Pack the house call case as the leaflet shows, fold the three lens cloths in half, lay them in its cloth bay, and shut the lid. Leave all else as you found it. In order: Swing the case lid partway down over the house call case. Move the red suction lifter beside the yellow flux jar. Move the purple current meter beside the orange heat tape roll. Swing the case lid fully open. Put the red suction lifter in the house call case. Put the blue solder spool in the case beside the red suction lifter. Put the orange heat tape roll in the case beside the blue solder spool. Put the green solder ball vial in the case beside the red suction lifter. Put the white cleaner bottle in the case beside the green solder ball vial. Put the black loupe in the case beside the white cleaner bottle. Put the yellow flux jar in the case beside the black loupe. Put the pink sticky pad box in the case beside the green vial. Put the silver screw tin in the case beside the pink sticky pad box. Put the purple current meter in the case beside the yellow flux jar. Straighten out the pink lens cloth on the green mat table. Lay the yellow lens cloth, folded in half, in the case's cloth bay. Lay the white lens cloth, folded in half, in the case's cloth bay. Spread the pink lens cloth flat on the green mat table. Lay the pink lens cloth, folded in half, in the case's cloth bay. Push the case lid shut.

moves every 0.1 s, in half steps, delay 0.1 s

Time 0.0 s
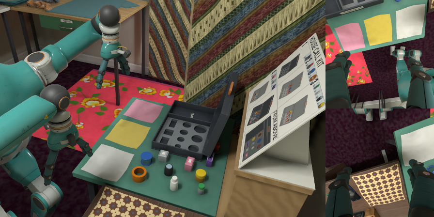C534 R439655397501600500557500582126t500425646i512574647m488574647e393609339 L460630487500600500444500417126t500575645i512426647m488426647e439601552

hold
B501502501
B502506503
B505512507
B507518511
B509523513
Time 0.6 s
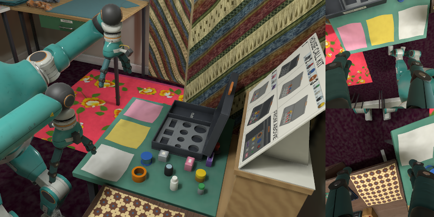C534 R442655400501600500556499583126t500425646i512574647m488574647e396609342 L462630491500600501445501417126t500575645i512426647m488426647e440601555

B511527515
B513531518
B514534520
B514535520
B514535520
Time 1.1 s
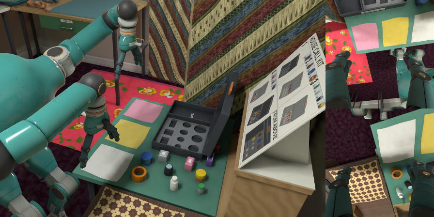C534 R461655417501600500551500586126t500425646i512574647m488574647e417609354 L475630509500600500451500413126t500575645i512426647m488426647e448601570

B513535520
B512533519
B512530517
B511526515
B509521512
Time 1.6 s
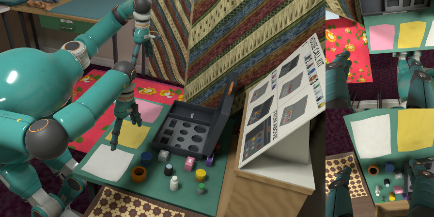C534 R479655437501600500544500590126t500425646i512574647m488574647e440609372 L486630530500600500457500410126t500575645i512426647m488426647e455601589

B506516509
B504511506
B502505503
B502503502
B503507504
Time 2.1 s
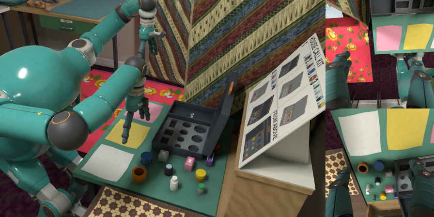C534 R485655445501600500542500591126t500425646i512574647m488574647e450608380 L490630537500600500459500409126t500575645i512426647m488426647e458601597

B505513508
B508519511
B511525514
B512529516
B513532518
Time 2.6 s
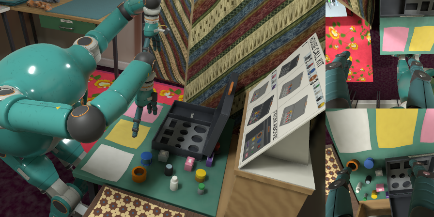C534 R494655455501600500538500592126t500425646i512574647m488574647e459609388 L495630548500600501463501407126t500575645i512426647m488426647e460601605

B514534520
B514535520
B514535520
B514534520
B513532519
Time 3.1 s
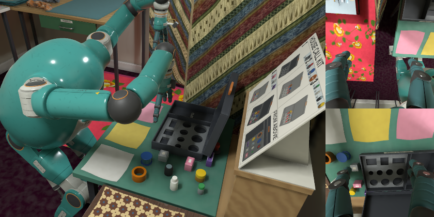C534 R510655479501600500531500595126t500425646i512574647m488574647e480609408 L504630571500600500470500405126t500575645i512426647m488426647e465601625

B512529516
B511525514
B509520512
B506515509
B503509505
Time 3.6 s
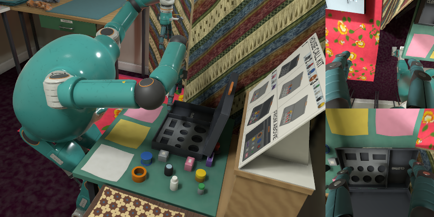C534 R521655496501600500526500597126t500425646i512574647m488574647e496608425 L510630589500600500475500403126t500575645i512426647m488426647e468601641

hold
hold
hold
hold
hold
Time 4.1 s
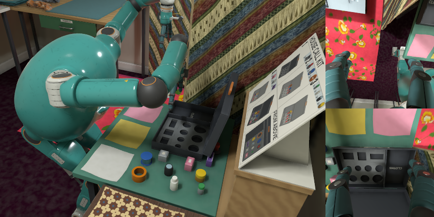C534 R522655498501600500525500597126t500425646i512574647m488574647e498608428 L510630590500600500476500403126t500575645i512426647m488426647e468601644

hold
hold
R492500469500488500500t500505500i500495500m500495500
R484500438500478500500t500512500i500488500m500488500
R480502422500472500500
R481502421500470500500t500510499i500490499m500490499
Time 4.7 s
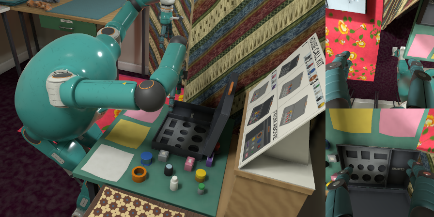C534 R520655492501600500517500598121t500430646i512568647m488568647e496609422 L510630590500600500476500403126t500575645i512426647m488426647e468601644

R483502419499470501500t500507500i500489500m500489500
R487502418499468501500t500506500i500489500m500489500e457506433
R488504416500466500500t500505500i500488500m500488500e451506433
R492504418501466501500t500506500i500489500m500489500e450510437
R497506419500464503500t500507500i500496500m500496500e450510443
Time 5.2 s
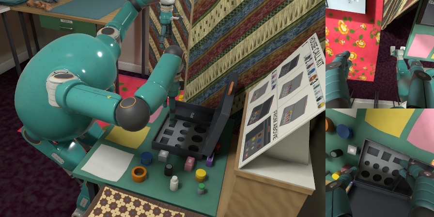C534 R515656469501600500487500599091t500443646i512551647m488551647e485612402 L510630590500600500476500403126t500575645i512426647m488426647e468601644

R502506422499462501500t500508500i500495500m500495500e454510453
R509506427500462500500t500509500e458510460
R515506432500462500500t500501500e465508470
R523508441497462500500t500510500i500489499m500489499e475504480
R529508447497462500500t500502500i500499500m500499500
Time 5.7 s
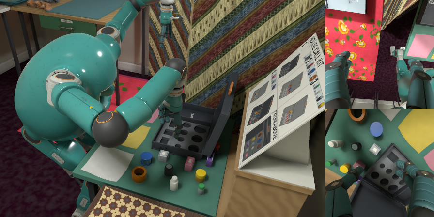C534 R516657448500600501454499589074t500453646i512544647m488544647e472615390 L510630590500600500476500403126t500575645i512426647m488426647e468601644

R534508452500462500500t500499500
R539510454500462500500t500499499
R543512455500462500500
R544512457500462500500t500502500
R546512458499464499500i500501500m500501500
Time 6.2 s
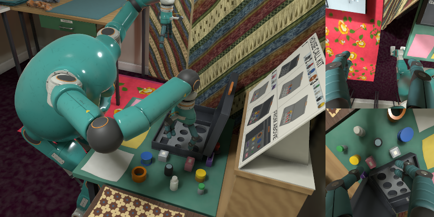C534 R526660434499600500426499567070t500455645i512542647m488542647e470617388 L510630590500600500476500403126t500575645i512426647m488426647e468602644

R546514458500464497500
R547516460501466499500
R547514460500468500500
R547514462499468499500
R547514465499468499500e518500516
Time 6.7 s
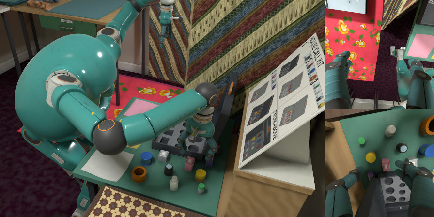C534 R539664423499600501408499539070t500456646i512543647m488543647e473621390 L510630590500600500476500403126t500575645i512426647m488426647e468602644

R546516467500470500500
R541512471499474499500
R524510482499486499500
R509502494
hold
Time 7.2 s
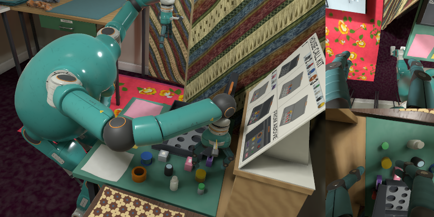C534 R549667414500600500401500516070t500456646i512543647m488543647e479622395 L510630590500600500476500403126t500575645i512426647m488426647e468601644

hold
R496464504501502496500t500504500i500496500m500496500
R490430510506506492500t500512500i500488500m500488500
R487414513507510490500
R489418514507510490500t500512500i500488500m500488500
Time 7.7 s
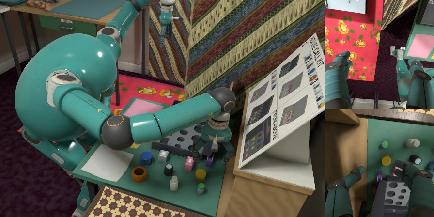C534 R548659415503600502402503518062t500460646i512539647m488539647e477619393 L510630590500600500476500403126t500575645i512426647m488426647e468601644

R491418517507510490500t500504499i500497499m500497499
R491420520507512490500t500513497i500490498m500490498e487462498
R491422523507512487500t500502500i500499500m500499500e486464497
R493426527507510487500t500511498i500492499m500492499
R502432537507506490500t500498501i500499501m500499501
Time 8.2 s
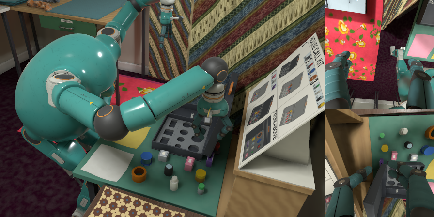C534 R546637421515599507405512529034t500475644i512526646m488526646e474610392 L510630590500600500476500403126t500575645i512426647m488426647e468601644

R512436550506502492500t500506499i500496500m500496500
R523440570503500492500t500496501i500501501m500501501
R533446582503498492500
R537462587504498493500
R537478584503500494500i500501500m500501500
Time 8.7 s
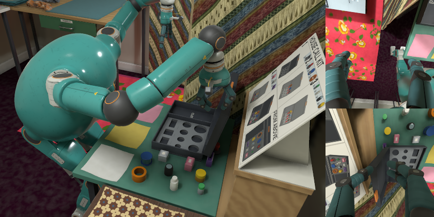C534 R550620436523597512407519531032t500476645i512524647m488524647e481603401 L510630590500600500476500403126t500575645i512426647m488426647e468601644

R534490581503500497500e536482557
R534498578501500501500e530484560
R533502574501500501500
R533504571501500501500
R533506568501500501500
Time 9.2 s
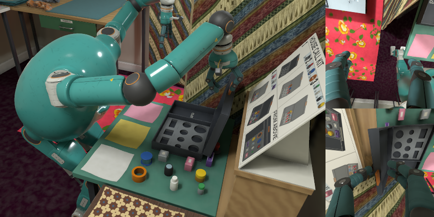C534 R560617458524596514407519532034t500474645i512525647m488525647e491599418 L510630590500600501476500403126t500575645i512426647m488426647e468601644

R529506561
R517504537500500500500
R506500511500500500500
R500500500
hold
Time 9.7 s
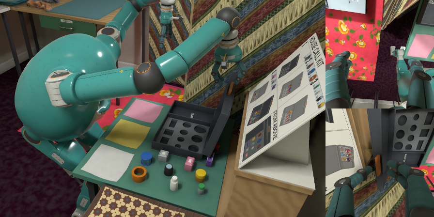C534 R566618471523596514407518532034t500474645i512525647m488525647e496598431 L510630590500600500476500403126t500575645i512426647m488426647e468601644

R501502501t500503500i500496500m500496500
R507512504501500501500t500504500i500495500m500495500
R513520507t500504500
R514524509500500503500t500506499i500496499m500496499
R513524510500500503500t500501500i500499500m500499500
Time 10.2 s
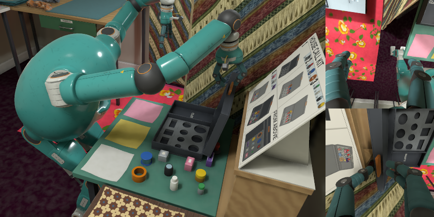C534 R568620472522596515407517532027t500477645i512521647m488521647e497599432 L510630590500600500476500403126t500575645i512426647m488426647e468601644

R513526510501500504500
R513524507
R508516506
hold
hold
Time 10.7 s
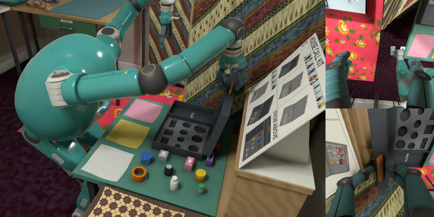C534 R571626474520597515406514532025t500479645i512520647m488520647e499602435 L510630590500600500476500403126t500575645i512426647m488426647e468601644

hold
Rt500504500i500495500m500495500
hold
Ri500495500m500495500
Rt500504500i500495500m500495500
Rt500504501i500499500m500495500
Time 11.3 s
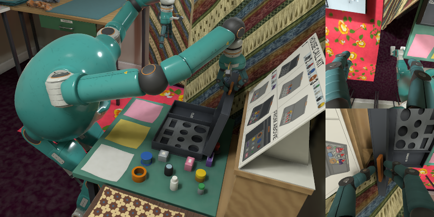C534 R571626474520597515406514532017t500482645i512517647m488516647e499602435 L510630590500600500476500403126t500575645i512426647m488426647e468601644

Ri500500499m500495500
Rt500504500i500500499m500495500
Rt500506500m500495500
Rm500500499
Rt500501499m500498499
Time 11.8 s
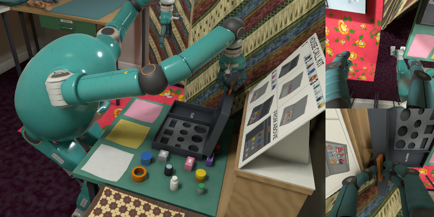C534 R571626474520597515406514532009t500487646i512516646m488511647e499602435 L510630590500600500476500403126t500575645i512426647m488426647e468601644

Rt500503498i500498499m500495498
Rt500506496i500495498m500492497
Rt500508496i500493498m500491497
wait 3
R489496503500500497500m500493497
R476494507497502494500
R467492510497502494500
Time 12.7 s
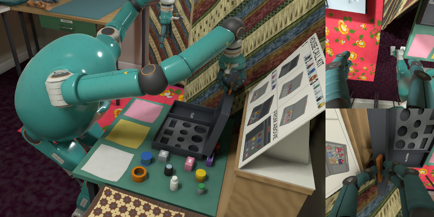C534 R570626474520597515406515532007t500488645i512515646m488510646e498602434 L510630590500600500476500403126t500575645i512426647m488426647e468601644

R466492511499500493500e488496465
R463494511497500491500
R462496512497500491500
R463498511499500493500
R466500511497500494500
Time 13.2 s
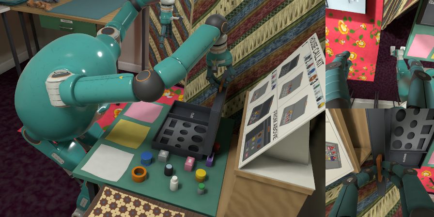C534 R561625477528595512408522532005t500488645i512511645m488510646e495602425 L510630590500600500476500403126t500575645i512426647m488426647e468601644

R467500510497500494500
R470500510499500496500
R483500505500500497500
hold
hold
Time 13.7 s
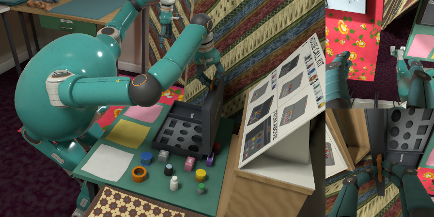C534 R554625480532594511409528532005t500489645i512511645m488510646e494603420 L510630590500600500476500403126t500575645i512426647m488426647e468601644

hold
hold
R480502505499500496500
R462506512497500489500
R452510514495500486500
R450512515495498486500
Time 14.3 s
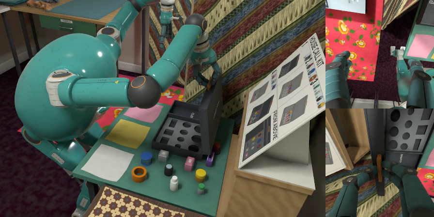C534 R550626481536593510410532531005t500489645i512511645m488510647e493603418 L511630590500600500476500403126t500575645i512426647m488426647e468601644

R449516516496500484500e487494481
R449518516495500483500
R446522516495500483500
R447526518495500483500
R449530516495500483500
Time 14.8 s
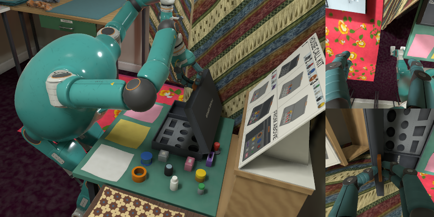C534 R537631486551586505417547529004t500489644i512511645m488510647e490602414 L510630590500600500476500403126t500575645i512426647m488426647e468601644

R450532515495500483500
R453534515496500484500
R456536515495500486500
R459536512496500487500
R463536511496500487500
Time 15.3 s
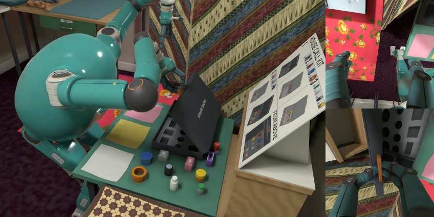C534 R524640490564577500426562526004t500490644i512511645m488511647e492604416 L510630590500600500476500403126t500575645i512426647m488426647e468601644

R467536510496500490500t500506499m500491497e510492524
R473532510497500491500e505480523
R483518505e501484516
R493506501499500499500
R500500500500500500500
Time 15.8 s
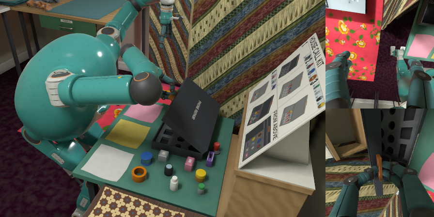C534 R517648492571570498432569524004t500490645i512512645m488511648e494602422 L510630590500600500476500403126t500575645i512426647m488426647e468601644

R500500500
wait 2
Rt500502499i500499499m500495498
Rt500501500i500500501m500500501
Rt500498500i500502500m500502500
Rt500497500i500503500m500503500
Rt500496500i500504500m500504499
Rt500491500i500508500m500509499
Ri500506501m500507499
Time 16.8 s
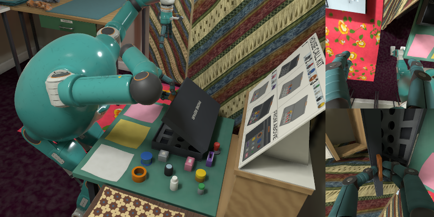C534 R516648493571570498432569524010t500487645i512514645m488514648e494602422 L510630590500600500476500403126t500575645i512426647m488426647e468601644

Rt500494500i500503501m500504499
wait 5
Ri500501500
hold
hold
R484492501500502511500t500495500i500505500m500505500
R470482501501504521500e487466501
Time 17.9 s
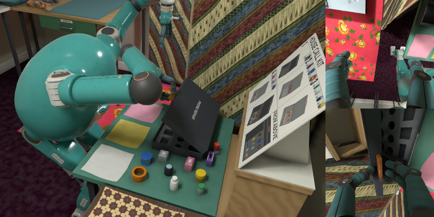C534 R516648493571570498432569524024t500479645i512520647m488520647e494602422 L510630590500600500476500403126t500575645i512426647m488426647e468601644

R475474500504508524500e480454494
R485472493505512523500t500498500e480466488
R496470487510516521500
R502468484510518521500
R506466483510520521500
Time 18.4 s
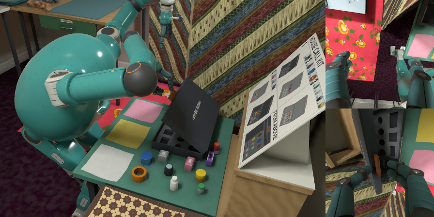C534 R511642491555584496422553533034t500474645i512525647m488525647e490594420 L510630590500600500476500403126t500575645i512426647m488426647e468601644

R509466483511520520500
R513474482511522520500
R516484482510524521500
R520494483508528517500
R523502483507530510500
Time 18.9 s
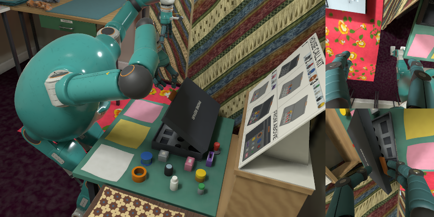C534 R513634486536593496422532554034t500474645i512525647m488525647e487593415 L510630590500600500476500403126t500575645i512426647m488426647e468601644

R527506482507534507500
R530508479507534507500
R533510476507534510500
R538512474507534510500e500508494
R543516472507534507500e499508493
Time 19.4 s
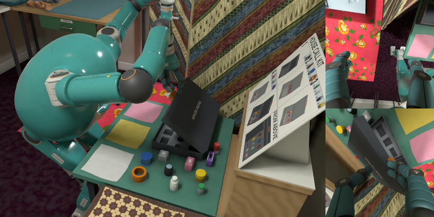C534 R520636481526596494440521577034t500474645i512525647m488525647e488596414 L510630590500600500476500403126t500575645i512426647m488426647e468601644

R543518469507536507500
R543518469507536507500
R546520469507534507500
R546524469507534510500
R546524469507534510500
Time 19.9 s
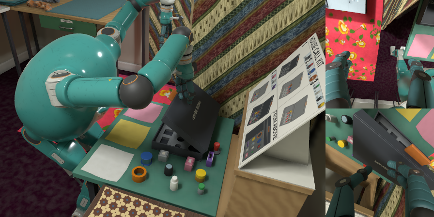C534 R532641472516599494468511594034t500474645i512525647m488525647e488600412 L510630590500600500476500403126t500575645i512426647m488426647e468601644

R546524469507534507500
R544524471506532506500
R541528474506532506500
R540530475506532506500e508514506
R540532478504532504500e510510510
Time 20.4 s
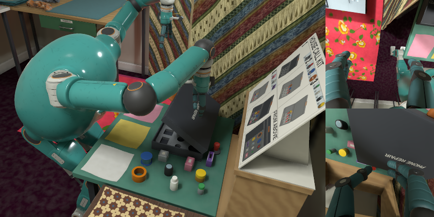C534 R544648464506600497499503600034t500474645i512525647m488525647e490605413 L510630590500600500476500403126t500575645i512426647m488426647e468601644

R540538481501532501500
R541546482500530503500
R541548485501528501500
R540550486501528501500
R538550485501528501500
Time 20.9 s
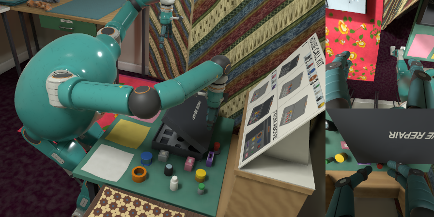C534 R555659459502600499528501596034t500474645i512525647m488525647e494611417 L510630590500600500476500403126t500575645i512426647m488426647e468601644

R538552488501526501500
R534546489501524501500
R520528495500514500500
R507508499
hold
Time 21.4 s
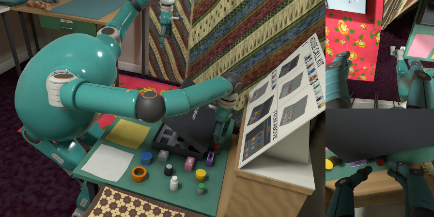C534 R564671456500600500548500588034t500474645i512525647m488525647e498618422 L511630590500600500476500403126t500575645i512426647m488426647e468601644

R500500500500500500500
R500500500
hold
R499504501
R500508500
R500512500
R499512501
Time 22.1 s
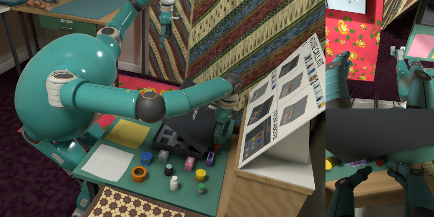C534 R564672456500600500548500587034t500474645i512525647m488525647e498618422 L510630590500600500476500403126t500575645i512426647m488426647e468601644

R499512501
R500512500
R500512500
R499510501
R499510501
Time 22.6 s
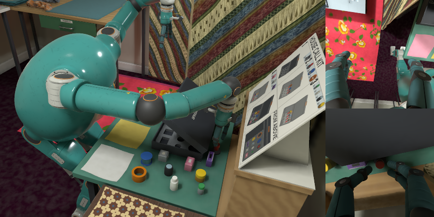C534 R564675456500600500548500587034t500474645i512525647m488525647e498620422 L510630590500600500476500403126t500575645i512426647m488426647e468601644

R499512499
R499512499
R500512500
R500512500e500498500
R500510500
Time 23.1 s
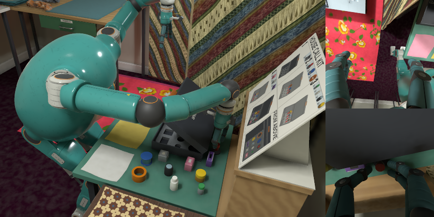C534 R564678456500600500548500587034t500474645i512525647m488525647e498622421 L510630590500600500476500403126t500575645i512426647m488426647e468601644

R500508500
R499512501
hold
hold
hold
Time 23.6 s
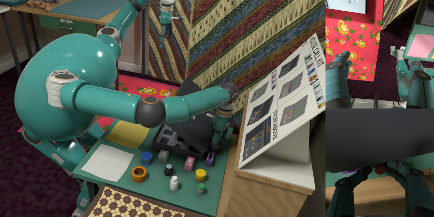C534 R564681456500600500548500587034t500474645i512525647m488525647e498622421 L510630590500600500476500403126t500575645i512426647m488426647e468601644

Rt500505500i500495500m500495500
hold
Rt500505500i500495500m500495500
Rt500505500i500495500m500495500
Rt500505500i500495500m500495500
Rt500505500i500495500m500495500
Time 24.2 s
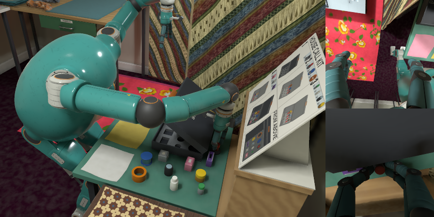C534 R564681456500600500548500587023t500480645i512520647m488520647e498622421 L510630590500600500476500403126t500575645i512426647m488426647e468601644

Rt500505500i500495500m500495500
Rt500499500i500495500m500499500
Rt500499500i500498500
Rt500505498i500498499m500496498
Rt500510497i500497498m500494498
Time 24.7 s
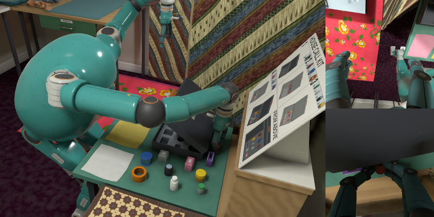C534 R564681456500600500548500587017t500481646i512514647m488517647e498622421 L510630590500600500476500403126t500575645i512426647m488426647e468601644

Rt500509497
hold
Ri500496499m500494498
hold
Rm500493498
hold
R500494500i500495498
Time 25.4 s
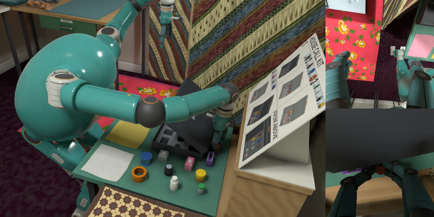C534 R564681456500600500548500587015t500484646i512514647m488517647e498622421 L510630590500600500476500403126t500575645i512426647m488426647e468601644

R501470499t500508497
R504446496
R503444492
R496452482
R481462457
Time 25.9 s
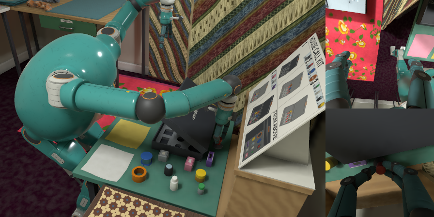C534 R564672455500600500548500587015t500484645i512514646m488517647e498618422 L510630590500600500476500403126t500575645i512426647m488426647e468601644

R467470437
R457484430500496500500e460484430
R451494433500492500500
R446500436501490501500
R440504433501490501500
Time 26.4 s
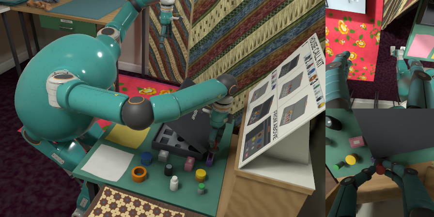C534 R555665440501600500546500589015t500484645i512514646m488517647e488614406 L510630590500600500476500403126t500575645i512426647m488426647e468602644

R439504434501488501500
R441504440499488501500m500492497
R448506450499490501500
R455510457501490501500e450494463
R462520464501492501500
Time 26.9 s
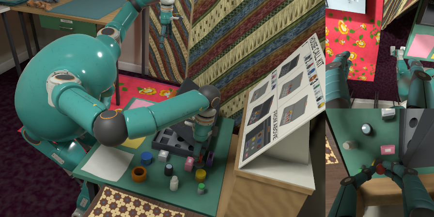C534 R539666423500600500536500593014t500484645i512514646m488517647e472614390 L510630590500600500476500403126t500575645i512426647m488426647e468602644

R471532470
R478550477
R485552484
R492534491
hold
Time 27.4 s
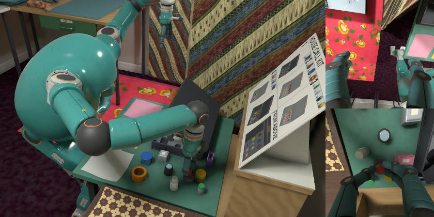C534 R531676416500600500533500594014t500484645i512514646m488517647e464617384 L510630590500600500476500403126t500575645i512426647m488426647e468601644

hold
hold
R500502500
R500508500
R501512501
R500512503500498500500
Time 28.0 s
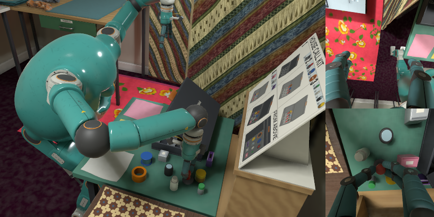C534 R531678415500600500533500594014t500484645i512514646m488517647e463617384 L510630590500600500476500403126t500575645i512426647m488426647e468601644

R499510501
R500510500
R500500500t500509497m500491497
hold
hold
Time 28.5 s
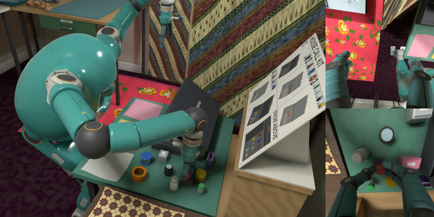C534 R531680416500600500532500595014t500484645i512513646m488517647e464618384 L510630590500600500476500403126t500575645i512426647m488426647e468601644

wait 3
Rt500508497m500492497
Rt500504499i500498500m500496499
Rt500499500i500501500m500501500
Rt500498500i500502500m500502500
Rt500497500i500503500m500503500
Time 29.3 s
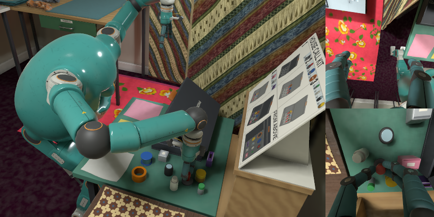C534 R531680416500600500532500595016t500483646i512514646m488518647e464618384 L510630590500600500476500403126t500575645i512426647m488426647e468601644

Rt500496500i500504500m500504500
Rt500493500i500508500m500506500
hold
Rm500503499
hold
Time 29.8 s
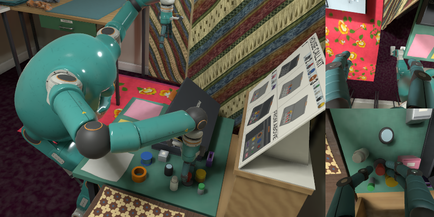C534 R531680416500600500532500595030t500476646i512522646m488524647e464618384 L510630590500600500476500403126t500575645i512426647m488426647e468601644

hold
Ri500501500
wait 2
R500480500t500494499i500506500m500505500
R500462500t500486499i500515500m500514500
R500462500t500482500i500518500m500518500
R503472500500502500500
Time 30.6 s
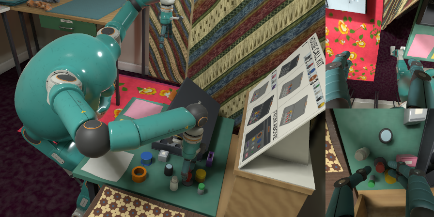C534 R531676416500600500532500595042t500470645i512529646m488529646e463617384 L510630590500600500476500403126t500575645i512426647m488426647e468601644

R513480507500504500500i500508500m500508500
R524486516500506500500
R536490526500506500500
R543490533499508499500
R548494537499508499500
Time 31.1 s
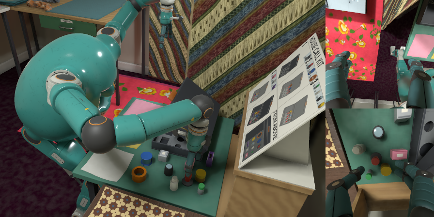C534 R536671419500600500536500593069t500456646i512542646m488542646e468616387 L510630590500600500476500403126t500575645i512426647m488426647e468601644

R549496539500506500500
R543498539500506500500
R538500539500506500500e539498537
R534504537500506500500e535500536
R531506537e529502533
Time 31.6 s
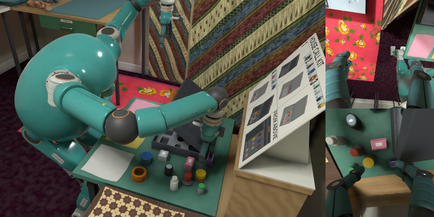C534 R548669429500600500542500591068t500456646i512540646m488543646e481616397 L510630590500600501476500403126t500575645i512426647m488426647e468601644

R529510533499504499500
R528510531
R524512530500504500500
R521510527500504500500
R513506516
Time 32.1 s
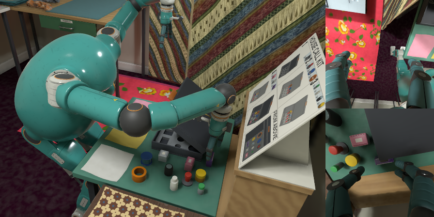C534 R556672438500600500545500589069t500456646i512542646m488543646e489618406 L510630590500600500476500403126t500575645i512426647m488426647e468601644

hold
R500500500
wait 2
R500504500
R500510500
R500512500
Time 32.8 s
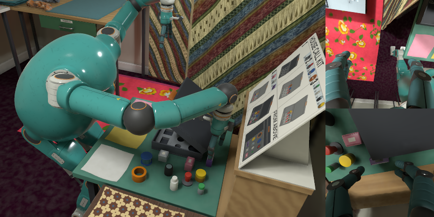C534 R557673440500600500546500589069t500456646i512542646m488543646e490619408 L510630590500600500476500403126t500575645i512426647m488426647e468601644

R499512501
R499512501
R500512500
R500512500
R500510500
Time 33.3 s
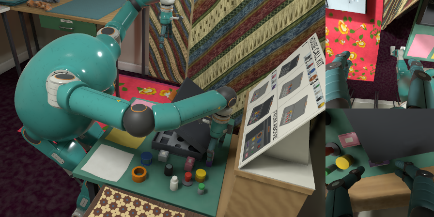C534 R557676441500600500546500589069t500456646i512542646m488543646e490620408 L510630590500600500476500403126t500575645i512426647m488426647e468601644

R500510500501500499500
R500512500
R500512500
R500512500
R500512500
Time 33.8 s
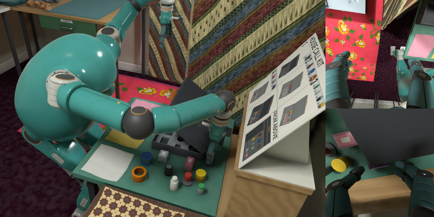C534 R557679441501600500546499589069t500456646i512542646m488543646e490622408 L510630590500600500476500403126t500575645i512426647m488426647e468601644

R500512500
R500510500
R500510500
R499512501
R499512501
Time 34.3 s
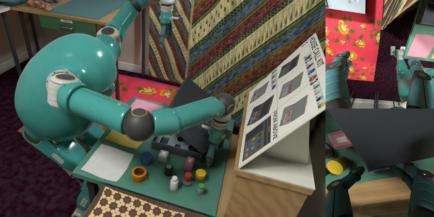C534 R557682440501600500546499589069t500456646i512542646m488543646e490624408 L510630590500600500476500403126t500575645i512426647m488426647e468601644

hold
hold
hold
Rt500507500i500493500m500493500
Rt500512500i500488500m500488500
Rt500512500i500488500m500488500
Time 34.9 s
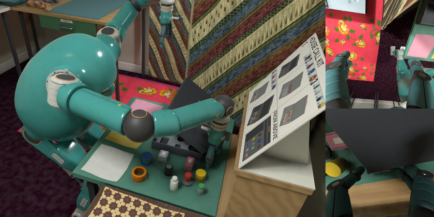C534 R557684441501600500546499589068t500457646i512542646m488542646e490624407 L510630590500600500476500403126t500575645i512426647m488426647e468601644

Rt500503500i500497500m500497500
Rt500505498i500496499m500497499
Rt500508498i500493499m500496499
hold
Rt500508499i500490499m500495500
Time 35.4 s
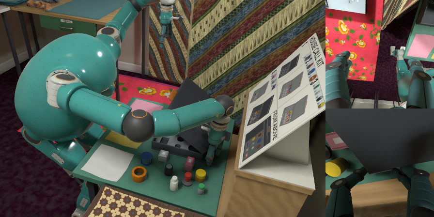C534 R557684441501600500546499589050t500466645i512535647m488531646e490624407 L510630590500600500476500403126t500575645i512426647m488426647e468601644

Rt500508499m500496500
Ri500489499
Rt500508499i500488498m500498500
R501490499
R504464496e500474503
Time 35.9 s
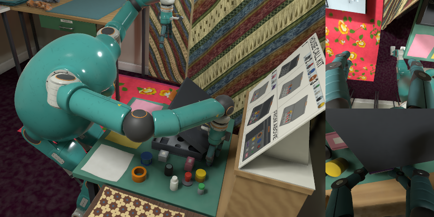C534 R557684441501600500546499589046t500468645i512535647m488526646e490624407 L510630590500600500476500403126t500575645i512426647m488426647e468601644

R503444492
R499444484
R490456467
R477464445t500507499i500489498
R461472432
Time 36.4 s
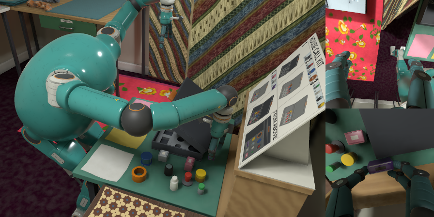C534 R557672436501600500546499589046t500468645i512535647m488525646e488618406 L510630590500600500476500403126t500575645i512426647m488426647e468601644

R451482433
R443490441
R430494454
R420496464e428484447
R415498471
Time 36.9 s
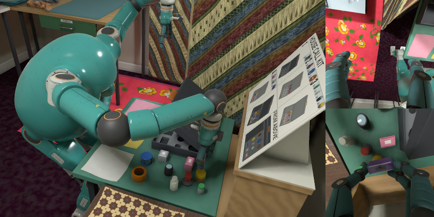C534 R542667420501600500546499589046t500467646i512535647m488525646e473616391 L510630590500600500476500403126t500575645i512426647m488426647e468601644

R413498479t500506499m500501500
R410504488
R410508493
R414512498t500507498
R428516501m500499500
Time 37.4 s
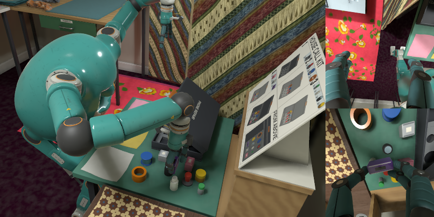C534 R518668415501600500546499589046t500467646i512535647m488526646e452612379 L510630590500600500476500403126t500575645i512426647m488426647e468601644

R446522502t500508498i500489498
R463534502i500488498
R475552503
R484554501
R492532500
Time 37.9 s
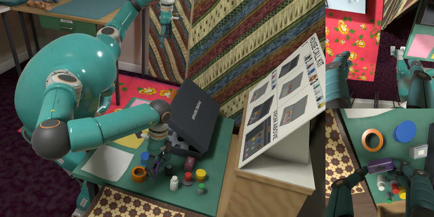C534 R504677416501600500546499589046t500467645i512535647m488525646e441613376 L510630590500600500476500403126t500575645i512426647m488426647e468601644

hold
hold
hold
R503500500
R503506500
R500510500
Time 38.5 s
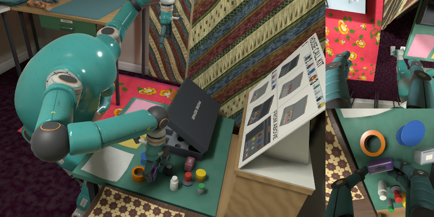C534 R503681416501600500546499589046t500467645i512535647m488525646e441614376 L510630590500600500476500403126t500575645i512426647m488426647e468601644

R499510499
R500510500e501494501
R501510499
R501508499
hold
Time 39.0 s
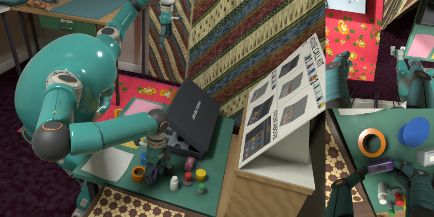C534 R503684416501600500546500589046t500467645i512535647m488525646e441613376 L510630590500600500476500403126t500575645i512426647m488426647e468601644

hold
Rt500507499i500490498
Rt500503500i500496500
Rt500499500i500501500
Rt500498500i500502500m500502500
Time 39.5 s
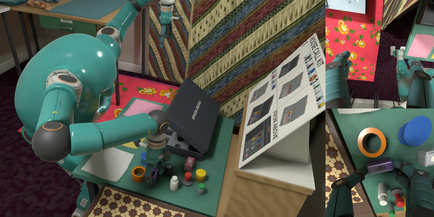C534 R503684416501600500546499589046t500467646i512535647m488525646e441614376 L510630590500600500476500403126t500575645i512426647m488426647e468601644

Rt500497500i500503500m500504500
Rt500496500i500504500m500505500
Rt500493500i500506500m500512501
Rt500495500i500503500m500511501
Ri500501500
Ri500499500m500505500
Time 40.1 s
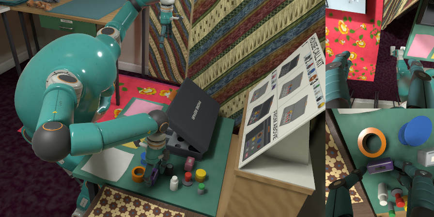C534 R503684416501600500546499589061t500460646i512541647m488535647e441614376 L510630590500600500476500403126t500575645i512426647m488426647e468601644

hold
hold
hold
hold
hold
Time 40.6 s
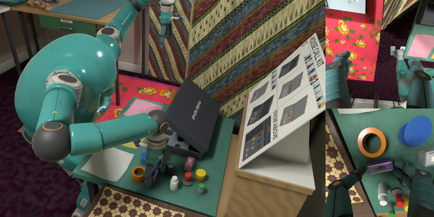C534 R503684416501600500546499589064t500459646i512540647m488540647e441614376 L510630590500600500476500403126t500575645i512426647m488426647e468601644

R500486500
R500472500
R500464500
R500468500
R500482500
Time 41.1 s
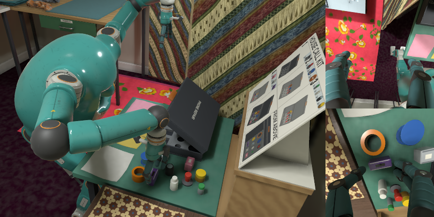C534 R503679416501600500546499589064t500459646i512540647m488540647e441612376 L510630590500600500476500403126t500575645i512426647m488426647e468601644

R500494500
hold
hold
R499478507500490500500t500504500i500496500m500496500
R496458513500478500500t500512500i500488500m500488500
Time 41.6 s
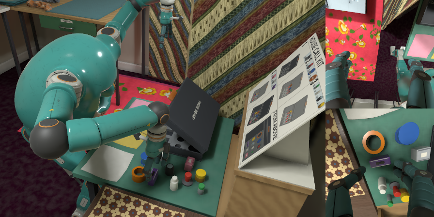C534 R503676416500600500545500589064t500459646i512540647m488540647e440612376 L510630590500600500476500403126t500575645i512426647m488426647e468601644

R494448517500472500500t500512500i500488500m500488500
R496448518499472501500t500512500i500488500m500488500
R496450521499470501500t500502500i500498500m500499500
R497452523500470500500t500505499i500496499m500496499
R497454525500470500500t500504500i500496500m500497500
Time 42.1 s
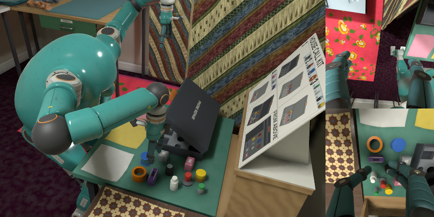C534 R502662421500600500520500598039t500472646i512528647m488528647e442609377 L510630590500600500476500403126t500575645i512426647m488426647e468601644

R497456528499468499500t500505500i500494500m500495500
R495458532496468493500t500504500i500495500m500496500
R495460535494468489500t500501500i500499500m500499500
R497458540494468489500t500505499i500496499m500497499
R497458542494466489500t500501500i500499500m500499500e518482510
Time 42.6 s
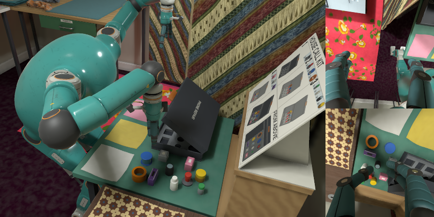C534 R501650430507600497490504599029t500477645i512523647m488523646e446606379 L510630590500600500476500403126t500575645i512426647m488426647e468601644

R497460545496466487500t500504499i500496499m500497500e518478513
R497462548496466487500t500498500i500500501m500499500
R499466551493466487500i500500501m500499500
R501470552493466487500i500501500
R501474552496466487500
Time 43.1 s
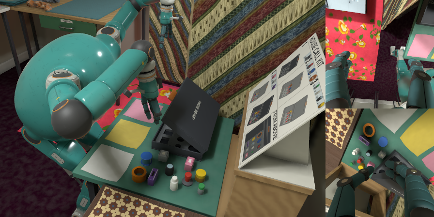C534 R501640443520598495460513591026t500478645i512521647m488521646e452601382 L510630590500600500476500403126t500575645i512426647m488426647e468601644

R501480552496466487500
R504488552493466487500
R505494554492466486500e536488526
R505498554489468486500e539486529
R506502552489470486500e543488536
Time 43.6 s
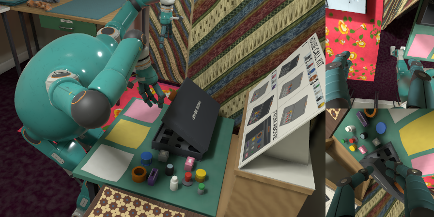C534 R502636458534594497435526572027t500478645i512521646m488521646e462598389 L510630590500600501476500403126t500575645i512426647m488426647e468601644

R509504555486470486500e549488542
R511506554486472486500
R512506555487472487500
R512506555487472487500
R514508554489474486500
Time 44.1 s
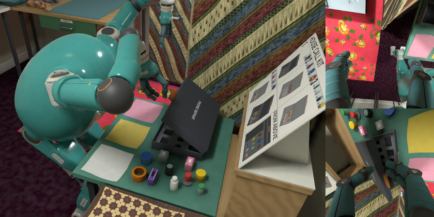C534 R505637473547588496423543547027t500478645i512521646m488521646e476595400 L510630590500600500476500403126t500575645i512426647m488426647e468601644

R515510555489476486500
R516516554492480486500
R518520553495486486500
R518530553496490484500
R518534550496492484500e533506554
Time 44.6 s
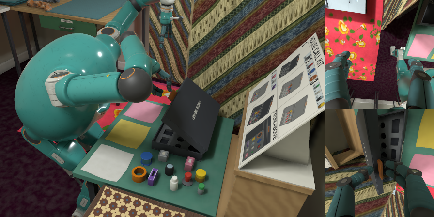C534 R510641488559581498423557529027t500478645i512521646m488521646e487595414 L510630590500600501476500403126t500575645i512426647m488426647e468601644

R511524531
hold
hold
hold
R509508497499498493500
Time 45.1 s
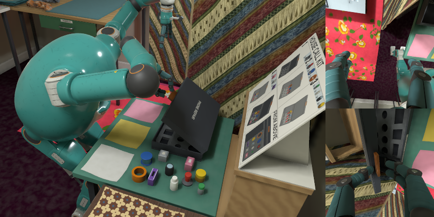C534 R512645493563578498425561526027t500478645i512521646m488521646e492596422 L510630590500600500476500403126t500575645i512426647m488426647e468601644

R516516496499498487500
R518518496497498486500
R517516497497498486500
R510508499
hold
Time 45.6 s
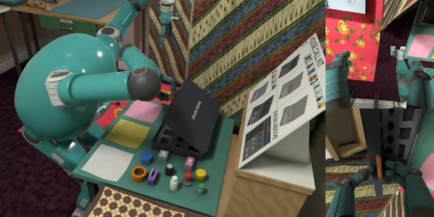C534 R516649492571570498432570523027t500478645i512521646m488521646e493599422 L510630590500600500476500403126t500575645i512426647m488426647e468601644

hold
R500500500
Rt500503500i500496500m500497500
Rt500504500m500496500
Ri500496500
Rt500499500i500496500m500496500
Ri500496500m500496500
Ri500496500m500496500
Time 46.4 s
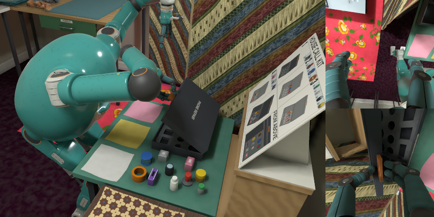C534 R517648492571570498432570523020t500480645i512517646m488517646e493599422 L510630590500600500476500403126t500575645i512426647m488426647e468601644

Ri500495500m500496500
Ri500495500m500496500
Ri500495500m500496500
Ri500499500m500501500
Rt500503499i500498499m500498499
Rt500506498i500496498m500496498
Rt500508498i500494497m500494498
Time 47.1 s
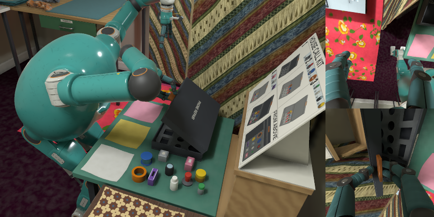C534 R516649492571570498432570523017t500479645i512511647m488513646e493599422 L510630590500600500476500403126t500575645i512426647m488426647e468601644

hold
Rt500505499i500494498m500494498
Ri500494498
Rm500495499
Rt500503500
hold
Rt500504499i500495499
Ri500494498m500494498
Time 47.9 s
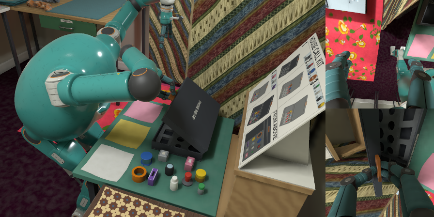C534 R517649492571570498432570523005t500487644i512508646m488509646e493599422 L510630590500600500476500403126t500575645i512426647m488426647e468601644

hold
Rt500504499i500493498
R501498499
R511484497501500504500
R523470492503500509500t500505498
R530464490503500511500
R534462489503500511500
R535462488504500513500
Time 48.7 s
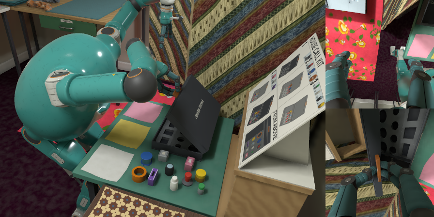C534 R521642491566575499428564525004t500487644i512507646m488508646e490597418 L510630590500600500476500403126t500575645i512426647m488426647e468601644

R540464486505500514500
R543464486505500514500
R545464486505500517500
R550466485505500517500
R553468482507500516500
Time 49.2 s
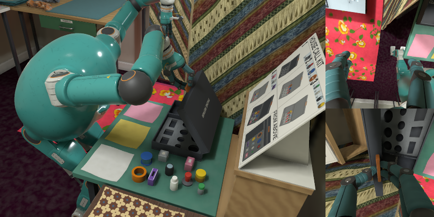C534 R532633487554584503419551528004t500486644i512507646m488508646e487596413 L510630590500600500476500403126t500575645i512426647m488426647e468601644

R553472482505500517500
R555476482505500517500
R555478482505500517500
R557482481507500518500m500497499e512500521
R557486481505500517500e514500526
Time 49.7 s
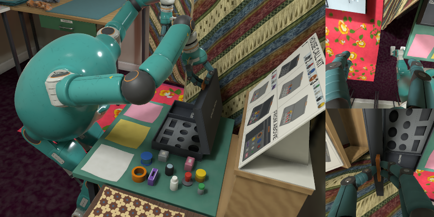C534 R547626482539592508411535530004t500486644i512507647m488508646e489597415 L510630590500600500476500403126t500575645i512426647m488426647e468601644

R557490481505500514500e515498530
R555492482504500513500
R554494484504502510500
R551498484503502509500
R548500484501500507500
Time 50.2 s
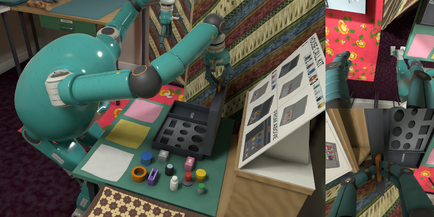C534 R562625477526596513408521532005t500486644i512508647m488508646e494598424 L510630590500600500476500403126t500575645i512426647m488426647e468601644

R547502485503500506500
R541504488503500506500
R524502493
R509500497500500500500
Ri500490496
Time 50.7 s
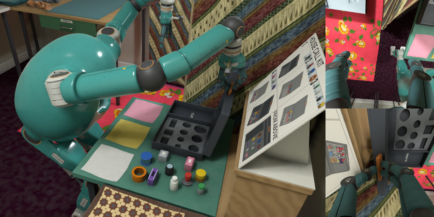C534 R570625474520597515406514532006t500486644i512510647m488508646e497598435 L510630590500600500476500403126t500575645i512426647m488426647e468601644

hold
R501498499
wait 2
Ri500489495
R503502500500500500500t500504498i500491496m500497499
Rt500502499i500496498m500499499
Rt500499500i500501500m500501500
Rt500498500i500502500m500502500
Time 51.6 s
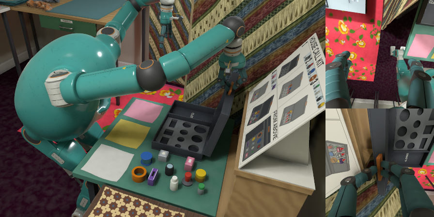C534 R571625474520597515406514532007t500486644i512510647m488509646e498598435 L510630590500600500476500403126t500575645i512426647m488426647e468601644

R500502500t500496500i500503500m500503500
Rt500495500i500503500m500504500
Rt500493501i500511499m500510500
Rt500495501i500509499
Rt500497501i500506499
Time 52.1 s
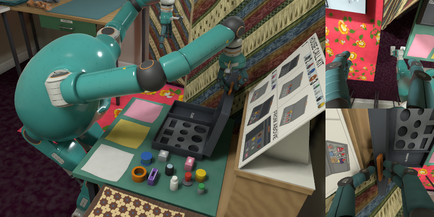C534 R571625474520597515406514532020t500480645i512517647m488516647e498598435 L510630590500600500476500403126t500575645i512426647m488426647e468601644

R500500500
hold
hold
R494472494t500497500i500503500m500503500
R486450489499504501500
R468462484499512504500
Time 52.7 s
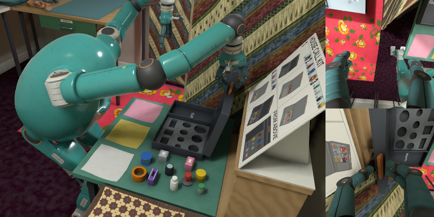C534 R570621473520597515406514532028t500477645i512522646m488522647e497597435 L511630590500600500476500403126t500575645i512426647m488426647e468601644

R449490477497520508500
R430502465497524511500
R413506459496526513500e464498418
R407508451496528513500e454488416
R414510444497530514500e450488423
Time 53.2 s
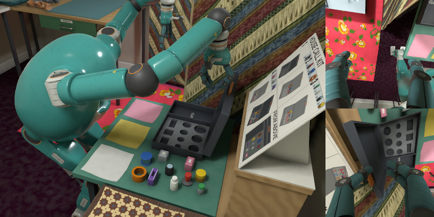C534 R552620465514599508414508550032t500475645i512524646m488524647e491595422 L510630590500600500476500403126t500575645i512426647m488426647e468601644

R431518436498532513500e454500430
R450528429497534511500e458510437
R461542423498534510500e458516440
R466554419497536508500
R471566419497536508500
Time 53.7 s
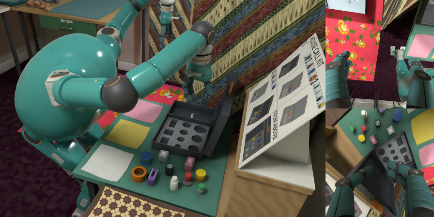C534 R536628446507600504434502575032t500475645i512524646m488524647e479595403 L510630590500600500476500403126t500575645i512426647m488426647e468601644

R477572422499536507500
R481576429499534507500
R487578438499532507500
R492576449497530506500
R495574458497524503500e476518479
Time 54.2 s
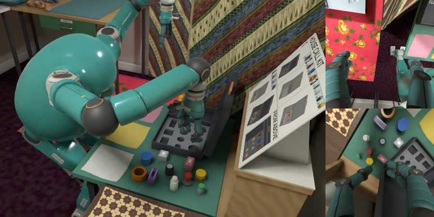C534 R530648426501600501461500592032t500475645i512524646m488524647e468605389 L510630590500600500476500403126t500575645i512426647m488426647e468601644

R498572463499520501500
R500574469500518500500
R503576475500516500500
R504566479500514500500
R503540486
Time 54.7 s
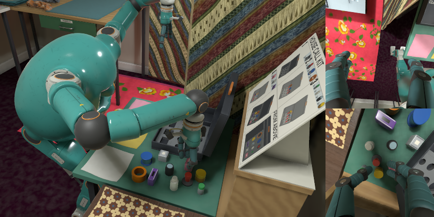C534 R530668417499600500479500598032t500475645i512524646m488524647e464611385 L510630590500600500476500403126t500575645i512426647m488426647e468601644

R501512496501504499500
R500500500
hold
hold
R503504500
R506506497500498500500
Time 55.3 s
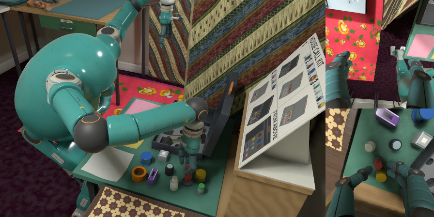C534 R530672416500600500482500598032t500475645i512524646m488524647e463613384 L510630590500600500476500403126t500575645i512426647m488426647e468601644

R507508496
R507508496
R506510497497500500500
R504510499
R503512500
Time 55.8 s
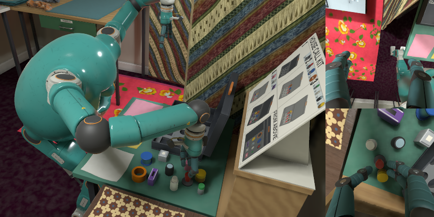C534 R532674415500600500481500598032t500475645i512524646m488524647e464614385 L510630590500600500476500403126t500575645i512426647m488426647e468601644

R501512499
R500510500
R500510500
R500512500
R500512500
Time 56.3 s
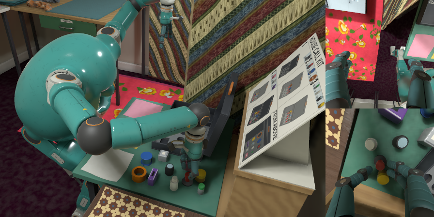C534 R532677415500600499481501598032t500475645i512524646m488524647e465616385 L510630590500600500476500403126t500575645i512426647m488426647e468601644

R500510500
R500510500
R500512500
R500510500
hold
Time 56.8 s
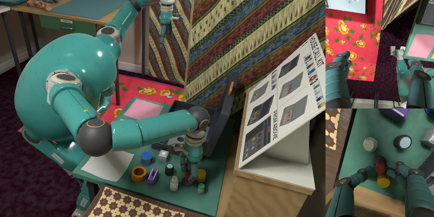C534 R532680415500600499481501598032t500475645i512524646m488524647e465617385 L510630590500600500476500403126t500575645i512426647m488426647e468601644

hold
Ri500499500m500499500
Rt500505500i500495500m500495500
hold
Ri500495500m500495500
Rt500505500i500495500m500495500
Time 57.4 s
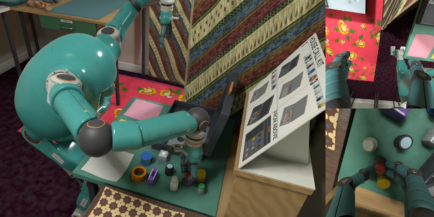C534 R532681415500600499481501598024t500479645i512520646m488520647e465617385 L510630590500600500476500403126t500575645i512426647m488426647e468601644

Rt500505500i500495500m500495500
Ri500495500m500495500
Rt500499500i500495500m500499500
Rt500502499i500499499m500498499
Rt500506498i500497499m500496498
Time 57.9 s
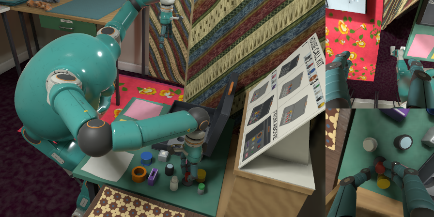C534 R532680415500600499481501598017t500481646i512515647m488516647e465617385 L510630590500600500476500403126t500575645i512426647m488426647e468601644

Rt500509497i500496498m500494498
Rt500507498i500497499m500496499
Ri500496499m500495499
Rm500495498
Rt500506498i500495498
Rm500494498
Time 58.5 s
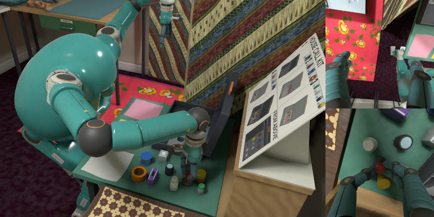C534 R532680415500600499481501598015t500483645i512515647m488516647e465617385 L510630590500600500476500403126t500575645i512426647m488426647e468601644

R500482500
R500454500t500507497
R500442503
R500448508
R501458530
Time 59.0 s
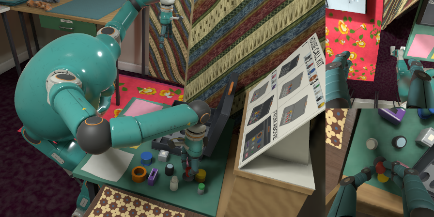C534 R532673415500600499481501598015t500484645i512515646m488515647e465615385 L510630590500600500476500403126t500575645i512426647m488426647e468601644

R501468561i500495498
R505480579
R509492581t500508498i500494498m500493498
R512498578e542494534
R513502577503500500500e539494534
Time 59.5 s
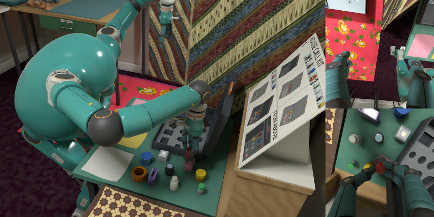C534 R533665431500600499481501598015t500484645i512515646m488515647e472613390 L510630590500600500476500403126t500575645i512426647m488426647e468601644

R518500572t500508497
R522500565
R525508557
R522522548
R517522531
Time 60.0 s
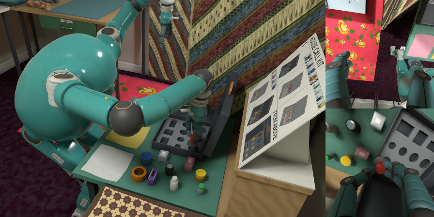C534 R539666450500600500481500598015t500484645i512515646m488515647e483613401 L510630590500600500476500403126t500575645i512426647m488426647e468601644

R507510513
R501502501
R500500500
hold
R500502500
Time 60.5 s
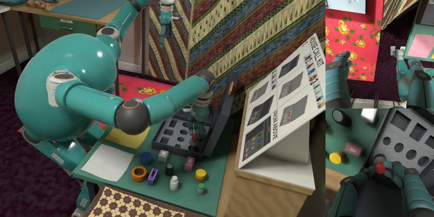C534 R541669454500600500481500598015t500484645i512515646m488515647e486614404 L510630590500600500476500403126t500575645i512426647m488426647e468601644

R500508500
R501512499
R503512500
R500510500
R500510500
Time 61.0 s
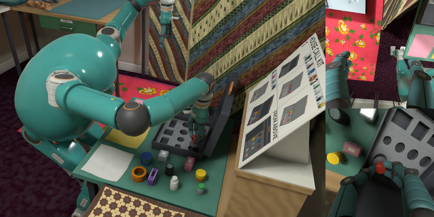C534 R541671454500600500481500598015t500484645i512515646m488515647e486616404 L510630590500600500476500403126t500575645i512426647m488426647e468601644

R501512499
R500512500
R500510500
R500510500
R500512500
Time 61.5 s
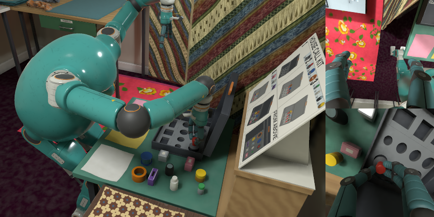C534 R541674454500600500481500598015t500484645i512515646m488515647e487617404 L510630590500600500476500403126t500575645i512426647m488426647e468601644

R500512500
R500512500
R500512500e500500500
R500510500e501500501
R500510500
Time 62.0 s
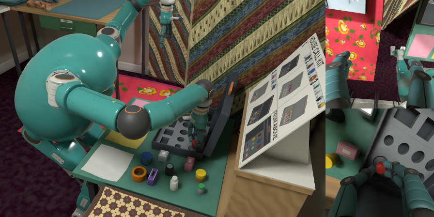C534 R541677454500600500481500598015t500484645i512515646m488515647e487618404 L510630590500600500476500403126t500575645i512426647m488426647e468601644

R500512500
R500512500
R500508500
R500500500
hold
R500500500
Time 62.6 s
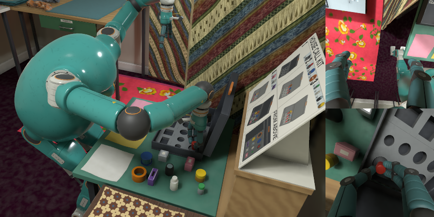C534 R541679454500600500481500598014t500484645i512515646m488515647e487619403 L510630590500600500476500403126t500575645i512426647m488426647e468601644

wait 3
Rt500505498i500496499m500495498
Rt500501500i500499500m500499500
Rt500499500i500501500m500501500
Rt500498500i500503500m500503500
Rt500497500i500504500m500504500
Rt500495500i500506500m500506500
Rt500495500
Ri500503500
hold
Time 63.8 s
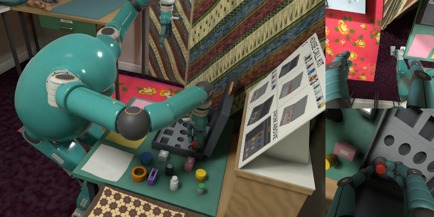C534 R541679454500600500481500598027t500478646i512522647m488522647e487619403 L510630590500600500476500403126t500575645i512426647m488426647e468601644

hold
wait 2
R500472500t500494500i500506500m500505500
R496448499t500486500i500514500m500513500
R476450490
R452466482
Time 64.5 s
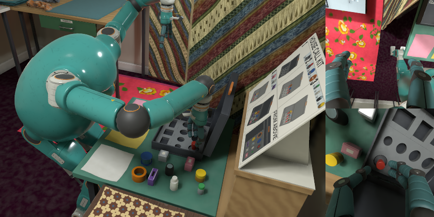C534 R540672454500600500481500598044t500468646i512530647m488530647e486617403 L510630590500600500476500403126t500575645i512426647m488426647e468601644

R431480475
R418490471t500499500
R414496469e440486450
R415498471e437486453
R418500474e440486461
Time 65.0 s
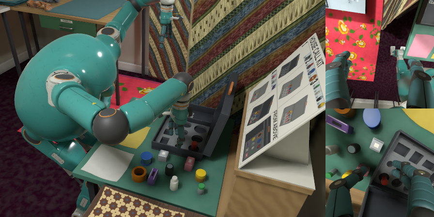C534 R520668447501600500481500598056t500463645i512536647m488535647e473613391 L510630590500600500476500403126t500575645i512426647m488426647e468601644

R421502474
R427504474
R435510477
R444526480
R452536482
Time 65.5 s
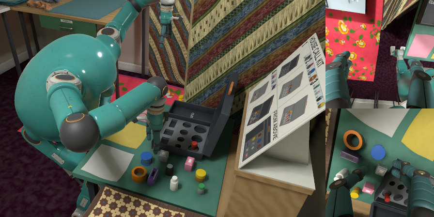C534 R500670440501600500481500598056t500463645i512536647m488535647e456611381 L510630590500600500476500403126t500575645i512426647m488426647e468602644

R472524491
R492508497
hold
hold
hold
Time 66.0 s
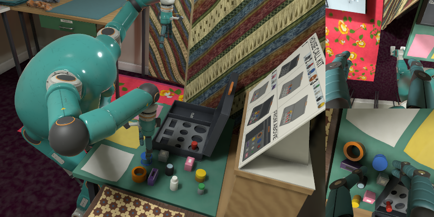C534 R495675438500600500481500598056t500463645i512536647m488535647e450612379 L510630590500600500476500403126t500575645i512426647m488426647e468602644

R500504500
R503510500
R503512500
R503510500
R503510500497500500500
R503512500
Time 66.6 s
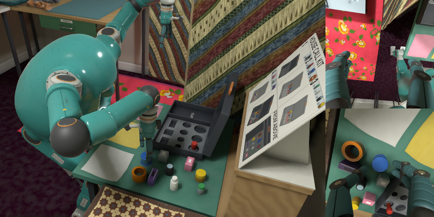C534 R495677438500600500481500598056t500463645i512536647m488535647e451612379 L510630590500600500476500403126t500575645i512426647m488426647e468602644

R500512500500500500500
R500512500
R500510500
R500510500
R500512500
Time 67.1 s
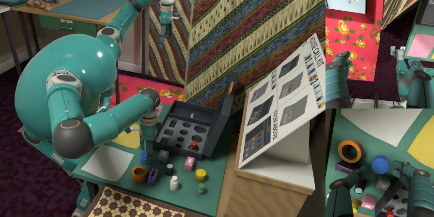C534 R496680438500600499481500598056t500463645i512536647m488535647e452614379 L510630590500600500476500403126t500575645i512426647m488426647e468602644

R500512500
R500512500
R500508500
hold
hold
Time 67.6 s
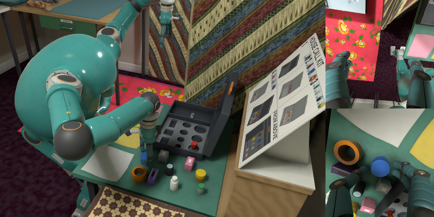C534 R496683438500600499481500598056t500463645i512536647m488535647e452615379 L510630590500600500476500403126t500575645i512426647m488426647e468602644

Rt500505500i500495500m500495500
hold
Rt500505500i500495500m500495500
Rt500505500i500495500m500494500
Rt500505500i500495500m500494500
Rt500505500i500495500m500494500
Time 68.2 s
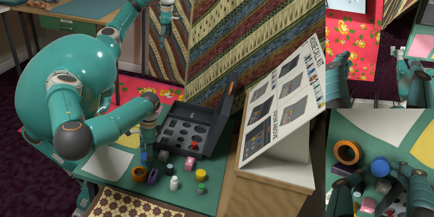C534 R496683438500600499481500598044t500469646i512530647m488529647e452615379 L510630590500600500476500403126t500575645i512426647m488426647e468602644

Rt500505500i500495500m500494500
Rt500501500i500499500m500498500
Rt500504499i500497499m500496499
Rt500507498i500495499m500494498
Rt500509497i500493498m500493497
hold
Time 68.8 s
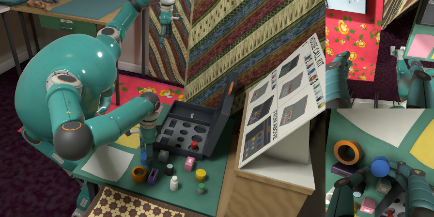C534 R496683438500600499481501598037t500472646i512527647m488525647e452615379 L510630590500600500476500403126t500575645i512426647m488426647e468602644

Rt500510497i500493498m500493498
Rt500507498i500494499
hold
R500494500
R500466500
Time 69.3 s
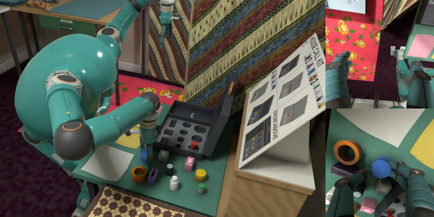C534 R496683438500600499481500598032t500475645i512525646m488523646e452615379 L510630590500600500476500403126t500575645i512426647m488426647e468602644

R500442500
R504442501
R514452509e513478510
R539464529
R559474546
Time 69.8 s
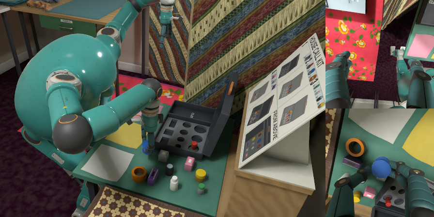C534 R498670440500600500481500598032t500475645i512525646m488523646e452610380 L510630590500600500476500403126t500575645i512426647m488426647e468602644

R567486552
R567496552
R567500555
R569500556
R567500555e562498557
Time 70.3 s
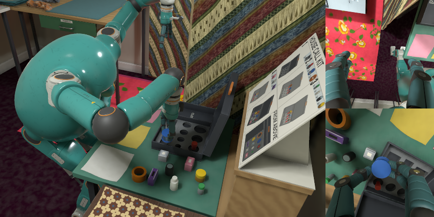C534 R517667454499600500481500598032t500475645i512525646m488523646e473612391 L510630590500600501476500403126t500575645i512426647m488426647e468601644

R566500553
R566498547
R563500539
R559502532
R556508523501500499500
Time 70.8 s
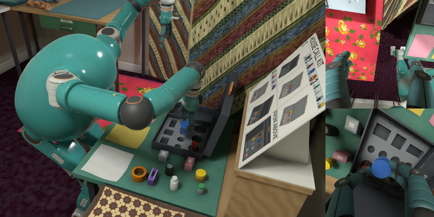C534 R535667467499600500481500598032t500475645i512525646m488523646e488613407 L510630590500600501476500403126t500575645i512426647m488426647e468602644

R556518512
R549524505
R530516502
hold
hold
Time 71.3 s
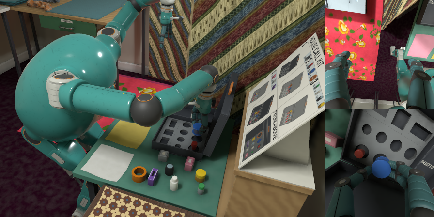C534 R546671469499600500481500598032t500475645i512525646m488523646e495616416 L511630590500600500476500403126t500575645i512426647m488426647e468602644

hold
R500508500494500500500
R500516500490500501500
R501518501489500503500
R503518500489500503500
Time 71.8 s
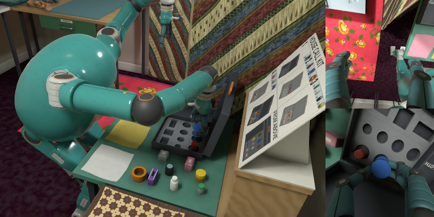C534 R546673469499600495481504598032t500475645i512525646m488523646e495617417 L510630590500600500476500403126t500575645i512426647m488426647e468602644

R503518500487500501500
R500518500489500503500
R500510500493500501500
hold
hold
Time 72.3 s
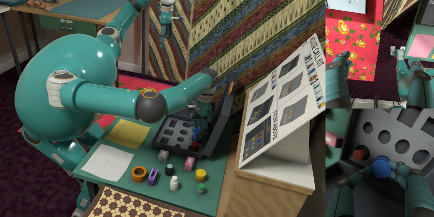C534 R547677469497599486481513597032t500475645i512525646m488523646e498618422 L510630590500600500476500403126t500575645i512426647m488426647e468602644

hold
R500502500
R500508500i500493499m500496500e500496500
R500512500 Le500498500
R501510501
R500510503
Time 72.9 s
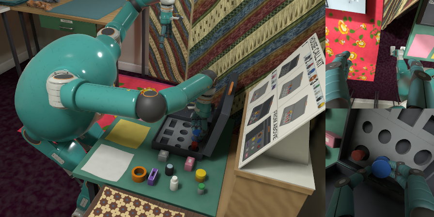C534 R547679469497599486481513597032t500475645i512525647m488523647e498617422 L510630590500600500476500403126t500575645i512426647m488426647e469602644

R497514500
R500510500
R500510500
R500508500
hold
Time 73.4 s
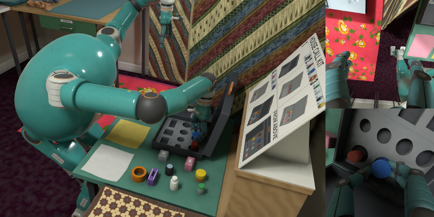C534 R547682469497599486481513597032t500475645i512524647m488523647e498619422 L510630590500600500476500403126t500575645i512426647m488426647e468601644

R500500500
hold
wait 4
Rt500506499i500495498m500497499
Rt500502500i500498500m500499500
Rt500499500i500501500m500501500
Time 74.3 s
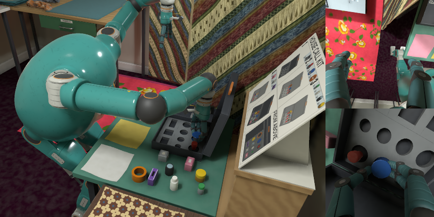C534 R547682469497599487481513597032t500475645i512524646m488522646e498619422 L510630590500600500476500403126t500575645i512426647m488426647e468601644

Rt500498500i500502500m500502500
Rt500497500i500503500m500504500
Rt500496500i500504500m500505500
Rt500493500i500507500m500511500
Rt500495500m500512500
Rt500496500m500511500
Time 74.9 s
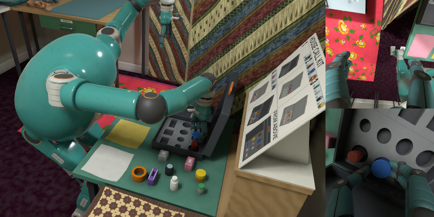C534 R547682469497599486481513597042t500469645i512529647m488527646e498619422 L510630590500600500476500403126t500575645i512426647m488426647e468601644

Rm500509500
hold
hold
Rm500503501
hold
Rm500501501
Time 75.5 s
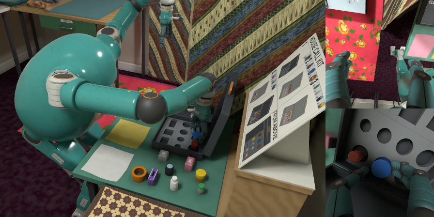C534 R547682469497599487481512597052t500466645i512533647m488536646e498619422 L510630590500600500476500403126t500575645i512426647m488426647e468601644

hold
R500500500m500500501
R500484500
R501466499m500499501
R501468499m500498500
Rm500497500
hold
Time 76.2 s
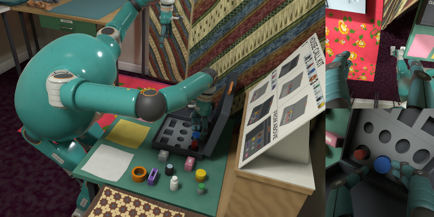C534 R547677469497599487481513597052t500466645i512533647m488536647e498616422 L510630590500600500476500403126t500575645i512426647m488426647e468601644

hold
R482480490507492499500t500507500i500492500m500492499
R463462477514482500500t500511500i500488500m500487499
R455460468518478499500t500511501i500488500m500487500
R452470466518476499500t500501500i500499500m500499500
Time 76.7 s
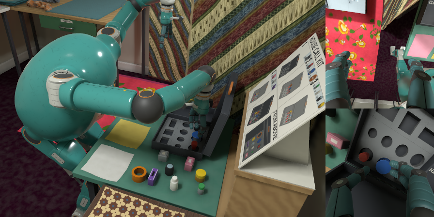C534 R543672467498600491474508596040t500471645i512528647m488528647e494615416 L510630590500600500476500403126t500575645i512426647m488426647e468601644

R448484461511474500500t500504499i500496499m500497499
R445494458504470501500t500501500i500499500m500499500e454492444
R441500454501468501500t500505499i500496499m500495499
R438498448500468500500t500507499i500495499m500494499
R437500444499468501500t500502500i500498500m500498500
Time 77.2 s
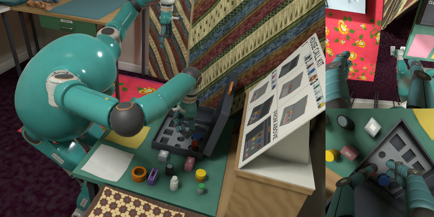C534 R528668456500600500450500586027t500477645i512521646m488522646e481613398 L510630590500600500476500403126t500575645i512426647m488426647e468601644

R436500443500466503500
R434500441501466501500t500503500i500497500m500497500
R434500441500466500500t500501500i500500501m500500501
R436500443500466500500t500504499i500497499m500497499e418484459
R437498447501468501500t500498501i500501501m500501501
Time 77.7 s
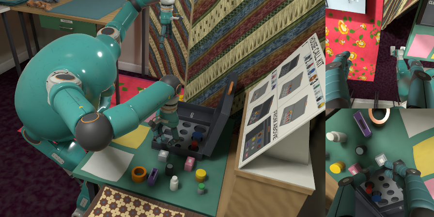C534 R510668440500600500425500566019t500482645i512518646m488518646e462613384 L510630590500600500476500403126t500575645i512426647m488426647e468601644

R438498451500470503500i500501500m500501500
R441502454499472501500
R445512458500474500500
R451522464500480500500
R452530468500482500500
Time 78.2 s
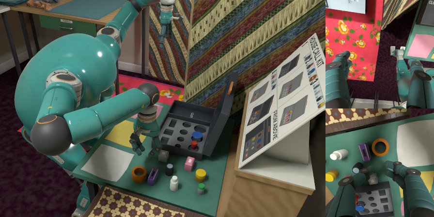C534 R493669427500600500410500543022t500480645i512519646m488519646e439609376 L510630590500600500476500403126t500575645i512426647m488426647e468601644

R456532473500484500500
R475520483
hold
hold
R500500500
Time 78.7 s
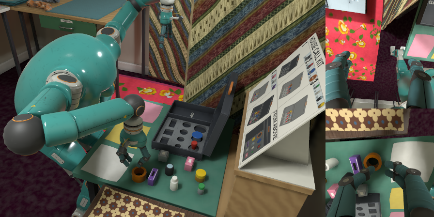C534 R485675421500600500406500533022t500480646i512519646m488519646e427608375 L510630590500600500476500403126t500575645i512426647m488426647e468601644

hold
R500504500
R500510500500500503500
R500512500
R500512500
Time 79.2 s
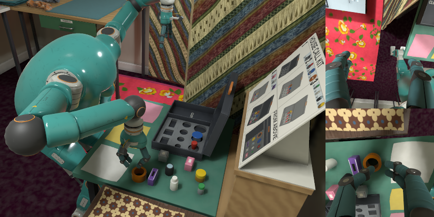C534 R485676422499600500406499533022t500480646i512519646m488519646e428608375 L510630590500600500476500403126t500575645i512426647m488426647e468601644

R500512500
R500512500
R500512500
R500510500
R499510501
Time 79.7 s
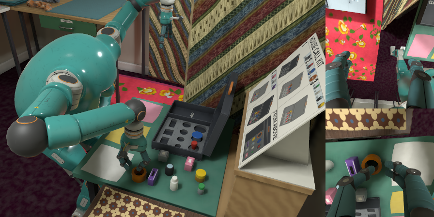C534 R485680421499600500406499533022t500480646i512519646m488519646e428609375 L510630590500600500476500403126t500575645i512426647m488426647e468601644

R499510501
R500512500
R500512500
R500512500
R500512500500498500500
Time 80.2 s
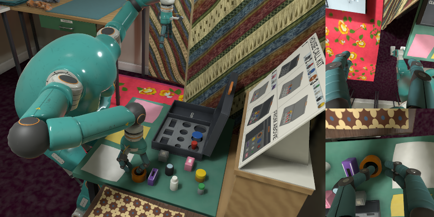C534 R485683422499600500406499533022t500480646i512519646m488519646e429610375 L510630590500600500476500403126t500575645i512426647m488426647e468601644

R500508500
hold
hold
Rt500505500i500495500m500495500
hold
Rt500505500
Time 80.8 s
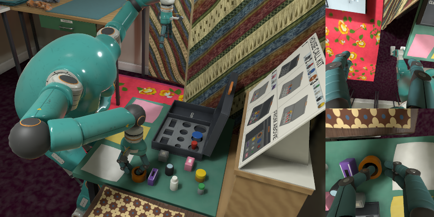C534 R485684422499600500405499532018t500482646i512517646m488517646e429610375 L510630590500600500476500403126t500575645i512426647m488426647e468601644

Rt500505500i500495500m500495500
Rt500505500i500495500m500495500
Rt500505500i500495500m500495500
Rt500505500i500495500m500495500
Rt500505500i500495500m500495500
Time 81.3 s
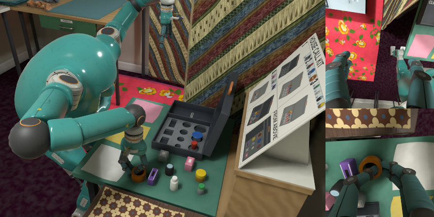C534 R485684422499600500405499532004t500489646i512510647m488510647e429610375 L510630590500600500476500403126t500575645i512426647m488426647e468601644

Rt500500499i500499500m500498500
Rt500504497i500497498m500497498
Rt500509496i500494497m500494497
Rt500512494i500492496m500493496
Rt500511495m500493497
hold
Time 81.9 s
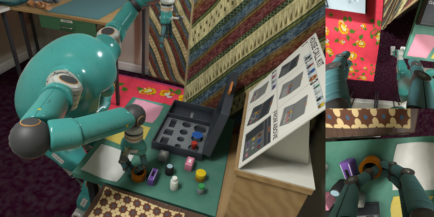C534 R485684422499600500405499532001t500491645i512509646m488509646e429610375 L510630590500600500476500403126t500575645i512426647m488426647e468601644

Rt500510496
hold
hold
R500470500
R500442500
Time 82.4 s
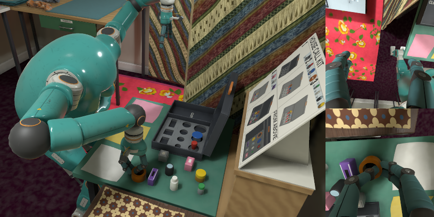C534 R485684422499600500405499532000t500491645i512509646m488509646e429610375 L510630590500600500476500403126t500575645i512426647m488426647e468601644

R500440500
R504452504
R518464521
R532474541
R543484561e588504512
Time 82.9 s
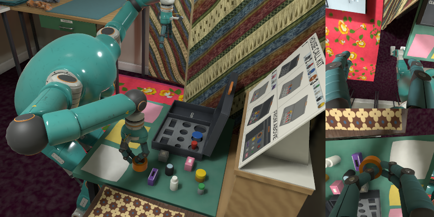C534 R486671424499600500405499532000t500491645i512509646m488509646e430608375 L510630590500600500476500403126t500575645i512426647m488426647e468601644

R553488571e603504522
R553492571499502499500e603512528
R550498568e593514532
R549502567501500499500
R550500568
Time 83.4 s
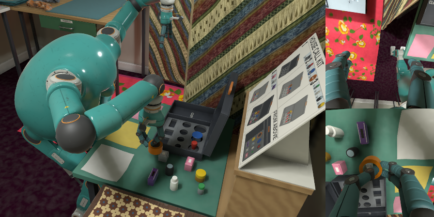C534 R500668441499600500406500533000t500491645i512509646m488509646e456611381 L510630590500600501476500403126t500575645i512426647m488426647e468601644

R552500570
R552500570
R553500568e570500560
R553500568
R550500566
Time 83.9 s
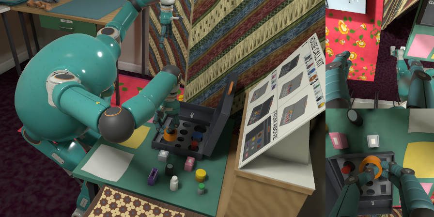C534 R514668460499600500406499533000t500491645i512509646m488509646e478613396 L510630590500600501476500403126t500575645i512426647m488426647e468601644

R549500561
R549500559
R549500556
R546500550
R546502544
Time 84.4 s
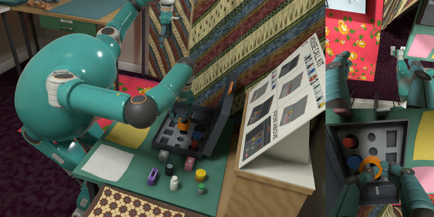C534 R528668477499600500406499533000t500491645i512509646m488509646e492615412 L510630590500600501476500403126t500575645i512426647m488426647e468601644

R549508536e525498551
R553516526
R556520518
R552522513
R532514507
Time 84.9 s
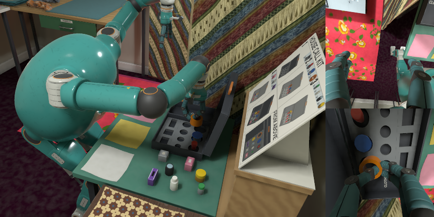C534 R542671486499600500406499533000t500491645i512509646m488509646e499616426 L510630590500600500476500403126t500575645i512426647m488426647e468601644

hold
R501500499
hold
R500500500499500499500
R500504503
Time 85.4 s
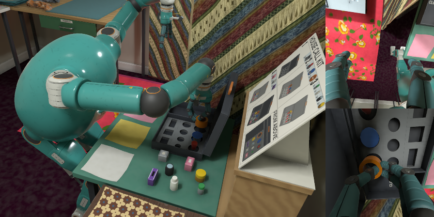C534 R547672487500600500405500533000t500491645i512509646m488509646e500618429 L510630590500600500476500403126t500575645i512426647m488426647e468601644

R500508503
R501512501
R500512500
R500510500
R500510500
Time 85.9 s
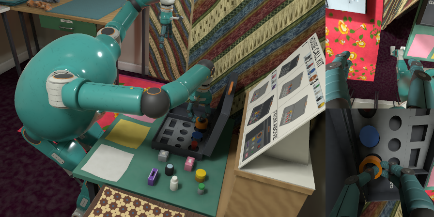C534 R547675487500600500405500533000t500491645i512509646m488509646e500619429 L510630590500600500476500403126t500575645i512426647m488426647e468601644

R500512500
R500512500
R500510500
R500510500
R499512501
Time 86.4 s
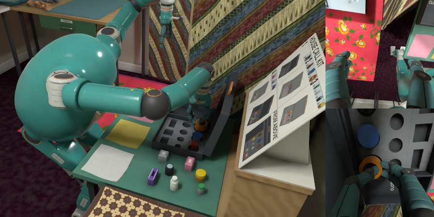C534 R547678487500600500405500533000t500491645i512509646m488509646e501620429 L510630590500600500476500403126t500575645i512426647m488426647e468601644

R499512501
R500512500
R500512500
R500510500
R500510500
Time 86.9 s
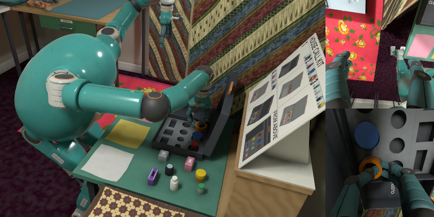C534 R547681487500600500405500533000t500491645i512509646m488509646e501622429 L510630590500600500476500403126t500575645i512426647m488426647e468601644

R500510500
hold
R500500500
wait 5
Rt500509496i500493497
Rt500504499i500497499m500497499
Rt500499500i500501500m500501500
Rt500498500i500502500m500502500
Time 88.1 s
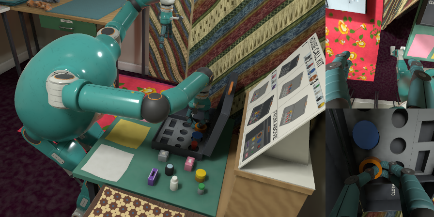C534 R547682487500600500405500533002t500491646i512509646m488509646e501623429 L510630590500600500476500403126t500575645i512426647m488426647e468601644

Rt500497500i500503500m500503500
Rt500496500i500504500m500504500
Rt500495500i500505500m500505500
Ri500503500
Rt500497500i500502500
hold
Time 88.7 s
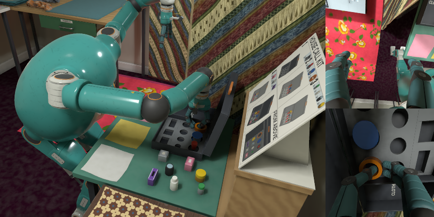C534 R547683487500600500405500533013t500485646i512514646m488514646e501623429 L510630590500600500476500403126t500575645i512426647m488426647e468601644

hold
hold
R500468500t500494500i500506500m500506500
R500438500t500490500i500510500m500510500
R499438496500502500500m500509500
R496456487500504500500
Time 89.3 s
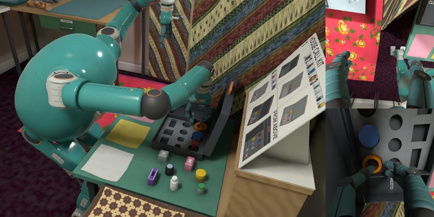C534 R547674487501600500406501533027t500477646i512521646m488521646e501620429 L510630590500600500476500403126t500575645i512426647m488426647e468601644

R483470463500506500500
R471478436500508500500
R464488420501510501500e465490425
R466494416501510501500e458488423
R468498416
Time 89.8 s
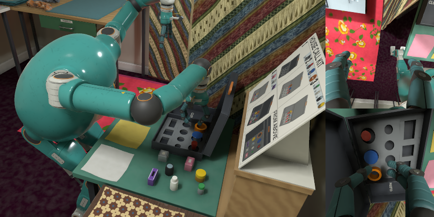C534 R540668473500600500408500540034t500474646i512525646m488525646e495616417 L510630590500600500476500403126t500575645i512426647m488426647e468601644

R470500415499504501500
R471500413499506501500
R474500411500506500500
R480502411500504500500
R484502412500504500500e445492453
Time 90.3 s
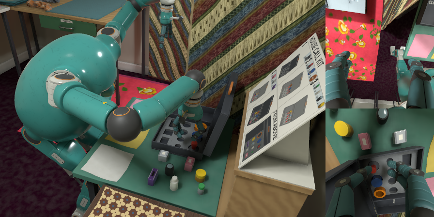C534 R532668449501600500410501544034t500474646i512525646m488525646e481616398 L510630590500600500476500403126t500575645i512426647m488426647e468601644

R490500418500504500500
R495498421499504501500
R508500422499506501500
R518502424500508500500
R528502425500508500500
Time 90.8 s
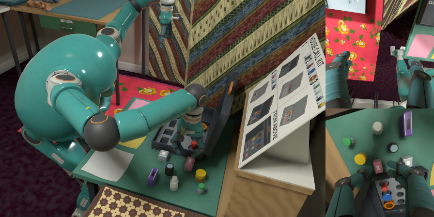C534 R531668426500600500413500549034t500474646i512525646m488525646e468615387 L510630590500600500476500403126t500575645i512426647m488426647e469602644

R535500427500508500500
R536502434500506500500
R536504442500506500500
R532520452500506500500e515504507
R526534464497506500500
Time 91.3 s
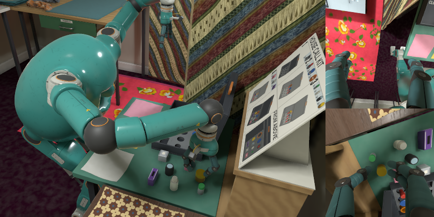C534 R540669408500600501416499554034t500474646i512525646m488525646e468617387 L510630590500600500476500403126t500575645i512426647m488426647e469602644

R516526479
hold
hold
hold
hold
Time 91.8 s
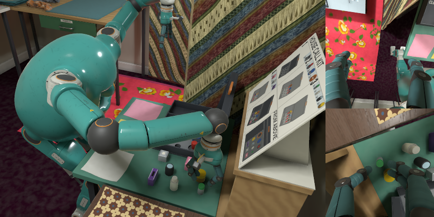C534 R542673404500600500417500556034t500474646i512525646m488525646e470618388 L510630590500600500476500403126t500575645i512426647m488426647e468601644

R501504501
R501508501
R501512501
R503512500
R503512500
R500510500
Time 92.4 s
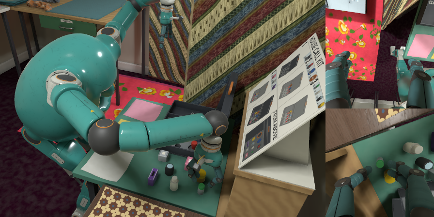C534 R543675404500600500417500556034t500474646i512525646m488525646e470619388 L510630590500600500476500403126t500575645i512426647m488426647e468601644

R500510500
R500512500
R500512500
R500512500
R500512500
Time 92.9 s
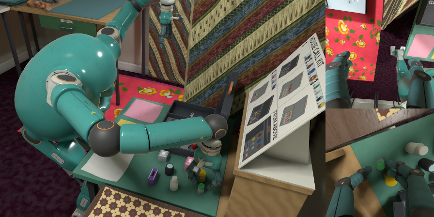C534 R543678404500600500417500556034t500474646i512525646m488525646e471620388 L510630590500600500476500403126t500575645i512426647m488426647e468601644

R500510500
R500510500
R499512501
hold
R500504500
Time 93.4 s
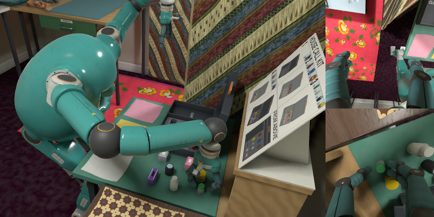C534 R543681404500600500417500556034t500474646i512525646m488525646e471622388 L510630590500600500476500403126t500575645i512426647m488426647e468601644

hold
hold
Rt500501500
Rt500505500i500495500m500495500
hold
Rt500505500
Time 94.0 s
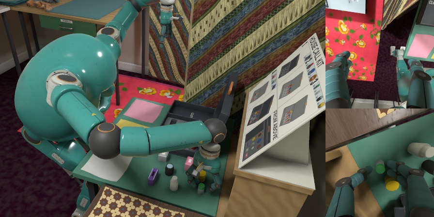C534 R543682404500600500417500556030t500476646i512523646m488523646e471622388 L510630590500600500476500403126t500575645i512426647m488426647e468601644

Rt500505500i500495500m500495500
Rt500505500i500495500m500495500
Rt500505500
Rt500505500i500495500m500495500
Rt500505500i500495500m500495500
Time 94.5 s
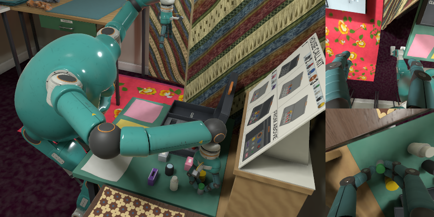C534 R543682404500600500417500556017t500483646i512517647m488517646e471622388 L510630590500600500476500403126t500575645i512426647m488426647e468601644

Rt500501500i500501500m500495500
Ri500501500m500495500
Rt500504498i500497499m500499499
Rt500509497i500493498m500497498
Rt500507497i500494498m500498498
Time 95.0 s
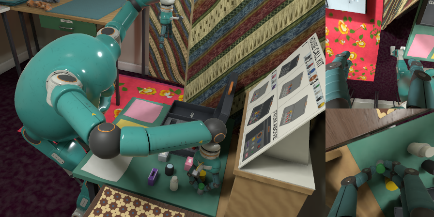C534 R543682404500600500417500556014t500484646i512516647m488513647e471622388 L510630590500600500476500403126t500575645i512426647m488426647e468601644

Rt500507497m500496498
Ri500494498
hold
Rt500506498
hold
hold
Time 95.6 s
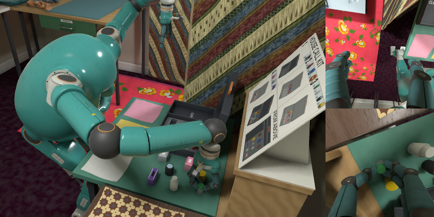C534 R543682404500600500417500556012t500486645i512516647m488514646e471622388 L510630590500600500476500403126t500575645i512426647m488426647e468601644

R500482500
R500454500
R500442500
R499450504
R487462521
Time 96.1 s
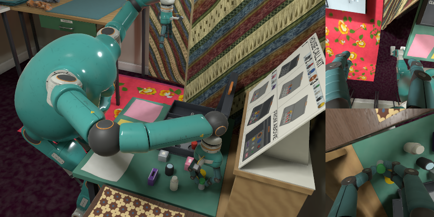C534 R543674404500600500417500556012t500486645i512516647m488514646e470619388 L510630590500600500476500403126t500575645i512426647m488426647e468601644

R470468546e485478493 Le501500499
R461478563e485480493
R462488570
R467496572t500507498i500493498
R471500573
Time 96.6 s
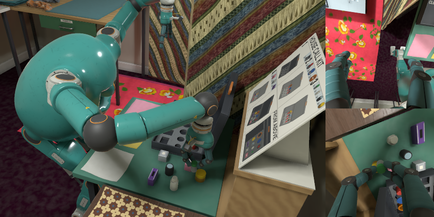C534 R536667417500600500417500556012t500486645i512516647m488514646e468615387 L510630590500600500476500403126t500575645i512426647m488426647e468601644

R474500576
R477498576
R479498573e522496517
R481500572e522492520
R485502568
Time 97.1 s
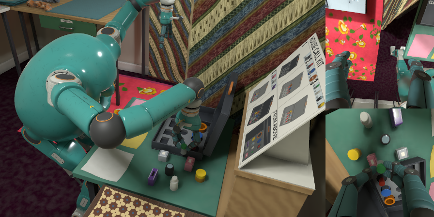C534 R529666438500600500417500556012t500486646i512516647m488514646e472614390 L510630590500600500476500403126t500575645i512426647m488426647e468601644

R489506564
R494508559501500499500
R494518554
R497518537
R500510517
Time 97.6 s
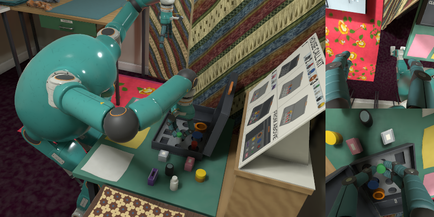C534 R526669455501600500417500556012t500486646i512516647m488514646e480615397 L510630590500600500476500403126t500575645i512426647m488426647e469602644

hold
hold
hold
R500502500
R500506500
R500510500
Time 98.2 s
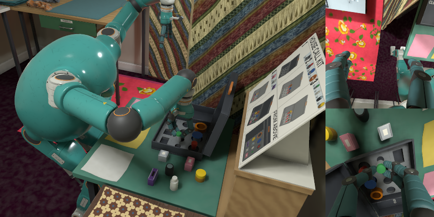C534 R526670457501600500417500556012t500486646i512516647m488514646e481616398 L510630590500600500476500403126t500575645i512426647m488426647e469602644

R500512500
R500512500
R500512500
R500512500
R500510500
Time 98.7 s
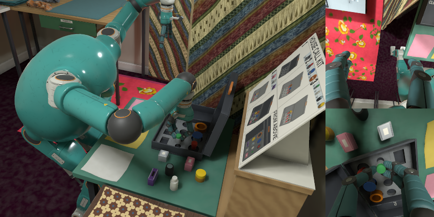C534 R526673457500600500417500556012t500486646i512516647m488514646e481618397 L510630590500600500476500403126t500575645i512426647m488426647e469602644

R500510500
R500512500
R500512500
R500512500
R500512500
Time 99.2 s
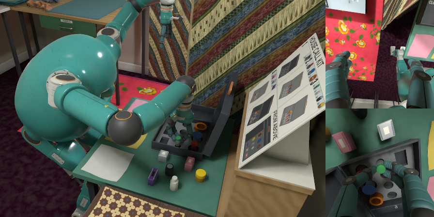C534 R526676457501600500417500556012t500486646i512516647m488514646e481619397 L510630590500600500476500403126t500575645i512426647m488426647e469602644

R500510500
R500510500
R500512500
R500512500
R500510500
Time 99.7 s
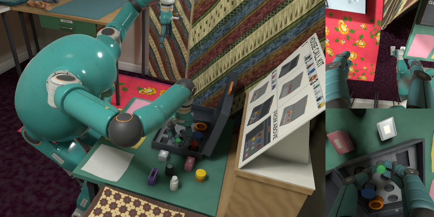C534 R526680457501600500417500556012t500486646i512516647m488514646e482621397 L510630590500600500476500403126t500575645i512426647m488426647e469602644

hold
R500500500
Rt500508497i500491497m500495499
hold
hold
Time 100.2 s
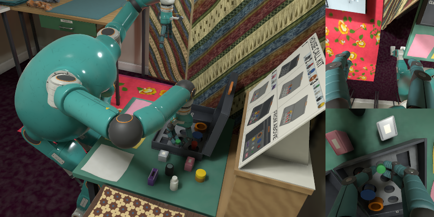C534 R526681457501600500417500556012t500486646i512516647m488513646e482621397 L510630590500600500476500403126t500575645i512426647m488426647e469602644

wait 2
Rt500507497i500492497
Rt500504499i500496499m500498500
Rt500499500i500501500m500501500
Rt500498500i500502500m500502500
Rt500497500i500503500m500503500
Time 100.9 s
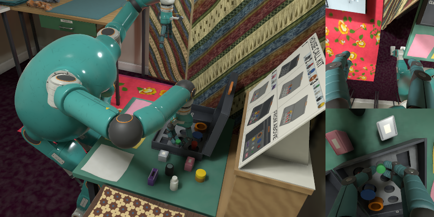C534 R526680457501600500417500556014t500485646i512516647m488514647e482621397 L510630590500600500476500403126t500575645i512426647m488426647e469602644

Rt500496500i500504500m500504500
Rt500493500i500507500m500507500
Ri500504500
hold
hold
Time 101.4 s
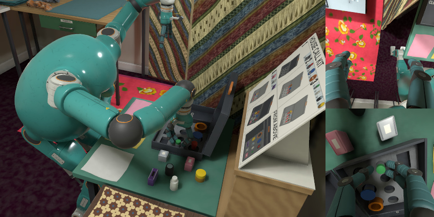C534 R526681457501600500417500556027t500477646i512523647m488521647e482621397 L510630590500600500476500403126t500575645i512426647m488426647e469602644

hold
hold
R501468499t500496500i500504500m500505500
R500440497t500494500i500505500m500506500
R499440484500502500500
R496456467500504500500
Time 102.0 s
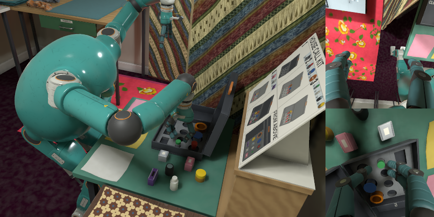C534 R526672457501600500417500556036t500473646i512526647m488526647e481618397 L510630590500600500476500403126t500575645i512426647m488426647e469602644

R494474439499506501500
R490484415499506501500
R488494405e437488453
R490500409500504500500
R490500412
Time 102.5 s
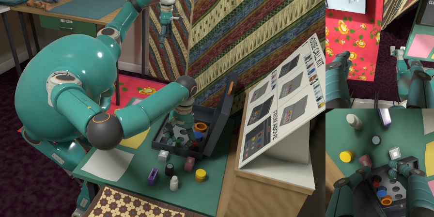C534 R524667437500600500420500560040t500471646i512527647m488528647e470615388 L510630590500600500476500403126t500575645i512426647m488426647e469602644

R490500415500504500500
R491502419
R491506425499502501500
R492516432499502501500
R492524441
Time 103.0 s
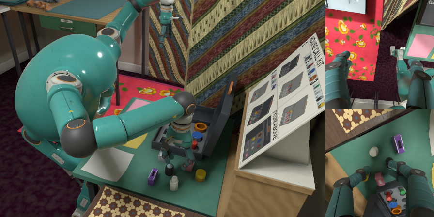C534 R521668415500600500422500562040t500471646i512527647m488528647e456614381 L510630590500600500476500403126t500575645i512426647m488426647e469602644

R495516466500502500500
R499504490
hold
hold
R500502500
R501506499
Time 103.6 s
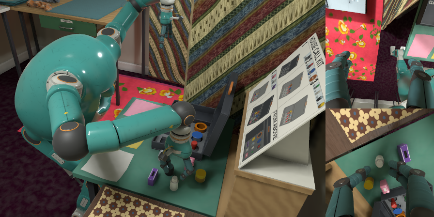C534 R520671408500600500422500563040t500471646i512527647m488528647e452615379 L510630590500600500476500403126t500575645i512426647m488426647e469602644

R503510500
R501510501
R501510501
R501512501
R501512501
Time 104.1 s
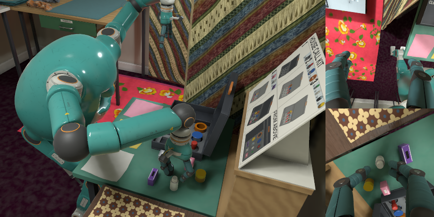C534 R520673408500600500422500563040t500471646i512527647m488528647e452616379 L510630590500600500476500403126t500575645i512426647m488426647e469602644

R501510501
R500512500
R500512500
R500512500
R500510500e501496501
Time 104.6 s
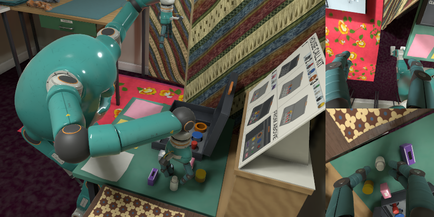C534 R520676409500600500422500563040t500471646i512527647m488528647e452617379 L510630590500600500476500403126t500575645i512426647m488426647e469602644

R500510500
R501510499
R500512500
R500512500
R500512500
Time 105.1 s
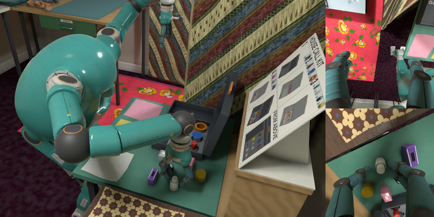C534 R521679408500600500422500563040t500471646i512527647m488528647e453617379 L510630590500600500476500403126t500575645i512426647m488426647e469602644

R500512500
R500510500
R500508500
hold
hold
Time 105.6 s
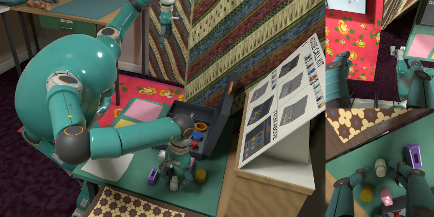C534 R521682408500600500422500563040t500471646i512527647m488528647e453618379 L510630590500600500476500403126t500575645i512426647m488426647e469602644

hold
Rt500506500i500494500m500495500
hold
Rt500506500i500494500m500495500
Rt500506500i500494500m500495500
Rt500506500i500494500m500495500
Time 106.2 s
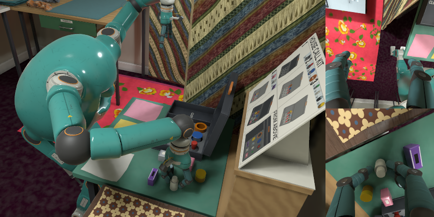C534 R521682408500600500422500563029t500477646i512522647m488523647e453618379 L510630590500600500476500403126t500575645i512426647m488426647e469602644

Rt500506500i500494500m500495500
Rt500506500i500497500m500495500
Rt500501499i500499499m500495500
Rm500495500
Rt500506498i500494498m500498499
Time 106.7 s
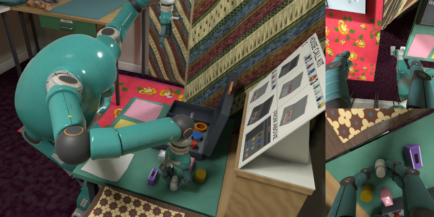C534 R521682408500600500422500563021t500481646i512519647m488517647e453618379 L510630590500600500476500403126t500575645i512426647m488426647e469602644

Rt500510497i500492498m500497498
hold
Rm500496498
hold
Rm500495499
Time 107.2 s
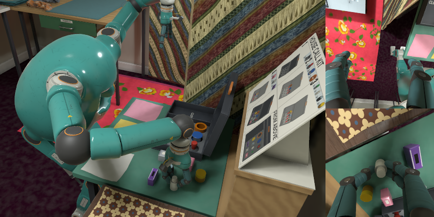C534 R521682408500600500422500563019t500482646i512519647m488517646e453618379 L510630590500600500476500403126t500575645i512426647m488426647e469602644

hold
hold
R500470500
R500442500
R500440506
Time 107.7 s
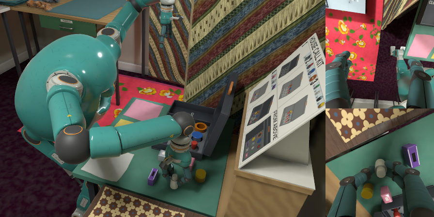C534 R521678408500600500422500563019t500482646i512519647m488517647e453618379 L510630590500600500476500403126t500575645i512426647m488426647e469602644

R501452513
R505464542
R508474571e537492517
R509484584e545490523
R510492585
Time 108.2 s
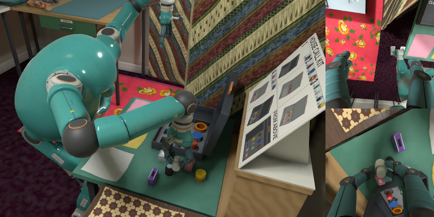C534 R522667420500600500422500563019t500482646i512519647m488517647e457615381 L510630590500600500476500403126t500575645i512426647m488426647e469602644

R510498585
R510500585
R510500585
R512500584
R510500579
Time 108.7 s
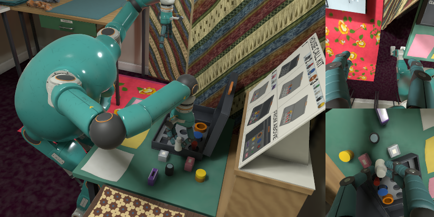C534 R525667443500600500422500563019t500482646i512519647m488517647e471615389 L510630590500600500476500403126t500575645i512426647m488426647e469602644

R512500575e545494546
R512500569
R511504565
R511518557
R511526548
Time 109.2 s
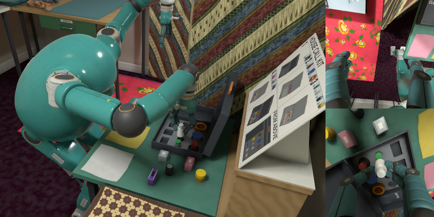C534 R528667463500600500422500563019t500482646i512519647m488517647e484615401 L510630590500600500476500403126t500575645i512426647m488426647e469602644

R505520528
hold
hold
hold
hold
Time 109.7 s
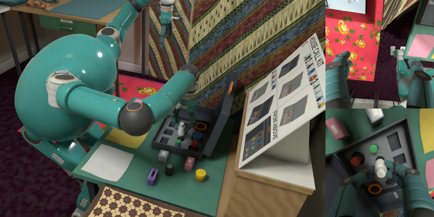C534 R529671468500600500422500563019t500482646i512519647m488517647e488617406 L510630590500600500476500403126t500575645i512426647m488426647e469602644

R501504501
R501510501
R503512500
R501510499
R500510500
R499512501
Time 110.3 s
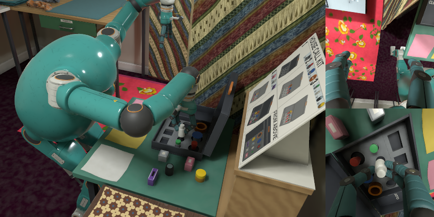C534 R530673468500600500422500563019t500482646i512519647m488517647e489618406 L510630590500600500476500403126t500575645i512426647m488426647e469602644

R499512501
R500512500
R500512500m500494498
R500510500
R500510500
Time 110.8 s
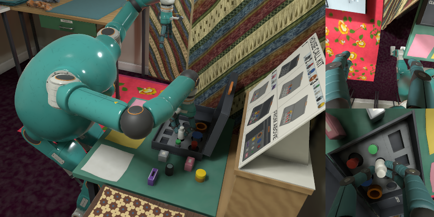C534 R530676468500600500422500563019t500482646i512519647m488517647e489620406 L510630590500600500476500403126t500575645i512426647m488426647e469602644

R500512500
R500512500
R500512500
R500512500
R500510500
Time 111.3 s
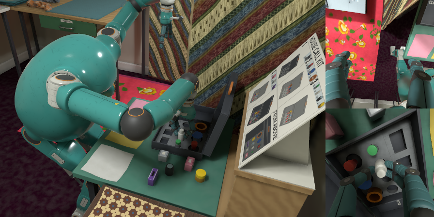C534 R530679468500600500422500563019t500482646i512518647m488517647e489622406 L510630590500600500476500403126t500575645i512426647m488426647e469602644

R500508500
R500506500
hold
R500500500t500509497i500491497
hold
hold
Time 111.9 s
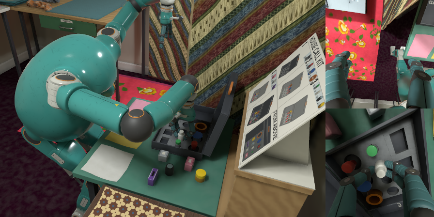C534 R530681468500600500422500563018t500482646i512518647m488517647e489623406 L510630590500600500476500403126t500575645i512426647m488426647e469602644

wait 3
Rt500505499i500495499m500496499
Rt500501500i500499500m500499500
Rt500499500i500501500m500501500
Rt500498500i500503500m500503500
Rt500497500i500504500m500504500
Rt500493500i500506500m500507500
Rt500494499i500505499
Ri500503499
hold
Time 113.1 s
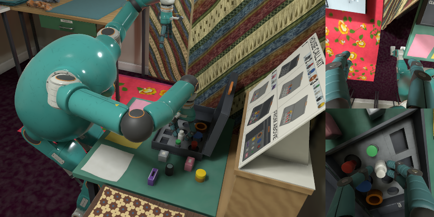C534 R530681468500600500422500563032t500475646i512524647m488523647e489623406 L510630590500600500476500403126t500575645i512426647m488426647e469602644

hold
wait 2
R500468500t500496500i500504500m500504500
R499438499
R497436491t500497500
R495450480499502499500
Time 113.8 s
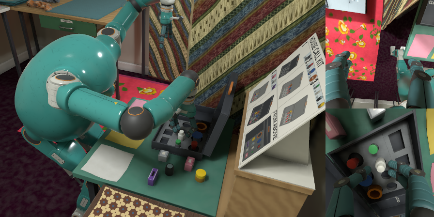C534 R530674468500600500422500563040t500471645i512528647m488527647e489620406 L510630590500600500476500403126t500575645i512426647m488426647e469602644

R485466450500506500500
R475478423500506500500
R471490411500506500500e437488438
R473498412e436490443
R473500415499504501500e438492451
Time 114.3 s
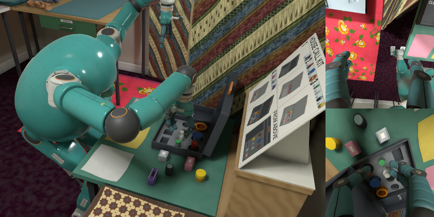C534 R525666452501600500425500566042t500470645i512529647m488529647e478615395 L510630590500600500476500403126t500575645i512426647m488426647e469602644

R474502419499504501500
R477506428500504500500
R480516436
R482530445500502500500
R486542455
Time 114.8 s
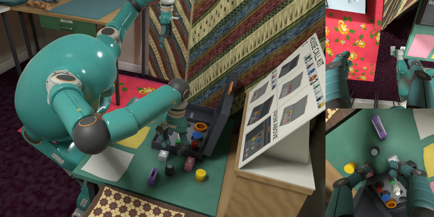C534 R518667431501600500427500568042t500470645i512529647m488529647e461615383 L510630590500600500476500403126t500575645i512426647m488426647e468602644

R492530474
hold
hold
hold
R500502500
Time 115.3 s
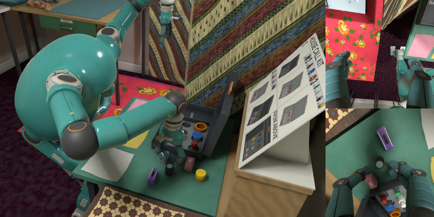C534 R516673425501600500428501569042t500470645i512529647m488529647e456616380 L510630590500600500476500403126t500575645i512426647m488426647e468602644

R503506500499502501500
R504510501
R504510501
R503510500
R503510500
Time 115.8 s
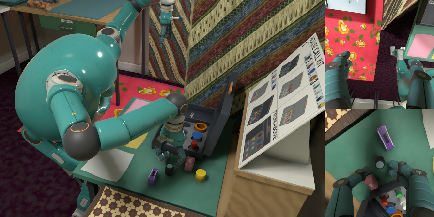C534 R516675425500600499428500570042t500470645i512529647m488529647e457617381 L510630590500600500476500403126t500575645i512426647m488426647e468602644

R501510501
R501512501501500501500
R501512501
R500510500
R500510500
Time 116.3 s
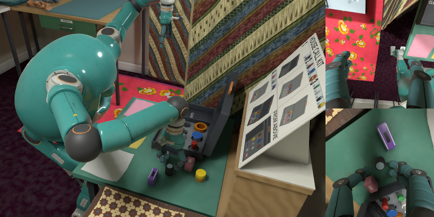C534 R517678426499600500428500570042t500470645i512529647m488529647e458618381 L510630590500600500476500403126t500575645i512426647m488426647e468602644

R500512500
R500512500
R500512500
R500512500
R500512500
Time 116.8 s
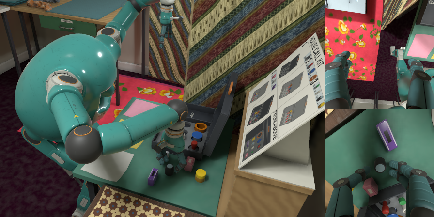C534 R517681426499600500428500570042t500470645i512529647m488529647e458620381 L510630590500600500476500403126t500575645i512426647m488426647e468602644

R500510500
R500510500
R500512500
R500510500
hold
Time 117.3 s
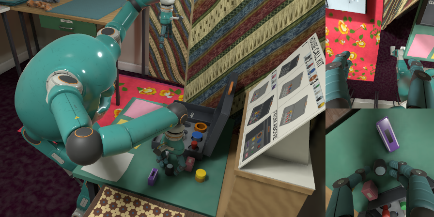C534 R517684426499600500428500570042t500470645i512529647m488529647e458621381 L510630590500600500476500403126t500575645i512426647m488426647e468602644

hold
R500500500t500502500i500498500m500497500
Rt500505500i500495500m500495500
Rm500495500
Rt500505500i500495500m500495500
Rt500505500i500495500m500494500
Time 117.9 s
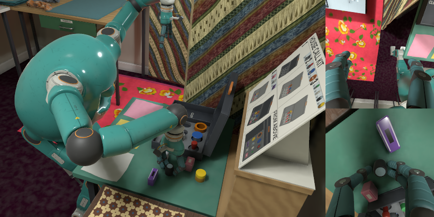C534 R517685426499600500428500570034t500474645i512525647m488525647e458621381 L510630590500600500476500403126t500575645i512426647m488426647e468602644

Rt500505500i500495500m500494500
Rt500505500i500495500m500494500
Rt500499500i500498500m500499500
Rt500503499i500498499m500497499
Rt500507498i500496499m500495498
Rt500510497i500494498m500493498
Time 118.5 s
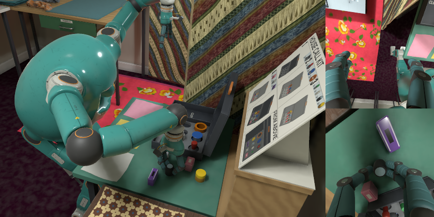C534 R517685426499600500428500570026t500477646i512521647m488520647e458621381 L510630590500600500476500403126t500575645i512426647m488426647e468602644

hold
Rt500510497i500493498m500493498
hold
Rt500509497m500492498
R500498500
R500474500e499484501 Le501500499
R500444500e496472501
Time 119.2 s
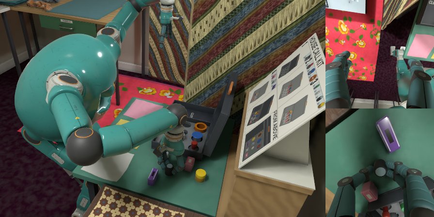C534 R517684426499600500428500570024t500479645i512521647m488519647e458621381 L510630590500600500476500403126t500575645i512426647m488426647e468602644

R500436500
R500444503
R501456527
R502466557
R505478576
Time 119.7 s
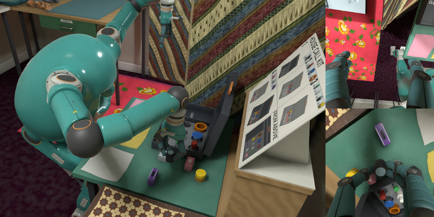C534 R517669430500600500428500570024t500479645i512521647m488519647e459615382 L510630590500600500476500403126t500575645i512426647m488426647e468602644

R509488586e558496536
R512496589e562494543
R517500589
R522500588
R523502587
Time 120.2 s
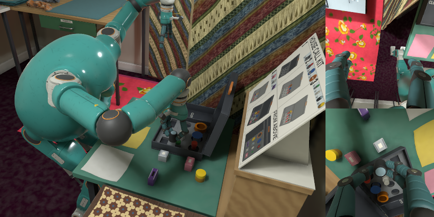C534 R521667453499600500428500570024t500479645i512521647m488519647e475615392 L510630590500600500476500403126t500575645i512426647m488426647e469602644

R525500582
R527500574
R529502564500500497500
R529504553
R529520541e526506541
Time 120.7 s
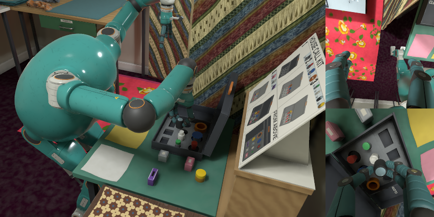C534 R528667474500600500428500569024t500479645i512521647m488519647e490616409 L510630590500600501476500403126t500575645i512426647m488426647e469602644

R531538529e521514533
R521532516
R508512506
hold
hold
hold
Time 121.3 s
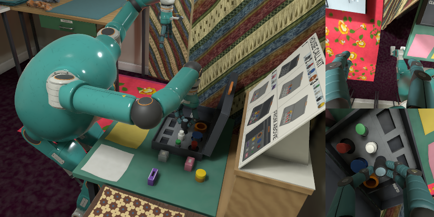C534 R534673479500600500428500570024t500479645i512521647m488519647e495619416 L510630590500600500476500403126t500575645i512426647m488426647e469602644

R500504500
R499510501
R497512503
R499512501
R499510501
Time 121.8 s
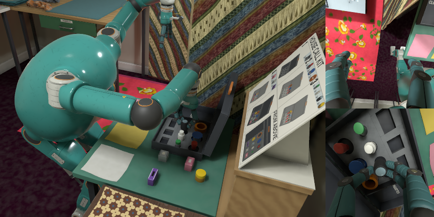C534 R533675479500600500428500569024t500479645i512521647m488519647e495620416 L510630590500600500476500403126t500575645i512426647m488426647e469602644

R500510500
R500512500
R500512500
R500510500
R500510500
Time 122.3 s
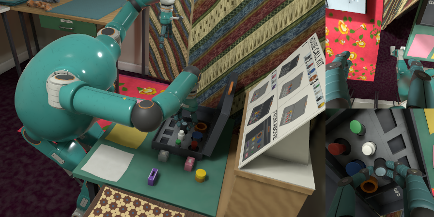C534 R533678479500600500428500570024t500479645i512521647m488519647e495622416 L510630590500600500476500403126t500575645i512426647m488426647e469602644

R500512500
R500512500
R500512500
R500510500
R500510500
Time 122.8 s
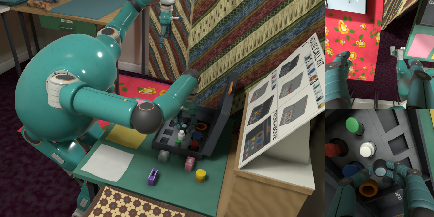C534 R533681479500600500428500570024t500479645i512521647m488519647e495623416 L510630590500600500476500403126t500575645i512426647m488426647e469602644

R500508500
R500504500
R500502500
hold
hold
Rt500505499i500496499m500496499
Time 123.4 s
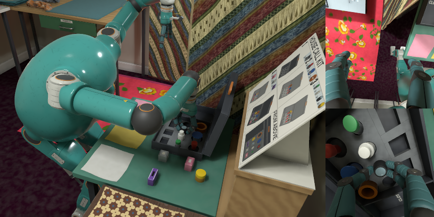C534 R533683479500600500428500570024t500479645i512521647m488519647e495624416 L510630590500600500476500403126t500575645i512426647m488426647e469602644

Rt500501500i500499500m500499500
Rt500499500i500501500m500501500
Rt500498500i500503500m500503500
Rt500496500i500504500m500504500
Rt500495500i500505500m500506500
Rt500497500i500503500
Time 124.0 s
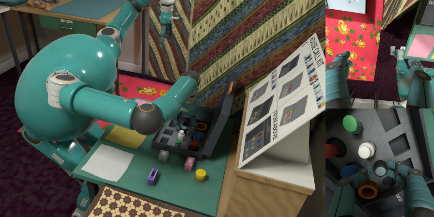C534 R533683479500600500428500570030t500476646i512523647m488522647e495624416 L510630590500600500476500403126t500575645i512426647m488426647e469602644

hold
Rm500501499
hold
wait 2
R500470500t500495500i500505500m500505500
R500440500
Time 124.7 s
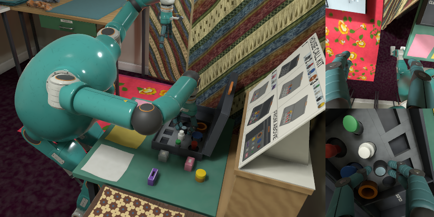C534 R533682479500600500428500570036t500473646i512526647m488526646e495624416 L510630590500600500476500403126t500575645i512426647m488426647e469602644

R501436501m500504500e499460504
R500448497500498500500
R497462486500486500500
R492474472500474500500
R489484455501468501500
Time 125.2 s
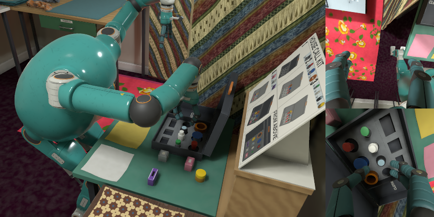C534 R533668477501600500423501564046t500468646i512531647m488531647e494617415 L510630590500600500476500403126t500575645i512426647m488426647e468601644

R488488439501466501500
R489494432500470500500
R491498428499476501500
R495500421499482501500
R498500415500484500500e455494449
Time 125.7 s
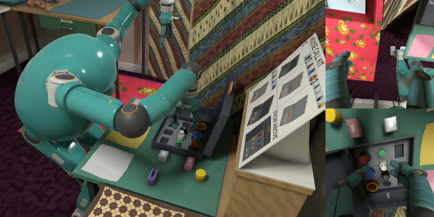C534 R530666460500600500409500541046t500468646i512531647m488531647e486617403 L510630590500600500476500403126t500575645i512426647m488426647e468601644

R502502411500484500500
R505500411500484500500
R512498415500484500500
R519500422500484500500
R525502434500484500500
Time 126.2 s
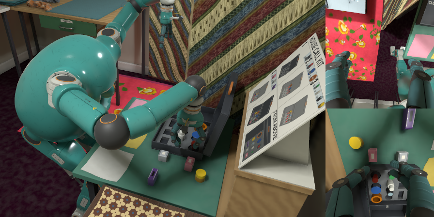C534 R531666436500600501404500527046t500468646i512531647m488531647e474617391 L510630590500600500476500403126t500575645i512426647m488426647e469603644

R529504447500484500500
R533512457500488500500
R537524464499488499500e508508506
R539536468499488499500e515512510
R536538474500490500500e517516512
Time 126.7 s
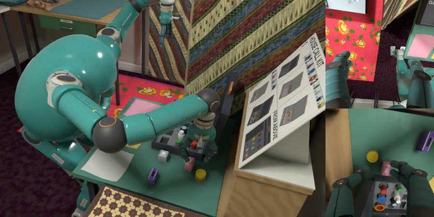C534 R540669423500600501401500514046t500468646i512531647m488531647e473619390 L510630590500600500476500403126t500575645i512426647m488426647e469602644

R521526482e508512506
hold
R500500500499500499500
hold
hold
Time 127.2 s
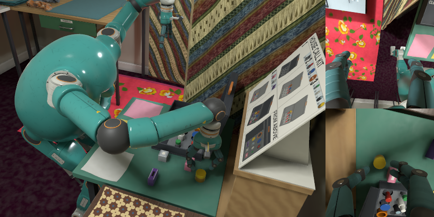C534 R544674419500600500401500511046t500468646i512531647m488531647e475621391 L510630590500600500476500403126t500575645i512426647m488426647e469602644

R501504501
R501510501
R501512501
R501512501
R501510501499500499500
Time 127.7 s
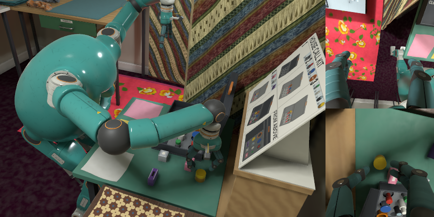C534 R544676420500600500401500511046t500468646i512531647m488531647e475622392 L510630590500600500476500403126t500575645i512426647m488426647e469602644

R501512501
R501512501
R500512500
R500510500
R500510500
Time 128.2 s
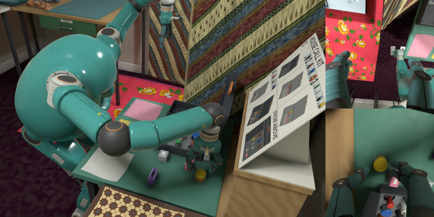C534 R544679420500600500401501511046t500468646i512531647m488531647e476623392 L510630590500600500476500403126t500575645i512426647m488426647e469602644

R500512500
R500512500
R500512500
R500512500
R500510500
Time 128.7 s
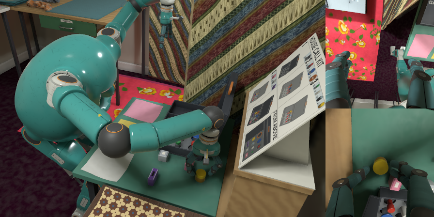C534 R544682420500600500401500511046t500468646i512531647m488531647e476625391 L510630590500600500476500403126t500575645i512426647m488426647e469602644

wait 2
Rt500502500i500499500m500499500
R500500500t500506500i500494500m500495500
hold
Rt500506500i500494500m500495500
Rt500506500i500494500m500495500
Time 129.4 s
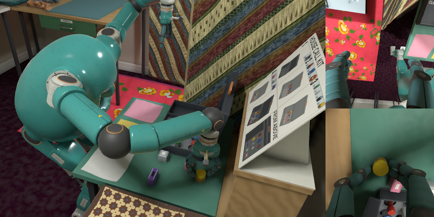C534 R545683420501600500401501511038t500473646i512527647m488528647e476625391 L510630590500600500476500403126t500575645i512426647m488426647e469602644

Rt500506500i500494500m500495500
Rt500503499i500498499m500495500
Rt500501499i500499499m500495500
Rt500503499i500498499m500499500
Rt500507498i500495499m500498499
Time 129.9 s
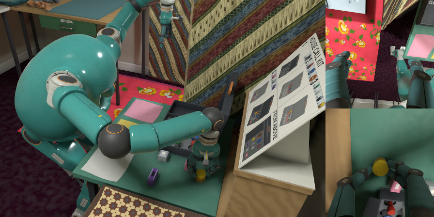C534 R544683420501600500401501511030t500476646i512524647m488522647e476625391 L510630590500600500476500403126t500575645i512426647m488426647e469602644

Rt500511497i500493498m500496498
Rt500509498i500493499
hold
hold
Ri500492498
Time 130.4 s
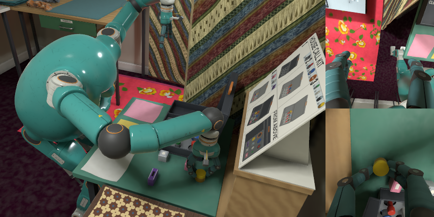C534 R544683420501600500401501511028t500478646i512524647m488522646e476625391 L510630590500600500476500403126t500575645i512426647m488426647e469602644

Rm500495499
R500480500
R500450500t500508497
R500436500
R499440501e501468504
R483452517i500491498m500494499
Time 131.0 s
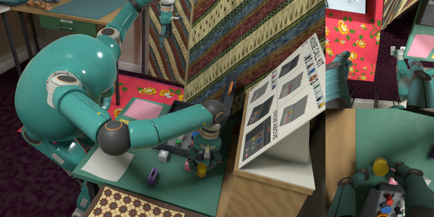C534 R544674420501600500401501511028t500478646i512524647m488522646e476622392 L510630590500600500476500403126t500575645i512426647m488426647e469602644

R459464538t500509498
R446478553t500509497m500494498
R448486559
R458496569t500510497m500494498
R469500580
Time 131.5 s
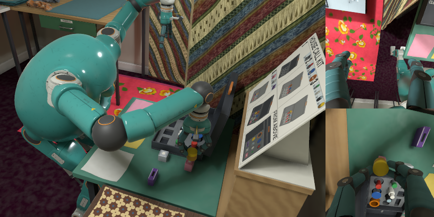C534 R534666431501600499401501511028t500478646i512524647m488522646e473617390 L510630590500600500476500403126t500575645i512426647m488426647e468602644

R482500590i500491497e536494532
R490500593
R498500592
R503500589
R509498586501500501500
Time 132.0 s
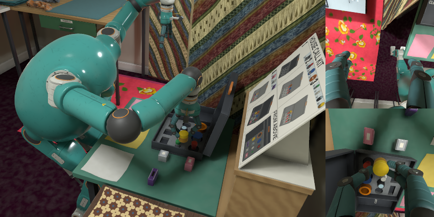C534 R530666455501600499401501511028t500478646i512524647m488522646e482617399 L510630590500600500476500403126t500575645i512426647m488426647e468602644

R512500586e545498560
R515500584e543492567
R517500581
R518502572
R516504565
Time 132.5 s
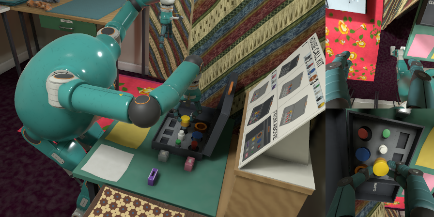C534 R534665478500600500401500511028t500478646i512524647m488522646e494616416 L510630590500600500476500403126t500575645i512426647m488426647e468601644

R515514555
R512534547
R510534530
R504516513
hold
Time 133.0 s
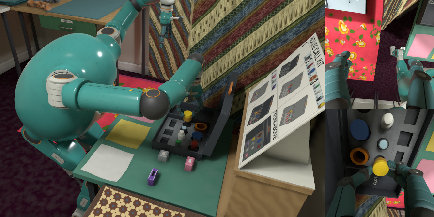C534 R538671492500600500401500511028t500478646i512524647m488522646e500620428 L510630590500600500476500403126t500575645i512426647m488426647e468601644

hold
hold
R500504500
R501510501
R501512501
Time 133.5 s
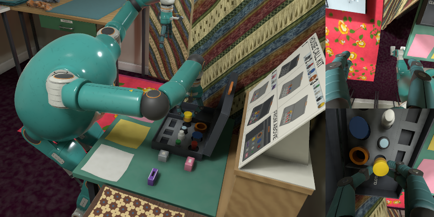C534 R538672492500600500401500511028t500478646i512524647m488522646e500620428 L510630590500600500476500403126t500575645i512426647m488426647e468601644

R501512501
R500510500
R500510500
R500512500
R500512500
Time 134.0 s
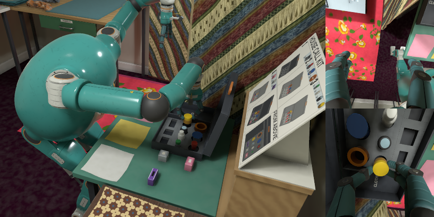C534 R538675493500600500401500511028t500478646i512524647m488522646e500622428 L510630590500600500476500403126t500575645i512426647m488426647e468601644

R500512500
R500512500
R500510500
R500510500
R500510500e501496501
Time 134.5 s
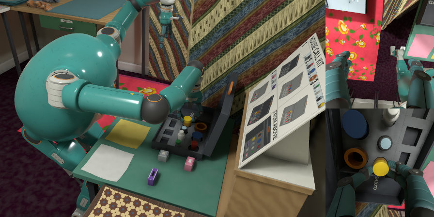C534 R538678492500600500401500511028t500478646i512524647m488522646e501624428 L510630590500600500476500403126t500575645i512426647m488426647e468601644

R500512500
R500510500
R500508500
hold
hold
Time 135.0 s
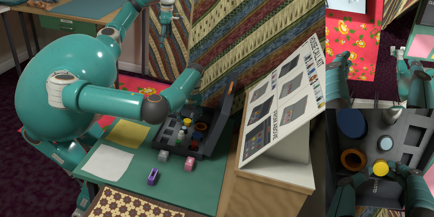C534 R538681493500600500401500511028t500478646i512524647m488522646e501624428 L510630590500600500476500403126t500575645i512426647m488426647e469602644

Rt500509497i500491498
Rt500504499i500496499m500497499
Rt500499500i500501500m500501500
Rt500498500i500502500m500502500
Rt500497500i500503500m500503500
Rt500497500i500504500m500504500
Rt500497500m500504500
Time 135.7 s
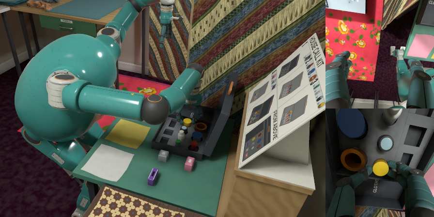C534 R538681493500600500401500511032t500476646i512526647m488524646e501624428 L510630590500600500476500403126t500575645i512426647m488426647e469602644

Rt500496500i500501500m500502500
Rm500501500
hold
hold
hold
R500470500m500501500
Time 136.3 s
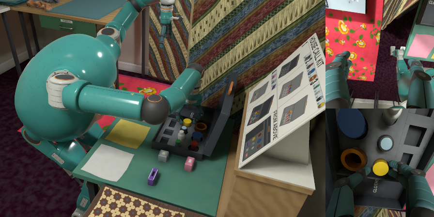C534 R538681493500600500401500511040t500471646i512528647m488527646e501624428 L510630590500600500476500403126t500575645i512426647m488426647e469602644

R500440500
R500440494500502500500
R497456483500504500500
R493468453500510500500
R490478426499514501500
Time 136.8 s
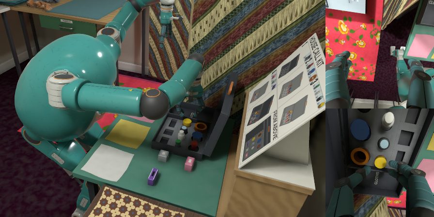C534 R538670491500600500401500512040t500471646i512528647m488528646e500619427 L510630590500600500476500403126t500575645i512426647m488426647e468602644

R488488414500512500500e467492429
R490496412500510500500e464492432
R493500412499508501500e461500435
R494500414499506501500e460502439
R495500415500506500500e457500442
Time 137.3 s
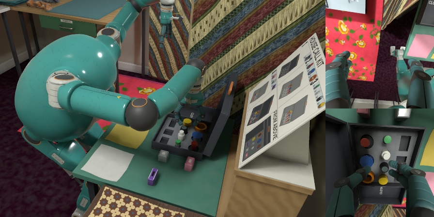C534 R535666469500600500403500523040t500471646i512528647m488528646e491617409 L510630590500600500476500403126t500575645i512426647m488426647e469602644

R497502417500506500500e460500450
R499500419500506500500e459496456
R502502425499506501500
R505508434500506500500
R506518441500506500500
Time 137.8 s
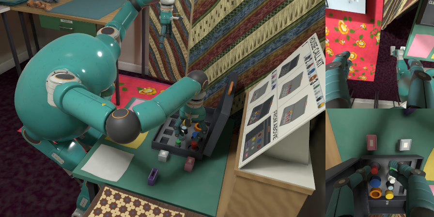C534 R534666446500600500404500528040t500471646i512528647m488528646e480617396 L510630590500600500476500403126t500575645i512426647m488426647e468601644

R508528448500504500500
R508538456499504501500
R506528475
hold
R500500500
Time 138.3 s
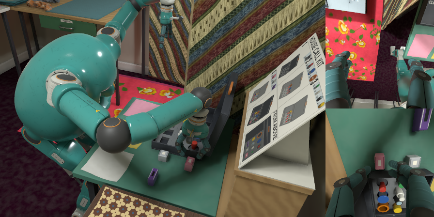C534 R536674433499600500405499532040t500471646i512528647m488528646e475620391 L510630590500600500476500403126t500575645i512426647m488426647e468601644

hold
hold
R499504501501502499500
R500510503
R500512503500502500500
R500512503
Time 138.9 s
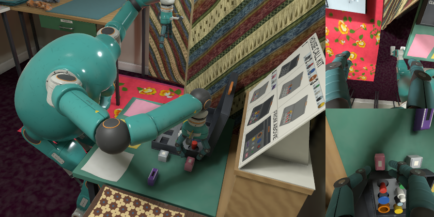C534 R536675433500600500406500533040t500471646i512528647m488528646e474621391 L510630590500600500476500403126t500575645i512426647m488426647e468601644

R499512501500502500500
R499512501
R500510500
R500510500
R500512500
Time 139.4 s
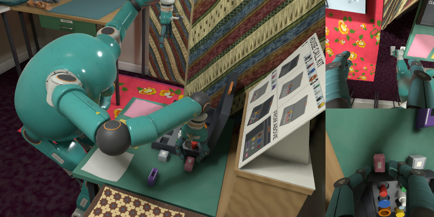C534 R535678434500600500406500534040t500471646i512528647m488528646e475622391 L510630590500600500476500403126t500575645i512426647m488426647e468601644

R500512500
R500512500
R500512500
R500510500
R500510500
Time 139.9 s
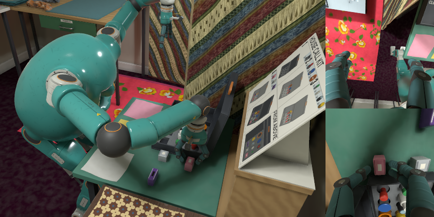C534 R535681434500600500406500534040t500471646i512528647m488528646e475624391 L510630590500600500476500403126t500575645i512426647m488426647e468601644

R500512500
hold
hold
hold
Rt500506499i500494499m500495500
hold
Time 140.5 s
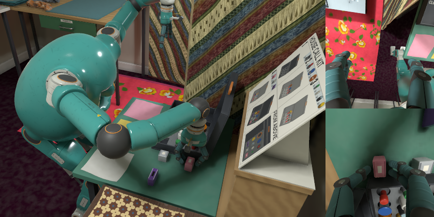C534 R536683434500600500406500534040t500471646i512528647m488528646e475625391 L510630590500600500476500403126t500575645i512426647m488426647e468601644

Rt500506500i500494500
Rt500505500i500495500m500495500
Rt500505500i500496500m500495500
Rt500505500i500495500
Rt500501500i500499500m500499500
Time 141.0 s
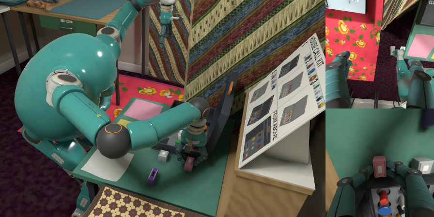C534 R536683434500600500406500534026t500478646i512521647m488522647e475625391 L510630590500600500476500403126t500575645i512426647m488426647e468601644

Rt500504498i500497499m500498499
Rt500507497i500495498m500495498
Rt500509497i500493498m500493498
hold
Ri500493498
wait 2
R500470500
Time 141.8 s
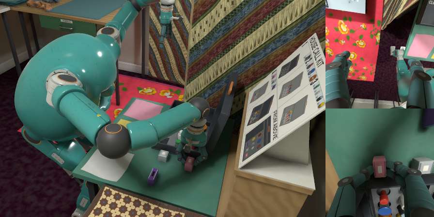C534 R536683434500600500406500534024t500480645i512520647m488520646e475625391 L510630590500600500476500403126t500575645i512426647m488426647e468601644

R499440501e496468499
R489432508e497464500
R471444519e490470496
R454462536
R441480552
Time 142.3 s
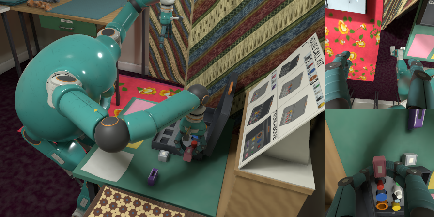C534 R532671436500600500406500534024t500480645i512520647m488520646e474618391 L510630590500600500476500403126t500575645i512426647m488426647e469602644

R438496566
R445498573
R454500573
R461502569
R467514563
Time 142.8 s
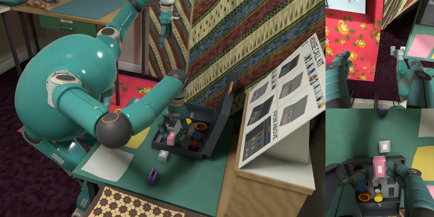C534 R518668454500600500406500534024t500480645i512520647m488520646e476617392 L510630590500600500476500403126t500575645i512426647m488426647e469602644

R475524552
R487518530e515500516
R496506510e504498504
Re500500500
hold
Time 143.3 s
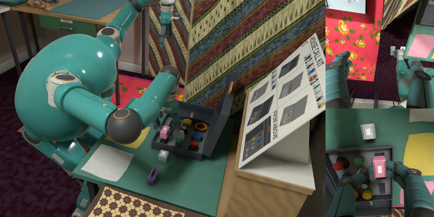C534 R512672465500600500406500534024t500480645i512520647m488520646e481618397 L510630590500600500476500403126t500575645i512426647m488426647e469602644

hold
R501504499
R501510499
R500512497
R499512499
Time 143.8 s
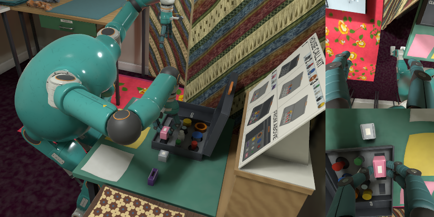C534 R513673465500600500406500534024t500480645i512520647m488520646e481618397 L510630590500600500476500403126t500575645i512426647m488426647e469602644

R500512500
R500510500
R500510500
R500512500
R500512500
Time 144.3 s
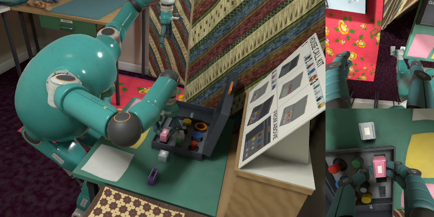C534 R512676464500600500406500534024t500480645i512520647m488520646e481620397 L510630590500600500476500403126t500575645i512426647m488426647e469602644

R500510500
R500510500
R500512500
R500512500
R500510500
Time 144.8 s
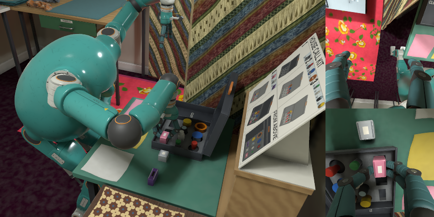C534 R512679464500600500406500534024t500480645i512520647m488520646e481622397 L510630590500600500476500403126t500575645i512426647m488426647e469602644

R500500500
hold
hold
hold
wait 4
R501498501
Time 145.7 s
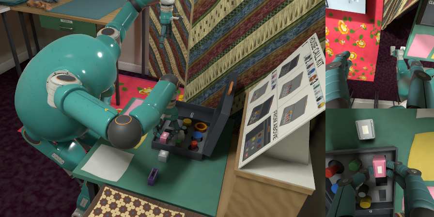C534 R513679464500600500406500534024t500480645i512520646m488520646e481622397 L510630590500600500476500403126t500575645i512426647m488426647e469602644

hold
hold
R499502501
hold
R500504500
R500506500
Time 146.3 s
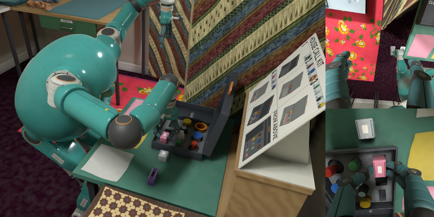C534 R513679465500600500406500534024t500480645i512520646m488520646e481622397 L510630590500600500476500403126t500575645i512426647m488426647e469602644

R500508500
R500500500
hold
hold
hold
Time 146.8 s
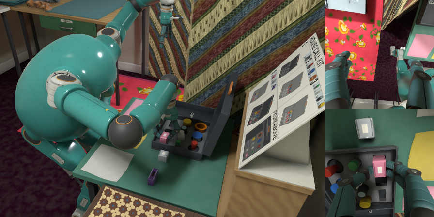C534 R513680465500600500406500534024t500480645i512520646m488520646e482622397 L510630590500600500476500403126t500575645i512426647m488426647e469602644

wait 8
R501500499501500499500
R500498497504500499500
R499498499507500499500
R500498500509500497500
R500498500506500497500
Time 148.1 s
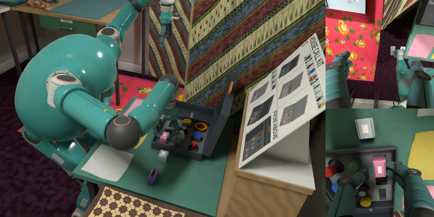C534 R513679465501600503406500534024t500480645i512520646m488520646e480622396 L510630590500600500476500403126t500575645i512426647m488426647e469602644

R500500500
R500502500
hold
R500504500
R500506500
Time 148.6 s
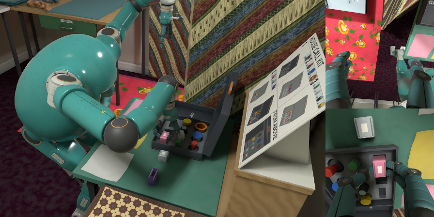C534 R513679465502600505406500534024t500480645i512520646m488520646e479623395 L510630590500600500476500403126t500575645i512426647m488426647e469602644

R500506500
R500506500
R500506500
hold
hold
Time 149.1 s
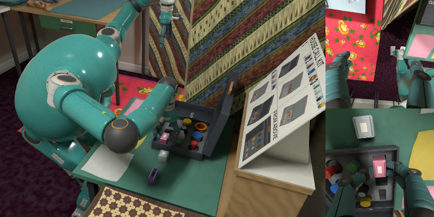C534 R513681465502600505406500534024t500480645i512520646m488520646e479624395 L510630590500600500476500403126t500575645i512426647m488426647e469602644

hold
Rt500504499i500497499m500497499
Rt500501500i500499500m500499500
Rt500498500i500502500m500502500
Rt500497500i500503500m500503500
hold
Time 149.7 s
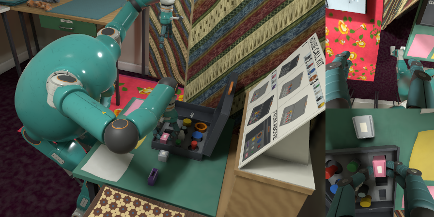C534 R513681465502600505406500534027t500478646i512521647m488522647e479624395 L510630590500600500476500403126t500575645i512426647m488426647e469602644

hold
hold
Ri500502500
Ri500503500
hold
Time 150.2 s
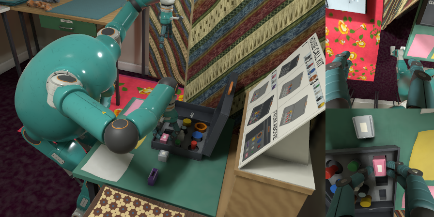C534 R513681465502600505406500534030t500476646i512522646m488523647e479624395 L510630590500600500476500403126t500575645i512426647m488426647e469602644

hold
hold
Ri500502501
Ri500502501
hold
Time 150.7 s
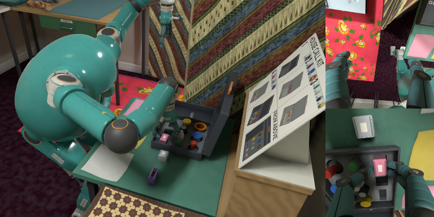C534 R513681465502600505406500534030t500476646i512523646m488524647e479624395 L510630590500600500476500403126t500575645i512426647m488426647e469602644

hold
R500476500t500492500i500510501m500507500
R500452494i500512500
R498450469497498500500i500507500
R495464443494498503500i500501500m500503500
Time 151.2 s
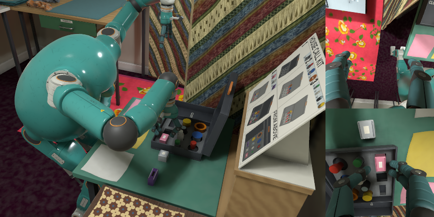C534 R513674464502600505406500534044t500470646i512532647m488529647e479621394 L510630590500600500476500403126t500575645i512426647m488426647e469602644

R497482428494498503500i500498500
R498498424
R498516435496500501500e458494468
R499524453496500501500
R500518475
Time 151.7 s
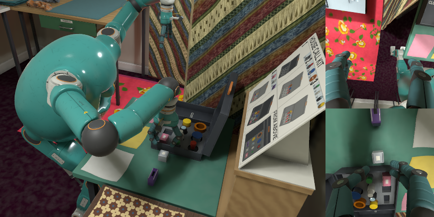C534 R511673445500600501406500533046t500468646i512531647m488531647e467618386 L510630590500600500476500403126t500575645i512426647m488426647e469602644

hold
hold
hold
R500502500500498500500
R500508500
R501512501500498500500
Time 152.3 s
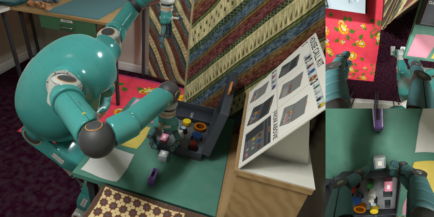C534 R511675443500600501405500532046t500468646i512531647m488531647e465618385 L510630590500600500476500403126t500575645i512426647m488426647e469602644

R500512503500496500500
R499510501500496500500
R500510500
R500512500
R500512500
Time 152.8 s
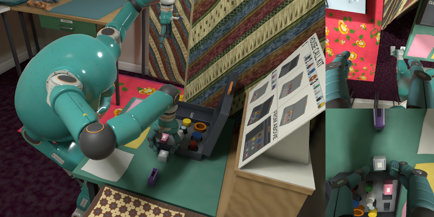C534 R511678443500600501405500530046t500468646i512531647m488531647e465620385 L510630590500600500476500403126t500575645i512426647m488426647e469602644

R500512500
R500512500499498499500
R500510500
R501510501500500500500
R501512501
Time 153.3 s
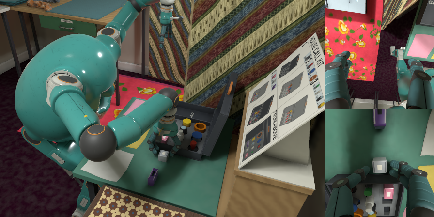C534 R511681443500600500404500529046t500468646i512531647m488531647e466621385 L510630590500600500476500403126t500575645i512426647m488426647e469602644

R500512500
R499508499
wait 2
Rt500501500i500498500m500499500
Rt500505500i500494500m500495500
hold
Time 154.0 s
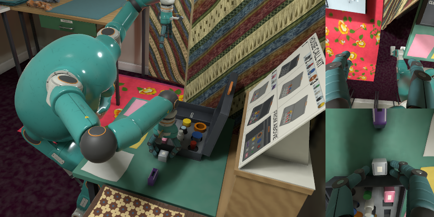C534 R511683443500600500404500529046t500468646i512531647m488530647e466622385 L510630590500600500476500403126t500575645i512426647m488426647e469602644

Rt500505500i500494500m500495500
Rt500505500i500494500m500495500
Rt500505500i500494500m500495500
Rt500505500i500494500m500495500
Rt500502499i500498499m500499499
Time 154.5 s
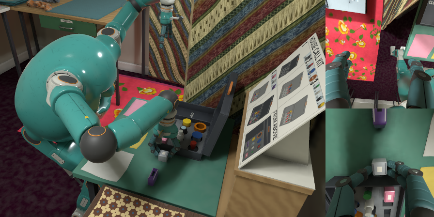C534 R511683443500600500404500529032t500475646i512523647m488524647e466622385 L510630590500600500476500403126t500575645i512426647m488426647e469602644

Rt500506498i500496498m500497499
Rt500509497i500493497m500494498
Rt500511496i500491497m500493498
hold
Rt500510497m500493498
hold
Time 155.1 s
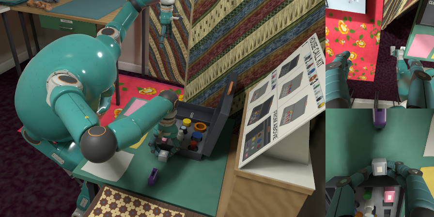C534 R511683443500600500404500529030t500476645i512522647m488523646e466622385 L510630590500600500476500403126t500575645i512426647m488426647e469602644

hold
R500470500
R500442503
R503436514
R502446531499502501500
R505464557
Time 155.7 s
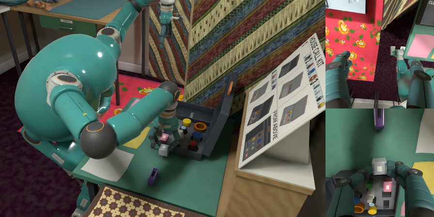C534 R511674445500600500404500529030t500476645i512522647m488523646e466619385 L510630590500600500476500403126t500575645i512426647m488426647e469602644

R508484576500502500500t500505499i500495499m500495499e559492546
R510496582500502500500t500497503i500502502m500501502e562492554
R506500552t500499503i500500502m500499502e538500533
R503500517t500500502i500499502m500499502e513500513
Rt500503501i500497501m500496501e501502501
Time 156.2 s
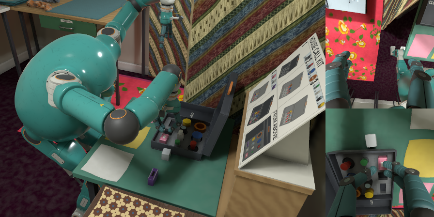C534 R513669462500600499405500531015t500484645i512515646m488517646e480617396 L510630590500600500476500403126t500575645i512426647m488426647e469602644

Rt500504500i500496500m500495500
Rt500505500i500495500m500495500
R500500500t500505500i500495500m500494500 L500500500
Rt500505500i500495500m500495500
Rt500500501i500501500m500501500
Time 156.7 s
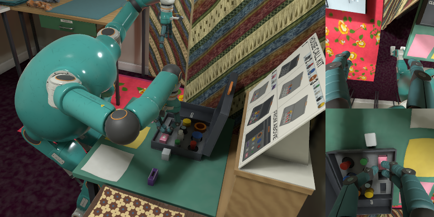C534 R513669462500600500405500531004t500489645i512510647m488511647e480617396 L510630590500600500476500403126t500575645i512426647m488426647e469602644

R504500493t500488500i500512500m500511500
R507500485t500479500i500521500m500520500
R509502477500498500500t500480500i500519500m500519500
R510502473
R510502473500498500500
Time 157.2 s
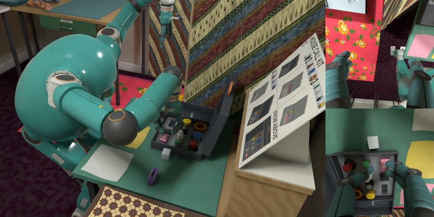C534 R515669459500600500405500530033t500474646i512524647m488524647e478617395 L510630590500600500476500403126t500575645i512426647m488426647e469602644

R510502473500498500500
R507502473500498500500
R505502473500498500500
R503504475500498500500
R503508477500498500500
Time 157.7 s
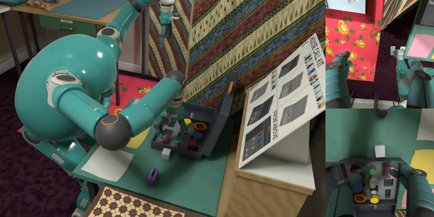C534 R517670451500600500404500528044t500469646i512530647m488530647e474618391 L510630590500600500476500403126t500575645i512426647m488426647e469602644

R502510479500498500500
R500514480500498500500
R497518480500498500500
R497518483500498500500
R500512489
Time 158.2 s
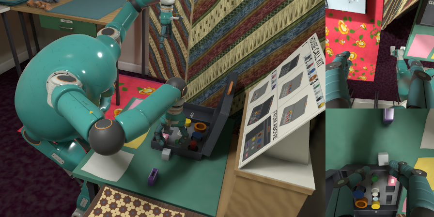C534 R517673445500600500404500527044t500469646i512530647m488530647e470619388 L510630590500600500476500403126t500575645i512426647m488426647e469602644

R500506494
hold
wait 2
R499502501
R494504503
R493508504
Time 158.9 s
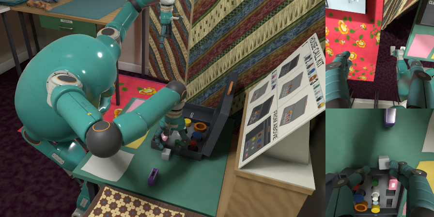C534 R517675444500600500403500526044t500469646i512530647m488530647e469620387 L510630590500600500476500403126t500575645i512426647m488426647e469602644

R493508504
R491508503
R493508501
R496510501
R496512501
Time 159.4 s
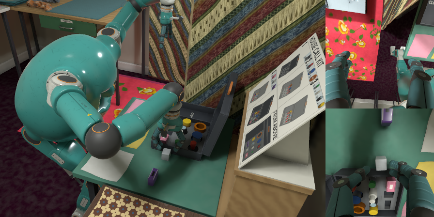C534 R515677445500600500403500526044t500469646i512530647m488530647e469621387 L510630590500600500476500403126t500575645i512426647m488426647e469602644

R499512501
R499510501
R499510501501498499500
R499512501
R499512499
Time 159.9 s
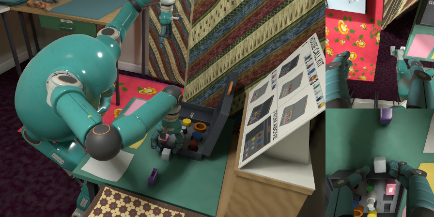C534 R514680445500600500403500526044t500469646i512530647m488530647e468622386 L510630590500600500476500403126t500575645i512426647m488426647e469602644

R500512500
R500510500
R500510500e501500501
R500512500e500498500
R500510500
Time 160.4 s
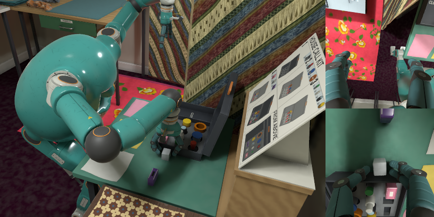C534 R514683445500600500403500525044t500469646i512530647m488530647e468624386 L510630590500600500476500403126t500575645i512426647m488426647e469602644

hold
hold
hold
Rt500506500i500495500m500494500
hold
Rt500506500i500495500
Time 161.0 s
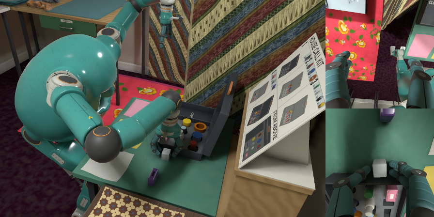C534 R514684445500600500403500525040t500471646i512528647m488528647e468624386 L510630590500600500476500403126t500575645i512426647m488426647e469602644

Rt500506500i500495500m500494500
Rt500506500i500495500m500494500
Rt500506500i500495500m500494500
Rt500501499i500498500m500499499
Rt500505498i500498499m500497499
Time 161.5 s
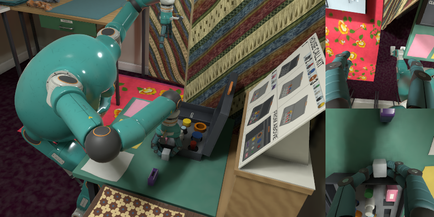C534 R514684445500600500403500525027t500478647i512522647m488522647e468624386 L510630590500600500476500403126t500575645i512426647m488426647e469602644

Rt500508497i500495498m500494498
Rt500511497i500494498m500492498
Rt500510497
Ri500493498
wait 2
R506492489500502500500
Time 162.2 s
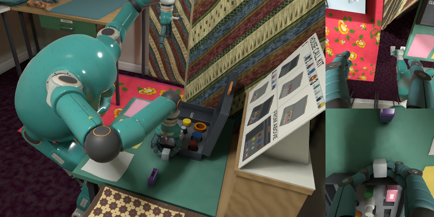C534 R514684445500600500403500525026t500479646i512522646m488522647e468624386 L510630590500600500476500403126t500575645i512426647m488426647e469602644

R513486476500504500500
R520490466500506500500
R524496462499506501500
R529498458497508500500
R532500458499508499500
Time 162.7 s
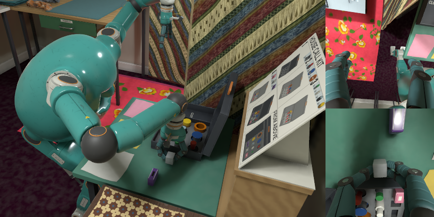C534 R519682437500600500404500530026t500479646i512522646m488522647e466623385 L510630590500600500476500403126t500575645i512426647m488426647e469602644

R529504464
R523508472500502500500
R513506485
hold
R500500500
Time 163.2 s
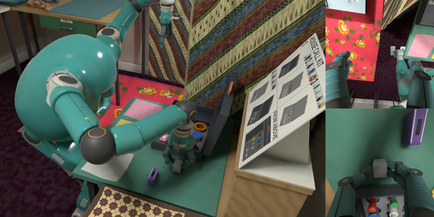C534 R524683430500600500406500533026t500479646i512522646m488522647e465623384 L510630590500600500476500403126t500575645i512426647m488426647e469602644

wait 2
R500502500
R500504500
R500506500
R500506500
hold
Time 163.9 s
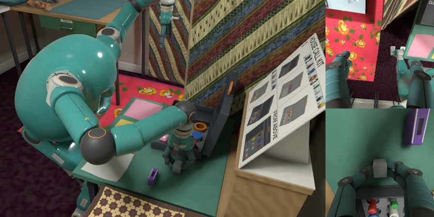C534 R524684430500600500406500533026t500479646i512522646m488521647e466624384 L510630590500600500476500403126t500575645i512426647m488426647e469602644

R500500500
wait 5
Rt500506498i500495499m500494498
Rt500502500i500499500m500498500
Rt500499500i500501500m500501500
Rt500498500i500502500m500503500
Rt500497500i500504500m500504500
Rt500495500i500505500m500505500
Rt500487500i500512500m500512500
Rt500485500i500513500m500513500
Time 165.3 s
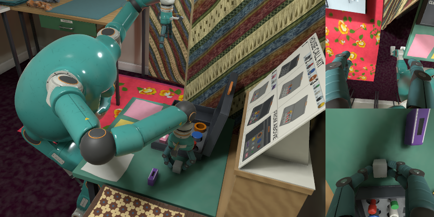C534 R524684430500600500406500533035t500474646i512527647m488526647e466624384 L510630590500600500476500403126t500575645i512426647m488426647e469602644

Ri500510500
hold
hold
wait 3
R496500501
R491500503
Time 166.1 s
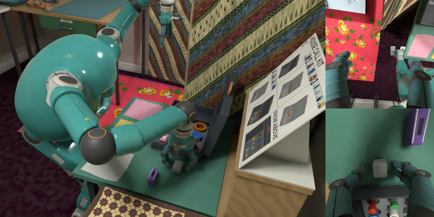C534 R524684430500600500406500533060t500461646i512538647m488538647e466624384 L510630590500600500476500403126t500575645i512426647m488426647e469602644

R490498504
R491498503
R491498503
R490498504
R490496504
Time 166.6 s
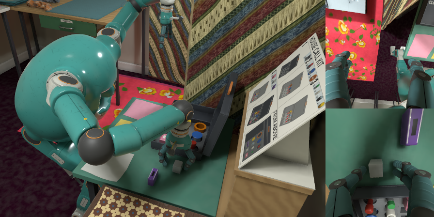C534 R522684430500600499406500533060t500461646i512538647m488538647e464624384 L510630590500600500476500403126t500575645i512426647m488426647e469602644

R491496503
R493494501
R491492503
R493492504
R493492504
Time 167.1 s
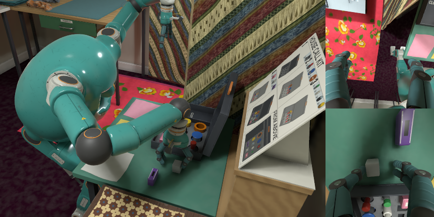C534 R520683431500600499406500533061t500460646i512538647m488538647e463623383 L510630590500600500476500403126t500575645i512426647m488426647e469602644

R491492503
R491492503
R491492503
R491492503
R490494501
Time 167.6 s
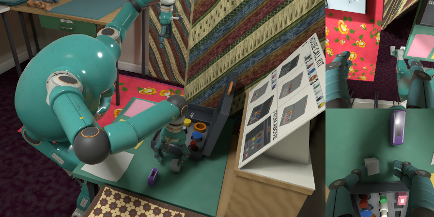C534 R517680432500600500406500533061t500460646i512538647m488538647e462622383 L510630590500600500476500403126t500575645i512426647m488426647e469602644

R489496503
R490496504
R490496504
R490496504
R491498503
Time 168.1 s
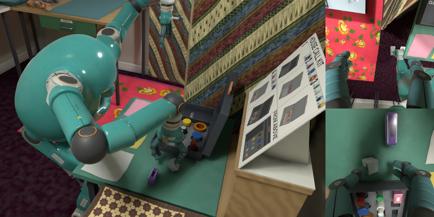C534 R515679433500600500406500533061t500460646i512538647m488538647e461621382 L510630590500600500476500403126t500575645i512426647m488426647e469602644

R491498503
R491498503
R491500503
R493500501
R496500501
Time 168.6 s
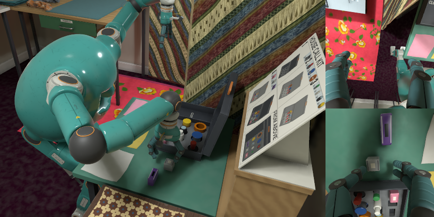C534 R512679434500600500406500533061t500460646i512538647m488538647e460620381 L510630590500600500476500403126t500575645i512426647m488426647e469602644

hold
hold
R501498499500512500500t500504500i500496500m500496500
R503496497500524500500t500505500i500495500m500495500
R504494499500528500500t500505500i500495500m500495500
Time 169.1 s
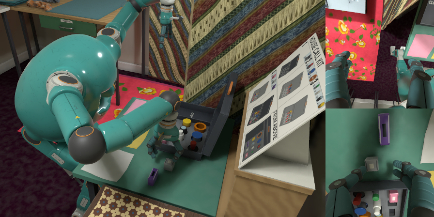C534 R512678434500600500407500536060t500461646i512537647m488538647e460620381 L510630590500600500476500403126t500575645i512426647m488426647e469602644

R504494499500530500500t500502500i500499500m500499500
R504494499500532500500t500505499i500497499m500496499
R504494499500534500500t500503500i500497500m500497500
R504496499500534500500t500504499e503492500
R504498499500536500500t500501500m500499500
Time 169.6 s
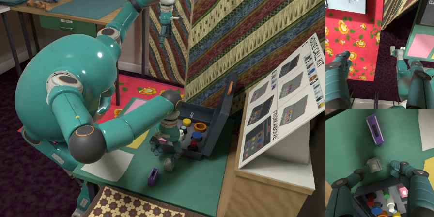C534 R513677434500600500421500562048t500467646i512532646m488532646e460620382 L510630590500600500476500403126t500575645i512426647m488426647e469602644

R506498497500538500500
R504500499500538500500t500499500
R504500499500538500500
R504500499500538500500
R504500499500538500500
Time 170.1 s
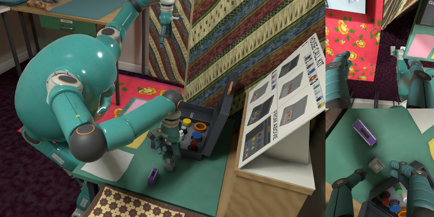C534 R514677433500600500448500585046t500468645i512531647m488531647e460619382 L510630590500600500476500403126t500575645i512426647m488426647e469602644

R504500499500538500500
R504502499500538500500
R504502499500538500500
R504502499500536500500e503494500
R504502499500536500500
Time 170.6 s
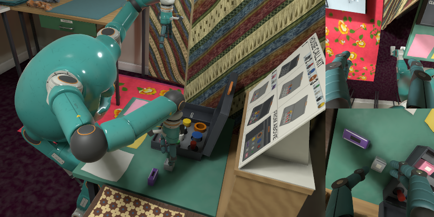C534 R515677433500600500482500598046t500468645i512531647m488531647e461620382 L510630590500600500476500403126t500575645i512426647m488426647e469602644

R503500500499536501500
R501502499499534501500
R503502500500530500500
R503502500500530500500
R503502500500530500500
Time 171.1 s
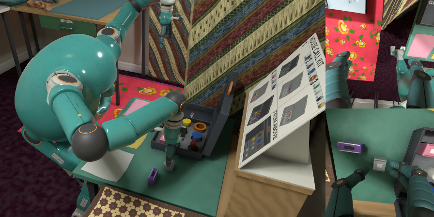C534 R516677433500600500515500599046t500468645i512531647m488531647e461619382 L510630590500600500476500403126t500575645i512426647m488426647e469602644

R503504500500526500500
R501502499500514500500
hold
R500500500
hold
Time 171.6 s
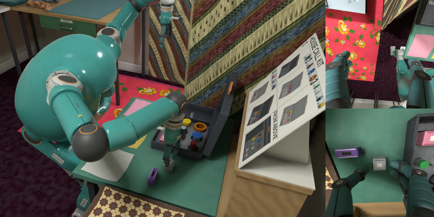C534 R517678432500600500532500595046t500468645i512531647m488531647e462620382 L510630590500600500476500403126t500575645i512426647m488426647e469602644

R500502500
R500506500499502499500
R500510500
R499510501
R499510501
R500512500
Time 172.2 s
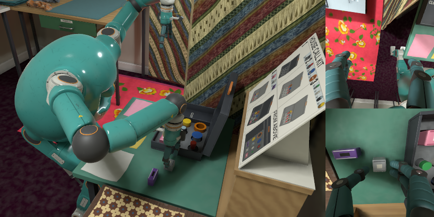C534 R517680433500600500533500594046t500468645i512531647m488531647e462620382 L510630590500600500476500403126t500575645i512426647m488426647e469602644

R500512500
R500510500
R500510500
R499512499
R499512499
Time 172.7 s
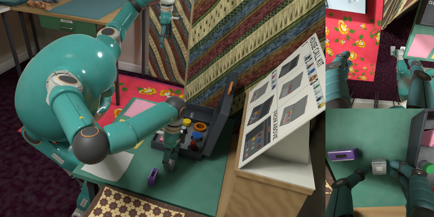C534 R517683433500600500533500594046t500468645i512531647m488531647e462622382 L510630590500600500476500403126t500575645i512426647m488426647e469602644

R500510500
R501508501
hold
R500500500
hold
Rt500502500i500497500m500498500
Rt500505500i500495500m500495500
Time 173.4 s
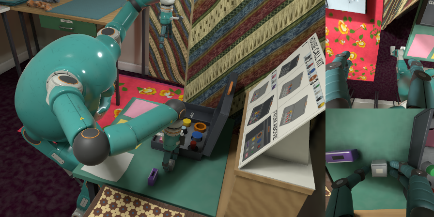C534 R517685433500600500533500594046t500468645i512531647m488531647e462623382 L510630590500600500476500403126t500575645i512426647m488426647e469602644

Ri500495500
Rt500505500i500495500m500495500
Rt500505500i500495500m500495500
Rt500505500i500495500m500495500
Rt500505500i500495500m500495500
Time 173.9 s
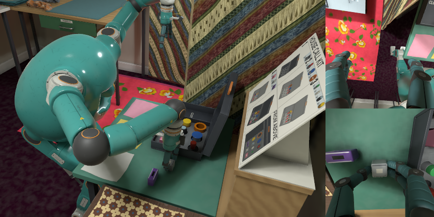C534 R517685432500600500533500594033t500474646i512524647m488524647e462623382 L510630590500600500476500403126t500575645i512426647m488426647e469602644

Rt500501500i500499500m500499500
Rt500504499i500497499m500497499
Rt500508497i500494498m500495498
Rt500510497i500493498m500494498
Rt500509497
Rt500509497i500492498m500493498
hold
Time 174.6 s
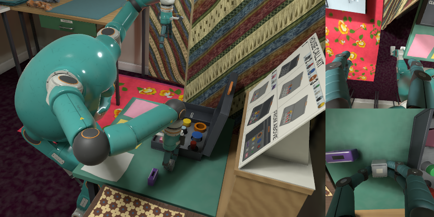C534 R517685432500600500533500594030t500476645i512523647m488523646e462623382 L510630590500600500476500403126t500575645i512426647m488426647e469602644

hold
R500480500e497484500 Le500502500
R500462500
R500458500
R499462501
R498470510
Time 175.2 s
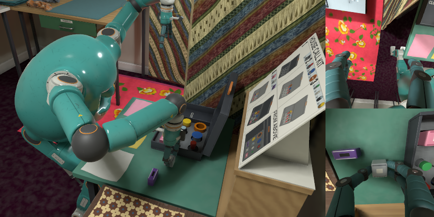C534 R516678433500600500533500594030t500476645i512523647m488523646e461619382 L510630590500600500476500403126t500575645i512426647m488426647e469602644

R495476524
R492478541500498500500
R491482554
R491488556
R492492558
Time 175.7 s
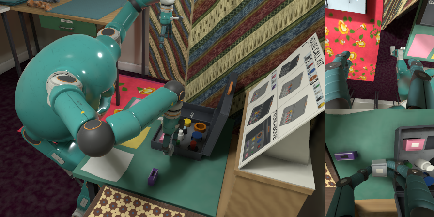C534 R515672441500600500532500595030t500476645i512523647m488523646e466617385 L510630590500600500476500403126t500575645i512426647m488426647e469602644

R497498557
R499500554e538494527
R499500554
R501500555
R505500554
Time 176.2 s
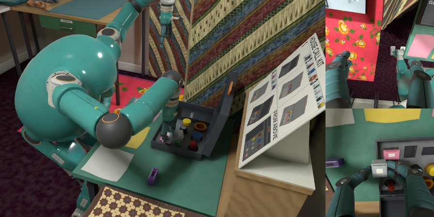C534 R514671456500600500533500595030t500476645i512523647m488523646e476617393 L510630590500600500476500403126t500575645i512426647m488426647e469602644

R506500552
R505500548
R505500545
R505504542
R505508540
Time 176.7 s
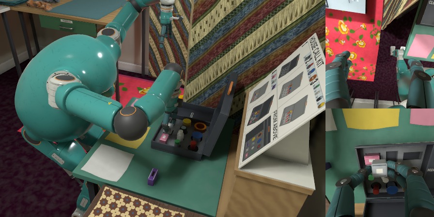C534 R516671470500600500532500595030t500476645i512523647m488523646e486618402 L510630590500600500476500403126t500575645i512426647m488426647e469602644

R507516535
R505520531
R503514517
R500504506
hold
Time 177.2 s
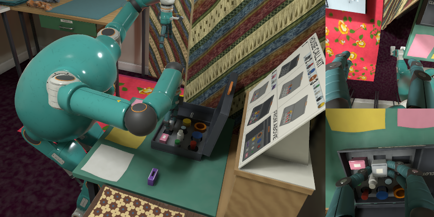C534 R517675479500600500532500595030t500476645i512523647m488523646e491620409 L510630590500600500476500403126t500575645i512426647m488426647e469602644

hold
R500502500
R499506501
R497510500
R497510500
R497510500
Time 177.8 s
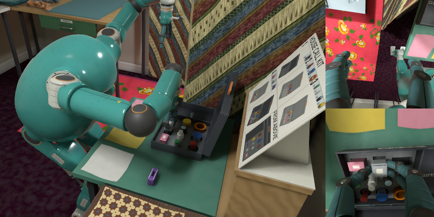C534 R517676479500600500532500595030t500476645i512523647m488523646e491621409 L510630590500600500476500403126t500575645i512426647m488426647e469602644

R499512501
R500512500
R500510500
R500510500
R500512500e500502500
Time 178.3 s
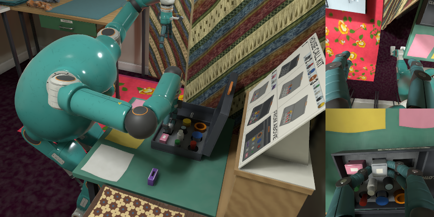C534 R516679479500600500532500595030t500476645i512523647m488523646e491623409 L510630590500600500476500403126t500575645i512426647m488426647e469602644

R500512500e500502500
R500510500e500504500
R500510500e500504500
R500508500e500502500
hold
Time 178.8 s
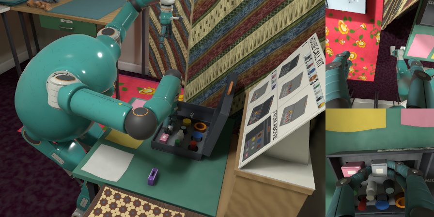C534 R517682479500600500532500595030t500476645i512523647m488523646e491624409 L510630590500600500476500403126t500575645i512426647m488426647e469602644

R500502500
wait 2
Rt500505499i500495499m500496499
Rt500501500i500499500m500499500
Rt500499500i500501500m500501500
Rt500498500i500503500m500503500
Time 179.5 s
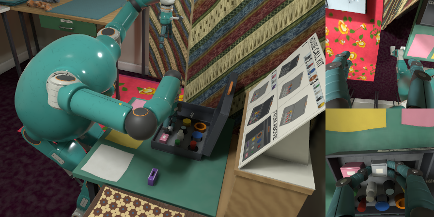C534 R517683479500600500532500595031t500475646i512523647m488523647e491624409 L510630590500600500476500403126t500575645i512426647m488426647e469602644

Rt500498500
hold
hold
hold
Rt500499499
hold
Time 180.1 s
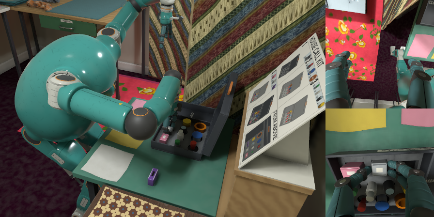C534 R517683479500600500532500595036t500473646i512526647m488526647e491624409 L510630590500600500476500403126t500575645i512426647m488426647e469602644

hold
hold
Rt500499500
R500486500i500498500m500499500
R500460500t500503500i500496499m500496499
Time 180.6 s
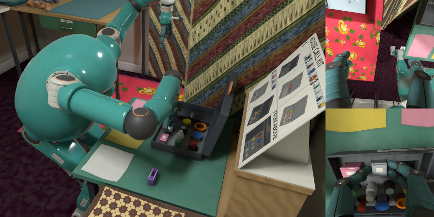C534 R517683479500600500532500595036t500473645i512526647m488526647e491624409 L510630590500600500476500403126t500575645i512426647m488426647e469602644

R501446499500498500500t500506499i500494498m500494499
R501454499500494500500t500500501i500501500m500501500
R500468497500486500500
R497480494500476500500t500497501
R496488490500470500500
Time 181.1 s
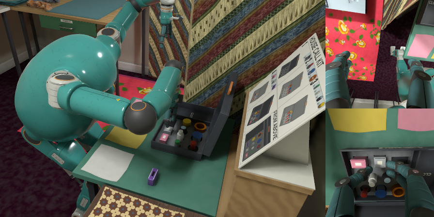C534 R517672479500600500527500596032t500475645i512524646m488524646e491619409 L510630590500600500476500403126t500575645i512426647m488426647e469602644

R495492486501468501500
R495492480501466501500
R493492476500466500500
R490494473500466500500e482490479
R489496469500464500500e476494470
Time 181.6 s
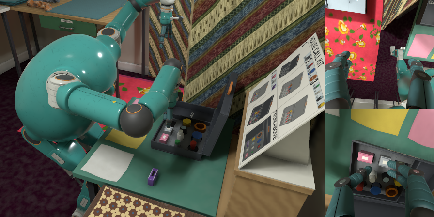C534 R515669474500600500497500600035t500473645i512525647m488526646e488618405 L510630590500600500476500403126t500575645i512426647m488426647e469602644

R489498466500464500500
R489500463500464500500
R489498457500464500500
R488500450500462500500
R488500442500462500500
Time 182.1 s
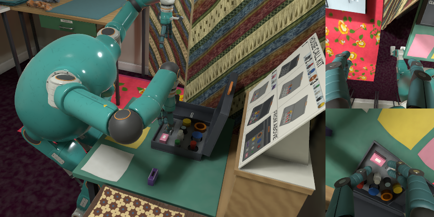C534 R512668465500600500463500593035t500473645i512525647m488526646e481618397 L510630590500600500476500403126t500575645i512426647m488426647e468602644

R485500433500464500500
R485500425500464500500
R484500421500464500500
R485500419499464501500e430486460
R487500423499466501500
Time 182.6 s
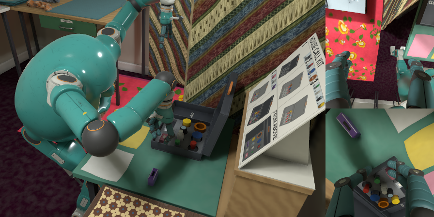C534 R508668446500600501434500575035t500473645i512525647m488526646e465618385 L510630590500600500476500403126t500575645i512426647m488426647e468602644

R488500428500468500500
R488500433500468500500
R488504439500468500500
R489514446500470500500
R491522450500472500500
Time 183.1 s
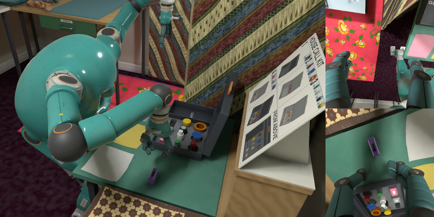C534 R504669426500600500414500551035t500473645i512525647m488526646e448615377 L510630590500600500476500403126t500575645i512426647m488426647e468602644

R492530455500472500500
R493528465500478500500
hold
R500502497
hold
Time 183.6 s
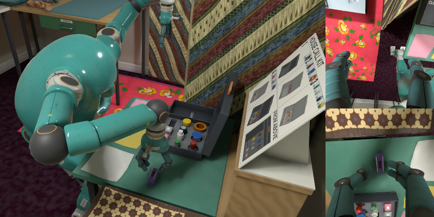C534 R502675416500600501405500532035t500473645i512525647m488526646e440615375 L510630590500600500476500403126t500575645i512426647m488426647e468602644

R500500500
R499502501
R500508503500498500500
R500510503
R500510503
R500512503499498499500
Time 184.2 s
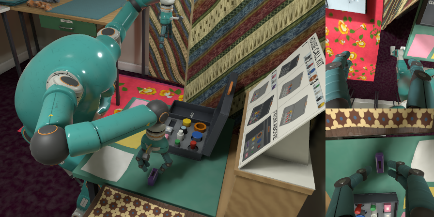C534 R502676416500600500405500531035t500473645i512525647m488526646e440616375 L510630590500600500476500403126t500575645i512426647m488426647e469602644

R500512503
R500510503
R500510500
R500512500
R500512500
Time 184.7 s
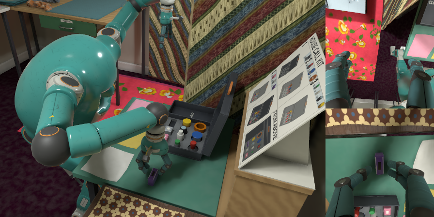C534 R502679417500600500405500531035t500473645i512525647m488526646e440617375 L510630590500600500476500403126t500575645i512426647m488426647e469602644

R500512500
R500512500
R500510500
R500510500
R500512500
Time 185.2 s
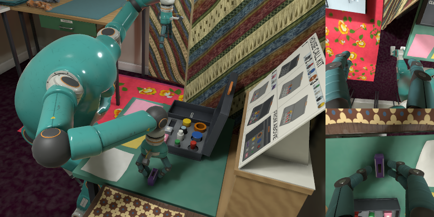C534 R502682417500600500405500531035t500473645i512525647m488526646e441618375 L510630590500600500476500403126t500575645i512426647m488426647e469602644

R500510500
hold
hold
hold
Rt500505500i500495500m500495500
hold
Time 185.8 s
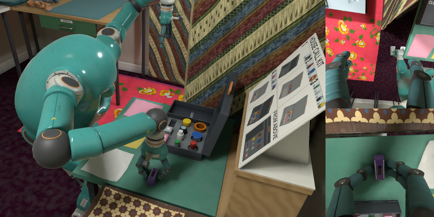C534 R502684417500600500405500531035t500473645i512525647m488526646e441618375 L510630590500600500476500403126t500575645i512426647m488426647e469602644

Ri500495500
Rt500505500i500494500m500495500
Rt500505500i500495500m500496500
Ri500495500m500496500
Rt500499500i500497500m500495500
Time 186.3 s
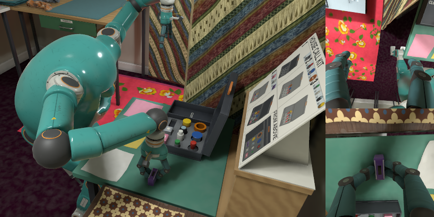C534 R502684417500600500405500531021t500481645i512518647m488519646e441618375 L510630590500600500476500403126t500575645i512426647m488426647e469602644

Rt500501500i500499499m500500501
Rt500504498i500497498m500498499
Rt500509497i500495498m500497498
Rt500510497i500493498m500494498
Rm500494498
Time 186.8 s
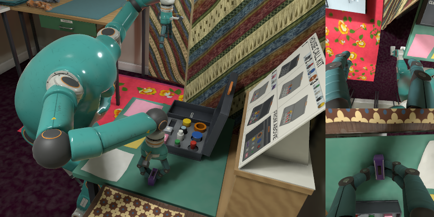C534 R502684417500600500405500531018t500482645i512517646m488518646e441618375 L510630590500600500476500403126t500575645i512426647m488426647e469602644

Ri500492498
hold
hold
R501474501
R503452506
R505452514
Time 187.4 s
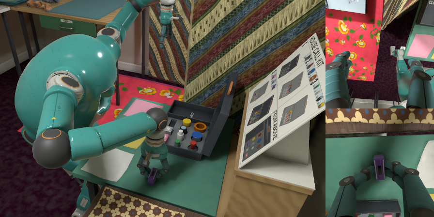C534 R502682417500600500405500531018t500482645i512517647m488518646e441618375 L510630590500600500476500403126t500575645i512426647m488426647e469602644

R504464524
R505472542e532494510
R508476559500502500500
R510480574
R512486581501502501500
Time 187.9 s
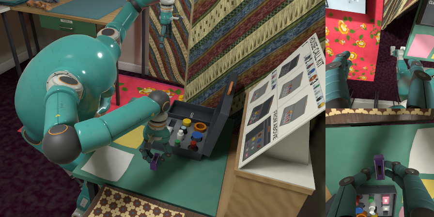C534 R504672426500600500405501531018t500482645i512517647m488518646e448616377 L510630590500600500476500403126t500575645i512426647m488426647e469602644

R512492578
R515498572
R518500572
R519500574e567506543
R519500574e566502550
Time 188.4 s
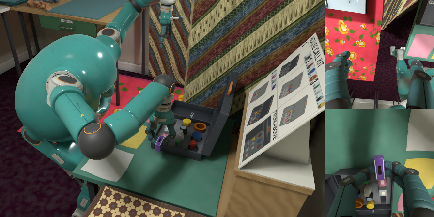C534 R508670448500600500405500532018t500482645i512517647m488518646e467620386 L510630590500600500476500403126t500575645i512426647m488426647e469602644

R520500575e563502553
R520500575
R520502572
R520500570
R520500567
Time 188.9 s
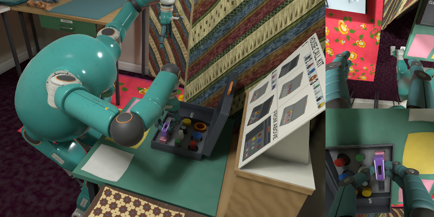C534 R513670468500600500405500532018t500482645i512517647m488517646e484621400 L510630590500600501476500403126t500575645i512426647m488426647e469602644

R519498565
R519500562
R519502560
R518506555
R515514550e522498548
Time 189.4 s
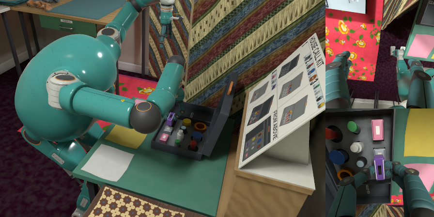C534 R519670486500600500405499532018t500482645i512517647m488517646e495622416 L510630590500600501476500403126t500575645i512426647m488426647e469602644

R512520544
R510514527
R503506509
R500500500
hold
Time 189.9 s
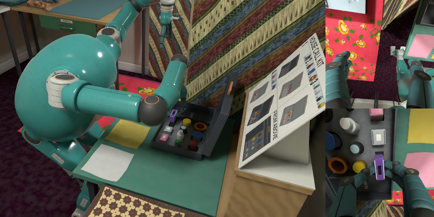C534 R522674495500600500405500532018t500482645i512517647m488517646e499623424 L510630590500600500476500403126t500575645i512426647m488426647e468602644

R500500500
R500504500500502500500
R501508499
R500512500500504500500
R500512500
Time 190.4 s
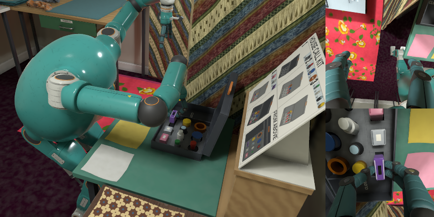C534 R522675495500600501406500533018t500482645i512517647m488517646e499623424 L510630590500600500476500403126t500575645i512426647m488426647e468602644

R500512500500502500500
R500512500
R500512500
R500510500
R500510500
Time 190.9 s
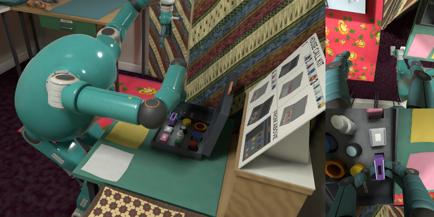C534 R522678495500600501406500535018t500482645i512517647m488517646e499625424 L510630590500600500476500403126t500575645i512426647m488426647e468602644

R500512500
R500512500
R500510500
R499508499
hold
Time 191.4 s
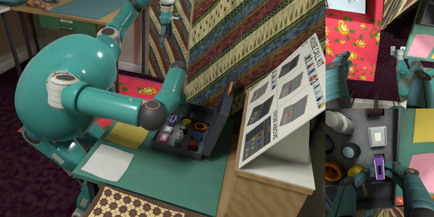C534 R522681495500600500406500535018t500482645i512517647m488517646e499627424 L510630590500600500476500403126t500575645i512426647m488426647e468602644

R500500500
hold
Rt500507498i500493498
Rt500503499i500497499m500497499
Rt500499500i500501500m500501500
Rt500499500i500502500m500502500
Rt500498500i500503500m500503500
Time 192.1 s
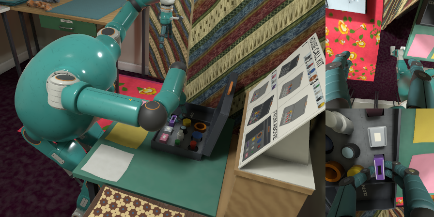C534 R522681495500600500406500535019t500481646i512517647m488518646e499627424 L510630590500600500476500403126t500575645i512426647m488426647e468602644

Rt500498500m500503500
Ri500502500
Rm500501500
hold
hold
R500476500
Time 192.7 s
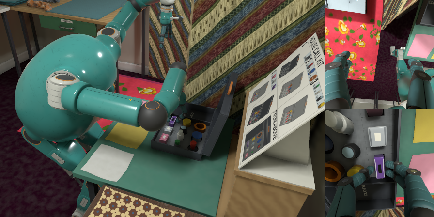C534 R522681495500600501406500535025t500479646i512520647m488521646e499627424 L510630590500600500476500403126t500575645i512426647m488426647e468602644

R500452500500502500500
R500452500499506499500i500501500
R500464500497512500500t500499500
R500474500499522501500
R500478500500530500500
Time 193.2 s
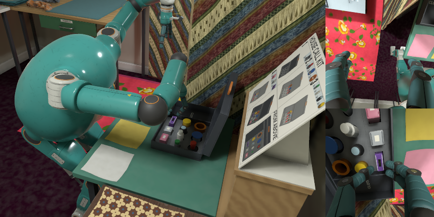C534 R522671495500600500409500541026t500478646i512521647m488521646e499622424 L510630590500600500476500403126t500575645i512426647m488426647e468602644

R499482499500534500500
R497482497500536500500
R497482497500536500500e497482497
R494482497500536500500e496476496
R494482497500538500500e496482496
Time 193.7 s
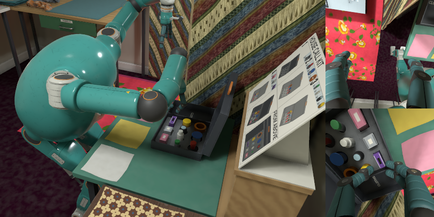C534 R521666494500600500427500569026t500478646i512521647m488521646e499619424 L510630590500600500476500403126t500575645i512426647m488426647e468602644

R494484494500538500500
R494488494500538500500
R492488494499538501500
R492488494499538501500
R492490494500536500500
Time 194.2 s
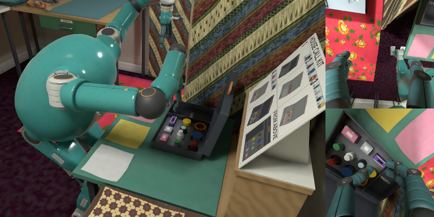C534 R519662493500600500457500590026t500478646i512521647m488521646e498615423 L510630590500600500476500403126t500575645i512426647m488426647e468602644

R490492493500536500500
R490492493499536499500
R490494493499534499500
R490496493500532500500
R490498493500530500500
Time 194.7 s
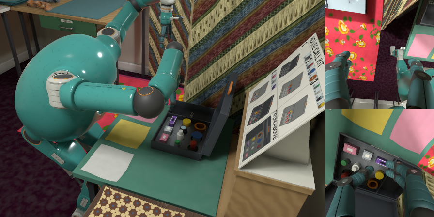C534 R517660491500600499489501599026t500478646i512521647m488521646e496613421 L510630590500600500476500403126t500575645i512426647m488426647e468602644

R489498491500530500500e493490490
R489498491500530500500e493490490
R490500493500526500500e494494491
R496500496500514500500e497496497
hold
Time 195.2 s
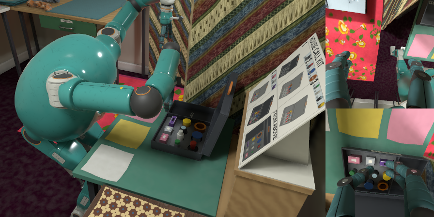C534 R514660489500600500515500599026t500478646i512521647m488521646e495611418 L510630590500600500476500403126t500575645i512426647m488426647e468602644

hold
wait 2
B498503500
B495509500
B491516500
B487522500
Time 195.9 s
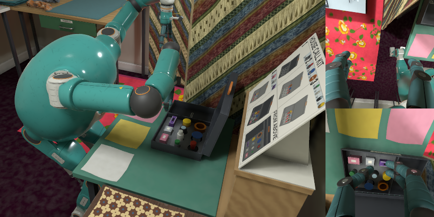C534 R514660490500600500515500599026t500478646i512521647m488521646e494611420 L510630591500600501476501403126t500575645i512426647m488426647e468602645

B484527500
B482530500
B481532500
B480534501
B480534501
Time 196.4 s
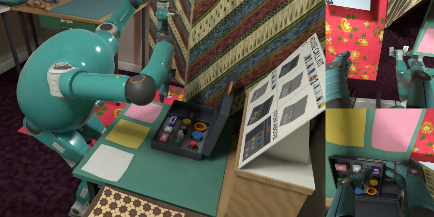C534 R509660507500600500515500599026t500478646i512521647m488521646e489611436 L505630608500600501476500403126t500575645i512426647m488426647e463602662

B480533500
B482531500
B484527500
B487522500
B490517500
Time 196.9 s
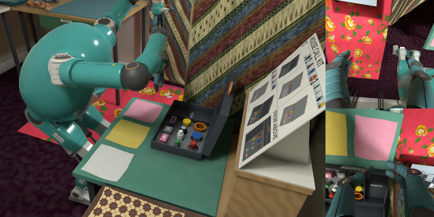C534 R503659527500600499515500599026t500478646i512521647m488521646e484611456 L499630628500600500476500403126t500575645i512426647m488426647e457602682

B494511500
hold
hold
hold
hold
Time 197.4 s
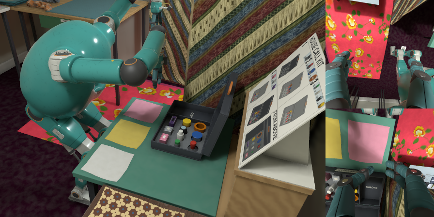C534 R502660533500600499515500599026t500478646i512521647m488521646e482611461 L498630634500600500476500403126t500575645i512426647m488426647e456602687

hold
hold
hold
R486510489500504500500t500497500i500503500m500503500
R473520478500510500500t500493500i500507500m500507500
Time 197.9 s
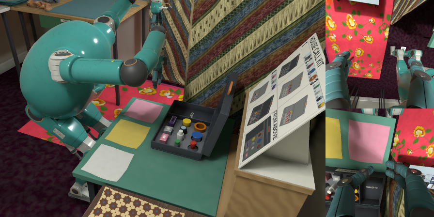C534 R502659532500600500515500599026t500478646i512521647m488521646e482611461 L498630634500600500476500403126t500575645i512426647m488426647e456602687

R468528476500514500500
R468534476501514501500
R472538477501514501500
R473542478500514500500
R478544483500512500500
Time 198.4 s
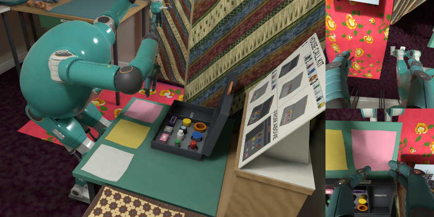C534 R494668526500600500527500596040t500471646i512528647m488527647e478614453 L498630634500600500476500403126t500575645i512426647m488426647e456602687

R480546486499508501500
R486546489500508500500
R489542491500508500500
R494524494
R499508499
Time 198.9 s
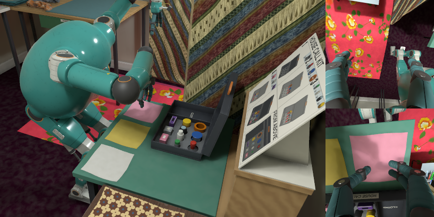C534 R489680523500600500536500593040t500471646i512528647m488528647e476621449 L498630634500600500476500403126t500575645i512426647m488426647e456602687

hold
hold
hold
R500504500
R501508499
R501512499
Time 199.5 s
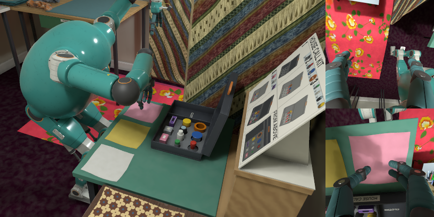C534 R489681522500600500536500593040t500471646i512528647m488528647e476622449 L498630634500600500476500403126t500575645i512426647m488426647e456602687

R501512499
R501510499
R501510499e499498496
R500512500
R500510500
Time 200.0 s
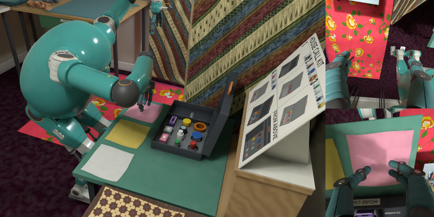C534 R489684522500600500536500593040t500471646i512528647m488528647e476623449 L498630634500600500476500403126t500575645i512426647m488426647e456602687

R500510500
R500512500
R500512500
R500510500
R501510501
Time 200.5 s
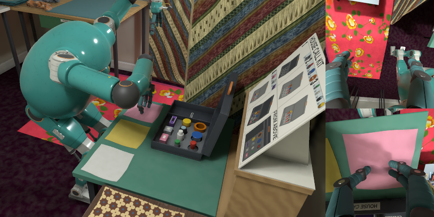C534 R489687522500600500536500593040t500471646i512528647m488528647e476625449 L498630634500600500476500403126t500575645i512426647m488426647e456602687

R500500500
Ri500501500
hold
hold
hold
hold
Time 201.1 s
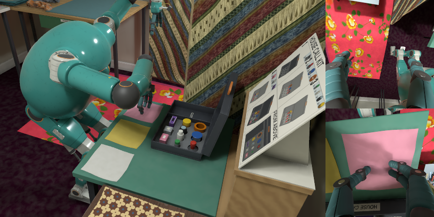C534 R489688522500600500536500593040t500471646i512528646m488527646e476625449 L498630634500600500476500403126t500575645i512426647m488426647e456602687

hold
R500502500
R500504500
R500506500501500501500
hold
Rm500501501
R500504500500500500500
hold
Rm500502501
Rt500501500
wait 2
Rt500506499i500496500m500496500
Rt500505500m500495500
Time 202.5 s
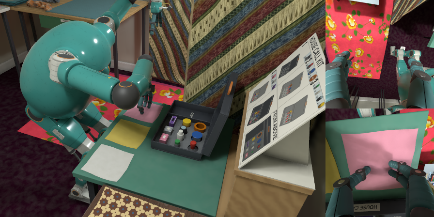C534 R489688522500600500536500593040t500470646i512528646m488527647e476625449 L498630634500600500476500403126t500575645i512426647m488426647e456602687

Rt500505500i500496500
Rt500505500i500496500m500495500
R499506499t500505500i500496500m500495500
Rt500506500i500496501m500494500
Rt500506500i500496501m500499500
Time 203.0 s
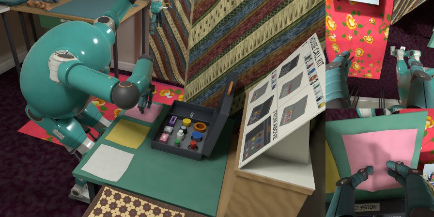C534 R489688522500600501536499593031t500475646i512522646m488526647e476625449 L498630634500600500476500403126t500575645i512426647m488426647e456602687

Rt500501499i500495500
R499506499i500494499
Ri500493499
R500504497
Ri500494500
Ri500495500
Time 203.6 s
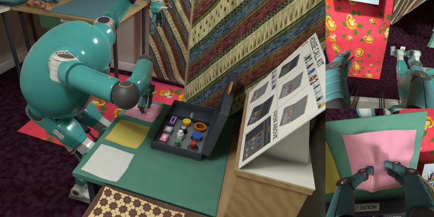C534 R489688522500600501536499593027t500477645i512516647m488526647e476625449 L498630634500600500476500403126t500575645i512426647m488426647e456602687

R499506499i500495500
Ri500494500
hold
Rt500505499i500495498m500496499
R499506496t500513496i500489495m500489497
Rt500520492i500484492m500483494
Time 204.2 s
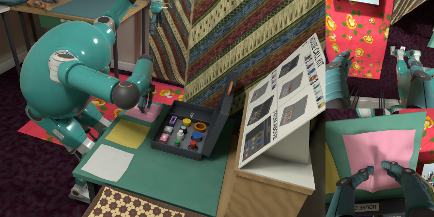C534 R489688522500600501536499593021t500479645i512511647m488523646e476625449 L498630634500600500476500403126t500575645i512426647m488426647e456602687

Rt500518492i500485493m500484495
Rt500512495i500489496m500488497
R500502500t500507498i500492498
R500504500t500506499i500492498m500496500
R500504500t500507498i500491497m500496499
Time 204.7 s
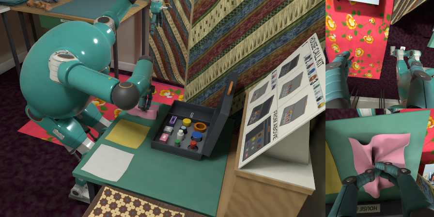C534 R489689522500600500536500593000t500495639i512498642m488506642e476626449 L498630634500600500476500403126t500575645i512426647m488426647e456602687

R500506500t500508497m500496499
Rt500509496i500490496m500495498
R500504500t500509496
Rm500496499
Rt500510496m500496499
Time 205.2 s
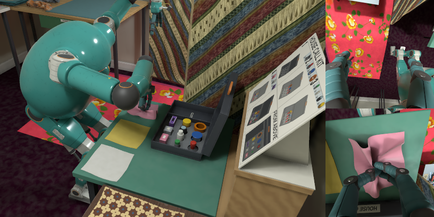C534 R489688522500600500536500593000t500496641i512496643m488504642e476626449 L498630634500600500476500403126t500575645i512426647m488426647e456602687

Ri500490496
Ri500489495m500495498
Rt500511495
Rm500494498
R500504500i500489494
Rt500511494i500488494
Rt500512494m500495498
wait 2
Rm500495498
hold
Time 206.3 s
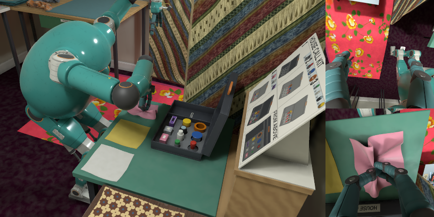C534 R489688522500600500536500593000t500497642i512495644m488502643e476626449 L498630634500600500476500403126t500575645i512426647m488426647e456602687

hold
hold
R500504500
hold
hold
Rt500512494
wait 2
R500494500t500512493m500494497
R501486501
R501480501
R500476500
R499474499
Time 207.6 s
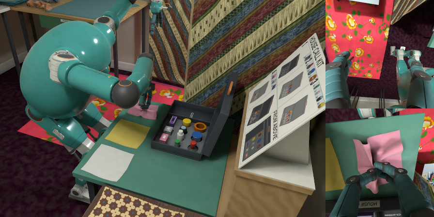C534 R489685522500600500536500593000t500498641i512495644m488502643e476624449 L498630634500600500476500403126t500575645i512426647m488426647e456602687

R500472500
R500472500
R501472499
R501472499
R500472500
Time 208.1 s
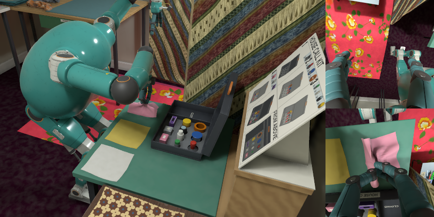C534 R489677522500600500536500593000t500498641i512495644m488502643e476620448 L498630634500600500476500403126t500575645i512426647m488426647e456602687

R500472500
R501472501
R501474501
R500476500
R500476500
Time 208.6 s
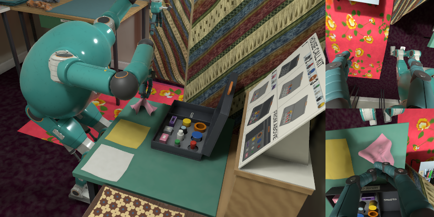C534 R489670522500600500536500593000t500498641i512495644m488502643e475616449 L498630634500600500476500403126t500575645i512426647m488426647e456602687

R500480500
R500490500
R500496500
hold
Ri500493494
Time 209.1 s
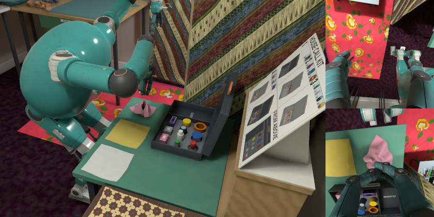C534 R489666522500600500536500593000t500498641i512495644m488502643e475614449 L498630634500600500476500403126t500575645i512426647m488426647e456602687

hold
R500500500
Rt500508497i500495497m500496499
Rt500501500i500500499m500502501
Rt500494502i500505502m500507503
Rt500493502i500506502m500507502
Rt500493502i500505502m500506502
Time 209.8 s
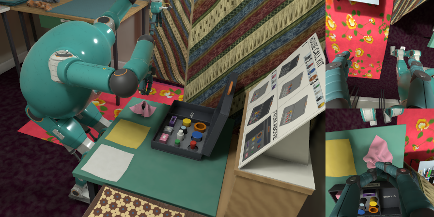C534 R489666522500600500536500593000t500498641i512499644m488505644e475614449 L498630634500600500476500403126t500575645i512426647m488426647e456602687

Rt500493502
Ri500505502
Rt500493502i500506502
Rt500489503i500509503m500502501
Rt500492503i500510504m500501502
Rt500480508i500520507m500512505
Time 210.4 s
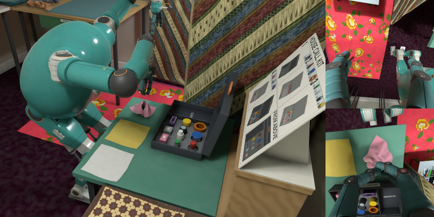C534 R489666522500600500536500593000t500492642i512502645m488510646e475614449 L498630634500600500476500403126t500575645i512426647m488426647e456602687

Rt500465509i500531508m500529507
Rt500447504i500550505m500553502
Rt500452498i500553498m500550497
Rt500467494i500538495
Rt500483495i500520495m500519495
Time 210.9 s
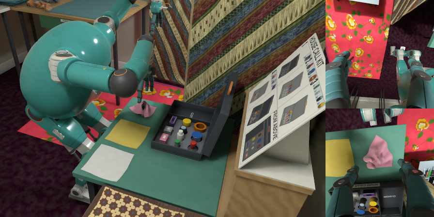C534 R489666522500600500536500593107t500436649i512558653m488561651e475614449 L498630634500600500476500403126t500575645i512426647m488426647e456602687

Rt500491497i500512495m500509497
Rt500495498
Rt500505499i500499498m500496499
R503502500t500513500i500490499m500489500
R504504501m500489499
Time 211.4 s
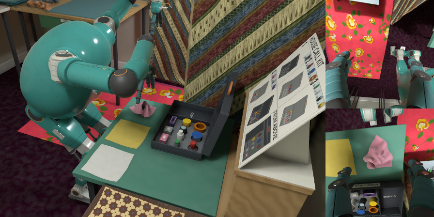C534 R489666522500600500536500593126t500427646i512571647m488570647e475614449 L498630634500600500476500403126t500575645i512426647m488426647e456602687

R506506503t500511500i500491499m500490499
R506506503t500508499i500490499m500490499
R507504501t500506500i500489500m500489500
R507504501500498500500t500505500i500489500m500488500
R506506503t500506500i500488500m500488500
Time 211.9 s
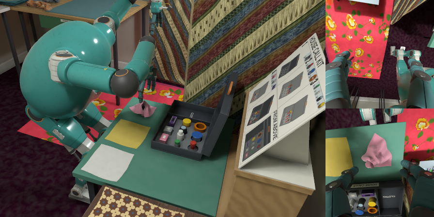C534 R491667522500600500536500593094t500442646i512554647m488553647e476615450 L498630634500600500476500403126t500575645i512426647m488426647e456602687

R506506503t500507500i500489500m500488500
R507506501t500508500i500488500m500488500
R508506503t500508500i500488500m500488500
R508506503t500509500i500488500m500488500
R508506503t500509500i500488500m500488500
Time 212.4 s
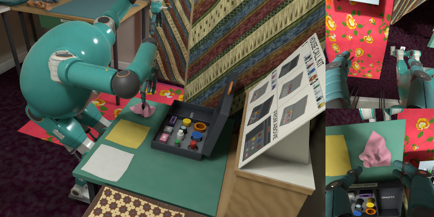C534 R493669523500600500535500594067t500453646i512537647m488536647e476616450 L498630634500600500476500403126t500575645i512426647m488426647e456602687

R507506504500498500500t500509500i500488500m500488500
R506506503t500511500i500487500m500488500
R507506501t500512500i500494500m500495500
R508506503t500512500i500494500m500495500
R508506503t500512500
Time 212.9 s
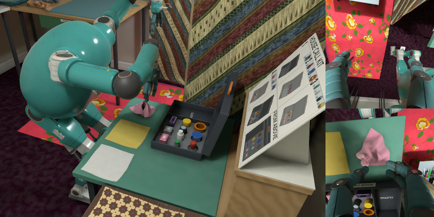C534 R495671524500600500534500594037t500468646i512522647m488521647e477617451 L498630634500600500476500403126t500575645i512426647m488426647e456602687

R507506501t500503499i500496499m500496499
R507506501500498500500t500502500i500499500m500499500
R507506504t500503499i500498499m500498499
R507506504t500511497i500493498m500494498
R506506503t500504500i500501500m500501500
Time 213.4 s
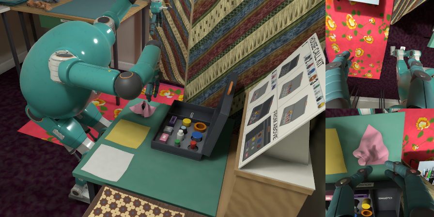C534 R497672525500600500533500594025t500476645i512518646m488518646e478618453 L498630634500600500476500403126t500575645i512426647m488426647e456602687

R507506501t500503500i500498500m500498500
R507506501t500498501i500504501m500503501
R506504503t500499501m500502501
R506504503499498499500
R507504501
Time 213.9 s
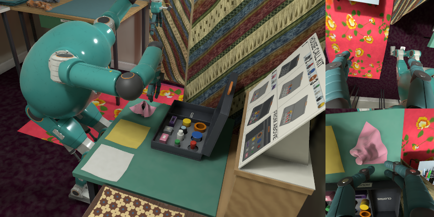C534 R499674525499600500533500594021t500480645i512518646m488518646e479619453 L498630634500600500476500403126t500575645i512426647m488426647e456602687

hold
R501502501
hold
hold
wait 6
R477500497t500497500i500503500m500504500
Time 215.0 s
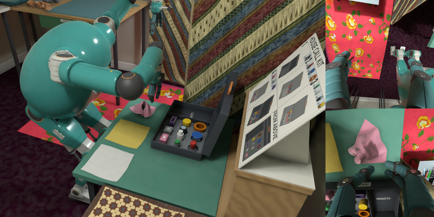C534 R500674526500600500533500595022t500480646i512519646m488518647e480620454 L498630634500600500476500403126t500575645i512426647m488426647e456602687

R453502495
R445504495m500503500
R446504494t500499500
R451508495501500501500
R455512497e493498490
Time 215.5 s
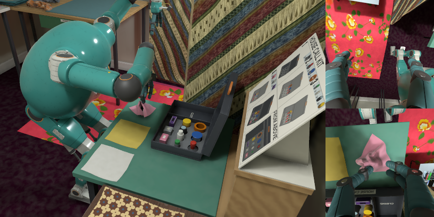C534 R489675525500600500532500595028t500477646i512522646m488522647e478620451 L498630634500600500476500403126t500575645i512426647m488426647e456602687

R462518498
R470524501
R477536503
R483540503
R490526501
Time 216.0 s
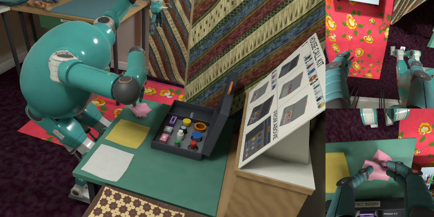C534 R479681525500600500533500595028t500477646i512522646m488522647e477622450 L498630634500600500476500403126t500575645i512426647m488426647e456602687

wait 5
R501500499
hold
hold
hold
R500502500
R500506500
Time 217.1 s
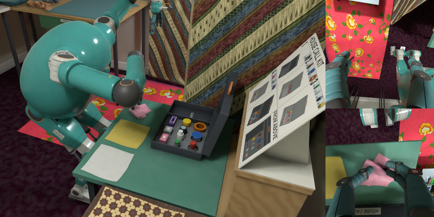C534 R478685525500600500533500595028t500477646i512522646m488522647e477624450 L498630634500600500476500403126t500575645i512426647m488426647e456602687

R500510500
R500510500
R500512500
R499512501
R499512501
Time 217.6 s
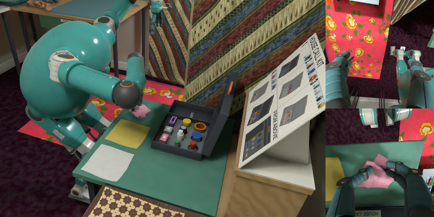C534 R478687525500600500533500595028t500477646i512522646m488522647e477626450 L498630634500600500476500403126t500575645i512426647m488426647e456602687

R500500500
hold
hold
hold
hold
hold
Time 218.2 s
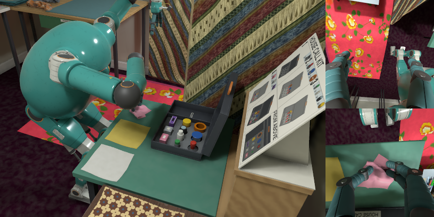C534 R478687525500600500532500595028t500477645i512522646m488522647e477626450 L498630634500600500476500403126t500575645i512426647m488426647e456602687

R500502500501500499500
hold
hold
R500504500
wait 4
Rt500504500i500495500m500495500
hold
Rt500504500m500495500
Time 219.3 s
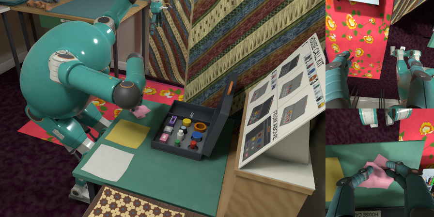C534 R478687524500600500532500595027t500477645i512521646m488521647e477626450 L498630634500600500476500403126t500575645i512426647m488426647e456602687

R500504503t500505500i500495500m500495500
Rt500500501i500495500m500495500
Rt500499500m500495500
Ri500495500m500495500
Ri500495500m500494500
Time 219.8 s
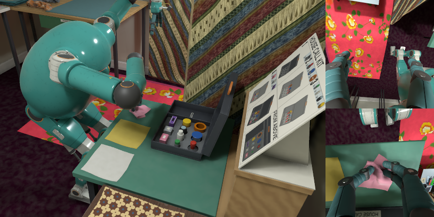C534 R478687525500600500532500595018t500479646i512514646m488514647e477626450 L498630634500600500476500403126t500575645i512426647m488426647e456602687

R500504500t500501500i500495500m500494500
Rt500501500i500495500m500494500
Ri500495500m500494499
Ri500495500m500494499
Ri500495500m500494499
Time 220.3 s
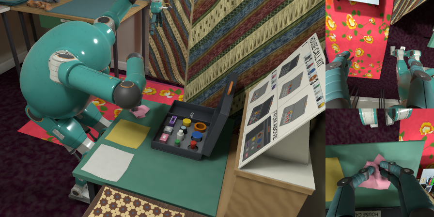C534 R478687525500600500532500595012t500478645i512507647m488507647e477626450 L498630634500600500476500403126t500575645i512426647m488426647e456602687

Ri500495500m500495500
Rt500502499i500499499m500499499
Rt500506498i500497498m500497498
Rt500507498i500497498m500496498
hold
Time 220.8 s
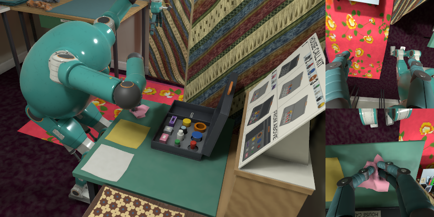C534 R478687525500600500532500595006t500479645i512502646m488503646e477626450 L498630634500600500476500403126t500575645i512426647m488426647e456602687

hold
R500504500
Rt500502500
hold
hold
hold
Rt500502500i500499500
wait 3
Rt500503500m500497499
hold
Ri500499500
Rt500503499
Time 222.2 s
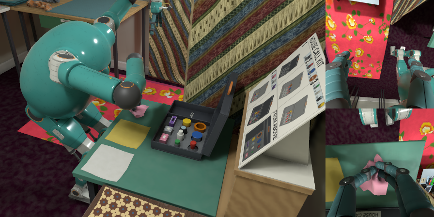C534 R478687524500600500532500595000t500484644i512499645m488500646e477626450 L498630634500600500476500403126t500575645i512426647m488426647e456602687

hold
Ri500499500m500497499
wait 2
R500498500
R500494500
R501490501m500497499
R501486501
R500486500i500499500
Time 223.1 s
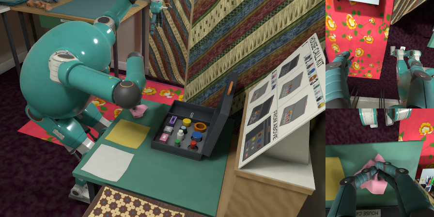C534 R478686525500600501532499595000t500485644i512498645m488500646e477626450 L498630634500600500476500403126t500575645i512426647m488426647e456602687

R500486500m500497499
R500484500
R500484500
R500486500t500503500
R500486500
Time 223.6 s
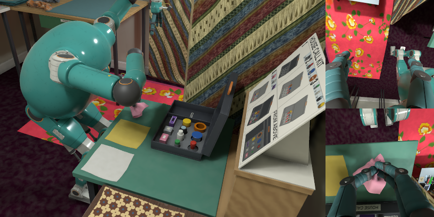C534 R478682525500600501532499595000t500485644i512497645m488499646e477623450 L498630634500600500476500403126t500575645i512426647m488426647e456602687

R500488500
R500490500t500503499i500498499m500496498
hold
Rt500503499
hold
hold
Ri500499500
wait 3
R501488499
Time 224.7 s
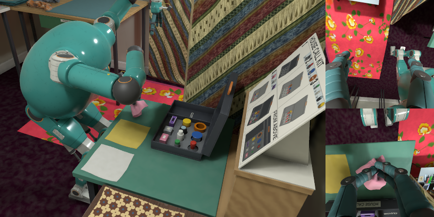C534 R478679525500600501533499595000t500486645i512497645m488500646e477621450 L498630634500600500476500403126t500575645i512426647m488426647e456602687

R503478497
R507474496
R507472496
R506470494
R507470493
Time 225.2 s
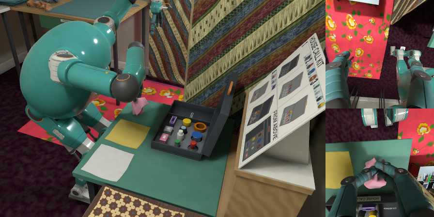C534 R479674524500600501532499595000t500486645i512497645m488500646e476618449 L498630634500600500476500403126t500575645i512426647m488426647e456602687

R507470493
R509470494
R510468493
R510466493
R510466493
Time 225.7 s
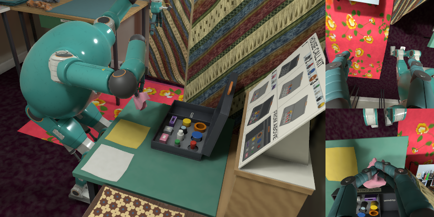C534 R481665522500600501532499595000t500486645i512497645m488500646e474614448 L498630634500600500476500403126t500575645i512426647m488426647e456602687

R509468492
R510468490
R509466489
R507466487e487476496
R507468487
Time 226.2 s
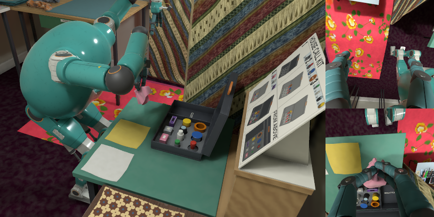C534 R484656520500600501532499595000t500486645i512497645m488500646e472609446 L498630634500600500476500403126t500575645i512426647m488426647e456602687

R506470486
R507468485
R504470484
R504472484
R506472483
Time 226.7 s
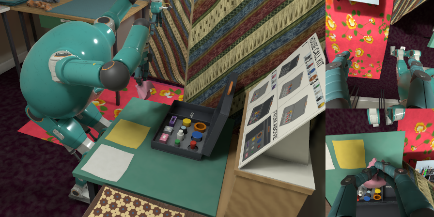C534 R485647516500600501532499595000t500486645i512497645m488500646e468605444 L498630634500600500476500403126t500575645i512426647m488426647e456603687

R504472482497500500500
R503474483
R503476483
R504478484
R503480486
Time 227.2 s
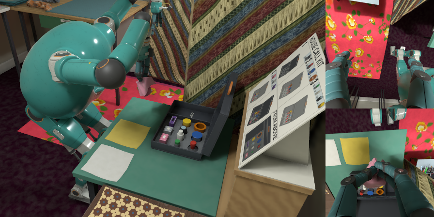C534 R486640511500600500532500595000t500486645i512497645m488500646e465602442 L498630634500600500476500403126t500575645i512426647m488426647e456603687

R500488492
R500496497
hold
hold
hold
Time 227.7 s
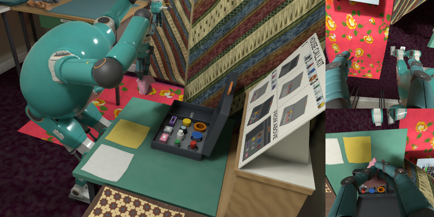C534 R486637509500600500532500595000t500486645i512497645m488500646e464601442 L498630634500600500476500403126t500575645i512426647m488426647e456603687

hold
hold
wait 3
Re487478498
Re475458497
Re467448498
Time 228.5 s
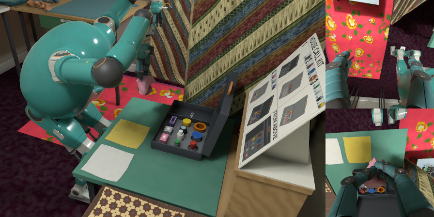C534 R487637509500600500532500595000t500486645i512497645m488500646e463600441 L498630634500600500476500403126t500575645i512426647m488426647e456602687

Re469452500
Re470456501
Re470456504
Re470456507
Re473458510
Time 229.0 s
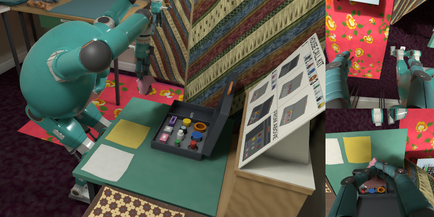C534 R487637509500600500532500595000t500486645i512497645m488500646e455587442 L498630634500600500476500403126t500575645i512426647m488426647e456602687

Re472458511
Re472460514
Re473462515
Re480472511
hold
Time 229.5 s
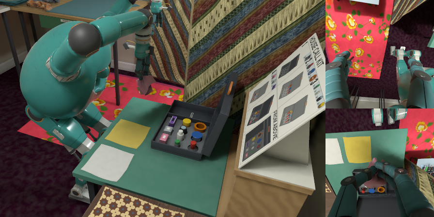C534 R486637509500600500532500595000t500486645i512497645m488500646e448576446 L498630634500600500476500403126t500575645i512426647m488426647e456603687

hold
hold
hold
R504510496
R510522493e517524489
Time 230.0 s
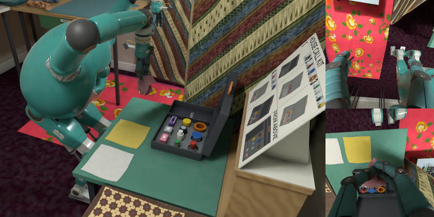C534 R487637509500600500532500595000t500486645i512497645m488500646e447574446 L498630634500600500476500403126t500575645i512426647m488426647e456602687

R513526493e523532486
R513528493e521532488
R510528496e520532489
R510528499e521532490
R510528499e521532490
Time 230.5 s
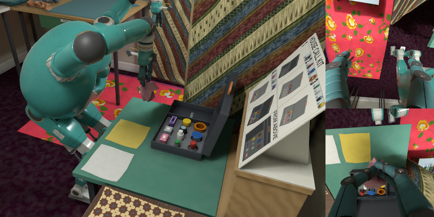C534 R490645507500600500532500595000t500486645i512497645m488500646e452582443 L498630634500600500476500403126t500575645i512426647m488426647e456602687

R508528500e520532492
R507528501
R507528501
R507528504
R506530506
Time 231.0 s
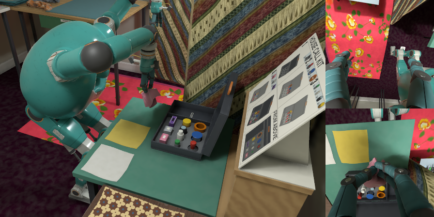C534 R492652507500600500532500595000t500486645i512497645m488500646e457589442 L498630634500600500476500403126t500575645i512426647m488426647e456602687

R506530506
R506530506
R503530509
R501530510
R500528514
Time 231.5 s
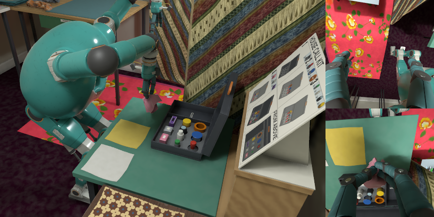C534 R493661509500600500532500595000t500486645i512497645m488500646e460592443 L498630634500600500476500403126t500575645i512426647m488426647e456602687

R496528518
R493528521e517502514
R493528524e518500519
R493526524
R493524524
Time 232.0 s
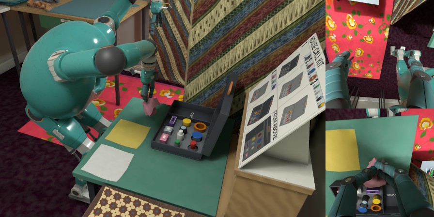C534 R492668515500600500532500595000t500486645i512497645m488500646e465593447 L498630634500600500476500403126t500575645i512426647m488426647e456602687

R491524523
R490524524
R490524524
R490522524
R490520524
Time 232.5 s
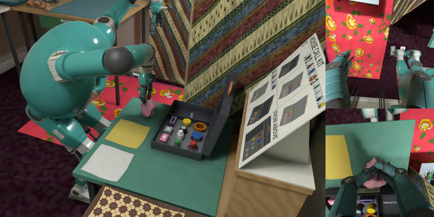C534 R490675522500600500532500595000t500486645i512497645m488500646e471596452 L498630634500600500476500403126t500575645i512426647m488426647e456602687

R488520525
R488518525
R488516525
R488514525
R488514525e514498523
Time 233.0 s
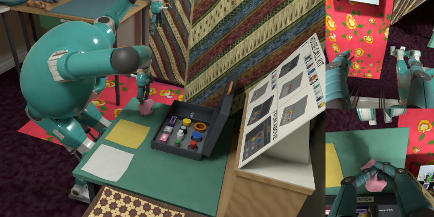C534 R487680529500600500532500595000t500486645i512497645m488500646e476598458 L498630634500600500476500403126t500575645i512426647m488426647e456602687

R490512524
R490510524
R487510524
R487510524
R488510522
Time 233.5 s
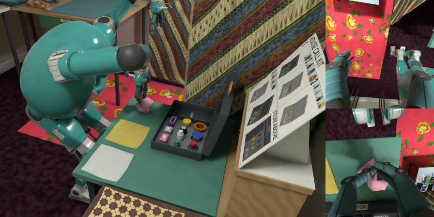C534 R484683535500600500532500595000t500486645i512497645m488500646e480598465 L498630634500600500476500403126t500575645i512426647m488426647e456602687

R488508522
R488506522
R490506521
hold
hold
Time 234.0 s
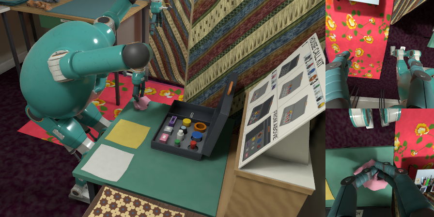C534 R481685541500600500532500595000t500486645i512497645m488500646e483599472 L498630634500600500476500403126t500575645i512426647m488426647e456602687

R500500500
hold
hold
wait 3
Rt500501500i500505501m500502500
Rt500496500i500516501m500512500
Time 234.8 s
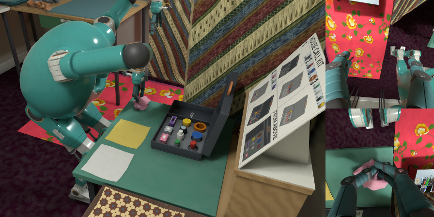C534 R481685541500600500532500595000t500486645i512497645m488500646e483599472 L498630634500600500476500403126t500575645i512426647m488426647e456602687

Rt500493501i500520501m500519500
Ri500519501m500518500
hold
hold
hold
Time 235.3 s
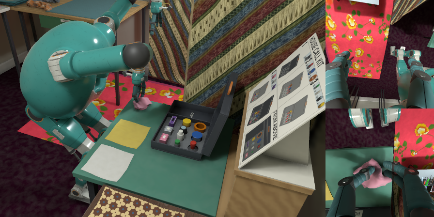C534 R481685541500600500532500595021t500480646i512517647m488518646e483599472 L498630634500600500476500403126t500575645i512426647m488426647e456602687

hold
hold
R500484500
R500468500
R500462500e487474493
R500464500e487474493
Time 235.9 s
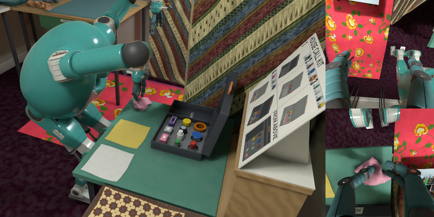C534 R481682541500600500532500595024t500479646i512520647m488520646e482597472 L498630634500600500476500403126t500575645i512426647m488426647e456602687

R501468499e489480491
R503474497
R506480494
R509484489
R516486482
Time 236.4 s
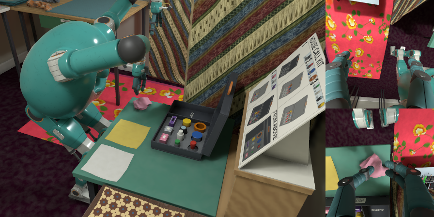C534 R481674541500600500532500595024t500479646i512520647m488520646e479593470 L498630634500600500476500403126t500575645i512426647m488426647e456602687

R523486475
R526490469
R529492466
R532492464
R532494461
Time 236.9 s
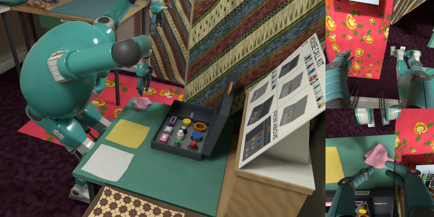C534 R487670533500600500532500595024t500479646i512520647m488520646e476593462 L498630634500600500476500403126t500575645i512426647m488426647e456602687

R530498462e483500472
R529500466
R519498479
R507500493500500500500
hold
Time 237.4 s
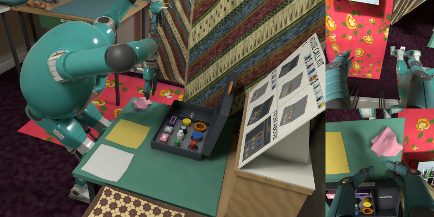C534 R495669524500600500532500595024t500479646i512520647m488520646e472594455 L498630634500600500476500403126t500575645i512426647m488426647e456602687

hold
R500502517500490500500t500502500i500498500m500498501
R502506531500480500500t500504499i500497499m500498500
R504512538500476500500t500502500i500499500m500498500
R504514538500474500500
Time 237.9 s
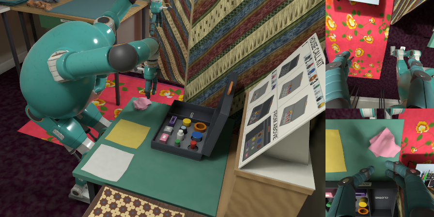C534 R495670528500600500525500597021t500480646i512518647m488519647e475595458 L498630634500600500476500403126t500575645i512426647m488426647e456602687

R504518535500472500500
R502522531500472500500
R501526527501482499500
R503530523
R503532517e513512519
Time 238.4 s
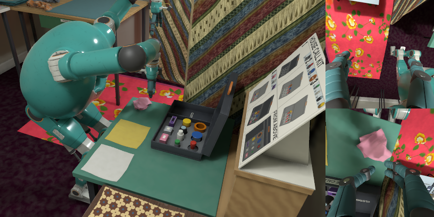C534 R496675537500600500503500600020t500481646i512518647m488518647e481599466 L498630634500600500476500403126t500575645i512426647m488426647e456602687

R501530513e510508518
R501518507500500500500
hold
hold
hold
R499502499
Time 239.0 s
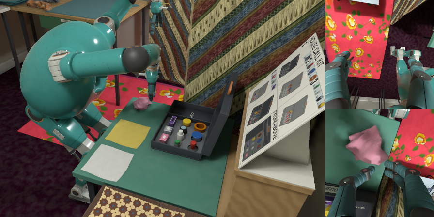C534 R497681540500600500502500600020t500481646i512518647m488518647e483602470 L498630634500600500476500403126t500575645i512426647m488426647e456602687

R497506497
R496508496
R494510497
R494510497
R497510497
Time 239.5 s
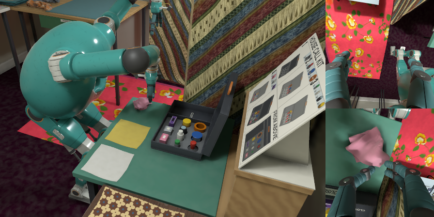C534 R496683539500600500502500600020t500481646i512518647m488518647e483602469 L498630634500600500476500403126t500575645i512426647m488426647e456602687

R499512499
R500512500
R500512500
R500510500
R500510500
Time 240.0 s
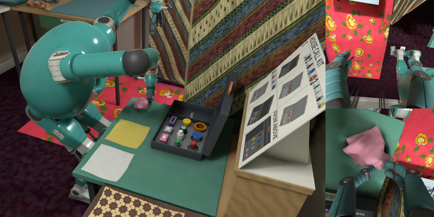C534 R495687539500600500502500600020t500481646i512518647m488518647e484604469 L498630634500600500476500403126t500575645i512426647m488426647e456602687

R500512500500498500500
R500512500
R500500500500500500500
hold
hold
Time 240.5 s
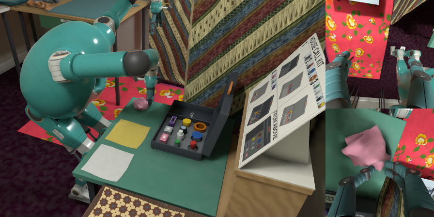C534 R495687539500600500502500600020t500481646i512518647m488518647e484605469 L498630634500600500476500403126t500575645i512426647m488426647e456602687

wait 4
R500502500
R500504500
hold
hold
R500506500
hold
hold
Rt500505500i500496501m500495500
Ri500496500
R499504499t500506500i500495500m500495500
Rt500506500i500494500m500495500
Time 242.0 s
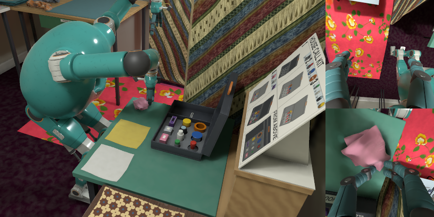C534 R495688539500600500502500600015t500484646i512517647m488515647e484605469 L498630634500600500476500403126t500575645i512426647m488426647e456602687

R500506497t500506500i500497500m500495500
Rt500506500i500499500m500495500
Rt500506499m500495500
Rt500506500m500495500
Rt500506500m500495500
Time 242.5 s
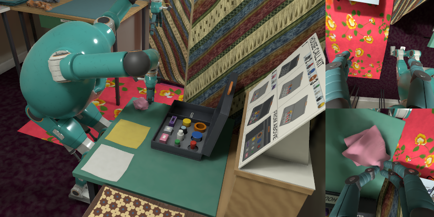C534 R495687539500600501502499600003t500492646i512517647m488508647e484605469 L498630634500600500476500403126t500575645i512426647m488426647e456602687

R500504497t500505500m500495500
Rt500505500m500495500
Rt500503498i500497499m500498499
Rt500507497i500493498m500495498
Rt500507496i500492498m500495497
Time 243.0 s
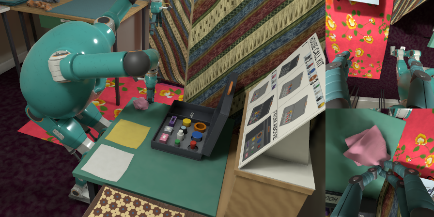C534 R495687539500600501502499600000t500497646i512517647m488504647e484605469 L498630634500600500476500403126t500575645i512426647m488426647e456602687

hold
hold
R499506499
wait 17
R501498499
R501494496
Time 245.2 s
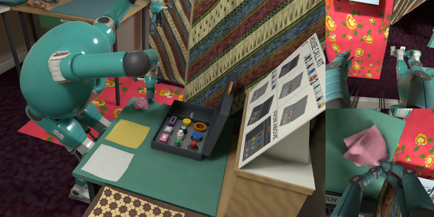C534 R495688539501600500502500600000t500500644i512511646m488504646e484605469 L498630634500600500476500403126t500575645i512426647m488426647e456602687

R503490494
R501488496
R503486497
R503484497
R504484496
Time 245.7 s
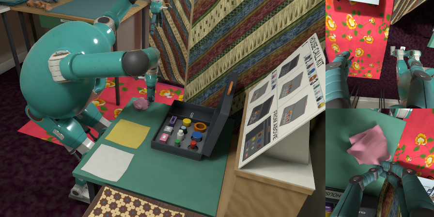C534 R496685538500600500502500600000t500499644i512511646m488504647e483604468 L498630634500600500476500403126t500575645i512426647m488426647e456602687

R504486496
R503486497
R503488497
R501494499
hold
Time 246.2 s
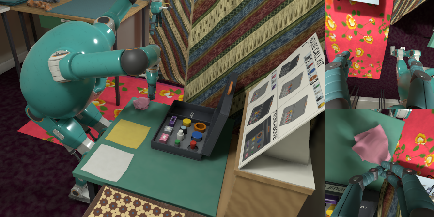C534 R497681537500600500502500600000t500499644i512511646m488504647e482602467 L498630634500600500476500403126t500575645i512426647m488426647e456602687

hold
R500490497
R500478494
R500474494
R500474494
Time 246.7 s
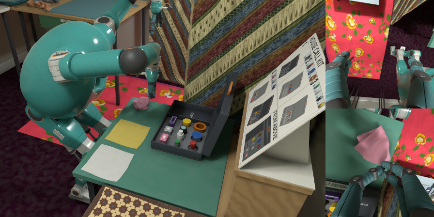C534 R497678536500600500502500600000t500499644i512511646m488504647e481601466 L498630634500600500476500403126t500575645i512426647m488426647e456602687

R499472493
R499472493
R499472490e489482494
R499472490e487480493
R499470490
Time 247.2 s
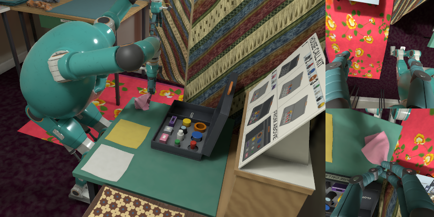C534 R496670534500600500502500600000t500499644i512511646m488504647e479597464 L498630634500600500476500403126t500575645i512426647m488426647e456603687

R499470490
R500470489
R499468487
R497468489
R496468487
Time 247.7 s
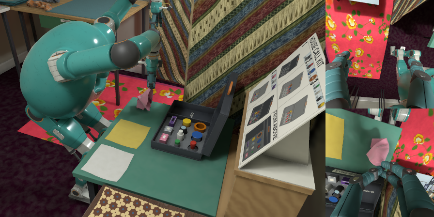C534 R496662531500600500502500600000t500499644i512511646m488504647e475594460 L498630634500600500476500403126t500575645i512426647m488426647e456603687

R497468486499500501500
R497468483
R497468483e482482487
R496468484
R497468483
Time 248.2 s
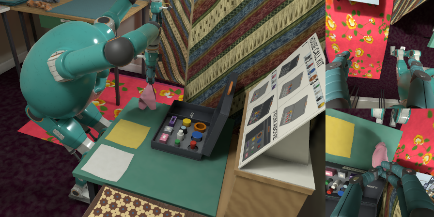C534 R495653527500600500502500600000t500499644i512510646m488504647e471590457 L498630634500600500476500403126t500575645i512426647m488426647e456602687

R497470483
R497470483
R497470483
R500470483500504500500
R500470483500506500500t500501498m500496498
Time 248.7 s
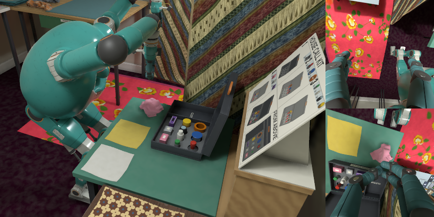C534 R494644522500600500502500600000t500500644i512510646m488504647e467587453 L498630634500600500476500403126t500575645i512426647m488426647e456602687

R500472483500506500500
R503472483500506500500t500501499
R503474483500506500500t500499500i500501500m500498499e485488493
R503474483500506500500e483486494
R503476483499508501500
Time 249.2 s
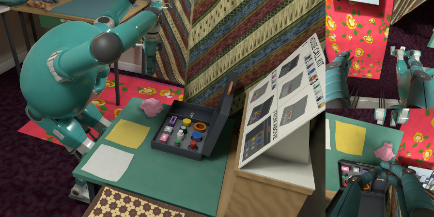C534 R494637517500600501508499600000t500498644i512510645m488503646e463585451 L498630634500600500476500403126t500575645i512426647m488426647e456602687

R503476483499508501500
R503478483500506500500m500499500
R504478484500504500500
R504480484500504500500
R504482484500506500500t500500499
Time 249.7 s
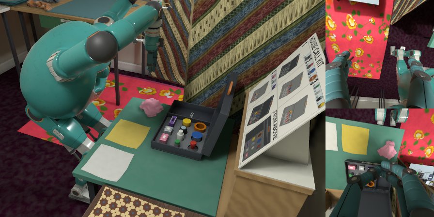C534 R495630513499600500514500599000t500497644i512511646m488504646e459583449 L498630634500600500476500403126t500575645i512426647m488426647e456603687

R503488492
Rm500500499
hold
Rt500499500
hold
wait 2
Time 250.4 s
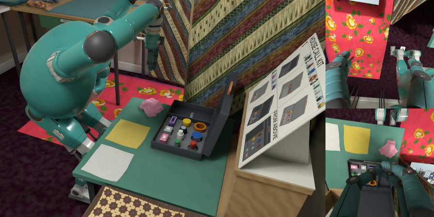C534 R496628511499600500516500599000t500496643i512511646m488504646e458583448 L498630634500600500476500403126t500575645i512426647m488426647e456603687

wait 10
Rm500501500
hold
hold
Rm500501501
hold
Rt500499500
hold
hold
hold
hold
L500502503500498500500
L500502503499496499500
Rm500499500 L500504503499496499500
Rt500501500 L500504503499496499500e500510503
L500504506497494500500e499512504
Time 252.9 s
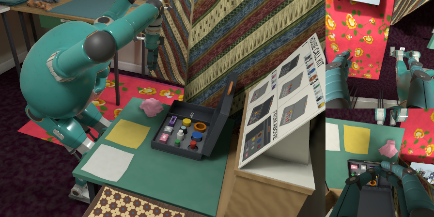C534 R496628511499600500516500599000t500495643i512511646m488504646e458583448 L498631634500600500478500402126t500575645i512426647m488426647e455602687

L501506507497494500500e496510504
L500508506497492500500e493508504
L500508506497492500500e494512506
L501508507496492499500e493516507
L501510507496490499500e493516507
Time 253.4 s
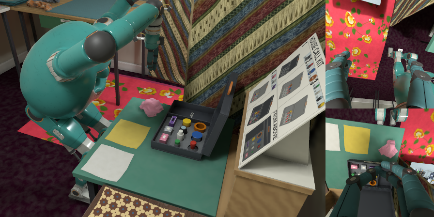C534 R496628511499600500516500599000t500496643i512511646m488504646e458583448 L498633636501600497485497401126t500575645i512426647m488426647e454606689

L501512507496490499500e493518507
L501514507494490500500e493520507
L501516504493490501500e496524507
L503518503492490500500e497526506
L504518504492490500500e494530508
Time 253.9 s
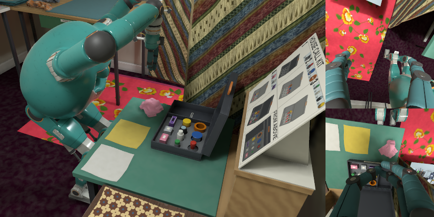C534 R496628511499600500516500599000t500496643i512511646m488504646e458583448 L498636637502600491494491401126t500575645i512426647m488426647e452611691

Rt500501500 L503520503492490500500e496530507
L504522499490488501500e501532504
L507524496489488503500e500534506
L507526493489490503500e504538504
L507526490489492503500e508542503
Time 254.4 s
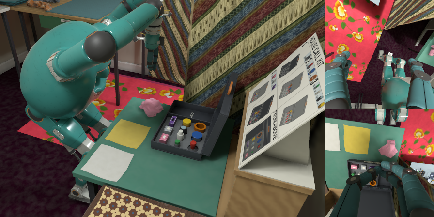C534 R496628511499600500516500599000t500496644i512511646m488504647e458583448 L500643637502598482505482402126t500575645i512426647m488426647e451620693

L509526486487494504500e514542500
Rm500499499 L510528482487494504500e516542499
L512528478487494504500e518544499
Re501506499 L512528472487496504500e524546493
L512526466486498505500e526546492
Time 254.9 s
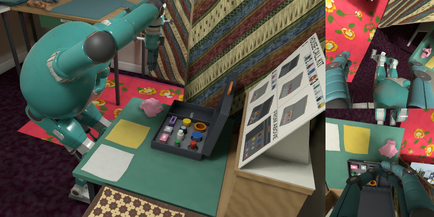C534 R496628511499600500516500599000t500496644i512511646m488504646e458583448 L502650632499596470512471405126t500575645i512426647m488426647e455631692

L513526462486498505500e530544488
L513526456487500507500e536542485
L513522451489502506500e543542481
L512518446489504506500e546540478
L508516442489506506500e547536474
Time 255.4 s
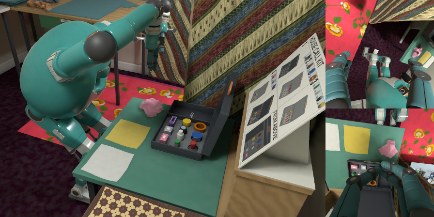C534 R496628511499600500516500599000t500496644i512511646m488504646e459583448 L505657619494591459514460409126t500575645i512426647m488426647e464643688

L508514439490508507500e550532471
L506512435491508506500e554526467
L504510432494510506500e554522467
L499504434496510504500e556516460
L498502432497512503500e556512460
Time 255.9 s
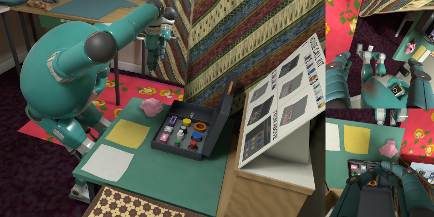C534 R496628511499600500516500599000t500496644i512511646m488504646e459583448 L507660601485587454509455411126t500575645i512426647m488426647e479651680

L495502432497514503500e556506457
L491498433500514503500e556500454
L489496435503512500500e553492457
L487496438503512500500e550488454
L484496440504514499500e549484452
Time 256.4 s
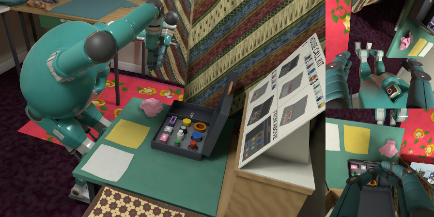C534 R496628511499600500516500599000t500496644i512511646m488504646e459583448 L504660583477587457498455411126t500575645i512426647m488426647e494651667

L482496445506514497500e546478452
L481496449507512496500e543472452
L481496452509512494500e540468455
L481496457509512494500e536464454
L481496463510510493500e532462455
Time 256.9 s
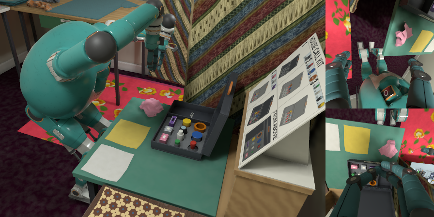C534 R496628511499600500516500599000t500496644i512511646m488504646e459583448 L499659568475591466485462409126t500575645i512426647m488426647e507644654

L481498466511508492500e529458458
L482498470511508492500e525458459
L483498474511508492500e520456461
L486500477511508492500e517456463
L487502481511506492500e515458466
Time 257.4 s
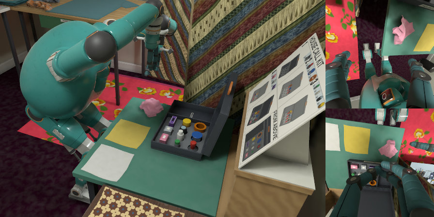C534 R496628511499600500516500599000t500496644i512511646m488504646e459583448 L494659560481596479475474407126t500575645i512426647m488426647e514633642

L490500484510504490500e510456470
L490500487510504490500e509462472
L493500490510504490500e506462472
L494502494510502490500e503462475
L494502494510502490500e503464477
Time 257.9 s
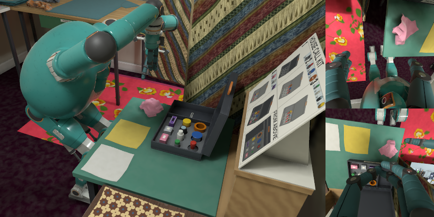C534 R496628511499600500516500599000t500496644i512511646m488504646e459583448 L492659557489599490469487406126t500575645i512426647m488426647e517621633

Rt500501500 L496502496509502492500e502468479
L499500496507500493500
L499500499507500493500e499472487
L500500500506500494500e497474489
L500500500503500494500e497482491
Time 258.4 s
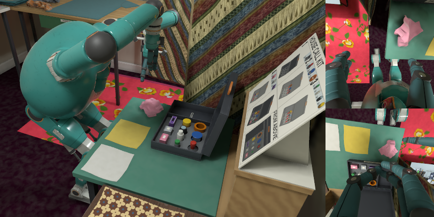C534 R496628511499600500516500599000t500497644i512511646m488504646e459583448 L491660556497600497468496405126t500575645i512426647m488426647e518613628

L500500500503500494500e499486493
Le497488494
L500500500501500499500
L500500500501500499500
hold
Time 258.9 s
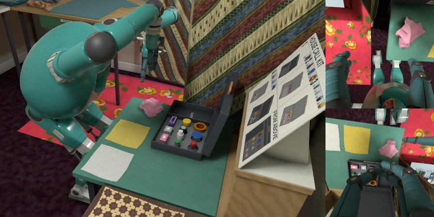C534 R496628511499600500516500599000t500497644i512511646m488504646e459584448 L491659556500600500468500405126t500575645i512426647m488426647e517609626

hold
hold
B499498500
B497492500
B494486501
B491480501
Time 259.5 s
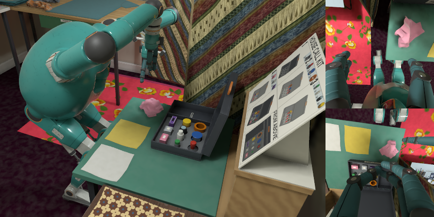C534 R495628510499600500516500599000t500497644i512511646m488504646e458583447 L490660555500600500468500405126t500575645i512426647m488426647e516609625

B489475501
R499500499 B487470501
B486467501
B486466501
B486466501
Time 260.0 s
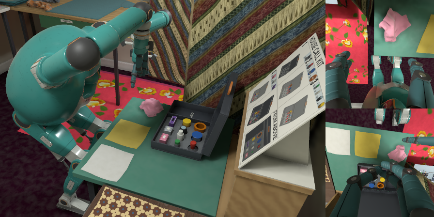C534 R484628496499600500515500599000t500497644i512511646m488504646e449583435 L479660541500600500468500405126t500575645i512426647m488426647e507609613

B486467501
B486469501
B487472501
B489476501
B492481500
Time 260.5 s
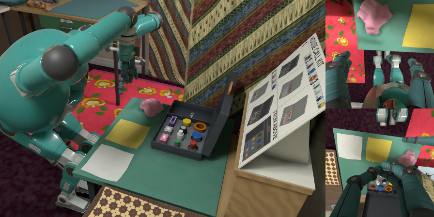C534 R473628482500600500515500599000t500497644i512511646m488504646e438583420 L468659527500600500468500405126t500575645i512426647m488426647e495609598

B495487500
B497493500
L501500501
hold
hold
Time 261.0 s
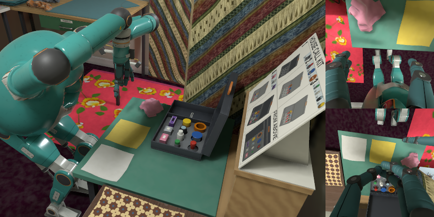C534 R470628478500600500515500599000t500497644i512511646m488504646e433583414 L465659523500600500468500405126t500575645i512426647m488426647e490609592

hold
hold
hold
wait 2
R504502501501502499500
R510506504504504496500
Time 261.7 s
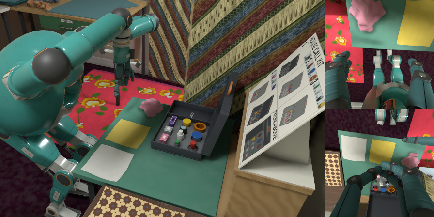C534 R470628478500600501515500599000t500497644i512511646m488504646e433583414 L465659523500600500468500405126t500575645i512426647m488426647e490609593

R515510507507506496500
R521512510510510493500
R527514513514512492500e506522489
R532516516517514489500e509532483
R538518519521518488500e506530483
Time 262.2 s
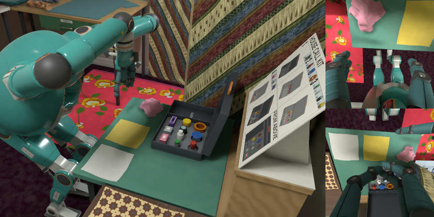C534 R476631481506599510523489597000t500497644i512511646m488504646e434586413 L465660523500600500468500405126t500575645i512426647m488426647e491609592

R544518522524520485500e503532480
R549516522528522483500e503536480
R554514520531526483500e502538479
R558512519536526482500e499542476
R561508519538528482500e499546476
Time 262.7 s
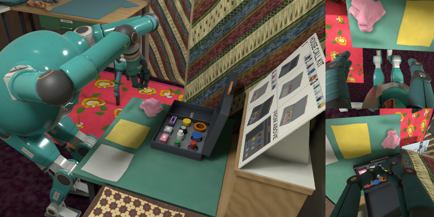C534 R490635487525592531539461583000t500497644i512511646m488504646e436596408 L465659523500600500468500405126t500575645i512426647m488426647e490609593

R561502516541528482500e496552473
R562494512545528481500e490554470
R559488506548528481500e483550469
R555482499551526481500e481554469
R550476493553524479500e478556469
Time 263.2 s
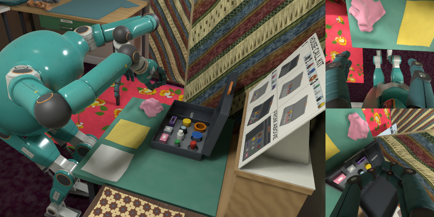C534 R507634490551566555547425547000t500497644i512511646m488504646e434609401 L465660523500600500468500405126t500575645i512426647m488426647e490609593

R543470486554522478500e473552470
R534462481554518478500e468552473
R521454479554512475500
R509444480548504469500
R492440489540496464500e469528480
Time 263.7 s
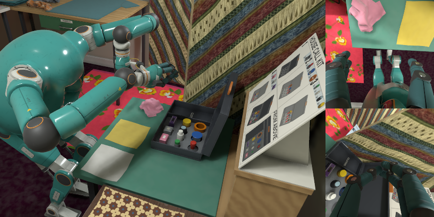C534 R517622486570521568531405497000t500497644i512511646m488504646e427623393 L465659523500600500468500405126t500575645i512426647m488426647e490609593

R472430503530486456500e475514486
R450430521520476452500
R433436535508470448500e493504496
R422452546496464448500e500492500
R412468556488460448500e507484504
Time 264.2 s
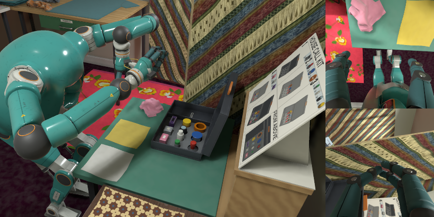C534 R504604491554480581492402481000t500497644i512511646m488504646e421627390 L465660523500600500468500405126t500575645i512426647m488426647e491609592

R402484560479458447500e508478506
R400510555472458452500e510478507
R400528547468456453500e510476507
R402548537464456457500e508474509
R411562526458458460500e510476507
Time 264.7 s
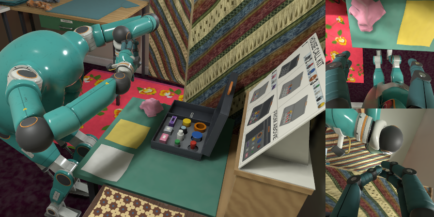C534 R476605506508488599453412493000t500497644i512511646m488504646e423622391 L465660523500600500468500405126t500575645i512426647m488426647e490609593

R422574512455460463500e510474510
R432586496451462467500e507476507
R445592484448466470500
R458592471447470471500
R472590460447474474500
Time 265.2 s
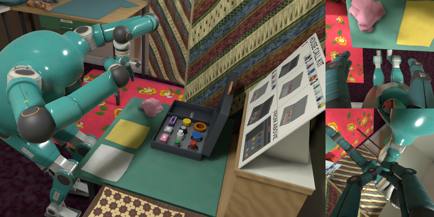C534 R457629506477534591428431508000t500497644i512511646m488504646e425615393 L465659523500600500468500405126t500575645i512426647m488426647e490609592

R486582449447478474500t500499500
R498576441445482475500t500499500
R508566436448486478500t500500499
R513556434451488478500t500501500
R519546434452492480500
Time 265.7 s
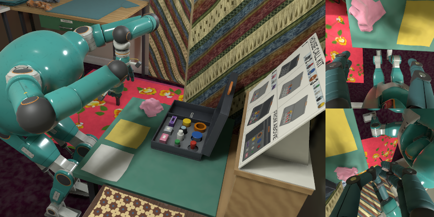C534 R455651489476578558413456523000t500496644i512511646m488504646e425609395 L465660523500600500468500405126t500575645i512426647m488426647e490609592

R522538434455496483500
R523528438458498483500
R523520441463498483500
R525512445468500484500
R522508451470502487500
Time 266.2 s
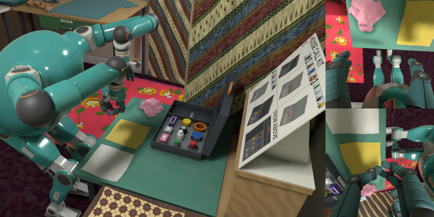C534 R461660471489597523407482532000t500496644i512511646m488504646e426605396 L465660523500600500468500405126t500575645i512426647m488426647e490609592

R520504458475502488500
R517500466479500490500
R513498473483500491500
R510498479487502493500
R506500486492502497500
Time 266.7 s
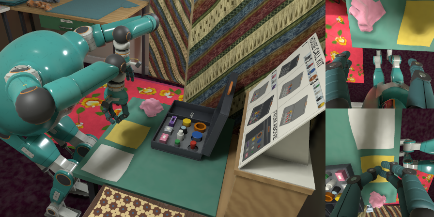C534 R466660461499600503407498535000t500496644i512511646m488504646e426603397 L465659523500600500468500405126t500575645i512426647m488426647e490609592

hold
R501500499499500499500
hold
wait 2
Rt500497501i500503501m500502501
Rt500483506i500518505m500515505
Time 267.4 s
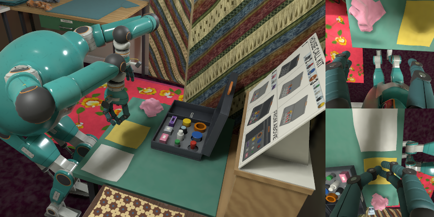C534 R467660459500600500407500536000t500496644i512511646m488504646e426602397 L465659523500600500468500405126t500575645i512426647m488426647e490609592

Rt500459508i500537506m500540507
Rt500439503i500551503m500554504
Rt500445497i500546497m500550498
Rt500466494i500529495m500533495
Rt500484495i500516495m500521494
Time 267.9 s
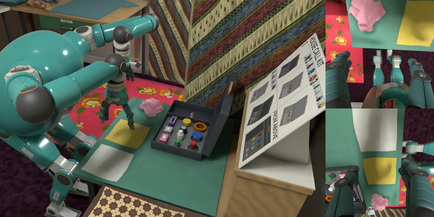C534 R467660459500600500407500536110t500435650i512564650m488559652e425602397 L465659523500600500468500405126t500575645i512426647m488426647e490609592

Rt500493497m500511496
hold
Rt500507499i500493499m500494498e501490501 L504500496500494500500t500492500i500509500m500509500e499492501
Rt500512499i500488499m500489499 L513500490500484500500t500488500i500512500m500512500
Ri500489499m500490499 L520500486500476500500t500489500i500511500m500511500
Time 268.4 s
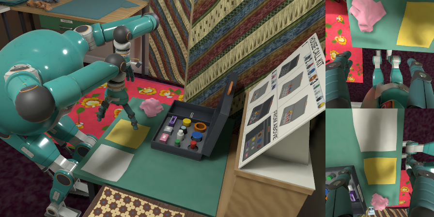C534 R467660459500600500407500536123t500429646i512569647m488569647e425602397 L466659522500600500472500404123t500571646i512431647m488431647e490608592

Rt500509499i500489499m500489499 L521502485500474500500t500491499i500511499m500511499
R501500501t500507500i500488500m500488500 L520500483500472500500t500493500i500511500m500511500
Rt500507500i500487500m500488500 L519500482500470500500t500494500i500511500m500511500
Rt500506500i500487500m500487500 L520500480500470500500t500494500i500512500m500512500
R500502500t500507500i500487500m500488500 L520502480499468499500t500493500i500512500m500512500
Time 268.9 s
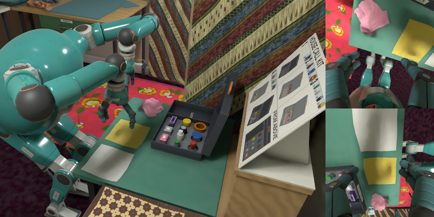C534 R467660459500600500407500536091t500443645i512551646m488551647e426601397 L471660517500600500498500400092t500558646i512448647m488448647e491608590

R501502501t500507500i500487500m500488500 L519502482499468499500t500493500i500512500m500512500
R500502503t500508500i500487500m500488500 L517502480500468500500t500492500i500512500m500512500
R500504503t500509500i500489500m500488500 L517504480500466500500t500491500i500512500m500512500
Rt500510500i500495500m500495500 L516504479500464500500t500491500i500505500m500505500
R501504501t500510500i500496500m500495500 L514504478500464500500t500491500i500505500m500505500
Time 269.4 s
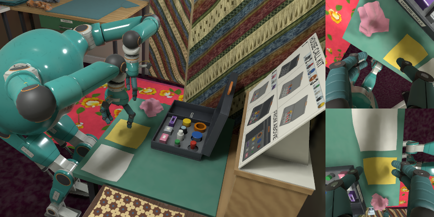C534 R467661460500600500407500536062t500454646i512533646m488534647e426601398 L476661512500600500529500404064t500546646i512465647m488465647e492608586

R501504504t500511500 L514504478500464500500t500491500i500503500m500503500
R501506504t500501500 L513506479500466500500t500496500i500501500m500501500e500494483
R501506504t500504499i500495499m500495499 L512506480500464500500t500493499i500507499m500507499e500494486
R500506503t500501500i500501500m500499500 L509506480499464499500t500497500i500501500m500501500e500496486
R500508503t500505500i500499500m500498500 L507508479499464499500t500495500i500501500m500501500e500498483
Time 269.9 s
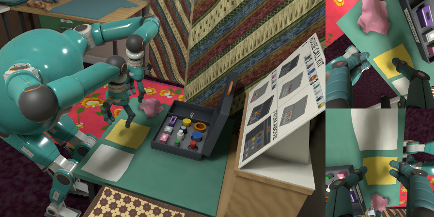C534 R467662461500600500407500536049t500463645i512529646m488529646e427602398 L480662506500600500560500420048t500536645i512470646m488470646e492607580

R501508504t500503501i500502501m500502501 L506508480500464500500t500493499i500504499m500504499
R501508504t500502500i500499500m500499500 L506508480500464500500t500486497i500510498m500510498
R501508504t500505499i500496499m500497499 L504508482500466500500t500499500i500499500m500499500
R501508504t500502500i500501500m500501500 L504510484500466500500
R501508504501500501500t500501500i500501500 L502510484500466500500
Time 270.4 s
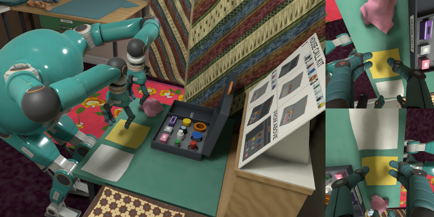C534 R468665462500600500407500536043t500469645i512528646m488528646e428603399 L481664501500600500583500444035t500527644i512475646m488475646e492607575

R503510506 L500510486500468500500
R501514507 L500514486500476500500
R501522507 L497524486500488500500
R503534509 L496534484499496501500
R504546510 L496544484
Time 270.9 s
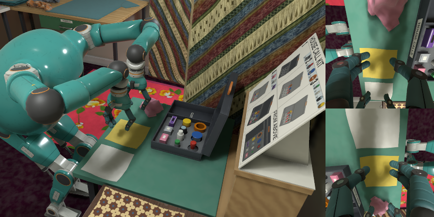C534 R468669464499600500407499536044t500469645i512530646m488530647e430604399 L481669497500600501593500464044t500531645i512470646m488470646e492609571

R504552513 L496552484
R501552513e520518512 L495554486
R501540510 L496540490
R501518504 L496518496
L499504499
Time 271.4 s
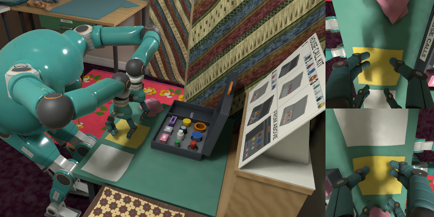C534 R469681466499600500407499536044t500469645i512530646m488530647e435610401 L480681493499600500593501464044t500531645i512470646m488470646e493616567

L500500500
hold
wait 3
R501504501 L497504500
R503510500 L497508500
R503512500 L496512501501500499500
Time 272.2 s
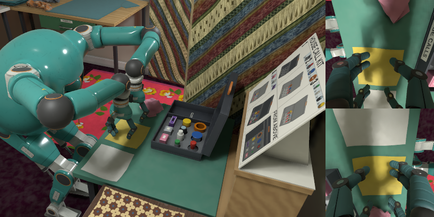C534 R469682467500600500407500536044t500469645i512530646m488530647e435610401 L479682493499600500593501464044t500531645i512470646m488470646e493616567

R501510501 L494512500
R500510500499500499500 L496512499
R500512500 L499510499499498499500
R501512501 L500510500e500498503
R501512501 L500512500500500500500
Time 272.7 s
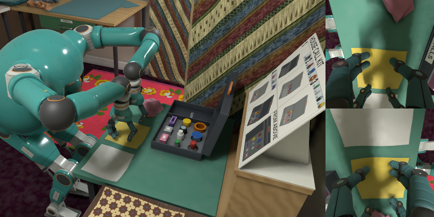C534 R470685466500600500407500536044t500469645i512530646m488530647e436612402 L478685493501600500593499464044t500531645i512470646m488470646e493618566

R500512500 L500512500
R499512499 L500512500
R500510500 L500510500
R500508500 L500510500
R500500500 L500498500
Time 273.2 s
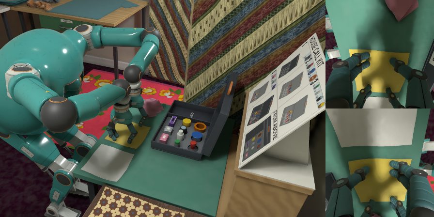C534 R470688466500600500407500536044t500469645i512530646m488530646e437613402 L478688493501600500593500464044t500531645i512470646m488470646e493619566

Ri500501501
hold
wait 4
R500502500 L500502500
R500504500i500502500 L500504500
L500506500
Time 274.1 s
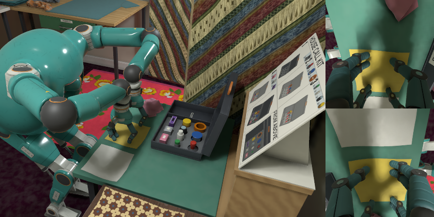C534 R470688466500600500407500536044t500469645i512530647m488530647e437613402 L478688493501600500593500464044t500531645i512470646m488470646e493619566

L500508500
R500504500 L500508500
L500506500
R500506500 L500506500
Rt500499500i500502501
Li500499501
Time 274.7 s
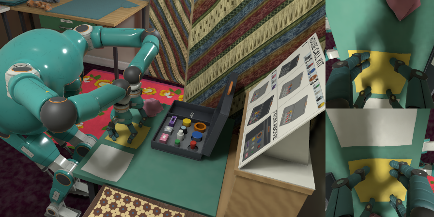C534 R470688467500600500407500536045t500469645i512530646m488530646e437613402 L478689493500600500593500464044t500531645i512470646m488470646e493619566

Lm500499501
Ri500503501
Li500498501m500498501
hold
Rt500499501 L503506500500500500500
R500504500501500501500
L500506500501500501500
R501504501500500503500i500503501
hold
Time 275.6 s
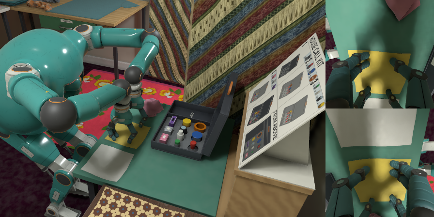C534 R470688466499600500407499536045t500469646i512530647m488531647e437613402 L479689493499600501593501464045t500531645i512469647m488469647e493620566

R500506500
R500506500
Rt500499500
hold
Ri500501500 Lt500501500
hold
Lm500499500
Rt500504500i500495500m500495500 Lt500495500i500505500m500505500
Rt500512500i500488500m500488500 Lt500488500i500512500m500512500
R500504500501500501500i500487500m500488500 L500506500500500503500
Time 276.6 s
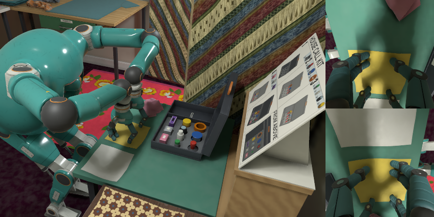C534 R470688467499600500407499536044t500469646i512531647m488529647e437613402 L478689493499600501593501464043t500530645i512470647m488470647e493620566

Rt500503499i500497499m500499499 Lt500498499i500502499m500504499
Rt500507498i500494498m500496499 Lt500493498i500505498m500506498
Rt500508498i500495498m500495499 Lt500493498i500504498m500505498
Rt500508499 Li500505499m500505499
R500506500 Li500503500
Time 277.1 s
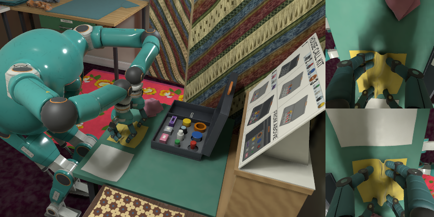C534 R470688467499600500407499536023t500479645i512520646m488519646e437613402 L479689493499600501593502464023t500521644i512481645m488481645e493620566

Ri500498500 L497506503
Rt500503500i500498500m500498500
Ri500498500 Li500501500m500501500
Rt500503499i500498500 L497506503503500503500
R496506501t500504499i500498500m500499500
Rm500499500
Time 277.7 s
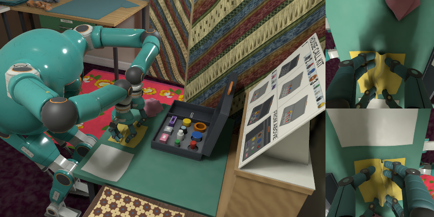C534 R470688466499600500407499536017t500482644i512516645m488515646e437613402 L479689493498600501593502464019t500520644i512483645m488483645e493620566

L497508503
hold
Rt500502500
Rt500501500i500500501m500501500
L497506503t500497500
Rt500500501i500501501 L497506503500500500500
Rm500501501
L497508503500500500500t500496499i500501500
Lm500501500
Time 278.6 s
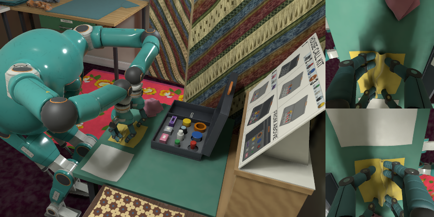C534 R470688467499600500407499536016t500482645i512516646m488515646e437613402 L479689493499600501593501464019t500519645i512483645m488483645e493620566

L497506503
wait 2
R497506500 Li500501500
Rt500503499i500499499m500498499
Rt500505499i500497499m500497499
hold
R497504500
R497506500m500498500 L497508503
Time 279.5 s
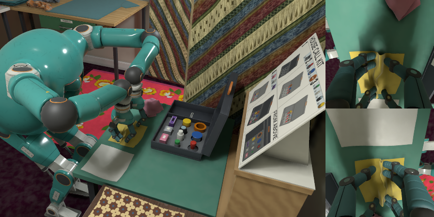C534 R470688467499600500407499536013t500483645i512514645m488513646e437613402 L479689493499600500593501464016t500518644i512484645m488484645e493620566

Rt500504499i500499500
L499506501
Rt500504499i500499500m500499500
Ri500499500
Rm500499500
Ri500499500
R497506500
Ri500499500m500499500
Rt500503499
Ri500499500
R497506500500500503500
Ri500499500
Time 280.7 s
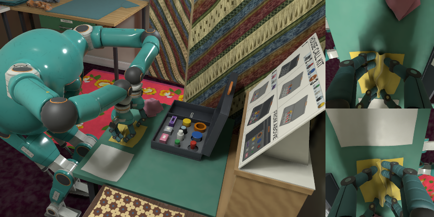C534 R470688467499600500407499536007t500487644i512512645m488510646e437613402 L479689493499600501593501464016t500518644i512484645m488484645e493620566

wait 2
Rt500504499i500498499m500498499 Lt500496499i500502500m500501500
Rt500505499m500497499 L497506503500500500500m500502500
Ri500497499 Lt500495499i500503500
R497504500t500504499 Lm500502500
Rt500504499 L501504501t500497500i500502500m500502500
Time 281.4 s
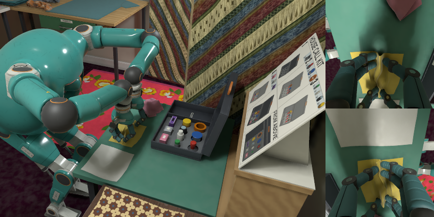C534 R470688467498600500407498536003t500489644i512510645m488508645e437613402 L478689493500600500593501464011t500514643i512485645m488486645e493620566

Ri500498500m500498500 Li500503500m500502500
Lt500498500m500502500
Rt500501500i500498500m500498500 Lt500498500i500503500m500503500
Rt500502500 Li500504500
R501504499 Lt500498500
Ri500498500m500498500 Li500504500m500502500
Rt500502499 L503506500499500499500t500498499i500505499
Rm500497499 L503504500m500502499
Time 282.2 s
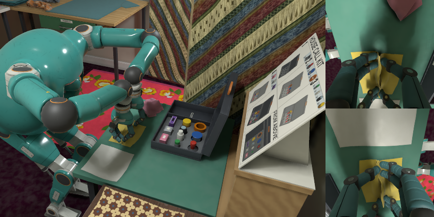C534 R470688467498600500407498536000t500493643i512508645m488507645e437613402 L478689493499600501593501464004t500510643i512487645m488490645e493620566

Rt500503499
Lt500499500
Ri500498499 Lm500501500
R501504499
L503504500
Lt500499500i500504500m500501500
hold
Lm500501500
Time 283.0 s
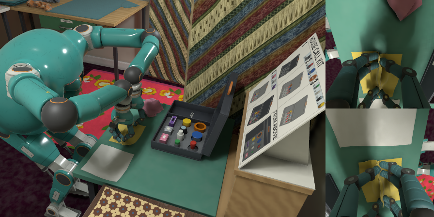C534 R470688467498600500407498536000t500493643i512507645m488507645e437613402 L478689494500600500593500464000t500508643i512489645m488492645e493620566

Lt500499500i500504499m500502500
hold
Lt500499500
Li500504499
R501500499 L503502500
R501494499t500502500i500498500 L503496500
R501484499 L503486500
R500478500m500498500 L500478500i500502500
R500476500 L500474500t500499500
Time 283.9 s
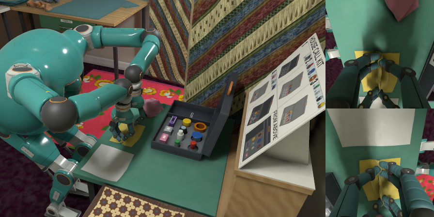C534 R470686466498600500407498536000t500493644i512507645m488506645e437613402 L479687493500600500593500464000t500507643i512492645m488493645e493619566

R500474500501500499500m500497499 L500474500
R500472500i500498499m500497499 L500474500
R500472500499500499500 L499472499
R500472500 L500472500
R500472500 L501472501
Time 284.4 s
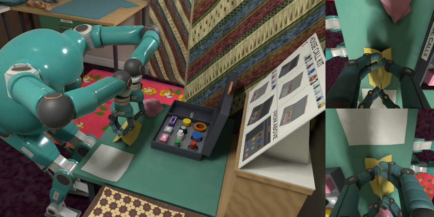C534 R470678467499600500407499536000t500493644i512507645m488506645e436609402 L478680493500600500593500464000t500507643i512492645m488493645e493615567

R500472500 L500472500
R500472500 L501472499
R501474499 L500472500501500499500
R500474500 L500474500
R500476500500500497500 L500476500
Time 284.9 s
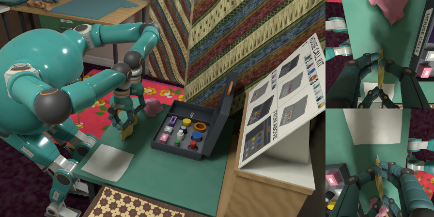C534 R470671466499600500407499536000t500493644i512507645m488506645e434606402 L479672493500600500593500464000t500507643i512492645m488493645e492611567

R500478500 L500478500
R500482500 L500480500
R500490500
hold
L500500500
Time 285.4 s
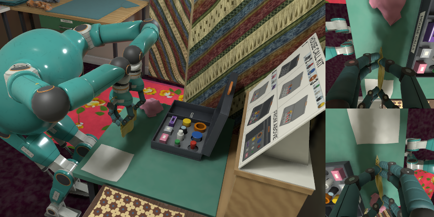C534 R470666466500600500407500536000t500493644i512507645m488506645e433604401 L479668493500600501593500464000t500507643i512492645m488493645e492608567

hold
hold
R501498501500498500500
R506496500500492500500e501492504 L500498500499492501500
R511494500500484500500 L499494501499484501500
R514492500500480500500 L497492503497480500500
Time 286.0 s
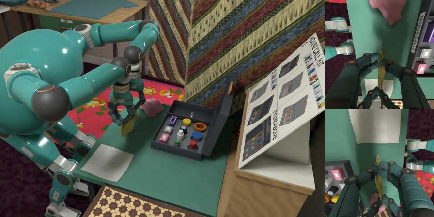C534 R470666466500600500406500534000t500493644i512507645m488506645e433603402 L479667493500600500594500466000t500507643i512492645m488493645e492608567

R513492499499478501500 L496490504497478500500
R514492500499478501500 L496490504500478500500
R516490502499476499500 L496490501500478500500
R516490502499476499500 L496490501499476501500
R518490502500476500500 L497488503499476501500
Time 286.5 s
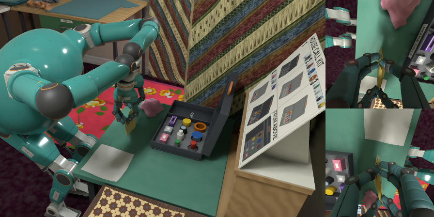C534 R474663467500600499401500513000t500493644i512507645m488506645e436603404 L478665494500600499599500486000t500507643i512492645m488493645e491606568

R520490503500474500500 L496488501499474501500
R520490503500474500500 L494490500499474501500
R520488503500474500500 L494490500499474499500
R521488504500472500500 L494488500499472499500
R521488504499472499500 L494488500500472500500e496484501
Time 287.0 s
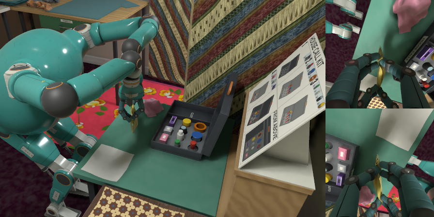C534 R479660467500600499401500489000t500493644i512507645m488506645e438604406 L476662494500600497599500511000t500507643i512493645m488493645e491604569

R521490504499472499500 L494488500499472501500e494482500
R521488504500472500500 L496488499497472500500
R521488507500472500500 L496488499499472499500
R520486509499472499500e511494514 L494488497500472500500
R520486509499472499500e508488514 L496486496499472501500
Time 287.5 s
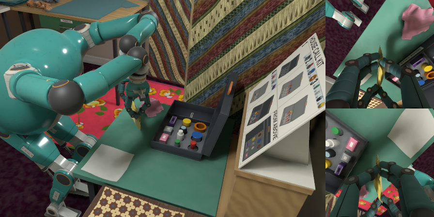C534 R485657469500600498407500463000t500493644i512507645m488506645e442604409 L475658494502600496593500537000t500507643i512493645m488493645e489600570

R520488509500472500500e511496514 L497488494497472500500
R520492509500472500500e514504514 L496492496499472499500
R520498509500474500500e513504513 L496498496500474500500
R518500510500474500500 L497500494500474500500
R515500510499474499500 L499500493499474499500
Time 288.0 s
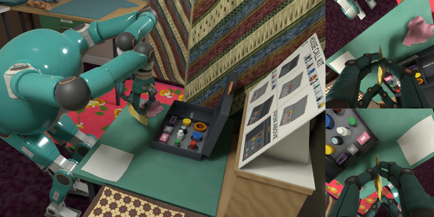C534 R491654471501600498420500440000t500493644i512507645m488506645e445603413 L474656493503600496580500560000t500507643i512493645m488493645e488597569

R515500510500474497500 L499500493499474499500
R515500510501476499500 L499500493499476499500
R515500510500478500500 L499500493499478499500
R513500510500478500500 L499500493500478500500
R511500511500478500500 L500500494500478500500
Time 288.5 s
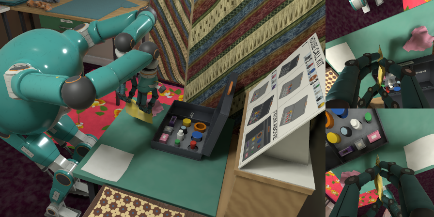C534 R495654474502600498437500423000t500493644i512507645m488506645e448604417 L474656491505600496564500577000t500507643i512493645m488493645e487595566

R510500510499480499500 L500500494499480499500
R508500509499482499500 L501500493499482499500
R507500504500488500500 L501500496500488500500
hold
hold
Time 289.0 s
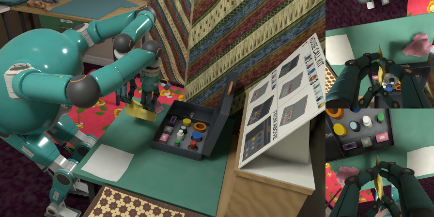C534 R498654476503600498451500413000t500493644i512507645m488506645e450605419 L474656489506600496549500587000t500507643i512493645m488493645e487594565

hold
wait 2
B503500505
B513501519
B524501537
B532502550
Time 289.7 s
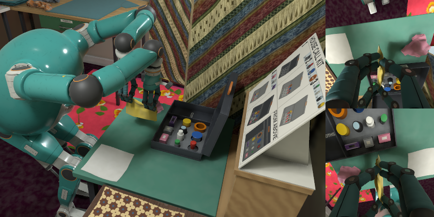C534 R500654478503600498453500412000t500493644i512507645m488506645e455605421 L476656491507600496547500588000t500507643i512493645m488493645e488594567

B534503553
B530502545
B518501528
Ri500498500
hold
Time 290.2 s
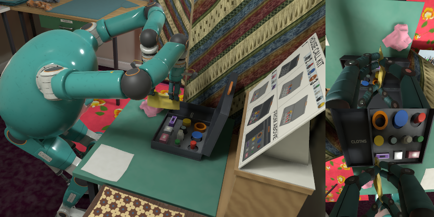C534 R523655498503600498468499405000t500493644i512507645m488506645e487605434 L497656507506600497532501595000t500507643i512493645m488493645e495594583

hold
Rt500503499 L500500500
Ri500498499
hold
hold
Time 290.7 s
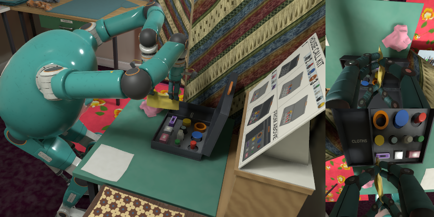C534 R522654498503600498468500405000t500493644i512507646m488506645e486605433 L496656507507600498532500595000t500507643i512493645m488493645e495594583

hold
hold
hold
hold
hold
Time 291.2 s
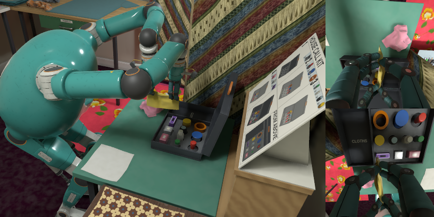C534 R522654498503600499468500405000t500493644i512507646m488506645e486605433 L496656507507600498532500595000t500507643i512493645m488493645e495594583

hold
R513500493 L513500493
R527500485500500497500 L527500485500500497500
R533502482 L533502482
R531502483499500496500 L531502483499500496500
R533502485 L533502485
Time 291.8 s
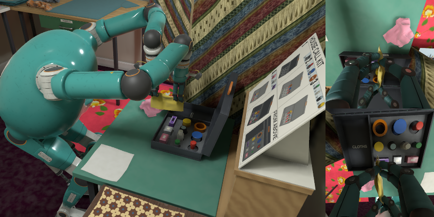C534 R528655495504600498468500405000t500493644i512507646m488506645e486606433 L501656504508600498532500595000t500507643i512493645m488493645e495595580

R534502486499500496500 L533502485497500497500
R533504488 L533504488499500496500
R531504489499500496500 L533504490499500496500
R533504490499500496500 L533504490499502496500
R531506492499502496500 L531504492499502496500
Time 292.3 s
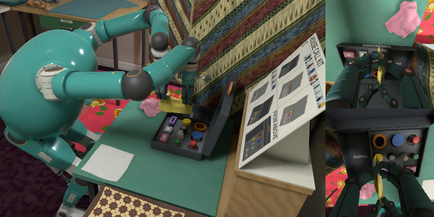C534 R537655491508600497468500405000t500493644i512507646m488506645e487607434 L511657500511599496532500595000t500507643i512493645m488493645e496597577

R528508495499502496500 L530506493499500496500
R528508497499500496500 L528506497499500496500
R527508499499500496500 L525508500499500496500
R524510502500500494500 L524510502499500496500
R523516503500500494500 L523516503499500496500
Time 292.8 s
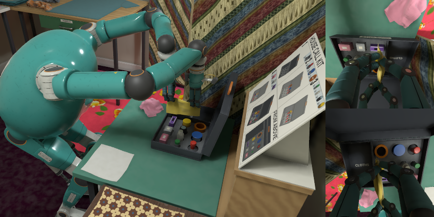C534 R545657490511599496467500405000t500493644i512507646m488506645e488608437 L518659499515599495532500595000t500507643i512493645m488493645e496599576

R523524506499500496500 L523524506497500494500
R522530512497500494500 L524530510497500494500
R521532516497500494500 L522532514499500496500
R517530517499500496500 L517530517
R514528520500500497500 L514528520500500497500
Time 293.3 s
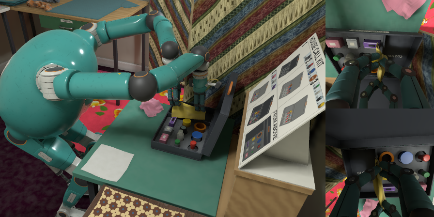C534 R551665493516599494468500405000t500493644i512507646m488506645e491611441 L525666502519598493533500595000t500507643i512493645m488493645e498603578

R511526523 L511524523
R508522528 L510522527
R508520528 L507520527
R507520527 L508520528
R507518527 L508518526
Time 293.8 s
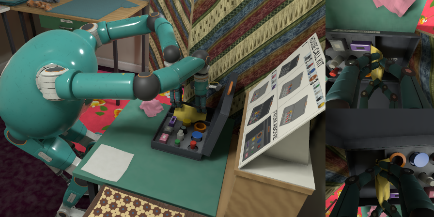C534 R554671500517598494467500405000t500493644i512507646m488506645e493615448 L527672508520598493533500595000t500507643i512493645m488493645e499606584

R508518526 L508518526
R508516523 L507516524
R508516523 L508514523
R507514524 L508514523
R505512520 L507514521
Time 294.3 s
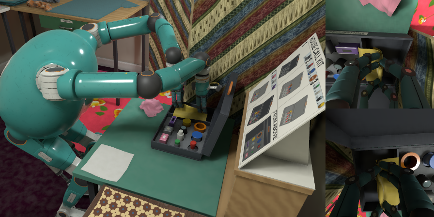C534 R556676506517598494468500405000t500493644i512507646m488506645e494618455 L530677515520598493533500594000t500507643i512493645m488493645e499608590

R504508513 L504508513e497496511
hold
hold
L500498500
hold
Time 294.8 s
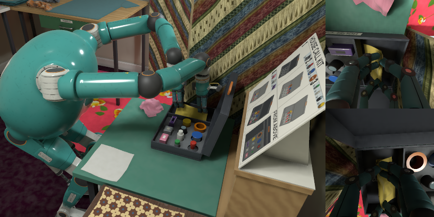C534 R557677508517598494467500405000t500493644i512507646m488506645e495619458 L530678517520598494533500594000t500507643i512493645m488493645e498608592

L500500500
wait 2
R501502504 L501502504
R503504509 L503504509
R504504510 L503504511
R506504509 L503506511
R504506507 L503506511
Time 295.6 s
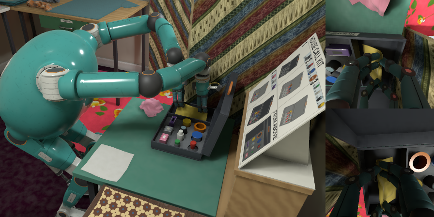C534 R557678510517598494467500405000t500493644i512507646m488506645e495620460 L531679519520598494533500594000t500507643i512493645m488493645e498609594

R503506509 L503506509
R503508509 L503506509
R503508509 L503508509
R503508509 L504508507
R503508509 L503508506
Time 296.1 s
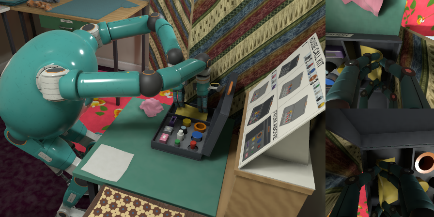C534 R558680512517598494467500405000t500493644i512507646m488506645e495621463 L532681522520598494533500594000t500507643i512493645m488493645e498610596

R503508506 L503508506
R500506503 L501506504
hold
R500500500
hold
R500500500501500501500
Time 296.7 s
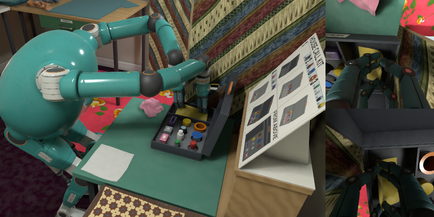C534 R558681513517598494467500405000t500493644i512507646m488506645e495622465 L532682523520598494533500594000t500507643i512493645m488493645e498611597

Rt500500499i500500499m500500499 L499500499499498501500t500501500i500499500m500499500
R500500497t500494501i500506501m500506501 L500502497t500506502i500494501m500494501
Rt500489501i500510501m500511501 L500502497t500511502i500490501m500490501
R500502497t500489501i500510501m500511501 L499502496t500511502m500490501
R499502496t500492501 Li500494501
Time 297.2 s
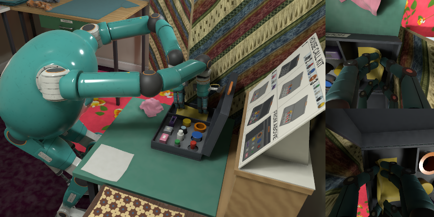C534 R558681513516599495467500405005t500489645i512511646m488510646e495622465 L532683522519598493532500595006t500512645i512488646m488488646e498611596

R500500494 L499502496m500497501
R500500497
hold
hold
hold
hold
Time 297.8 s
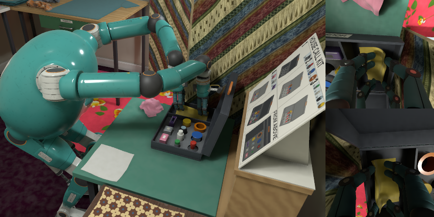C534 R558681512516599495467500405020t500481646i512517646m488518646e495622464 L532683521519598493532500595020t500519646i512483647m488482647e498611596

R500490500 L499488499
R499478499 L497476500
R497470497 L499470499499502499500
R497470497 L497468497
R497470497497500500500 L496466496
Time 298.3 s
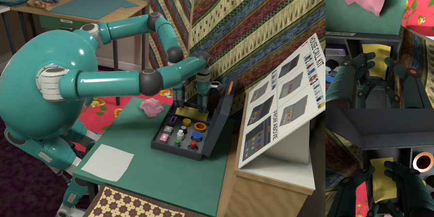C534 R558677512516599495468500405020t500481646i512517646m488518646e495620463 L531678521520598492533501595020t500519646i512483647m488482647e498609596

R494468494 L493468496
R493466496500500500500 L493468496
R492466494e496476487 L490466496
R490468493e496474487 L486468494
R490470493 L484470496
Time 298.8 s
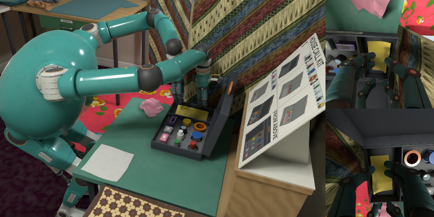C534 R556668511516598494468500405020t500481646i512517646m488518646e494615461 L529669520520598492533501595020t500519646i512483647m488482647e497605596

R489474494 L486474494
R490478496 L487478496
R494486497 L492488497
L497496500501500499500
hold
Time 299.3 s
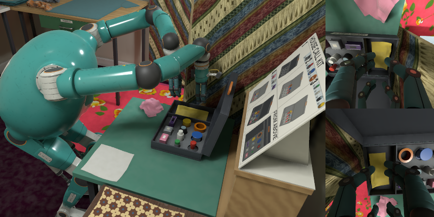C534 R554662509516598494468500405020t500481646i512517646m488518646e494611459 L526663519520598492533501595020t500519646i512483647m488482647e496601596

hold
hold
R482498487501508501500t500492500i500509500m500509500 L484498496500508503500t500508500i500491500m500492500
R465494476500516503500t500488500i500513500m500513500 L469494491501516504500t500512500i500487500m500488500
R458492468501518504500t500489500 L461492488503518506500e497486494
R455492468501520504500 L461494488503520506500m500493500
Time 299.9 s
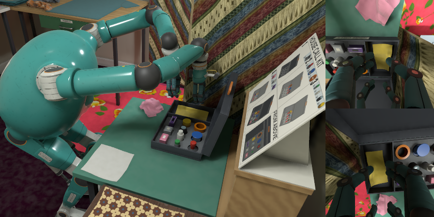C534 R550661507515599493462500408032t500475646i512523646m488524646e493610454 L523663518518598492538500592031t500525646i512477647m488477647e496601596

R452494466501524504500 L463496491503524506500
R449496465501528504500 L465496493503528506500
R449494465503530503500 L466494491503530503500
R449496465503530503500 L466496491503530503500
R448498467503530506500 L468498493504530504500
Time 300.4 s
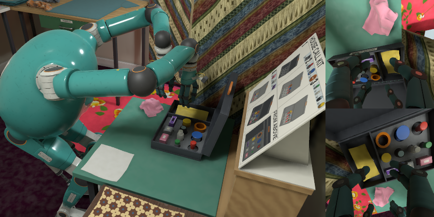C534 R537660498511599493441500419045t500469646i512530646m488530646e489607440 L512661516512599491559500581044t500531646i512470647m488470647e495599595

R448500467503532506500 L470500493504532504500
R447500468501532504500 L472500491504532504500
R448500470503532503500 L472500491504532504500
R447500471503534503500 L473502490503534503500
R447502471503534503500 L476504490503534503500
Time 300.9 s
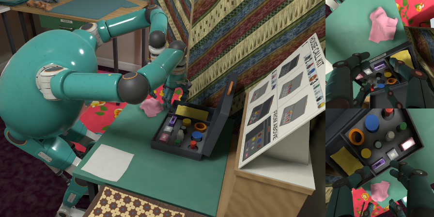C534 R522660489506600493420500440045t500469646i512530646m488531646e484606428 L504661513506600492580500560044t500531646i512470647m488470647e496600593

R448504473503534503500 L479506490503532503500
R449506474503534503500 L482506490504532501500
R449508474503532503500 L483508488504532501500
R452508477503532503500 L486508489504532501500
R458508483503532503500 L489508491504532501500
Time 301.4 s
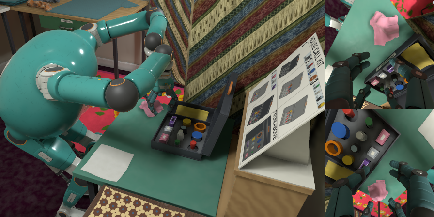C534 R507661482502600495405500468045t500469646i512530646m488531646e476606417 L498662510502600494595500532044t500531646i512470647m488470647e497602589

R465508487504530501500 L493508493504530501500
R473510493503528500500 L500510497503528500500
R479510496503528500500 L504510499503528500500
R483510500501528501500e492492494 L510510499503528500500
R486508500501526501500e493494496 L514510497503526500500e501500493
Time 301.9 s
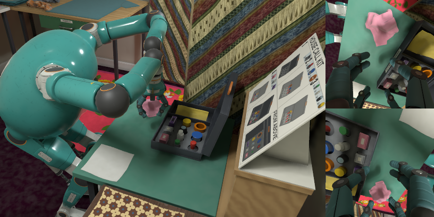C534 R498664479501600498400501497045t500469646i512530646m488531646e471606410 L497665509500600498600500503044t500531646i512470647m488470647e498604585

R490508501503524500500 L517508500503524500500e501504493
R493508501503522500500 L517508500503522500500e501504496
R496506501500514500500 L511506500501514499500e501506499
Le500500500
R500500500
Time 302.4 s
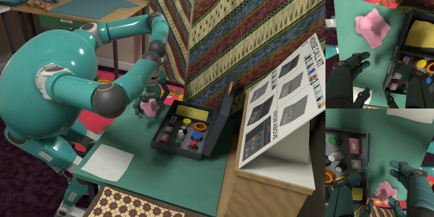C534 R495666479500600500402500517045t500469646i512530646m488531646e470605410 L501667509500600500598500483044t500531646i512470647m488470647e499606584

L500498500500500500500
hold
hold
B498497498
B494491494
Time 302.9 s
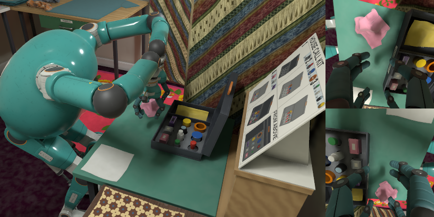C534 R495666479500600499402500518045t500469646i512530646m488531646e470605410 L501667509500600500598500482044t500531646i512470647m488470647e499606584

B490485489
B487479486
B484474483
B481470480
L499500499 B479468478
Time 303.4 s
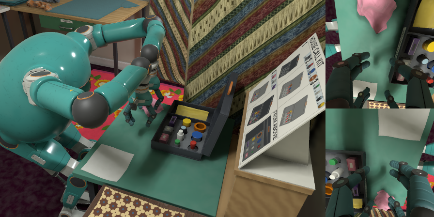C534 R486666464500600499403500522045t500469646i512530646m488531646e459605398 L493667493500600500597500477044t500531646i512470647m488470647e495606571

B478466477
B478466477
B479467478
B480469479
B482472481
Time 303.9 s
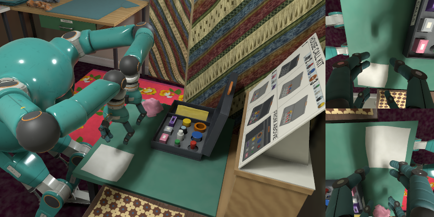C534 R467666438500600499405500531045t500469646i512530646m488531646e435605375 L476667467500600500595500469044t500531646i512470647m488470647e485606544

B485476483
B488481487
B491486491
B495492495
hold
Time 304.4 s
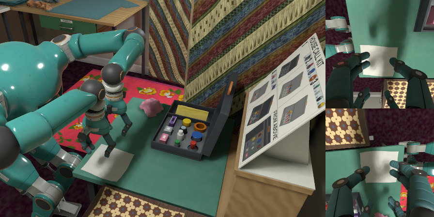C534 R454666424500600500407500536045t500469646i512530646m488531646e418605361 L465667452500600500593500464044t500531646i512470647m488470647e478606527

hold
hold
hold
hold
R500514500 L499514499
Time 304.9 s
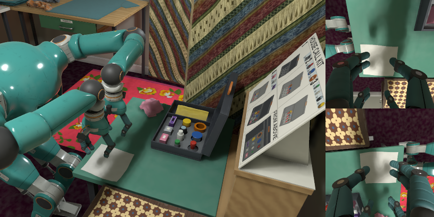C534 R455666424500600499407500536045t500469646i512530646m488531646e417605360 L465667452500600500593500464044t500531646i512470647m488470647e477606526

R500528500 L497530497
R499538499501500501500 L499538496501500501500
R499540499 L497540494
R500540500501500501500 L497540494
R500540500 L496540496
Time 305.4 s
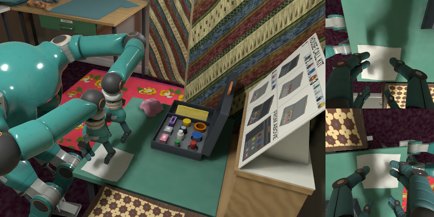C534 R454674424499600500407499536045t500469646i512530646m488531646e417609360 L465676451499600501593501464044t500531646i512470647m488470647e478610524

R499538499501500501500 L497538497
R499532499 L497534497500500503500
R500518500 L499520499
R500506500
hold
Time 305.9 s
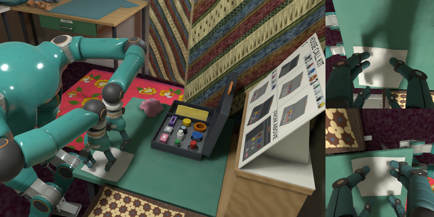C534 R454682423498600501407498536045t500469646i512530646m488531646e418613359 L464684450498600501593502464044t500531646i512470647m488470647e479615523

R500500500
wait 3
R503504500 L500504500
R503508500 L501508499
R503512500 L501510499
R503512500 L500510500
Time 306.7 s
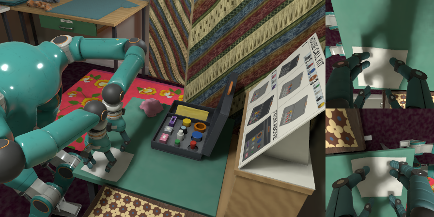C534 R455683424498600501407498536045t500469646i512530646m488531646e419614359 L464685450498600501593502464044t500531646i512470647m488470647e479616523

R503510500 L500512500
R501510499 L499512499
R500512500 L500510500
R500512500 L500510500500500497500
R500512500 L500512500
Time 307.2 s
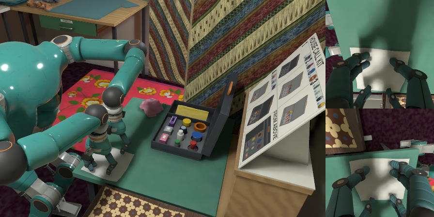C534 R455686423498600501407498536045t500469646i512530646m488531646e419616360 L464688450498600501593502464044t500531646i512470647m488470647e479617522

R500510500 L500512500
R500508500e503498500 L500510500
R500500500 L500498500
Rt500499500
hold
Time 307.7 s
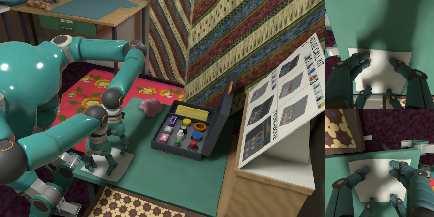C534 R455687423499600500407499536045t500469645i512530646m488531646e420616360 L464689450499600501593501464044t500531646i512470647m488470647e479618522

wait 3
R501500501 L501500501
R501502501 L501502501
R500504500 L500506500
R500506500 L500506500
Rt500499501 L500508500
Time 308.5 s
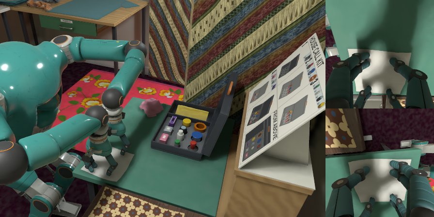C534 R456688423499600500407499536045t500469645i512530646m488531646e420616360 L464689450499600501593501464044t500531646i512470647m488470647e479618522

hold
L500506500
hold
Rt500498500 Lm500499500
hold
Lt500501500i500499500
Rt500498501i500500501
hold
Rt500506500i500493500m500493500 L500504500t500493500i500507500m500507500
Rt500512500i500488500m500488500 Lt500488500i500512500m500512500
R500504500i500487500 Lm500512500
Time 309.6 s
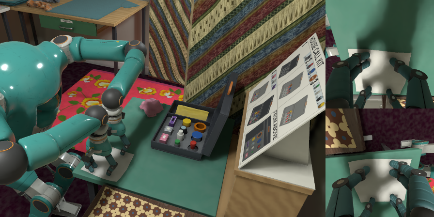C534 R456688423499600500407499536042t500470646i512529647m488528646e420616360 L464689450499600501593501464041t500530646i512471647m488471647e479618522

Rt500503499i500498499m500499500 L500506500t500498500i500502500m500502500
Rt500507498i500495498m500497499 Lt500494498i500504499m500504499
Rt500510497i500492497m500494498 Lt500490497i500506498m500507498
L500504500i500507498
Ri500495499 Li500506499
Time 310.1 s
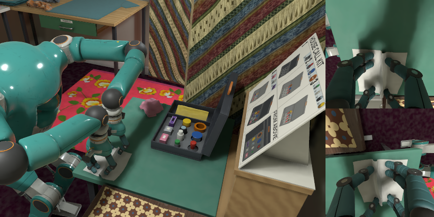C534 R456688423499600500407499536020t500481644i512518645m488518645e420616360 L464689450499600501593501464020t500518644i512481646m488480646e479618522

R499502501t500504499i500497500m500497500 Lt500497499i500504499m500505499
R499504501m500497500 L500504500t500498500i500503500m500505499
Rt500503500i500498500 Lt500498500i500503500
Ri500498500 Lt500498500
Rt500503500i500498500m500498500 L503504500t500498500i500502500m500503500
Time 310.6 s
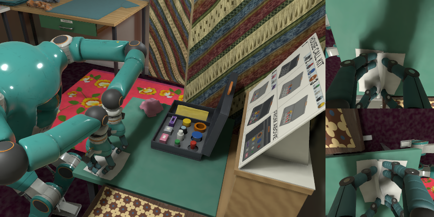C534 R455688424499600500407499536011t500486643i512514645m488514645e420616360 L464690450499600501593501464010t500513643i512486645m488486645e479618522

R500504500 Lt500499500
Rt500501500 Lt500501501i500501501m500500501
Rt500500501i500500501m500500501 Lt500502501
Rt500499501i500501501m500501501 Lt500503502i500500501m500499501
Rt500498501m500502501
hold
Rt500498501
Ri500502501
Rt500500501i500500501m500500501 Lt500500501i500502500m500501500
Rt500504499i500498499m500498499 Lt500497499i500504499m500503499
R500504500i500497499m500497499 L503504500t500496499i500505499m500504499
Rt500505498m500497499 Li500506499m500504499
Rt500504499 Lt500497499
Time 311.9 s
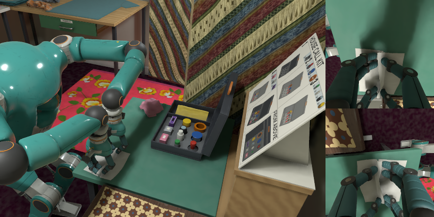C534 R456688424499600500407499536007t500488644i512512645m488511645e420616360 L464689450499600501593501464006t500511644i512486646m488489645e479618522

R499502499i500498500 Lt500498499m500502500
Rm500499500 Lt500498499i500505499m500502500
R500502500t500502500i500498500m500499500
R500504500m500498500 Lm500502499
Lt500498500
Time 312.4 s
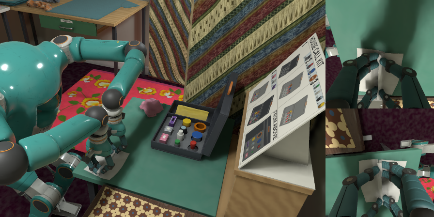C534 R455688424499600501407498536001t500491643i512509645m488509645e420616360 L464689450499600501593501464001t500508643i512490645m488491645e479618522

Ri500498500 Lm500503499
Rt500502500 Li500502500
Rm500499500
Ri500497500 Li500503500
Rt500503499m500498500 Lt500498499m500503499
R500504500
Ri500497499 Li500503499
Rt500502499i500497499
hold
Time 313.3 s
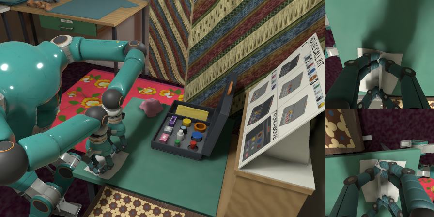C534 R455688424498600501407498536000t500493643i512508645m488506645e420616360 L464689450499600501593501464000t500507643i512492645m488492645e479618522

Rt500501500i500499500m500500499 Lt500500501i500501500m500501500
Rt500492501i500507501m500508501 Lt500509502i500492501m500492501
Rt500481503i500517502m500518502 Lt500520503i500482502m500482502
Rt500478503i500521502m500521502 Lt500524502i500478501m500478501
Rt500478503i500521502m500521502 Lt500524501i500478501m500479501
R501504499t500480502i500517501m500517501 Lt500520500i500482500m500483500
Rt500483501i500513500m500513500 Lt500515500i500486500m500487500
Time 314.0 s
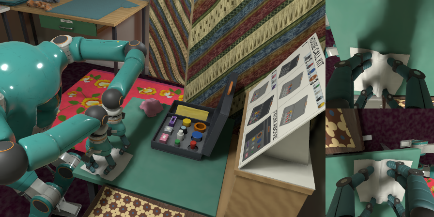C534 R455688424499600501407498536032t500477644i512526646m488526646e420616360 L464689450499600501593501464039t500529645i512472646m488472646e479618522

Rt500485501i500510500 Lt500510500
Rt500487501i500506500 Lt500499501i500499501m500500501
Rt500498501i500499500m500499500 Lt500491500i500507500m500507500
R503504497t500506500i500493500m500493500 Lt500485498i500511499m500511499
R503502497t500511499i500489499m500489499 Lt500485498i500511499
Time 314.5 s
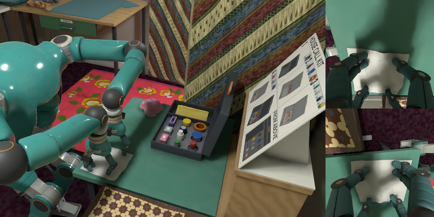C534 R455688424499600501407499536048t500469644i512534646m488535646e420616360 L464689450499600501593501464051t500535645i512467646m488468646e479618522

Rt500511498m500490499 Li500509499m500508499
Rt500510498i500492499m500492499 Li500506500
Rt500505500 Lt500499500
Rt500501501 Lt500501501m500501501
Ri500499500m500499500 Li500503500
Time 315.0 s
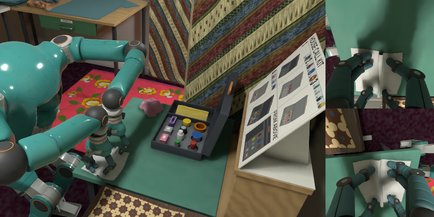C534 R455688423499600501407498536025t500481643i512523645m488524645e420616360 L464689450499600501593501464030t500523643i512474646m488477645e479618522

Ri500499501m500500501 L500504500t500502502i500502501m500499501
Rt500498501i500500501
hold
L501504499i500502500
Rt500498501 Lm500500501
hold
L501502499
hold
hold
hold
Lm500501500
Li500501500
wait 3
L500504500
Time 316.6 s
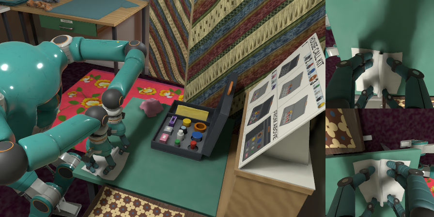C534 R455688424498600501407498536025t500481644i512523646m488523646e420616360 L464689450499600501593501464030t500524645i512477646m488477647e479618522

R501504501
L500504500499498499500
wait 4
Rt500500501i500499500m500499500 Lt500498500i500502500m500502500
Rt500503499i500496499m500497499 Lt500495499i500505499m500505499
Rt500505499i500494499m500495499 Lt500493498i500507499m500506499
Rt500505499m500495499 L501506499t500493498m500507499
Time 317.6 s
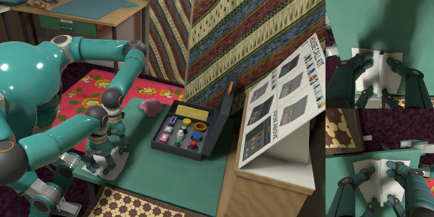C534 R455688424499600500407499536024t500482644i512523646m488523646e420616360 L464689450500600500594500465028t500523645i512478646m488478646e479618523

R500504500t500505499m500496499 Lt500494498i500505499m500507498
Rt500504499i500496499m500496499 L503504500t500496499i500504499
Rt500504499 Lm500507499
R500500500i500496500 L500500500500500500500t500501503i500501502m500502502
Ri500496500m500498500 Lt500504502i500498501m500497501
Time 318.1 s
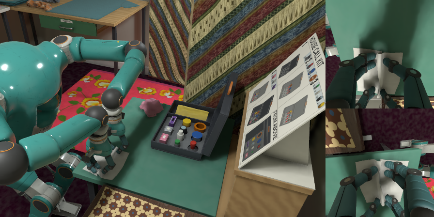C534 R455688424498600501407498536013t500487643i512519645m488517645e420616360 L464689450499600500594501465014t500515643i512484645m488485645e479618523

Rt500502500i500496500 Lt500499500i500501500m500499500
Rm500498500 Lt500494498i500506499m500504499
Rt500502500i500497499m500498500 Lt500493498i500506499
Rt500502500i500497499m500498500
Rm500498500 Li500504499m500503499
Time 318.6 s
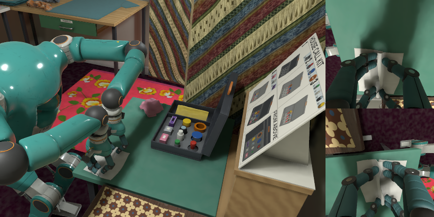C534 R455688424498600501407498536007t500490643i512514645m488514645e420616360 L464689450499600500594501465008t500512643i512487645m488487645e479618523

Rt500502500i500497500m500498500 Li500502500m500502500
Rt500501500i500498500 Lt500501501i500500501m500500501
Rt500500501i500499501 Lt500502502i500499501m500499501
Rt500499501i500501501m500501501
Rt500498501
Rt500498501 Lt500501501
Rt500500501i500499500m500499500 Lt500499500i500501500m500501500
Rt500502500m500498500 Lt500497499i500502499m500503499
Ri500498500 Li500503499
Rt500503499i500498500m500497500 Lt500497499
Ri500498500
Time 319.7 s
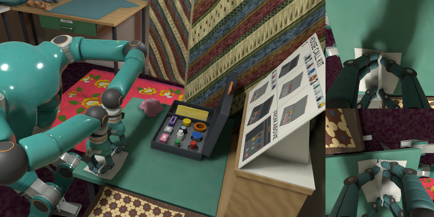C534 R455688424499600501407498536002t500492644i512510645m488512645e420616360 L464689450499600500594501465001t500509644i512491645m488491645e479618523

Lt500498499
Rt500502500i500498500m500498500 Lm500502500
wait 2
Rt500503499i500497499m500498499 Li500501500
hold
Rm500498499
hold
R501498499 L501496499
R501490499 L501488499
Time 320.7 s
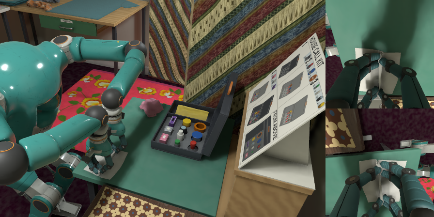C534 R455688424498600501407498536000t500494644i512509645m488509645e420616360 L464689450499600500594501465000t500508643i512493645m488492645e479618523

R500480500 L500480500t500499500
R500476500 L499478501
R500476500 L499476501
R500474500 L500474500
R500472500499500499500 L501472499
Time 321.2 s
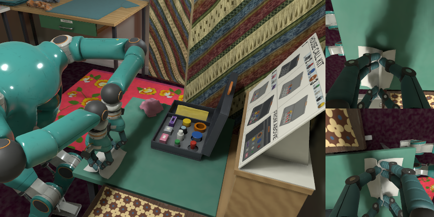C534 R455682424499600501407498536000t500495644i512509645m488509645e419614360 L464684450499600500594501465000t500508643i512493645m488492645e479616523

R500472500 L501472501
R500472500 L501472501
R500472500 L500472500
R500472500 L500472500
R500474500 L500472500
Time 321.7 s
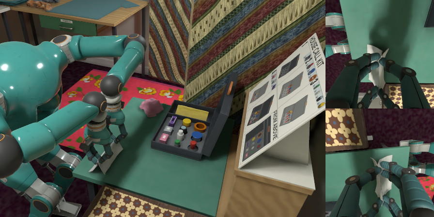C534 R455675424499600500407499536000t500495644i512509645m488509645e418611360 L464676450499600500594501465000t500508643i512493645m488492645e478612523

R500474500 L500472500
R501474499 L500474500
R500476500499500499500 L500478500500502500500
R500478500 L500478500
R500484500 L500482500
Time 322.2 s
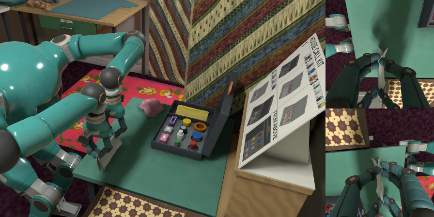C534 R455667424500600500407500536000t500495644i512509645m488509645e417608360 L464669450499600500593501464000t500508643i512493645m488492645e478608524

hold
hold
R500500500
hold
hold
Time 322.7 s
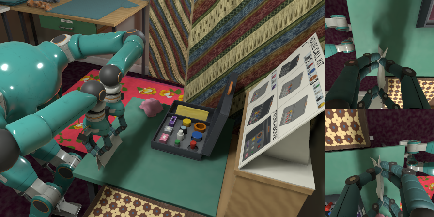C534 R455666424500600500407500536000t500495644i512509645m488509645e417607360 L464667450499600500593501464000t500508643i512493645m488492645e477607524

hold
hold
hold
hold
hold
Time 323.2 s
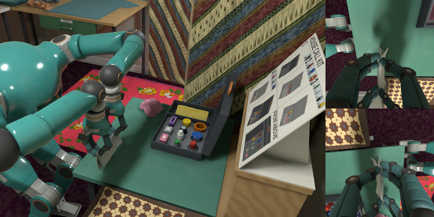C534 R455666424500600500407500536000t500495644i512509645m488509645e417607360 L464667450499600500593501464000t500508643i512493645m488492645e477607524

hold
hold
L500498500499498499500
R506496500500492500500 L500496503499492499500
R511494500500484500500e503494503 L501494504500484500500
R514492500500480500500e504494504 L500492506500480500500
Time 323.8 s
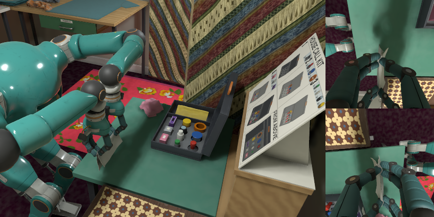C534 R456666424500600500406500534000t500495644i512509645m488509645e417607360 L464667450500600499594500466000t500508643i512493645m488492645e477606524

R516490502500480500500e506494506 L499492504500478500500
R517490503500478500500 L499490504499478499500
R517490503500476500500 L499490504499478499500
R518488504500476500500 L499488504499476501500
R520488503500476500500 L499490504499476501500
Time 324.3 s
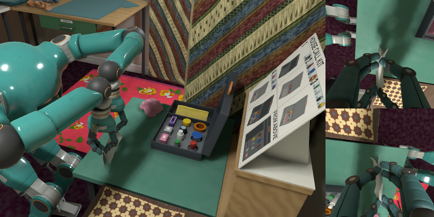C534 R460663424500600500401500514000t500495644i512509645m488509645e420606362 L464664451501600499599499486000t500508643i512493645m488492645e477604526

R521488504500476500500 L499488504499474499500t500499500
R523488506500474500500 L497488506499474499500
R523488506499474499500 L497488503499474501500i500501500
R524488507499474499500 L499488501499474501500e496484504
R524488507500472500500 L499486501499472499500t500499500
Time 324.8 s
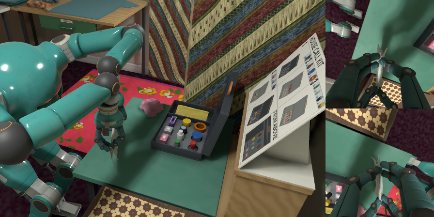C534 R466660425500600499401500490000t500495644i512509645m488509645e423606365 L463661453501600498599499511000t500508643i512493645m488492645e476602528

R524486507500472500500 L497486503499472499500m500502500
R524486507499474499500 L497488503499474501500t500498500
R523486509500472497500 L499486501499474501500i500501500
R524486510501472499500 L500484500499472499500i500502500
R522486512500472500500 L499484499499472499500t500498499m500502499
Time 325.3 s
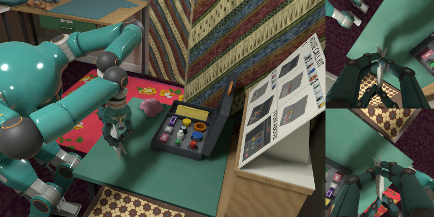C534 R472656427501600499407500464000t500495644i512509645m488509645e427605369 L463658453502600497593500536000t500507644i512493645m488492646e475598529

R521488510499472499500 L499488499499472499500m500503499
R521492510499474499500 L499492499497472500500t500497499
R521496510500474500500 L499496499499474501500
R521500513500474500500 L500500497500474500500i500502499
R518502513499476499500 L501500496499476499500
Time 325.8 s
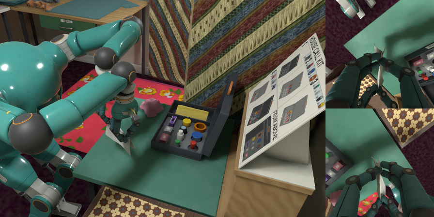C534 R479653430501600498419500441000t500495644i512509645m488509645e432606374 L462655453503600496581500559000t500507644i512493645m488493645e474595529

R517500512499476499500 L501500496499476499500
R517498512500476500500 L501500496499476499500
R517500512501476499500e511494517 L501500496499476499500
R515502513500478497500e510494516 L501500496500478500500
R514500511499480499500 L501500496500480500500
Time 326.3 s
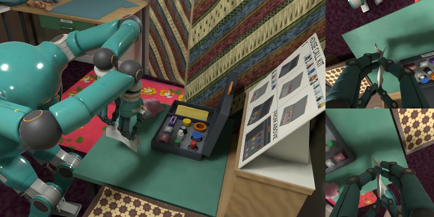C534 R483653434502600498435500424000t500495644i512509645m488509645e435606378 L463655452506600496565500576000t500507644i512493645m488493646e473593528

R514500511500480500500 L501500496499480499500
R513500510500482500500 L501500496499482499500
R507500507500488500500 L501500496500490500500
L501500499500496500500
hold
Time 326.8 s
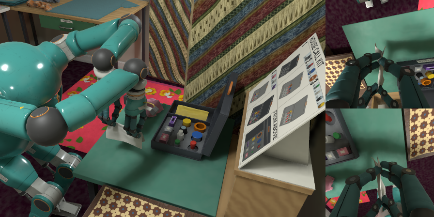C534 R487653436503600498449500414000t500495644i512509645m488509645e438606381 L463655450507600496551500586000t500507644i512493645m488493646e473592526

hold
hold
hold
B502503502
B506509506
R501500501 B510515510
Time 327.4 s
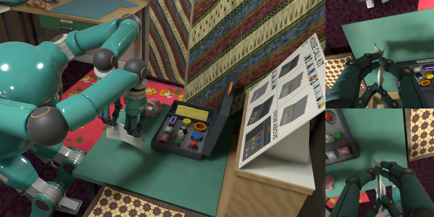C534 R487653437503600499449500414000t500495644i512509645m488509645e438606382 L464655451507600497551499586000t500507644i512493645m488493646e473592527

B513521514
B516526517
B518530520
B520533522
B521535523
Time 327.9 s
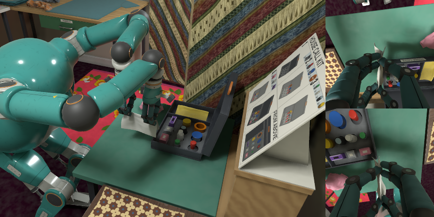C534 R502653457503600499455500411000t500495644i512509645m488509645e454606396 L477655469507600497545500589000t500507644i512493645m488493646e481592543

B522535523
B521534523
B520533522
B518530520
B516526517
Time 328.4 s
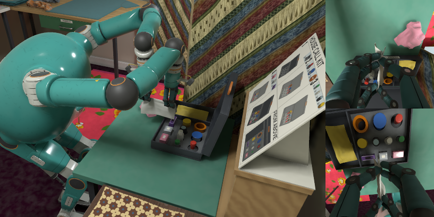C534 R519653485503600499463500407000t500495644i512509645m488509645e477606421 L494655496507600497537500593000t500507644i512493645m488493646e491592569

B513521514
B510515511
B506509507
hold
hold
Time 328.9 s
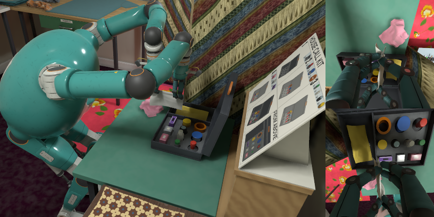C534 R527653500503600499467500406000t500495644i512509645m488509645e489606435 L501655509507600498533500594000t500507644i512493645m488493646e495593585

B500500500
hold
hold
hold
hold
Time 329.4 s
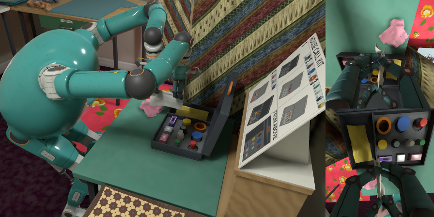C534 R527653499503600499467500406000t500495644i512509645m488509645e489606435 L501655509507600498533500594000t500507644i512493645m488493646e495592585

hold
hold
hold
hold
hold
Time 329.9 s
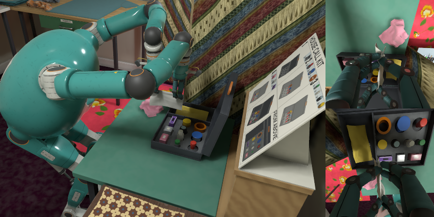C534 R527653499503600499467500406000t500495644i512509645m488509645e489606435 L501655509507600498533500594000t500507644i512493645m488493646e495592585

hold
hold
hold
hold
hold
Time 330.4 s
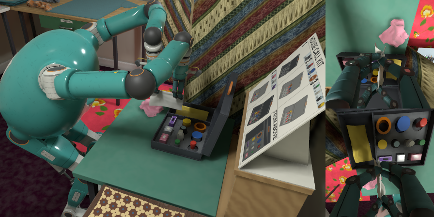C534 R527653499503600499467500406000t500495644i512509645m488509645e489606436 L501655509507600498533500594000t500507644i512493645m488493646e495592585

hold
hold
R513500504499500499500 L513500504499500499500
R528500509499500496500 L527500507499500496500
R534500512497500494500 L534500512499500496500
R534500512497500494500 L534500512499500496500
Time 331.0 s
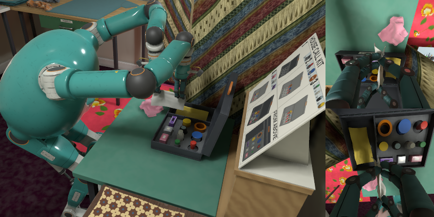C534 R530653500505600498467500406000t500495644i512509645m488509645e490606438 L504655509509600497533500594000t500507644i512493645m488493646e495593586

R535500513499500493500 L535500513499500496500
R537502517499498493500 L537500515499500496500
R537502517499500493500 L537500517497500494500
R537502520499500493500 L537502517497498494500
R535502522499500493500 L537502520499498493500
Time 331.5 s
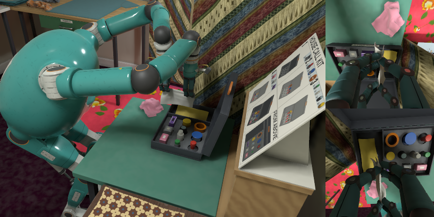C534 R539653504510599496467500406000t500495644i512509645m488509645e492607445 L514655513513599496533500594000t500507644i512493645m488493646e496594590

R534502523499500493500 L535500522499500493500
R534500526497500491500 L532500524497500494500
R532500527497498491500 L529502527497500494500
R528502529 L528504529499500496500
R527504530499500496500 L527502530499500496500
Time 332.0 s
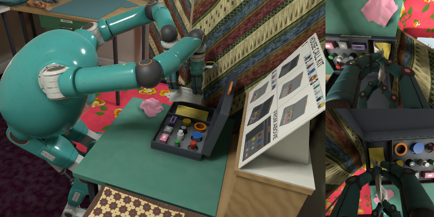C534 R549654510517598494467500405000t500495644i512509645m488509645e495607455 L523655519518598494533500595000t500507644i512493645m488493646e495596596

R525504531499500496500 L525502531
R525506531499500496500 L524506530500500497500
R524508530 L524508530500500497500
R522508531500500497500 L524508530500500497500
R521508530 L521506530
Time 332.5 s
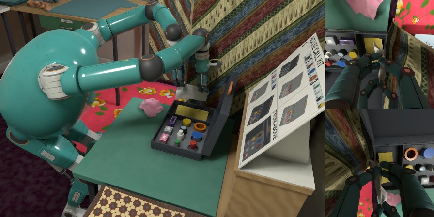C534 R556655519519598493468500405000t500495644i512509645m488509645e495608468 L530656528521598493533500595000t500507644i512493645m488493646e495598603

R519508529500500497500 L519508529499500499500
R520508526499500496500 L520508526
R518506524 L517508523500500497500
R511504514 L511504514
hold
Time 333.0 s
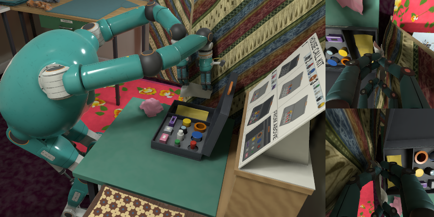C534 R561657526521597493468500405000t500496643i512509645m488509645e494610480 L536659535523597492533500594000t500507644i512493645m488493646e494600609

Ri500496499
hold
R503502506
Rm500497500
hold
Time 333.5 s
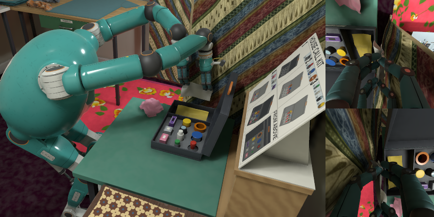C534 R562657526523597494469501405000t500496644i512510646m488510645e495610480 L536659536523597493533499595000t500507644i512493645m488493646e493600609

hold
Rt500501499 Le497492500
L503502503
Rm500496499
Ri500495499
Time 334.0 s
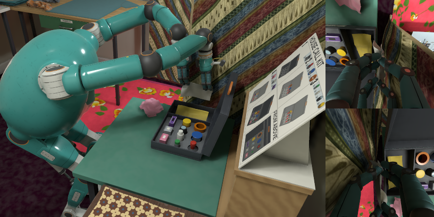C534 R562657526523597494469501405000t500497644i512510646m488509646e495610480 L536659536523597493533499594000t500507644i512493645m488493646e493599609

Rt500502499
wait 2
Ri500494498
Rm500495498
hold
R501506501497508503500 L501504501499504501500
R501510496497516503500 L501508501499512501500
R500518492496518504500 L503512500499514501500
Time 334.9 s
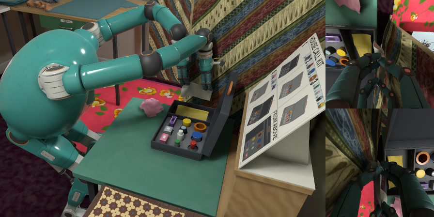C534 R562657526523597493467501406000t500496644i512509647m488509646e495610480 L536659536523597492534500594000t500507644i512493645m488493646e493600609

R499522493497514506500 L501516499500510500500
R499524496 L500520497500504500500
R500524497499504501500t500504499 L500524497
R500524497t500502499i500497499m500498499 L501524499
R499524499t500501500 L500524500
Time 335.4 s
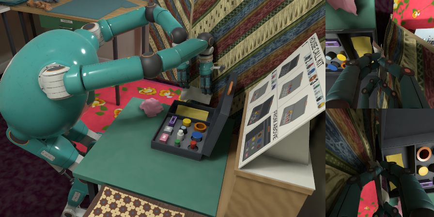C534 R562663525519598490458499409000t500495644i512509646m488508646e495613482 L537664535522597490541500591000t500507644i512493645m488493646e494603610

R499518499 L499518499
L500508500
Rm500498500
R500500500 L500500500
hold
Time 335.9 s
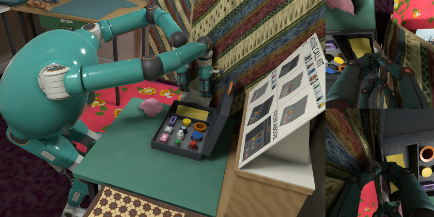C534 R562666524519598490458499409000t500495645i512509647m488508646e495615481 L537667535522597490541500591000t500507644i512493645m488493646e494604610

hold
Rt500502499
hold
L499498499
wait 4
R499506493501498501500 L499506493
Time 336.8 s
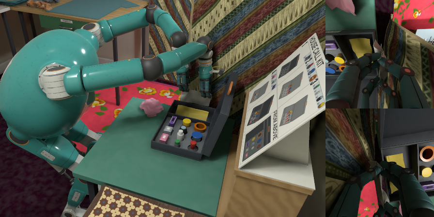C534 R562666524519598490458499409000t500495645i512508647m488508646e495615481 L536667535522597490541500591000t500507644i512493645m488493646e494604610

R497510486501496501500 L496512484500498500500
R495512480503494500500 L495514480501496501500
R495514480 L495514480
R495514480501496501500 L493514479501498501500
R493512479501494501500 L493514479501496501500
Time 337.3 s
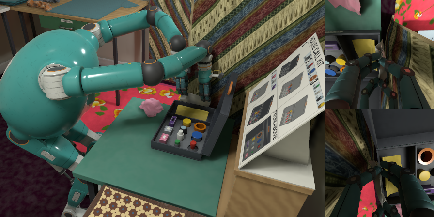C534 R560669520519598492461500408000t500495645i512508647m488508646e496616473 L535670531521597491539500592000t500507644i512493645m488493646e496605606

R493512476501496501500 L492514474
R492512474501496504500 L490512473499496501500
R492510477 L492512474500496503500
R492510477503498503500 L492510474
R492512477501496501500 L490512473500498500500
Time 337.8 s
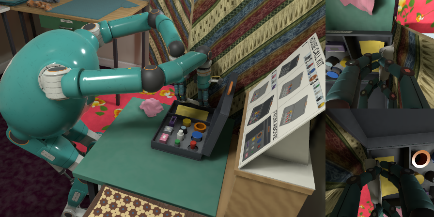C534 R558672514517598494465500406000t500495645i512508647m488508646e497617465 L533674524520598492536500593000t500507644i512493645m488493646e498607600

R493514479500496503500 L492512474500496500500
R495514480 L493514479
R493514482 L493514482500498500500
R493512482500498500500 L493512482500498500500e503500480
R495510483 L493510482500498500500e503500480
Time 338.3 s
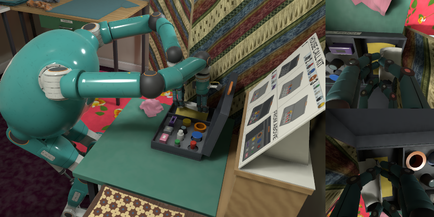C534 R556676508516599494467500406000t500495645i512508647m488508646e497619457 L531677518520598493533500594000t500507644i512493645m488493646e500608594

R499506490 L497506489e502500490
R500502497 L500502497
hold
hold
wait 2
R499502499 L497502497
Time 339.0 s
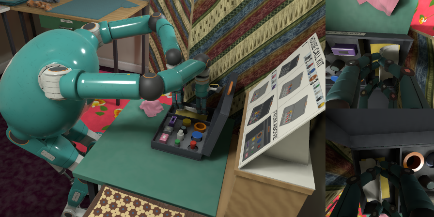C534 R556677506516599495467500405000t500495645i512508647m488508646e496619455 L530679515520598493533500594000t500507644i512493645m488493646e500608591

R497506494 L496506493
R499508490 L497508491
R499508490 L497508491
R499508493 L497508494
R499508493 L497508494
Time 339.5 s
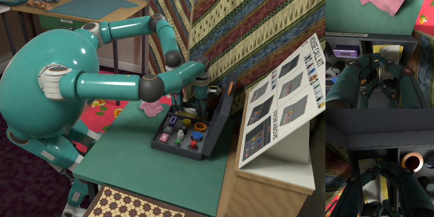C534 R555679505516599495467500405000t500495645i512508647m488508646e496620453 L529680514520598493533500594000t500507644i512493645m488493646e500609590

R497508494 L497510494
R499510496 L499510496
R500508497 L500508497
hold
hold
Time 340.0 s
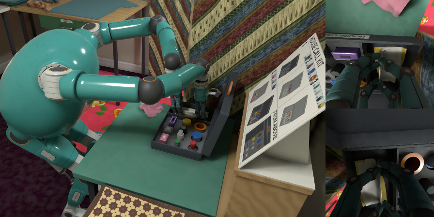C534 R555681504516599495467500405000t500495645i512508647m488508646e496621451 L529683513520598493533500594000t500507644i512493645m488493646e501610588

hold
Rt500500499i500499499m500500499 Lt500499500i500501500m500501500
R501502501t500494500i500503500m500504500 L500500503t500505501i500495501m500496501
R501502504t500488501i500508500m500509500 Lt500511501i500490501m500490501
R501500504499500499500t500487501i500509500m500509500 L501500504500500503500t500512501i500489501m500489501
R500500503m500507500
R500500503t500496500 L501498504m500496500
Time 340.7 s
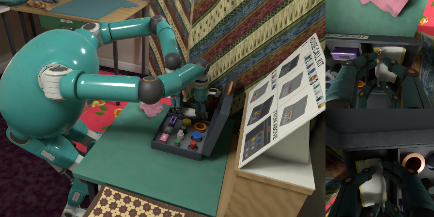C534 R555681504517598494467500405015t500483646i512515646m488516646e496621452 L529683513519598493533500594015t500517645i512485646m488484647e501611589

hold
R501500501 L501500501
R501500501
hold
hold
hold
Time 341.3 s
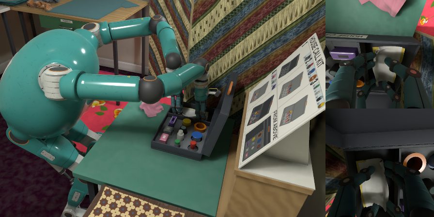C534 R555681505517598494467500405020t500481645i512518646m488518646e496621453 L529682514519598493533500594020t500519645i512482647m488482647e501611589

hold
R499490499 L497490500
R497478497 L497478500501498499500
R499470499 L499470499500498497500
R499468499 L499470499
R499468501 L499470501
R499468501 L497468503
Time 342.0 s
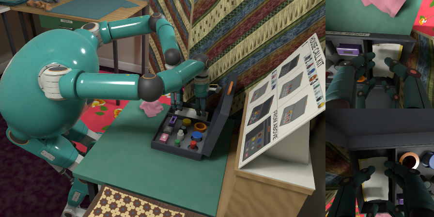C534 R555676504517598494467500405020t500481645i512518646m488518646e496618452 L529677514520598493532500595020t500519645i512482647m488482647e500608590

R499466504 L494466506
R496468507 L491468508
R494470511 L493470510
R496470513 L493472513
R496474513 L491474514
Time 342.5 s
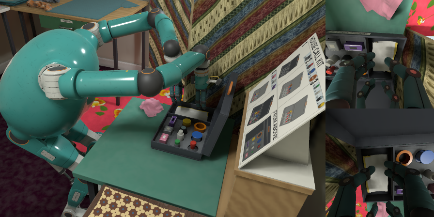C534 R554667506517598494467500405020t500481645i512518646m488518646e496614453 L527668515520598493532500595020t500519645i512482647m488482647e499603592

R496478513 L493478513
L496486507
R499496501 L497494503
hold
hold
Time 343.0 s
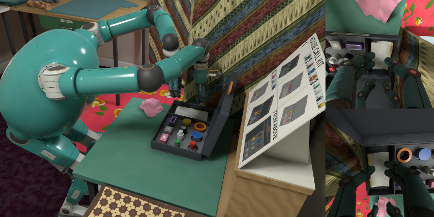C534 R553662508517598494467500405020t500481645i512518646m488518646e495612455 L526663518520598493532500595020t500519645i512482647m488482647e497601595

hold
B497501495
B487504481
B476509463
R496494501501500499500 B468512451
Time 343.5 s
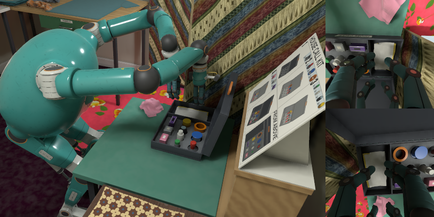C534 R550663503516598493464500407020t500481645i512518646m488518646e492612453 L523664514519598493536500593020t500519645i512482647m488482647e497601593

B466512449
R500500500 B471510457
B483506474
hold
hold
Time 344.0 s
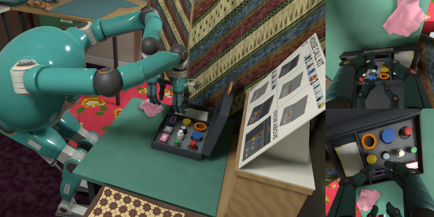C534 R530661487516598492450501413020t500481645i512518646m488518646e464612445 L505663502519598490549500587020t500519645i512482647m488482647e492601582

hold
hold
hold
hold
hold
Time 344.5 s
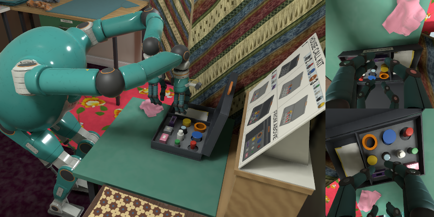C534 R531662487516598492451501413020t500481645i512518646m488518646e465612445 L506663502518598490549500587020t500519645i512482647m488482647e492601582

R489498494501506501500t500492500i500508500m500508500 L499498507503510503500t500507500i500492500m500492500
R477498491504510504500t500490500i500510500m500510500 L496496516504522504500t500510500i500490500m500490500
R473498490504512507500 L496496518506526506500
R473498490503512506500 L496498518507526504500
R472496488504514504500 L496500518507526504500
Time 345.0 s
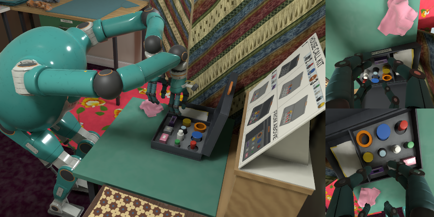C534 R527662485512599493445501417038t500472646i512526646m488527646e464611442 L505663505514599491561499579038t500528645i512473647m488473647e492601585

R470496490506514506500 L494498517506528506500
R472498491504514507500 L494498517507528507500
R472498491504514507500 L497498517508530506500
R472498491504514507500 L497500517508530506500
R472500491504516507500 L497498517507530507500
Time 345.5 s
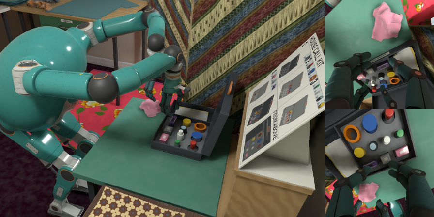C534 R519661483506600496434501425040t500471646i512528646m488528646e461611436 L504662510506600495581498559040t500529645i512472647m488472647e492602587

R472500494504516507500 L498498516507532507500
R473498493504516507500 L498500516507532507500
R473498495504516504500 L498502516506534503500
R473500498503518503500 L500500514504534501500
R473500498501520501500 L500500514501536501500
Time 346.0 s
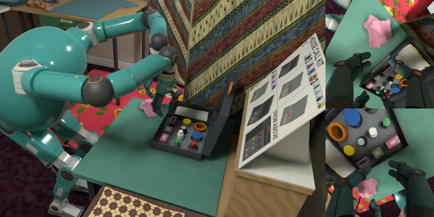C534 R511661481501600500423501436040t500471645i512528646m488528646e458611430 L503662514501600500595500531040t500529645i512472647m488472647e493604589

R473502498501520501500 L500502514500536500500
R473502498499520501500 L500502514500536500500e498500516
R475502500499520501500 L500502514500536500500e498498510
R475500500500520500500 L500504514500536500500
R475502500500520500500 L500506514500538500500
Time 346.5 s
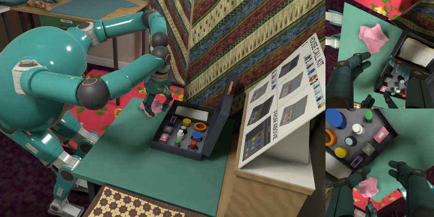C534 R503661481500600500412500452040t500471645i512528646m488528646e455611426 L503663518500600500600500497040t500529645i512472647m488472647e493605592

R476502501500520500500 L501504513500538500500
R476502501501520501500 L503504511500536500500
R477502503501520501500 L501504510500536500500
R477502503500520500500 L501504510501538499500
R479502504500520500500 L501504510501538499500
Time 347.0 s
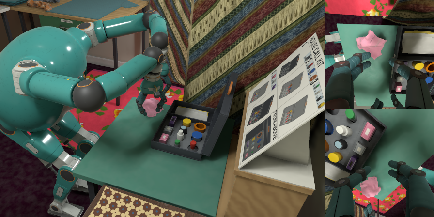C534 R497662482500600500405500470040t500471645i512528646m488528646e453610422 L503664521500600500593500462040t500529645i512472647m488472647e493607595

R480502505499520501500 L501504507500536500500
R482504504499518501500 L501504507500536500500
R482504504500516500500 L501504507500536500500
R482502504500516500500 L501506507500536500500
R482502504500516500500 L503506506500536500500
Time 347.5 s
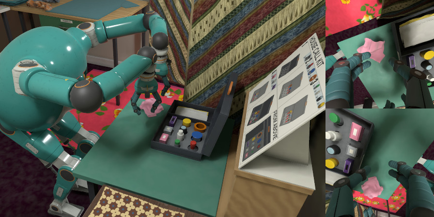C534 R491663483500600500401500487040t500471645i512528646m488528646e452610421 L504665523500600500574500433040t500529645i512472647m488472647e493609597

R484504504500516500500 L503504506500534500500e499500507
R484504504500516500500e496490499 L503502506500534500500
R484504504500516500500 L501504504500534500500
R486502505500514500500 L501504504500532500500
R487506504501514501500 L501504504500532500500
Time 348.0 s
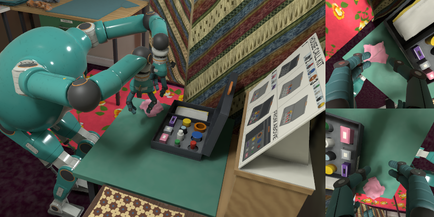C534 R487663484500600500400500503040t500471645i512528646m488528646e450608420 L504666525500600500548500412040t500529645i512472647m488472647e493610599

R487506504501514501500 L501504504500530500500
R487504504500514500500 L500506503500530500500
R487504504500514500500 L500506503500530500500
R490504504500512500500 L501504501500528500500
R490506504500512500500 L501504501500526500500
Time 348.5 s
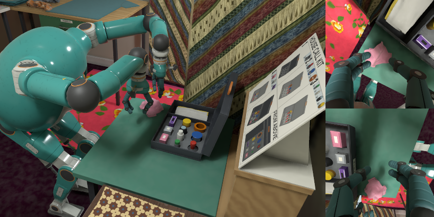C534 R484665486500600500401500516040t500471645i512528646m488528646e450608419 L504668526500600500521500402040t500529645i512472647m488472647e493611600

R491504506500512500500 L501504501500526500500
R493504504500512500500 L500504503500524500500
L501502501500514500500
hold
R500500500 L500500500
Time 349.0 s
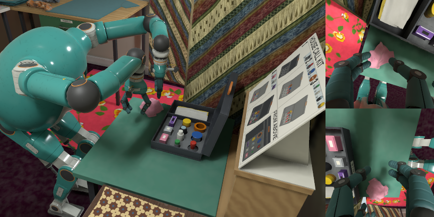C534 R482666487500600500403500524040t500471645i512528646m488528646e450609419 L505668526500600500502500400040t500529645i512472647m488472647e493613600

L500500500500500500500
L500500500
hold
L500502500t500496500i500505500m500504500
L500512500t500495500m500505500
L500526497t500495500i500505500m500505500
L501532496501500499500t500498500i500502500m500502500e503510494
L501534496t500494499i500505499m500504499e501508499
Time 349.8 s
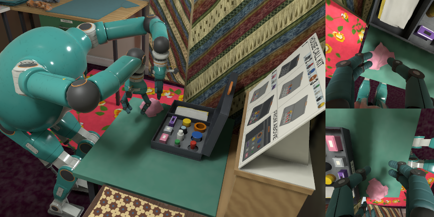C534 R482666487500600500403500524040t500471645i512528646m488528646e450609419 L505671526500600500502500400031t500525645i512476647m488476647e493614600

L501536499t500498500i500502500m500502500
L500540500t500495499i500504499m500505499
L501540501t500502500i500499500m500499500
L500536500
L500532500
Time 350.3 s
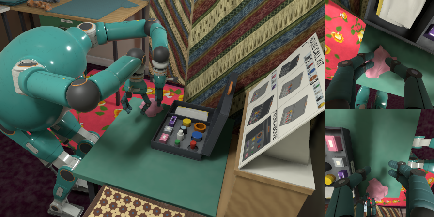C534 R482666487500600500403500524040t500471645i512528646m488528646e450608419 L505681526500600501502501400023t500521645i512480646m488480646e494618599

L500528500
L500516500
hold
L500500500
hold
hold
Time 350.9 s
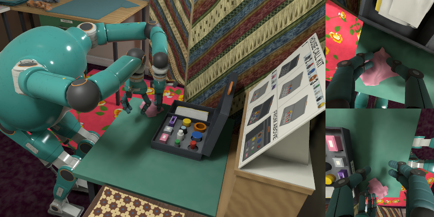C534 R482666487500600500403500524040t500471646i512528646m488528646e450608419 L505687526500600501502501400028t500523645i512478646m488478646e494621599

hold
L500504500
L500508500501500501500
L500510500
L500510500
L500510500
L500508500t500498500i500501500m500501500
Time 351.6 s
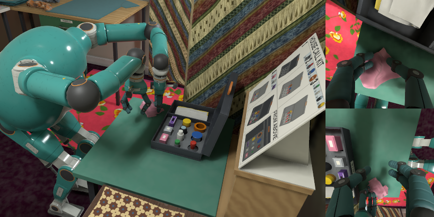C534 R482666487500600500403500524040t500471645i512528646m488528646e450608419 L505689526500600501502501400028t500523645i512478646m488478646e494622599

L500500500t500495499i500504499m500504499
Lt500493498i500505499m500506499
Li500505499
Lt500495499i500504499m500505499
Li500504500
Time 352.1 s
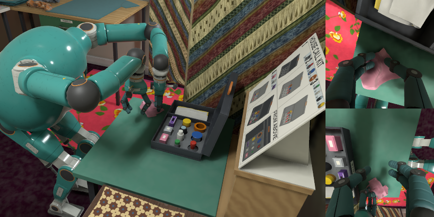C534 R482666487500600500403500524040t500471645i512528646m488528646e450608419 L505689526500600501502501400018t500517643i512482645m488482645e494622599

Lt500497500i500503500m500503500
Lt500499500
Lt500501501m500500501
Li500499501
Lt500502502
Lt500502501
L501502501
hold
L500504500
L500506500
Lm500499501
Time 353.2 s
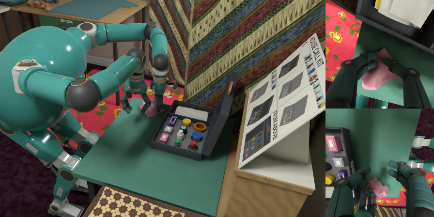C534 R482666487500600500403500524040t500471646i512528646m488528646e450608419 L505689526500600501502501400014t500516644i512485646m488485646e494622599

Lt500501501
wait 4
L500502500
Lt500503501i500497501m500497501
Lt500506501i500494501m500494501
L500500500501500499500t500508500i500492500m500492500
Lt500509500i500492500m500492500
L500500500t500507500m500494500
Lt500505500
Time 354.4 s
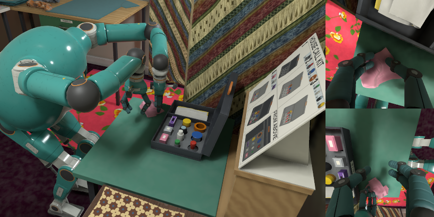C534 R482666487500600500403500524040t500471645i512528646m488528646e450608419 L505689526500600502502502400026t500522645i512479646m488479646e494622598

Lt500504501i500499500
hold
Lt500499500i500502500m500501500
L501500499t500494499i500505499m500505499
Lt500490497i500508498m500508498
hold
Lt500495499i500504499m500504499
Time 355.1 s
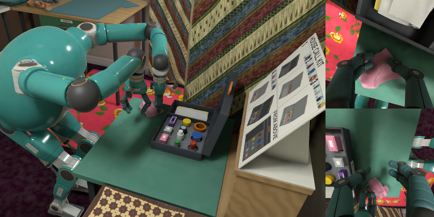C534 R482666487500600500403500524040t500471645i512528646m488528646e450608419 L505689526500600502502502400025t500522644i512480646m488480646e494622598

Lt500499501m500501501
Lt500502502i500499501m500499501
hold
L500504500
L500508500
L500508500t500501501
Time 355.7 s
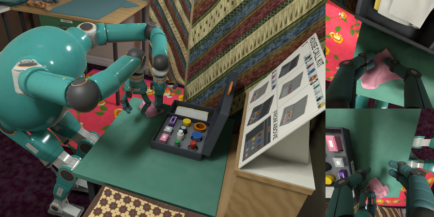C534 R482666487500600500403500524040t500471645i512528646m488528646e450608419 L505689525500600502502502400019t500519644i512483646m488482646e494622598

L499508501t500502501
L499506501m500500501
hold
Li500499501
hold
L499504501
Li500501500
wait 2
Lt500498500i500503499m500502500
Lt500495499i500505499m500504499
Lm500505499
Lt500495499i500504499
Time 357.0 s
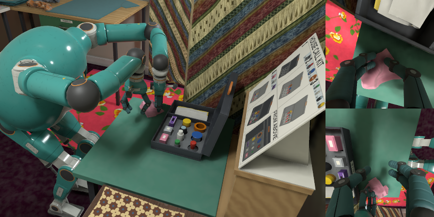C534 R482666487500600500403500524040t500471645i512528646m488528646e450608419 L505689525500600502502502400015t500517644i512485646m488484646e494622598

Lt500496499i500503499m500505499
L500504500t500496499i500503499
Lm500504499
L501504501t500497499i500502499
Li500502500
L500504500
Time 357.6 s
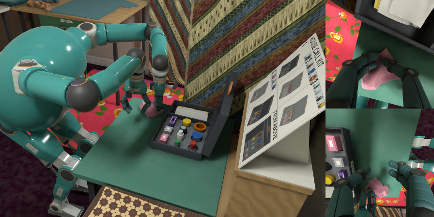C534 R482666487500600500403500524040t500471645i512528646m488528646e450608419 L505690526500600502502502400006t500512643i512489644m488488645e494623598

hold
Lt500499500i500501500m500503500
hold
Li500501500
Lt500499500
Li500501500m500503500
Lt500499500i500501500
Lt500499500m500504500
Li500501500m500504499
Lt500499500i500501500
Lt500499500
L501500499500500500500t500501500i500499500m500502499
L500502497t500509502i500491501m500494501
L500502494t500518503i500482502m500484502
Lt500520503i500480502m500481502
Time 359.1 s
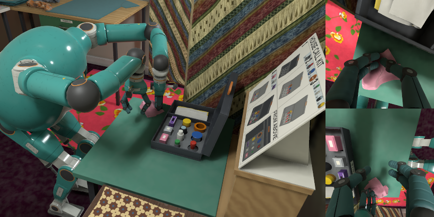C534 R482666487500600500403500524040t500471645i512528646m488528646e450608419 L505690526500600502502502400002t500510643i512491645m488490645e495623598

L499500496503500500500t500520502m500481501
L500500494t500517501m500485500
L500500494t500514501m500489500
L501498496t500511500m500492500
L500498497503500500500t500504500i500501499m500498500
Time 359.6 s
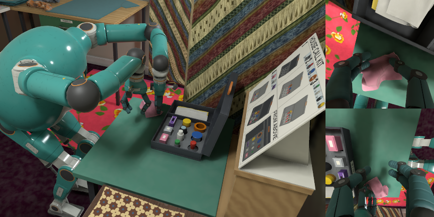C534 R482666487500600500403500524040t500471645i512528646m488528646e450608419 L505689524500600504502504400045t500532645i512471647m488468646e495622596

L500498497t500493499i500505499m500505500
L500498497t500486498i500507498m500510499
Lt500485498i500509499m500511499
Lt500489498i500507499
Lt500505502i500494501m500498501
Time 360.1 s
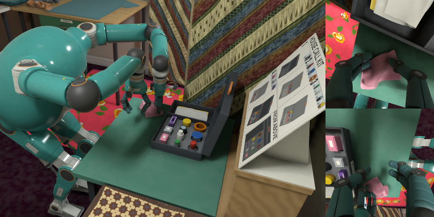C534 R482666487500600500403500524040t500471645i512528646m488528646e450608419 L505689524500600505502505400033t500525644i512477645m488473646e495622595

Lm500496501
hold
hold
hold
hold
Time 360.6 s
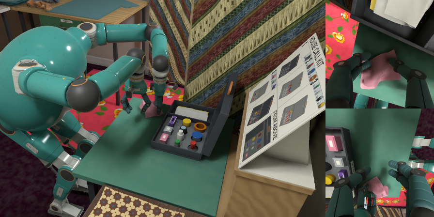C534 R482666487500600500403500524040t500471645i512528646m488528646e450608419 L505689524500600505502505400041t500530646i512472646m488471646e495622595

L500502500
L500506500
L500508500
L500512500
hold
L500508503
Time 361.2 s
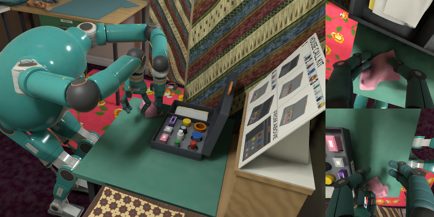C534 R482666487500600500403500524040t500471645i512528646m488528646e450608419 L505689523500600504502504400040t500528645i512472646m488471646e495622595

L500506503
Lt500503501
hold
Lt500503501
hold
L500504503t500503501
Lt500504501
hold
L500506500
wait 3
L500504500500500500500
L500504500499500501500
L500506500499500501500
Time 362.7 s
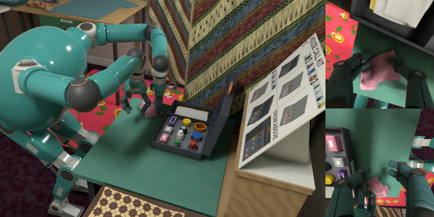C534 R482666487500600500403500524040t500471645i512528646m488528646e450608419 L505689524500600504502504400041t500530645i512472646m488471646e495622595

Lt500504501
L500504500500500500500
hold
L500506500
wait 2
Lt500493500i500508500m500508500
Lt500488500i500511500m500512500
Lt500488500i500512500m500512500
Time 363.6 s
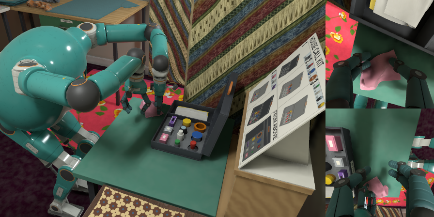C534 R482666487500600500403500524040t500471645i512528646m488528646e450608419 L505689524500600502502502400039t500529646i512472646m488472646e495623596

Lt500495499i500501500m500502500
Lt500491498i500504499m500504499
Lt500489496i500506498m500506498
Lt500489497
hold
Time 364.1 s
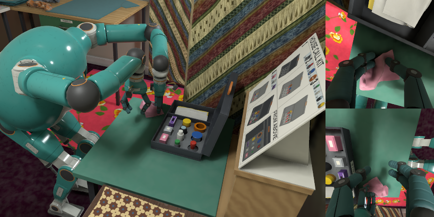C534 R482666487500600500403500524040t500471645i512528646m488528646e450608419 L505689523500600502501502400018t500518645i512483646m488483646e495623596

L500504500i500503499m500503499
L500504500t500498500m500503500
L500504500i500502500
hold
Lt500500501i500500501m500502500
Lt500501501i500499501
Lt500502501i500498501m500501500
L500506500m500501501
Lt500503502m500500501
Li500499501
Lt500503502
hold
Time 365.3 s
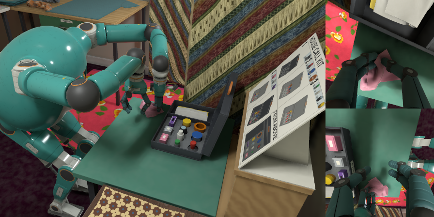C534 R482666487500600500403500524040t500471645i512528646m488528646e450608419 L505689524500600503502503400006t500511644i512488646m488487646e495623596

hold
L500506500t500501500i500502499m500503500
L500504500t500498499i500504498m500505499
hold
L501502499i500503499
hold
Lt500499500
Lt500499500i500501500
L500502500
Lt500499500
Lm500502500
Lt500499500
Li500501501
Lt500499500m500503500
L499504499t500499500i500502500
Lm500503499
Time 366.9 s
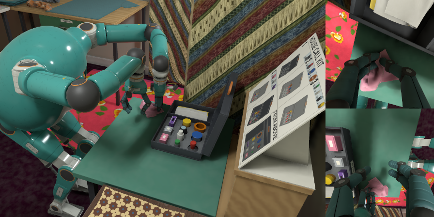C534 R482666487500600500403500524040t500471645i512528646m488528646e450608419 L505689524500600503502503400000t500507643i512492645m488490646e495623596

L500494500t500498500
L499484499m500503499
L499474499497500500500i500501500
L497470500m500502500
L497468500i500502500
L496466499499500499500
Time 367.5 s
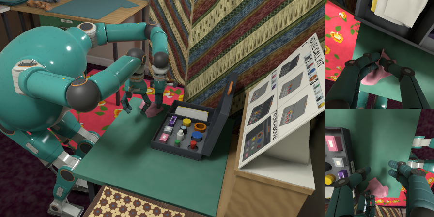C534 R482666487500600500403500524040t500471645i512528646m488528646e450608419 L505685524500600502502502400000t500506644i512493645m488492645e495621597

L496466499497500500500m500502500
L494466500t500498499
L493464499
L492464497i500502499m500502499
L492464497
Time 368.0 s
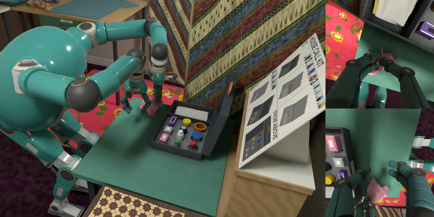C534 R482666487500600500403500524040t500471646i512528646m488528646e450608419 L503675523500600500502500400000t500507644i512493645m488493646e494616598

L489464497
L484464496
L482464496
L482464496
L482464496
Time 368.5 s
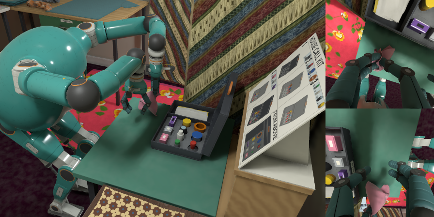C534 R482666487500600500403500524040t500471645i512528646m488528646e450608419 L500665522500600500502500400000t500506644i512494645m488493645e494611597

L483464494
L485466493
L487466493e496476493
L487466493
L487466493
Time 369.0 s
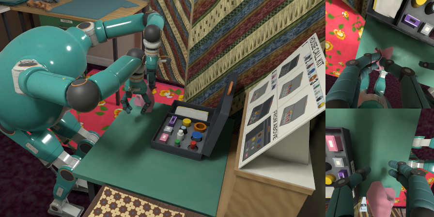C534 R482666487500600500403500524040t500471645i512528646m488528646e450608419 L496655521500600500502500400000t500506644i512494645m488493645e493606595

L490468493
L490470493
L490472493
L490472493
L490472493
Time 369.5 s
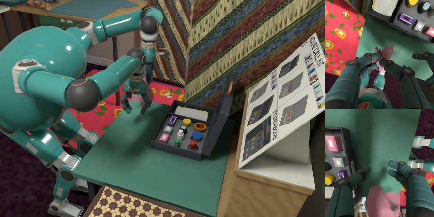C534 R482666487500600500403500524040t500471645i512528646m488528646e450608419 L493647519500600500502500400000t500506644i512494645m488493645e492601592

L493480496
L497490497
hold
hold
hold
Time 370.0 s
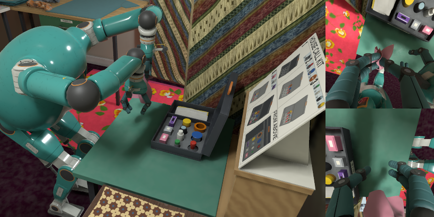C534 R482666487500600500403500524040t500471646i512528646m488528646e450608419 L491642518500600500502500400000t500506644i512494645m488493645e491599591

hold
hold
hold
hold
hold
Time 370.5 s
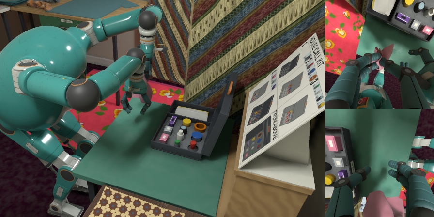C534 R482666487500600500403500524040t500471645i512528646m488528646e450608419 L491642518500600500502500400000t500506644i512494645m488493645e491599591

hold
hold
hold
hold
hold
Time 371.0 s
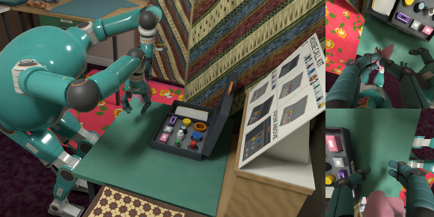C534 R482666487500600500403500524040t500471646i512528646m488528646e450608419 L491642518500600500502500400000t500506644i512494645m488493645e491599591

hold
hold
R499500499 L500500500500502500500
R496498490 L497500497499510499500
R493498482 L497502494499520499500
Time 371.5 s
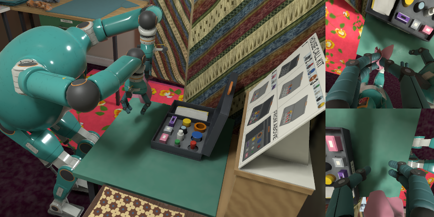C534 R482666486500600500403500524040t500471646i512528646m488528646e450608419 L491642518500600500500500400000t500506644i512494645m488493645e491599591

R492498477500502500500 L497502491500526500500
R493498476 L496500490500526500500
R493496476 L496500490500528500500
R490496476500502500500 L496502490500530500500
R490496476 L496502490500530500500
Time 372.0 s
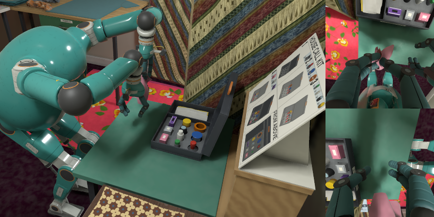C534 R479665480500600500403500525040t500471645i512528646m488528646e445608414 L490643515500600500476500403000t500506644i512494645m488493645e492601589

R492496474 L496502490500530500500
R492496474499502501500 L494502489500530500500
R492496474 L494502489500532500500e500500492
R492496474 L494502489500534500500e500500492
R492496474500502500500 L494502489500534500500e502504487
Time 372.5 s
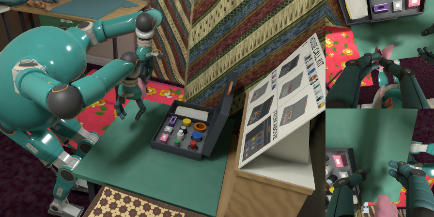C534 R477664473500600500404500527040t500471645i512528646m488528646e440608409 L489643512500600500448500415000t500506644i512494645m488493645e492602586

R492494474 L493502487500534500500e502504487
R490494476500502500500 L495502486500534500500e497490491
R492494474 L495502486500534500500e496486493
R493494476 L495504486500534500500e497492489
R493494476500502500500 L495504486500536500500
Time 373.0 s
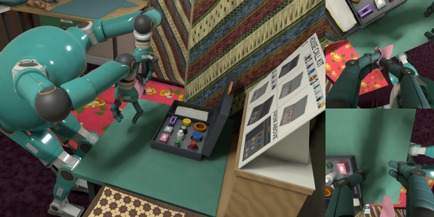C534 R475662466500600500404500528040t500471645i512528646m488528646e433607405 L487644509500600500423500436000t500506644i512494645m488493645e492601582

R492494474 L495504486500536500500
R492494477 L495504486500536500500
R492494477500502500500 L493504484499536499500
R493494479 L493504484499536499500
R493494479 L495504486500536500500
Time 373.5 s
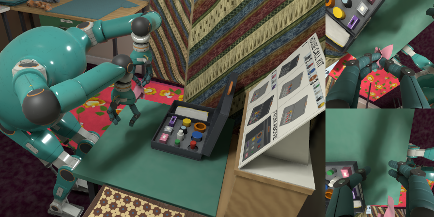C534 R472661459500600500405500530040t500471645i512528646m488528646e427606401 L485645505500600499406500466000t500506644i512494645m488493645e492602578

R493496482500502500500 L496504484500534500500
R495496483 L496504484500534500500
R496494484 L495504486500534500500
R496494484 L495504486500534500500
R496496487499502501500 L496504487500532500500
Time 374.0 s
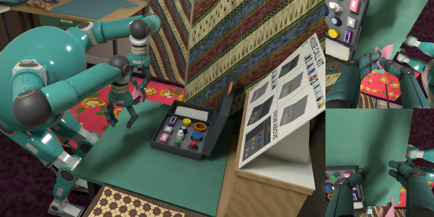C534 R471659455500600500405500531040t500471645i512528646m488528646e422606399 L484646501500600499400500499000t500506644i512494645m488493645e492604574

R496496487 L496504487501532499500e497496489
R496496487 L496504487501532499500e494486489
R496496487 L495504486500530500500e493480490
R496496490 L496504487500530500500
R497496491 L496502487500530500500
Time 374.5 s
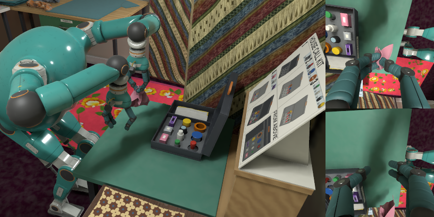C534 R469658451500600500405500532040t500471645i512528646m488528646e419606397 L483647497500600500404500529000t500506644i512494645m488493645e492602570

R497496491500502500500 L496504490500528500500
R497498491 L496504490500526500500
R499498493 L497504489500526500500
R497498494 L497502489500524500500
R499498496 L497502494500514500500
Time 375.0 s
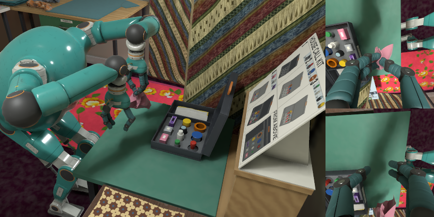C534 R469657449500600500405500532040t500471645i512528646m488528646e417605396 L482648494500600500415500553000t500506644i512494645m488493645e491604567

hold
hold
hold
hold
hold
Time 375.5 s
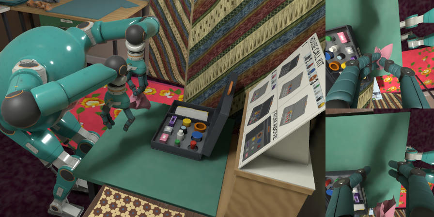C534 R469657449500600500405500533040t500471645i512528646m488528646e416605396 L481648493500600500417500556000t500506644i512494645m488493645e491604566

hold
hold
hold
hold
hold
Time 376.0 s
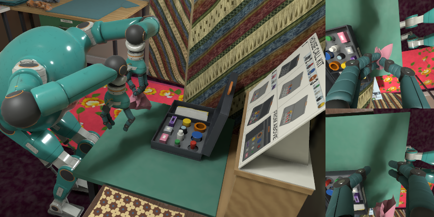C534 R469657449500600500405500533040t500471646i512528646m488528646e416605396 L481648493500600500417500556000t500506644i512494645m488493645e491604566

hold
hold
hold
hold
hold
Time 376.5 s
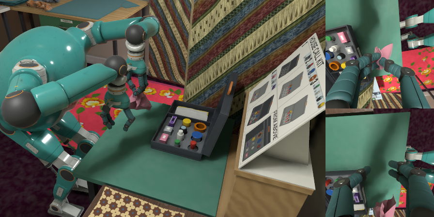C534 R469657449500600500405500532040t500471645i512528646m488528646e416605396 L481648493500600500417500556000t500506644i512494645m488493645e491604566

R501496510509500497500t500503500i500498500m500498500 L506496503500496500500
R504492521517500495500t500505500i500495500m500496500 L510492504500492500500
R507490527521500493500 L511490506500492500500
R507492530523500492500t500503499i500498500m500498500 L511490506500492500500
R507492533526500492500t500506498i500496499m500495499 L513490507500490500500
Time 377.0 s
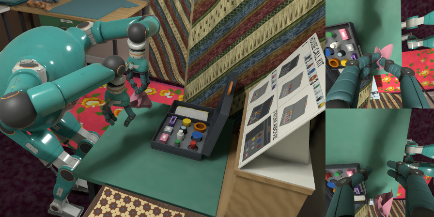C534 R470655454504599512405500532032t500476645i512524646m488525646e414606396 L483647494500600500414500552000t500506644i512494645m488493645e491603567

R507492535526500492500t500500501i500499500m500499500e480496494 L513490507500488500500
R507492538527500490500t500499501 L513490507500488500500
R509490541527500490500i500501501 L513490507500490500500
R508492543528500492500 L513488507500490500500
R508494545528500492500 L514488509500488500500
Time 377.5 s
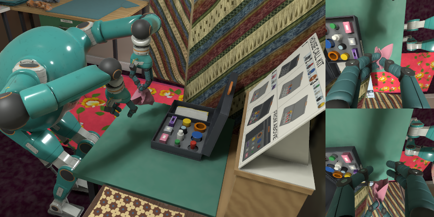C534 R472653465512592536405500532030t500476646i512523647m488523646e410606394 L487644496500600500409500542000t500506644i512494645m488493645e491602569

R509494547527502490500 L514490509500488500500
R511494548527502490500 L513490507500488500500
R511494548527500490500 L513490507500490500500e497486508
R509494550527500490500 L513490507500490500500e494478511
R509496550526500492500 L511490506500490500500e494480511
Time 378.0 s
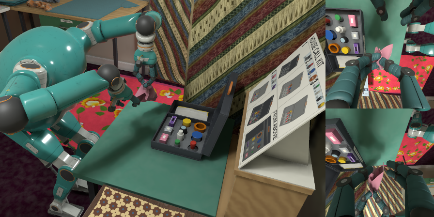C534 R475651478521579558406501533030t500476646i512523647m488523646e409608393 L490641498500600500405500532000t500506644i512494645m488493645e491600571

R509498550524500493500 L511490506500490500500e494482508
R509498547521500493500 L511490506500492500500
R507498541518500493500 L510492504500492500500
R505498526 L506496503
R503500509504500499500
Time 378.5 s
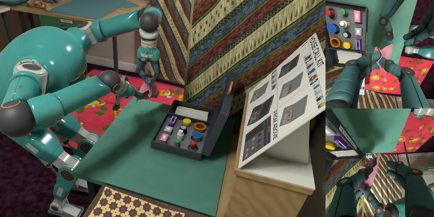C534 R478650491525565572405500533030t500476646i512523647m488523646e413611394 L493639500500600500403500524000t500506644i512494645m488493645e490596573

R500500500
hold
hold
hold
hold
hold
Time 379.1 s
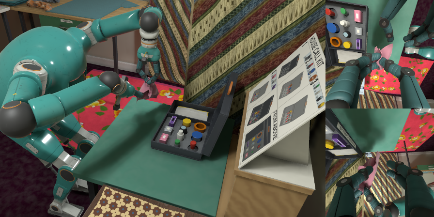C534 R478650491525564573406500533030t500476646i512523647m488523646e413612394 L493639500500600500403500524000t500506644i512494645m488493645e490596573

hold
hold
R501512501
R503524503
R504528504
R507526507
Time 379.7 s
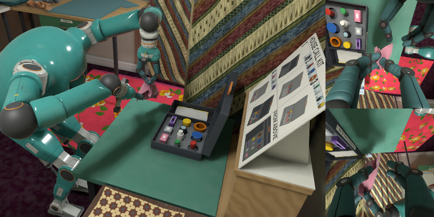C534 R478653492525564572406500533030t500476646i512523647m488523646e414613394 L493639500500600500403500524000t500506644i512494645m488493645e490596573

R507524510
R507520513
R507516516e520498509
R508512520e524500510
R510508524e527506510
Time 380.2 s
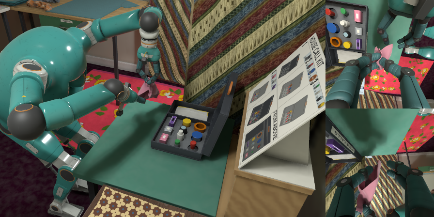C534 R480659495525564573406500533030t500476646i512523647m488523646e418615395 L493638500500600500403500524000t500506644i512494645m488493645e490596573

R507508527e528508512
R507506527e528502514
R505504526
R503500517
hold
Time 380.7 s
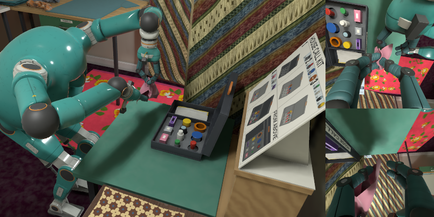C534 R483660502525564572406500533030t500476646i512523647m488523646e426616398 L493639500500600500403500524000t500506644i512494645m488493645e490596573

hold
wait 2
Rt500505500i500494500m500496501
hold
Rt500505500i500494500m500495500
Rt500505500i500494500m500494500
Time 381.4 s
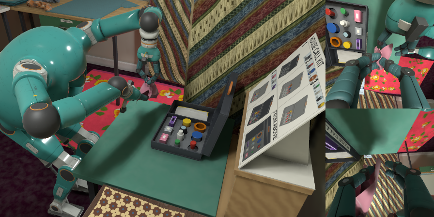C534 R482660502525564572406500533022t500480646i512519647m488520647e426616398 L493639500500600500403500524000t500506644i512494645m488493645e490596573

Rt500505500i500494500m500494500
Rt500505500i500494500m500495500
Rt500505500i500494500m500494500
Rt500505500i500494500m500494500
Rt500505500i500494500m500494500
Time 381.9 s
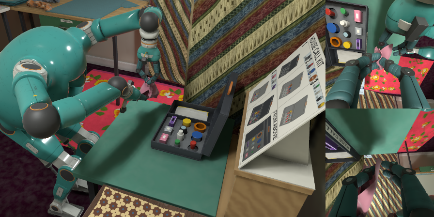C534 R482660502525564572406500533008t500487646i512511647m488513647e426616398 L493639500500600500403500524000t500506644i512494645m488493645e490596573

Rt500505500i500494500m500494500
Rt500505500i500494500m500494500
Rt500505500i500494500m500494500
Rt500506499i500495499m500494499
Rt500507499m500495499
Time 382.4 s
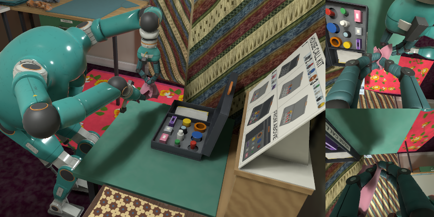C534 R482660502525564572406500533000t500492647i512505648m488505647e426616398 L493639500500600500403500524000t500506644i512494645m488493645e490596573

Rt500506497i500493497m500496498
Rt500509496i500490496m500493497
hold
hold
hold
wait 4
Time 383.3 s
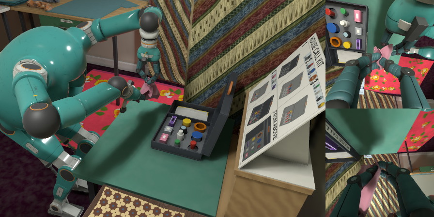C534 R482660502525564572406500533000t500493647i512504648m488504647e426616398 L493639500500600500403500524000t500506644i512494645m488493645e490596573

hold
hold
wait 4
R497500494497498503500 L501500504494500500500
R494500489494498503500 L500500508490500501500
R495498486493500501500 L500502511487502504500
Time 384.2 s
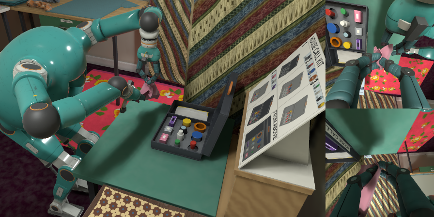C534 R482660502524565572405500532000t500493647i512504648m488504647e426616398 L493639500500600498403500524000t500506644i512494645m488493645e490596574

R495498486493500501500 L500502511487502504500
R493498484494500503500 L500504511487502504500
R493498484493500504500 L500504511487502504500
R495496483489500503500 L500504511486502505500
R495494483487500504500 L498506513486502505500
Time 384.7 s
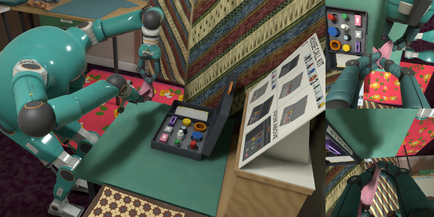C534 R480660498523570568405499532000t500493647i512504648m488504647e424614398 L493639503496599486403500526000t500506644i512494645m488493645e492599584

R495494483486500505500 L497508511484502504500
R497492483486500505500 L497508511484502504500
R497492486484500504500 L497508511486502505500
R496492487484500504500 L497510511486502505500
R497492486483500505500 L497510511486502503500
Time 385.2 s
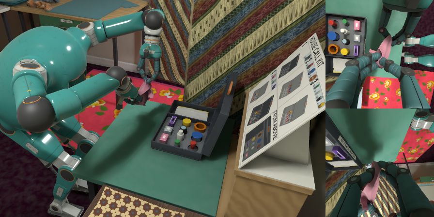C534 R479658493520579558405500532000t500493647i512504648m488504647e424610398 L492641506491596473404499528000t500506644i512494645m488493645e492605594

R499492487483500505500 L496508510486502503500
R499492490484500507500 L496510507487502504500
R499490490484500507500 L496510507487500504500
R500490489483500505500 L496510507487500504500
R499490490483498505500 L494512506487502504500
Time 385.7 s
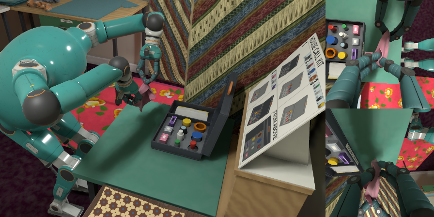C534 R478656489515588545405499533000t500493647i512504648m488504647e428607401 L491644508488591460404500529000t500506644i512494645m488493645e492610603

R500490492483498505500 L494512506489502503500
R501490493484500504500 L494510506490502504500
R500490494484500504500 L497510506490502504500
R500492494483500505500 L496510504489502503500
R501492493484500504500 L496510504489502503500
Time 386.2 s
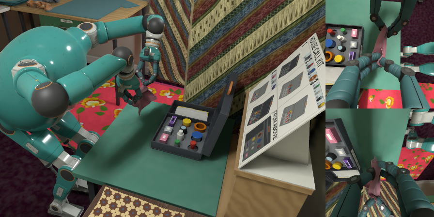C534 R478653487510594531405500532000t500493647i512504648m488504647e433603405 L490647509484586451405500530000t500506644i512494645m488493645e491615610

R501492496486500505500e515480519 L496510504491502503500e493508521
R501492496486500505500 L494508503491500503500
R501492496486500505500 L496508501491500503500
R501492496487500504500 L496510501491502503500
R500492497487500504500 L496510501491502503500
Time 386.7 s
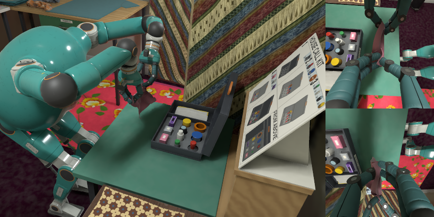C534 R478651485505598518405499532000t500493647i512504648m488504647e438599411 L488649510482581444405500531000t500506644i512494645m488493645e489618615

R501494499487500504500 L494508500491500503500
R501494499489500503500 L496506501494500503500
hold
hold
L499502499
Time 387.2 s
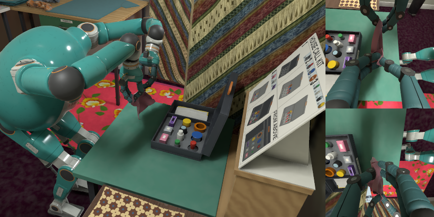C534 R478650485503600508405500532000t500493647i512504648m488504647e441596415 L487651510479577439405500532000t500506644i512494645m488493645e488621618

hold
hold
hold
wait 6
R510500496 L510500496
R520500492 L520500492
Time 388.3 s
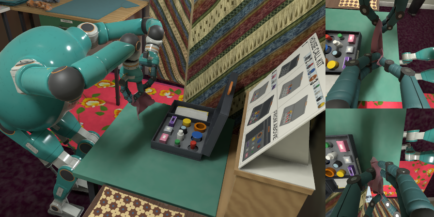C534 R479650484503600508405500532000t500493647i512504648m488504647e441596415 L487651509479577439405500532000t500506644i512494645m488493645e488621618

R526502489 L524500490
R524502488 L524502488
R524502488 L524502488499502499500
R524502488 L524502488
R524504488 L524502488
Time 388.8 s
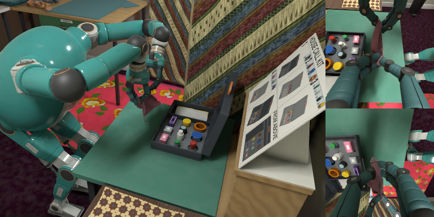C534 R485650481502600508405500532000t500493647i512504648m488504647e442598415 L494651506479576439406500533000t500506644i512494645m488493645e490623614

R526504486 L524504485
R526506483 L526506483
R526508483 L527508482
R526512483 L527510482
R523516483 L524514485
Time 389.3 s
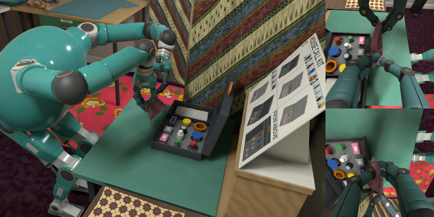C534 R492652477502600508405499532000t500493647i512504648m488504647e443600415 L501653502479576439406500533000t500506644i512494645m488493645e492624608

R511518492 L511518492
R497520500 L499522499
R484522504 L484524504e496504516
R476524507 L477526508
R472526508e493502493 L473526510
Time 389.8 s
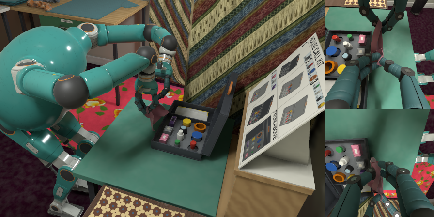C534 R492657476503600508405500532000t500493647i512504648m488504647e443602414 L501659501479577439406501533000t500506644i512494645m488493645e493627607

R473526510e496502496 L473526510
R474524508e496502496 L476526510
R476524507 L477524508
R476524507 L476524507
R476526507 L474526508
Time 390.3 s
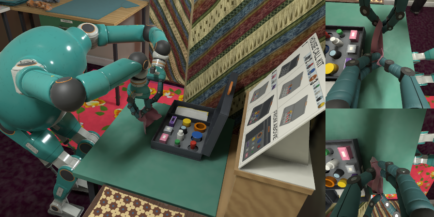C534 R485664478503600508405500532000t500493647i512504648m488504647e442603412 L494666503479576439406501533000t500506644i512494645m488493645e491629611

R476524507 L477524508
R474522508 L477524508
R476522510 L477522508
R477522508 L477522508
R476522507 L476524510
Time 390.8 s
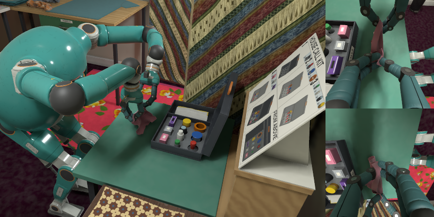C534 R479671480503600508405500532000t500493647i512504648m488504647e441606411 L487672505479576439406501533000t500506644i512494645m488493645e490632615

R476522507 L477522508
R476520507 L477520508
R477520508 L477520508
R479520507 L479520507
R479518507 L479520507
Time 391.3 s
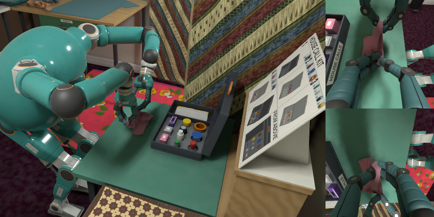C534 R472677483503600508405500532000t500493647i512504648m488504647e441608410 L481678508479576439406501533000t500506644i512494645m488493645e488634618

R479516507 L479518507
R479516507 L479516507
R479516507 L480516508e496500510
R479514507 L480514508e496500510
R479512507 L482512507e497502506
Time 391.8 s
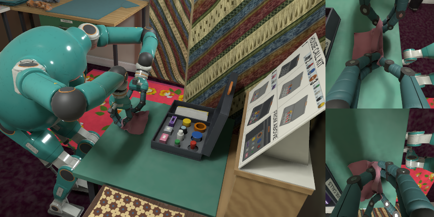C534 R467681485503600508405500532000t500493647i512504648m488504647e442610410 L475683510479576439406501533000t500506644i512494645m488493645e487636620

R480512505e501498501 L482512507501500501500
L487508504
L496502501
R500500500
hold
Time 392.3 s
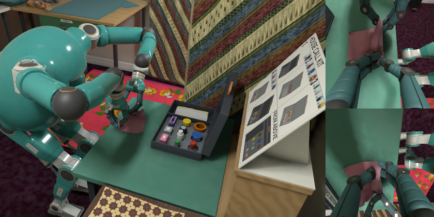C534 R463683486503600508405500532000t500493647i512504648m488504647e442610411 L472685511479577439406500533000t500506644i512494645m488493645e486636621

hold
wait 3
R499500501t500507497i500494497m500495498 L499502501t500499500i500501500m500501500
R497502500t500500498i500501498m500502499 Lt500504501i500496501m500496501
R496502501t500492499i500510499m500510499 L497502500t500510502i500491501m500491501
R496502501t500489499i500513499m500513499 L496502501t500511502i500490501m500490501
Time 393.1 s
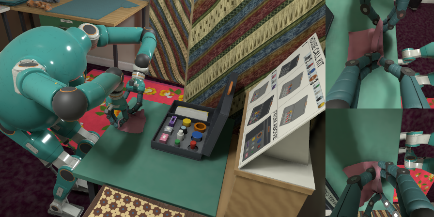C534 R463684486503600508405500532000t500493646i512504648m488504647e442610411 L472685511479577439406500533000t500507644i512493645m488493646e486637621

R497502503t500489500i500513500m500512500 L496502501
Rt500494500i500507500m500507500 Lt500504500
R499502501
hold
hold
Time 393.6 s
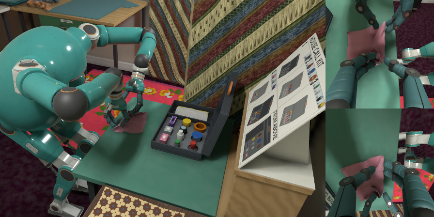C534 R463684486503600508405500532018t500482645i512517647m488517646e443610411 L471685511479577439406500533017t500518645i512484646m488483647e486637621

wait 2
R494500500 L494502503
R490502501500502500500 L489504503
R489502503 L486504505500498500500
R487502504 L486504505
R486502505 L486502505
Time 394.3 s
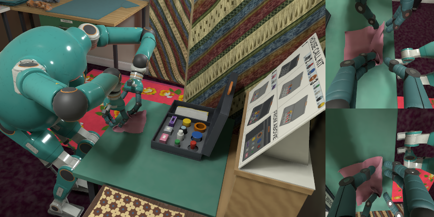C534 R461684486503600508406500533019t500482645i512517647m488517646e443610411 L469686512479577439405500532018t500518645i512483647m488483647e486637622

R486502505 L484502504
R486500505 L486502505
R486500505 L486502505
R487500504 L486500505
R489500503 L487500504
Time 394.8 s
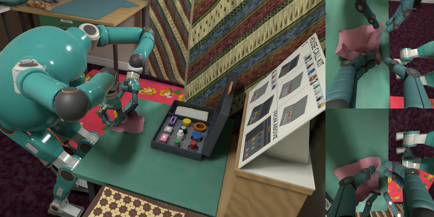C534 R457685488503600508406500533019t500482645i512517647m488517646e443611412 L465686513480577439405500532018t500518645i512483647m488483647e485637623

R491500503
L497500500
hold
hold
hold
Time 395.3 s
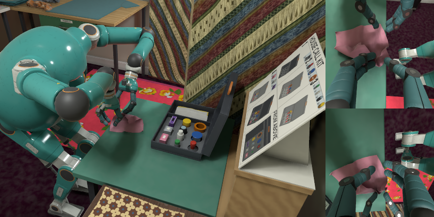C534 R455685489503600508406500533019t500482645i512517647m488517646e443611412 L464686514480577439405500532018t500518645i512483647m488483647e485638623

hold
R501490499 L501488501504500499500
R500478497499500499500 L503478503507500499500
R501474496497500500500 L503474503509500497500
R503476494 L506472506511500497500
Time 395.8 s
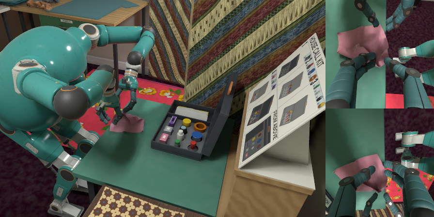C534 R455682488503600508406501533019t500482645i512517647m488517646e443609412 L464683514480579442405500532018t500518645i512483647m488483647e486636623

R506478494496498501500 L507472507516494499500
R509478494 L508474506520486500500
R513478493496500501500 L513476504521482502500
R518480490 L518476504523482503500
R520482489496500501500e496484501 L521478504523482503500e512462466
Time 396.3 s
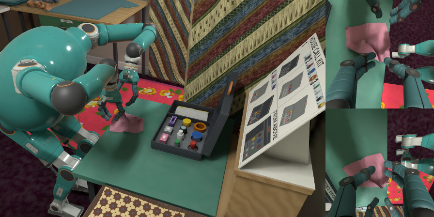C534 R458675486502600504405500533019t500482645i512517647m488517646e442606412 L467676516486588454402495522018t500518645i512483647m488483647e489628617

R523482486496500501500 L523480503521482502500
R524486488496500501500 L525482503520484500500
R527488488 L528486503521484502500
R527490488497500500500 L528488503520486500500
R524492488497500500500 L524490502517488500500
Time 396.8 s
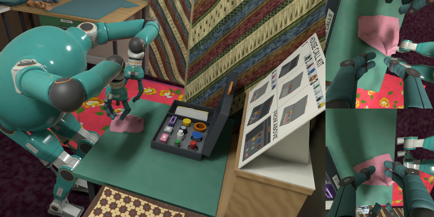C534 R464671483501600501405500533019t500482645i512517647m488517646e441603412 L474672517490595471400491504018t500518645i512483647m488483647e492620609

R514496492 L516494502508492500500
hold
hold
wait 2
Lt500497501i500500501m500501501
Lt500484501i500500504m500500504
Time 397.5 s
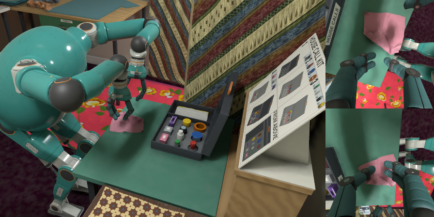C534 R467671481501600500405501533019t500482645i512517647m488517646e441603412 L477671518492597475400491500018t500518645i512483647m488483647e492618606

Lt500464497i500499508m500505507
Lt500448485i500507507m500505507
Li500509505m500508504
Lt500474487m500506501
Lt500482489i500511499m500508500
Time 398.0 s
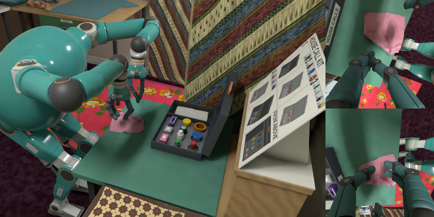C534 R467671481501600500405501533019t500482645i512517647m488517646e441603412 L477671518492597475400491500000t500481644i512479656m488479656e492618606

Lt500490494i500510498m500506499
Lt500494495i500517491m500520490
Lt500507500i500520475m500517476
Lt500517501i500513458m500512459
Lt500516500i500504457m500505461
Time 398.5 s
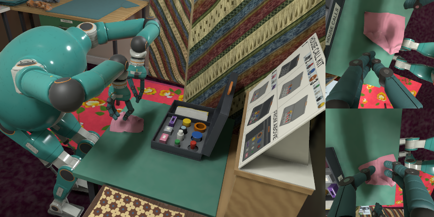C534 R467671481501600500405501533019t500482645i512517647m488517646e441603412 L477671518492597475400491500000t500482645i512484652m488484652e492618606

Lt500515502i500498473m500502469
Lt500517508i500499484m500500483
Lt500518512i500501489m500502488
Lt500525516i500501490m500502490
Lm500502490
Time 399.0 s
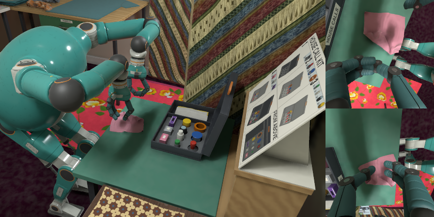C534 R467671481501600500405501533019t500482645i512517647m488517646e441603412 L477671518492597475400491500000t500475625i512485622m488483622e492618606

Lt500526518i500501491
Lt500522517i500500491m500501491
Lt500523518
Lt500524518i500499492m500500491
Lt500528520i500499494m500500494
Lt500544526i500491507m500492507
Lt500574530i500468525m500469525
Lt500595524i500444526m500445526
Lt500596515i500441519m500442519
Lt500552492i500465503m500466503
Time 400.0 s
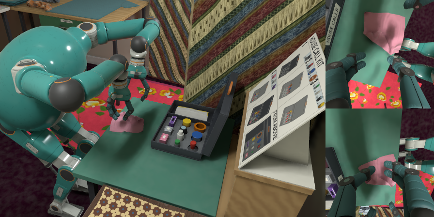C534 R467671481501600500405501533019t500482645i512517647m488517646e441603412 L477671518492597475400491500080t500545654i512448648m488447648e492618606

Li500485497m500486497
Lt500506497i500495498m500496498
Li500498499m500498499
R500500497t500492500i500508500m500507500 L501500499503496500500t500492500i500508500m500508500
R499498490t500487500i500513500m500513500 L503500497506490500500t500487500i500513500m500513500
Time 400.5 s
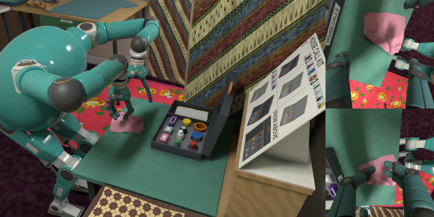C534 R467671481501600500405501533019t500481645i512517647m488517646e441603412 L477671518492597476400491499126t500578645i512424646m488424647e492618606

R497498483 L504500496506486500500
R497498480i500508500 L506500494508484500500t500492499i500509499m500508499
R497498480 L506502494508484500500t500494500i500510500m500509500
R497498480499500501500 L504502493508482500500t500494500i500511500m500510500
R497498480 L504502493510482499500t500494500i500512500m500510500
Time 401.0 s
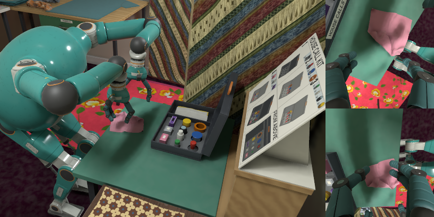C534 R466670476501600500405501533044t500469646i512530647m488530646e437603409 L478671516494598481402491485103t500562646i512442647m488441647e493617602

R497498480 L507502493510482499500t500493500i500512500m500510500
R497498480 L507502493508480500500t500492500i500512500m500511500
R499498482 L506502492510480502500t500492500i500511500m500511500
R499500482 L506502492511480500500t500492500i500505500m500510500
R499500482 L506502492511480500500t500492500i500504500m500504500
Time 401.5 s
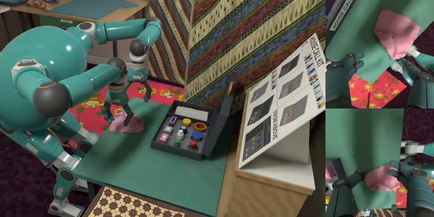C534 R465669471500600500405500533045t500469646i512530647m488530646e433604405 L480672514497599490406494466076t500551646i512459647m488457647e494615595

R497500483 L506504492510478499500t500491500m500504500
R499500484 L504504490510478496500t500496500i500501500m500500499
R500500486500498500500 L503504489509478494500t500500499i500504500m500504500
R500500486 L504504487506478494500t500498500i500501500m500501500e500486475
R500500486 L504504487507476493500i500502500m500502500
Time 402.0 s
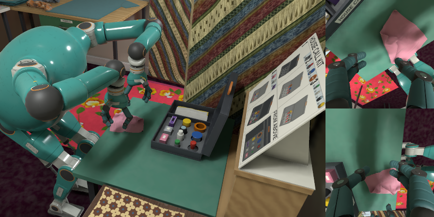C534 R465670467500600500405500532045t500469646i512530647m488530646e429604403 L481673512501600499415500447065t500544645i512462647m488462647e495613587

R502500487 L503504486507476493500t500492499i500504499m500505499
R502500487500498500500 L502506484507478493500t500499500i500500499m500501500
R502500487 L503508486507478496500t500498500i500499500m500499500
R500500489500498500500e490492498 L503508486507478496500
R499500490e489496494 L502508487507480493500
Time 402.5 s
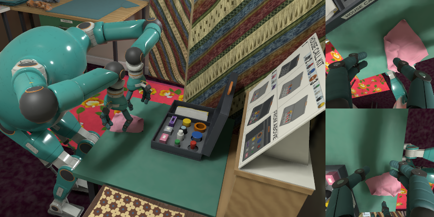C534 R465670463500600500405500531045t500469646i512530647m488530646e426605401 L482674508506600507429509430059t500539645i512463646m488463647e494611578

R500498492e492496497 L500508489507480493500
R500500492500498500500e496502499 L500510492506480494500
R499500493e494502497 L500512494504482496500
R499500493 L500512497503488497500
R500500494 L499516499503494497500
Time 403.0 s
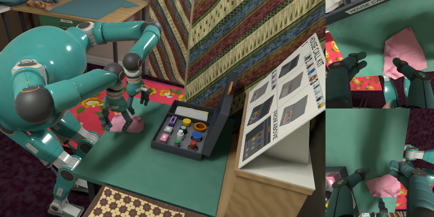C534 R465669461500600500404500529045t500469646i512530647m488530646e424604400 L482677506509599514443516419059t500539645i512462646m488462646e494611571

R499500496 L499520499
R499500496 L501522499500498500500
R499500496 L500524500
L500520500
hold
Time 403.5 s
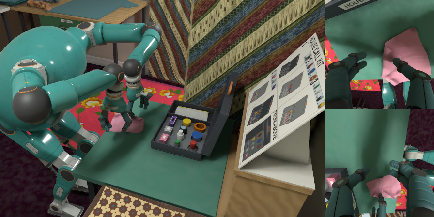C534 R465669460500600500404500529045t500469646i512530647m488530646e422604399 L482683506510598515445518418059t500539645i512462646m488462646e494614569

hold
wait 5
L500502500
L500506500
L499508499
L499510499
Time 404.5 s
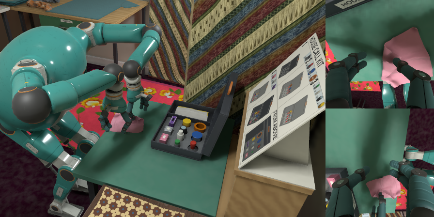C534 R465669460500600500404500529045t500469646i512530647m488530646e422604399 L482684506510598515445518418059t500539645i512462646m488462646e494615569

L500510500
L500510500
L500510500
L500510500
L500508500
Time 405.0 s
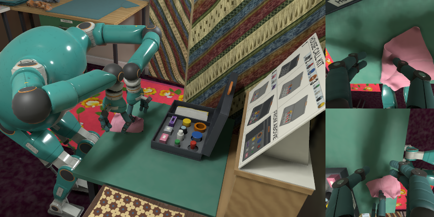C534 R465669460500600500404500529045t500469646i512530647m488530646e422604399 L482687506510598515445518418059t500539645i512462646m488462646e494616569

L500508500
L500500500t500501500
hold
hold
hold
hold
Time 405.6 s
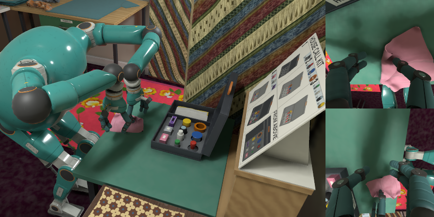C534 R465669460500600500404500529045t500469646i512530647m488530646e422604399 L482687506510598515445517418059t500539645i512462646m488462646e494617569

Lt500501500
Lt500502500
hold
L500502500
hold
L501502501t500501501
L506502506
L508502511
L508502514
L510502516
L511500514t500498500
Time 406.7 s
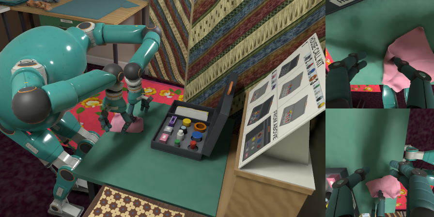C534 R465669460500600500404500529045t500469646i512530647m488530646e422604399 L483687507509599514445517418062t500541646i512462646m488462646e494617571

L511500514
L508500514t500498499
L508500514t500498499
L510500513
L508500511
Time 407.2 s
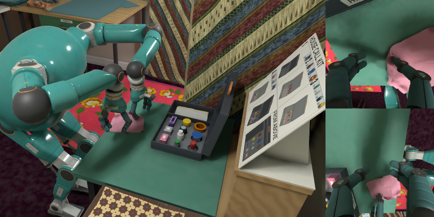C534 R465669460500600500404500529045t500469646i512530647m488530646e422604399 L486687511510598515445517418059t500539645i512462646m488462646e495617575

hold
Lt500501500
L500500500
hold
L501500501
L506500506
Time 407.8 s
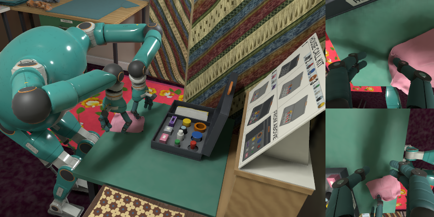C534 R465669460500600500404500529045t500469646i512530647m488530646e422604399 L487687513510598515445518418059t500539645i512462646m488462646e495617577

L508500511
L510502513
L510502513
L510502513
L510502513
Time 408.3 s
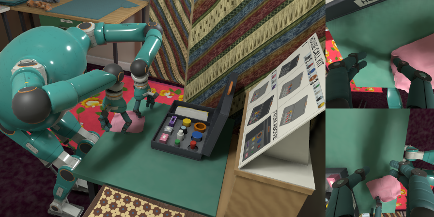C534 R465669460500600500404500529045t500469646i512530647m488530646e422604399 L489687516510598515445518418060t500540645i512462646m488462646e495617580

L510500513
L510500513
L510500513t500499501
L510500513
L511500511
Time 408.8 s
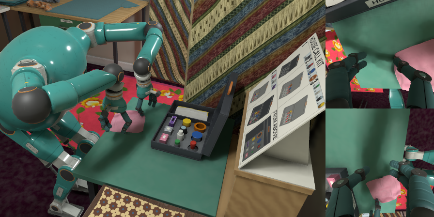C534 R465669460500600500404500529045t500469646i512530647m488530646e422604399 L492687519510598515445517418060t500539646i512462646m488462646e495616584

L510500510t500499500
L504500507
hold
hold
L501500501t500499500
L507494507
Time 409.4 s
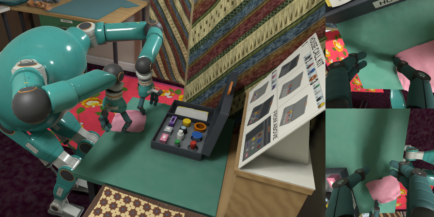C534 R465669460500600500404500529045t500469646i512530647m488530646e422604399 L493687521510598515445518418060t500539646i512462646m488462646e495616586

L511488514
L513484516499500501500
L510480513496502504500
L508476511494502503500
L506472509494500503500t500501500
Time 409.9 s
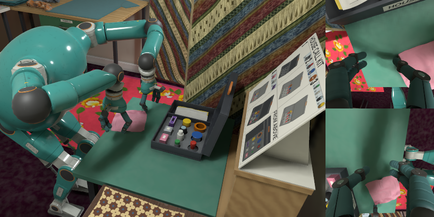C534 R465669460500600500404500529045t500469646i512530647m488530646e422604399 L496684524508599513445516418059t500539646i512462646m488462646e495615591

L504472504494500503500
L503474503496500504500
L501484501
hold
L500500500
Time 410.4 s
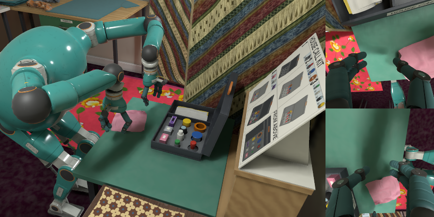C534 R465669460500600500404500529045t500469646i512530647m488530646e422604399 L497677526506599509444510418060t500539646i512462646m488462646e494612595

hold
hold
Rt500502500i500498500m500499500 L497498500497490500500t500495500i500505500m500505500
R500500503500498500500t500506499i500495499m500496499 L496496499497478500500
R501500504t500502500i500498500m500499500 L493494499497474500500t500495500i500505500m500505500
R501502504500498500500m500499500 L494494497497472500500t500495500i500505500m500505500
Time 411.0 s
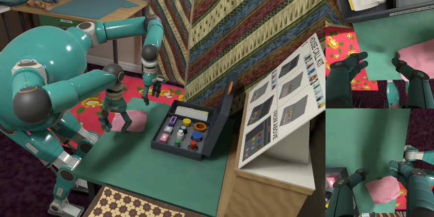C534 R465669460500600500404500529040t500472645i512528646m488529646e422604399 L496676525505600508453509412052t500536646i512466647m488466647e494612595

R503502506500498500500 L494496497497470500500t500495500i500505500m500505500
R501502507500498500500 L492496497497470500500t500496499i500502500m500502500
R501502507500498500500t500499500 L492496497497470500500i500502500m500502500
R501502507 L492496497496470501500t500496499i500503500m500503500e497488500
R503502509500498500500 L490496496496468501500t500500501i500501500m500501500e499492501
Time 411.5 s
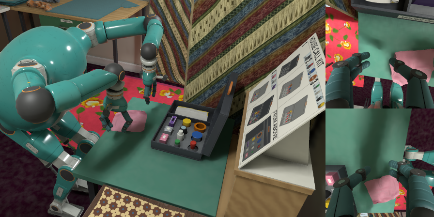C534 R465670462500600500404500527040t500471645i512528647m488529646e424604400 L494675525503600506479507402043t500530645i512470647m488470647e494612595

R503502509 L490498496497466500500t500497500i500503500m500503500e500500503
R501504510500498500500 L489500497497466500500t500501500i500499500m500499500e500500503
R503504511500498500500 L487500496496466501500i500499500m500499500e499496501
R503504511500496500500 L487498496496466501500i500499500m500499500
R503504511 L487500496497466500500
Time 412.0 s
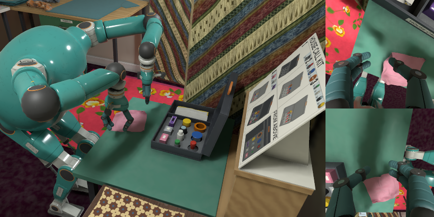C534 R466671464500600500403500525041t500470645i512528647m488529646e427604401 L491675523501600503512503401041t500529645i512471647m488471647e493610596

R504504513500498500500 L489498494496464499500
R503504514500498500500 L486500494496464501500
R503504514500498500500 L486500494496464501500
R504504516500496500500 L485502493497464500500
R504506516500496500500 L483502494500462500500
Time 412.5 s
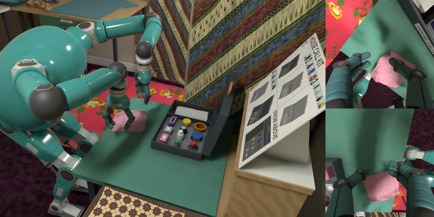C534 R467672468500600499403500522041t500470645i512528647m488529646e431605403 L487675522500600500545500410041t500530645i512471647m488471647e493610596

R504506516500494500500 L482504493500462500500
R504506518500494500500 L482506493500464500500
R504506521501494499500 L479508493500464500500
R505506523 L479510493500464500500e500492489
R505506523501496501500 L479510493500466500500
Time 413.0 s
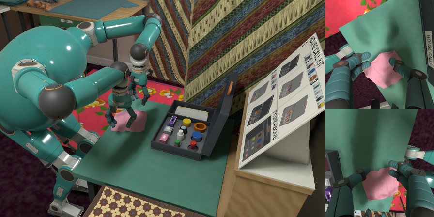C534 R468674473500600500402500517041t500470645i512528647m488529646e435606406 L482676520500600500573500431041t500530645i512471647m488471647e494610594

R505506523500494500500 L479510493500466500500
R505508523500494500500 L480512491499466501500
R504510521500496500500e520500517 L483512491499468501500
R505510520500496500500e518500516 L486510491500468500500
R505508520500496500500e517500514 L487510490500470500500
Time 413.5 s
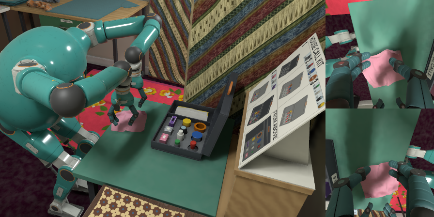C534 R470676479500600500401500513041t500470645i512528647m488529646e441607411 L477679518500600499591500458041t500530645i512471647m488471647e494609590

R505510520500496500500 L490510490500470500500
R505512520500496500500 L492510491501470501500
R505514520501496501500 L494508491500472503500
R507518518501494501500 L496508490500474503500
R505518517500494503500 L499506490500476503500
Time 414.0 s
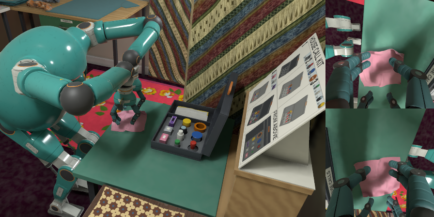C534 R471679485499600500400499509041t500470645i512528647m488529646e446608415 L474682515499600500599501485041t500530645i512471647m488471647e494610586

R504512510 L499504493
L499502499500496500500
R500500500
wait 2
R500502500 L501502499
R500506500 L503506497
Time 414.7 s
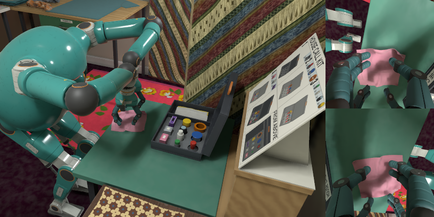C534 R472681487498600500400498507041t500470645i512528647m488529646e449610417 L474683514499600500600501493041t500530645i512471647m488471647e495611585

R501508499 L501508496
R500510497 L501510496
R499510499501500499500 L501512496
R500510500 L503512497
R501510499 L503510497
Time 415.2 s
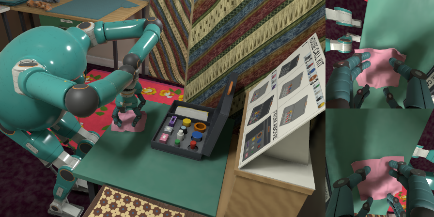C534 R472683486498600500400498507041t500470645i512528647m488529646e449611417 L474685513498600500600502493041t500530645i512471647m488471647e495612584

R501512499 L501510499
R500512500 L499512499
R499512501 L500512500
R500512500 L500510500
R500510500 L500510500
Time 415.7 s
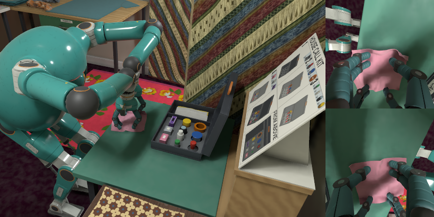C534 R472686486499600500400499507041t500470645i512528647m488529646e449613417 L474688513499600500600501493041t500530645i512471647m488471647e495614583

R500508500 L500510500
R500500500 L500498500
L500498500
hold
hold
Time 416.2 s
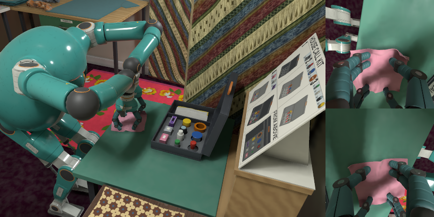C534 R472688486499600500400499507041t500471645i512528647m488529646e449614417 L475689513499600500600501493041t500530645i512471646m488471647e495615583

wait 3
R500502500 L500502500
R500504500 L500504500
L500506500
R500506500t500499501
hold
Lt500500501
R500504500
Rt500498500
hold
hold
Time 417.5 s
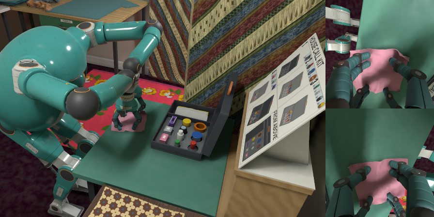C534 R472688486499600500400499507041t500471645i512529647m488529646e449614417 L475689513499600500600501493041t500529646i512471646m488471647e495615583

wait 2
R500506500t500498501 L500504500500500500500
Ri500500499
R500504500
L500506500500500500500
hold
Ri500500501 L500504500
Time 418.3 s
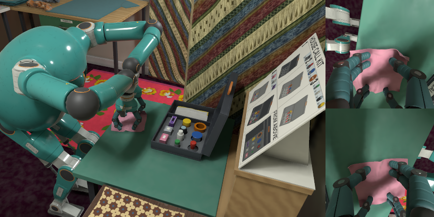C534 R472688486499600500400499507041t500471645i512528646m488529646e449614417 L474689513500600500600500493041t500530646i512471646m488471646e495615583

Li500500501
hold
Rt500497501
Lt500500499
hold
Rt500504500i500495500m500494500 Lt500494500i500506500m500507500
Rt500505500m500490500 Lt500490500m500510500
Rt500505500i500495500m500494500 Lt500493500m500505500
Rt500506500i500495500m500496500 Lt500495500i500501500m500505500
Rt500501500i500495500m500497500 Lt500498499i500504499m500502499
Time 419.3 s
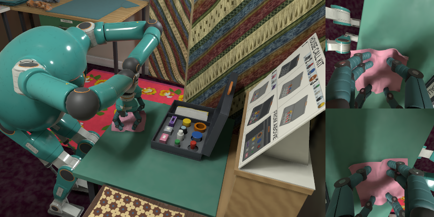C534 R473687486500600500400500507034t500472646i512524647m488521646e449614417 L474689513499600500600501493030t500523645i512473647m488478647e495615583

Rt500503499i500498499m500499500 Lt500495499i500507499m500504499
Rt500507498i500496499m500496499 Lt500492497i500510498m500506498
Rt500511497i500495498m500494498
R497504500 Lm500504499
Rt500508498i500496499 Lt500497500i500506499m500503500
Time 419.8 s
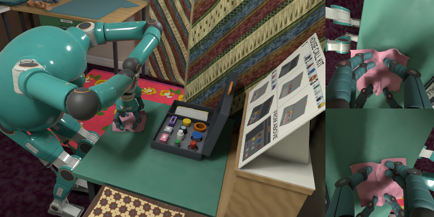C534 R473688486500600500400500507025t500476645i512519646m488518646e449614417 L474689513499600500600501493017t500515643i512477646m488484645e495615583

Rt500505499i500496500m500497500 Li500505499
R500502500 Lt500498500m500502500
Rt500503500i500497500m500497500 Lt500499500i500504500
Rt500501500 Lt500501501i500502501m500500501
Rt500500501i500498500m500499501 Lt500502501i500501501m500499501
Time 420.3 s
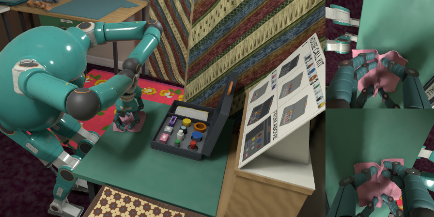C534 R472688486499600500400499507011t500486643i512515645m488512645e449614417 L474689513499600500600501493010t500513643i512483645m488487645e495615583

Rt500498501m500501501 Li500500501
Ri500499500 Lt500502501
Ri500499501
Rt500497502i500500501m500502501 Lt500502501
R503504500 Lm500499501
L503504500
hold
L500506500
Ri500499500 L500506500
hold
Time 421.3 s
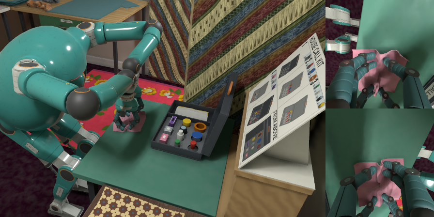C534 R472688486499600500400499507012t500485644i512515646m488513646e449614417 L474689513500600500600500493013t500515645i512483646m488487646e495615583

Li500499501
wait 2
Rt500499500i500498500m500498500 Lt500499500i500501500m500501500
Rt500503499i500495499m500496499 L503504500t500495499i500503499m500503499
Rt500505498i500494498m500494498 Lt500493498i500505499m500504499
hold
R503504500i500493499 Lt500495499i500506499m500504499
Rt500502500i500495499 Lt500497499i500506499
Rm500499500 Li500506499m500503499
Ri500495499 L501504499t500498499i500505499
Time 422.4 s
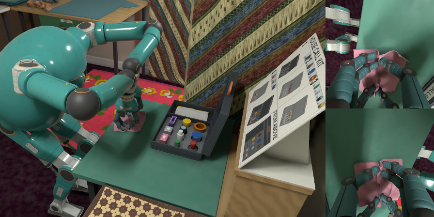C534 R472688486498600500400498507003t500490643i512512645m488508644e449614417 L474689513499600500600501493002t500508643i512485645m488491645e495615583

R501504499t500502500m500498500
L503504500m500502500
Ri500496499 Lt500499500i500504499
Rt500502499m500497499 L503504500
R501506499
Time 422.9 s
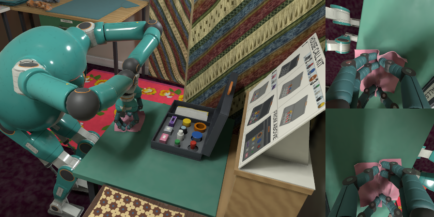C534 R472688486499600500400499507001t500491643i512510645m488508645e449614417 L474689512499600500600501493000t500506642i512487645m488494645e495615583

Rt500502499 Lt500499500
Li500504500
hold
Lt500499500m500501500
L503506500i500505499
R501502499i500498500 L503504500i500504499
R501498499t500501500 L503500500
R503492500m500498500 L503494500500502497500
R501488501499500499500 L503488500
R500484500m500498500 L500484500t500499500m500501500
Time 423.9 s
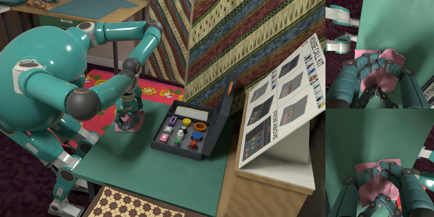C534 R472687486499600500400499507000t500491643i512507645m488507645e449614417 L475689513500600500600500493000t500505643i512491645m488494645e495615583

R500484500 L500484500
R500484500t500501500i500499500 L500484500
R500484500 L500484500
R500486500m500499500 L500484500i500502500m500501500
R500486500t500502500m500498500 L500486500
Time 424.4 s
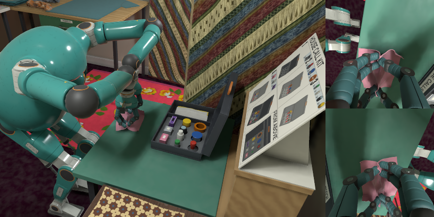C534 R472683486499600500400499507000t500492643i512507645m488506645e449612417 L475685513500600500600500492000t500505643i512491645m488494645e495612583

R501486501500500497500i500498500 L499488499
R501486501m500498499 L499488499m500502500
R500490500 L501490499t500498500
Rt500503499i500497499m500497499
L500498500i500502500
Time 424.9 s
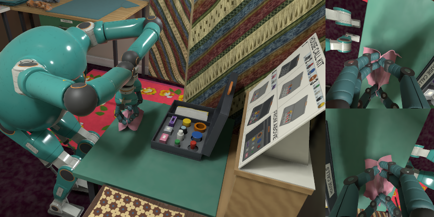C534 R472680486501600500400501507000t500492644i512507645m488505645e448610417 L475681512500600500600500492000t500505643i512492645m488495645e494610584

R501500499 Lt500498499m500502499
Li500503499
R500500500 Lt500497499
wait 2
R500490500 L500490500
R503480500 L503480500t500498499
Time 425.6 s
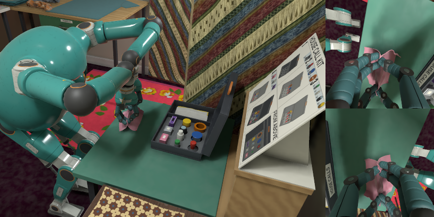C534 R472679486501600500400501507000t500492644i512506645m488505646e448610417 L475681512500600500600500492000t500505644i512492646m488496645e494610584

R503474500 L503474500
R503472500 L503472500
R503470500 L503472500
R503470500 L503470500
R503470500 L503470500
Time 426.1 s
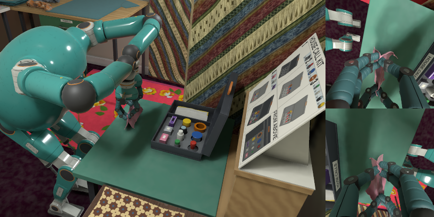C534 R473672486501600500400501507000t500492644i512506645m488505646e447607417 L475674512500600500600500493000t500505644i512492646m488496645e494607584

R506470500 L501472499
R503474500500500503500e497484503 L501474499
R503478500t500502499e497484503 L503478500
R501488501500500500500 L501486501
R500496500 L500496500
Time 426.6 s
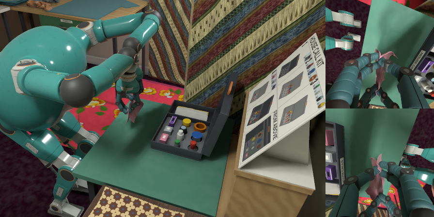C534 R474665486499600500400499507000t500492644i512506645m488505646e446603417 L476666512501600500600499493000t500505644i512492646m488496645e493603585

hold
hold
hold
hold
hold
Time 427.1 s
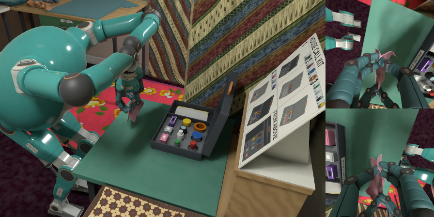C534 R474664486500600500400500507000t500492644i512506645m488505646e446602417 L476666512500600500600500493000t500505644i512492646m488496645e493603585

hold
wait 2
R507498499500494500500 L500496500500492500500
R516494499500488500500 L501492499499486501500
R518492499500484500500 L501490499499484501500
R517492500500482500500 L501490499500482500500
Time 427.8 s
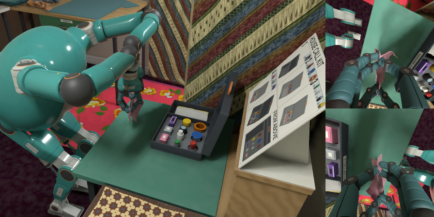C534 R476663486500600500400500501000t500492644i512506645m488505646e447602418 L476665512500600499600500499000t500505644i512492646m488496645e493602585

R517490500499482499500 L503490497500482500500
R518490499499482499500 L501490496499482501500e496486501
R521488499500482500500 L501488496497482500500
R521488499500482500500 L503488497499480499500
R520488500499480499500 L504488496500480500500
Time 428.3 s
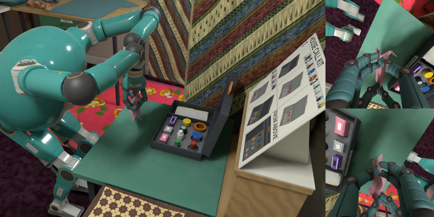C534 R481661486500600500401500484000t500492644i512506645m488505646e448603419 L476662511500600498599500517000t500505644i512492646m488496645e492600585

R520488500499478499500 L504488496500480500500
R521488502500478500500 L503488494499478499500
R523488500500478500500 L503486494497478500500
R523486500500478500500 L503486494499478501500
R521486502499478499500 L503486494500478500500
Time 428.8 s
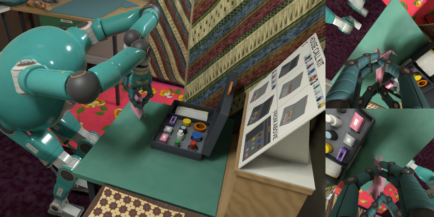C534 R487657486500600499407500464000t500492644i512506645m488505646e450603421 L478658510500600497593501536000t500505644i512492646m488496645e491597585

R521488502499478499500 L503488494499478499500
R521488502500478500500 L504488493499478499500
R523488503500478500500 L504488493499478499500
R521488504499478499500e507494513 L503488492499478499500
R521492504499478499500e504492510 L504492490500478500500
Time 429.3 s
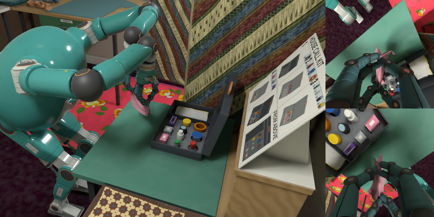C534 R493654486501600498417500445000t500492644i512506645m488505646e452603425 L479655508502600497583500555000t500505644i512492645m488496645e490594584

R520496503500480500500 L506496492500478500500
R520498503500480500500 L504498493499480499500
R518500504500480500500 L506498492499480499500
R518500504499480499500 L506498492499480499500
R518500504500480497500 L506500492499480499500
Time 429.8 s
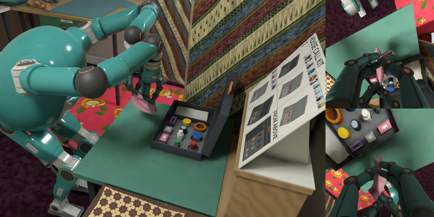C534 R498653487501600498429500430000t500492644i512506645m488505646e454602428 L480654505504600497570500571000t500505644i512492645m488496645e489593582

R516500504501480499500 L504500490499480499500
R516500504500482500500 L504500490500482500500
R516500504500482500500 L506500492500482500500
R514500506499482499500 L506500494499482499500
R513500504499484499500 L504500493499484499500
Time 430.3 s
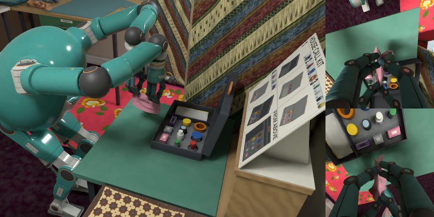C534 R503653488502600498443500418000t500492644i512506645m488505646e456603430 L482654503505600497556500583000t500505644i512492645m488496645e489592579

R511500503500486500500 L504500493499486499500
R507500501 L503500494
R503500500500496500500 L501500499500498500500
L500500500
hold
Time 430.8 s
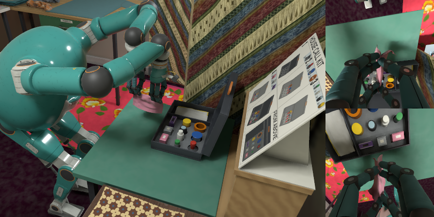C534 R505653489503600498451500413000t500492644i512506645m488505646e457604432 L482654502506600497550500587000t500505644i512492645m488496645e488591578

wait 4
B501500501
B507498511
B516494528
B526491544
B532490552
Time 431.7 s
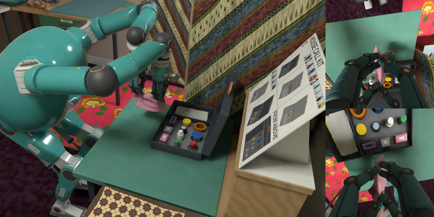C534 R509652492503600498454500411000t500492644i512506645m488505646e464604434 L486654505506600497546500589000t500505644i512492645m488496645e489591581

B531491550
R500500503 B523493538
B511496519
hold
hold
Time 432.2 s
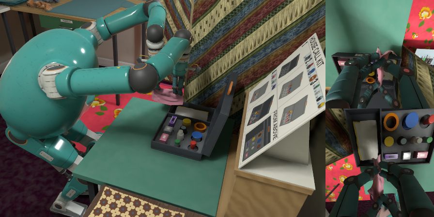C534 R527653506503600499468499405000t500492644i512506645m488505646e491604442 L502654515506600498532500595000t500505644i512492645m488496645e493591591

hold
hold
hold
hold
hold
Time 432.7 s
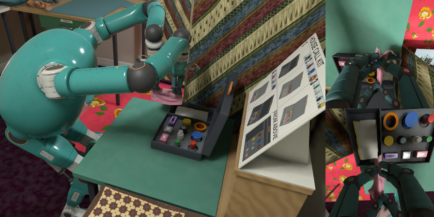C534 R526653506503600499468500405000t500492644i512506645m488505646e490604441 L501654514506600498532500595000t500505644i512492645m488496645e493591591

hold
hold
R508500503499500499500 L508500503
R518500504 L518500504500500497500
R523500506500500497500 L523500506499500496500
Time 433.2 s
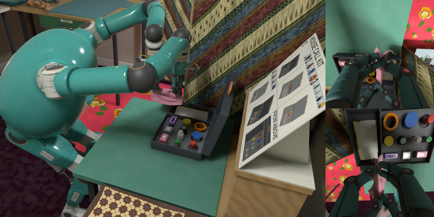C534 R526653506503600498468500405000t500492644i512506645m488505646e490604442 L502654515506600498533500595000t500505644i512492645m488496645e493592591

R523500506499502496500 L523500506
R521500507499502496500 L523502509499502499500
R521502507499500496500 L524502510499502496500
R524502507499500496500 L525502509
R525500509500502494500 L524500507499500496500
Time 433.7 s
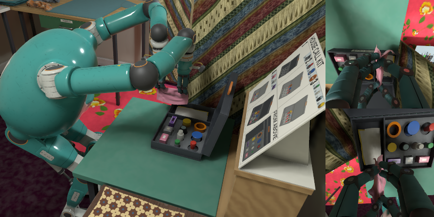C534 R533653508506600497467499406000t500492644i512506645m488505646e491604446 L508654517510599497533500594000t500505644i512492645m488496645e493593593

R525502509499502493500 L524502510499500496500
R524502510 L524502510499502496500
R524502510499500496500 L527502510499502496500
R524502510499500496500 L527500510499500496500
R524502513497500494500 L525502512499500496500
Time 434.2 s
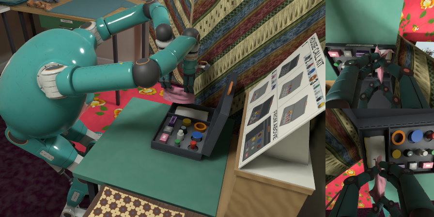C534 R540653510511599496466500406000t500492644i512506645m488505646e493605451 L515655519513599495534500594000t500505644i512492645m488496645e493594595

R524502513497502494500 L525502514499502496500
R524502513500502494500 L525502514499502496500
R525502514500502494500 L525502514499500496500
R525504514499500496500 L525504514499500496500
R524504516499500496500 L525504517499502496500
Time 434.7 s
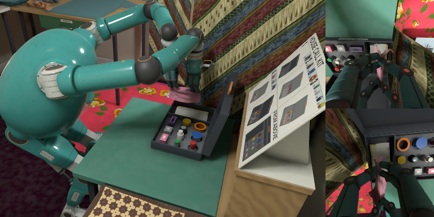C534 R546654514515599495465500406000t500492644i512506645m488505646e494605457 L522655523517598494535500594000t500505644i512492645m488496645e493596599

R527504519499502496500 L525504520499502496500
R528504520 L527504522
R527506522500502497500 L528504523499502499500
R527506522499502496500 L528506523499502499500
R525506520 L527506522499502496500
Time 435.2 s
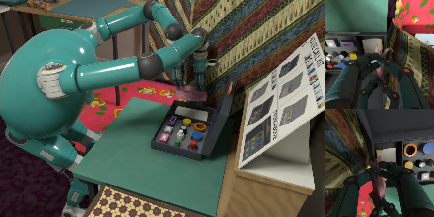C534 R554655519518598493464500407000t500492644i512506645m488505646e494607467 L530656528519598493536500593000t500505644i512492645m488496645e493598603

R522508520 L522508520
R518510516499502496500 L518508516
R514510511 L515508513500500497500
R510510507 L511510509499502496500
R507512504 L507512504
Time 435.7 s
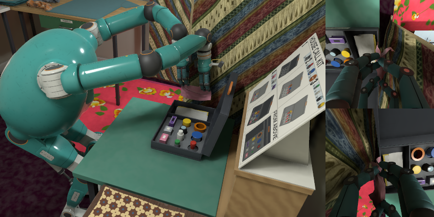C534 R560657523520598492462500407000t500492644i512506645m488505646e494609477 L536658533522597492537500593000t500505644i512492645m488496645e493600606

R506514503 L504516501
R503518503 L503520500
R501524501 L500522500e501502499
R500526500 L500524500
R500526500 L501524499
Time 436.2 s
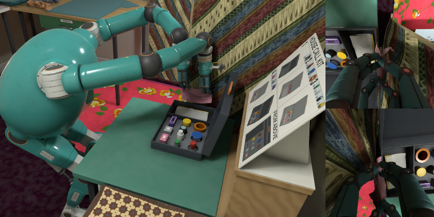C534 R561662524520598492462500407000t500492644i512506645m488505646e494611479 L537663534523597491538500592000t500505644i512492645m488496645e493602607

R501524499 L500526500
R500514500 L500516500
hold
hold
hold
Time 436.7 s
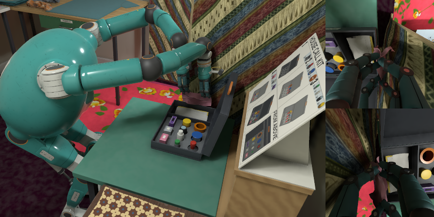C534 R561666524521598492462500407000t500492644i512506645m488505646e495613478 L537668534523597491538500592000t500505644i512492645m488496645e494603607

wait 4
R499502493 L499500493
R496504484 L497502486500498503500
R495504480 L495504480
R496504482501498501500 L493506482501498501500
R495506483 L493506482501498501500
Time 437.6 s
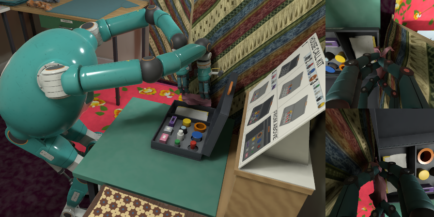C534 R560667521521597492462500407000t500492644i512506645m488505646e495613474 L536668531521597491537500593000t500505644i512492645m488496645e494604605

R493506482500498503500 L495506480
R495506480500498503500 L493506479500498503500
R495508480500498503500 L493508479
R493512482501498504500 L493512479500498500500
R493512482 L495512480500498500500
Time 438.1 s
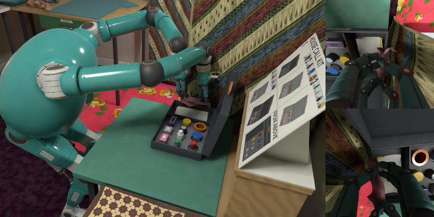C534 R558669516519598492464500407000t500492644i512506645m488505646e496614467 L534670526520598492536500593000t500505644i512492645m488496645e496604600

R495512483501498501500 L493512482501498501500
R496510482501498501500 L493512482
R495512483 L493512482500498500500
R495512483 L495512480
R493512484499498501500 L495512483499498501500
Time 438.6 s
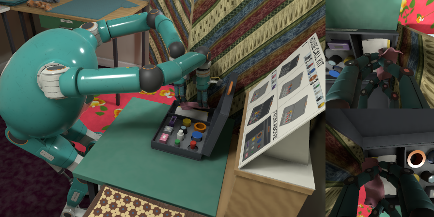C534 R557672511517598494466500406000t500492644i512506645m488505646e496615461 L533674520520598493534500594000t500505644i512492645m488496645e497606595

R496510484 L495512483
R496510487500498500500 L496510484500498500500
R496510487 L496508487
R497508491 L496506493
hold
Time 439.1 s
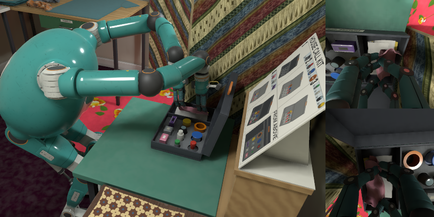C534 R555675507517598494467500406000t500492644i512506645m488505646e495617456 L531676516519598493532500595000t500505644i512492645m488496645e498607591

hold
hold
hold
R499500499 L500502497
R499502496 L497504494
R497506494 L496506493
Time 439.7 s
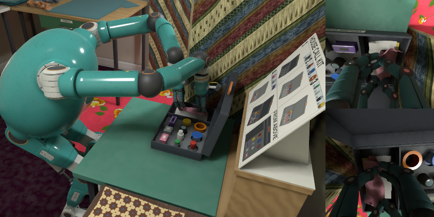C534 R555676507517598494467500406000t500492644i512506645m488505646e495617455 L531677515519598493532500595000t500505644i512492645m488496645e498608590

R496508493501498501500 L496508493
R497508491 L496508493
R499508493 L496508493
R497508494 L497508494
R497508494 L496510496
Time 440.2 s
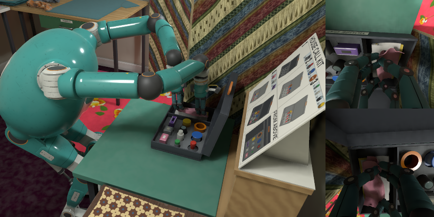C534 R554678505516599495468500405000t500492644i512506645m488505646e495618453 L530679513519598493532500595000t500505644i512492645m488496645e499609589

R497510494 L496510496
R497510494 L497510494
R499508496 L499508496
R499504499
hold
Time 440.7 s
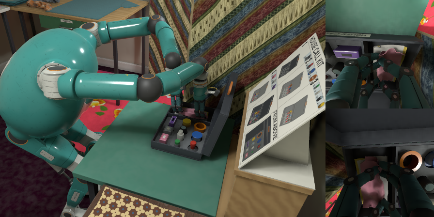C534 R554680504516599495468500405000t500492644i512506645m488505646e495619451 L529682512519598493532500595000t500505644i512492645m488496645e499610588

R500500500 L500500500
hold
Ri500499500m500499500 Lt500499500i500502500m500501500
R501500501t500498500i500503500m500504500 L501500501t500504500i500498500m500496500
Rt500492501i500509501m500510501 L500500503t500511502i500493501m500490501
R501500504t500489502i500511501m500513501 L501500504t500514502i500490501m500487501
R501500504
R501500504 L501500504
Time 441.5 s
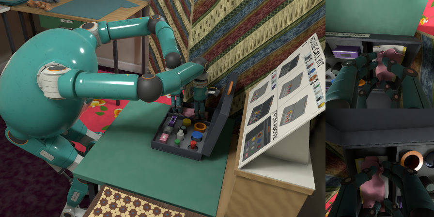C534 R554680504516599495468500405013t500484645i512514646m488514646e495619452 L529682513519598493532500595012t500515645i512485646m488486646e499610588

hold
R503500503i500501500 L500500503
L501500501
hold
hold
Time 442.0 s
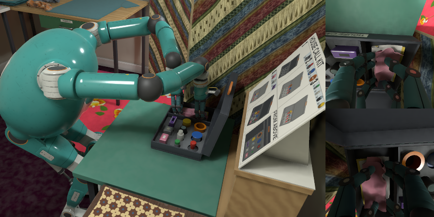C534 R555680505516599495468500405020t500481646i512518647m488518647e495619453 L529682513519598493532500595020t500519646i512482647m488482646e499610589

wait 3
R499490499 L499490499501500499500
R497480497 L497478497e496478496
R497472497 L496470499
R497472500499502499500 L497470500
R499470501 L497470500
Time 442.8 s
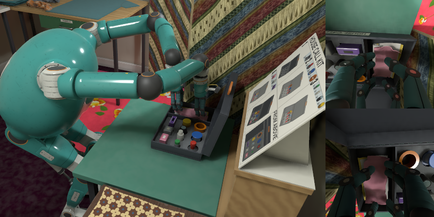C534 R554676504516598494468500405020t500481646i512518647m488518647e495617452 L529677513520598494532499595020t500519646i512482647m488482646e498607588

R500468503 L497470503
R499468504 L494470506
R499470507 L493470510
R498472510 L491470514
R498474513 L491472514
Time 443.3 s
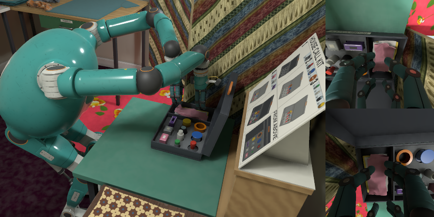C534 R554667506517598494467500406020t500481646i512518647m488518647e495613453 L528669515520598494532499595020t500519646i512482647m488482646e497603590

R498476513 L491476514
R498478513 L491480514
L494488508
R501496501
R501500499
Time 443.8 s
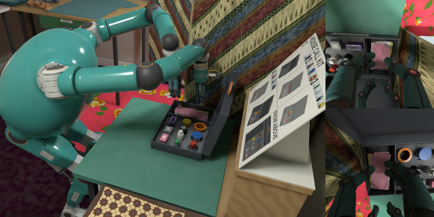C534 R553662509517598494467500406020t500481646i512518647m488518647e495610456 L526663518520598494532500595020t500519646i512482647m488482646e496599594

hold
hold
R489486497501510499500t500496500i500504500m500504500 L490494507501510501500t500504500i500496500m500496500
R477472491504520496500t500488500i500512500m500512500 L479488515504518501500t500512500i500488500m500488500
R475462488504524493500t500481500i500520500m500519500 L471486519504522501500t500519500i500481500m500480500
R478462488504526493500 L470486521506524503500
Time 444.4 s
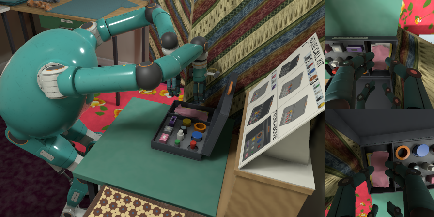C534 R551659508518598494460502408028t500477646i512521647m488522647e494608453 L524662519519598494539498592027t500523646i512478647m488479646e495599596

R479464487504528493500e488470476 L469486522506524503500
R480462486504528493500 L469486522506524503500
R480460486504530493500 L469486522506526503500t500502500
R482460484504530493500m500501500 L469486522506528503500i500499500
R483460483504532493500 L467488524506528503500
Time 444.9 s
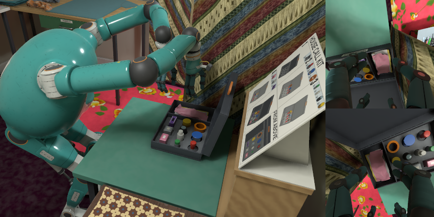C534 R545649504524597493438509422059t500462646i512538647m488537647e491601447 L515658526516599494559495581058t500538646i512463647m488462646e493597603

R486458483506532492500 L467490524507528504500
R489458483507532493500 L467490524506530506500e488490522
R492456480510532493500 L467490524504532504500
R493452479511532492500 L469492528504534504500
R499450476513532490500 L471492531506534506500
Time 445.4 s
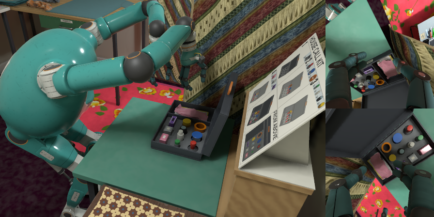C534 R541637499528596492419519445059t500461646i512538646m488537647e487595441 L506655532511599495580494560059t500539646i512463647m488462646e490595609

R505448473513532490500 L474492534506534506500
R507450470511532492500 L474494534506536506500
R513454470511532492500 L474494534504536504500
R516460470513532490500 L476494535504534504500
R520466472513530490500 L478494532503534506500
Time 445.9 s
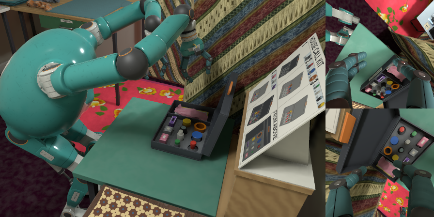C534 R543623492535594493409532476059t500461646i512538646m488537647e483590436 L498653541505600497595496530059t500539646i512463647m488462646e486596617

R523472472511530492500 L480496531504534507500
R526484475511528492500 L481498529504532504500
R530494479511526492500 L480500525503530503500
R537500478511522494500 L483500522501530501500
R544502476510520496500 L484500521501530501500e486498520
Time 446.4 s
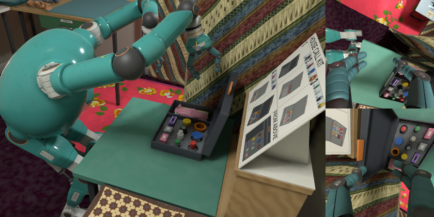C534 R549617484541591494409541505059t500461646i512538646m488537647e481589434 L492652550500600499600500499059t500539646i512463647m488462646e483597624

R550504477510518496500 L484500521501528501500
R554506478509516494500 L486500520500526500500
R557508478509516494500 L488500517500524500500
R553510479509514494500 L489500514500522500500
R533506488506508497500 L493500507500514500500
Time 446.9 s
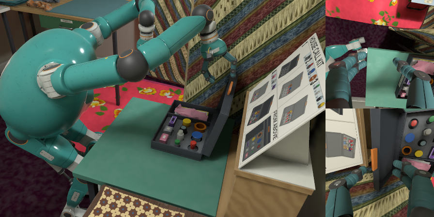C534 R563618478543590495413543525059t500461646i512538646m488537647e484592437 L488652555500600500596500473059t500539646i512463647m488462646e479598630

L497500503
hold
hold
hold
R497512500
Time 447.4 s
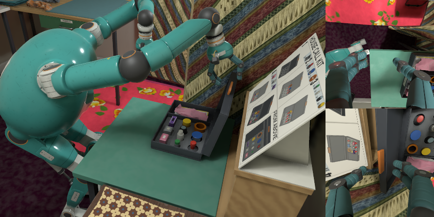C534 R567619476544590496415543529059t500461646i512538646m488537647e485593438 L487652556500600500594500467059t500539646i512463647m488462646e478598631

R497522500
R497530500
R497530500
R497532500499502499500
R497532500e496506487
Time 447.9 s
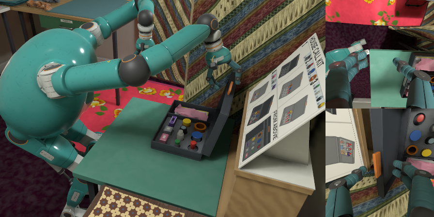C534 R567625476544590496415543529059t500461646i512538646m488537647e485595435 L487652556500600500594500467059t500539646i512463647m488462646e478598631

R497530500
R497524500
R499516501
hold
hold
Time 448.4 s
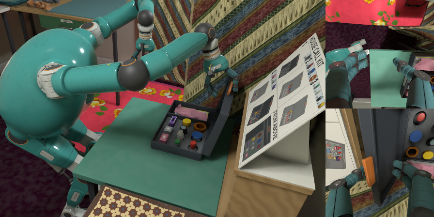C534 R566632476545589495415544529059t500461646i512538646m488537647e485597433 L487652556500600500594500467059t500539646i512463647m488462646e478598631

hold
R489498503
R480496505503498500500
R477494508
R476494507501500501500
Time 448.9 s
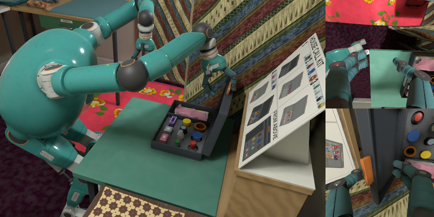C534 R564631477545589496415544529061t500460646i512538646m488537647e484597432 L487652556500600500594500467059t500539646i512463647m488462646e478598631

R474494508
R473494510
R472494511501500501500t500502499
R472494508
R472496508500500503500
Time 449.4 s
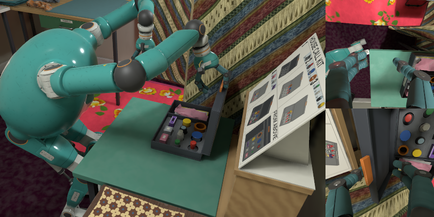C534 R557630480544590497415543530061t500460646i512538646m488537647e482596429 L487652556500600500594500467059t500539646i512463647m488462646e478598631

R470496510
R469498511
R469498511501500501500t500502500
R469500511
R469502511500500503500
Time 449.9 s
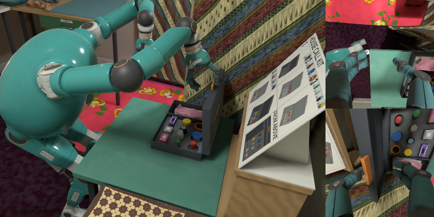C534 R548629482542591497414541530060t500460645i512538646m488537647e480595427 L487652556500600500594500467059t500539646i512463647m488462646e478598631

R467502510
R467502510
R467504510501500501500
R469506511
R469508511500500503500
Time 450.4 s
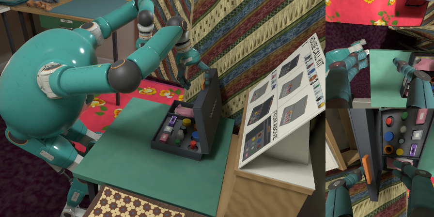C534 R540630485541591498413540530060t500461645i512538646m488537647e479594425 L487652556500600500594500467059t500539646i512463647m488462646e478598631

R466510511500500503500e493492496
R466510511500500503500
R469510511
R470512510503500503500
R470514510t500502501
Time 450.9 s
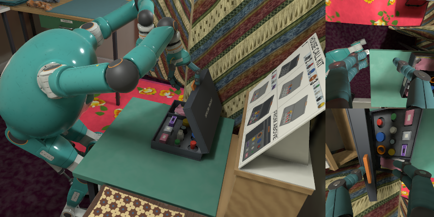C534 R531633489540592498413538530060t500461645i512538646m488537647e477593424 L487652556500600500594500467059t500539646i512463647m488462646e478598631

R470514510500500503500
R470514510500500503500
R470516510t500502500
R473518510501500504500
R474518508
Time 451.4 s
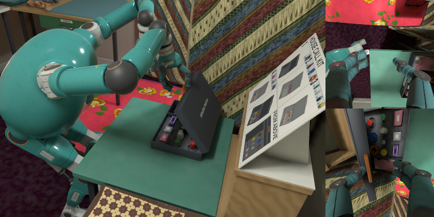C534 R523637491538593499412536531060t500461646i512538646m488537647e477594422 L487652556500600500594500467059t500539646i512463647m488462646e478598631

R474518508
R474518508500498503500t500501499
R477520508
R479520507501500501500
R479520507501500501500
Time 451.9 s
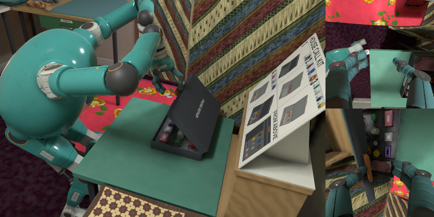C534 R516643494536593499411534530059t500462645i512538646m488537647e477595422 L487652556500600500594500467059t500539646i512463647m488462646e478598631

R480518505501500504500
R482518507
R483520505
R483520505501500501500t500500499
R486520505t500499500e501502501
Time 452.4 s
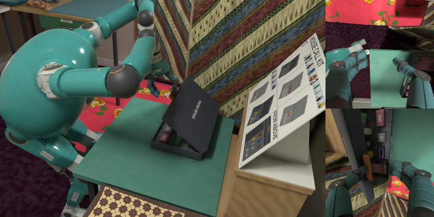C534 R511648495534594500410532531059t500462645i512538646m488537647e478597422 L487652556500600500594500467059t500539646i512463647m488462646e478598631

R487516504500500503500e501498504
R491510503
hold
hold
hold
R497506500
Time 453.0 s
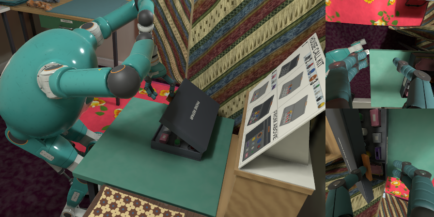C534 R509651496533595500410531531060t500461645i512538646m488537647e478597422 L487652556500600500594500467059t500539646i512463647m488462646e478598631

R494514503
R491520503501500501500t500501501
R490522504
R489522503500500503500
R489522503
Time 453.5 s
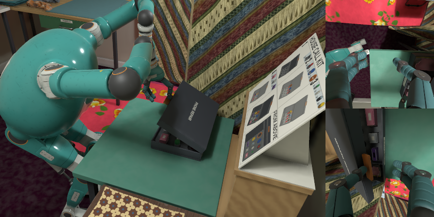C534 R507655497532595501410530531059t500462646i512538646m488537647e479599423 L487652556500600500594500467059t500539646i512463647m488462646e478598631

R490522504t500499500
R489524503501500501500
R489526503
R490526504500500503500t500499500
R490524504500500503500
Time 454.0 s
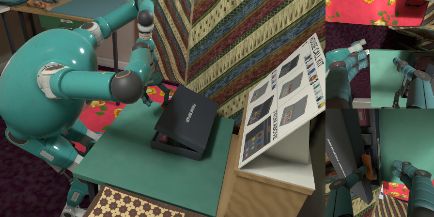C534 R504662498530595501409529531059t500462646i512538646m488537647e481602423 L487652556500600500594500467059t500539646i512463647m488462646e478598631

R491524503t500498500
R493524501501500501500t500499500
R494522503501500501500e503506500
R494520503500500503500t500500499e504506504
R496518501500500503500e503506500
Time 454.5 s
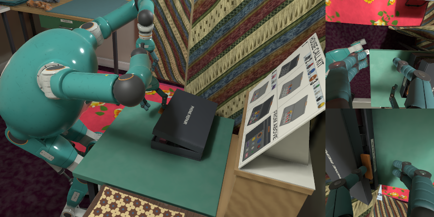C534 R502668499529596501409527531060t500461646i512538646m488537647e482605424 L487652556500600500594500467059t500539646i512463647m488462646e478598631

R497512500
hold
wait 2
R500502500t500500501
R500504500
R499506501
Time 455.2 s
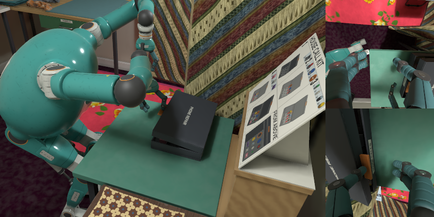C534 R501670499528596501409526531060t500461645i512538646m488537647e482606424 L487652556500600500594500467059t500539646i512463647m488462646e478598631

R499508501501500501500
R499508501
R500508500
R497510500
R497510500
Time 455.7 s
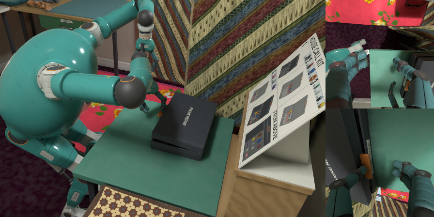C534 R501672499527596502408525531059t500461646i512538646m488537647e483607424 L487652556500600500594500467059t500539646i512463647m488462646e478598631

R499510501501502501500
R499510501
R500510500
R500512500t500500499
R499512501
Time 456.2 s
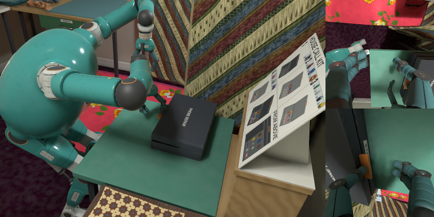C534 R500675499527596502409525532060t500461646i512538646m488537647e483609424 L487652556500600500594500467059t500539646i512463647m488462646e478598631

R500500500
Rt500501500
hold
hold
Rt500501501
hold
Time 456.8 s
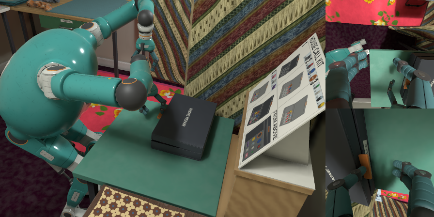C534 R500675499527596502409525532060t500460645i512538646m488537647e483609424 L487652556500600500594500467059t500539646i512463647m488462646e478598631

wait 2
R500504500t500501500
R500506500
R500508500
R500508500
R500508500
R500510500
R500512500
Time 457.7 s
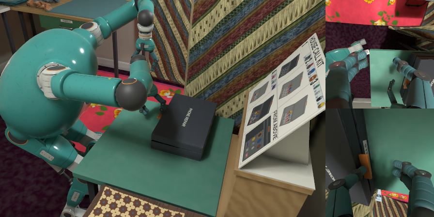C534 R500675499528596502409526532060t500461645i512538646m488537647e483609424 L487652556500600500594500467059t500539646i512463647m488462646e478598631

R500512500t500502500
R500512500
R500512500
R500512500
R500512500
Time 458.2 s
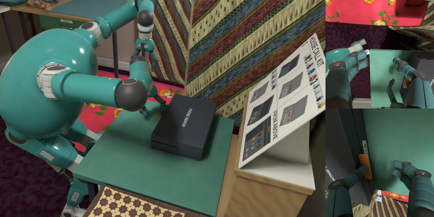C534 R500676499528596502409526532060t500461645i512538646m488537647e484610425 L487652556500600500594500467059t500539646i512463647m488462646e478598631

R500512500
R500512500
R500512500t500502501
hold
hold
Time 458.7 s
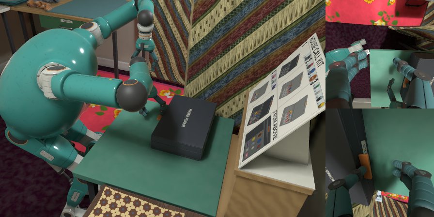C534 R500677499528596502409526532060t500461645i512538646m488537647e484610425 L487652556500600500594500467059t500539646i512463647m488462646e478598631

R500500500
R499488499
R500478500
R499474501t500500499
R499472501t500499499
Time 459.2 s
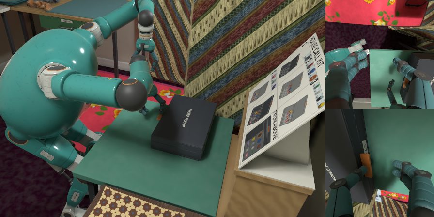C534 R500675499527596502409525532058t500462646i512538646m488537647e483609424 L487652556500600500594500467059t500539646i512463647m488462646e478598631

R499474501
R497486500t500499500
Rt500499500
R500500500
hold
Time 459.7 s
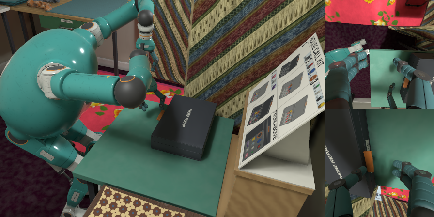C534 R499670499527596502409525532060t500461645i512538646m488537647e483606424 L487652556500600500594500467059t500539646i512463647m488462646e478598631

R500496500t500496500i500504500m500504500 Lt500504500i500496500m500496500
R496482493500500503500t500488500i500512500m500513500 Lt500512500i500487500m500488500
R492466483500500506500t500480500i500520500m500521500 Lt500520500i500479500m500480500
R489458477500500508500t500477500i500523500m500523500e478476477 Lt500525500i500477500m500474500
R489458474500500508500t500476501i500526500m500526500e475474477 Lt500524500i500474500m500474500
R486458472499500507500m500518499
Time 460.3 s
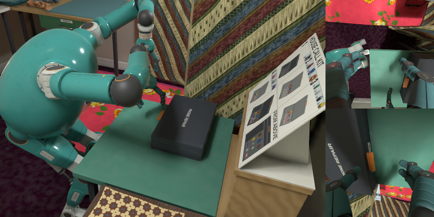C534 R498663496523597503408521532096t500443646i512556647m488556647e480603421 L487652556500600500594500467096t500557646i512444647m488444647e478598631

R483460469498500510500 Li500490499
R481462466498500510500t500495498 Lt500505499
R481466463498500510500t500497499 Lt500502500
R479470462498500510500t500498499 Lt500501500
R478472460498500510500
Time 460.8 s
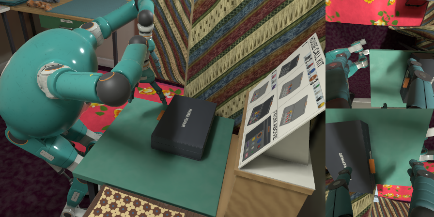C534 R492653488515599502406513532126t500425646i512574647m488574647e472599413 L487652556500600500594500467126t500575646i512427647m488426647e478598631

R476476459497500511500
R476478456497500511500
R476482456498500510500
R475484457498500510500
R476488459498500510500
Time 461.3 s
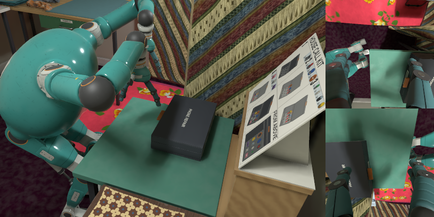C534 R486646476505600501405505532126t500425646i512574647m488574646e462598405 L487652556500600500594500467126t500575646i512426647m488426647e478598631

R479492464499500507500
R486496477499500504500
hold
hold
hold
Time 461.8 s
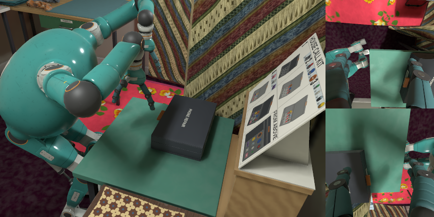C534 R481644468500600500405500532126t500425646i512574647m488574646e455598400 L487652556500600500594500467126t500575646i512426647m488426647e478598631

hold
hold
hold
hold
hold
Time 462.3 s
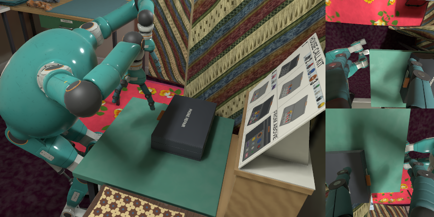C534 R481644469500600500405500532126t500425646i512574647m488574646e455598400 L487652556500600500594500467126t500575646i512426647m488426647e478598631

hold
hold
hold
hold
hold
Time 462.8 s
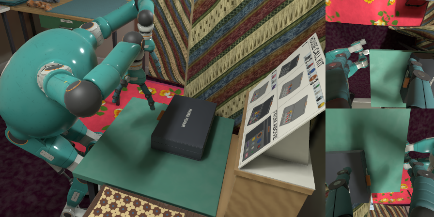C534 R481644469500600500405500532126t500425646i512574647m488574646e455598400 L487652556500600500594500467126t500575646i512426647m488426647e478598631

done
